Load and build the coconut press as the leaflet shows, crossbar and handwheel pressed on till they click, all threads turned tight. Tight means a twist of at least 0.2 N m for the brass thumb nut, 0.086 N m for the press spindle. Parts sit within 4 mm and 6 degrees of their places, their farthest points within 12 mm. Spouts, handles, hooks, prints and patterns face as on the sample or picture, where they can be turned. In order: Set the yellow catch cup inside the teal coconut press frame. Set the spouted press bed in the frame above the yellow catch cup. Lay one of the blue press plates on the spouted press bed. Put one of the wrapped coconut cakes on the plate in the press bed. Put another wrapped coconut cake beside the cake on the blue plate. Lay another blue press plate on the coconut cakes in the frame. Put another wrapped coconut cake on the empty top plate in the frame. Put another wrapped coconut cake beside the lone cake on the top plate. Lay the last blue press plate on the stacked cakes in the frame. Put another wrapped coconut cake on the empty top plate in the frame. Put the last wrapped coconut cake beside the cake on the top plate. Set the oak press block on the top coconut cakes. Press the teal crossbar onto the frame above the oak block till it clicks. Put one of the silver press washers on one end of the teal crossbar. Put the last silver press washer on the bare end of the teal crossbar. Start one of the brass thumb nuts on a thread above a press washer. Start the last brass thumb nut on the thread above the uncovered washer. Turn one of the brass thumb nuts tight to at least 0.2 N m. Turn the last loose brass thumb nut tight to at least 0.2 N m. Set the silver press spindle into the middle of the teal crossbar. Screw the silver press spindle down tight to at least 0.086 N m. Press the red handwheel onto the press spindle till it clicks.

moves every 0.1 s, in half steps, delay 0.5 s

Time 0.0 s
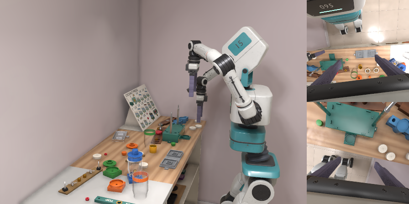C515 R585667772500600500525500597128e644572809 L558602685500600500476500403128e583551616

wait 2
R496500500499498502500
R490500502499496506500
R483500502498494508500e509498500
R478500504498492512500e510494498
R469498507498490517500e513496500
R465496507499486520500e517500502
R460494508497484523500e521500499
R452492509498482526500e523500503
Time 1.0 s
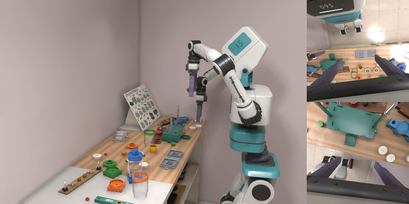C515 R583667772496600499522502598128e644572809 L558602685500600500476500403128e583551616

R447486511499478531500e525502504
R444480512502476535500e529502501
R443472511505472539500e533502501
R441464510506470541500e535504502
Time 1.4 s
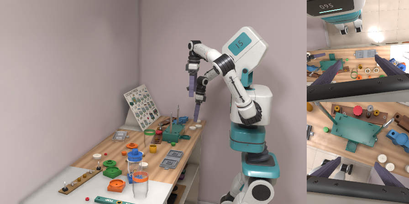C515 R575666773482598496511506599128e648572810 L558602685500600500476500403128e583551616

R438456511508468545500e536506505
R438444511512466551500e538510504
R439428509517462558500e543514504
R411384510527456575500e546518503
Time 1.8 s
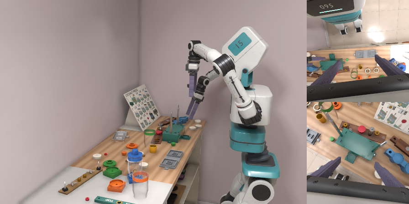C515 R561661776456589491488504599128e654572810 L558602685500600500476500403128e583551616

R495502497501500498500e500500500 B500500500
R491498491497508494503e488490498
hold
hold
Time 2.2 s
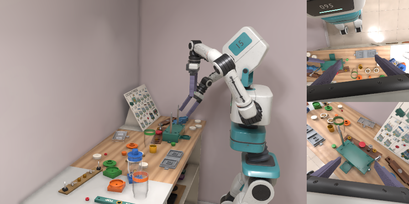C515 R558659778438576482469497595124e663576812 L559602686500600500475499403128e583551616

hold
hold
R494486503503498504500e503494499 L498494499e500492500
R493470501e500476500 L500478500e500478500
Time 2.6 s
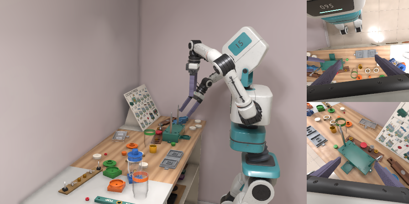C515 R558659776441579483472500596127e662575812 L558602684500600500475500403128e583551616

R493454501e501462498 L500462500e500464500
R493444501e503458499 L499454497e500458500
R497454501e503456499 L498458499e500458500
R499468502e498460499 L500470500e498464499
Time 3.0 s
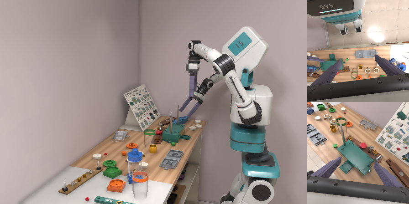C515 R558659777440578482471499596125e663575812 L558602685500600500475500403128e583550616

R499484502e501478498 L500488500
Re501496498 L500498500
hold
hold
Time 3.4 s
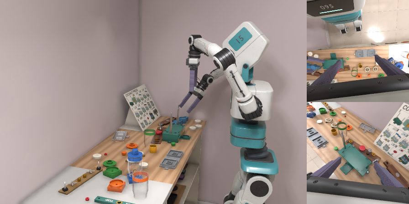C515 R557649777440578483470498595125e663567812 L558592685500600500475500403128e583542616

hold
R508486502
R517472502
R521466499
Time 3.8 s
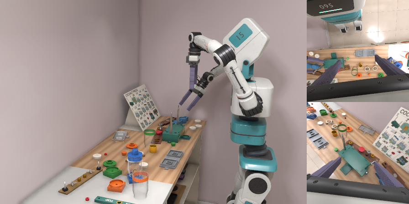C515 R557647777439577483470497595125e663564812 L558591685500600500475500403128e583540616

R517466493
R505456473
R496444451
R490432432
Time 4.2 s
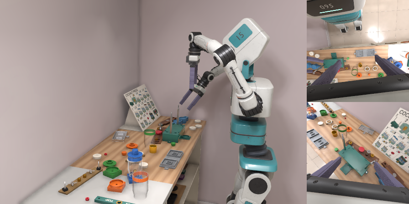C515 R559644777439577483470497595125e667565812 L558591685500600500475500403128e583540616

R490426425e478438459
R490426425e480440456
R490430427e483454464
R493446444e484478483
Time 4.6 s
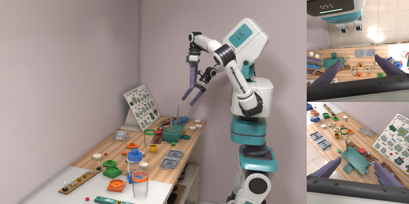C515 R560634772439577483470497595125e669562809 L558591685500600500475500403128e583540616

R495466466e487496500
R497484485e493504505
Re497506505
hold
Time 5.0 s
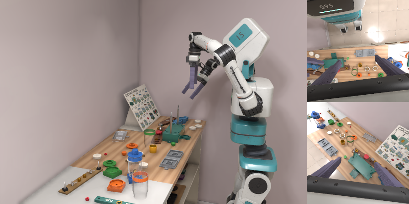C515 R558617754439578484470497595125e665549800 L558591685500600500475500403128e583539616

hold
B501500500
B509500500
B524500500
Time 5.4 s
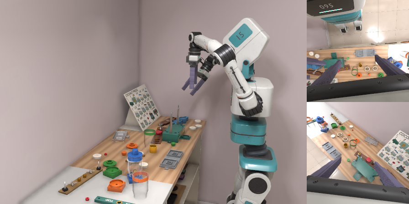C515 R558614751439578483470497595125e663549799 L558591685500600500475500403128e583539616

B540500499
B548500499
R495502502 B548500499
B539500500
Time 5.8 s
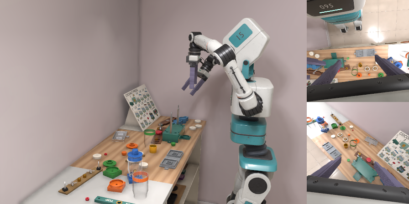C515 R556614751439577483470497595125e662549800 L557590686499600500475500403128e581539616

B524500500
B508500498
B499500490
B497500477
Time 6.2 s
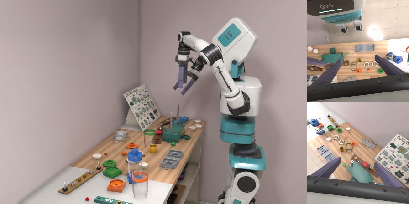C515 R538615756439578483470498595125e644549805 L538591690500600500475500403128e563539621

B499500463
R498502504 B500500451
L498500504 B501500441
B501500434
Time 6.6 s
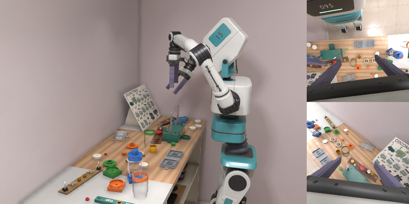C515 R534614759439577484472497596125e639549806 L533591694500600500473500404128e556539624

B500500429
B500500426
R502500501 B500500426
B500500429
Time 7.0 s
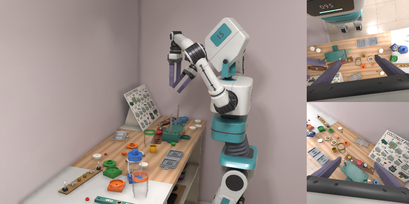C515 R546614773437577494487497599125e656549803 L535591708500600500458500409128e548539634

R500500500 B500500434
B500500442
B500500452
R498500499 B500500463
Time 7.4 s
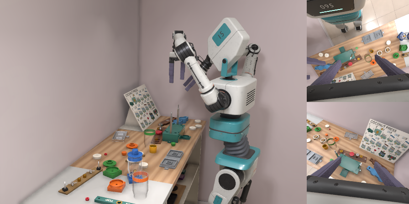C515 R564614787437577506507498600125e680550794 L540591726500600500442500419128e537539653

B500500476
R498500499 L498500499 B500500490
R496500498 L497500496
hold
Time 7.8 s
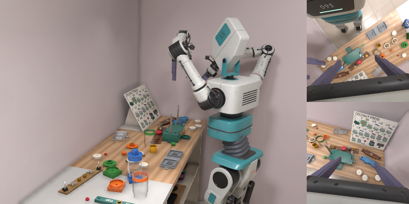C515 R582614797439577517525498597125e698550783 L548591741500600500428500431128e532539669

L500500500
hold
hold
hold
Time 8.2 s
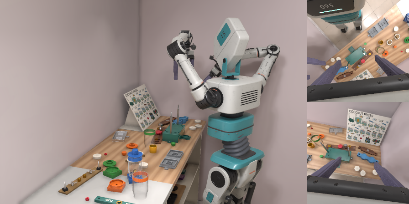C515 R587614799440577520529497596125e701549780 L550591744500600500425500434128e531539673

hold
hold
R500496504502500501500
R499490515506498505500
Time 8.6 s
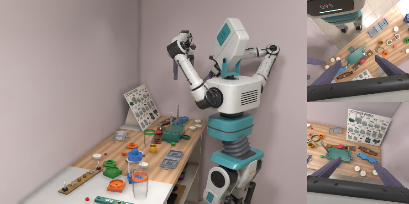C515 R587614798440577520529497596125e701549780 L550591744500600500425500434128e531539673

R498482526511498508500
R500476534515496510500e519510494
R501468541520494513500e525514491
R503460551526494516500e531520492
R504452556529492517500e535524493
R508446558535492520500e537528490
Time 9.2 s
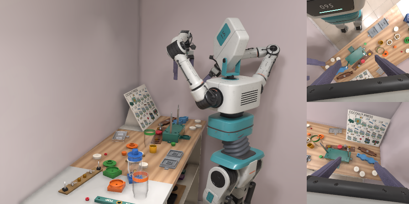C515 R586613801438575522528495596125e703550780 L550591744500600500425500434128e531539673

R510442559539490520500e540534492
R513438557544488519500e539540493
R515436553549488519500e540546496
R516436542552486518500e539552498
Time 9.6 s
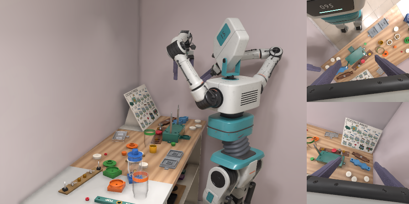C515 R587604812428562531524480595125e709555778 L550591744500600500425500434128e531539673

R513438532556484518500e536556501
R510440519559482517500e531562505
R505444503564480515500
R500444487569476515500
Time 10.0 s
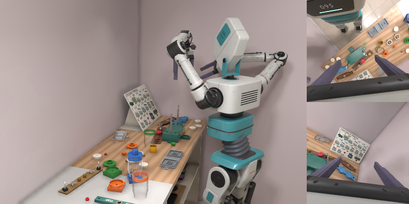C515 R589592823418542540521457588125e718564777 L550591744500600500425500434128e531539673

R492446464572472517500
R487444439576470519500
R483444412578466523500
R484446388582462525500e481570544
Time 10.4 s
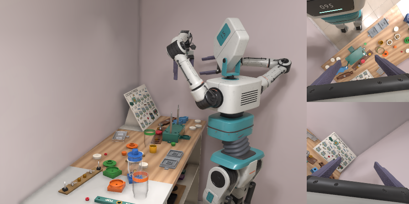C515 R592577828408509539518422561125e725577779 L550591744500600500425500434128e531539673

R488456367586458525500e471558548
R494474351589454524500e463546549
R505502343590452522500e456536549
R513530345591450520500e450524548 Le501498498
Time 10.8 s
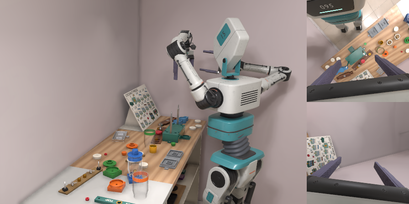C515 R590567818403483518521404521125e725592784 L550591744500600500425500434128e531539673

R518560356593450517500e445512550
R524592359602446512500e437498551 Le500500500
R526614394597450505500e439488543
R529624432590454500500e442478538 Le498500499
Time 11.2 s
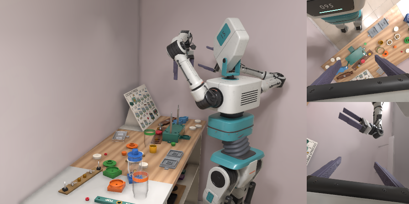C515 R588560784412470463543418463125e718602795 L550591744500600500425500434128e531539673

R529630466588456496500e442472533
R530628495585458492500e443460527
R530618525581462488500e449456521
R531604548578468484500e451456515
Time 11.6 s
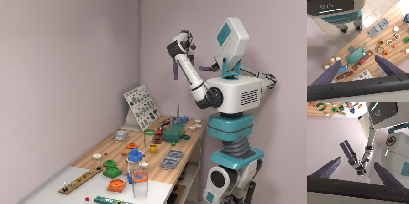C515 R592574759432498426566454441125e706603804 L550591744500600500425500434128e531539673

R528586567575474482500e459454510
R527566577568476481500e461450505
R527546582562480480500e468454501
R525530583555486481500e471458499
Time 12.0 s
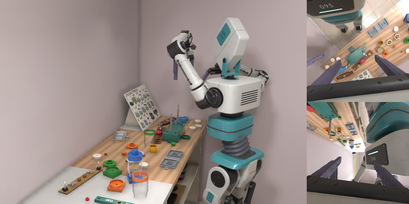C515 R598602753459550424584489447125e694595810 L550591744500600500425500434128e531539673

R523516577549490483500e478460495
R521506567542492484500e479464493
R518498557534494486500e483470493
R513494545526496489500
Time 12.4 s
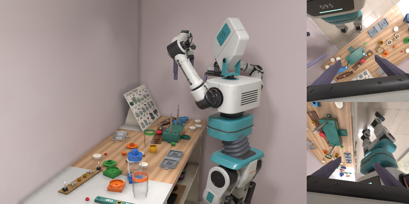C515 R604619768480587455593502463125e686585811 L550591744500600500425500434128e531539673

R509494534520498492500
R507496522512498495500
R504498509506500497500
R500500500503500499500
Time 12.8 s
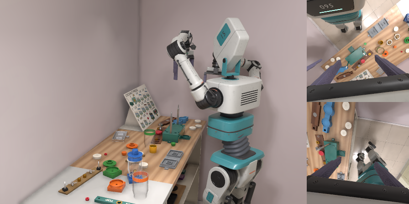C515 R609622784494599487596502471125e682578810 L550591744500600500425500434128e531539673

hold
R500500500
hold
L494498495
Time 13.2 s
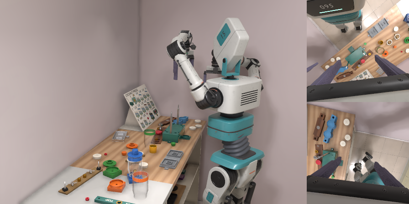C515 R611621791500600499596500473125e680576810 L550591744500600500425500434128e531539673

L487496486500502500500
L471510474500504500500
L454534458500506500460
L444556448500506500460e454528442
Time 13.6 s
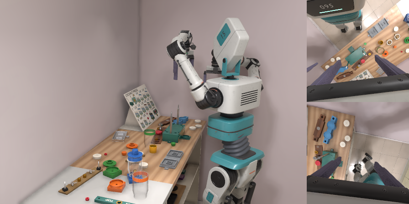C515 R611621791500600500596500473125e680576810 L550591744500600500425500434128e531539673

L440566446500506500460e455534438
L444570448500506500500e456540441
L447574450500506500500e457546444
L449576451499506502460e461548446
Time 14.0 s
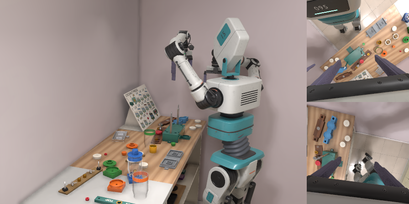C515 R611621791500600500596500473125e680576810 L544594738500600500423500436128e526542667

L448578453499506502474e465550450
L452580454500506500500e459566454
L453582455500504500500e460574455
L454586458499504502500e471568456
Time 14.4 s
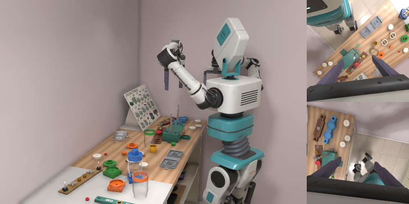C515 R611621791500600500596500473125e680576810 L530611726500600501420501440088e516551654

L456586459499504502500e481562459
L459588463498506499500e480570460
L462590464e484572462
L465592468500504500500e489572465
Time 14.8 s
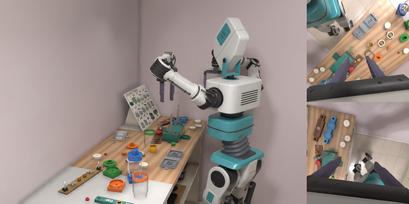C515 R611621791500600500596500473125e680576810 L521627717500600501418501443062e508565643

L467594469501504503500e495568466
L471596474
L476598476499502502500
L480598483e498542486
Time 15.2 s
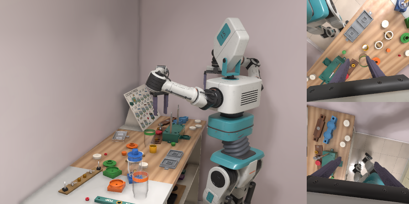C515 R611621791500600500596500473125e680576810 L511649707501600500416501446062e503580634

L484596487500502500500e497540492
L491576491e497530501
L496550498e497514501
L500526500e498504504
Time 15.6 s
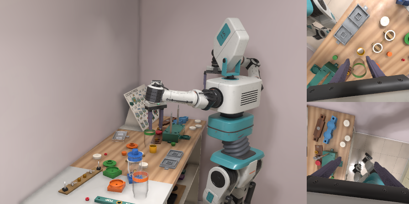C515 R611621791500600500596500473125e680576810 L506667702500600500415500448062e503592628

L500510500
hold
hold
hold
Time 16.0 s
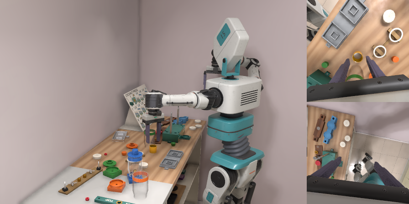C515 R611621791500600500596500473125e680576810 L504684700500600500414500449062e502599628

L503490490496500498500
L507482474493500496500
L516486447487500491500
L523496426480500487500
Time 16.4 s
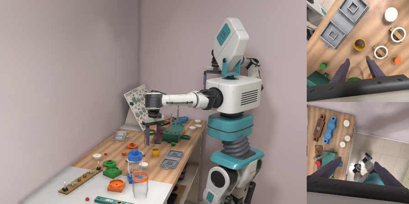C515 R611621791500600500596500473125e680576810 L503685700500600500414500449062e502599628

L519506438482500491500
L511514461488500494500
L505512482
hold
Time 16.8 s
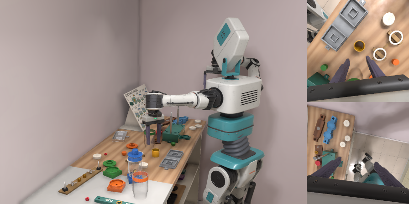C515 R611621791500600500596500473125e680576810 L505683694504600494414500449062e503599625

L500500500
hold
L500502500
L499510502
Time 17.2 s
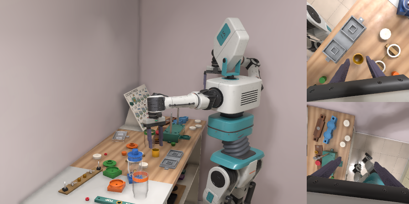C515 R611621791500600500596500473125e680576810 L508685685509598485414500449062e505601622

L499520502
L500530500
L500538500500500500496
L500532500
L500522500
L500510500
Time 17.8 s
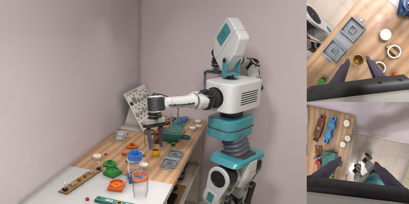C515 R611621791500600500596500473125e680576810 L508686685509598485414500449062e505601623

hold
L500500500500500500496
hold
L500500500500500500496
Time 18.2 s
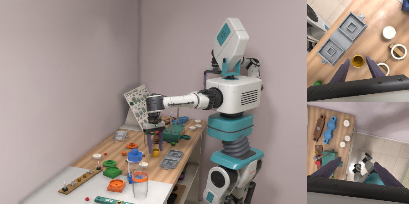C515 R611621791500600500596500473125e680576810 L508694685509598485414500449061e504602624

hold
L500500500500500500496
hold
L500500500500500500496
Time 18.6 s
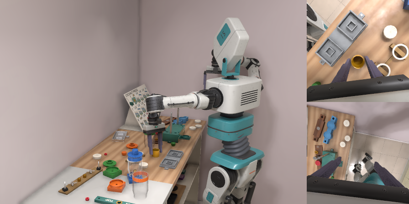C515 R611621791500600500596500473125e680576810 L508694685509598485414500449054e503602625

L500496500
L500482500500500500496
L503464504
L510438514500496500500
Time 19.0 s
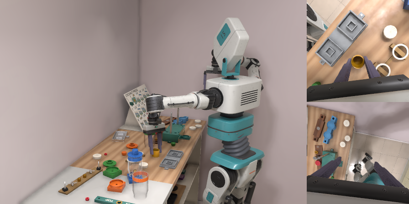C515 R611621791500600500596500473125e680576810 L508694685509598485414500449046e503602625

L518414525500492500500
L529406540500490500500
L537410551498488499500
L541416560498484499500
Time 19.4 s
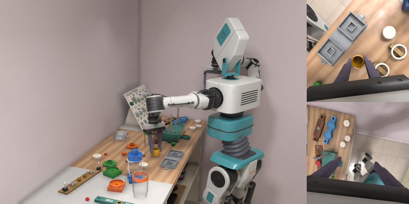C515 R611621791500600500596500473125e680576810 L508690685509598485414500449045e504601623

L545422564501482498500
L550428569501482498500e486448570
L551432572501482498500
L552436574500480500500
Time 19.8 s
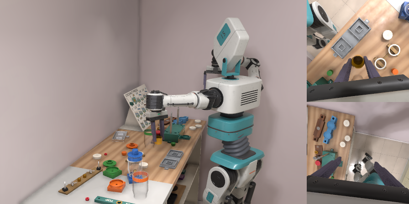C515 R611621790500600500596500473125e680576810 L514671693509599486418500443045e502597628

L554440578501480498500
L556442579501480498500
L556446579501478498500e516452583
L557450581501478498500e523452582
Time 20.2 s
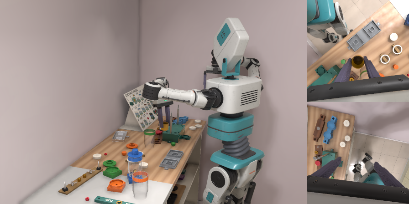C515 R611621791500600500596500473125e680576810 L524655708511599487427500432045e499586644

L558454584501478498500e527458582
L559458585502478501500e532464582
L559462585502478501500e539466581
L560470588501476498500e543472581
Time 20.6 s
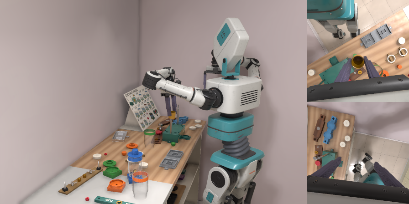C515 R611621791500600500596500473125e680576810 L538641727514598489440499420045e500576662

L560480588501476498500e544480579
L555504581503480499500e542492571
L545530566503484499500
L525566538502490501500
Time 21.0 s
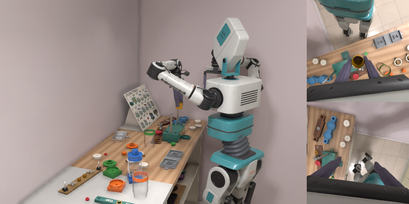C515 R611621791500600500596500473125e680576810 L549633743515599491452499412045e508567681

L507592513502496501500
L498608499
L496610498e485542512
L498612499e491542518
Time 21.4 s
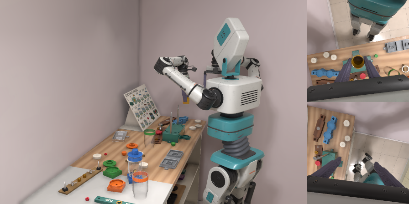C515 R611621791500600500596500473125e680576810 L562635762516598494467499405045e517565697

L500610500e493548521
L500608500e497550523
L500600500e499546520
L500576500
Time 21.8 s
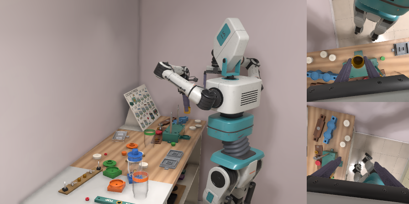C515 R611621791500600500596500473125e680576810 L562658762516598494468500405045e515574702

L500548500
L500522500
hold
hold
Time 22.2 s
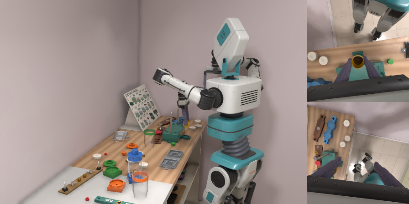C515 R611621791500600500596500473125e680576810 L562678762516598494468500405045e514584707

L498508499
L498520499
L500528500
L502528501
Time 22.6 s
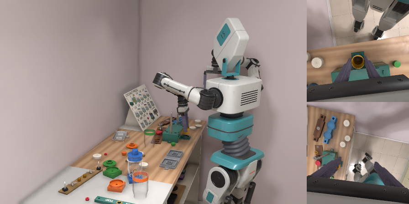C515 R611621791500600500596500473125e680576810 L562685762516599495468500405045e514588708

L500524500
L500518500500500500510
L500510500
hold
hold
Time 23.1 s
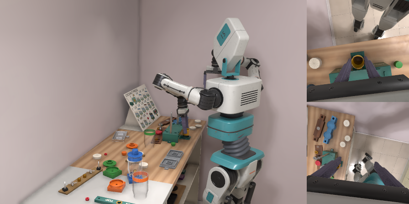C515 R611621791500600500596500473125e680576810 L562689762516599494468500405045e514591709

hold
hold
hold
hold
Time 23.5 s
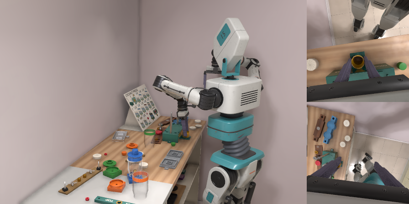C515 R611621791500600500596500473125e680576810 L562693762516599494468500405055e514593710

L500484500
L500466500
L500448500
L501432498
L500412500e500450482
L500398500e502444479
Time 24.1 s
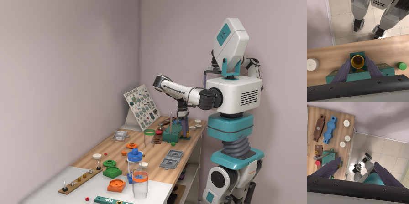C515 R611621791500600500596500473125e680576810 L562691762516599494468500405055e514592709

L500392500e505446478
L500394500e507452479
L496398500e507456479
L487404500499498502500
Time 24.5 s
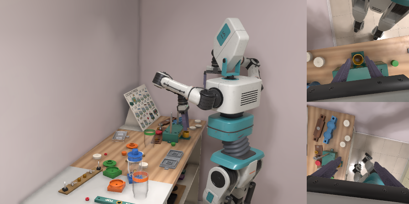C515 R611621791500600500596500473125e680576810 L562677762516599495468500405055e513584706

L453422500502496505500
L420446499503496508538
L397470498502494510500
L390484499502492513500
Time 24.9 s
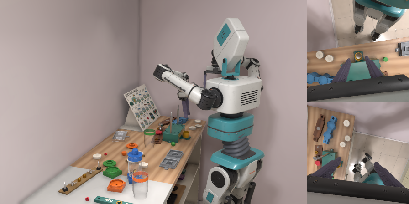C515 R611621791500600500596500473125e680576810 L561654762516599495468500405055e515573701

L389496501502492513500e484498469
L387504500504494513500e487498473
L386510499504494513500
L387514500502492513500
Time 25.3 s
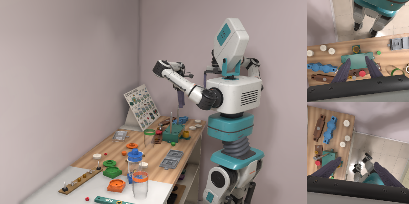C515 R611621790500600500596500473125e680576810 L546641762511599497471500404068e512569694

L390520499502492514500
L390524499502494514500
L392528500502494513500
L392532500504492513500
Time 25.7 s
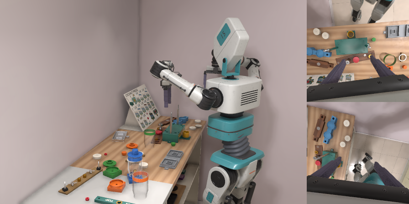C515 R611621791500600500596500473125e680576810 L519641762501600500477500403093e509569687

L394538499504492513500
L397542498502494513500
L399546499500494513500e497526514
L401552500502494514500e498528517
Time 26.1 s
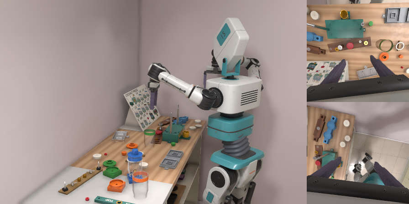C515 R611621791500600500596500473125e680576810 L498646761493600501482500402093e506574686

L408560499502494513500
L412566499502494510500
L420574501502494510500
L430584500502496510500
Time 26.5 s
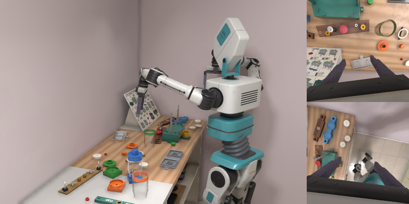C515 R611621791500600500596500473125e680576810 L475655761484599502487500401093e504580687

L446592499503498508500
L463590501502498505500
L480572503
L493548505501500503500
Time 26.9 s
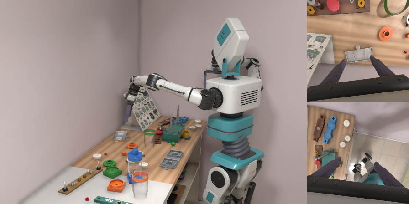C515 R611621791500600500596500473125e680576810 L456669760477597502491500400093e504591693

L499522502
hold
L500500500
hold
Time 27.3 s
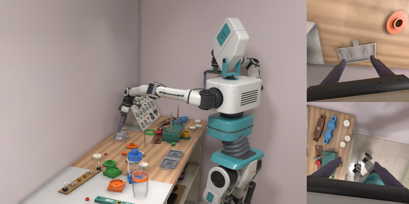C515 R611621791500600500596500473125e680576810 L447687760474596502493500400093e505604698

hold
L502514501
L501528498
L501532498
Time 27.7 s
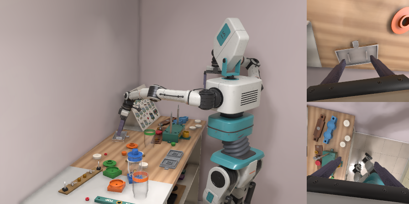C515 R611621791500600500596500473125e680576810 L447690760473596502493500400093e505605699

L500526500
L500516500
hold
hold
L500500500500500500460
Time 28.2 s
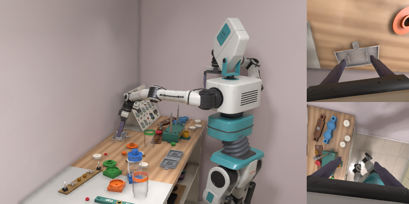C515 R611621791500600500596500473125e680576810 L447695760473596502493500400093e506608699

L500500500500500500460
L500500500500500500460
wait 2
L500500500500498500460
L500500500500500500490
L500500500500500500490
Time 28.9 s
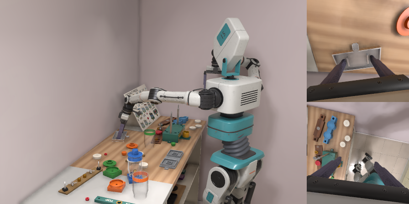C515 R611621791500600500596500473125e680576810 L447697760473596502493500400093e506610700

L500500500500500500490
hold
hold
hold
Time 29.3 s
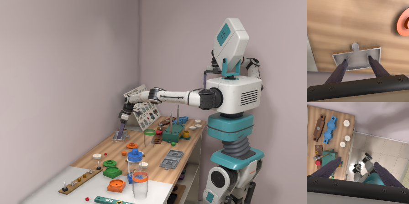C515 R611621791500600500596500473125e680576810 L447697760473596502493500400078e506610700

hold
L500484500
L504466500
L519436503502502501500
L540416505
L558408505500504500500e489418469
L570416505498506499500e496426473
L578422507498506499500
L581426508501506498500
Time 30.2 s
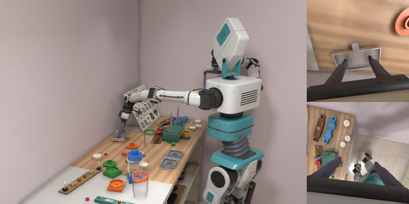C515 R611621791500600500596500473125e680576810 L448692760473596502493500400078e504604697

L584430508501506498500
L587434507498506499500
L590436509498508499500
L593438512500508500500
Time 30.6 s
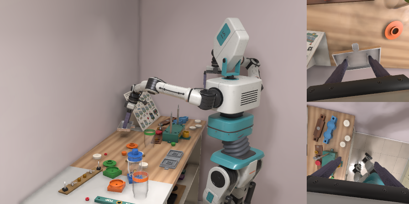C515 R611621791500600500596500473125e680576810 L461674761472596503489500401078e503588690

L594442510501508498500e521456504
L595444509499506497500
L596448510498508499500
L596450510500508500500
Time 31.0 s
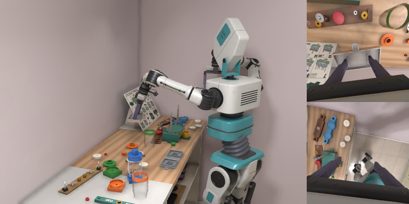C515 R611621791500600500596500473125e680576810 L481658763472596504484500401078e505578687

L598454511500508500500
L599458509500508500500
L604466509500508500500
L603474511501508498500e537470528
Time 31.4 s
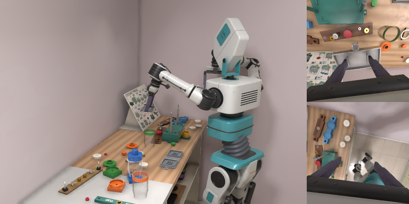C515 R611621791500600500596500473125e680576810 L499647765473596506479500402078e509569688

L595496509499508497500e535478532
L582520507498506499500
L549556505500504500500
L519584503
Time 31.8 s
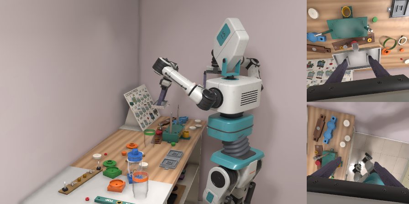C515 R611621791500600500596500473125e680576810 L520638767473596507473500404078e516562692

L503600499
L500604500
L500602500e497540528
L500596500
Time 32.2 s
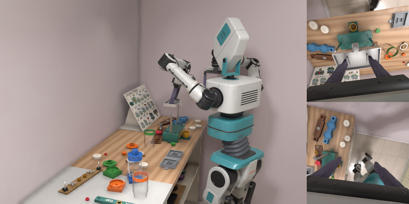C515 R611621791500600500596500473125e680576810 L540642769473596508468499405078e522560700

L501572498
L501544498
L500518500
L500504500
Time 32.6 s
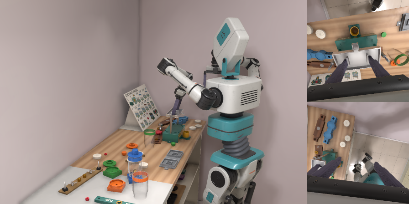C515 R611621791500600500596500473125e680576810 L540661769474596509468500405078e520570706

hold
hold
hold
L500506500
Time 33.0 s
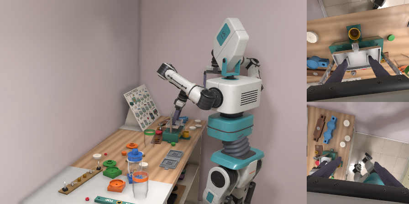C515 R611621791500600500596500473125e680576810 L540675769474596509468500405078e520575709

L501514498
L501520498
L500522500501500498500
L500520500
L500516500500500500510
L500508500500500500508
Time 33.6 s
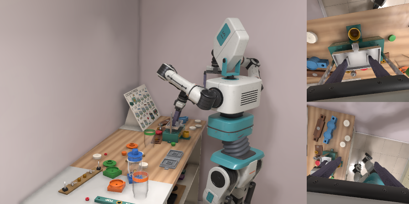C515 R611621791500600500596500473125e680576810 L540677769474596509468500405078e520576710

hold
hold
hold
hold
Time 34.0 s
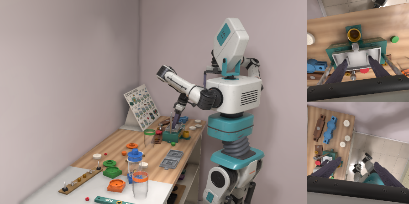C515 R611621791500600500596500473125e680576810 L540682769474596509468500405078e520579711

hold
hold
R495488504 L501486498
R487478511500502500500 L501464498
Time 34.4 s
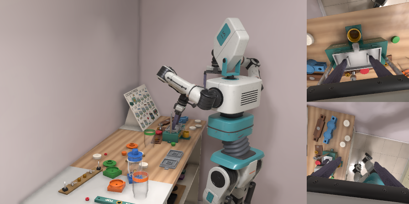C515 R611621791500600500596500473125e680576810 L540682769474596509468500405086e520579711

R466484530500506500500 L500434500
R445502550500510500460e457492505 L500410500e504450475
R432524562500512500460e452498506 L499396502
R430538565500510500460e448508509 L499392502
R433548564502510501460e448514509 L500394500
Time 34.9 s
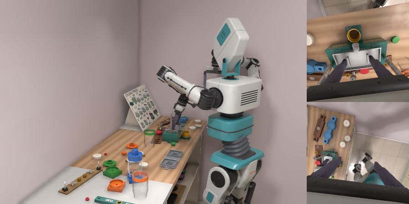C515 R611619791500600500596500473125e679575810 L541680769474596509468500405086e519577710

R435554561502512501460 L500402500
R436558559501512503465 L500426500
R436562557501510503500 L500452500
R439566556502508501500 L500478500
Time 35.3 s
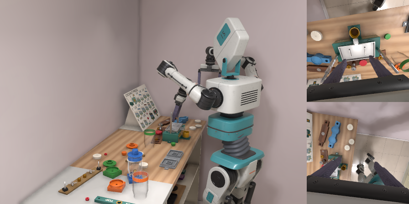C515 R599621802500600499594499466111e668575811 L540660769474596509468501405086e520566703

R440570554502508501500
R443572554502510501500
R446576551502510501500
R448578547501508503500
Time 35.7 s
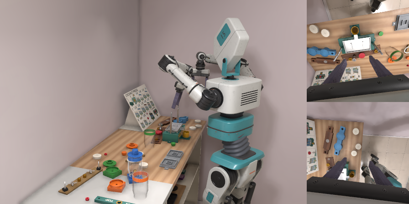C515 R585633815500600499591499458075e657579813 L541641769475596509468501405086e521560699

R450582544501508503500
R455588540502508501500
R461592536504506502500
R467592528
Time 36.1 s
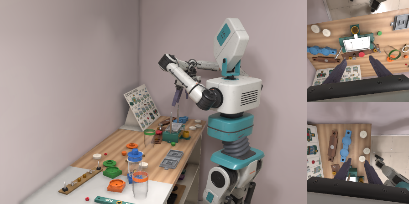C515 R571650828501600499587499452050e643587813 L541640769474596509468501405086e522560699

R477588522502504501500
R486568513
R493544505
R497522501 L500500500
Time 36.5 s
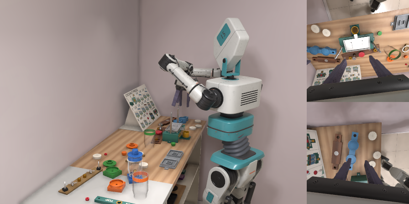C515 R561668837501600499585499447050e631597810 L541640769474596509468500405086e522560699

hold
hold
hold
R501506503
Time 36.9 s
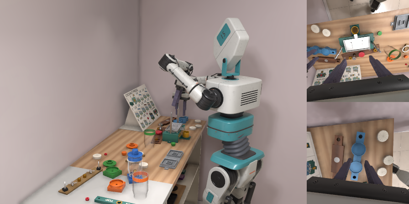C515 R558682840501600499584499445050e624606807 L541640769474596509468500405086e522560699

R501516503
R502528501
R500534500
R500530500
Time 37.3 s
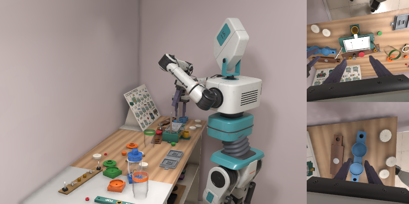C515 R558684839500600500584500445050e624606807 L541640769474596509468500405086e522560699

R500520500
hold
R498502499
R498500499499500502460
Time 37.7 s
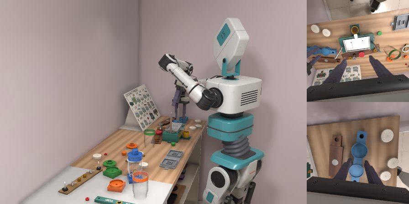C515 R558689840500600500584500445050e624609806 L541640769474596509468500405086e522560699

R500500500499500502460
R502500501500500500460
hold
R500500500500500500460
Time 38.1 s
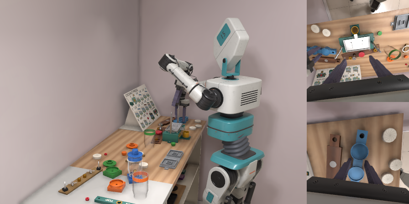C515 R558692840500600500584500445050e623611806 L541640769474596509468500405086e522560699

R500500500500500500490
R500500500500500500490
R500500500500500500490
hold
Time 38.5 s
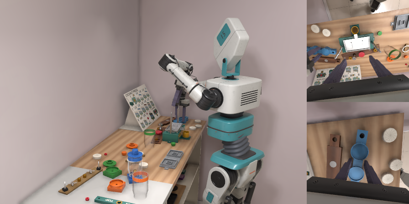C515 R558692840500600500584500445034e624611806 L541640769474596509468500405086e522560699

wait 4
R500482500 L499484497
R500462500 L496468491
R498432499 L487448473499500497500
R500408500e508446506 L478436452498500495500e490488472
R500392500 L467438433497500494500e473480425
R501390498 L461448419497502492500e468484409
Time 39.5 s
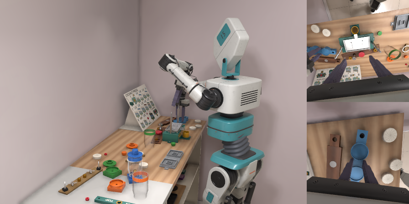C515 R558691840500600499584500445034e624610806 L540639769475596509468500405086e522560698

R500390496 L459458411497500492500e466498406
R497392492 L457468410496500491500e467510408
R492402471500496500500 L455474409496500491500
R487412448500494500500 L456480407496500491500
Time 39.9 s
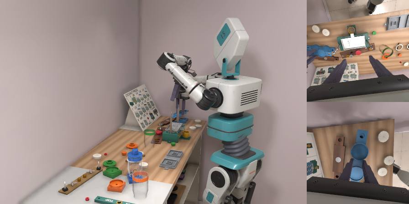C515 R558673840499600500584500445034e626600808 L536626760477597508468500405086e518556687

R484428426501492498500 L455484404496500491500
R480442413501490498500 L455490404494498490500e485534411
R476454404498490499500 L454496406493498492500
R476462399497490501500 L454500406495500493500
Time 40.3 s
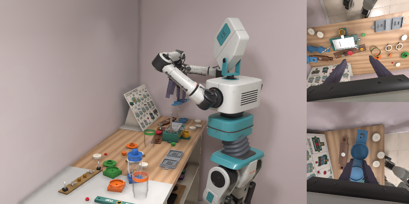C515 R557647836499600500585501447034e626588806 L525618738485599506468501405086e510558666

R475470397498490499500 L454506406496500491500
R476474395498490499500 L454512406496500491500
R476482395500490500500 L456526412495500493500
R474490394499490502500 L463536424495500493500
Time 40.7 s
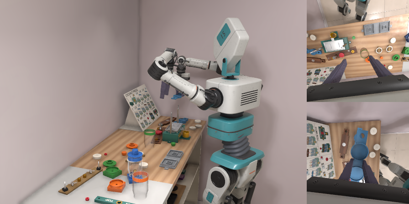C515 R552635816500600500588500453034e626581803 L516616717492600503468501405086e506566646

R474500394498488499500 L476538451
R475510397498488499500e467492469 L488534476
R477530409500490500500 L495520493
R482548427499494502500
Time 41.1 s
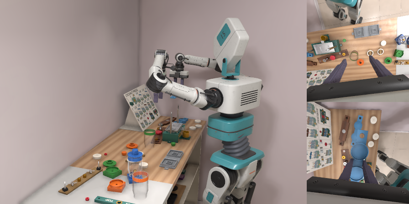C515 R548630796500600500591500459034e622576799 L508619700498600502468501405086e505580629

R491550457497496501500
R498540487
R500522500 L500500500
hold
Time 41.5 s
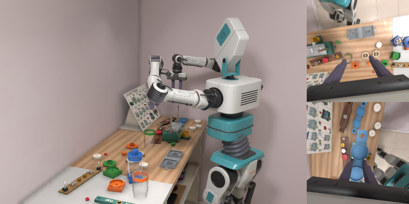C515 R542633774500600501594500467034e614575793 L504626693500600501468501405086e506587623

R500500500
hold
R500502500
R501512503
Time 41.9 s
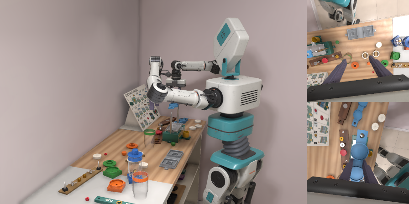C515 R541642769500600499595500468034e612579793 L504626693500600500468500405086e506587623

R503526504
R501542503
R500552500
R500548500
R500540500
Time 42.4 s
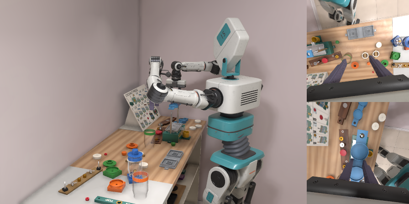C515 R541643769500600499595500468034e612579793 L504626693500600500468500405086e506587623

R500540500
R500552500
R500566500
R500576500
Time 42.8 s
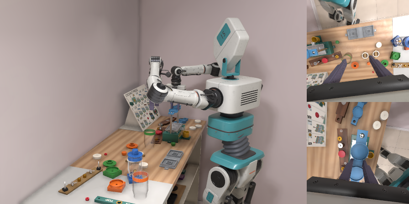C515 R541653769500600499595500468034e612584795 L504626693500600500468500405086e506587623

R500574500
R500564500
R500546500
R500530500499500502510
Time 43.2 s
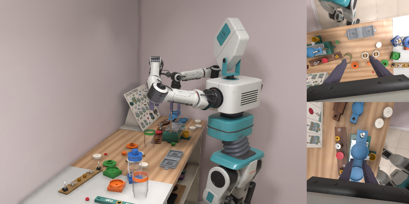C515 R541666769500600499595500468034e611590796 L504626693500600500468500405086e506587623

R500514500
hold
hold
hold
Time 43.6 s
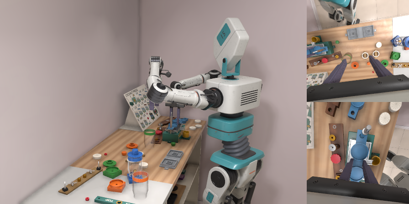C515 R541678769500600499595500468034e610597796 L504626693500600500468500405086e506587623

hold
R500484500
R500466500
R500442500e504462497
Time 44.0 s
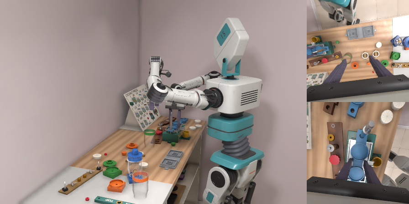C515 R541680769500600499595500468044e610598796 L504626693500600500468500405086e506587623

R500422500
R500404500
R505398503501502498500
R517398515501510498500
R529408531500520500500
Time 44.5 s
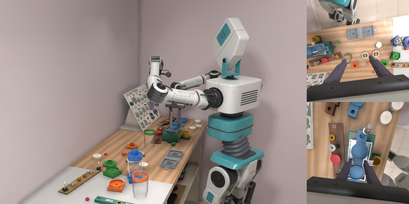C515 R541673769499600499595500468044e611594796 L504626693500600500468500405086e506587623

R548430550500532500500
R564452563498542499521
R573474572498548499500
R576494575501550498500
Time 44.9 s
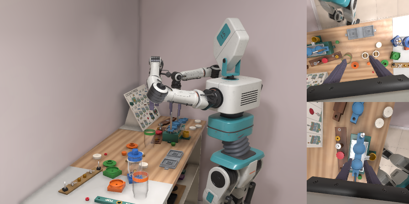C515 R542654770500600500594500467044e614583796 L504626693500600500468500405086e506587623

R576512575501550498500e581496535
R573524572501548498500
R571536571501546498500
R568546569498546499500
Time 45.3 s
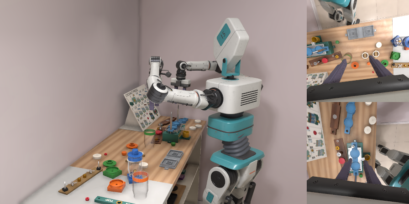C515 R555640783499600499580500440044e629577804 L504626693500600500468500405086e506587623

R563556565498542499500
R560566558501538498500
R554574553501536498500
R546582546500532500500
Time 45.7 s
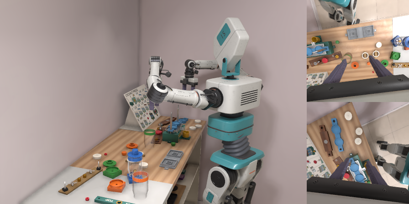C515 R570643797499600500556501417065e646578811 L504626693500600500468500405086e506587623

R539592538500524500500e532536508
R530598529503518499500e520534506
R518598518503512499500e502536505
R509594509500506500500e497540505
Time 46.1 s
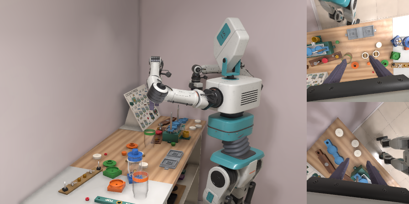C515 R583656811499600500528500404065e660586815 L504626693500600500468500405086e506587623

R503574506e494532503
R501548503e495520502
R498520499e496504500
Le503494499
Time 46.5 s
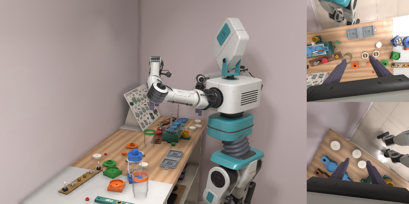C515 R591679819500600500510500401065e664594817 L504626693500600500468500405086e506587623

R500498500
R500498500500502500500
hold
R500500500500500500500
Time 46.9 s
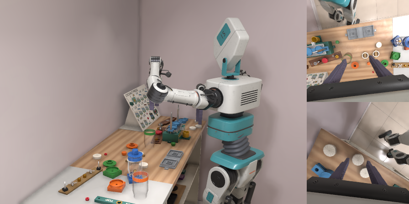C515 R592690820500600500509500400065e663598817 L504626693500600500468500405086e506587623

R500502500
R502516501
R504528502
R502532501
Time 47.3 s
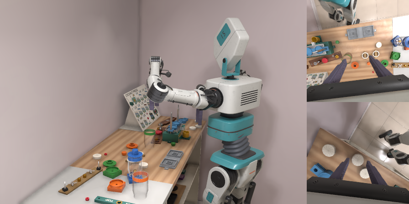C515 R592691820500600500508500400065e663598817 L504626693500600500468500405086e507586623

R499528502
R500516500
hold
R500500500
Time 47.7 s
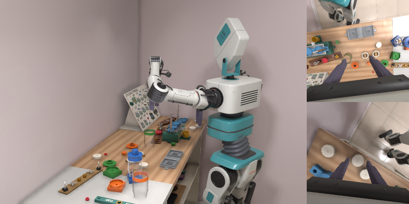C515 R592694820500600500509500400065e662599817 L504626693500600500468500405086e507586623

R500500500500500500497
hold
R500500500500500500496
hold
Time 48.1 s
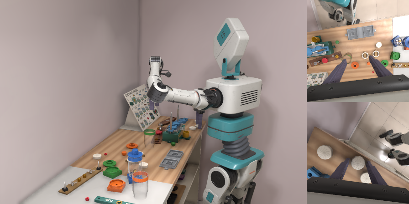C515 R592697820500600500509500400065e661601817 L504626693500600500468500405086e507586623

R500500500500500500497
hold
R500500500500500500497
hold
R500500500500500500497
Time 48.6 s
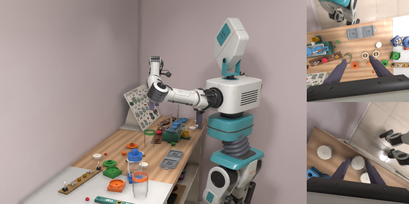C515 R592697820500600500509500400061e661601817 L504626693500600500468500405086e507586623

hold
R500500500500500500497
hold
hold
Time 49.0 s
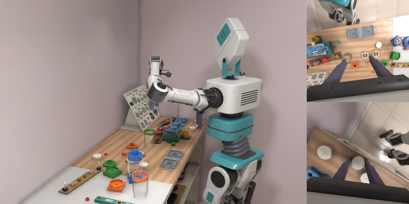C515 R592697820500600500509500400055e661601817 L504626693500600500468500405086e507586623

hold
R500500500500500500497
R500500500500500500496
hold
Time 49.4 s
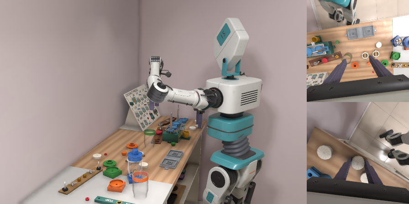C515 R592698820500600500509500400049e661601817 L504626693500600500468500405086e507586623

hold
hold
hold
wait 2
R500484500
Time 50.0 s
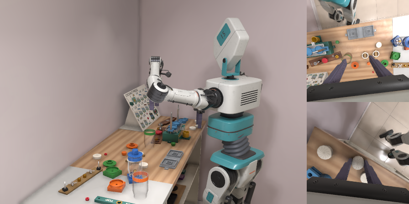C515 R592698820500600500509500400046e661601817 L504626693500600500468500405086e507586623

R500464500
R496436498500502500500
R496414495500504500500
R489400492500512500500
R481398484500520500500
R472400476501528498500
R464406470501536498500
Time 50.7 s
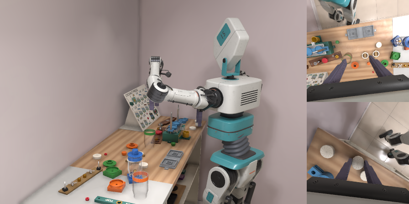C515 R592690820500600500508500400046e663598817 L504626693500600500468500405086e507586623

R456412463498544499500e457450487
R451418459498552499500
R444424453500558500500
R440432446500564500500
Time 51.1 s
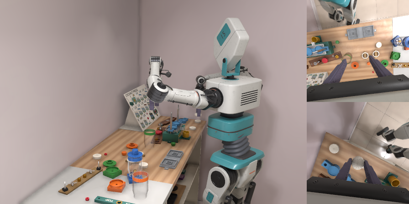C515 R587665816500600501491501400046e662589816 L504626693500600500468500405086e507586623

R435442443500570500500
R428452440500574500500
R423466435500578500500
R422484433500582500500
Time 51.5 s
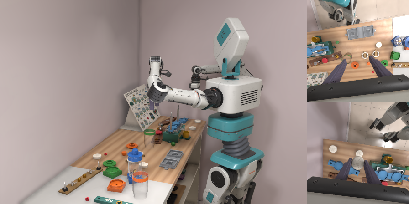C515 R577650807500600500458500409046e652579812 L504626693500600500468500405086e507586623

R423510435501580503500e426482452
R429536441501574503500
R445564453499560502500
R462586469500542500500
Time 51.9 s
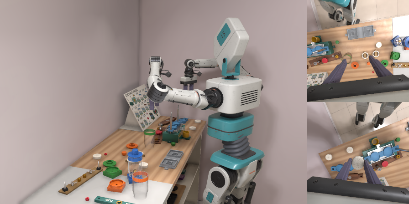C515 R560639792501600500412501452046e636571805 L504626693500600500468500405086e507586623

R481596485500522500500
R492594494499508502500
R498572499
R500546500
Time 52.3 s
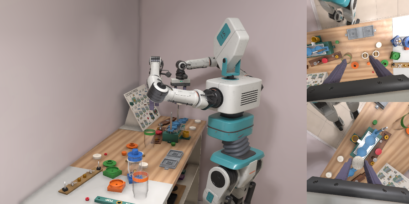C515 R547646781500600500400500496046e620571796 L504626693500600500468500405086e507586623

R502522501
hold
hold
hold
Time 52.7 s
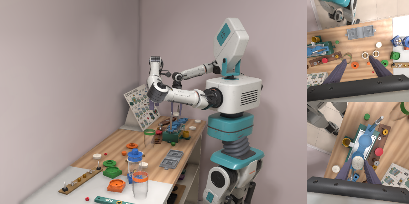C515 R544665779500600500400500506046e615579796 L504626693500600500468500405086e507586623

R500508500
R500518500
R501528498
R501532498
R500528500
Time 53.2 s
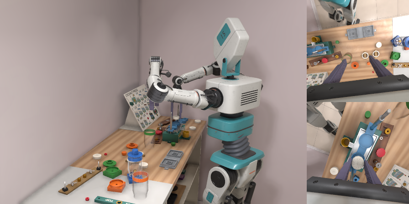C515 R545668779500600500400500506046e615581796 L504626693500600500468500405086e507586623

R499518502502500501513
R500510500
R501502498500500500500
hold
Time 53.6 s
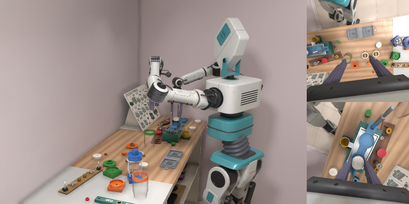C515 R545672779500600500400500506046e614583796 L504626693500600500468500405086e507586623

hold
hold
R500486500
R500468500
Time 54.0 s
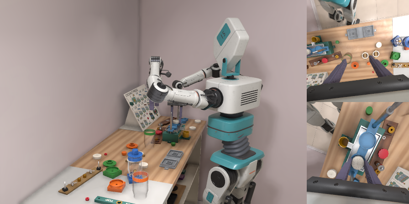C515 R545676779500600501400500506056e614584796 L504626693500600500468500405086e507586623

R500444500
R501424503
R503408506500496500500
R509402514500488500500
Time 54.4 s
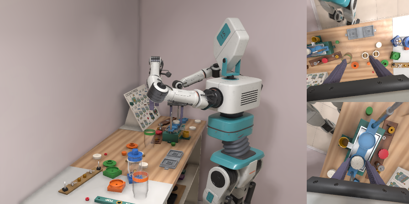C515 R545675779500600500400500506059e614584796 L504626693500600500468500405086e507586623

R523406530500470500500
R535418550501452498506
R546440567499436497500
R554460578498426499500
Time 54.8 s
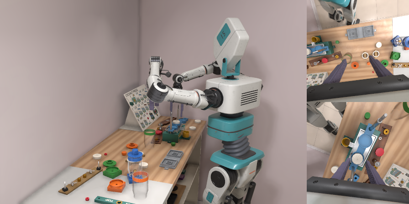C515 R545659780499600501400499505059e617577796 L504626693500600500468500405086e507586623

R560478583500420500500
R561490586500418500500e564510533
R561504586501416498500
R559514585501416498500
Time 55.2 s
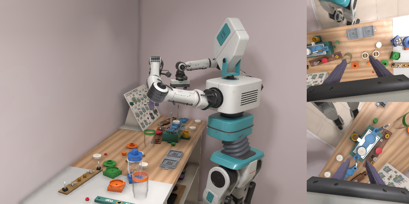C515 R553641792500600500406500465065e626571800 L504626693500600500468500405086e507586623

R560524583500418500500
R558532584500420500500
R558540580501422498500
R554546578503424499500
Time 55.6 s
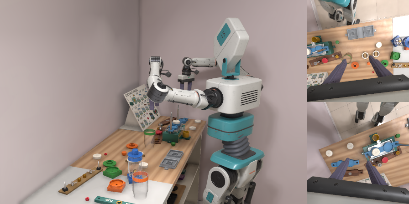C515 R565639808499600500437500422065e641574808 L504626693500600500468500405086e507586623

R552556574502428501500
R550564569500432500500
R545572562500438500500
R538578556500446500500e517532507
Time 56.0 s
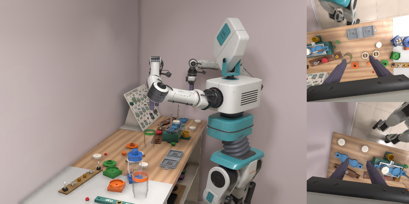C515 R579647828500600500499500400065e652582813 L504626693500600500468500405086e507586623

R532588546502454501500
R526594536502464501500
R517598524501476498500
R509594514501486498500
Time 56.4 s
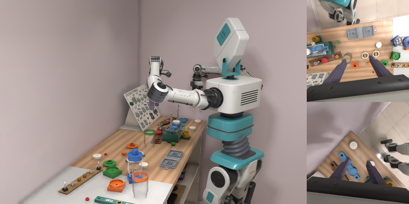C515 R590661843499600499546499411065e660590816 L504626693500600500468500405086e507586623

R502572505
R501544503
R500520500
hold
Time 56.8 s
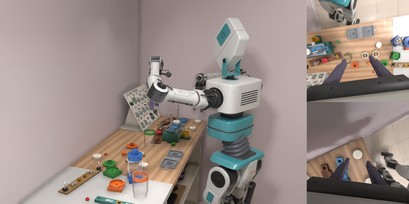C515 R594679850500600499565499424065e661599817 L504626693500600500468500405086e507587623

hold
hold
hold
R500514500
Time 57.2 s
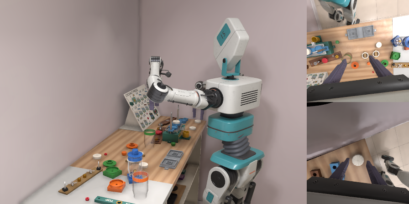C515 R595691850500600499567500426065e659604817 L504626693500600500468500405086e507586623

R501528503
R501534503
R500528500
R499516497
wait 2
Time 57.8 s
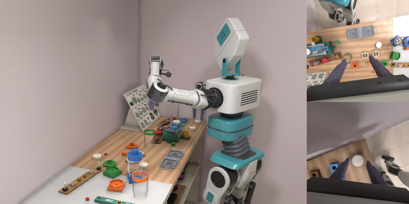C515 R595693850500600500567500426065e659606817 L504626693500600500468500405086e507586623

R500500500502500501497
R500500500502500501496
R502500501500500500500
hold
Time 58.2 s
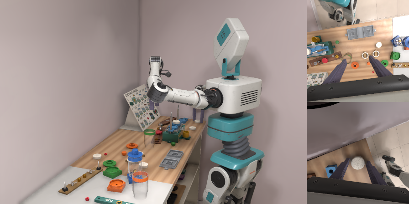C515 R595697850500600500567500425065e658607817 L504626693500600500468500405086e507586623

R500500500
R498500499500500500497
hold
R500500500500500500497
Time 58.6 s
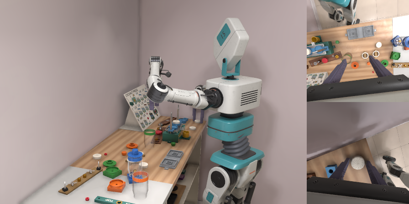C515 R595697850500600500567500426065e659607817 L504626693500600500468500405086e507586623

hold
R500500500500500500497
hold
R500500500500500500497
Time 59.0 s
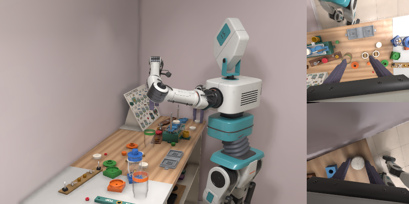C515 R595697850500600500567500425058e659607817 L504626693500600500468500405086e507586623

hold
hold
hold
R500500500500500500497
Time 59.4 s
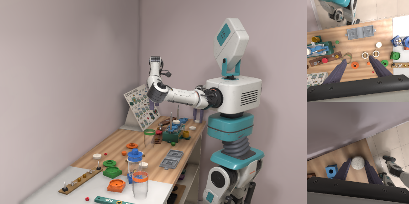C515 R595697850500600500567500425052e659607817 L504626693500600500468500405086e507586623

R500500500500500500496
hold
hold
hold
hold
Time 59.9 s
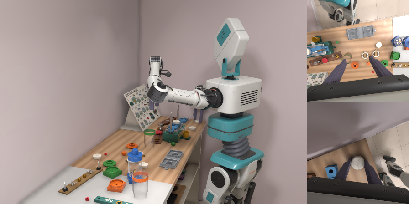C515 R595697850500600500567500426048e659607817 L504626693500600500468500405086e507586623

hold
R500484500
R500464500
R496436498
R495414493
R488402480500498500500e505448498
R480402465498496499500e499452497
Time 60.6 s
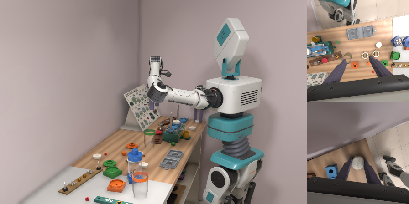C515 R595697850500600500567500426045e659607817 L504626693500600500468500405086e507587623

R472408454498496499500e493460496
R465416446500496500500e487462495
R461426437500494500500e480466494
R456430432498494499500e475466492
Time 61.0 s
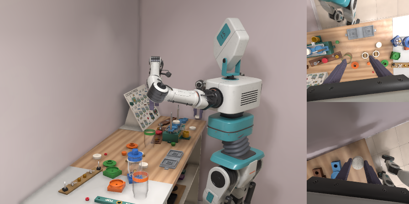C515 R594679848499600500567501426046e661599817 L504626693500600500468500405086e507587623

R455438427498494499500e469468491
R452444423500494500500e463468490
R451450420500494500500
R449456420498494499500
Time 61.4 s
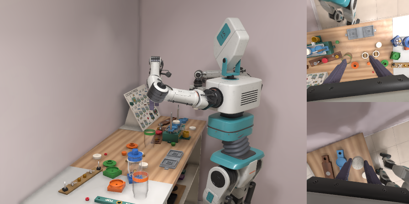C515 R586661837499600500570501428046e659590816 L504626693500600500468500405086e507586623

R447462416498494499500
R445466415500494500500
R444472412499492502500
R444478412499492502500
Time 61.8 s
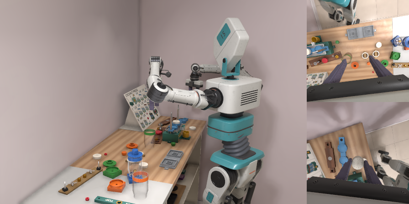C515 R578649823500600500573501431046e651583814 L504626693500600500468500405086e507586623

R444486412500494500500e439480466
R445492411500494500500
R443502410497492501500
R444512412497492501500
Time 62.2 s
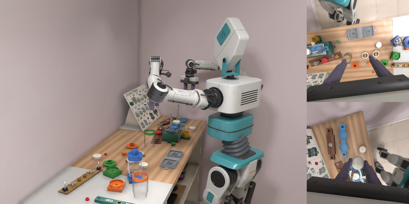C515 R566641804500600500576500435046e639579809 L504626693500600500468500405086e507586623

R446526413500494500500
R449540417500494500500
R456558429499494502500
R463576445499494502500
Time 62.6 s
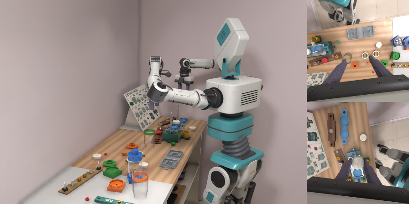C515 R554638785500600500579500439046e625576801 L504626693500600500468500405086e507586623

R476588463
R486590479
R494570490
R499546497e497514501
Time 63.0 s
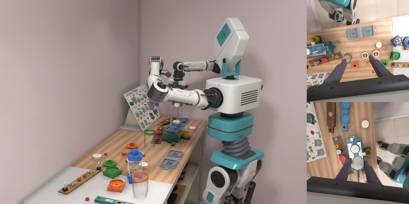C515 R542645766501600500582499443046e611580792 L504626693500600500468500405086e507586623

R500520500e502500501
R500504500e502498501
Re503504504
hold
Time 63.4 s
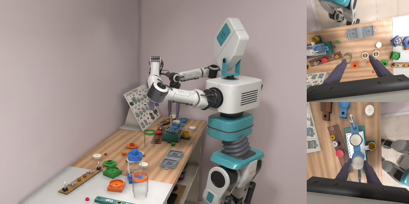C515 R538664759501600500583499444046e606589790 L504626693500600500468500405086e507586623

hold
R502510501
R502520501
R501528503
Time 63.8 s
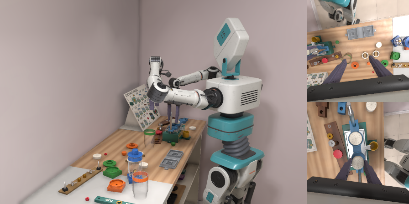C515 R538668759500600499583500445046e606589790 L504626693500600500468500405086e507586623

R499530502
R500526500
R501520498502500501513
hold
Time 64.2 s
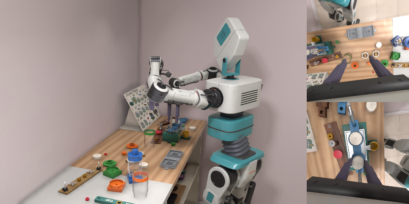C515 R538669759500600499583500445046e606591790 L504626693500600500468500405086e507586623

R500502500500500500500
hold
hold
hold
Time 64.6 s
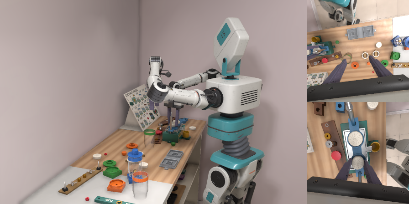C515 R538675759500600500583500445046e605594790 L504626693500600500468500405086e507586623

R500484500
R500464500
R501440503
R502424510
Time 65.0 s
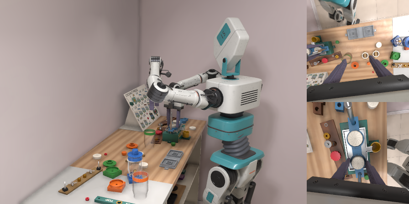C515 R538676759500600500583500445059e605594790 L504626693500600500468500405086e507586623

R505410525
R512406542
R517414563
R520430578500500500497
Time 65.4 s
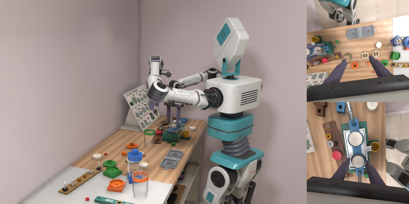C515 R538669759500600500583500444059e606590790 L504626693500600500468500405086e507586623

R523448591500500500496
R523462598e539484525
R525478603501500498497
R526490606
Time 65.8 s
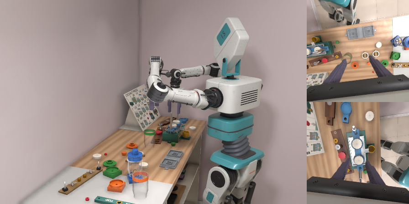C515 R540649768499600500583500445059e611581793 L504626693500600500468500405086e507586623

R526504606500498500497
R526512606
R527522604
R526532602
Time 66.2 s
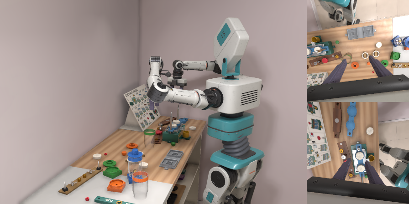C515 R545640789499600500583500445052e620578799 L504626693500600500468500405086e507586623

R523544598
R522554592
R520566583
R517576572
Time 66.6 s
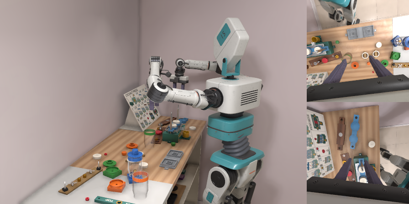C515 R551643812499600499584500445049e626582804 L504626693500600500468500405086e507586623

R512590551
R507600531
R502606513
R500600504
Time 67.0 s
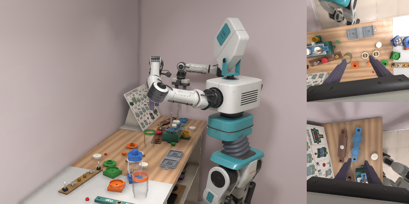C515 R556654832500600499584500446049e627590807 L504626693500600500468500405086e507586623

R498576499
R498548499
R500522500
hold
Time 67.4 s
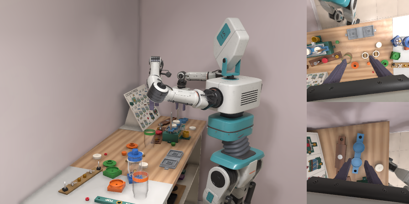C515 R558675840500600499584500445049e626601808 L504626693500600500468500405086e507586623

hold
R499508502
R499518502
R500528500
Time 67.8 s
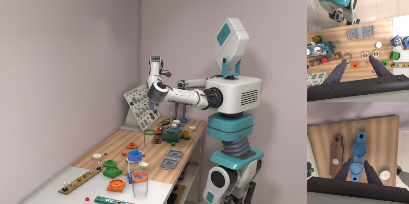C515 R558687840500600500584500446049e625607807 L504626693500600500468500405086e507586623

R500532500
R500528500
R500520500
hold
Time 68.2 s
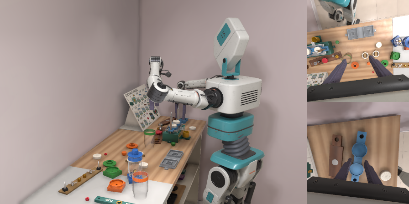C515 R558690840499600500584500445049e624608807 L504626693500600500468500405086e507586623

hold
R500500500501500498460
R500500500501500498460
R500500500500500500460
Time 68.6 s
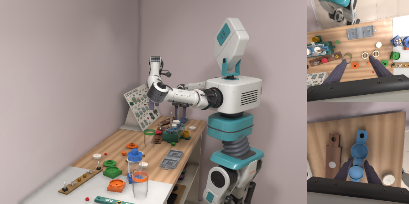C515 R558695840500600500584500445049e623611806 L504626693500600500468500405086e507586623

R500500500500500500460
R500500500500500500490
R500500500500500500490
R500500500500500500490
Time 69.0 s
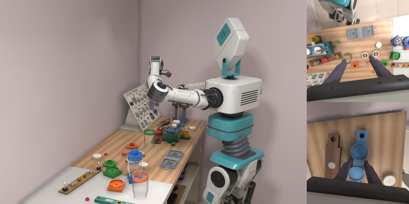C515 R558695840500600500584500446047e623612805 L504626693500600500468500405086e507586623

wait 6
R500484500
R500462500
R500430500
R500406500
R500392500
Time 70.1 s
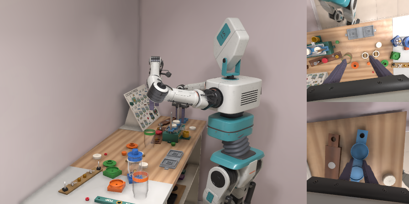C515 R558695840500600500584500445034e623612805 L504626693500600500468500405086e507586623

R500390500
R499390497e499438493
R499392493
R492398471500496500500
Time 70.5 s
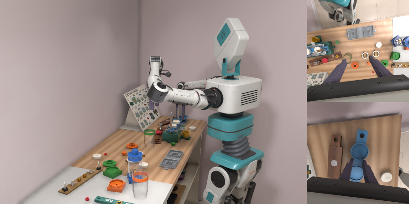C515 R558684840500600500584500446034e625604807 L504626693500600500468500405086e507586623

R487410446498494499500
R484426426498492499500
R480438413500492500500
R477450405500490500500
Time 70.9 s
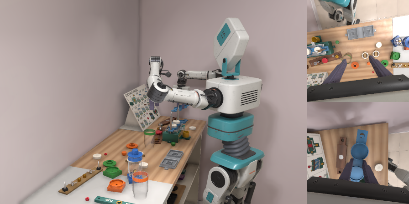C515 R558658839500600500584500445034e626592806 L504626693500600500468500405086e507586623

R475458401498490499500
R476466399498490499500
R475472397497490501500
R476478395497488501500
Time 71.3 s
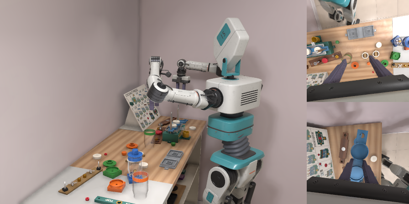C515 R555642827500600500586500450034e626582804 L504626693500600500468500405086e507586623

R476484395500488500500
R475494392500490500500
R474504394499490502500
R476524407497490501500
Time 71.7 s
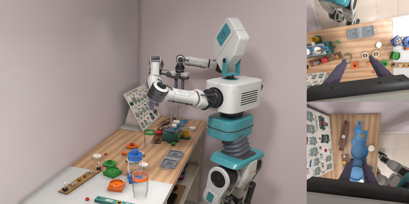C515 R550633805500600500590500456034e623577801 L504626693500600500468500405086e507586623

R482544425498492499500
R490548459
R496540487e497508501
R500522500e503504504
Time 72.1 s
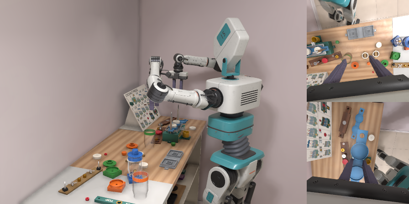C515 R544631782500600500593500464034e617574795 L504626693500600500468500405086e507586623

hold
R500500500
R500500500
R500502500
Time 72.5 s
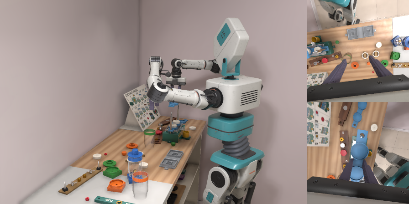C515 R541639769500600500595500468034e612577792 L504626693500600500468500405086e507586623

R502514501500498500500
R502528501
R499544502
R500552500
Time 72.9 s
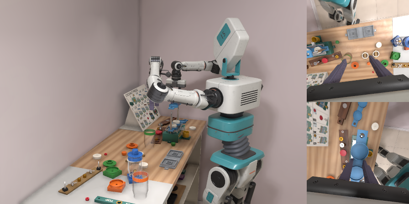C515 R541641769500600499595500468034e613578792 L504626693500600500468500405086e507586623

R500548500
R500540500
R500548500
R500560500
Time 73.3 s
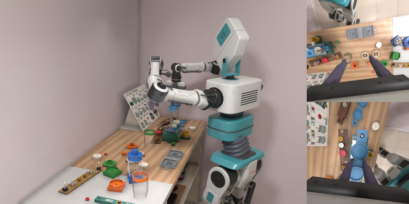C515 R541649769500600499595500469034e612580794 L504626693500600500468500405086e507586623

R500568500
R500566500
R500550500
R500532500502500501510
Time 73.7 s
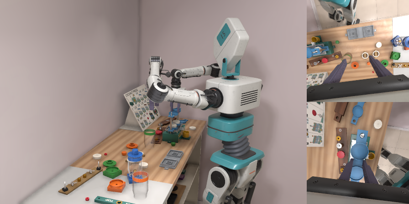C515 R541660769500600499595500469034e612586795 L504626693500600500468500405086e507586623

R500514500
hold
hold
hold
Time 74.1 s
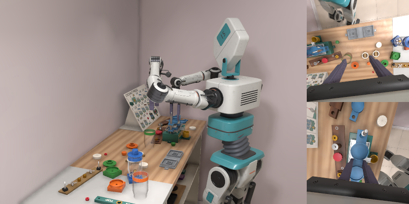C515 R541671769500600499595500469034e611592796 L504626693500600500468500405086e507586623

hold
hold
hold
R500484500 L492486498500492500500
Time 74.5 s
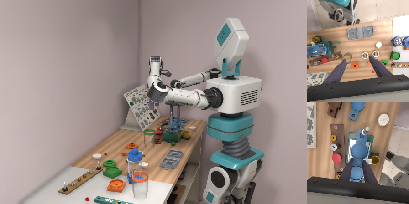C515 R541673769500600500595500469044e611593796 L504626693500600500468500405086e507586623

R500464500 L478476495499480497500
R506438501 L447486488500452496500
R514418503 L417506482498424495479
R529408509e534448513 L403526479500412496500
R546406515e547442518 L400538480500410496500
R562410519 L404546481503410495500
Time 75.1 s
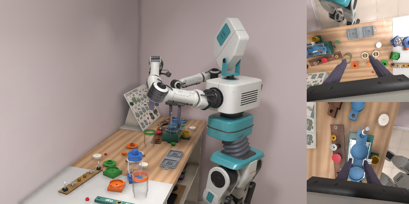C515 R541671769500600500595500469044e611591796 L503624692500600500472500404086e506586623

R572418522498500499500 L404554481503412495500
R580428524 L405558482504416497500
R585434526 L407562483503418499500e500506500
R592440527 L407564483504418500500
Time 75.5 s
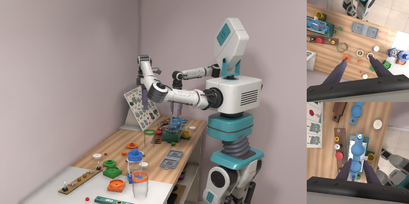C515 R546653771499600500595501469044e618581798 L485626689504600501527500404071e506588623

R595448529 L409566484504420500500
R597454530 L412572483504424500500
R599460531e594492515 L413574484505426503500
R603468531 L417578486504428505500
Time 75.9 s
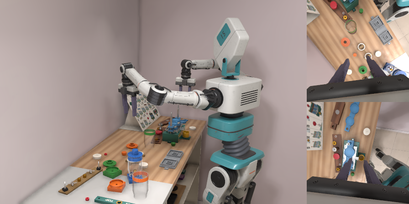C515 R562636775499600500595501469044e635573805 L465638685506600507579499439065e505591623

R605478532 L422582486504432505500
R602494533 L428588487505438503500
R595510529 L433592490505444503500
R565524518 L446596492503454504500
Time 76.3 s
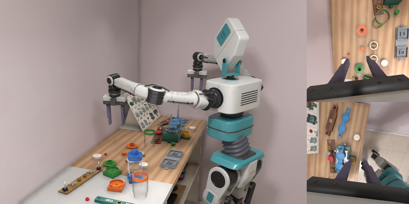C515 R582624782499600500595501469044e655571809 L446652681502599512600498494065e503592627

R531530509 L458594494502466505500
R509522505 L472576497501480503500
L488552498501492503500
R502502501 L497526501501498503500
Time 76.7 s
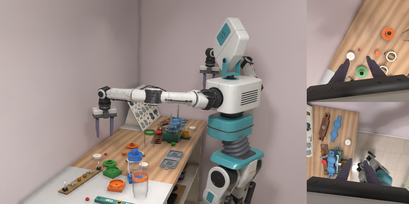C515 R605621789499600500595501469044e677576811 L430670678495599514591499542065e499596635

hold
hold
L500500500500500500500
L500502500
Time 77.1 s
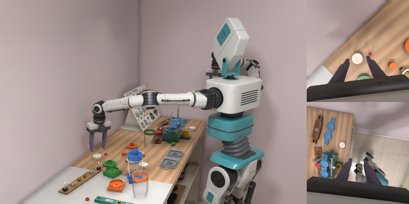C515 R611626791499600500595500469044e681579811 L422688676490599513580499560065e497602642

L499514497
L499528497
L500532500
L500528500
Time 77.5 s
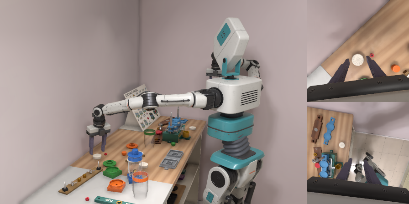C515 R611626791500600500595500469044e681579811 L422690676489598514579500561065e497603642

L501516498
hold
L500500500
L500500500500500500497
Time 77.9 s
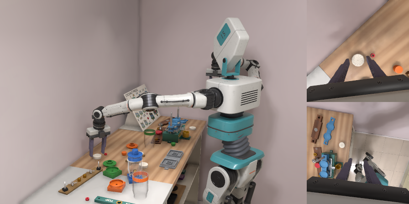C515 R611626791500600500595500469044e681579811 L422695676490598514579500561065e497605644

hold
hold
L500500500500500500496
hold
L500500500500500500497
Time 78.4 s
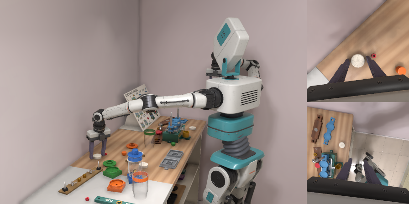C515 R611626791500600500595500469044e681579811 L422697676489598514579500561065e497606644

hold
L500500500500500500497
hold
L500500500500500500497
hold
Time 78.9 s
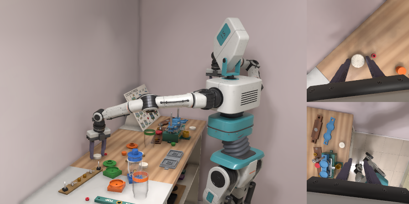C515 R611626791500600500595500469044e681579811 L422697676489598514579500561058e497606644

L500500500500500500497
hold
hold
hold
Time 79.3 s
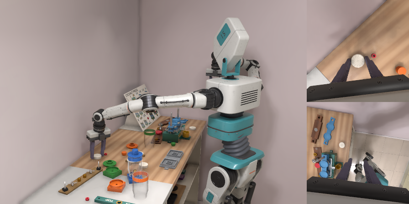C515 R611626791500600500595500469044e681579811 L422697676489598514579500561052e497606644

L500500500500500500497
L500500500500500500496
hold
hold
hold
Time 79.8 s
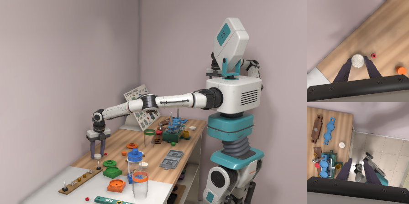C515 R611626791500600500595500469044e681579811 L422697676489598514579500561049e497606644

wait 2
L502482501
L504462505
L520440517500502500500
L539426534500504500500
L556424547500506500500e517472450
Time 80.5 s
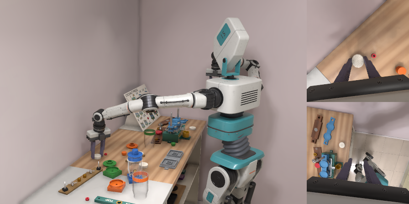C515 R611626791500600500595500469044e681579811 L422697676489598514579500561046e497606644

L568432556500508500500e515482458
L574444561499508497500e512488472
L579452566499508497500e508488484
Re502492496 L580458567501508498500
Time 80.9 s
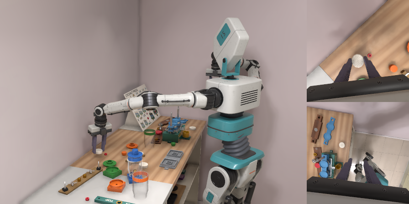C515 R611626791500600499595500469044e681579811 L426685680489598514580500560046e498600637

L581462569501508498500
L583466570501510498500
L585468571501510498500
L583470570501510498500
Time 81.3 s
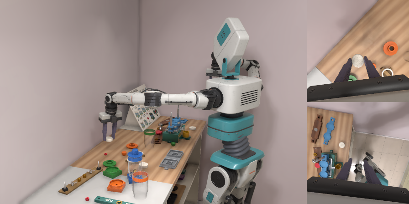C515 R611626791500600499595500469044e681579811 L444671695490598514584501554046e501597630

L583474570499510497500
L585478571499508497500e491474538
L585478571500508500500e492470545
L585478571500510500500e492472550
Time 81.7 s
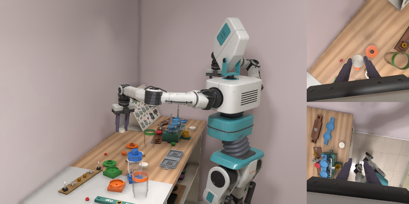C515 R611626791500600499595500469044e681578811 L460664708491598515587501549046e501594631

L585482571501510498500e493474557
L585484571501510498500e495474561
L585486571501510498500e499474567
L586486572501510498500
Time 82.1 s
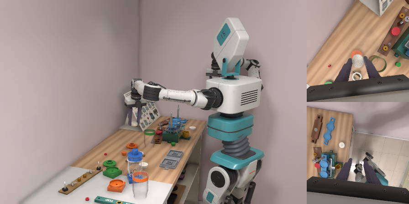C515 R611626791500600499595500469044e681578811 L478659723492598515590501544046e499589640

L586488572501508498500
L586490572501508498500
L586492574500510500500
L584494573502510501500e523478586
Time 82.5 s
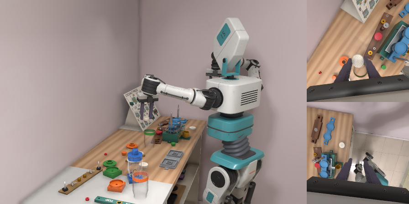C515 R611626791500600500595500469044e681578811 L496655739493599516593500537046e498583653

L586498572503510499500e526482584
L585502571501508498500e532490586
L585508571501508498500e537496589
R500500500 L583516570502510501500
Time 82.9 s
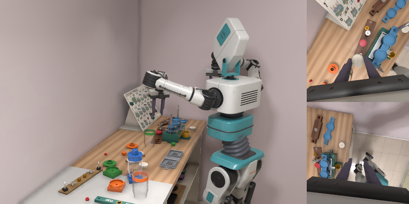C515 R611626791500600500595500469044e681578811 L515653755494599516595501531046e500578672

L574526561502508501500
L548534538501506498500
L519532519
L504520505
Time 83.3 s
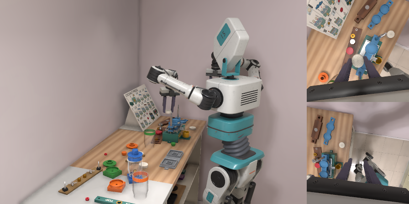C515 R611626791500600500595500469044e681578811 L536654772496599516597500523046e507576691

L500508500
hold
hold
L498508499
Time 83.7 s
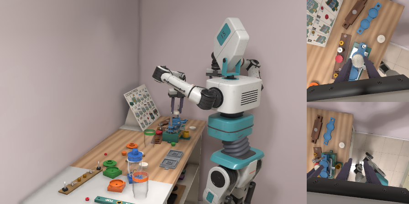C515 R611626791500600500595500469044e681578811 L545660780497599516598500520046e513579703

L498518499
L498528499
L500532500
L503526499
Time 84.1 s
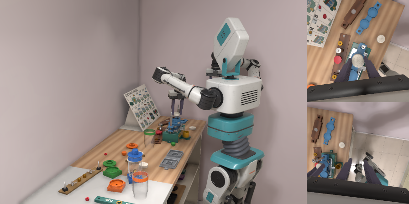C515 R611626791500600500595500469044e681578811 L545661780497599517598500520046e513579703

L500518500500500500513
L500508500
hold
L500500500
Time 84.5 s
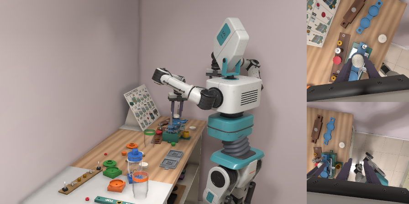C515 R611626791500600499595500469044e681578811 L544667780497599517598500520046e512582704

hold
hold
L500484500
L500466500
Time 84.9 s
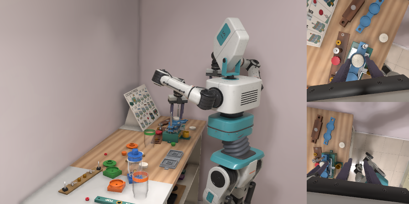C515 R611626791500600500595500469044e681578811 L545669780497599517598500520059e512583704

L500436500
L500412500
L500402500
L500406500e515454488
L500428500e514464491
L500454500
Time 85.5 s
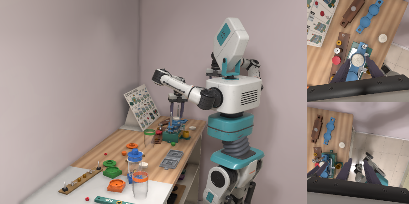C515 R611626791500600499595500469044e681578811 L545662780497599517598500520059e513580703

L500480500
L500494500
hold
hold
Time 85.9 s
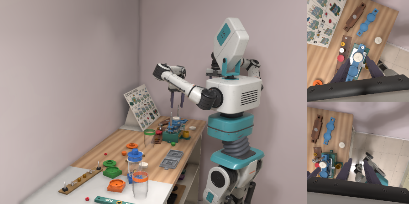C515 R611626791500600499595500469044e681578811 L545642780497598517598500520059e515571700

B500500501
B500500509
B500500525
R498500499 B500500542
R496500498 L496500498 B500500555
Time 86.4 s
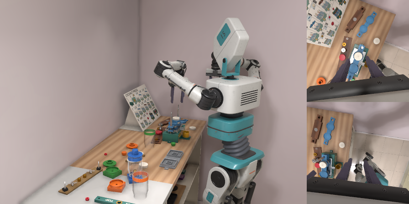C515 R611626791500600500595500469044e681578811 L545639780497599517598500520059e515570700

L497500496 B500500563
B500500566
L500500500 B500500563
B500500555
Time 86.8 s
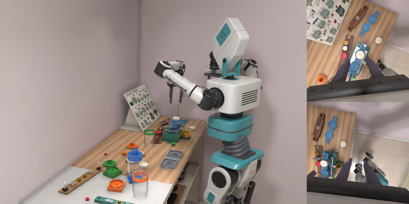C515 R604626789500600499597500475044e673578814 L539640774496599517596500527059e515570692

L502500501499500502500 B500500543
L502500501 B500500528
hold
R502500501 L501500503
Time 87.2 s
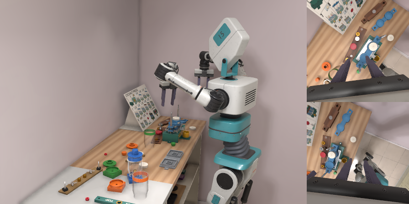C515 R585626783500600499600500494044e648578821 L524640755493598516589500545059e516570670

hold
hold
R500500500
L500500500
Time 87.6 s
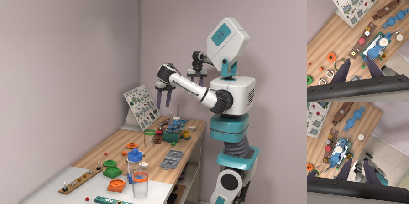C515 R577626779500600500600500504044e636578822 L519640745491598515585500553059e519570661

hold
hold
hold
L497488492500498500500
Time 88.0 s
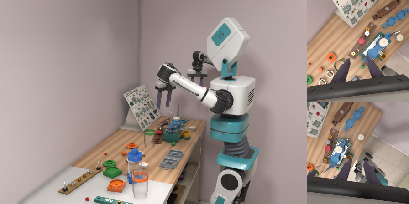C515 R578626779500600499600500503044e636578822 L519640746491599514585500552059e519570661

L493476478498496499500
L484476449498488499500
L474486419496480498506
L470500401496476495500
L469512396496476495500
L469522398495476497500
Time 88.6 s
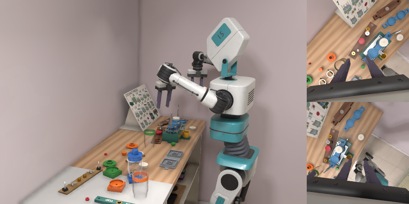C515 R578626779500600499600500503044e636578822 L519638745491599514585500553059e519569660

L469528398495476497500e500514417
L469532398496476495500e505518417
L470536401496476495500e508524416
L471540404496478495500e510528424
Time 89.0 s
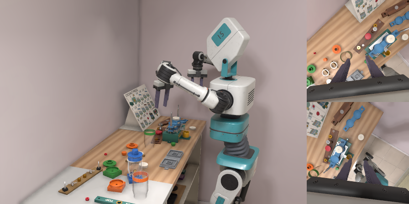C515 R578626779500600499600500503044e636578822 L513636727491599511576500565059e517569642

L470542406496478495500
L472544407496478495500
L472550407496478495500
L473554409496478495500
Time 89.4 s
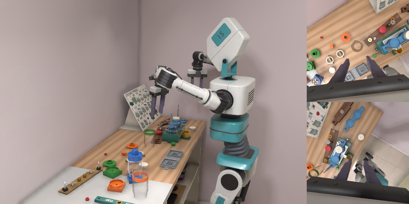C515 R578626779500600499600500503044e636578822 L507642705492599507563500578065e518573623

L474556412497478496500
L475560415497480496500
L475566417497480496500
L476572424497482496500e525532461
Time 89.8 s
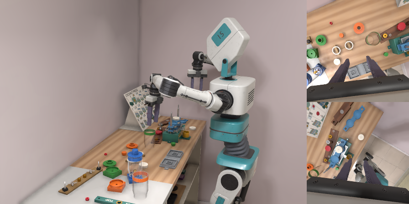C515 R578626779500600499600500503044e636578822 L500652684495600503549500587065e521582607

L480578431498484499500
L484582444498486499500
L486584457498490499500
L491568475498494499500
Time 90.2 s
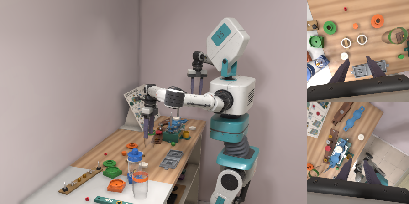C515 R578626779500600499600500503044e636578822 L495665665498600501535499594065e527591595

L497544489
L501520498
L500506500
hold
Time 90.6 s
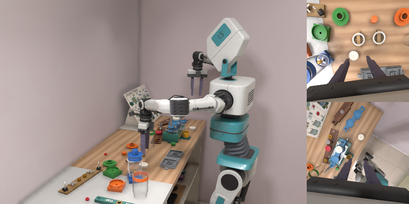C515 R578626779500600499600500503044e636578822 L491684651500600500523500597065e530597590

hold
L501514498
L502528496502498501500e497516501
L501534498e501518498
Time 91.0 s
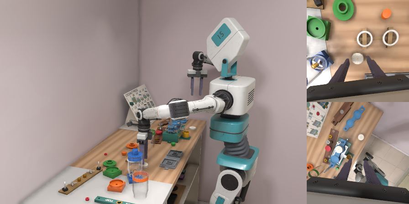C515 R578626779500600499600500503044e636578822 L490690649500600500522500598065e530599590

L501528498e496514503
L500514500500500500500
L500504500
hold
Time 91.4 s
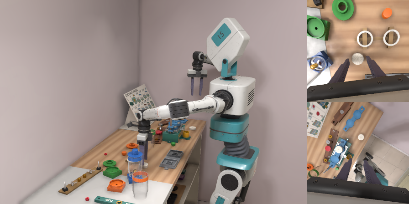C515 R578626779500600499600500503044e636578822 L490693649500600500521500598065e530600590

L500500500500500500497
L500500500500500500496
hold
hold
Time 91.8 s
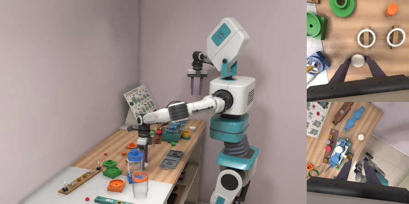C515 R578626779500600499600500503044e636578822 L490697649500600500521500598065e529602591

L500500500500500500497
hold
L500500500500500500497
hold
L500500500500500500497
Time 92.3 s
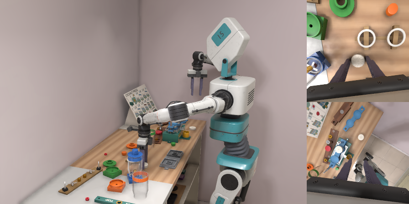C515 R578626779500600499600500503044e636578822 L490697649500600500521500598061e529602591

hold
L500500500500500500497
hold
hold
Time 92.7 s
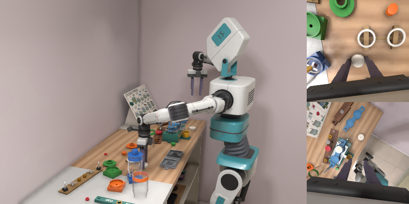C515 R578626779500600499600500503044e636578822 L490697649500600500521500598055e529602591

hold
hold
L500500500500500500497
L500500500500500500496
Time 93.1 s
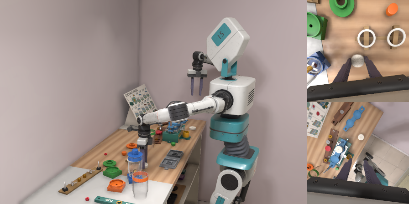C515 R578626779500600499600500503044e636578822 L490697649500600500521500598049e529602591

hold
hold
hold
hold
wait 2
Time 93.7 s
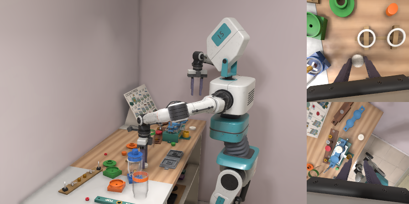C515 R578626779500600499600500503044e636578822 L490697649500600500521500598045e529602591

L499482502
L502462505
L509436518500496500500
L515418532500492500500
L522412550500488500500
L527416561498484499500
L531424570498482499500
L533428576501482498500e469464547
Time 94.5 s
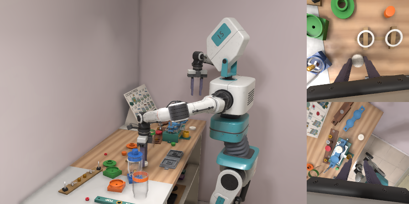C515 R578626779500600499600500503044e636578822 L491692649500600500520500598045e530601590

L534434581501482498500e468460553
L536438582500480500500e469458560
L537444585500480500500e470458566
L538446587501478498500e473456574
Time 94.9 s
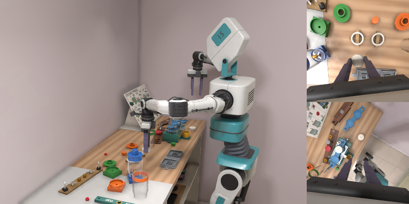C515 R578626779500600499600500503044e636578822 L497671663499600500508500600045e526596595

L539448590501478498500
L539452590501478498500
L541456591501478498500
L540458593502478501500
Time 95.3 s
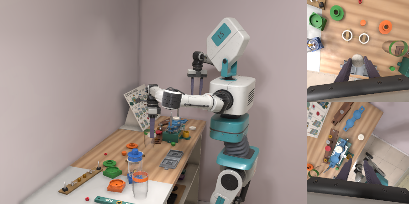C515 R578626779500600500600500503044e636578822 L504658681499600500494500600045e520586607

L540462595502478501500e502460591
L542466596500476500500
L542470596501476498500
L542476596503476499500
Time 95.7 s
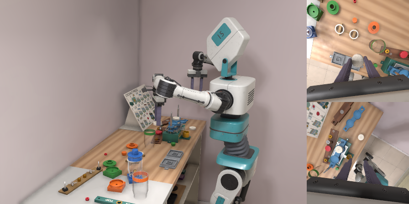C515 R578626779500600500600500503044e636578822 L512648698500600499479501598045e515578626

L541484598502476501500
L543490599502476501500
L545500600501476498500
L541514598501478498500
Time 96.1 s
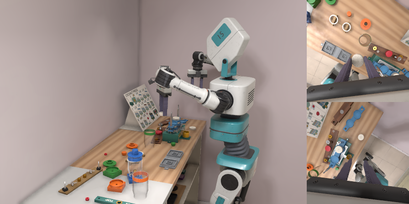C515 R578626779500600500600500503044e636578822 L522639721500600499460501592045e517570647

L538540587502480501500
L530564572502482501500
L518584543502488501500
L506592519
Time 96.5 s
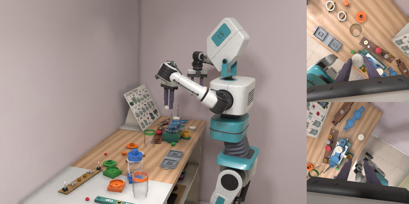C515 R578626779500600500600500503044e636578822 L530637740500600499446501584045e522568669

L498576504
L498550499
L501524498
hold
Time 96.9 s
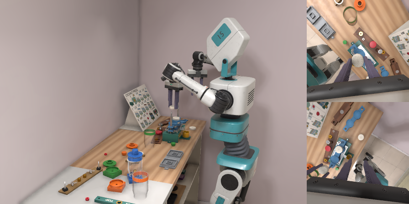C515 R578626779500600500600500503044e636578822 L538647758500600499434501575045e528574685

hold
hold
hold
L498508499
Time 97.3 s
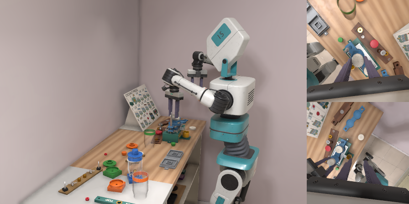C515 R578626779500600499600500503044e636578822 L538661759500600500434500575045e526579686

L498520499
L500530500
L502532501
L500526500
L500518500500500500513
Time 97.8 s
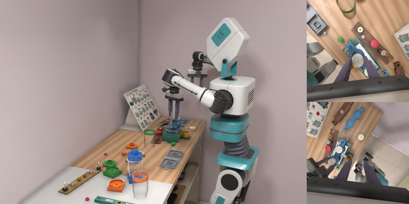C515 R578626779500600499600500503044e636578822 L538662759500600500434500575045e526580686

hold
L500504500
hold
L500500500
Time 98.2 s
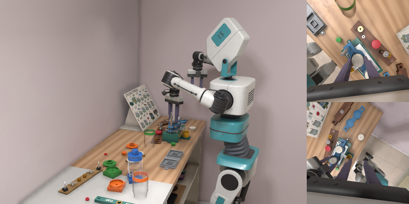C515 R578626779500600499600500503044e636578822 L538668759500600500434500575045e526583687

hold
hold
R497494510500504500500 L500484500
R492492525500508500500 L500466500
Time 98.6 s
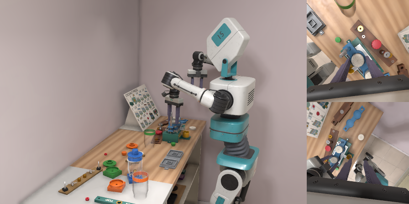C515 R578626779500600499600500503044e636578822 L538670759500600500434500575058e526583687

R484506553500514500500 L499442497
R477526574500520500506 L499424493
R472544585500524500500 L496410482
R472554585502524501500 L494404468500502500500
R473558583503524499500 L492406451
R474562581502524501500 L489412438498502499500
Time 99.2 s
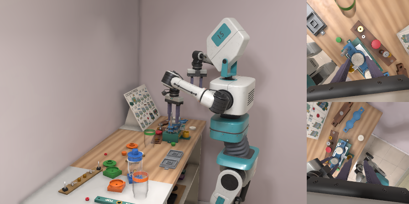C515 R576625783500600499600500499044e637580823 L538665759500600500434500575058e526580686

R475566577502522501500e500520504 L488422428498504499500
R475570575502522501500e498518504 L487430421
R474572572502522501500e494522503 L484440413498504499500
R476576568502520501500e489526503 L484448406498504499500
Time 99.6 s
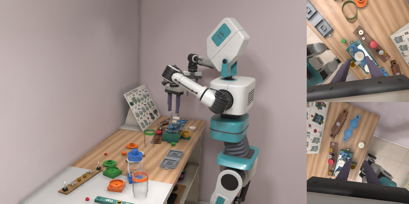C515 R571635801500600499598500482050e639586825 L537645754500600500434499575058e526570677

R477580565502518501500e483524502 L484458401498504499500
R479582561502518501500 L483466399498504499500
R480586555502516501500 L481474398498504499500e500498401
R482592547501514503500 L480482395498504499500
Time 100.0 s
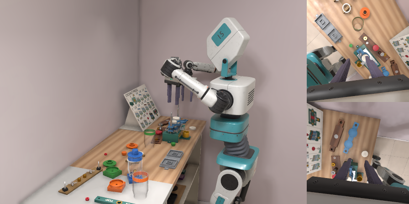C515 R565649818501600499594499465050e639591826 L534628737500600500436500577058e523562660

R485594537501510503500 L481492393497504501500
R489590526502508501500 L481502393497504501500
R493570514 L483518399498504499500
R495544504 L484532410498504499500
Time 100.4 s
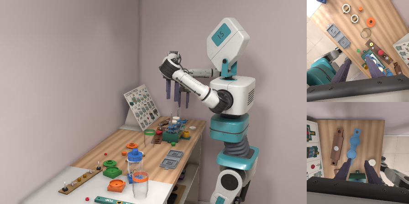C515 R561667832501600499588499452050e634597826 L531619716500600501439499579058e522561639

R497520501 L490538441
L496534473
R500502500 L499520493
hold
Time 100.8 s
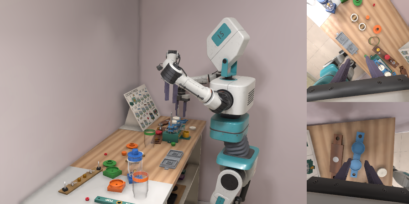C515 R558686839501600499584499446050e629604826 L527618693500600501441499581058e523567617

hold
hold
R500508500
R502518501
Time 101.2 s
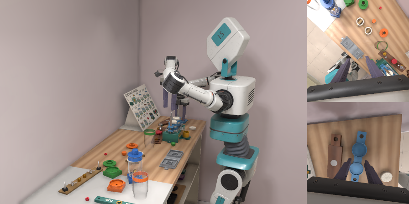C515 R558690840500600500584500446050e629605826 L525625682500600500442500582058e524573609

R502528501
R500532500
R497528501
R499520502
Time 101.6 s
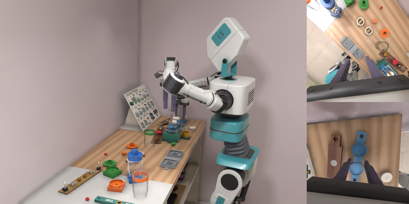C515 R558691840500600500584500446050e629605826 L525626682500600500442500582058e524573609

R500510500
hold
hold
R500500500500500500460
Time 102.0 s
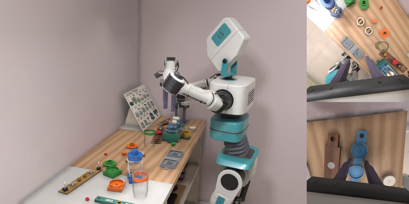C515 R558697840500600500584500446050e628607825 L525626682500600500442500582058e524573609

R500500500500500500460
R500500500500500500460
hold
R500500500500500500460
R500500500500500500490
R500500500500500500490
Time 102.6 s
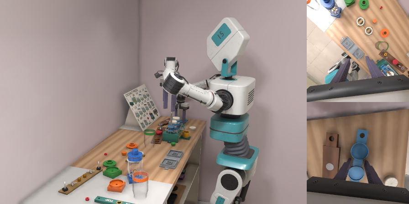C515 R558698840500600500584500446050e628608825 L525626682500600500442500582058e524573609

R500500500500500500490
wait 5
R500484500
R500462500
R499432502
R500408500e512460502 Le501500498
R501394498e511454501
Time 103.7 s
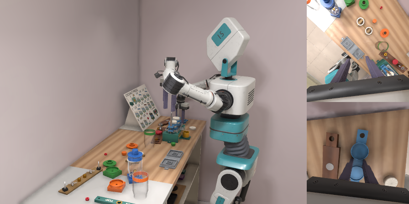C515 R558698840500600500584500446034e628608825 L525626683500600500442500582058e524573609

R500392500
R500392500
R500394496
R494396477500498500500
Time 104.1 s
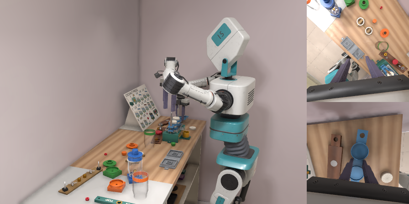C515 R558685840500600500584500446034e630603826 L525626683500600500442500582058e524573609

R488404458500496500500
R486414441500494500500
R482422427498492499500
R480432417498492499500e473462486
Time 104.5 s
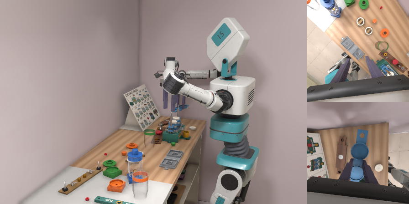C515 R558659839500600500584500446034e632594825 L525626683500600500442500582058e524573609

R480438413500492500500
R479444410500490500500 L498500499
R478450408498490499500
R476458404498490499500
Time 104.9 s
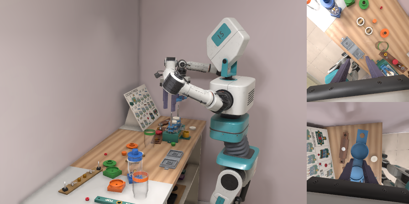C515 R555642827500600500586500450034e629587824 L525626683500600500442500582058e524573609

R476464399500490500500
R477474398500490500500e455468470
R477486398498490499500
R476506399497490501500
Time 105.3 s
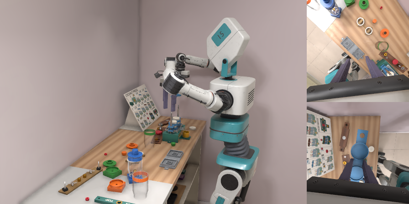C515 R551630808500600500590500455034e622580820 L525625682500600500442500582058e524573609

R477528405499490502500
R482558427500492500500
R488576453498494499500
R495570479
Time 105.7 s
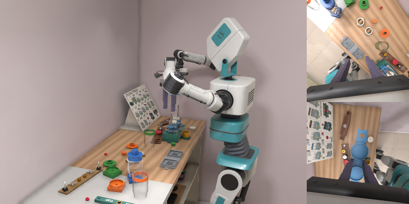C515 R545624783500600500593500463034e612574814 L525626682500600500442500582058e524573609

R499548497499500502500
R500522500
hold
hold
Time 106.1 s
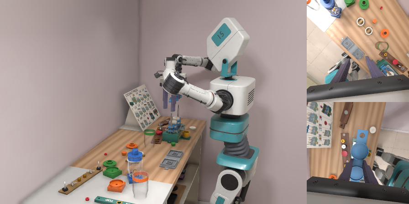C515 R541635769501600500595499468034e604577810 L525626682500600500442500582058e524573609

hold
R501514503
R502532501
R502548501e501518507
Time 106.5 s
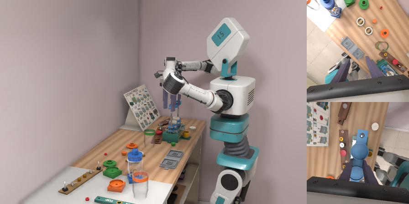C515 R541641769500600500595500468034e603580811 L525626682500600500442500582058e524573609

R500556500e499520506
R500550500e496516503
R500544500
R500548500
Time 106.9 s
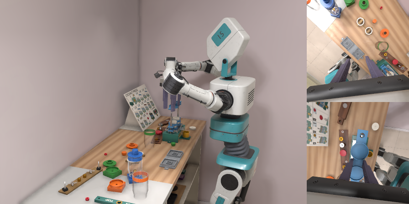C515 R541646769500600500595500468034e603581811 L525626682500600500442500582058e524573609

R500560500
R500552500
R500534500500500500510
R500514500
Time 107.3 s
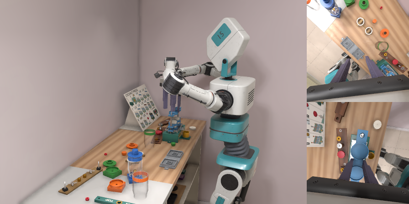C515 R541656769500600500595500468034e603585812 L525626682500600500442500582058e524573609

R500504500
hold
hold
hold
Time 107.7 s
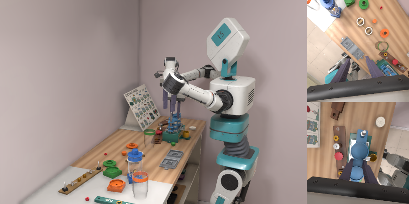C515 R541666769500600500595500468034e602590813 L525626682500600500442500582058e524573609

R500484500
R500466500
R502442501
R506426505500504500500
R513410514500514500500
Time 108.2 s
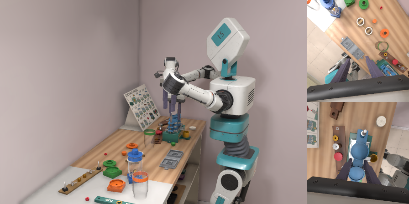C515 R541667769500600500595500468044e602590813 L525626682500600500442500582058e524573609

R523408525500528500500
R540422544500546500500e554462517
R555446558500562500521e572474526
R567480566498572499500e583494532
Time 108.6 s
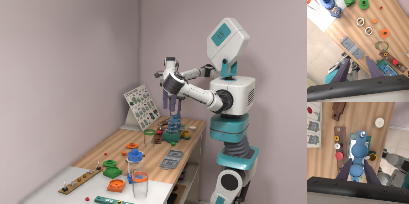C515 R542657769500600500595500468044e603586813 L525626682500600500442500582058e524573609

R571510571499576497500e587508532
R568536569501574498500
R562554564501570498500
R555570558501562498500
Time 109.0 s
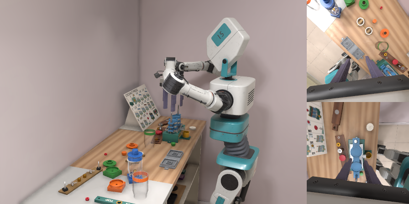C515 R548640776499600500583501444044e615578817 L525626682500600500442500582058e524573609

R549578553500556500500
R544584545500548500500
R538588540501542498500
R531594532501536498500
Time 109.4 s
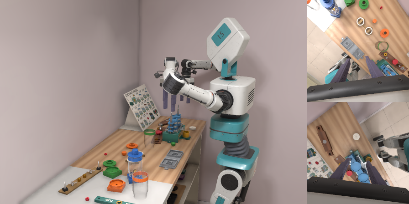C515 R563643791499600500541500409065e634583823 L525626682500600500442500582058e524573609

R525598526500528500500
R519598519502520501500e517524502
R513594514502512501500
R506570505500506500500
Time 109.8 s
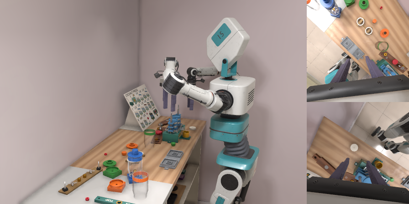C515 R574663803500600500497500400065e646592826 L525625682500600500442500582058e524573609

R502546501
R499520502
hold
hold
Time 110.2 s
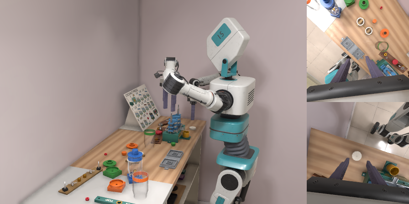C515 R579682807500600500482500402065e649599827 L525626682500600500442500582058e524573609

hold
hold
R500514500
R500530500502502501500
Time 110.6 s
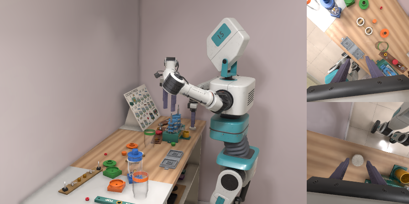C515 R579691808501600500480500402065e648600827 L525626682500600500442500582058e524573609

R500534500
R503528499
R503516499
R500506500
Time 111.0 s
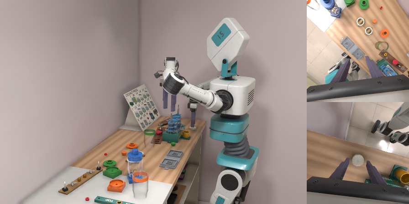C515 R579691808500600500480500402065e648601827 L525626682500600500442500582058e524573609

hold
R500500500500500500497
R500498500500500500496
hold
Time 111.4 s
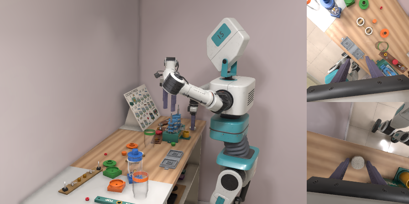C515 R580697808500600500479500402065e647602827 L525626682500600500442500582058e524573609

hold
R500500500500500500497
hold
R500500500500500500497
hold
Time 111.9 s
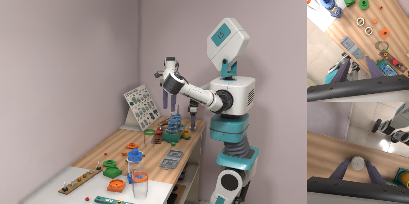C515 R579697808500600500479500402061e647602827 L525626682500600500442500582058e524573609

R500500500500500500497
hold
R500500500500500500497
hold
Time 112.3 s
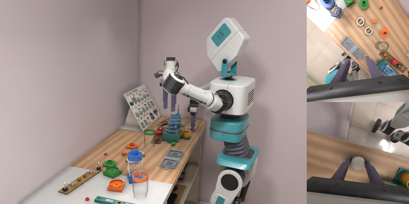C515 R579697808500600501479500402055e647602827 L525626682500600500442500582058e524573609

hold
hold
R500500500500500500497
R500500500500500500496
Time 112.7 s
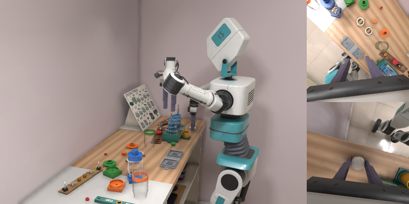C515 R579697808500600501479500402050e647602827 L525626682500600500442500582058e524573609

hold
hold
hold
hold
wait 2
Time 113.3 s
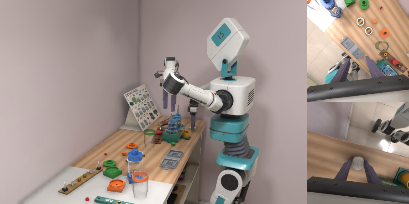C515 R579697808500600501479501402046e647602827 L525626682500600500442500582058e524573609

R500486500
R500466500
R500438500
R498416499e517472498
R494402495498496499500
R489398490498492499500
R482400486500486500500
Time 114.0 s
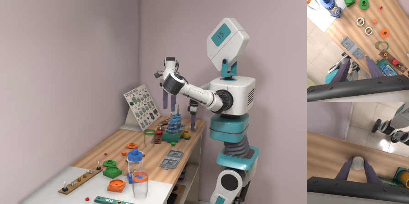C515 R579692808500600500479500402046e648602827 L525626682500600500442500582058e524573609

R476402481500480500500
R470404475501476498500
R466408471501474498500e452456493
R457412466500468500500e445454489
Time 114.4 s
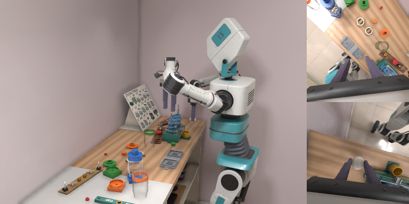C515 R578674807500600500482500402046e650596826 L525626682500600500442500582058e524573609

R452416462498464499500e442454486
R447424454498460499500e433456481
R440434451500454500500e427458476
R432454444500448500500
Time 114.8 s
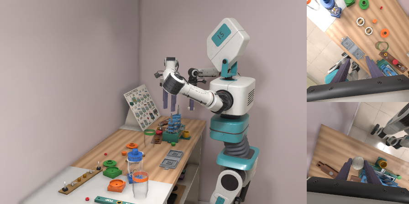C515 R572653802500600501499501400046e643588825 L525625682500600500442500582058e524573609

R429480441500446500500
R437524447500450500500
R449562460499460502500
R468584474499476502500
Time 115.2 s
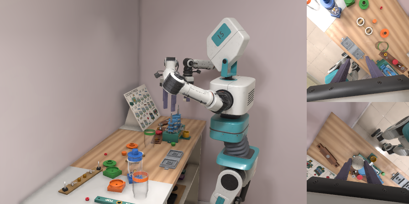C515 R560636792500600500530500404046e629578821 L525625682500600500442500582058e524573609

R484588487499488502500
R494570495
R498546499
R499520502
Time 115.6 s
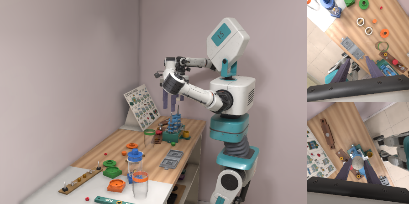C515 R547639781501600500562500422046e613579816 L525626682500600500442500582058e524573609

R500506500
R500500500
hold
hold
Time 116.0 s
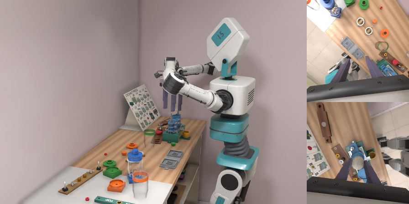C515 R545655779500600500566499425046e610585816 L525626682500600500442500582058e524573609

R502508501
R504518502e502500501
R504528502
R502532501
R500528500
R500518500500500500513
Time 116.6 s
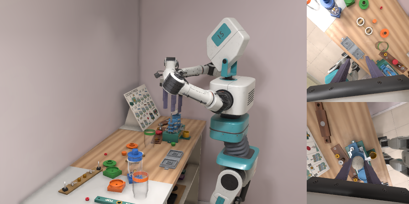C515 R545656779500600500566500425046e610586817 L525626682500600500442500582058e524573609

R500508500
hold
hold
hold
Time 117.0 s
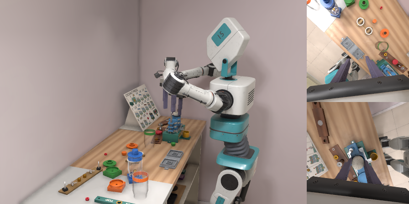C515 R545662780500600500566500425046e610588817 L525626682500600500442500582058e524573609

hold
hold
hold
R500488500
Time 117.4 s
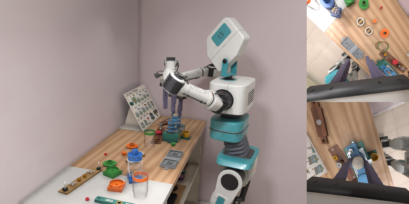C515 R545663780500600500566500425059e610588817 L525626682500600500442500582058e524573609

R500474500
R500450500
R500430500
R500420500
R501424498
R500442500
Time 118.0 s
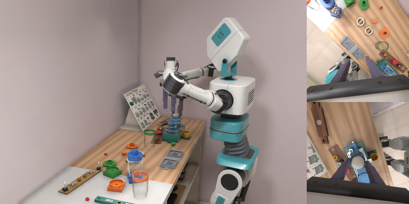C515 R545660779500600500566500425059e610587817 L525626682500600500442500582058e524573609

R500464500
R500484500
hold
hold
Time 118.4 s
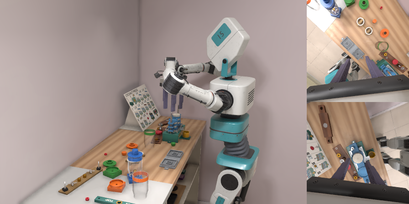C515 R545644779500600500566500425059e611581816 L525626682500600500442500582058e524573609

B500500501
B500500511
B500500528
R499500497 B500500545
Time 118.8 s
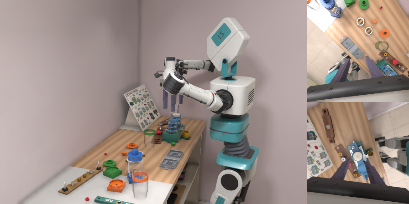C515 R545640779500600500566500425059e611579815 L525626682500600500442500582058e524573609

R497500496 L500500496 B500500552
B500500548
B500500534
R501500503 L501500503 B500500515
R503500504 L500500504
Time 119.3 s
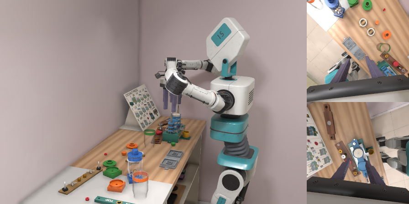C515 R539640773500600500572500430059e602579814 L526626675500600500436500577058e530573601

hold
hold
hold
L496488491
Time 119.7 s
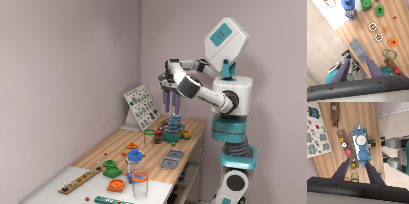C515 R530640763500600500579500438059e588579810 L528626664500600500428500570058e541573591

L489476478499500502500
L473476452498502504500
L458484424495504504506
L449496408495504504500
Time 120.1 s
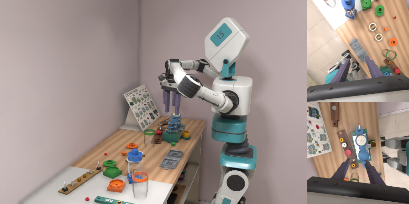C515 R531640764500600500578500438059e589579811 L528626665500600500429500570058e540573592

L447506403495504506500
L447512403493504505500
L449516403493504505500
L448522405494504508500e535532464
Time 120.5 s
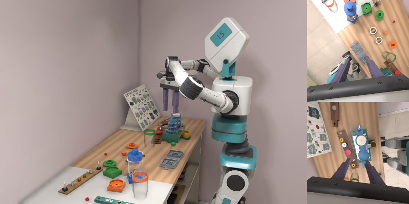C515 R531640764500600500578500438059e589579811 L521621652498600498430500571058e543575587

L446524404494504508500
L446524404494504508500
L448528405495504506500
L447530407495504506500
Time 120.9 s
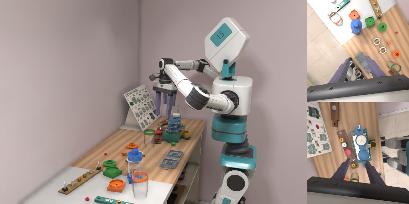C515 R531640764500600500578500438059e589579811 L510624631494600494432500573064e550585577

L447532407492504507500
L449534408492504507500
L449536408494504508500
L449540408495504506500
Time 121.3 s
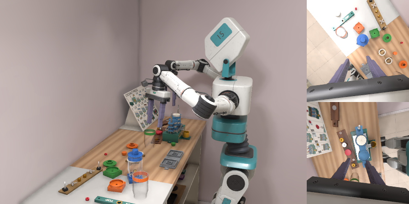C515 R531640764500600500578500438059e589579811 L500629613490599492434500575064e557592571

L450542411495504506500
L449544412494504508500
L449546412494504508500
L450548413495504509500
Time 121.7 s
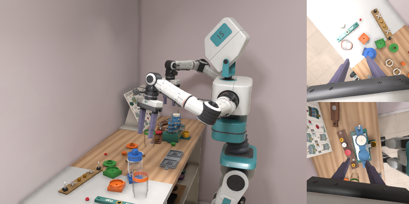C515 R531640764500600500578500438059e589579811 L490636593486598488436500577064e561597568

L450550415495504509500
L451556416495504506500
L452560419495504506500
L454564424496504507500e476494515
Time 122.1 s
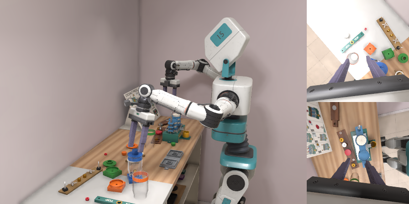C515 R531640764500600500578500438059e589579811 L479645574482597485439500579064e562600567

L455568427495504509500e473494517
L456574432495504509500
L462582439495502506500
L469588452495502504500
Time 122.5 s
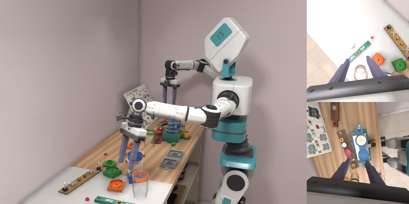C515 R531640764500600500578500438059e589579811 L468659553477596483441500581064e559600568

L476588465
L485570481498502504500
L492548494
L496522498
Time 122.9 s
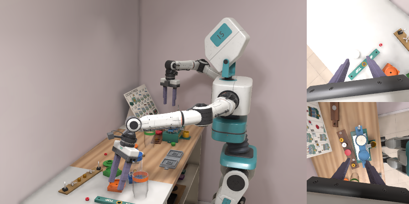C515 R531640764500600500578500438059e589579811 L461674541474595482443500582064e550600574

hold
hold
hold
hold
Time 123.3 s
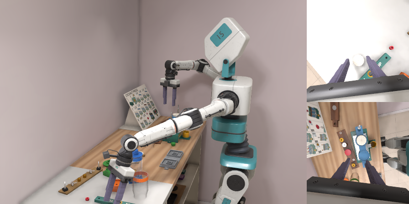C515 R531640764500600500578500438059e589579811 L458689536472594481444500583064e543607580

L500516500500498500500
L501530503
L500534504
L502528501
L501516498
hold
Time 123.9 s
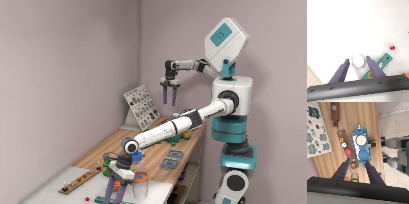C515 R531640764500600500578500438059e589579811 L458691535472594481443500582064e542609580

hold
L499500502500500500497
hold
L500500500
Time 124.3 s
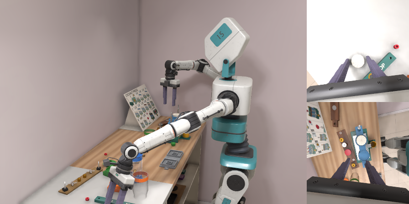C515 R531640764500600500578500438059e589579811 L458696536472594481443500582064e541612582

hold
L502500501500500500497
L500500500
L501500498500500500497
L500500500
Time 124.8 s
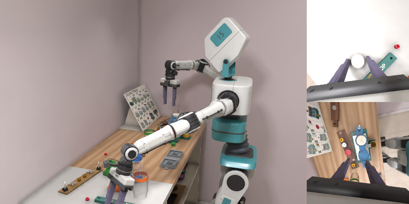C515 R531640764500600500578500438059e589579811 L458697536472594481443500582061e541612582

L500500500500500500497
hold
L500500500500500500497
hold
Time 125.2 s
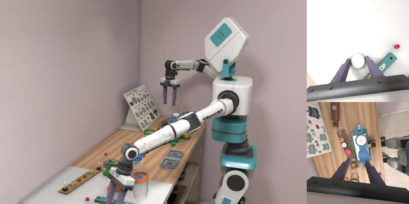C515 R531640764500600500578500438059e589579811 L458697536472594481443500582055e541612582

hold
hold
L500500500500500500497
L500500500500500500496
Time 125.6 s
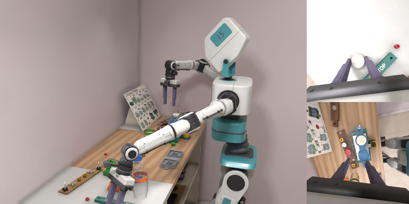C515 R531640764500600500578500438059e589579811 L458696536472594481443500582050e541612582

hold
hold
hold
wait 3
R502484505 L500486500
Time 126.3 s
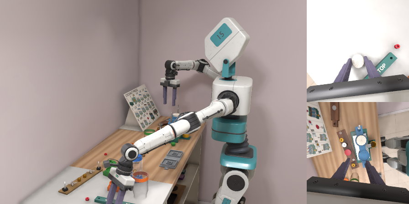C515 R531640764500600500578500438059e589579811 L458696536472594481443500582046e541612582

R506466514 L500470500
R515450540 L500442500
R525444565 L500420500
R533448585 L499406502
R533462587 L500402500
R526484568 L500402500
R516500542 L500404500
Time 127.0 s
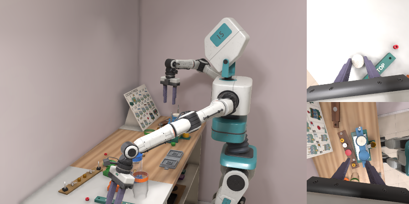C515 R532635766500600500578500438059e592577812 L458692536472594481443500582046e543608580

R507504522503500499500 L500404500
L500404500
R500502500 L500406500
L499414502
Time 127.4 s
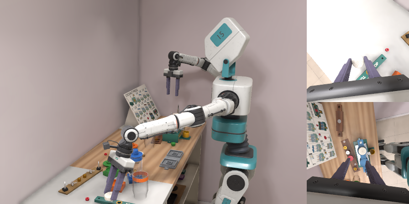C515 R538625783500600499578500438059e603578818 L458672536472594481443500582046e547600577

L500436500
L500462500
L498482499
hold
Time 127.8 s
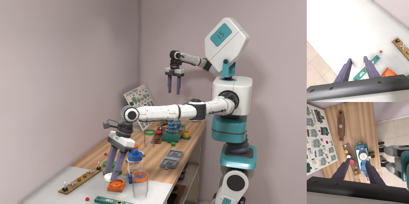C515 R540625787500600500578500438059e604579819 L458650536472594481443500582046e546593578

hold
hold
B500500499
B500500489
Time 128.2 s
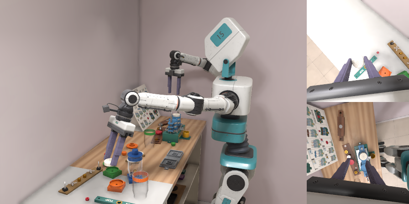C515 R540626787500600500578500438059e604579819 L458638536472594481443500582046e543589581

B500500471
R501500503 L497498505 B500500455
R503500504 B500500449
B500500454
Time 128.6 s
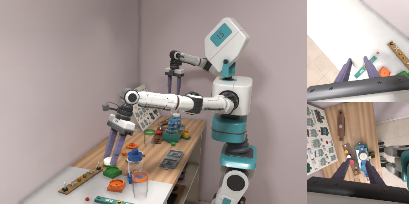C515 R540626787500600500578500438059e604579819 L458638536472594481443500582046e543589581

L501502498 B500500468
R499500497 L502502496 B500500486
R496500498 L501502494
hold
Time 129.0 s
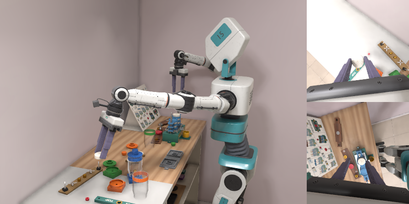C515 R552626797500600500571500429059e620579821 L441638557470594484453500588046e531589592

R500500500 L500500500
hold
hold
hold
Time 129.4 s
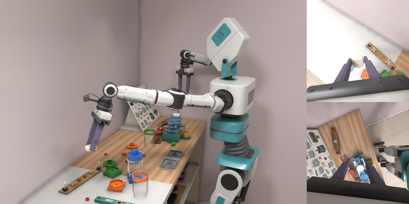C515 R558626801500600500566500425059e627579821 L434638567469594486458500591046e525589598

L500498500
L504488509500502500500
L511476522500506500500
L523468546500514500500
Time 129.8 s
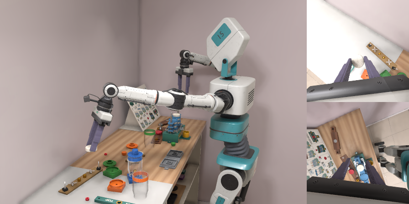C515 R558626801500600500566500425059e627579821 L434638568469594486458500591046e526589597

L536464569500522500500
L544466584500526500500
L549472591501528498500
L551478597501530498500
L550482598501530498500
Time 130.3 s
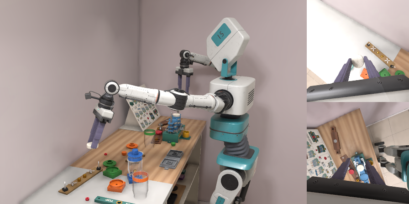C515 R558626801500600500566500425059e627579821 L436634573468594487463500593046e530589592

L553484597501530498500
L552486599503530499500
L552488599503530499500
L552490599502530496500
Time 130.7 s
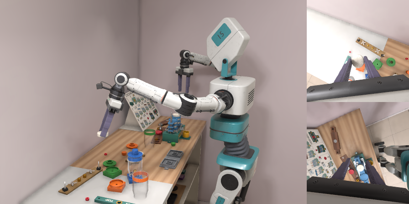C515 R558626801500600500566500425059e627579821 L448627595466594494486501599046e538593584

L554490600502532496500
L553492602501532498500
L552494599501530498500
L552494599501530498500
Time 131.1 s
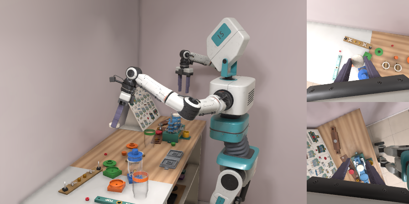C515 R558626801500600500566500425059e627579821 L457624613465594501505501600046e540596581

L552494599501532498500
L554496600501532498500e484476519
L554498600501530498500e483474520
L553498597501530498500e480472526
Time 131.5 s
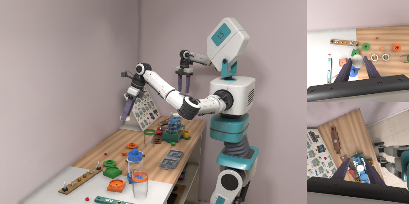C515 R558626801500600500566500425059e627579821 L470622637467594510530501596046e539594582

L553500597501530498500
L553500597503530499500
L553502597503530499500
L553502597500530500500
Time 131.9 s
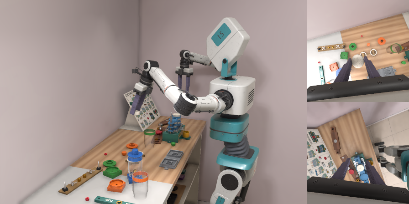C515 R558626801500600500566500425059e627579821 L480621656470594516548501588046e535590587

L553504597500530500500e473466551
L553506597503532499500e476466555
L554506596503532499500
L554508596501530498500
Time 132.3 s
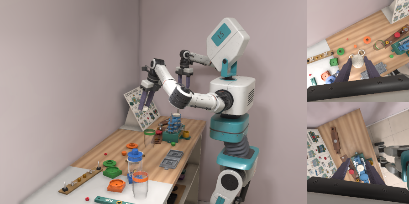C515 R558626801500600500566500425059e627579821 L493621680475594523569500573046e530584594

L554512596501530498500
L554514596502530501500
L555516594502530501500
L553518593503528499500e484486582
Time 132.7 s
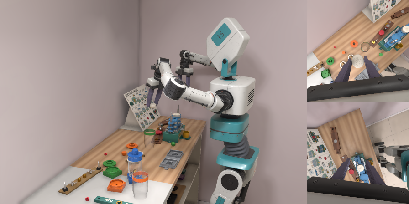C515 R558626801500600500566500425059e627579821 L505623701481594528584500555046e523577607

L550520594503528499500e490488585
L551526592502530501500
L552532590500530500500
L550536589501528498500
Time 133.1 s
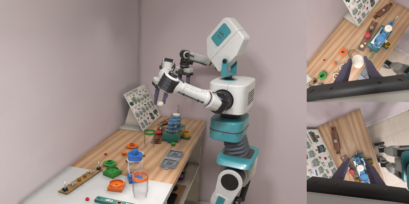C515 R558626801500600500566500425059e627579821 L515626719487594531593501537046e518573624

L548546586503526499500
L544556579502524501500
L537568564502520501500
L527576548502516501500e501532550
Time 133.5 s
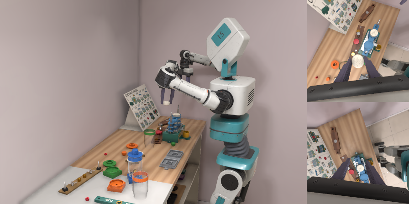C515 R558626801500600500566500425059e627579821 L528632742496594533599500513046e516572643

L514568525
L504546509
L502524501
hold
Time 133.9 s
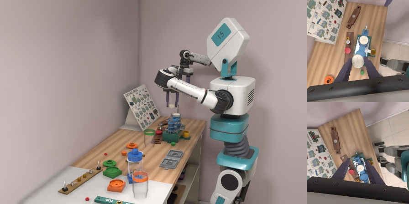C515 R558626801500600500566500425059e627579821 L536643756501594533600500498046e516578661

L500500500501502498500
hold
L498500499500500500500
L500500500
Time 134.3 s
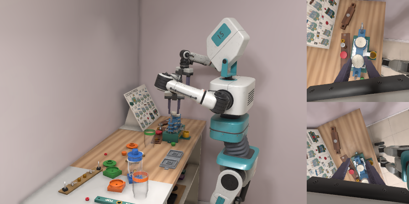C515 R558626801500600500566500425059e627579821 L538654760502594534600500494046e515582666

hold
L500500500
L499508497
L499516497
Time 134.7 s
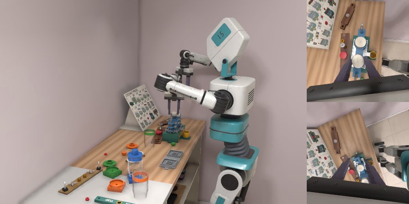C515 R558626801500600500566500425059e627579821 L538654760502594534600500494046e515583665

L499528497
L498534499
L500528500
L502520501500500500513
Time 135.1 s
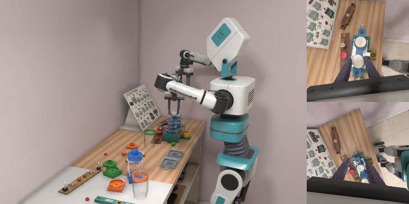C515 R558626801500600500566500425059e627579821 L538655760502594534600500494046e515583665

hold
L500502500
hold
hold
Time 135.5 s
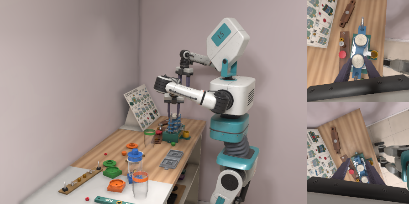C515 R558626801500600500566500425059e627579821 L538661759502594534600500494046e514586666

hold
R494494511500498500500 L500484500
R488494523500496500500 L499466497
R476512546500492500500 L498446490
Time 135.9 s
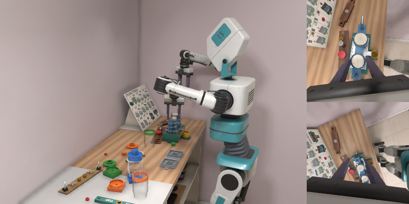C515 R558626801500600500566500425059e627579821 L538662759502594534600500494059e514587666

R467538568500490500510 L499430481497500501500
R462558577500488500500 L493420461493500501500
R462566577500488500500 L489422438491500500500
R462572573502488501500 L487428421489500499500e502462440
R464576569502488501500 L485436411488500501500e504466437
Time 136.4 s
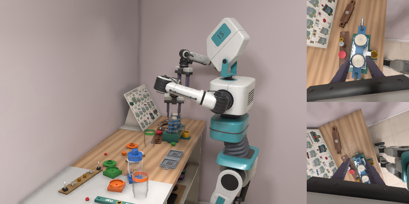C515 R556625804500600500568500427059e626580821 L538657759502594534600500494059e515584664

R465582567502488501500 L483444408487500500500e506472433
R467584564502490501500 L483452403487500500500
R470588559502490501500 L483456399486500502500
R471590555501490503500 L484460397484500501500
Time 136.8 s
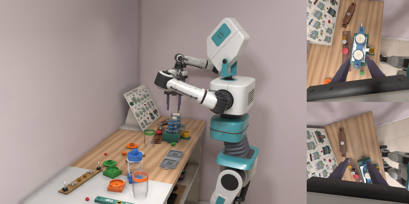C515 R547640822501600499575499434069e620586821 L536639746502596529600500494059e515575654

R474596550501492503500 L482466396484500501500
R478598543502494501500 L481472393484500501500
R481600533502494501500 L480480391484500501500e516502430
R485596524 L480486391484500501500e518506431
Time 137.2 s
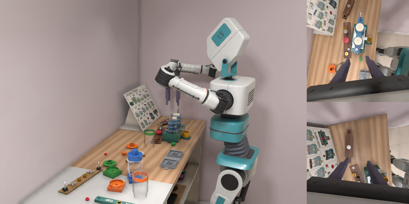C515 R541655835501600499579499439069e612594820 L533629728501598522600500494059e517570639

R491574513 L483502394484500501500e515518433
R495548506 L483516403485500499500e514524439
R496524503 L487528434489500499500
R497508501502498501500 L494530468
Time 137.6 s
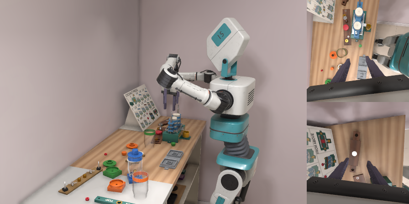C515 R536676845501600499583499444069e603605816 L529621706500599512600500494059e519571623

R500500500 L498520490
L501508498497500501500
hold
L500500500
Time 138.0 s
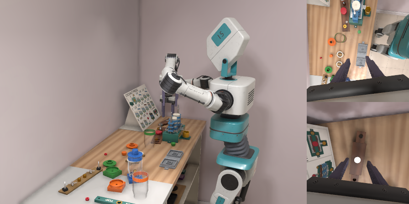C515 R534690847500600500583499445069e599611813 L525623683500600502600500494059e522575610

R500502500
R500516500
R499530502
R499536502
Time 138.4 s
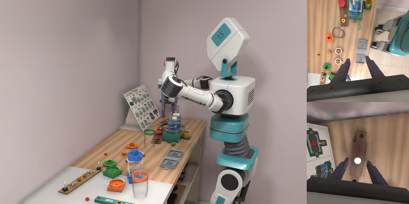C515 R534691847500600500584500446069e600611813 L525626682500600500600500494059e522576609

R500530500
R500518500
hold
hold
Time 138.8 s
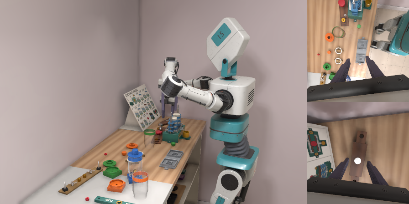C515 R534694847500600500584500446069e599612812 L525626682500600500600500494059e522576609

R500500500500500500460
R500500500500502500460
R500500500500502500460
R500500500500500500460
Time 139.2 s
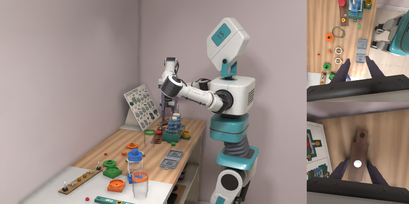C515 R534698848500600500584500446069e598615811 L525626682500600500600500494059e522576609

R500500500500498500490
R500500500500500500490
R500500500500500500490
hold
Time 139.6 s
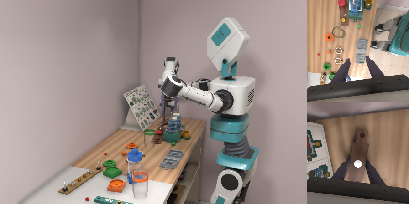C515 R534698848500600500583500445054e598615811 L525626682500600500600500494059e522576609

hold
hold
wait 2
R500484500
R500464500
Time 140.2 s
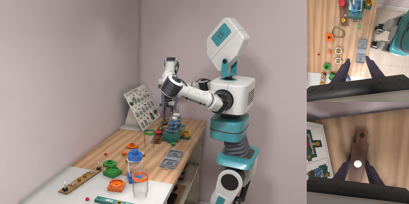C515 R534698848500600500584500445054e598615811 L525626682500600500600500494059e522576609

R501434498
R502410492
R501398480499498502500
R503400468 L500500500
R505404455498496499500e525446513
R505408446498494499500e520446508
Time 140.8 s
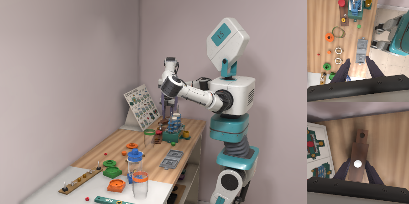C515 R534691847500600500584500445054e600611813 L525626682500600500600500494059e522576609

R505414437500494500500
R507422429498494499500
R508428421498492499500
R508434416499492497500
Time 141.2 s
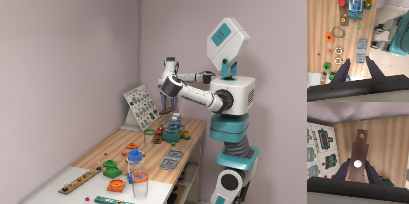C515 R535669841499600500585501447054e607599817 L525626682500600500600500494059e522576609

R508438412499492497500
R507444409498492499500
R508452407498492499500
R508456403500490500500
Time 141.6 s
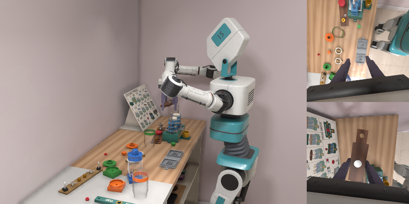C515 R536652826499600500587501451054e611590819 L525626682500600500600500494059e522576609

R509462401498490499500
R508468398498490499500
R509480396498490499500
R509490396500490500500e477480479
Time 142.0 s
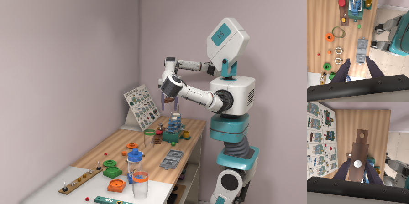C515 R538639806500600500590500457054e611584817 L525626682500600500600500494059e522576609

R509512410500492500500e478488482
R506534429498494499500e479504489
R502542461e488514498
R500536487497498501500
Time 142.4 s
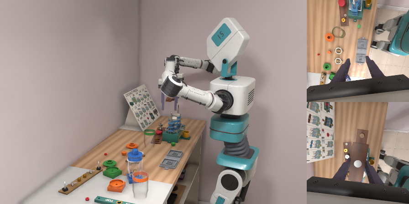C515 R540633781500600501594500465054e607580814 L525626682500600500600500494059e522576609

R501520498
hold
R499500502
hold
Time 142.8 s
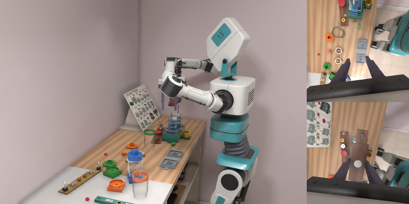C515 R541638769501600501595500468054e603579811 L525626682500600500600500494059e522576609

R500500500
hold
R500506500
R499516502
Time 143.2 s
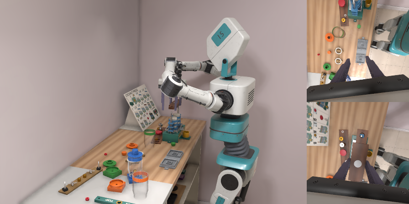C515 R541641769500600500595500469054e603581811 L525626682500600500600500494059e522576609

R499532502
R500546500
R502548501
R499540502
R500536500
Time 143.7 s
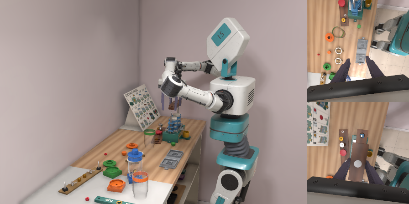C515 R541643769500600500595500469054e603582812 L525626682500600500600500494059e522576609

R500534500
R500532500
R500526500
R501516498500500500510
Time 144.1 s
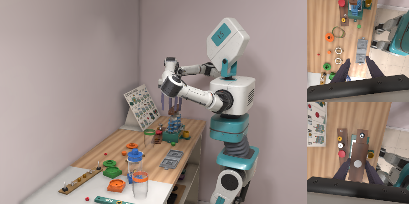C515 R541653769500600500595500469054e603586813 L525626682500600500600500494059e522576609

R500506500
R500502500
hold
hold
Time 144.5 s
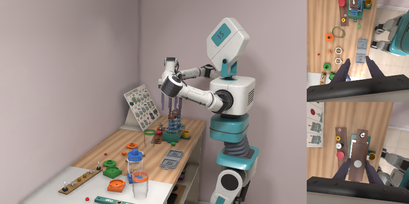C515 R541659769500600500595500469054e602590813 L525626682500600500600500494059e522576609

hold
hold
hold
R500490500
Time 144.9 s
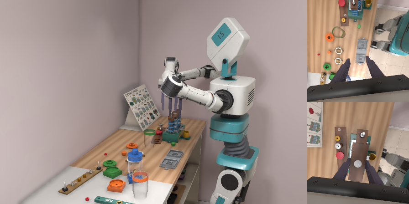C515 R541660769500600500595500468064e602590813 L525626682500600500600500494059e522576609

R500476500
R500454500
R500438500
R500430500e501462489
R500434500
R500450500
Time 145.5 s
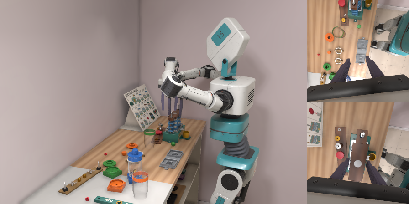C515 R541658769500600500595500468064e602589813 L525626682500600500600500494059e522576609

R500470500
R500486500
hold
hold
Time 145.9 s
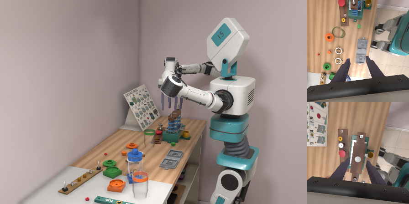C515 R541644769500600500595500469064e603582812 L525626682500600500600500494059e522576609

hold
B500500505
B500500519
R499500497 B500500537
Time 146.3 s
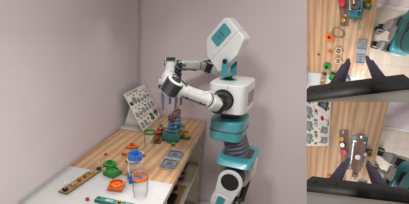C515 R541639769500600500595500469064e603580811 L525626682500600500600500494059e522576609

L499500497 B500500549
R497500496 B500500550
L501500498 B500500541
B500500523
R503500504
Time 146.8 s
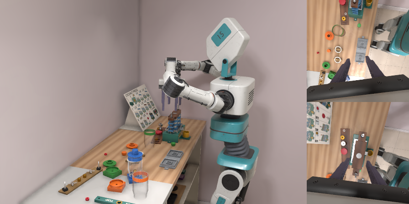C515 R536640762500600500597500476064e596580810 L526626675500600500600500501059e527576604

L500500504
hold
hold
hold
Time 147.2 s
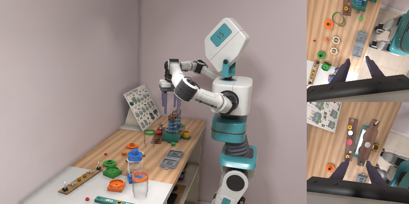C515 R529640752500600500599500486064e582580805 L528626664500600500599500511059e538576592

hold
L500498500
L495488493500498500500
L490476481500494500500
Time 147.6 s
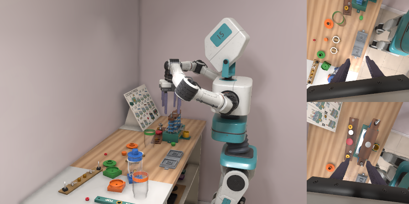C515 R529640753500600500599500485064e583580805 L528626665500600500599500511059e538576593

L475476453502486501500
L459482427504478502497
L450494411504474500500
L445506406502474501500
L445514406502472501497
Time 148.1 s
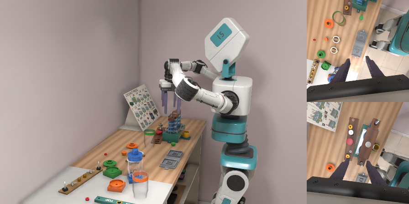C515 R529640753500600500599500485064e583580805 L527624664500600500599500512059e539576592

L447518407501472503500
L447524407501472503497e535528467
L448526410501474503500
L447528411501474503497
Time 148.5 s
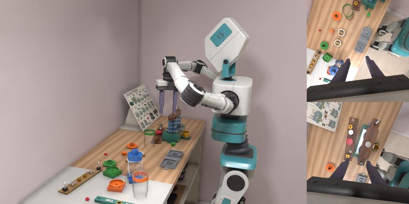C515 R529640753500600500599500485064e583580805 L519621648500600503596500528056e546584580

L448532410501474503500
L448534410501474503497
L447536411501474503500
L448540414501474503500
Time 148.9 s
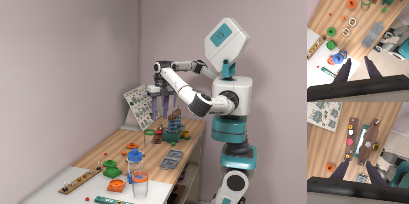C515 R529639753500600500599500485064e583580806 L507625628498600505588499548050e554591573

L448542414500474504500
L450546415500476504500
L449548417502476505500
L449552420502476505500
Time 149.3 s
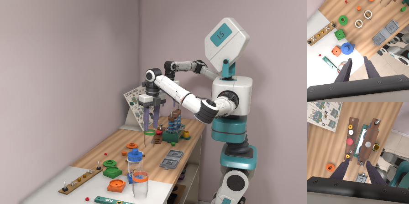C515 R529640753500600500599500485064e583580806 L496632608496600506577499564044e558596569

L451556420500476504500
L452560423500476504500
L453564426500478504500
L455570431500480504500e472496519
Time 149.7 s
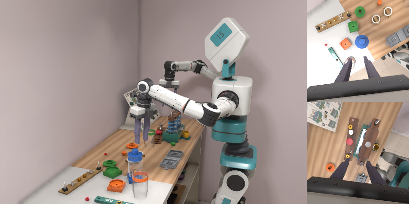C515 R529640753500600500599500485064e583580806 L485642589494600506564499577044e559599569

L456576437500482504500
L462582444500482504500
L468592454498486504500
L476598467498490504500
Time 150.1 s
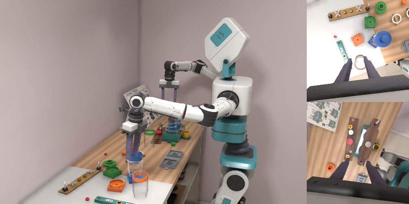C515 R529640753500600500599500485064e583580806 L475656570490599506547499588044e555599570

L482596482499494502500
L490574493
L496548500
L497522501
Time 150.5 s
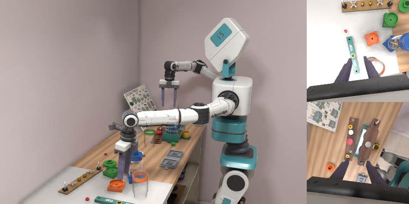C515 R529640753500600500599500485064e583580805 L468672558488599506536499593044e547602577

hold
hold
hold
L500514500
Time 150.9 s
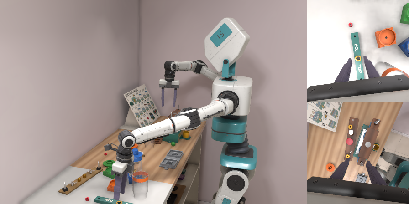C515 R529640753500600500599500485064e583580805 L465691554488599505533500594044e541609582

L503528499
L503532499
L500526500
L500516500
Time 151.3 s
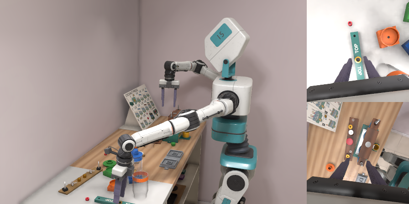C515 R529640753500600500599500485064e583580805 L465691554487599505533500594044e541609582

hold
hold
L500498500499500502460
L500500500500500500460
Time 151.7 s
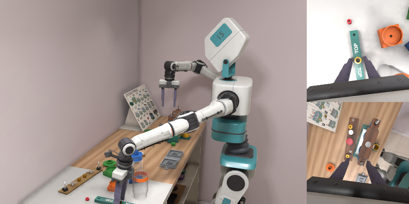C515 R529640753500600500599500485064e583580805 L466697554487599505533500594044e539612584

L500500500500500500460
hold
hold
hold
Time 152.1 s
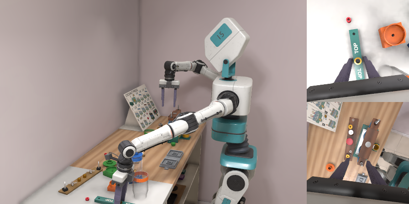C515 R529640753500600500599500485064e583580805 L465698554487599504533500594044e540612583

hold
L500500500500500500469
hold
hold
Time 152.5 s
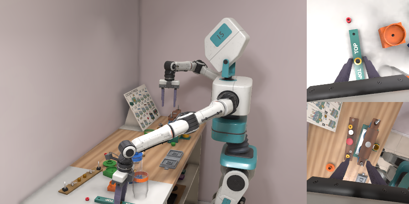C515 R529640753500600500599500485064e583580805 L465698554487599504533500594044e540612583

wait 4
L500484500
L500462500
L499426502
L501396507
L506386519
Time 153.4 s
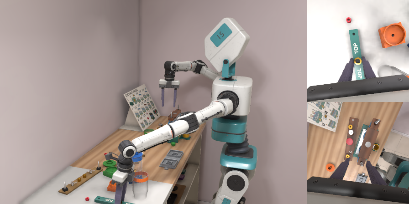C515 R529640753500600500599500485064e583580805 L466698554487599504533500594031e540612583

L510392532502500501500
L515400549
L518404561
L520410569
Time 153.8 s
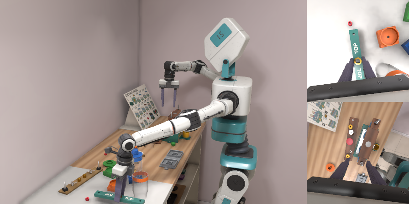C515 R529640753500600500599500485064e583580805 L466682555487599504533501594031e543606579

L519416575
L521420581
L524424584
L525428587e504484500
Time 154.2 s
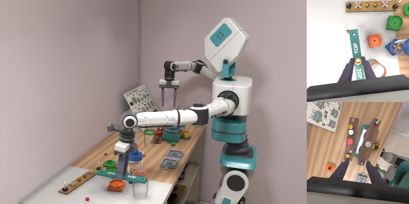C515 R529640753500600500599500485064e582580805 L469663564487599504533501595031e552599573

L526430588e498482504
L526434593e491480509
L525438594e486476513
L527440595
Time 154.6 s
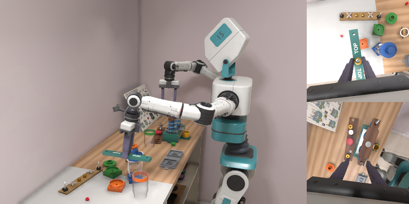C515 R529640753500600500599500485064e582580805 L474645583487599504532501595031e555597571

L529442596
L528446598
L530450599
L529454601
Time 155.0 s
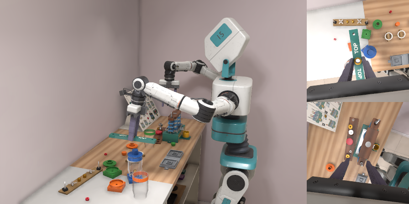C515 R529640753500600500599500485064e583581805 L479634599487599504532501595031e554593572

L531458602
L531464602e474462536
L531470602e474460541
L531480604e472466544
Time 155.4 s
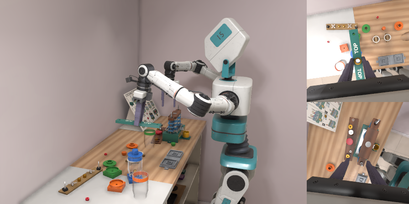C515 R529640753500600500599500485064e583581805 L485623620487599504533501595031e549587577

L531494604e472472546
L528520593e474484541
L523542577e477498531
L514546546e485508515
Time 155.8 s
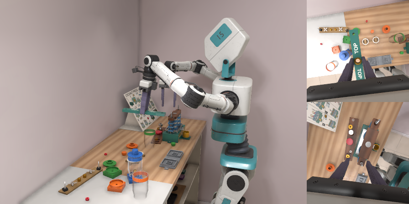C515 R529640753500600500599500485064e582580805 L492615645487599504533501595031e543580585

L506536519e495510502
L501518503e500508496
Le502502496
hold
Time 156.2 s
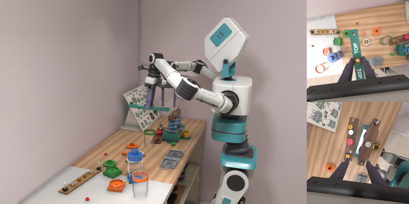C515 R529640753500600500599500485064e582581805 L497620662487599504533501595031e537576594

hold
hold
B500500499
B500500493
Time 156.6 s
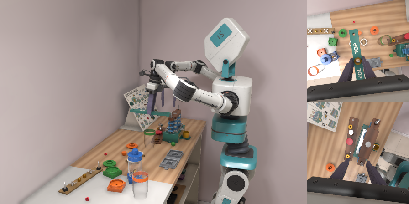C515 R529640753500600500599500485064e583581805 L498626664487599504533500594031e536578595

B500500483
B500500470
L501496503 B500500458
R503500504 L503496504 B500500448
B500500440
L501494503500502500500 B500500432
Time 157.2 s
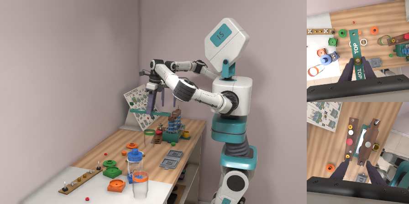C515 R530640755500600500599500483064e585581806 L497626667487599505535500594031e534578597

B500500427
B500500424
B500500424
B500500425
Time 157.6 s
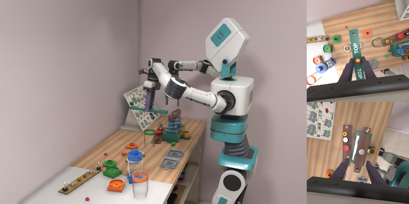C515 R539640767500600500596500471064e603581811 L495626684488599506546500589031e521578612

B500500428
B500500434
B500500441
B500500450
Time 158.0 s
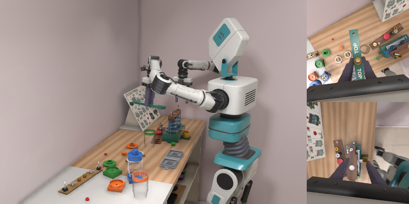C515 R561640786500600500585500448064e631581813 L498626717490599509568500574031e506578638

B500500461
B500500473
L500496496 B500500485
R496500498 L498496495502498501500
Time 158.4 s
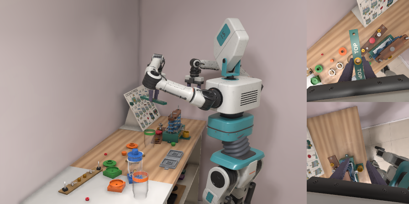C515 R582640798500600500573500432064e656581810 L506626743492599511581500558031e497577664

hold
hold
hold
hold
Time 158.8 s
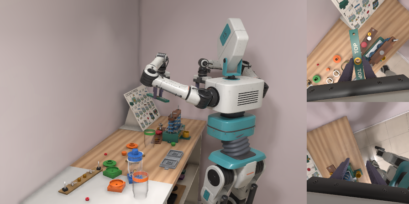C515 R592640801500600500567500426064e667581807 L511626753493599512586500551031e496578675

L506484501500504500500
L514476507500512500500
L540478523500530500500
L566488534500550500500
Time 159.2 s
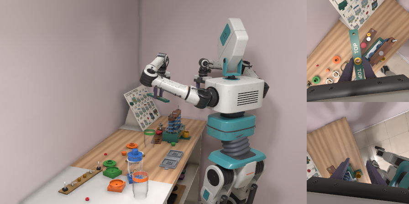C515 R591640801500600500567500425064e666581807 L511626753492599512586500552031e495578674

L577502542502560501500
L581518544502564501500
L580532542500562500500
L575540539500558500500e513508554
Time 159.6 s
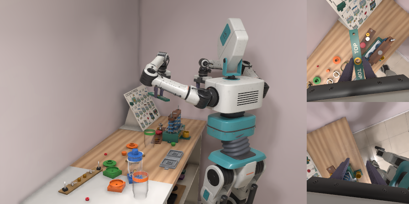C515 R591640801500600500567500425064e666581807 L515623755494599513591500542031e496576677

L562550532500548500500e510514546
L546556524500536500500e505520534
L525546513501520498500e501518519
L507528504
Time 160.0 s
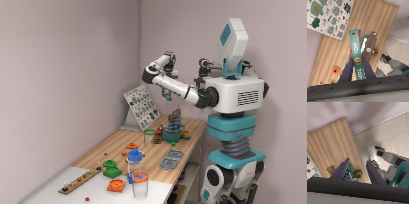C515 R592640801500600500567500425064e666581807 L532627764500599514600501496031e498577689

L499512497
hold
hold
hold
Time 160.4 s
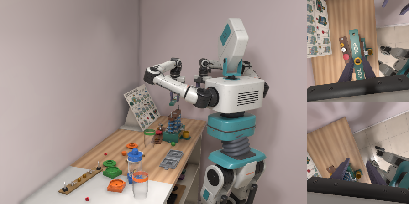C515 R592640801500600500567500425064e666581807 L542638770504599513595500469031e500580697

hold
hold
hold
L500494500
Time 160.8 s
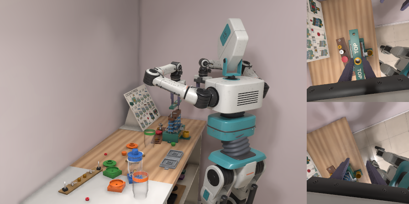C515 R592640801500600500567500425064e666581807 L542641770505599513595500468031e499581697

hold
L501494498
hold
L501496498
L499506497
L497516496
L497520496
L498516499
L500512500
L500508500
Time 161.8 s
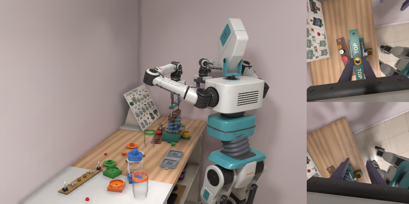C515 R592640801500600500567500425064e666581807 L542641770505599514595500468031e499582697

L501502498
hold
hold
hold
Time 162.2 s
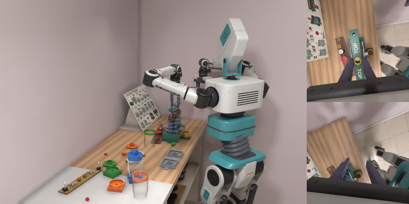C515 R592640801500600500567500425064e666581807 L541646769505599513595500468031e498584696

L500506500
L500518500
L500526500
L500524500
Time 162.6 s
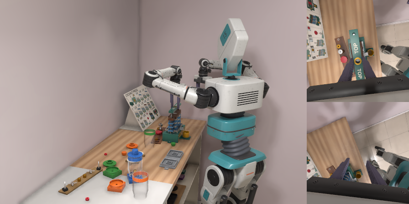C515 R592640801500600500567500425064e666581807 L541647769505599513595500468031e498584696

L501520498
L503516499
L501520498
L501526498
L501528498
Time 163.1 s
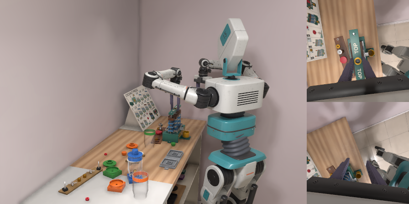C515 R592640801500600500567500425064e666581807 L541652769505599513595500468031e498587697

hold
hold
L501518498498500499500
L501508498
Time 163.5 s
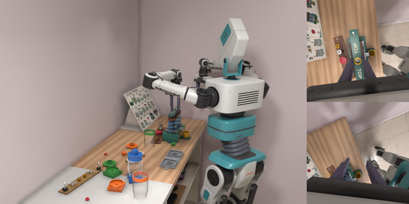C515 R592640801500600500567500425064e666581807 L541653769504599514595501468031e498587697

L501498498
L501490498
L501488498
hold
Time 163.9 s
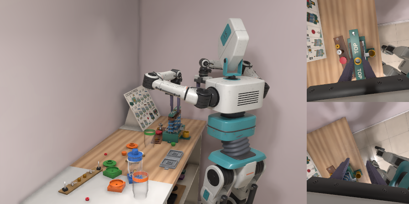C515 R592640801500600500567500425064e666581807 L541653769504599513595501468031e498587697

hold
hold
L500492500
L500488500
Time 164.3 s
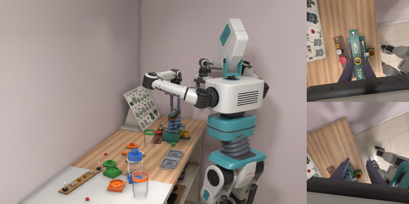C515 R592640801500600500567500425064e666581807 L541653769504599513595500468031e498587697

hold
hold
hold
hold
L500502500
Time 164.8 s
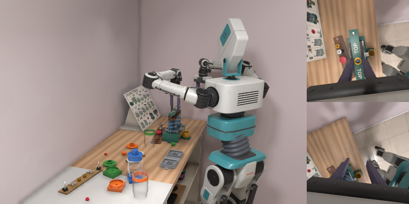C515 R592640801500600500567500425064e666581807 L541652769504599513595500468031e498587697

L500510500
L501516498
L501516498e498504499
L501520498e498504499
L501526498e499508502
L501528498e499510502
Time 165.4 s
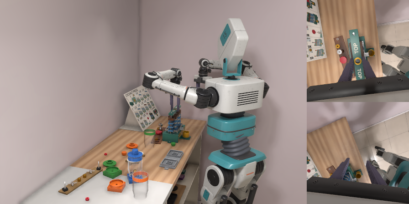C515 R592640801500600500567500425064e666581807 L541652769504599513595500468031e498587697

Le499510502
hold
hold
L501518498
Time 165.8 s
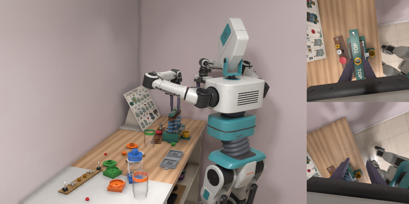C515 R592640800500600500567500425064e666581807 L541653769504599514595501468031e498587697

L501510498
L501500498
L501492498
L501490498
hold
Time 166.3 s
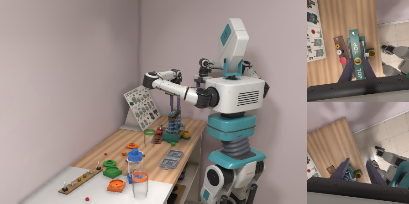C515 R592640801500600500567500425064e666581807 L541653769504599513595501468031e498587697

hold
hold
L500492500
L500488500
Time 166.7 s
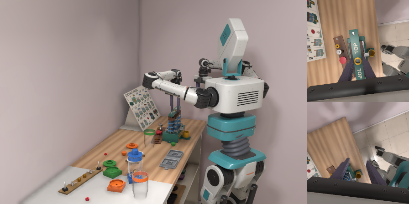C515 R592640801500600500567500425064e666581807 L541653769504599513595500468031e498587697

hold
hold
hold
L500502500
L500510500
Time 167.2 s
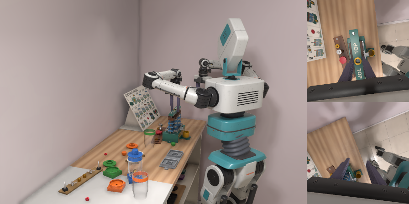C515 R592640801500600500567500425064e666581807 L541652769504599513595500468031e498586697

L501514498
L501514498
L501520498
L501526498
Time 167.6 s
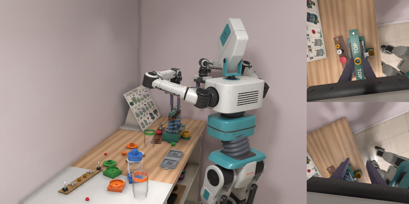C515 R592640801500600500567500425064e666581807 L541652769504599513595500468031e498586697

L501528498
hold
hold
L501518498
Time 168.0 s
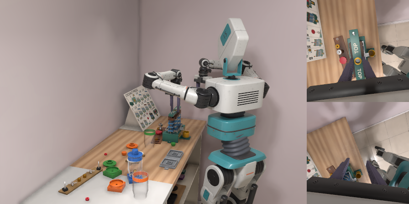C515 R592639801500600500567500425064e666581807 L541653769504599514595500468031e498587697

L501510498
L501500498
L501492498
L501490498
hold
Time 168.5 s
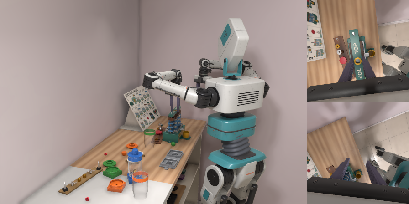C515 R592640801500600500567500425064e666581807 L541653769504599513595501468031e498587697

hold
hold
L500492500
L500488500
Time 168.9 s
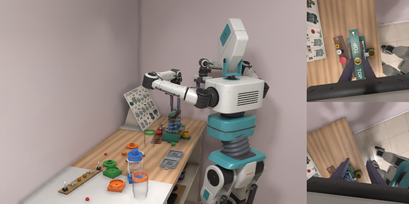C515 R592640801500600500567500425064e666581807 L541653769504599513595500468031e498587697

hold
hold
hold
hold
hold
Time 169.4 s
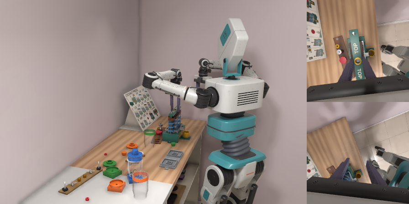C515 R592640801500600500567500425064e666581807 L541652769504599513595500468031e498587697

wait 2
L500482500
L500468500
L500460500
L501464498
L501476498
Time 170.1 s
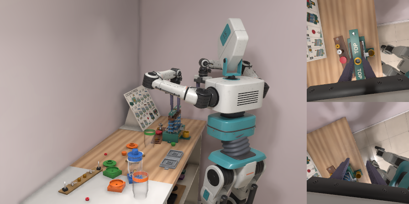C515 R592640801500600500567500425064e666581807 L541652769504599513595500468031e498586697

hold
hold
hold
L500504500e501494498
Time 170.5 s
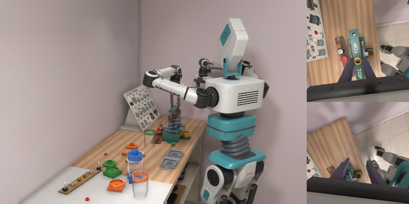C515 R592640801500600500567500425064e666581807 L541645769504599513595500468031e499584697

L500510500
L500510500
L498508499
hold
L501498498
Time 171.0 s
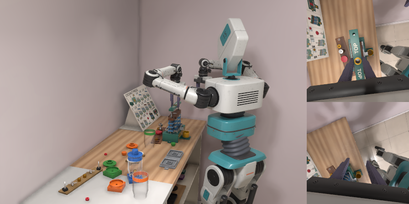C515 R592640801500600500567500425064e666581807 L541645769504599513595500468031e499583697

hold
hold
L500504500
L500514500
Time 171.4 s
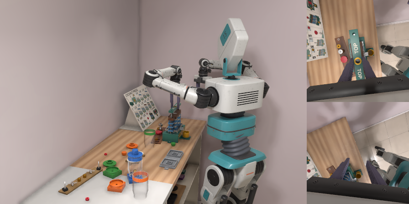C515 R592640801500600500567500425064e666581807 L541648769504599513595500468031e499584697

L500518500
L500514500
L500510500
L501506498
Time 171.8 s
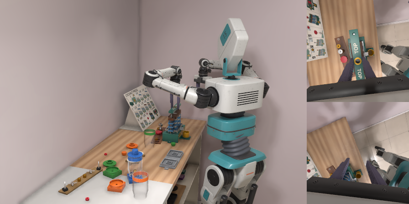C515 R592640801500600500567500425064e666581807 L541648769504599513595500468031e498584697

hold
hold
L500496500
hold
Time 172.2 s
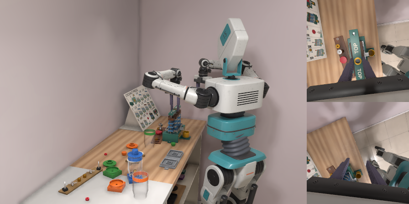C515 R592640801500600500567500425064e666581807 L541653769504599513595500468031e498586697

L500498500
L500504500
L501512498
L501520498
L499526497
L499528497
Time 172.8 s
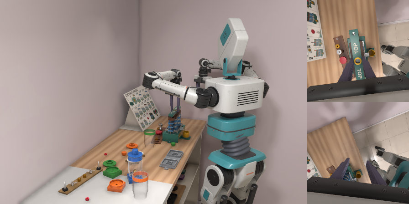C515 R592640801500600500567500425064e666581807 L541653769504599513595500468031e498587697

hold
hold
L499520497
L499510497
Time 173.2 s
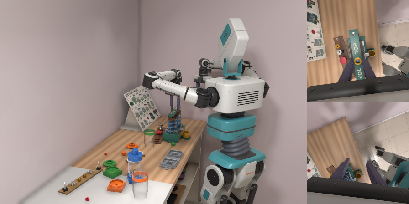C515 R592640800500600500567500425064e666581807 L541653769504599514595500468031e498587697

L499502497
L499494497
hold
L500494500
hold
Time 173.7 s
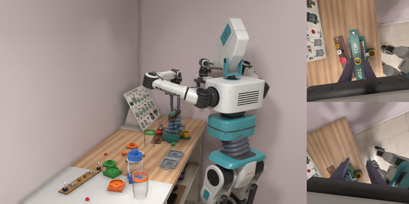C515 R592640801500600500567500425064e666581807 L541653769504599514595500468031e498587697

hold
L500500500
L500506500
L501512498
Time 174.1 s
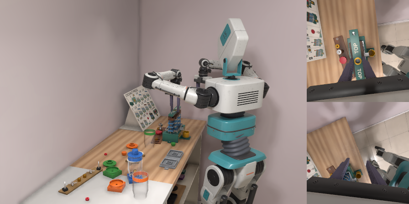C515 R592640801500600500567500425064e666581807 L541653769504599513595500468031e498587697

L501520498
L501528498
L499534497
L499540497
L499546497
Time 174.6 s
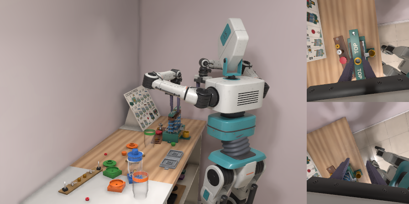C515 R592640801500600500567500425064e666581807 L541653769504599514595500468031e498587697

hold
hold
L498538499
L498528499
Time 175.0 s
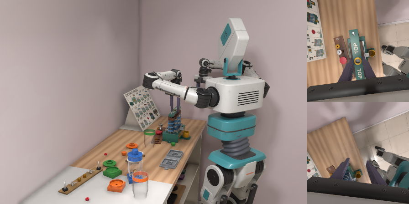C515 R592639800500600500567500425064e666581807 L541653769504599514595501468031e498587697

L498518499
L498506499
L500498500
L500490500
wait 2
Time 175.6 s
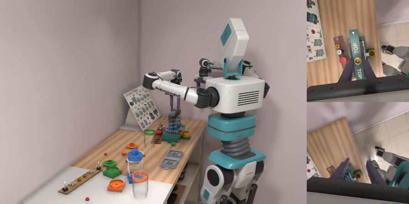C515 R592640801500600500567500425064e666581807 L541653769504599514595501468031e498588697

hold
L500494500498500499510
L500494500498500499509
hold
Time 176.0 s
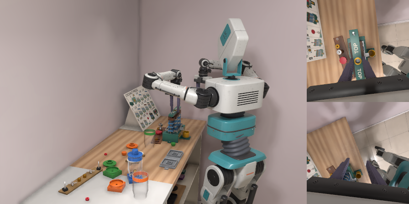C515 R592640801500600500567500425064e666581807 L541653769504599514595501468031e498587697

L499496497
L500496496
L501482498e504482497
L500464500e505478498
L499450502
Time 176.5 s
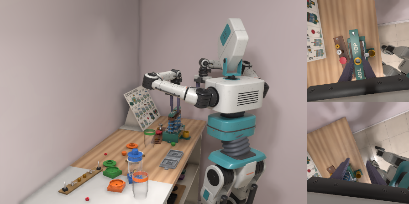C515 R592639801500600500567500425064e666581807 L541652770504599514595501468041e498587697

L492452516
L477462544496498503500
L467482568492496503483
L459506583492496503500
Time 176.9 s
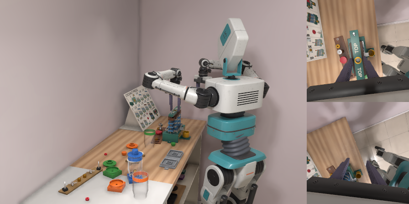C515 R592640801500600500567500425064e666581807 L541648769504599513595500468040e498584697

L456530585492496503500
L457544583494496503500
L459558578494496503500
L464570569495496504500
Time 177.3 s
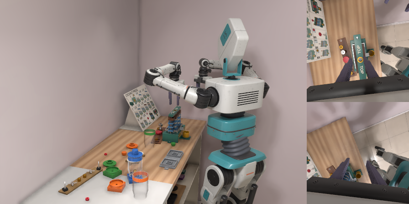C515 R592640801500600500567500425064e666581807 L538640776503599512595500469040e503581703

L469582560496496503500
L473590551498496504500
L477598540498498504500
L482602531
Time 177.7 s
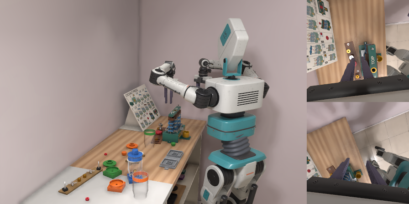C515 R592640801500600500567500425064e666581807 L529646793502600505596499472023e512586719

L489604521499498502500
L493602514
L496584507
L498558504
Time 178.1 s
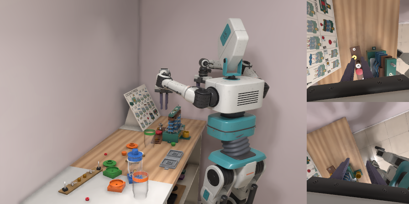C515 R592640801500600500567500425064e666581807 L523664806501600501597499475023e522597731

L497532501
L500514500
hold
hold
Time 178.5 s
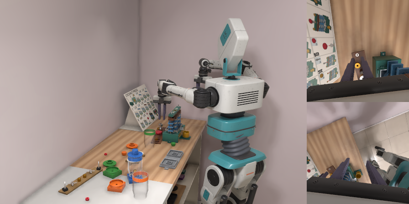C515 R592640801500600500567500425064e666581807 L521685809501600499597499476023e529609736

hold
L500512500
L500526500
L500530500
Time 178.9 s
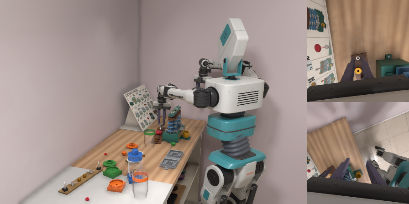C515 R592640801500600500567500425064e666581807 L520691810500600500597500476023e530612736

L500524500
L500514500
hold
hold
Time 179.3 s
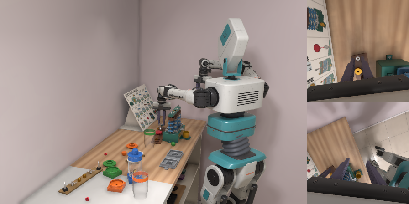C515 R592640801500600500567500425064e666581807 L520694810500600500597500476023e530613736

L500506500500500500487
hold
hold
hold
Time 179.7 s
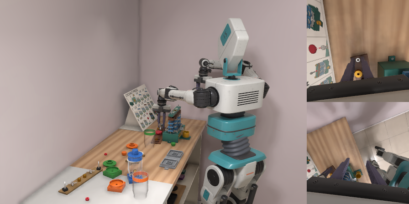C515 R592640801500600500567500425064e666581807 L520697810500600500597500476023e532615737

hold
L500506500500502500495
hold
L501506498500500500495
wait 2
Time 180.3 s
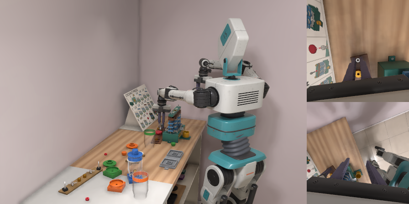C515 R592640801500600500567500425064e666581807 L520697810500600500597500476014e532615737

hold
hold
hold
R504484505 L500492500
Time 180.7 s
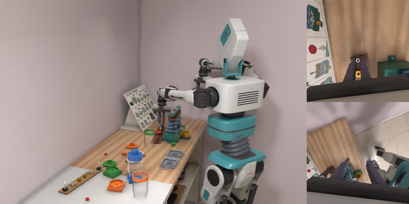C515 R592640801500600500567500425064e666581807 L520697810500600500597500475014e531615737

R515468510 L503472499
R537450524 L503436499
R561442539 L506410497
R579444548 L513398493
R585454553 L517398489498502499500
R589470555e571498490 L522398484
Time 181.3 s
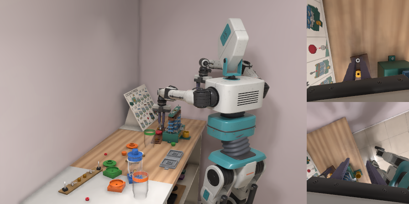C515 R593636802500600500567500426064e667580806 L520694810500600500597500475014e530613736

R585486553e570492482 L530400482500502500500
R561506539e550498486 L536402478500502500500e488438480
R533518519 L540406476498504499500
R511516508 L544410471
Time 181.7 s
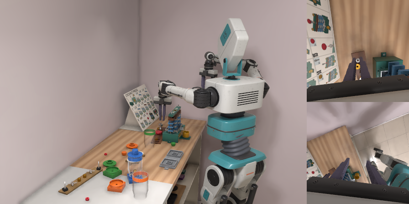C515 R606626810499600500567500425064e681578805 L522676809499600500597501475014e524601733

L551416468498504499500
R500502500 L560422463499504497500
L564434459498506499500
L558464462
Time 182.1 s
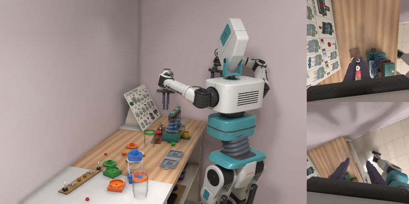C515 R622625820499600500567500425064e692578803 L530652804499600501596501473014e521588729

L544494471498504499500
L526518484
L509528496
L502522501
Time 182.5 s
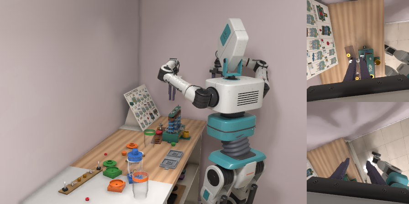C515 R622626820500600500567500425064e693579803 L543635796500600500595500470014e521579725

hold
L500500500
hold
hold
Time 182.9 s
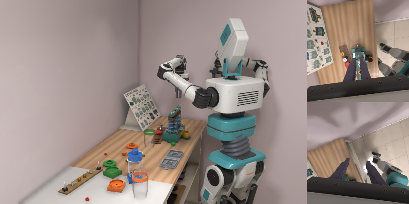C515 R622626820500600500567500425064e693579803 L549636792500600500595500468014e519579724

L499510502
L501520503502500501500
L502528501
L500532500
L497530501
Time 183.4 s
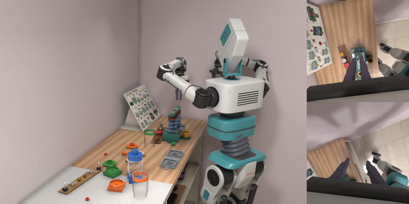C515 R622626820500600500567500425064e693579803 L549638792500600500595500468014e519579724

L500522500
L500512500
L500504500
hold
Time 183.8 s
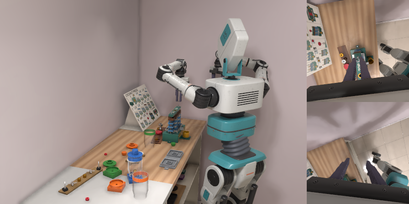C515 R622626820500600500567500425064e693579803 L549643792500600500595501468014e518582724

hold
L500504500
L500508500
L500512500
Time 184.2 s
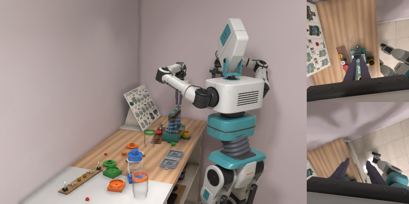C515 R622626820500600500567500425064e693579803 L549646792500600500595501468014e518583724

L500512500
L500514500
L500514500500500500510
L500510500
hold
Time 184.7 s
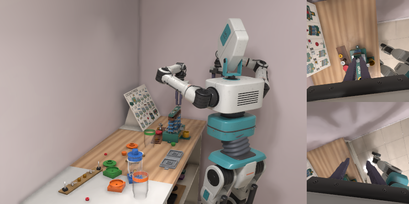C515 R622626820500600500567500425064e693579803 L549647792500600500595500468014e517584724

hold
hold
hold
L500484500
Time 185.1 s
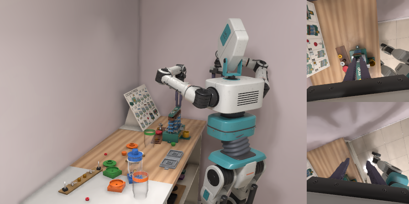C515 R622626820500600500567500425064e693579803 L549651792500600500595500468014e517585724

L501464498500498500500
L497440494500492500500
L486428484500478500500
L464438461500446500500
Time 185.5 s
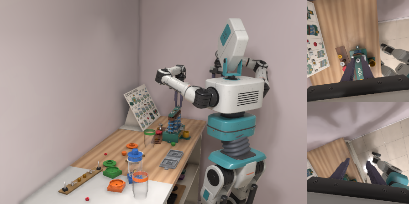C515 R622626820500600500567500425064e693579803 L549651792500600500595500468024e517585724

L444462439500416500489e458466438
L434492427498400499500
L433520425498396499500
L435544426498396499500
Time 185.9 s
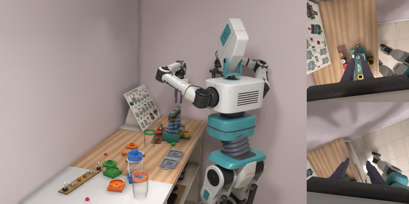C515 R622626820500600500567500425064e693579803 L548639791500600500597500476024e517580722

L438558429498400499500
L444570435500410500500
L449580442500418500500
L456590450498428499500e475528449
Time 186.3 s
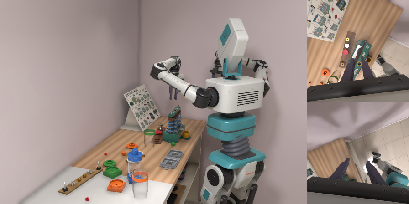C515 R622626820500600500567500425064e693579803 L533638774500600500585500552013e507576707

L461596457498440499500
L468600465499452502500
L477606475499462502500
L486606484500476500500
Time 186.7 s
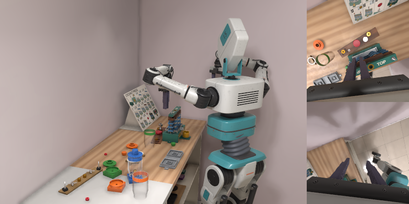C515 R622626820500600500567500425064e693579803 L521654760500600501535499594013e497582690

L491602491500488500500
L496578495500494500500
L498550499
L500522500
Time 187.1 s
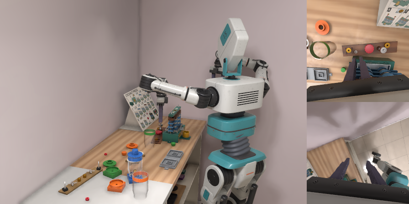C515 R622626820500600500567500425064e693579803 L515673754500600500505500600013e493589684

L500506500
hold
hold
L501506507e503494511
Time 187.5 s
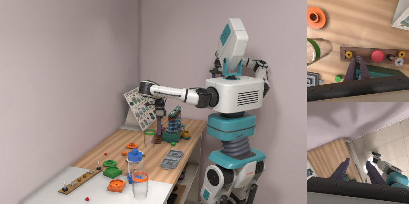C515 R622626820500600500567500425064e693579803 L514690752500600500498500600013e493597686

L502514513
L502520514
L500522509
L500518504
L501512503
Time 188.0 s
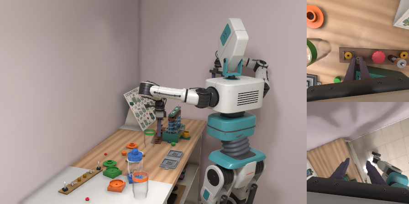C515 R622626820500600500567500425064e693579803 L514691753500600500498500600013e493597686

L500506504
L500506509
L500506513
L500506513
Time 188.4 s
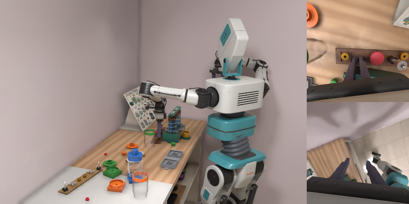C515 R622626820500600500567500425064e693579803 L514696755500600500498500600013e494599690

L500506513
L501504512502500501510
L501496507
L500486500
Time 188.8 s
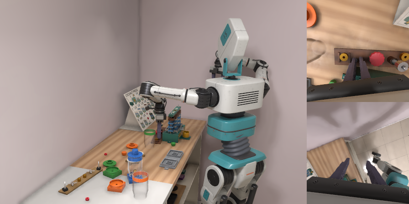C515 R622626820500600500567500425064e693579803 L514696756500600499498501600013e494599691

L498478490
L499478484
L501486489
hold
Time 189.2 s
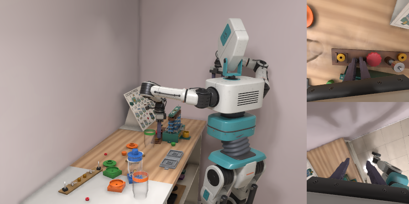C515 R622626820500600500567500425064e693579803 L515696759500600500498500600013e495599693

hold
hold
L499512497
L500522496
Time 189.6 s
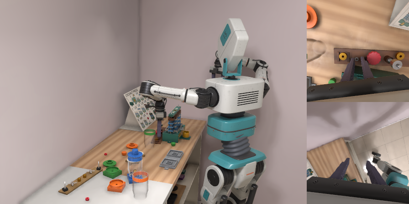C515 R622626820500600500567500425064e693579803 L514692756499600500498500600023e494597690

L499526497
L500522500
L500512500
L500506500
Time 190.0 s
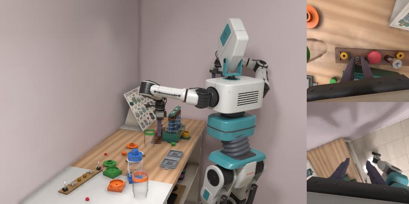C515 R622626820500600500567500425064e693579803 L514694756500600500498500600023e494597690

hold
L500506500499500497486
hold
L501506498500500500500
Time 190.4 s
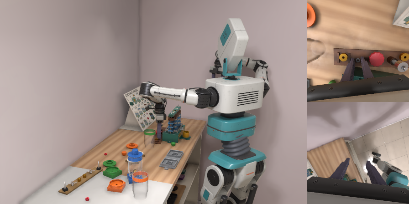C515 R622626820500600500567500425064e693579803 L514697756500600500498500600023e494599690

hold
hold
hold
L501506498500500500495
hold
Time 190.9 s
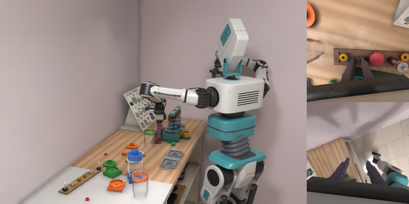C515 R622626820500600500567500425064e693579803 L514697756500600500498500600014e494599690

hold
L501488498
L501468498
L500432500
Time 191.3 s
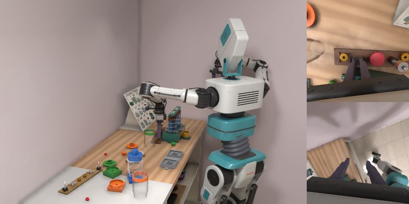C515 R622626820500600500567500425064e693579803 L514697756500600500498500600014e494599690

L500404500e500456482
L504392497e503450481
L510390494498502499500e505454482
L516390490e505458482
L523392487498504499500e507458486
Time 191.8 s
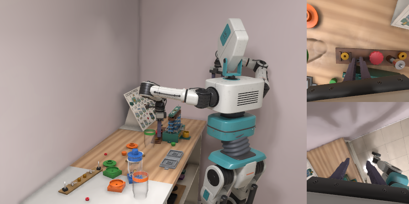C515 R622626820500600500567500425064e693579803 L515689756500600500498500600014e493596688

L532396483e509458487
L538400479500504500500e511460488
L547404475500506500500e513460489
L553416471498506499500
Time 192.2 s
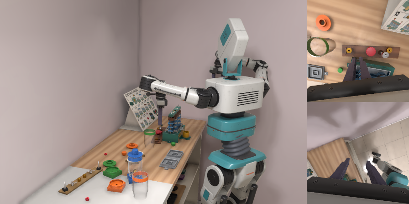C515 R622626820500600500567500425064e693579803 L516665755500600500499500600014e494586684

L551442472498506499500
L542470477498506499500
L523500487
L508520497
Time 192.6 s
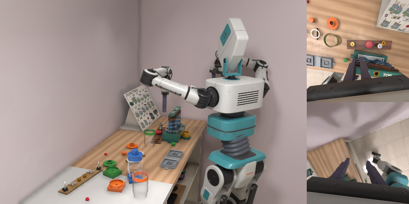C515 R622626820500600500567500425064e693579803 L526641749500600501503499600014e496577680

L500520500
hold
L500500500
hold
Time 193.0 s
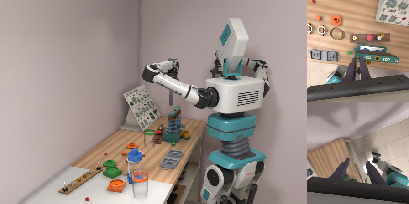C515 R622626820500600500567500425064e693579803 L533635745500600500506500600014e498573680

hold
hold
L499510502
L499520502
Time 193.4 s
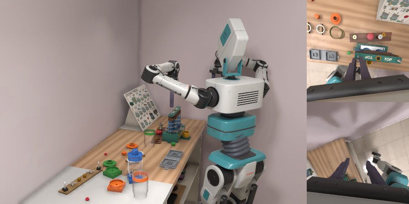C515 R622626820500600500567500425064e693579803 L533638745500600500506500600014e497574680

L497528501
L497532501
L500530500
L502522501
L500512500
hold
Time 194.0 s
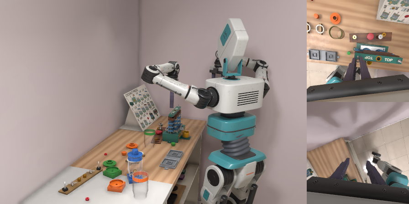C515 R622626820500600500567500425064e693579803 L533641746500600500506500600014e497576680

L500500500
hold
hold
L500502500
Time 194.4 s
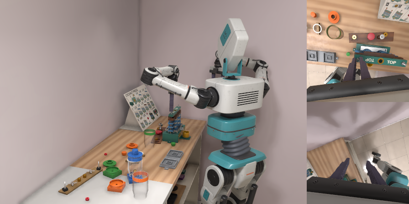C515 R622626820500600500567500425064e693579803 L533646746500600500506500600014e496578680

hold
hold
hold
L500504500
L500508500
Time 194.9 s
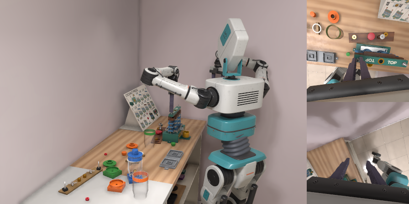C515 R622626820500600500567500425064e693579803 L533646746500600500506500600014e496578680

L500512500
L500512500
L501514498
L501514498500500500510
L500508500
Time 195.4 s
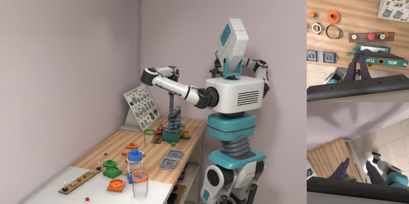C515 R622626820500600500567500425064e693579803 L533647746500600500506500600014e496578681

hold
hold
hold
hold
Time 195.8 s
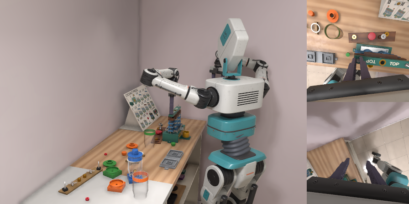C515 R622626820500600500567500425064e693579803 L533651746500600500506500600014e496579681

hold
hold
L500486500
L500472500
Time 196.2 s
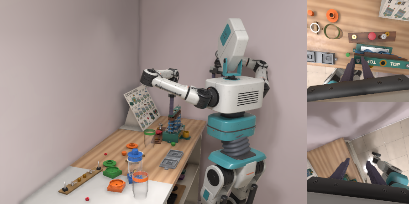C515 R622626820500600500567500425064e693579803 L533651746500600500506500600024e496580681

L496462500e505480491
L487462500500500500512
L463488497
L444520495
L436552494
L437572496
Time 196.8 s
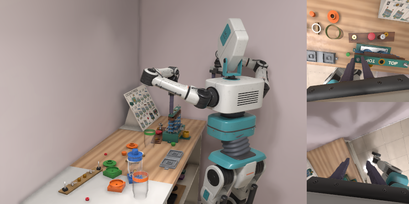C515 R622626820500600500567500425064e693579803 L533645746500600500506500600024e496577680

L445584496
L454588497
L463592497e493528492
L471592499502502501500e496526500
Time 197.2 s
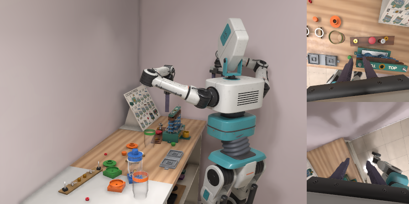C515 R622626820500600500567500425064e693579803 L521650745500600500506500600036e494581675

L480590499
L488586498
L494566499
L499540502
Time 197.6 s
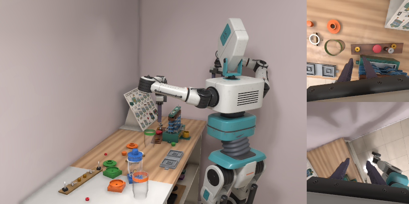C515 R622626820500600500567500425064e693579803 L511670744500600500506500600036e492589673

R500500500 L499518502
hold
hold
hold
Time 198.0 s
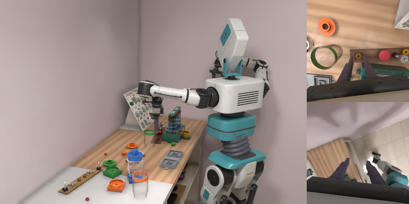C515 R622626820500600500567500425064e693579803 L509685744500600500507500600036e491595674

L501512503
L500526504
L501530503
L502526501
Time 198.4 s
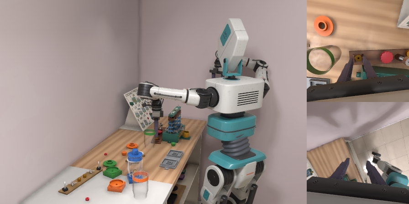C515 R622626820500600500567500425064e692579803 L509688744500600500507500600036e491596675

L500516500
hold
hold
L500500500500500500464
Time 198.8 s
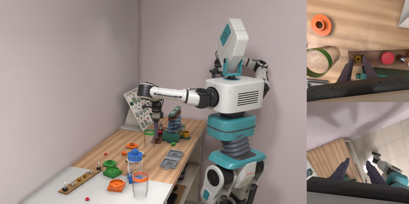C515 R622626820500600500567500425064e692579803 L509692744500600500507500600036e491598676

hold
hold
hold
hold
hold
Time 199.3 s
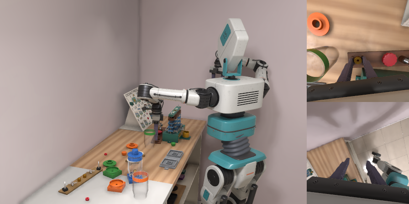C515 R622626820500600500567500425064e692579803 L509694744500600500507500600036e491599677

L500484500
L500464500
L500434500
L502412501e503464486
L503398504500498500500
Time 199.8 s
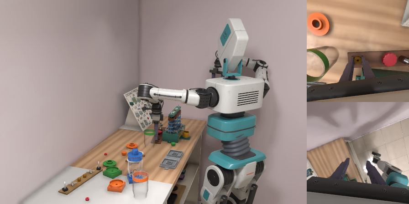C515 R622626820500600500567500425064e692579803 L509694744500600500507500600028e491599677

L507396508498494499500
L518398518498488499500
L526404532497482501500
L536412544499476502500
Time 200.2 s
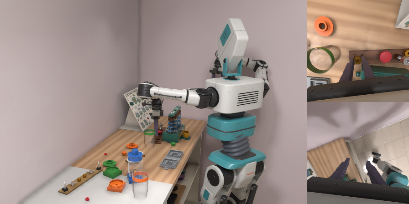C515 R622626820500600500567500425064e692579803 L509681744500600501507499600028e491594674

L544418550500472500500e523450555
L549426557501466498500
L553432563501464498500
L555440567500462500500
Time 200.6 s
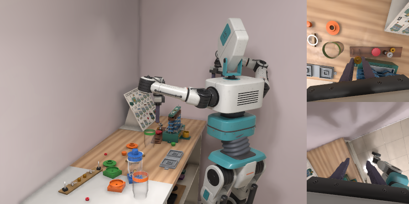C515 R622626820500600500567500425064e693579803 L512659748500600500498500600028e493586676

L559446569500460500500
L561452573500458500500
L562460575502456501500
L566472577502454501500
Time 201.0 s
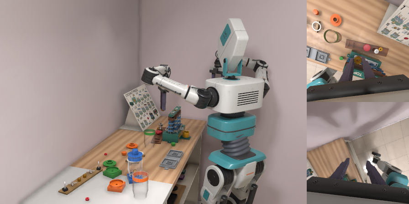C515 R622626820500600500567500425064e692579803 L523642761500600500474500597028e499576689

L566484577501454498500
L557510568501460498500
L542534553502470501500
L523542530502484501500
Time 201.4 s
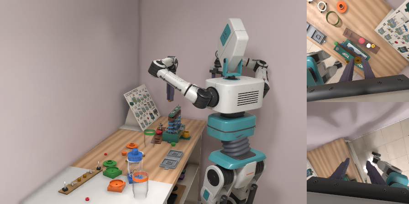C515 R622626820500600500567500425064e692579803 L538631778500600499442500581028e510569706

L506536510
L500520500
hold
hold
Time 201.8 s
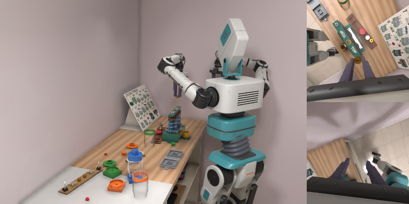C515 R622626820500600500567500425064e692579803 L548633791500600499423500564028e523568721

hold
L498512499
L498524499
L500528500
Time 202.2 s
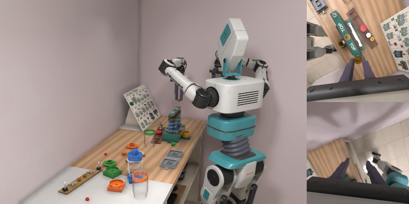C515 R622626820500600500567500425064e692579803 L549638792500600500422500562028e523570722

L499524502
L499520502
L500516500
L500512500
L500510500
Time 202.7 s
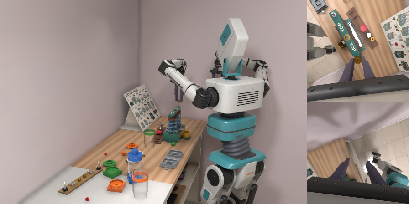C515 R622626820500600500567500425064e692579803 L549642792500600500422500563028e522572722

hold
L500502500
hold
hold
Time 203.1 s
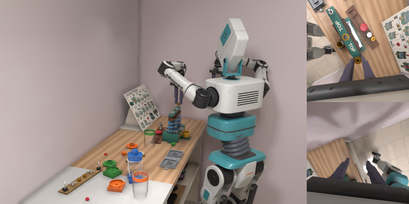C515 R622626820500600500567500425064e692579803 L549646792500600500422500563028e521574723

L500502500501550498500e497502501
L500502500501600498500
L500502500500618500500
L500502500500618500500
L500502500500620500500
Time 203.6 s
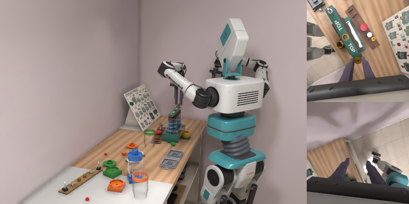C515 R622626820500600500567500425064e692579803 L549647792500600500422500563028e521574723

L500502500500620500500
L500502500500620500500
L500502500500620500500
L500502500501620498500
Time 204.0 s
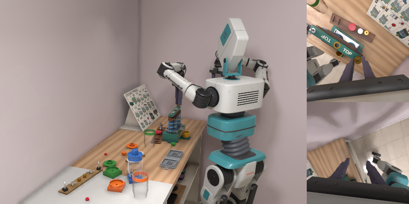C515 R622626820500600500567500425064e693579803 L549647792500600500480500598028e520577723

L500502500500620500500
L500502500500620500500
L500502500501620498500
L500502500500620500500e497508501
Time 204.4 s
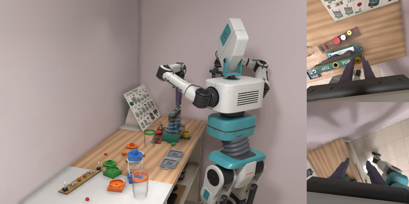C515 R622626820500600500567500425064e693579803 L549647792500600500573500569028e518581724

L500502500500620500500
L500502500501620498500
L500502500500620500500
L500502500500620500500
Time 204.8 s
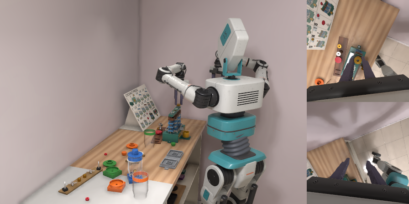C515 R622626820500600500567500425064e693579803 L549647792500600500599500486028e518584724

L500502500500620500500
L500502500500620500500
L500502500500620500500
L500502500500620500500
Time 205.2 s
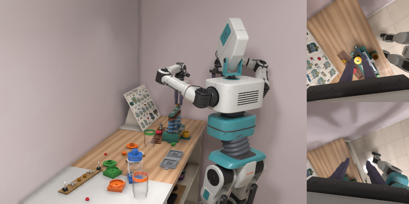C515 R622626820500600500567500425064e693578803 L549647792500600500560500420028e517586725

L500502500500620500500e500502500
L500502500500620500500
L500502500500622500500
L500502500500622500500
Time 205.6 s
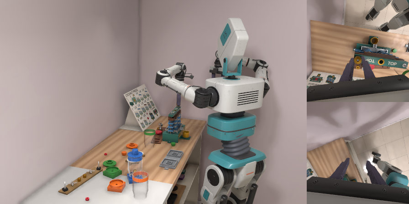C515 R622626820500600500567500425064e693579803 L549647792500600500475500403028e517589725

L500502500500612500510
L500502500500570500508
hold
hold
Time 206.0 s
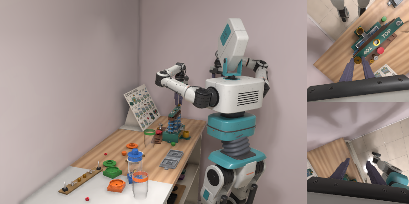C515 R622626820500600500567500425064e693579803 L549647792500600500409500459028e517590725

hold
hold
hold
hold
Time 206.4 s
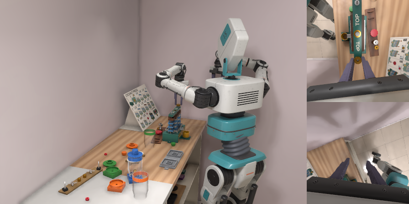C515 R622626820500600500567500425064e693579803 L549647792500600500403500523037e516591725

L500486500
L500472500
L497468501500492500500
L490474502500478500500
L480482503500450500500
L470488505500426500500
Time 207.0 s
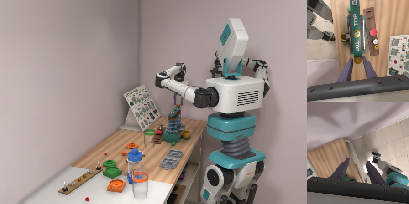C515 R622626820500600500567500425064e693579803 L549647792500600500403500523036e517591725

L466492505500410500500
L463496506500404500503
L463500506500402500500
L463504506500402500500
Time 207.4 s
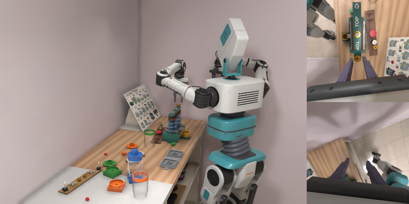C515 R622626820500600500567500425064e693579803 L548641792500600500401500511036e517588725

L463508506500402500500e495494493
L462512507500402500500
L462516507500402500500
L463520506500402500500
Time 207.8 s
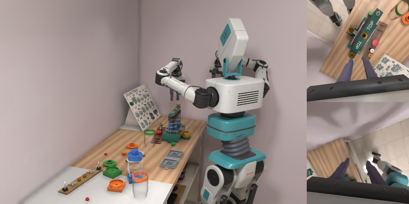C515 R622626820500600500567500425064e693579803 L540639794500600500416500446036e516587724

L463526506500400500500
L463534506500400500500
L463546506500402500500
L462558507500404500500
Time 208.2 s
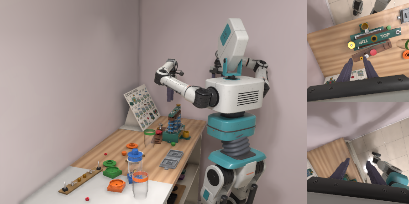C515 R622626820500600500567500425064e693579803 L531642795500600500483500401039e515586723

L465574507500410500500
L470590505502418501500
L478596502502440501500
L487592502500464500500
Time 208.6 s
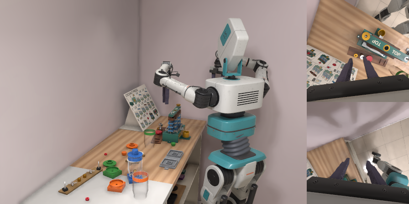C515 R622626820500600500567500425064e693579803 L524648796500600499547499412039e514590722

L495570502500482500500
L497544501
L500520500
hold
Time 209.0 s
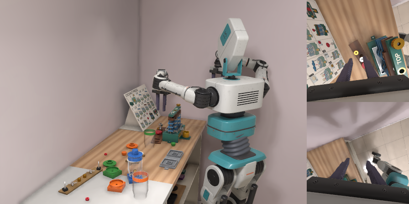C515 R622626820500600500567500425064e693579803 L517665797500600500590500457039e512598722

hold
hold
hold
L501510503
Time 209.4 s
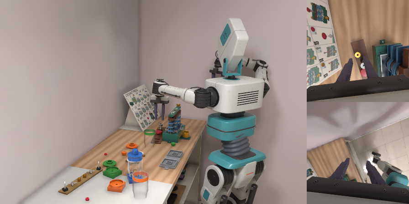C515 R622626820500600500567500425064e693579803 L516679797500600500595500468039e512604723

L500524504
L500542504
L499552502
L498554499
L501550498
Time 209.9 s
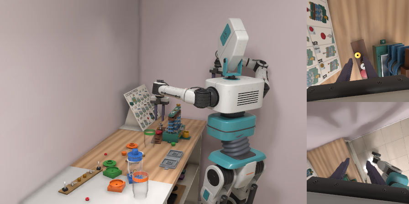C515 R622626820500600500567500425064e693579803 L516679798500600500595500468039e512604723

L500540500
L500528500
L500514500
hold
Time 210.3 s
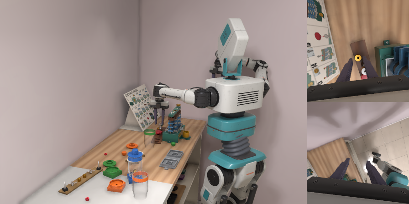C515 R622626820500600500567500425064e693579803 L516691798500600500595500468039e514609724

hold
L500498500500498500461
hold
hold
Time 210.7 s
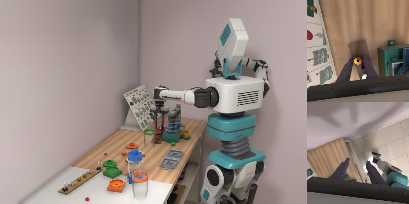C515 R622626820500600500567500425064e693579803 L516696798500600500595500468039e515613725

hold
hold
hold
hold
hold
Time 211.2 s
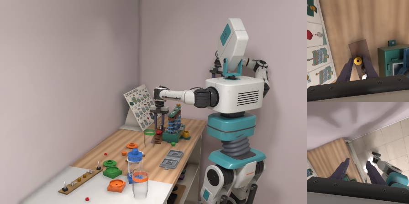C515 R622626820500600500567500425064e693579803 L516696798500600500595500469033e514613725

L500482500
L500462500
L503430495500492500500e487458491
Re500500500 L506406485500482500500e480442483
L508394475500468500500
L512396464498456499500
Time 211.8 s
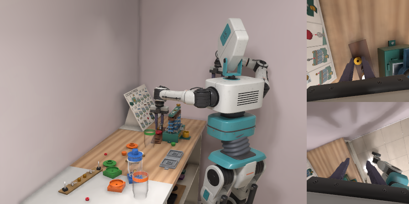C515 R622626820500600500567500425064e693579803 L516696798500600500595500469028e514612724

L515398454498442499500
L519404447498428499500
L522410437498416499500
L524416427498408499500
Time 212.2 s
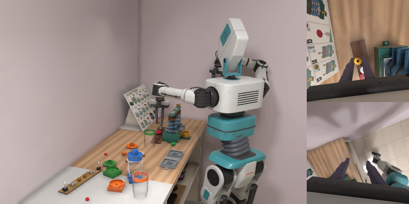C515 R622626820500600500567500425064e693579803 L517676795500600501598501482028e510601720

L525426421498400499500
L528434420498396499500e482456439
L528444420497394496500e486460441
L526454419497394496500e488466440
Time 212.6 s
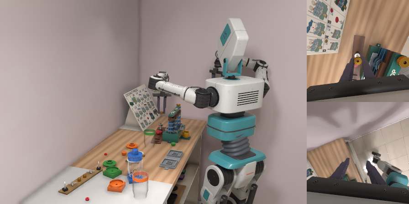C515 R622626820500600500567500425064e693579803 L520658786499600501597501525028e504590710

L526464419498394499500e489472438
L528474420498396499500e492476442
L525492430496406498500
L520510445497424496500
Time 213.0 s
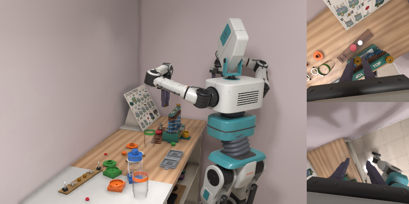C515 R622626820500600500567500425064e693579803 L526642769499600501554500584028e500580696

L512524468499456497500
L504530488498484499500
L501522498
hold
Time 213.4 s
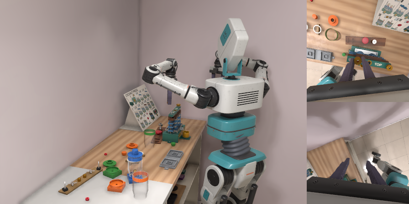C515 R622626820500600500567500425064e693579803 L532635750499600500472499596028e498575684

hold
hold
L500510500
L500522500502500501500
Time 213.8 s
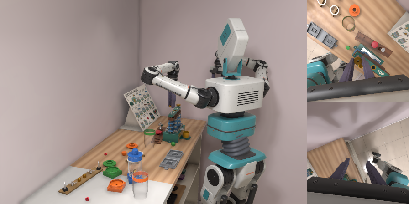C515 R622626820500600500567500425064e693579803 L533640746500600500454501589028e496577681

L500528500
L502524501
L500520500
L500514500
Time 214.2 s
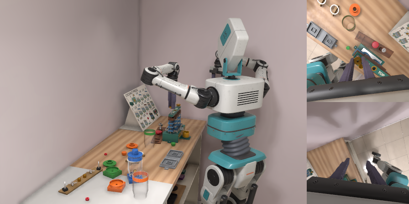C515 R622626820500600500567500425064e693579803 L534642746500600500454500589028e496577681

L500512500
L500510500
L500506500
hold
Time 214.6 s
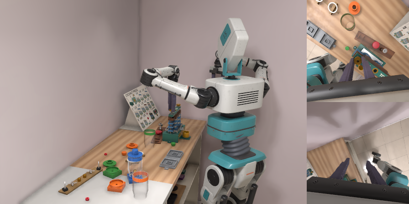C515 R622626820500600500567500425064e693579803 L534646746500600500454500589028e496580681

hold
L500502500500550500500
L500502500500600500500e499506502
L500502500500618500500
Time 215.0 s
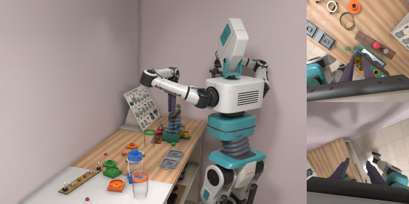C515 R622626820500600500567500425064e693579803 L534648746500600500454500589028e495580681

L500502500500620500500
L500502500500620500500
R498498499 L500502500500620500500
R495484497 L499502502500620500500e497508501
R483470493 L499502502500620500500
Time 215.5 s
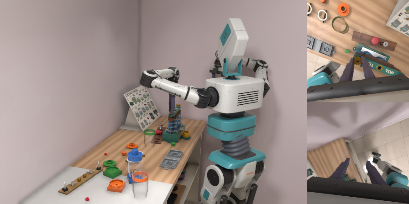C515 R622626820500600500567500425064e693579803 L534648746500600500499500600028e495582681

R454462485500502500500 L499502502502620501500
R424464474500504500475 L499502502500620500500
R406474464500504500500 L499502502500620500500e497508501
R399486461500504500500 L499502502502620501500
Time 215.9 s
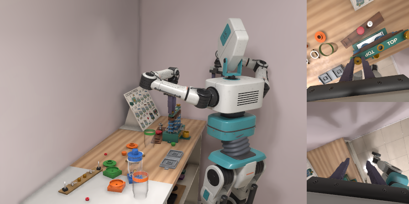C515 R622625820500600500567500425064e692578803 L534649746500600500578500563028e494585682

R396498462500504500500 L499502502502620501500
R396508462502504501500e407484488 L499502502501620498500
R396514462502504501500e410488482 L499502502500620500500
R398518463499504502500e409496480 L499502502503620499500
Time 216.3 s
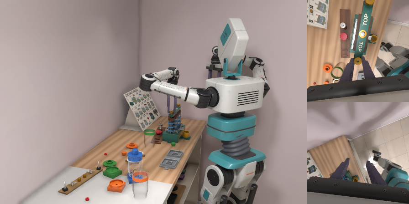C515 R610617816500600500565500424064e678572803 L534649746500600499598500478028e494587683

R398528463499504502500 L499502502501620498500
R402534463501504503500 L499502502500620500500e499508502
R404540464501504503500 L499502502502620501500
R408550468502504501500 L500502500500620500500
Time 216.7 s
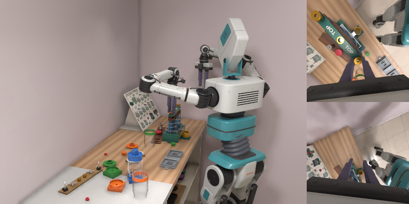C515 R588617807501600500563500422039e657569801 L533649746500600499544500410028e493590683

R420564472502504501500 L500502500501620498500e498510499
R436572476 L500502500501620498500
R462562487499502502500 L500502500501620498500
R480544494 L500502500501612498510e500506500
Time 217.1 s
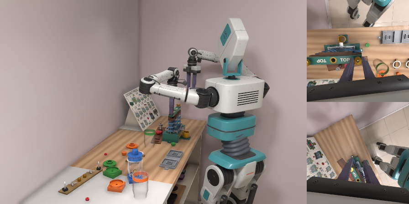C515 R566624798500600500560500420039e637571794 L533649746500600500457499410028e493592684

R494522499 L500502500501570498508
L500502500501526498500
R501500503
hold
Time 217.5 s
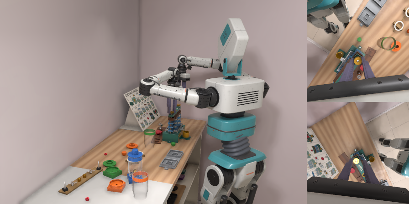C515 R550637792501600500559500419039e624579789 L534649746500600500403500477028e493594684

hold
hold
hold
hold
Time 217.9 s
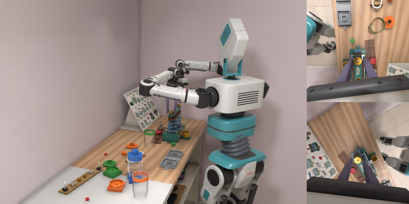C515 R549642792500600500558500419039e624580790 L533649746500600500402500520036e493595684

R500508500500456500500
R500514500500410500500
R502518501500392500500
R502516501500392500500
R502516501500392500500
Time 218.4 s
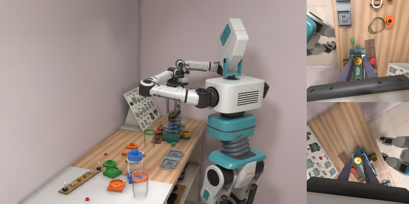C515 R549641792500600500558500419039e624580790 L534649746500600500402500520036e493595684

R500516500500392500500
R500516500500392500500
R500516500500392500500
R500510500500392500500
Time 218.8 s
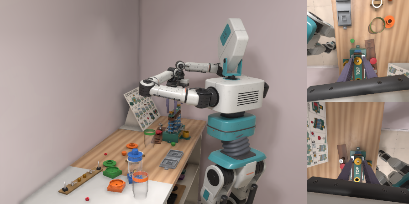C515 R549645792500600500598500478039e624584791 L534649746500600500402500520036e493595684

R500504500500400500461e500500500
R498500499500438500500
R498498499500478500500
hold
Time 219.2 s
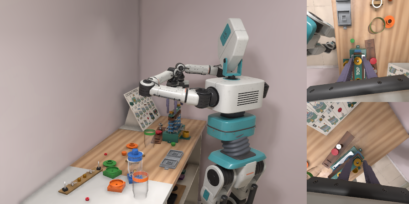C515 R549648793500600500583500556039e624587793 L534649746500600500402500520036e493595684

hold
hold
R502500501500508500500
R502502501500550500500
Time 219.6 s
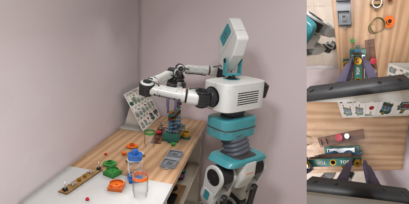C515 R549649792500600500548500588035e624587792 L534649746500600500402500520036e493595684

R502502501500594500500
R502502501500616500500
R502502501500620500500
R502502501500620500500
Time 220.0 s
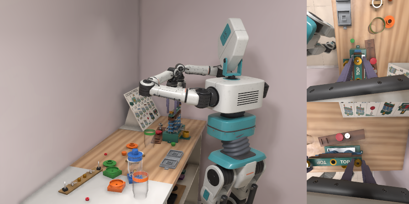C515 R549649792500600500554500584026e624587793 L534649746500600500402500520036e493595684

R502502501500620500500
R500502500500620500500
R500502500500620500500
R500502500500620500500
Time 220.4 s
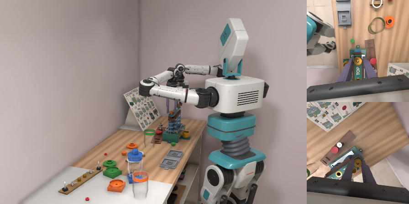C515 R549649792500600500597500526026e624586792 L534649746500600500402500520036e493595684

R502502501500620500500e498482495
R501502503500620500500
R501502503500620500500
R499502502500620500500
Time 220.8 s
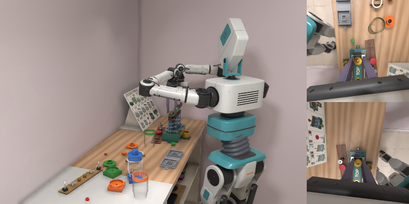C515 R549649792499600500580500441026e625584792 L534649746500600500402500520036e493595684

R499502502500620500500
R501502503500620500500
R501502503500620500500
R501502503500620500500
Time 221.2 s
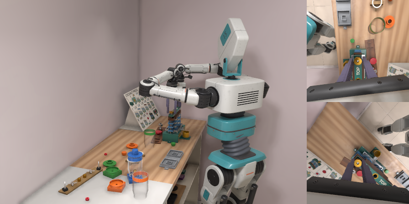C515 R549649792500600500504500400026e625581791 L534649746500600500402500520036e493595684

R501502503500620500500
R501502503500620500500
R501502503500622500500e498480487
R501502503500622500500
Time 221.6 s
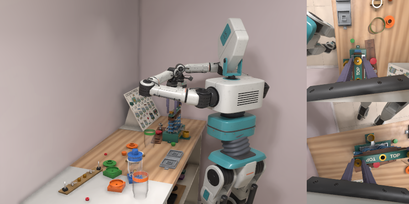C515 R549649792500600500424500435026e624579790 L534649746500600500402500520036e493595684

R501502503500620500500
R501502503500620500500
R501502503500614500500
R501502503500590500500
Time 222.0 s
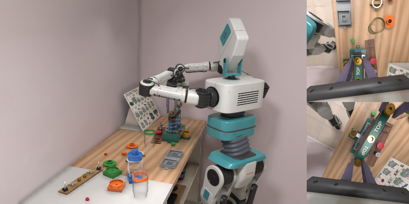C515 R549649792500600500402500519026e624576788 L534649746500600500402500520036e493595684

R501502503500564500500
R501502503500550500500
R502504501500546500500e494474477
R502504501500544500510e483450446
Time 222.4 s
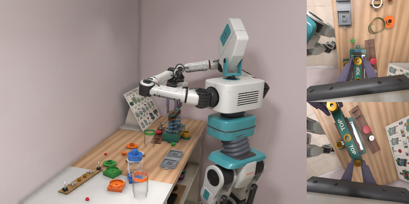C515 R549649792500600500452500588026e623572785 L534649746500600500402500520036e493595684

R502502501500528500500
R502502501500510500500e494486481
hold
hold
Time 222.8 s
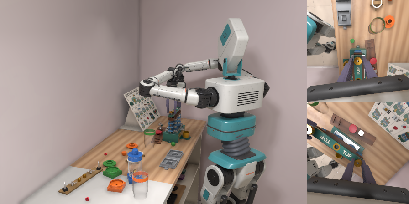C515 R549649792500600500493500600026e622569782 L534649746500600500402500520036e493595684

hold
hold
hold
R500500500500450500500e508514520
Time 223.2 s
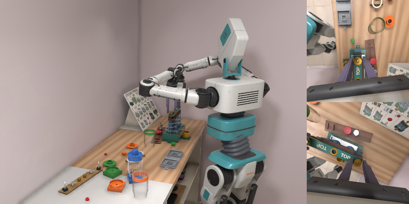C515 R549649793500600500506500600036e620564776 L534649746500600500402500520036e493595684

R500500500500400500500
R499500502500382500500
R500500500500382500500
R500500500500380500500 L500500500
R500500500500380500500
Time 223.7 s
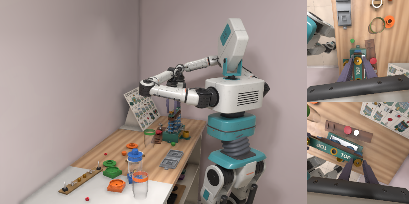C515 R549649792500600500501500600036e621565778 L534649746500600500402500520036e493595684

R499500502500380500500
R500500500500380500500
R500500500500380500500
R500500500500380500500
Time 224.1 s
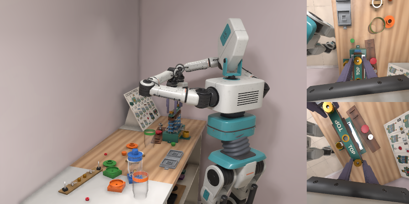C515 R549649792500600500424501565036e623570783 L534649746500600500402500520036e493595684

R500502500500380500500
R500500500500380500500
R500500500500380500500e503510508
R500500500500380500500
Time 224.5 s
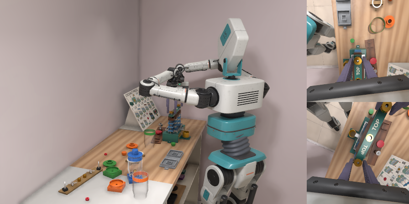C515 R549649793501600500402501481036e623573786 L534649746500600500402500520036e493595684

R498500499498380499500
R500502500498380499500
R500500500500380500500
R501500498500380500500
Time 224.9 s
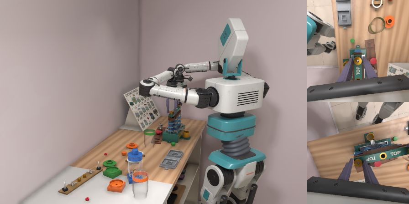C515 R549649793500600501454501411036e624577788 L534649746500600500402500520036e493595684

R500500500500380500500
R500502500500382500500
R500500500500382500500e499506502
R500500500500380500500
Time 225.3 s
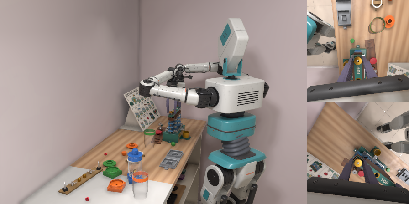C515 R549649793500600500541500409036e624580790 L534649746500600500402500520036e493595684

R500500500500380500500
R500500500500380500500
R500500500500380500500
R500500500501388498463
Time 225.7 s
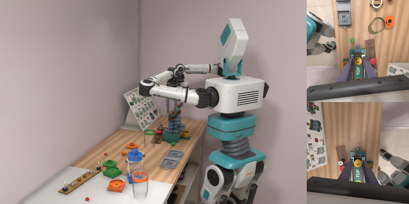C515 R549649792500600500597500475036e625583791 L534649746500600500402500520036e493595684

R500500500501430498500
R498500499500474500500
R500500500
R502500501500508500500
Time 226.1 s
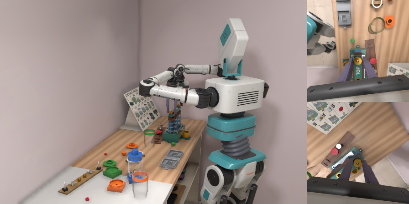C515 R549649793499600500573501569036e625585792 L534649746500600500402500520036e493595684

R502500501500550500500
R502500501500596500500e501486498
R502500501500618500500
R502500501500620500500
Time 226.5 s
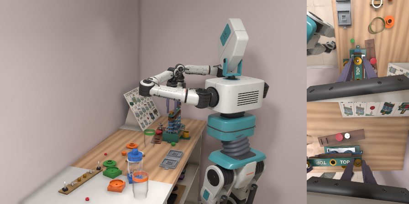C515 R549649792500600500547500588028e624586792 L534649746500600500402500520036e493595684

R502500501500620500500
R502500501500620500500
R502500501500620500500
R502500501500620500500e501482494
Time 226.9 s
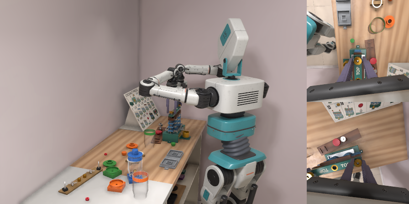C515 R549649792500600500583500557028e624584792 L534649746500600500402500520036e493594684

R500500500500620500500
R499500502500620500500
R501500503500620500500
R501500503500620500500
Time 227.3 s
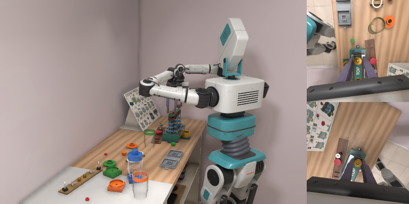C515 R549649792500600500596500471028e625582791 L534649746500600500402500520036e493595684

R501500503500622500500
R501500503500622500500
R501500503500620500500e498480487
R501500503500620500500
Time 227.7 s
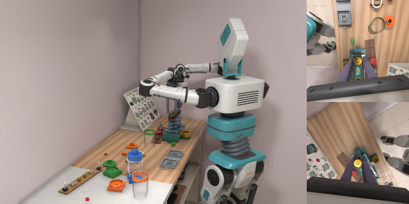C515 R549649792500600500537500407028e624579790 L534649746500600500402500520036e493595684

R501500503500620500500
R501500503500620500500
R501500503500620500500
R501502503500620500500
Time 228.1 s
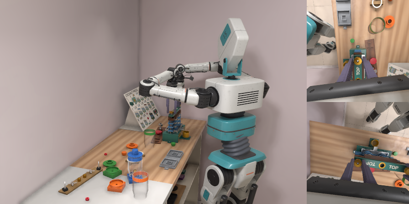C515 R549649792500600500450500414028e624576788 L534649746500600500402500520036e493595684

R501502503500620500500
R501502503500620500500e496480482
R501502503500620500500
R501502503500618500500
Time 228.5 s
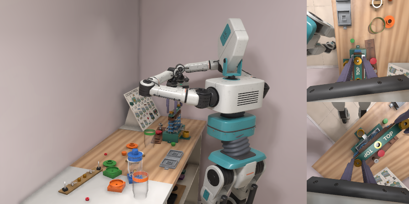C515 R549649792500600500401500485028e623573786 L534649746500600500402500520036e493595684

R501502503500604500500
R501502503500586500500
R502502501500574500510e491480475
R502502501500548500507
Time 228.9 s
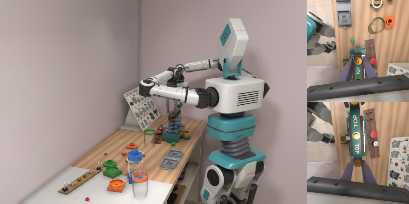C515 R549649792500600500435500576028e622569782 L534649746500600500402500520036e493595684

hold
R502500501500504500500
R500500500500500500500
hold
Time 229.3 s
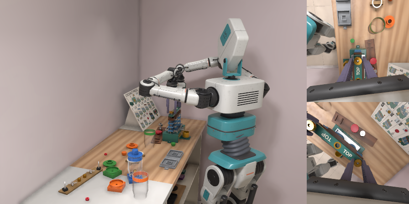C515 R549649792500600500491500600028e621565778 L534649746500600500402500520036e493595684

hold
hold
hold
R500500500
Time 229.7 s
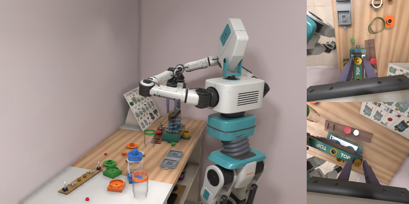C515 R549649793500600500506500600035e621565777 L534649746500600500402500520036e493595684

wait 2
R500500500500450500500
R500500500500400500500e509518527
R499500502500382500500
R499500502500382500500
R500500500500380500500
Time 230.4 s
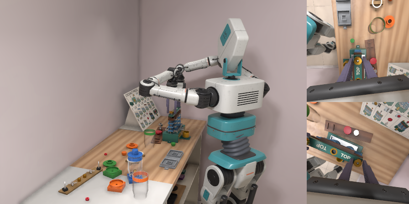C515 R549649792500600500506500600035e621565777 L534649746500600500402500520036e493595684

R500500500500380500500
R500500500500380500500
R500500500500380500500
R500500500500380500500
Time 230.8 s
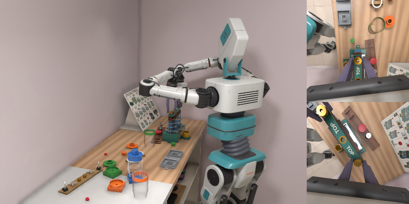C515 R549649793500600500432500573035e622569782 L534649746500600500402500520036e493594684

R500500500500380500500
R500500500500380500500
R500500500500380500500e505510507
R500500500500380500500
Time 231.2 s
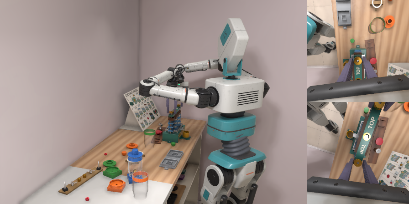C515 R549649793500600500400500492035e623573786 L534649746500600500402500520036e493595684

R500500500500380500500
R500502500500380500500
R500502500500380500500
R500500500500380500500
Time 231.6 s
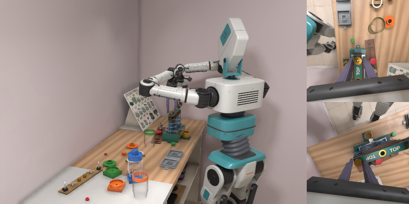C515 R549649793500600501454501411035e624576788 L534649746500600500402500520036e493595684

R500500500498380499500
R500500500498382499500
R500500500500382500500e499506502
R500500500500380500500
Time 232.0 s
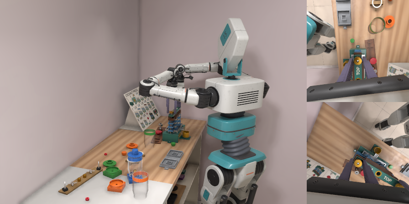C515 R549649793500600501531501405035e624579790 L534649746500600500402500520036e493595684

R500498500500380500500
R500500500500380500500
R500502500500380500500
R500500500500380500500
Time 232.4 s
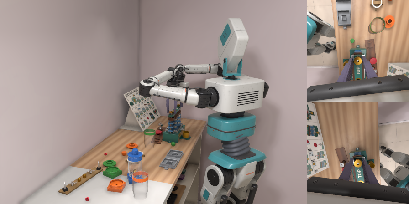C515 R549649793500600500593500464035e624582791 L534649746500600500402500520036e493595684

R500500500500388500493
R500500500500430500500
R500500500500474500493
hold
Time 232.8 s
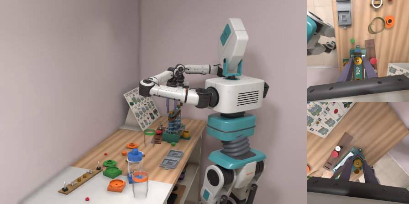C515 R549649793500600500580500560035e624585792 L534649746500600500402500520036e493595684

R500500500500500500493
hold
R502500501502508501493
R502500501502546501493
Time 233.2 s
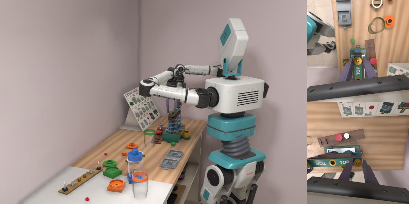C515 R549649793500600499548501588030e624586792 L534649746500600500402500520036e493595684

R502502501500588500500
R502502501500608500500e497486496
R502502501500612500500
R502502501500612500500
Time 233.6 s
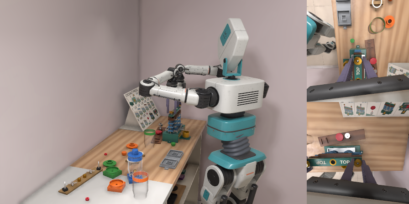C515 R549649792500600500549500587027e624586792 L534649746500600500402500520036e493595684

R502502501498612499500
R502502501498610499500
R502502501500610500500
R500502500500612500500e499484493
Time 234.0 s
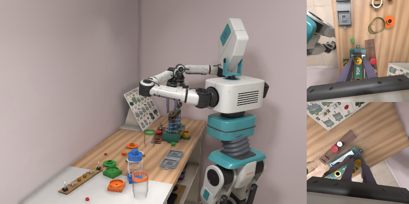C515 R549649792500600500595500532027e625584792 L534649746500600500402500520036e493595684

R500502500500612500500
R500502500500610500500
R499502502500610500500
R499502502500610500500
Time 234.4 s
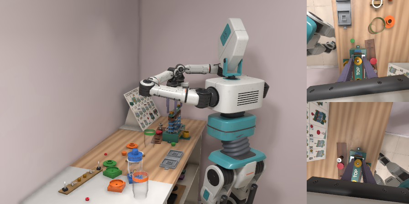C515 R549649792499600500588501452027e625582791 L534649746500600500402500520036e493595684

R499502502500610500500
R499502502500610500500
R499502502500612500500e498482490
R501502503500612500500
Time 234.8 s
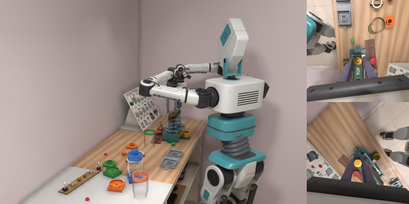C515 R549649792500600500524500403027e624579790 L534649746500600500402500520036e493595684

R501502503500610500500
R501502503500610500500
R501502503500610500500
R501502503500612500500
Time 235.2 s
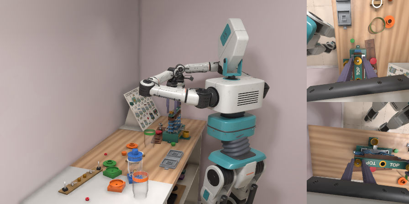C515 R549649792500600500444500417027e624576788 L534649746500600500402500520036e493595684

R501502503500612500500e497480485
R501502503500610500500
R501502503500602500500
R501500503500566500500
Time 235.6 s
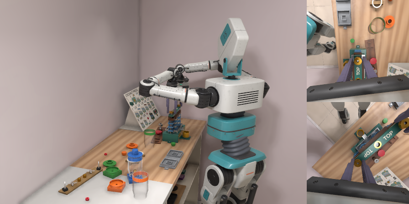C515 R549650792500600500400500495027e623573786 L534649746500600500402500520036e493595684

hold
hold
hold
R501500503501550498500
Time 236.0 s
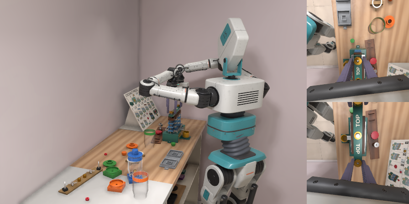C515 R549650792500600499424500565027e623570783 L534649746500600500402500520036e493594684

R501500503501592498500
R501500503500572500500
hold
hold
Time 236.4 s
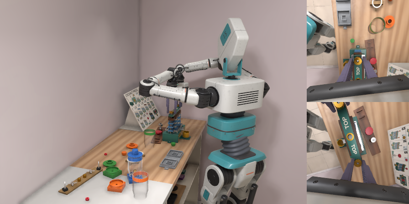C515 R549650792500600499427500569027e623569783 L534649746500600500402500520036e493594684

hold
R501500503501504498511
hold
hold
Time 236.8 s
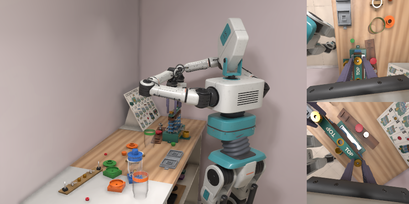C515 R549650792500600499463501593027e622568781 L534649746500600500402500520036e493594684

hold
R499502497500502500500
hold
R499496497 L500492500500498500500
R500486500 L500478500500492500500
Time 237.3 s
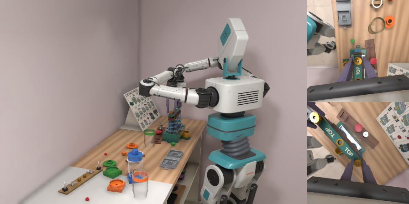C515 R549650793500600500464500593038e622568781 L534649746500600500402500520036e493594684

R500474500 L500468500500490500500
R500460500 L502466501500488500500
R500458500 L502474501500490500500
R500468500 L500486500
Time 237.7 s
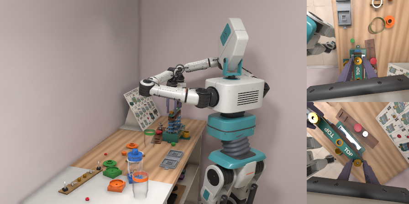C515 R549649793500600500465500594038e622568781 L534648746500600500402500518036e493594684

R500482500
hold
hold
hold
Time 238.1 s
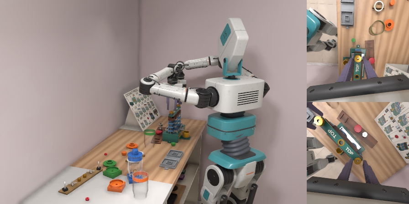C515 R549641793500600500465500594038e623565780 L534641746500600500401500511036e493591685

L500508500500450500500
L500516500500400500500
L500516500500382500500
L500516500500380500500e501490494
L500516500500380500500e501490494
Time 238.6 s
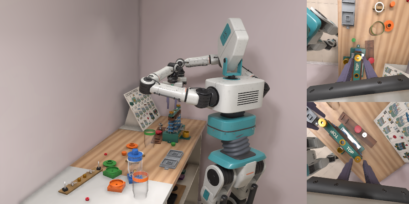C515 R549640793500600500465500594038e623565779 L534641746500600500401500511036e493591685

L500516500501380498500e501492494
L500516500501380498500
L498514499500380500500
L500510500500380500500
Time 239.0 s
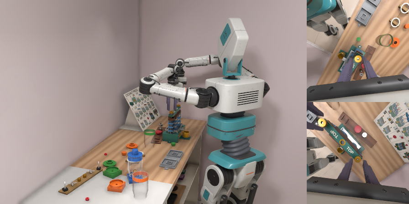C515 R549640793500600500465500594038e623565779 L534644746500600500417500445036e493591684

L500504500501380498500e504486497
L500500500501380498500
L500498500500380500500
L500500500498380499500
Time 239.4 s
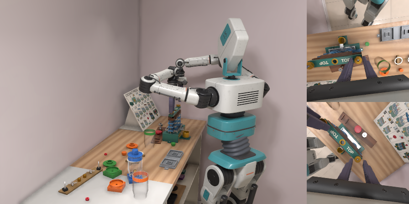C515 R549640793500600500465500593038e623565779 L534648746500600500492500400036e493590683

R500500500 L500500500500380500500
L500500500500380500500e503484495
L500500500500380500500
L500500500500380500500
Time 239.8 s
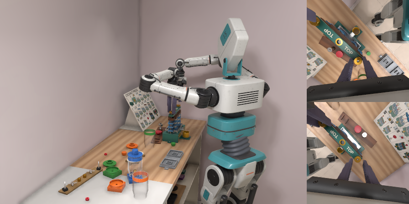C515 R549640793500600500465500593038e623565779 L534649746500600500580501440036e494587682

L500500500500380500500
L500500500500380500500e504484497
L500500500500380500500
L500500500500380500500
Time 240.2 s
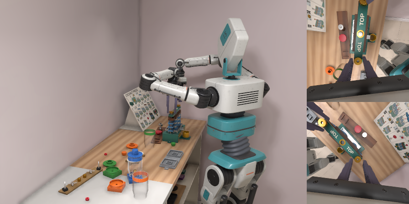C515 R549640792500600500465500594038e623565779 L533649746500600500597500525036e494585682

L500500500500388500464
L502500501500430500500
hold
hold
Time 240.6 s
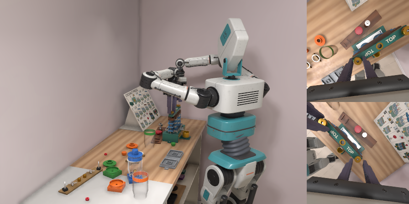C515 R549640793500600500465500593038e623565779 L533649746500600500550500586036e495582682

L498500499500500500500
hold
L499500502500508500500
L499500502500550500500e500498500
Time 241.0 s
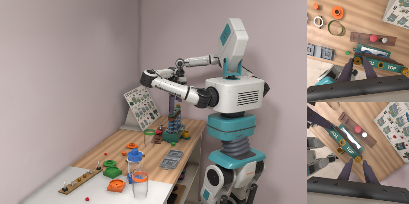C515 R549640793500600500465500594038e623565779 L534649746500600500488500599036e495581682

L499500502500594500500
L499500502500616500500
L499500502500620500500
L499500502500622500500e497510501
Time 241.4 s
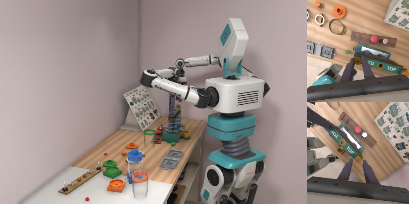C515 R549640793500600500465500594038e623565779 L534649746500600500489500599027e495581682

L499500502500622500500
L499500502500622500500
L499500502500620500500
L501500503500620500500e497510501
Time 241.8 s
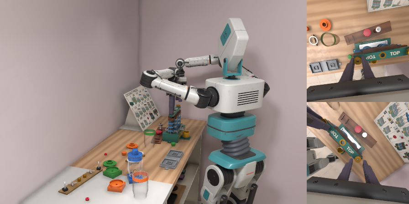C515 R549640792500600500465500593038e623565779 L534649746500600499563501578027e495583682

L501500503500622500500
L501500503500622500500
L501500503500620500500e497508501
L501500503501620498500
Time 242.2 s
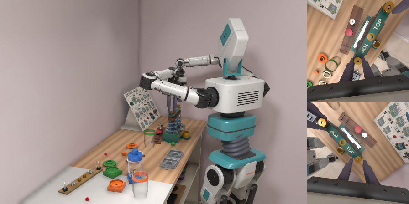C515 R549640792500600500465500593038e623565779 L534649745500600500599501510027e494586682

L501500503501622498500
L501500503500622500500
L502500501500620500500e499506502
L502500501500620500500
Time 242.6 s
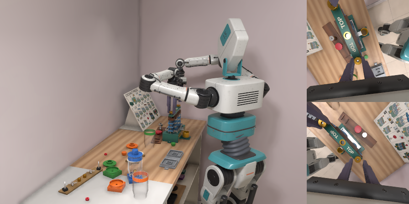C515 R549640793500600500465500593038e623565779 L533649746499600500561500421027e493588683

L502500501500620500500
L502500501500620500500
L502500501500620500500e499506502
L502500501500620500500
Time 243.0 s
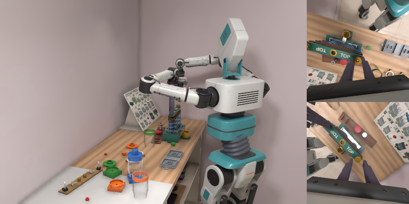C515 R549640793500600500465500594038e623565779 L533649746500600500476500403027e493591683

L500500500500612500510
L500500500500570500509
L500500500500526500500
hold
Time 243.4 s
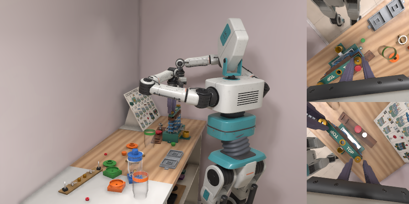C515 R549640793500600500465500593038e623565779 L533649746500600500414500448027e493593684

hold
hold
hold
hold
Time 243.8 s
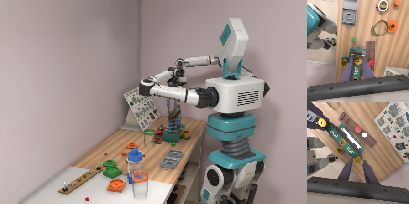C515 R549640793500600500465500594038e623565779 L534649746500600500401500511037e493594684

L500500500500450500500
L500500500500400500500e500490496
L500500500500382500500
L500500500500380500500
L500500500500380500500e502484496
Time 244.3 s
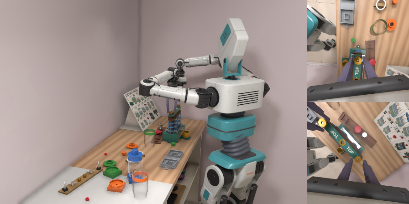C515 R549640793500600500465500594038e623565779 L534649746500600500400500507036e493594684

L500500500500380500500
L500498500501380498500
L500500500501380498500
L500500500500380500500e502486496
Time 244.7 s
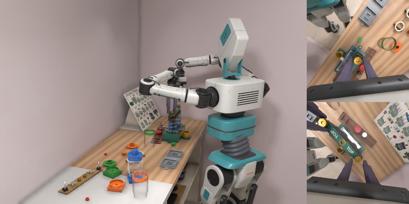C515 R549640793500600500465500594038e623565779 L533649746500600500424500436036e493593684

L500500500500380500500
L500500500500380500500
L500500500500380500500
L500500500500380500500e502486496
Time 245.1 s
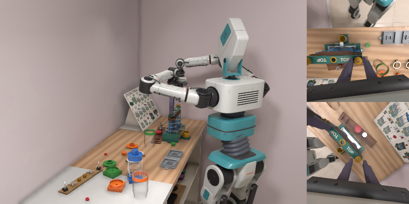C515 R549640793500600500465500594038e623565779 L533649746500600500503500400036e493590683

L500500500500380500500
L500500500500380500500
L500500500500380500500e502488496
L500500500500380500500
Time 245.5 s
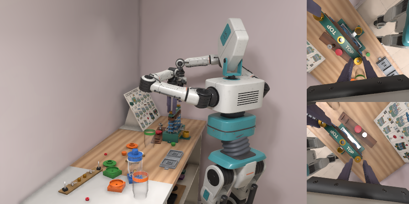C515 R549640793500600500465500593038e623565779 L533649746499600500586501449036e494588683

L500498500500380500500
L500500500500380500500e503484495
L500500500500380500500
L502500501500380500500
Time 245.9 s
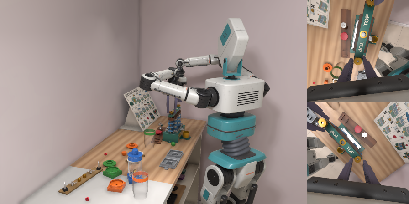C515 R549640793500600500465500594038e623565779 L533649746500600500593501536036e494585682

L500500500500388500464
L500500500500430500500
L501500498500474500500
hold
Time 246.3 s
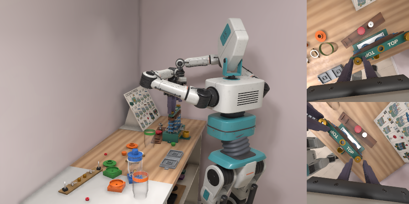C515 R549640793500600500465500594038e623565779 L533649746500600500540500591036e495582682

hold
hold
L499500502500510500500
L499500502500550500500e500500500
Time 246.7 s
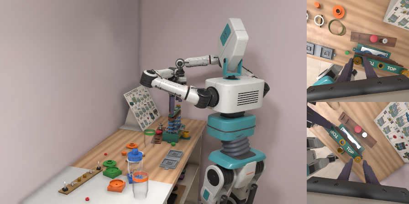C515 R549640793500600500465500593038e623565779 L534649746500600500487500599028e495581681

L499500502500594500500
L499500502500616500500
L499500502500620500500
L499500502500620500500e497508501
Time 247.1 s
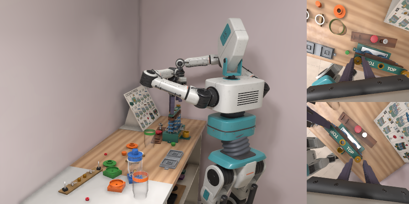C515 R549640792500600500465500593038e623565779 L534649746500600499495501600028e495581682

L499500502500620500500
L499500502500620500500
L499500502500620500500
L499500502500620500500e497510501
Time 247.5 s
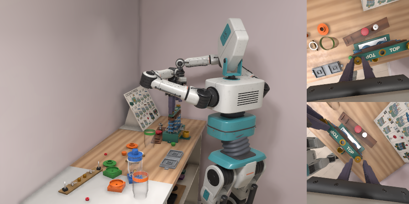C515 R549640792500600500465500593038e623565779 L534649746500600499572501570028e495584682

L499500502500620500500
L499500502500620500500
L499500502500620500500e496510498
L499500502500620500500
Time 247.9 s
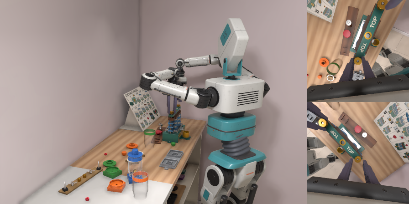C515 R549640792500600500465500594038e623565779 L534649746499600500600501498028e494586683

L501502503500620500500
L501502503500620500500e497510501
L499502502500620500500
L500502500500620500500
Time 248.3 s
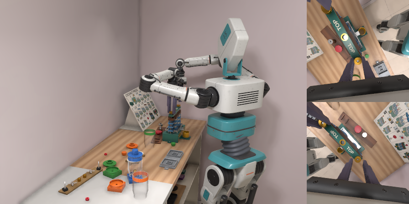C515 R549640793500600500465500594038e623565779 L534649746499600500552500414028e493588683

L500502500500620500500
L500502500500620500500e499508502
L500502500500620500500
L500502500500620500500
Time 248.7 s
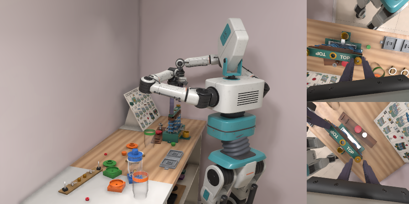C515 R549640792500600500465500593038e623565779 L534649746500600500476500403028e493591683

L500502500500612500510e501504503
L500502500500570500508
L500500500500526500500
hold
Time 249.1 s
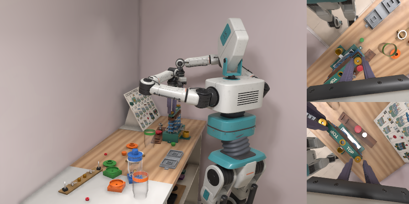C515 R549640793500600500465500594038e623565779 L534649746500600500409500458028e493593684

hold
hold
hold
hold
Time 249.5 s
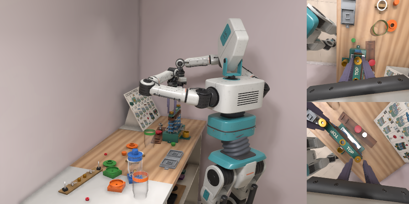C515 R549640793500600500465500594038e623565779 L534649746500600500401500511038e493594684

L500500500500450500500
L500500500500400500500
L500500500500382500500
L499500502500380500500e500488496
L499500502501380498500
L500500500500380500500
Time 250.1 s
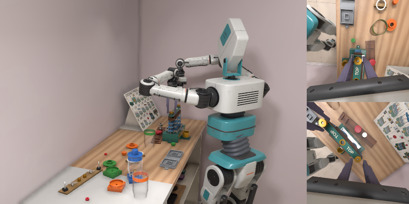C515 R549640793500600500465500594038e623565779 L534649746500600500400500497036e493594684

L500500500500380500500
L502500501500380500500e500488496
L500500500501380498500
L500500500500380500500
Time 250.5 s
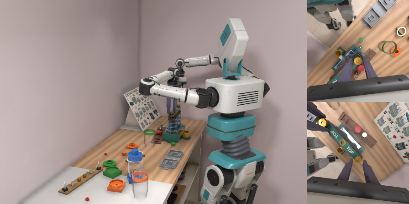C515 R549640793500600500465500593038e623565779 L533649746500600500440500420036e493592683

L500500500500380500500e502486496
L500498500500380500500
L500498500500380500500
L500500500500380500500e502486496
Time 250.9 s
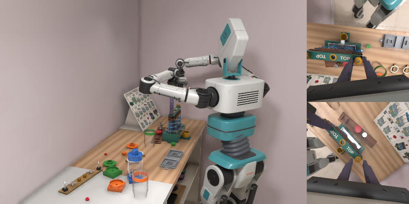C515 R549640793500600500465500593038e623565779 L534649746500600500514500401036e493590683

L500502500501380498500
L500500500500380500500
L500500500500380500500
L500500500500380500500e504484497
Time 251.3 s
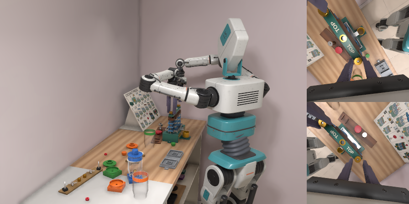C515 R549640793500600500465500593038e623565779 L534649746499600500591501459036e494587683

L501500498500380500500
L500500500500380500500
L500500500500380500500e504486497
L500500500500388500464
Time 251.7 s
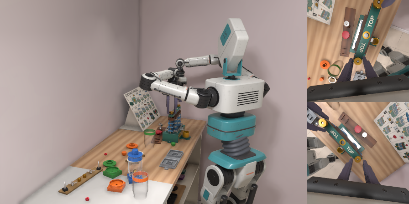C515 R549640793500600500465500594038e623565779 L534649746500600500589500546036e494585682

L500498500500430500500
L500500500
L500500500500496500500
hold
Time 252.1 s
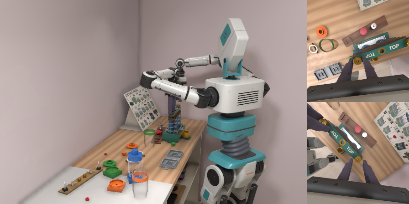C515 R549640793500600500465500594038e623565779 L534649746500600500530500595036e495582682

hold
L500500500500510500500
L500500500500550500500
L499502502500594500500
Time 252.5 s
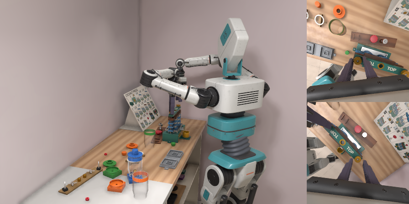C515 R549640792500600500465500593038e623565779 L534649746500600500488500599028e495581681

L499502502500616500500e497510501
L499502502500620500500
L499502502500620500500
L499502502500620500500e496512500
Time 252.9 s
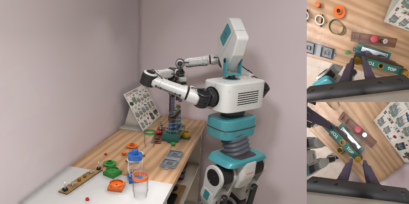C515 R549640793500600500465500594038e623565779 L534649746500600500495500600028e495582682

L499502502500620500500
L499502502500620500500
L499502502500620500500e497510501
L499502502500620500500
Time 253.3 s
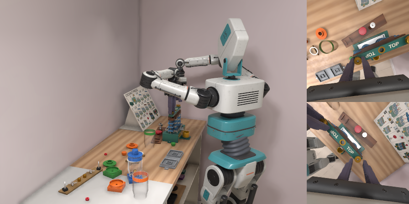C515 R549640792500600500465500594038e623565779 L534649746500600500572501570028e494584682

L499502502500620500500
L499502502500620500500
L499502502500620500500e498506499
L499502502500620500500
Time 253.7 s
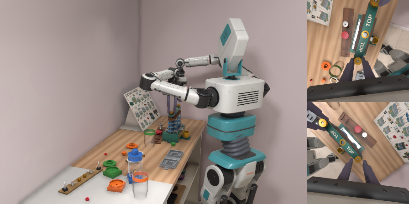C515 R549640792500600500465500594038e623565779 L534649746500600500599500487028e494587682

L499502502500620500500
L499502502500620500500
L499502502500620500500
L499502502500620500500e499506502
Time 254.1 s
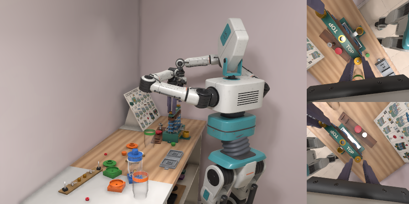C515 R549640792500600500465500593038e623565779 L534649746500600500552500414028e493589683

L499502502500620500500
L499502502500620500500
L499502502500620500500
L499502502500612500510e498506499
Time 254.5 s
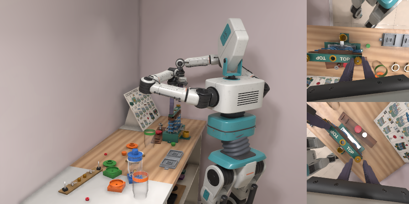C515 R549640792500600500465500593038e623565779 L534649746500600500455500411028e493592683

L499502502500570500508
L499502502500526500500
hold
hold
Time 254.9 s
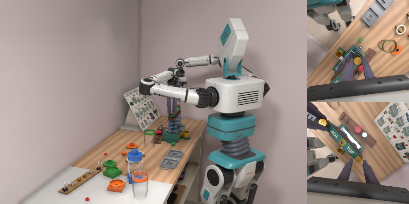C515 R549640792500600500465500594038e623565779 L534649746500600500402500480028e493594684

hold
hold
hold
L500500500500450500500
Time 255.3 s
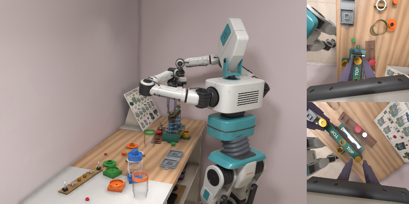C515 R549640793500600500465500594038e623565779 L533649746500600500401500511038e493594684

L501500498500400500500
L501498498500382500500
L500498500500380500500e502484496
L501500503501380498500
L500500500501380498500
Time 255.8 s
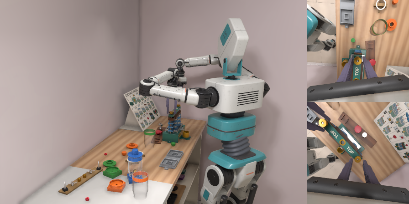C515 R549640793500600500465500594038e623565779 L533650746500600500400500507036e493594684

L500500500500380500500
L500500500500380500500e503486499
L500500500500380500500
L500500500500380500500
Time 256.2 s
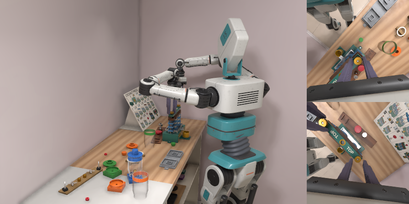C515 R549640793500600500465500594038e623565779 L534649746500600500440500420036e493592683

L500500500500380500500
L500500500501380498500e504486497
L500500500501380498500
L500500500500380500500
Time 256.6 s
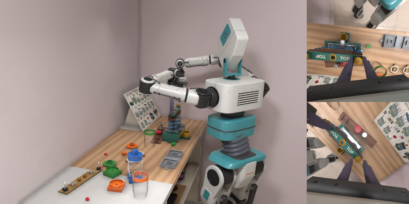C515 R549640793500600500465500594038e623565779 L534649746500600500514500401036e493590683

L500500500500380500500e503488499
L500500500500388500493
L500500500500430500500
L500500500500474500493
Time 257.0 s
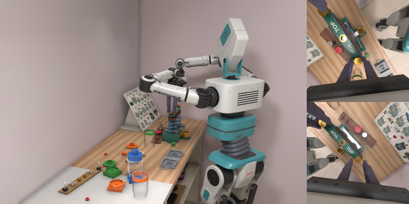C515 R549640793500600500465500593038e623565779 L534649746500600500586500449036e494587682

hold
L500500500500500500493
hold
L500500500500508500500
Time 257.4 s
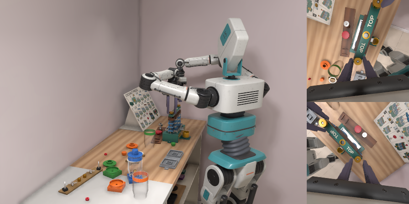C515 R549640793500600500465500594038e623565779 L534649746500600500596500529036e494585682

L500500500500544500500
L500500500500582500493e498506499
L500500500500600500500
L500500500500604500500
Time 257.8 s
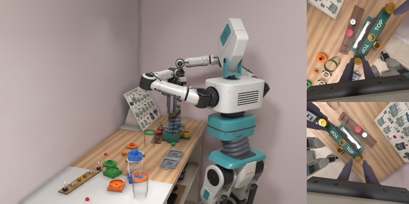C515 R549640793500600500465500593038e623565779 L533649746500600500594500534028e494585682

L500500500500604500500e499506502
L500500500500604500500
L500500500500604500500
L500500500500604500500
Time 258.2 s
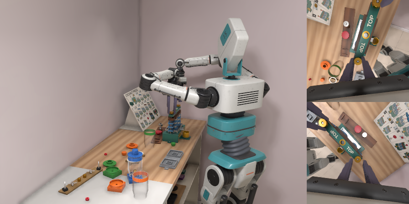C515 R549640793500600500465500594038e623565779 L534649746500600500600500493028e494587682

L500500500500604500500e498506499
L499500502500606500500
L497500501500606500500
L497500501502608501500
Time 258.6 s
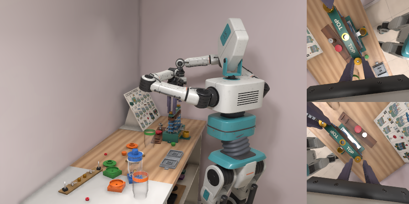C515 R549640793500600500465500594038e623565779 L534650746500600500566500425028e493589683

L499500502502608501493e499506502
L500500500502602501500
L502500501502566501500
L502500501500528500500
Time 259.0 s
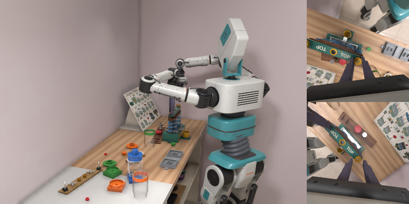C515 R549640792500600500465500593038e623565779 L534650746500600500496500400027e493591683

L500500500500508500500
R500500500
hold
hold
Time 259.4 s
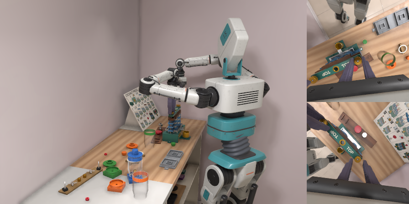C515 R549640793500600500465500594038e623565779 L534650746500600500430500429029e493592683

L499500502502552501500
L499500502502594501500
L500500500500570500500e500502500
L501500498500530500500
L501500498500510500500
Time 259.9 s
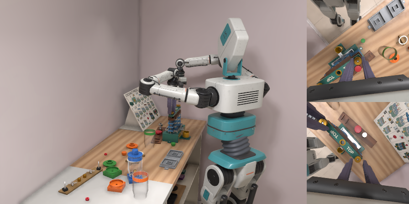C515 R549640792500600500465500594038e623565779 L534650746500600500428500431028e493593683

hold
L501500498500504500510
hold
hold
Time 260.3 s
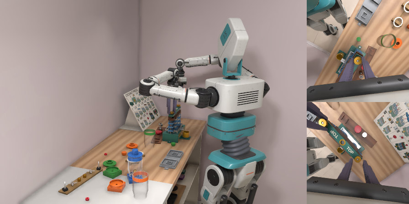C515 R549640793500600500465500594038e623565779 L533650746500600500406500466028e493593684

hold
R500498500 L500498500
R504486502 L500486500
R513470505500498500500 L498470504
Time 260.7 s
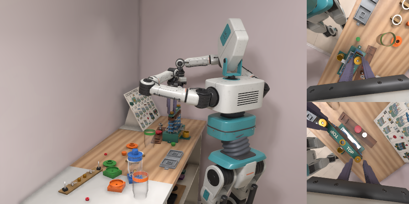C515 R549640793500600500465500594038e623565779 L533650746500600500405500468028e493593684

R537452515500496500500 L495458518500490500500
R562444523500492500500 L489458535500474500503
R581446531500490500500 L478476560500454500500
R591454534500490500500e585456519 L467498584500436500500
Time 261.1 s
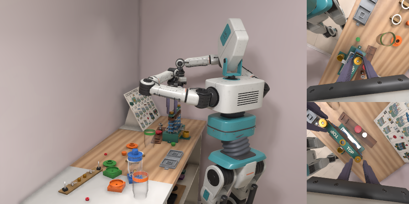C515 R549639792500600500464500593038e623564779 L534649746500600500405500469038e493593684

R593462537500488500500 L464520594500430500500
R596468536498488499500 L465534592500432500500
R598474537499488497500 L466550586502436501500
R598480537501488498500 L469564581502440501500e522516552
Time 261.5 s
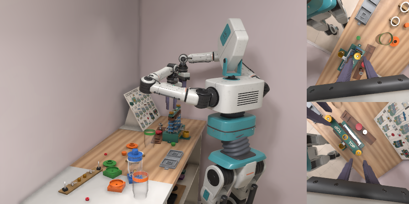C515 R559629796500600500460500592038e635556782 L532641751500600500410500457038e495589689

R598484537500488500500 L473576569502448501500
R600488538498488499500e590512518 L479584557502458501500
R600496537499488497500e588526521 L485592542502470501500
R598504537501488498500 L488592528502480501500
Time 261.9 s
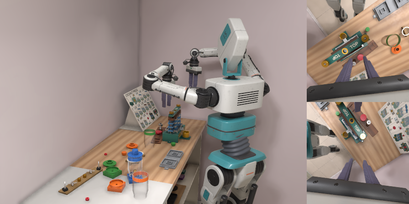C515 R580621804499600500453500588038e655550787 L524646771501600499442500419041e499591703

R594516536501488498500 L493572514502490501500
R585528531499490497500 L497546505502496501500
R555534520499494497500e548532512 L501522503
R525532508e526530516
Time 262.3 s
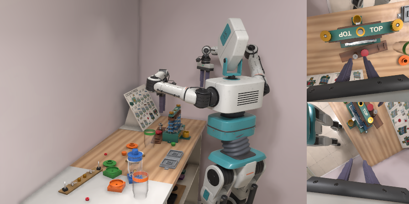C515 R604618813499600500444500583038e676553791 L519665785501600499476499403041e504598712

R507520504500498500500e510520512 L500500500502500501500
hold
hold
hold
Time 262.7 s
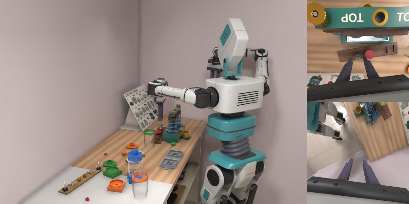C515 R620622819500600500438500579038e691559793 L518676787500600500482500402041e505603713

L498510499
L498522499
L500536500
L500542500
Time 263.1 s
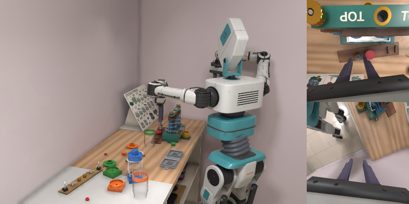C515 R622626820500600500437500578038e693562794 L518676787500600500482500402041e504603713

L500538500
L500524500
L500512500
hold
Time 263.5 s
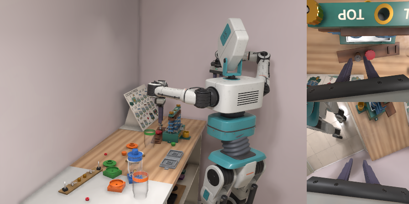C515 R622626820500600500437500578038e693562794 L518680787500600500482500402041e504605713

L500500500
L500500500500500500460
hold
hold
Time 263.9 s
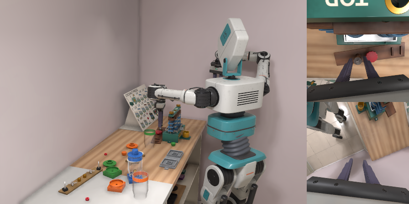C515 R622626820500600500437500578038e693562794 L518686787500600500481500402041e505608714

hold
hold
hold
L500484500
L500464500
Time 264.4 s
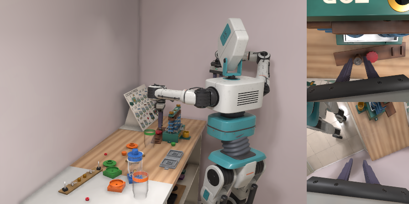C515 R622626820500600500437500578038e693562794 L518686787500600500481500402028e505608714

L502442501
L503428499500494500500
L504408497500478500500
L508396493498458499500
L515396488498432499500
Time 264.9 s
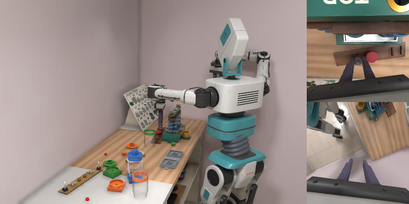C515 R622626820500600500437500578038e693562794 L518683787500600500481500402028e504606713

L519404485498412499500
L522418484500402500500e504454493
L522432484500398500500e505456491
L521444482498396499500e505462491
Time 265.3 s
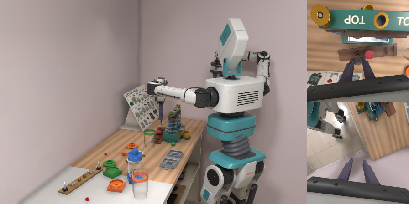C515 R622626820500600500437500578038e693562794 L518667787500600501493501400028e504597712

L523452482498396499500
L522460484500396500500
L522464484500396500500
L522468484500396500500
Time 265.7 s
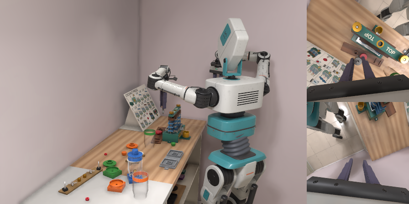C515 R622626820500600500437500578038e693562794 L523646783500600500563501423028e505587711

L520470483500396500500
L523474482498396499500e505470487
L523476482498394499500
L522480484500396500500
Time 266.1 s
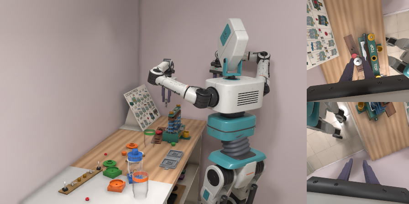C515 R622626820500600500437500578038e693562794 L527637780500600500598500480028e506581709

L522484484500396500500
L522486484500396500500
L520486483500396500500
L523490482498396499500e507472486
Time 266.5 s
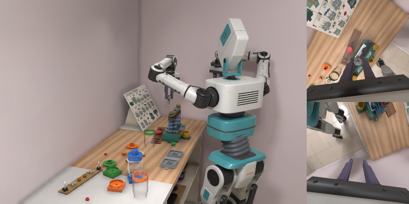C515 R622626820500600500437500578038e693562794 L532631776500600500584500555028e507575706

L522494484498400499500e509472487
L518498487500418500500e508478489
L512504490500440500500
L505516494500468500500
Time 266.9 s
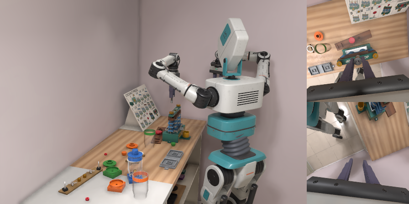C515 R622626820500600500437500578038e693562794 L537628773500600500521500598028e508570704

L503524499500490500500
L500518500
hold
hold
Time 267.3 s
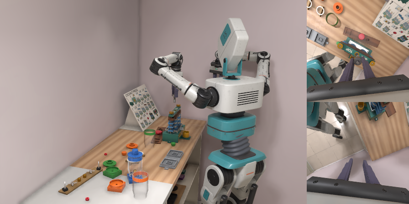C515 R622626820500600500437500578038e693562794 L541627769500600500452500588028e509566701

hold
L500510500
L500522500
L500534500
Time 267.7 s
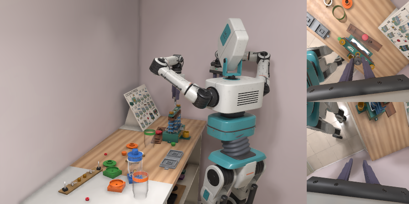C515 R622626820500600500437500578038e693562794 L541631769500600500448500585028e509567702

L500538500
L500532500
L500520500
L500512500
L500510500
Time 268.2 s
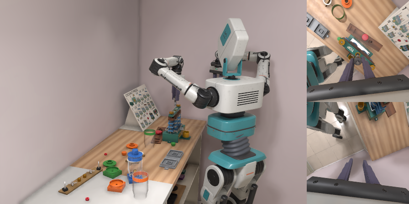C515 R622626820500600500437500578038e693562794 L541635769500600500448500586028e508568702

hold
hold
L500504500500550500500
L500504500502600501500
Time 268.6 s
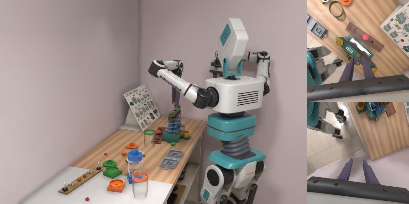C515 R622626820500600500437500578038e693562794 L541640769500600500448500586028e507570703

L500504500503618499500
L500504500500620500500
L500504500502622501500e492520503
L499504502501622498500
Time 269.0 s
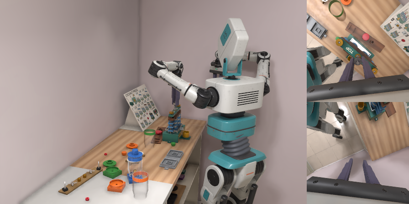C515 R622626820500600500437500578038e693562794 L541641769500600500452500588028e507571703

L499504502501622498500
L499504502503622499500e495516502
L499504502501620498500
L499504502501620498500
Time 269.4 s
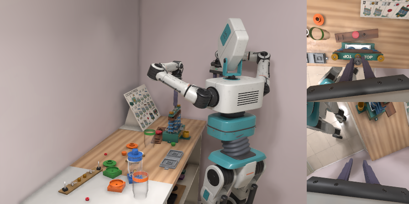C515 R622626820500600500437500578038e693562794 L541641769500600500546501589028e505576704

L499504502501622498500
L499504502501622498500
L499504502501622498500e496514503
L499504502500622500500
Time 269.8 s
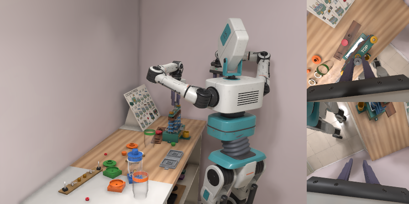C515 R622626820500600500437500578038e693562794 L541641769500600500598501519028e504580704

L499504502500622500500
L499504502500620500500
L499504502500620500500
L499504502500622500500e497514501
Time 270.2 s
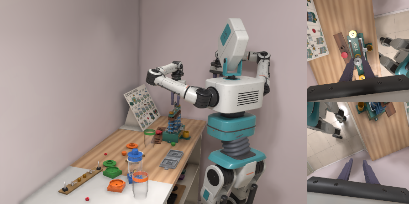C515 R622626820500600500437500578038e693562794 L541642769500600500583500444028e503583705

L499504502500622500500
L499504502500622500500
L500504500500622500500
L500504500500620500500e499510502
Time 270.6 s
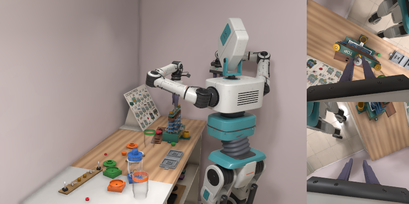C515 R622626820500600500437500578038e693562794 L541642769500600500508500400028e502587706

L500504500500620500500
L500506500500614500510
L500504500500572500509
L500504500500526500500
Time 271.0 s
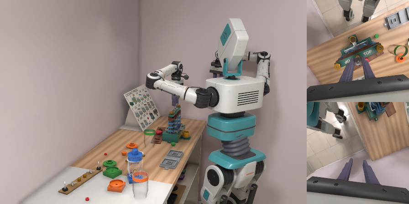C515 R622626820500600500437500578038e693562794 L541642769500600500426500432028e502590707

L500504500500506500500
hold
L500500500
hold
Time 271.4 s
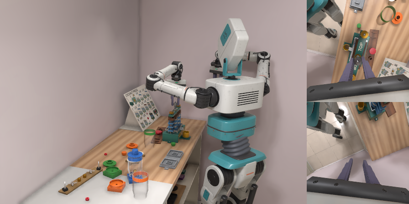C515 R622626820500600500437500578038e693562794 L541642769500600500401500511028e502592708

hold
hold
hold
L500500500500450500500
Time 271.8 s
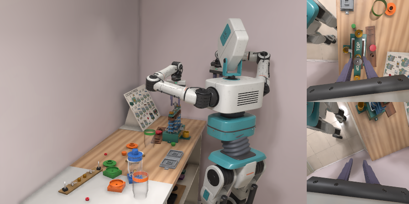C515 R622626820500600500437500578038e693562794 L541642769500600500401500514037e502592708

L500498500500400500500e500486496
L500498500500382500500
L500498500500380500500
L498500499500380500500
L500498500500380500500e499484493
L500498500500380500500
L500498500501380498500
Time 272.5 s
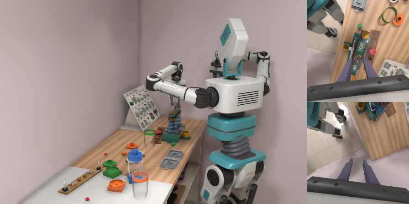C515 R622626820500600500437500578038e693562794 L541642769500600500410500457037e502590707

L500500500501380498500
L500500500500380500500
L500500500500380500500e505478496
L502500501500380500500
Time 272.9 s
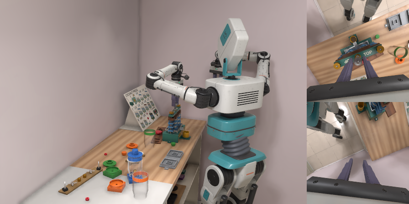C515 R622626820500600500437500578038e693562794 L541642769500600500478500402037e502587706

L500498500500380500500
L500500500500380500500
L500500500501380498500
L500500500501380498500
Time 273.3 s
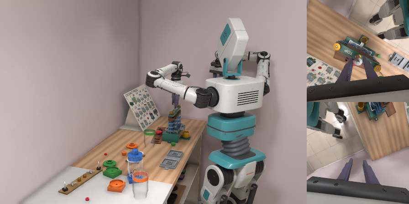C515 R622626820500600500437500578038e693562794 L541642769500600500553500415037e503584705

L501500498500380500500e506478497
L501500498498380499500
L500500500500380500500
L499500502500380500500
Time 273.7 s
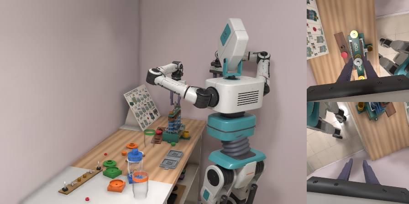C515 R622626820500600500437500578038e693562794 L541642769500600500599500489037e503581705

L500500500500380500500
L500500500500380500500e509476496
L500500500498380499500
L500498500498388499463
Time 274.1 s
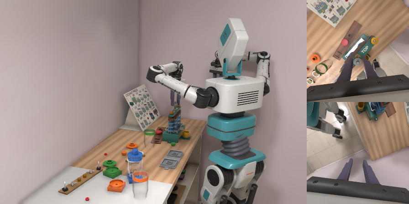C515 R622626820500600500437500578038e693562794 L541642769500600500570500571037e504577704

L500500500500430500500
L500500500
L499500502500496500500
L499502502500508500500
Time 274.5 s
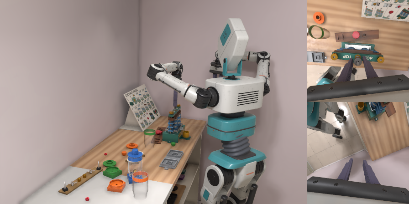C515 R622626820500600500437500578038e693562794 L541642769500600500488500599037e506573703

L499502502500550500500
L499502502500596500500
L499502502502616501500e494516503
L499502502502620501500
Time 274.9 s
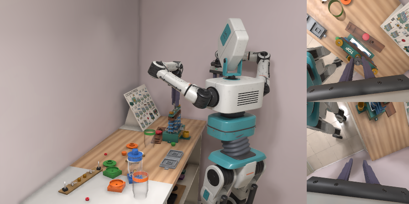C515 R622626820500600500437500578038e693562794 L541642769500600500448500585028e506571703

L499502502502620501500
L499502502502620501500
L499502502502620501500
L499502502503620499500
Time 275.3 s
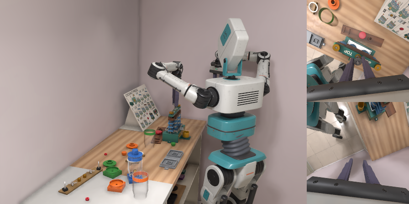C515 R622626820500600500437500578038e693562794 L541642769500600500504500600028e505574703

L499502502503620499500e496512500
L499502502503620499500
L499502502503620499500
L499502502501620498500
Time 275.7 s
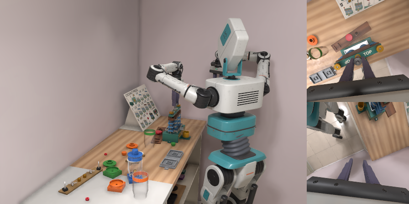C515 R622626820500600500437500578038e693562794 L541642769500600499573501568028e504579704

L499502502501620498500
L499502502501620498500
L499502502501620498500e497510501
L499502502501620498500
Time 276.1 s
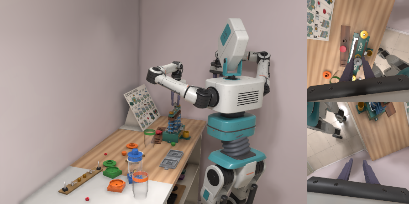C515 R622626820500600500437500578038e693562794 L541642769500600499599500485028e503582705

L499502502501620498500
L499502502501620498500
L499502502501620498500
L499502502500620500500
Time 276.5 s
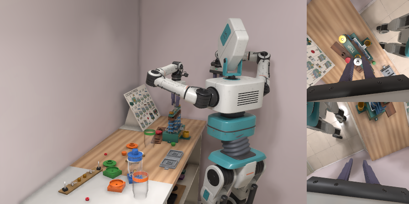C515 R622626820500600500437500578038e693562794 L541642769499600500550500413028e503585706

L499502502500620500500e499508502
L499502502500620500500
L499502502500620500500
L499502502500612500510
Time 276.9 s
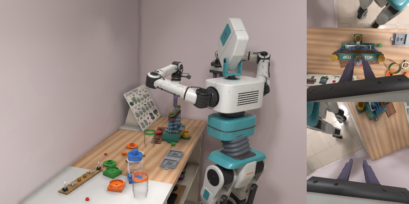C515 R622626820500600500437500578038e693562794 L541642769499600500463500407028e502589706

L499502502500570500509
hold
L499502502500504500500
hold
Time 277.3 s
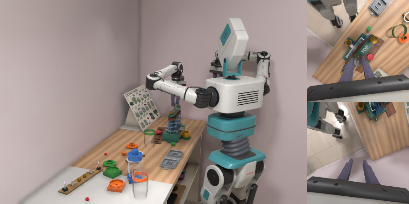C515 R622626820500600500437500578038e693562794 L541643769500600500404500471028e502591707

hold
L501500498
hold
hold
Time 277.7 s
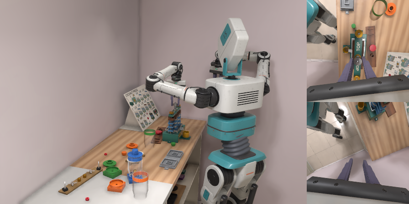C515 R622626820500600500437500578038e693562794 L541643769500600500401500514038e502592707

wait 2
L500500500500450500500
L500500500500400500500e500486496
L500500500500380500500
L500500500500380500500
L500500500498380499500
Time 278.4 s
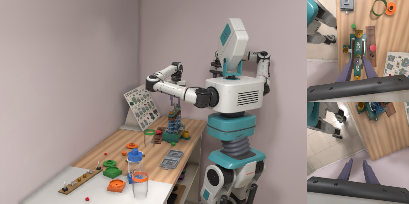C515 R622626820500600500437500578038e693562794 L541643769500600500401500514037e502592707

L500500500501380498500
L500500500500380500500e501484494
L500500500500380500500
L502498501500380500500
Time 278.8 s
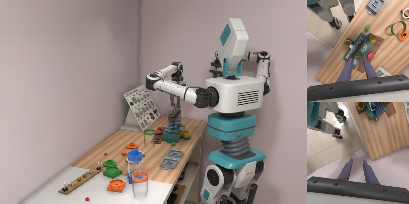C515 R622626820500600500437500578038e693562794 L541643769499600500429500429037e502590707

L500500500501380498500
L500500500501380498500e501484494
L500500500500380500500
L500500500500380500500
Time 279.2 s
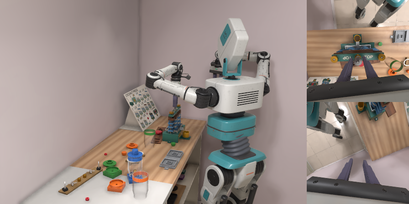C515 R622626820500600500437500578038e693562794 L541643769500600500512500401037e502587706

L500500500500380500500
L500500500500380500500e505478496
L500500500500380500500
L500498500500380500500
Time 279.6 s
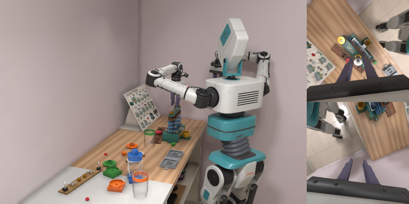C515 R622626820500600500437500578038e693562794 L541643769500600500579500438037e503584705

L500500500501380498500
L500500500500380500500
L500500500498380499500
L502500501500380500500e508478497
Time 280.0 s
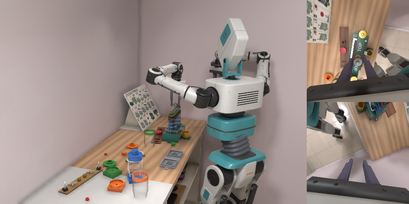C515 R622626820500600500437500578038e693562794 L541643769499600500597500523037e503580704

L500500500500388500463
L500500500500430500500
hold
hold
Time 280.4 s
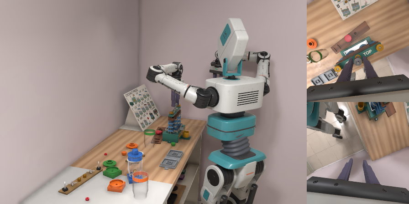C515 R622626820500600500437500578038e693562794 L541643769500600500532500595037e504577704

L499500502500500500500
hold
L499500502500508500500
L499500502500550500500
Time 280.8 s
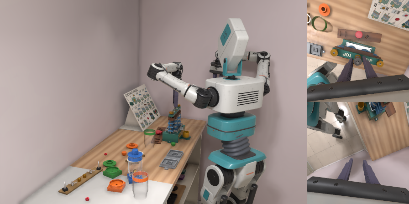C515 R622626820500600500437500578038e693562794 L541643769500600500490500600029e505574703

L499500502500596500500
L499500502500616500500
L499500502500620500500e495514502
L499500502500622500500
L499500502502622501500
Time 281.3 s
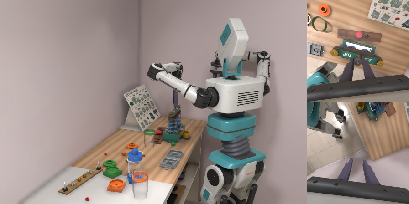C515 R622626820500600500437500578038e693562794 L541643769500600500515500599028e505575703

L499500502502620501500
L499500502500620500500
L499500502500620500500e497512501
L499500502503620499500
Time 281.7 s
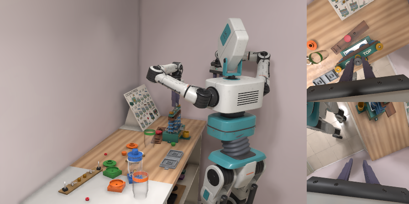C515 R622626820500600500437500578038e693562794 L541643769500600500580500559028e504579704

L499500502503620499500
L499500502500620500500
L499500502501620498500
L499500502501620498500e497510501
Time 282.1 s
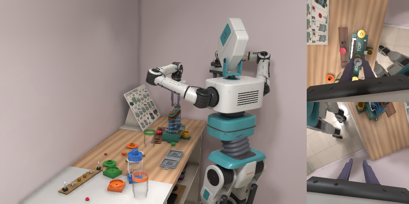C515 R622626820500600500437500578038e693562794 L541643769500600499597500474028e503583705

L499502502501620498500
L499502502501620498500
L499502502501620498500
L499502502501620498500
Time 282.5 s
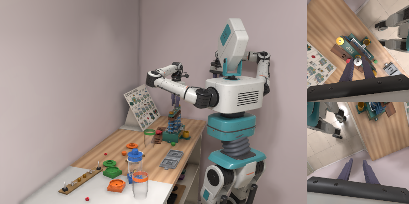C515 R622626820500600500437500578038e693562794 L541643769500600500540500408028e502587706

L499502502501620498500e498508499
L499502502501620498500
L499502502501620498500
L499502502500612500510
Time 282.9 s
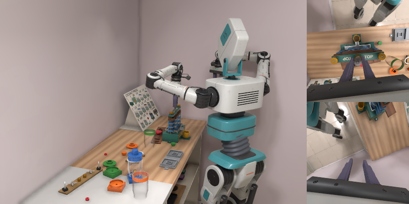C515 R622626820500600500437500578038e693562794 L541644769500600500443500418028e502589707

L499500502500570500509
L499500502501526498500
hold
hold
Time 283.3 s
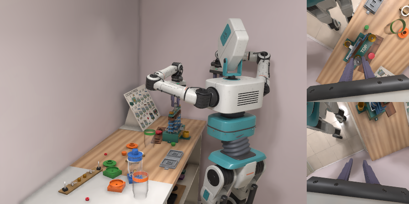C515 R622626820500600500437500578038e693562794 L541644769500600500400500493028e502592707

hold
hold
hold
L500502500500450500500
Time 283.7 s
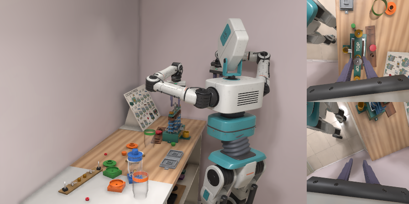C515 R622626820500600500437500578038e693562794 L541644769500600500401500514037e502593707

L500500500500400500500e501486498
L500500500500380500500
L501500498498380499500
L501500498498380499500
L500498500500380500500
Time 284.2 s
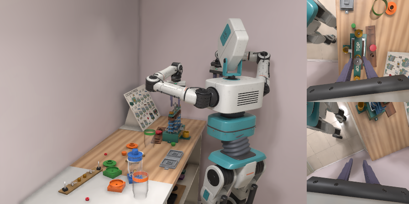C515 R622626820500600500437500578038e693562794 L541644769500600500400500499037e502593707

L500500500500380500500e501484494
L500500500500380500500
L500500500500380500500
L500500500501380498500
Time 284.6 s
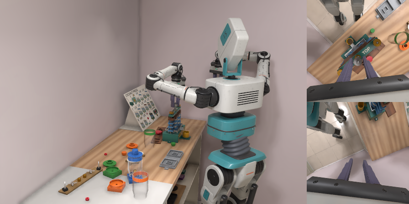C515 R622626820500600500437500578038e693562794 L541644769500600500438500422037e502590707

L500500500500380500500
L500500500500380500500e504480497
L502500501500380500500
L500500500500380500500
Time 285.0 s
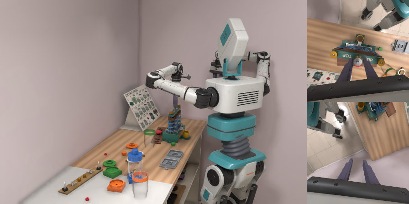C515 R622626820500600500437500578038e693562794 L541644769500600500533500406037e502587706

L500500500500380500500
L500498500500380500500
L500500500500380500500e504480493
L500500500500380500500
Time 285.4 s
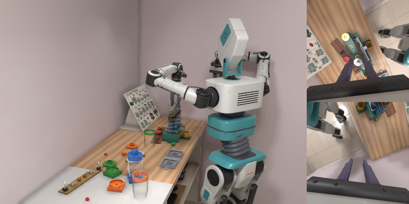C515 R622626820500600500437500578038e693562794 L541644769500600500595500468037e503584705

L500500500500380500500
L500500500500380500500
L500500500500380500500
L500500500500388500463e507476495
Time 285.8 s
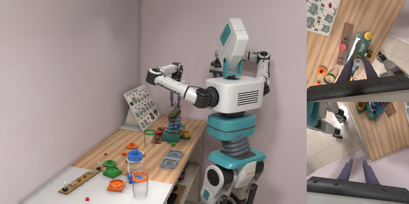C515 R622626820500600500437500578038e693562794 L541644769500600500590500544037e503580704

L500500500500430500500
L500498500500476500500
hold
L501500503500508500500
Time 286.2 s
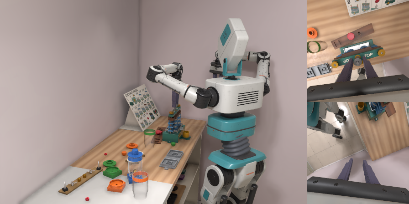C515 R622626820500600500437500578038e693562794 L541644769500600500511500599037e504577704

L502500501500550500500
L500502500500596500500
L500502500500616500500
L500502500500620500500
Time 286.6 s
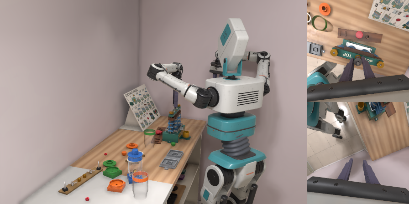C515 R622626820500600500437500578038e693562794 L541644769500600500490500600028e505575703

L500502500500620500500
L500502500500620500500e496514503
L500502500500620500500
L500502500500620500500
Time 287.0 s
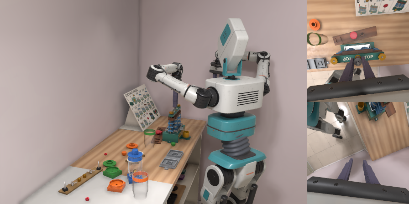C515 R622626820500600500437500578038e693562794 L541644769500600500547500588028e504578704

L500502500500620500500
L500502500500620500500
L500502500500620500500e497510501
L500502500500620500500
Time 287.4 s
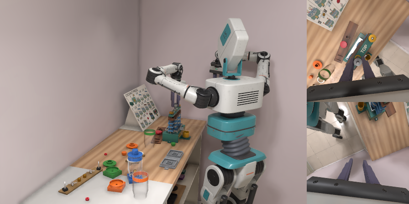C515 R622626820500600500437500578038e693562794 L541644769500600500598500518028e503582705

L499502502500620500500
L499502502500620500500
L499502502501620498500
L497502501501620498500e496510498
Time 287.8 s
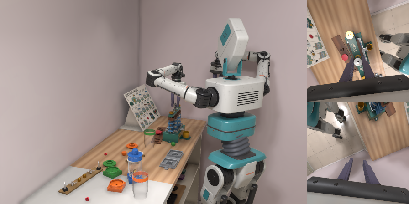C515 R622626820500600500437500578038e693562794 L541644769500600500568500426028e502585706

L499502502500620500500
L499502502500620500500
L499502502501620498500
L499502502501620498500
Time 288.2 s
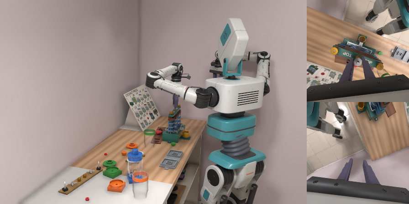C515 R622626820500600500437500578038e693562794 L541644769500600500484500401028e502589706

L499502502501620498500
L499502502501612498510e500502500
L499502502501570498508
hold
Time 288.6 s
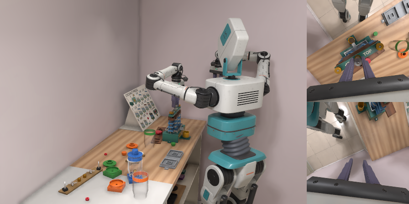C515 R622626820500600500437500578038e693562794 L541644769500600500419500441028e502591707

hold
L499502502500500500500
L500500500500500500500
hold
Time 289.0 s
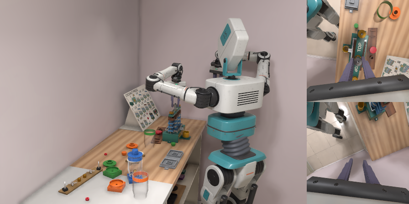C515 R622626820500600500437500578038e693562794 L541645769500600500401500513028e502592707

hold
hold
L500500500500450500500
L500500500500400500500
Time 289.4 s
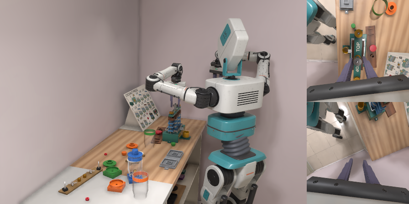C515 R622626820500600500437500578038e693562794 L541645769500600500401500514036e502592707

L500500500500382500500
L500500500500380500500
L500498500501380498500
L500500500501380498500
L500500500498380499500e502482496
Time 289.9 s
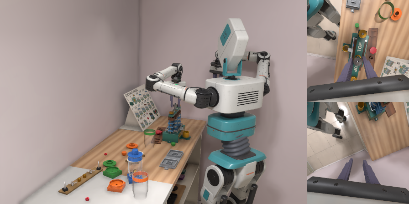C515 R622626820500600500437500578038e693562794 L541645769500600500403500477036e502592707

L502500501498380499500
L502498501500380500500
L500500500500380500500
L498500499500380500500
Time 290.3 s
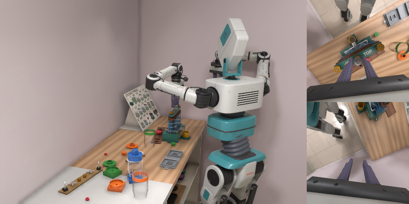C515 R622626820500600500437500578038e693562794 L541645769500600500457500410036e501590706

L500500500500380500500
L500500500500380500500e503482495
L500500500500388500493
L500500500500430500500
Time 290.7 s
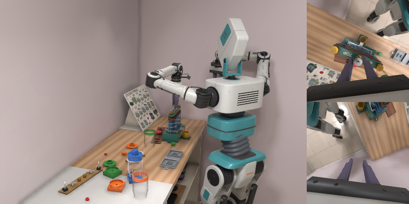C515 R622626820500600500437500578038e693562794 L541645769500600500544500410036e502587706

L500500500500474500500
L500500500500496500493
L500500500500502500493
hold
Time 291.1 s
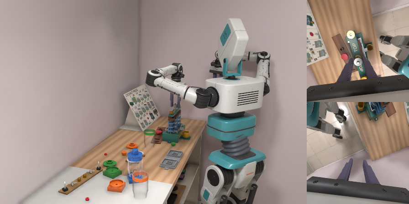C515 R622626820500600500437500578038e693562794 L541645769500600500598500483036e503584705

L500500500500508500500
L500500500500546500500
L500502500500590500500
L499502502500610500500
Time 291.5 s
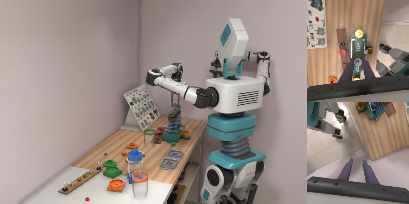C515 R622626820500600500437500578038e693562794 L541645769500600500599500487029e503583705

L499502502500614500500e497510501
L499502502502614501500
L499502502500614500500
L499502502500614500500
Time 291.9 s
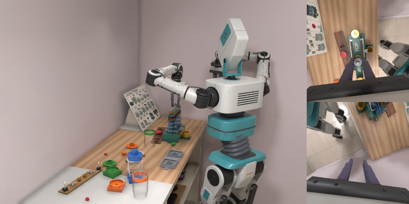C515 R622626820500600500437500578038e693562794 L541645769500600500589500454029e502585705

L499502502502614501500
L499502502502614501500e496510498
L499502502501614498500
L499502502501614498500
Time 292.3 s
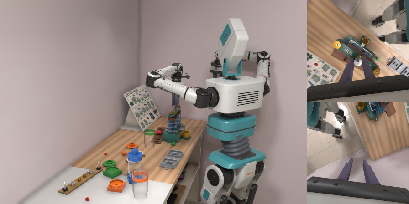C515 R622626820500600500437500578038e693562794 L541645769500600499524500403029e502588706

L499502502503606499500
L499502502501566498500
L499502502501524498500
hold
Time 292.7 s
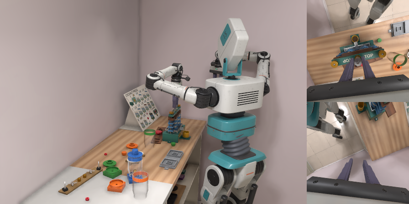C515 R622626820500600500437500578038e693562794 L541645769500600499443499418029e502590707

hold
L499502502501544498500e499498497
L499502502501588498500
L499500502501606498500
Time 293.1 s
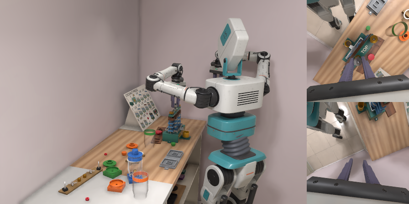C515 R622626820500600500437500578038e693562794 L541645769500600500410500457029e502592707

L499500502501600498500
L499500502501564498500
hold
hold
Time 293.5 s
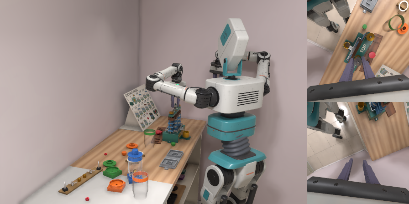C515 R622626820500600500437500578038e693562794 L541645769500600500400500498029e502592707

hold
L499500502501500498510
L499500502501500498508
hold
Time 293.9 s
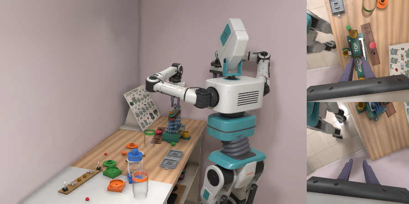C515 R622626820500600500437500578038e693562794 L541645769500600500407500536029e502594707

hold
hold
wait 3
L503500499500498500500
hold
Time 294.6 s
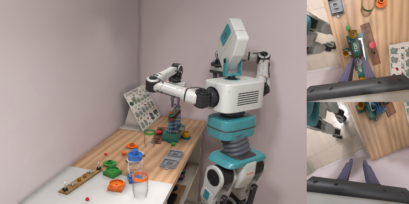C515 R622626820500600500437500578038e693562794 L541645769500600500407500536029e502594707

L500500500
hold
hold
L500500500500450500500
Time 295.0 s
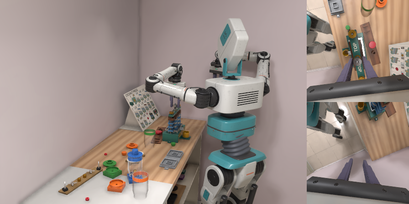C515 R622626820500600500437500578038e693562794 L541645769500600500407500536037e501594707

L500500500500400500500
L500500500500382500500e500484496
L500498500500380500500
L500498500500380500500
L500500500501380498500
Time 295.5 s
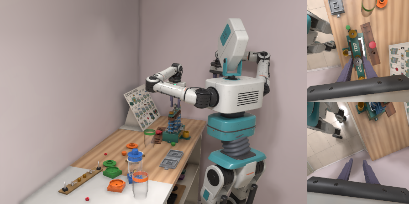C515 R622626820500600500437500578038e693562794 L541645769500600500402500521037e502594707

L500500500501380498500
L500500500498388499493e500488496
L500500500498430499500
hold
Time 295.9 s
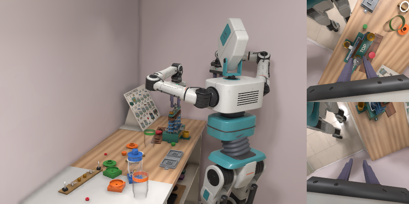C515 R622626820500600500437500578038e693562794 L541645769500600500416500447037e502591707

L500500500500496500493
hold
L502500501500500500493
L502500501500510500504
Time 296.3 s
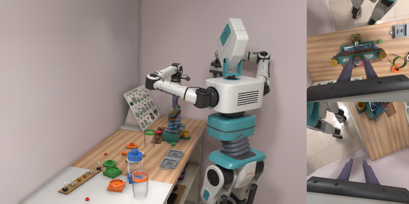C515 R622626820500600500437500578038e693562794 L541645769500600500482500402036e502589706

L502500501500550500500
L502502501502594501500
L502502501502616501500
L500502500500612500500e498506499
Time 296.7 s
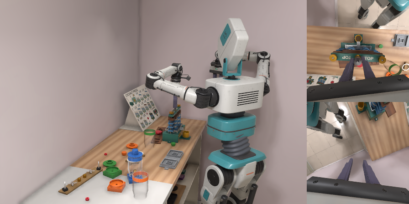C515 R622626820500600500437500578038e693562794 L541645769500600500487500401029e502589706

L500500500500572500500
hold
hold
hold
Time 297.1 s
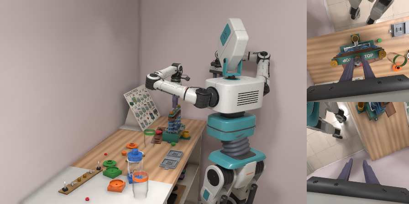C515 R622626820500600500437500578038e693562794 L541645769500600500435500424029e502591707

L500500500500550500500
L500500500501600498500
L500500500501618498500
L500500500501612498500
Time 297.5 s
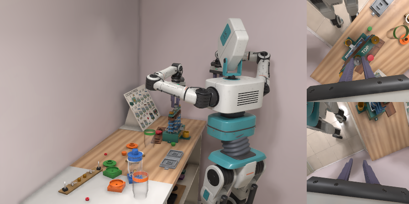C515 R622626820500600500437500578038e693562794 L541645769500600500414500449029e502591707

L499500497502576501504
L499500497503532499500
hold
hold
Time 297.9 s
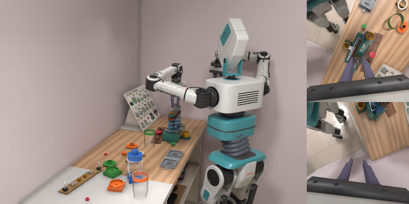C515 R622626820500600500437500578038e693562794 L541645769500600500400500492029e502593708

hold
hold
hold
L498500499500504500511
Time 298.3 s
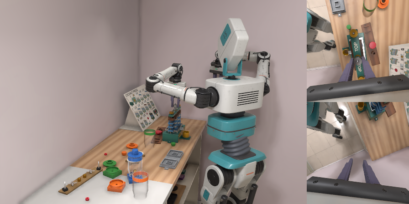C515 R622626820500600500437500578038e693562794 L541645769500600500406500533029e502594707

hold
hold
hold
L500492500
L501478498
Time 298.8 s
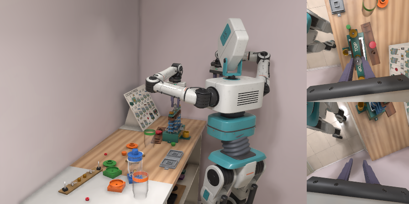C515 R622626820500600500437500578038e693562794 L541645769500600500406500534038e501594707

L500462500
L498446499
L486440502500488500500e506462497
L463440506500470500500e505450487
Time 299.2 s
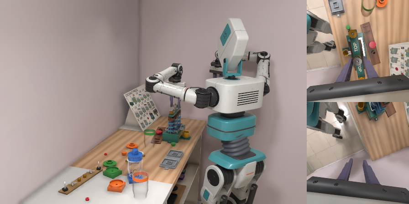C515 R622626820500600500437500578038e693562794 L541645769500600500406500535040e501594707

L436460510498452499524e499460479
L417498513500438500500e491486477
L412536513500434500500
L422562511500440500500
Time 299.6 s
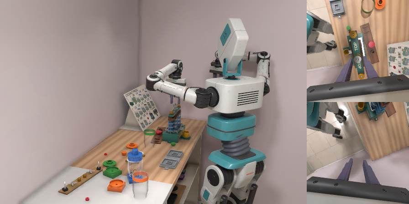C515 R622626820500600500437500578038e693562794 L541636769500600500406500534040e503588707

L439578509499452502500
L458590507501466503500
L475598505502480501500
L488602501
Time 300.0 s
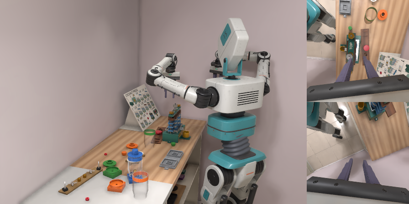C515 R622626820500600500437500578038e693562794 L524632772501600500400501490064e501584703

L498602499
L502604501
L502600501e498536499
L500598500
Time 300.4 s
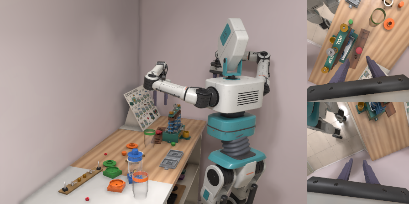C515 R622626820500600500437500578038e693562794 L514649773500600500407500465064e498593700

L500580500
L500556500
L500530500
L500512500
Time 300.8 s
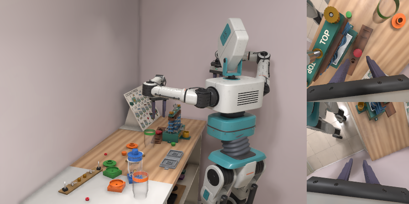C515 R622626820500600500437500578038e693562794 L514671773500600500407500463064e497603700

hold
hold
hold
L502512501
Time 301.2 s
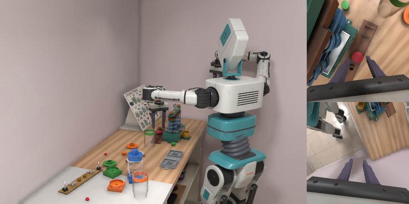C515 R622626820500600500437500578038e693562794 L514687773500600500407500463064e497608700

L503528499
L501532498
L500526500
L500516500
hold
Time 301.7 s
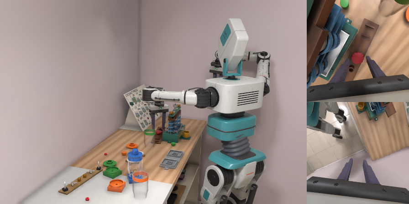C515 R622626820500600500437500578038e693562794 L514688773500600500407500463064e497609700

L500500500
L500500500500500500460
L500500500500500500460
L500500500500500500460
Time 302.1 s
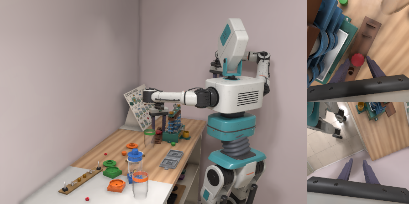C515 R622626820500600500437500578038e693562794 L514694773500600500407500463064e498611701

hold
L500500500500500500460
L500500500500500500490
L500500500500500500490
L500500500500500500490
hold
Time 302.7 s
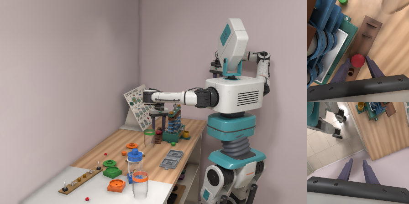C515 R622626820500600500437500578038e693562794 L514694773500600500407500463050e498611701

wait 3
L500482500
L500462500
L500432500
L500408500
L500392500
L500390500
L500390500
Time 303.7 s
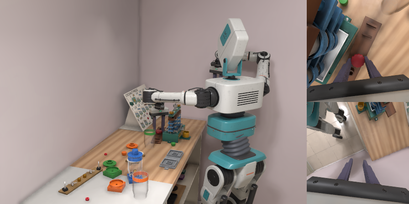C515 R622626820500600500437500578038e693562794 L514689773500600500407500463049e497610700

L503390499
L513392498498498499500e510448507
L527394496e513446509
L546402494500496500500e516450513
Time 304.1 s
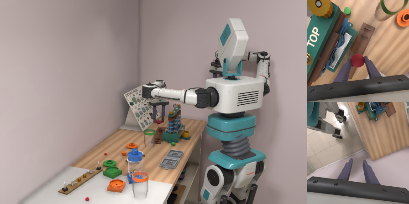C515 R622626820500600500437500578038e693562794 L514665773500600501407500463049e497601699

L561410491500494500500
L574422489498494499500e524446515
L582436489498492499500e527444514
L580466490500492500500e522462514
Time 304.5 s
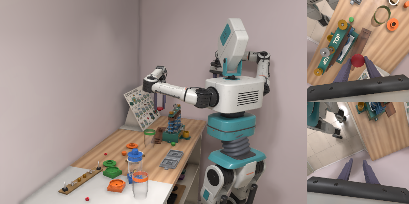C515 R622626820500600500437500578038e693562794 L517644772500600500407500463049e499590700

L566498489500494500500e513484514
L537524494
L512532499
L502524501
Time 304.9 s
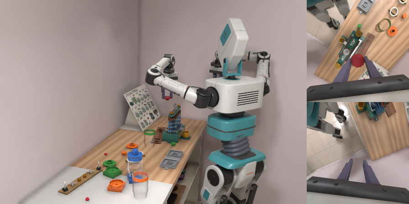C515 R622626820500600500437500578038e693562794 L532627770500600500409500458049e503579703

hold
hold
hold
hold
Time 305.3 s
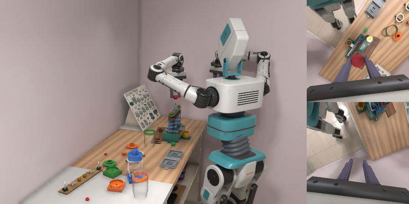C515 R622626820500600500437500578038e693562794 L541630769500600500411500455049e505578705

hold
L498510499
L497520501
L499522502
L500518500
L500516500
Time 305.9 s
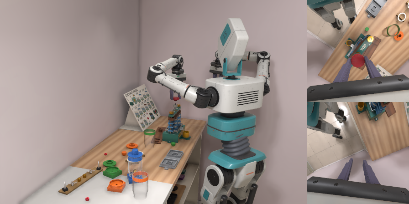C515 R622626820500600500437500578038e693562794 L541631769500600500411500455049e504578705

L500512500
L500506500
hold
hold
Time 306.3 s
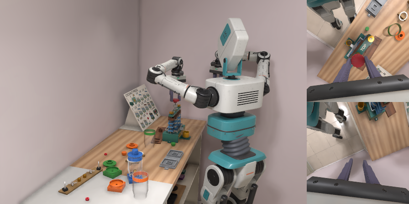C515 R622626820500600500437500578038e693562794 L541636769500600500410500455049e504580705

L500508500
L500518500
L500526500
L498532499
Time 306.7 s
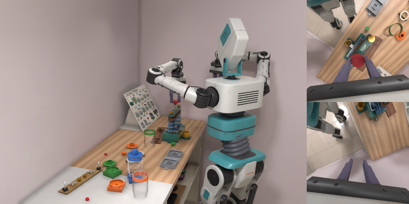C515 R622626820500600500437500578038e693562794 L541637769500600500410500455049e503581705

L498542499498500499500
L497550501
L497550501
hold
hold
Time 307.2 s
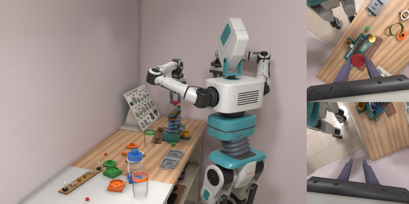C515 R622625820499600500437500578038e693562794 L541638769499600501411500455049e503582705

L497542501
L497534501
L499522502
L499510502
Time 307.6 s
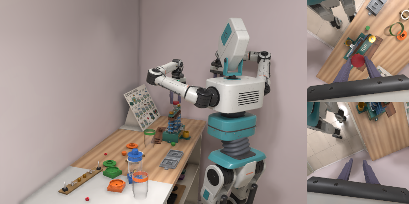C515 R623626820499600500437499578038e693562794 L541638769500600501411500455049e503582705

L499500502
L499494502
L499492502
hold
hold
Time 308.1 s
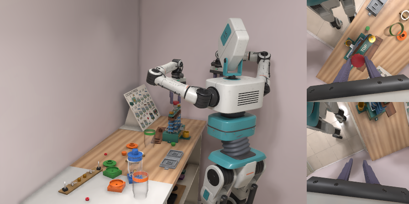C515 R622626820499600500437500578038e693562794 L541638769500600500411500455049e503582705

L499492502500500500511
hold
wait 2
L500490500e504488500
L500476500
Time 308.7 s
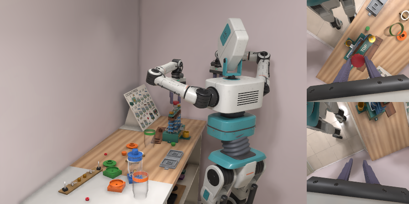C515 R622626820500600500437500578038e693562794 L541638769500600500411500455049e503582705

L501450498
L501422498
L500416500e521456502
L500438500e522454498
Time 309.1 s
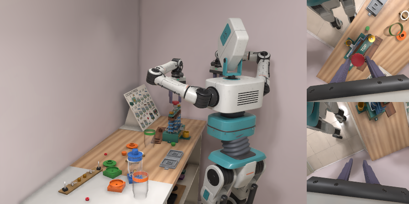C515 R622626820500600500437500578038e693562794 L541637769500600500411500455060e503581705

L500464500e514466494
L500486500
hold
hold
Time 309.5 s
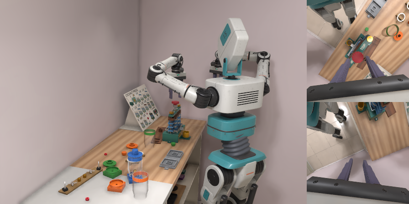C515 R622626820500600500437500578038e693562794 L541624769500600501411500455060e506574705

hold
L500500500
hold
hold
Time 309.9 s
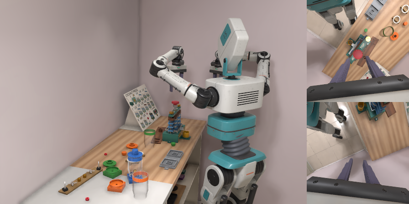C515 R622626820500600500437500578038e693562794 L541617769500600500411500455060e508570704

hold
hold
hold
hold
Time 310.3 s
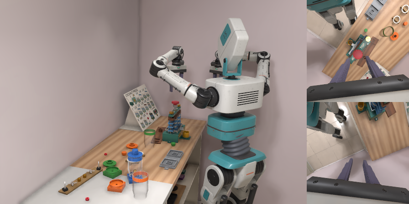C515 R622626820500600500437500578038e693562794 L541617769500600500411500455060e508570704

hold
hold
hold
hold
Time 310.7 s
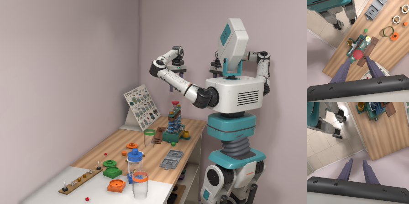C515 R622626820500600500437500578038e693562794 L541617769500600500411500455060e508570704

done
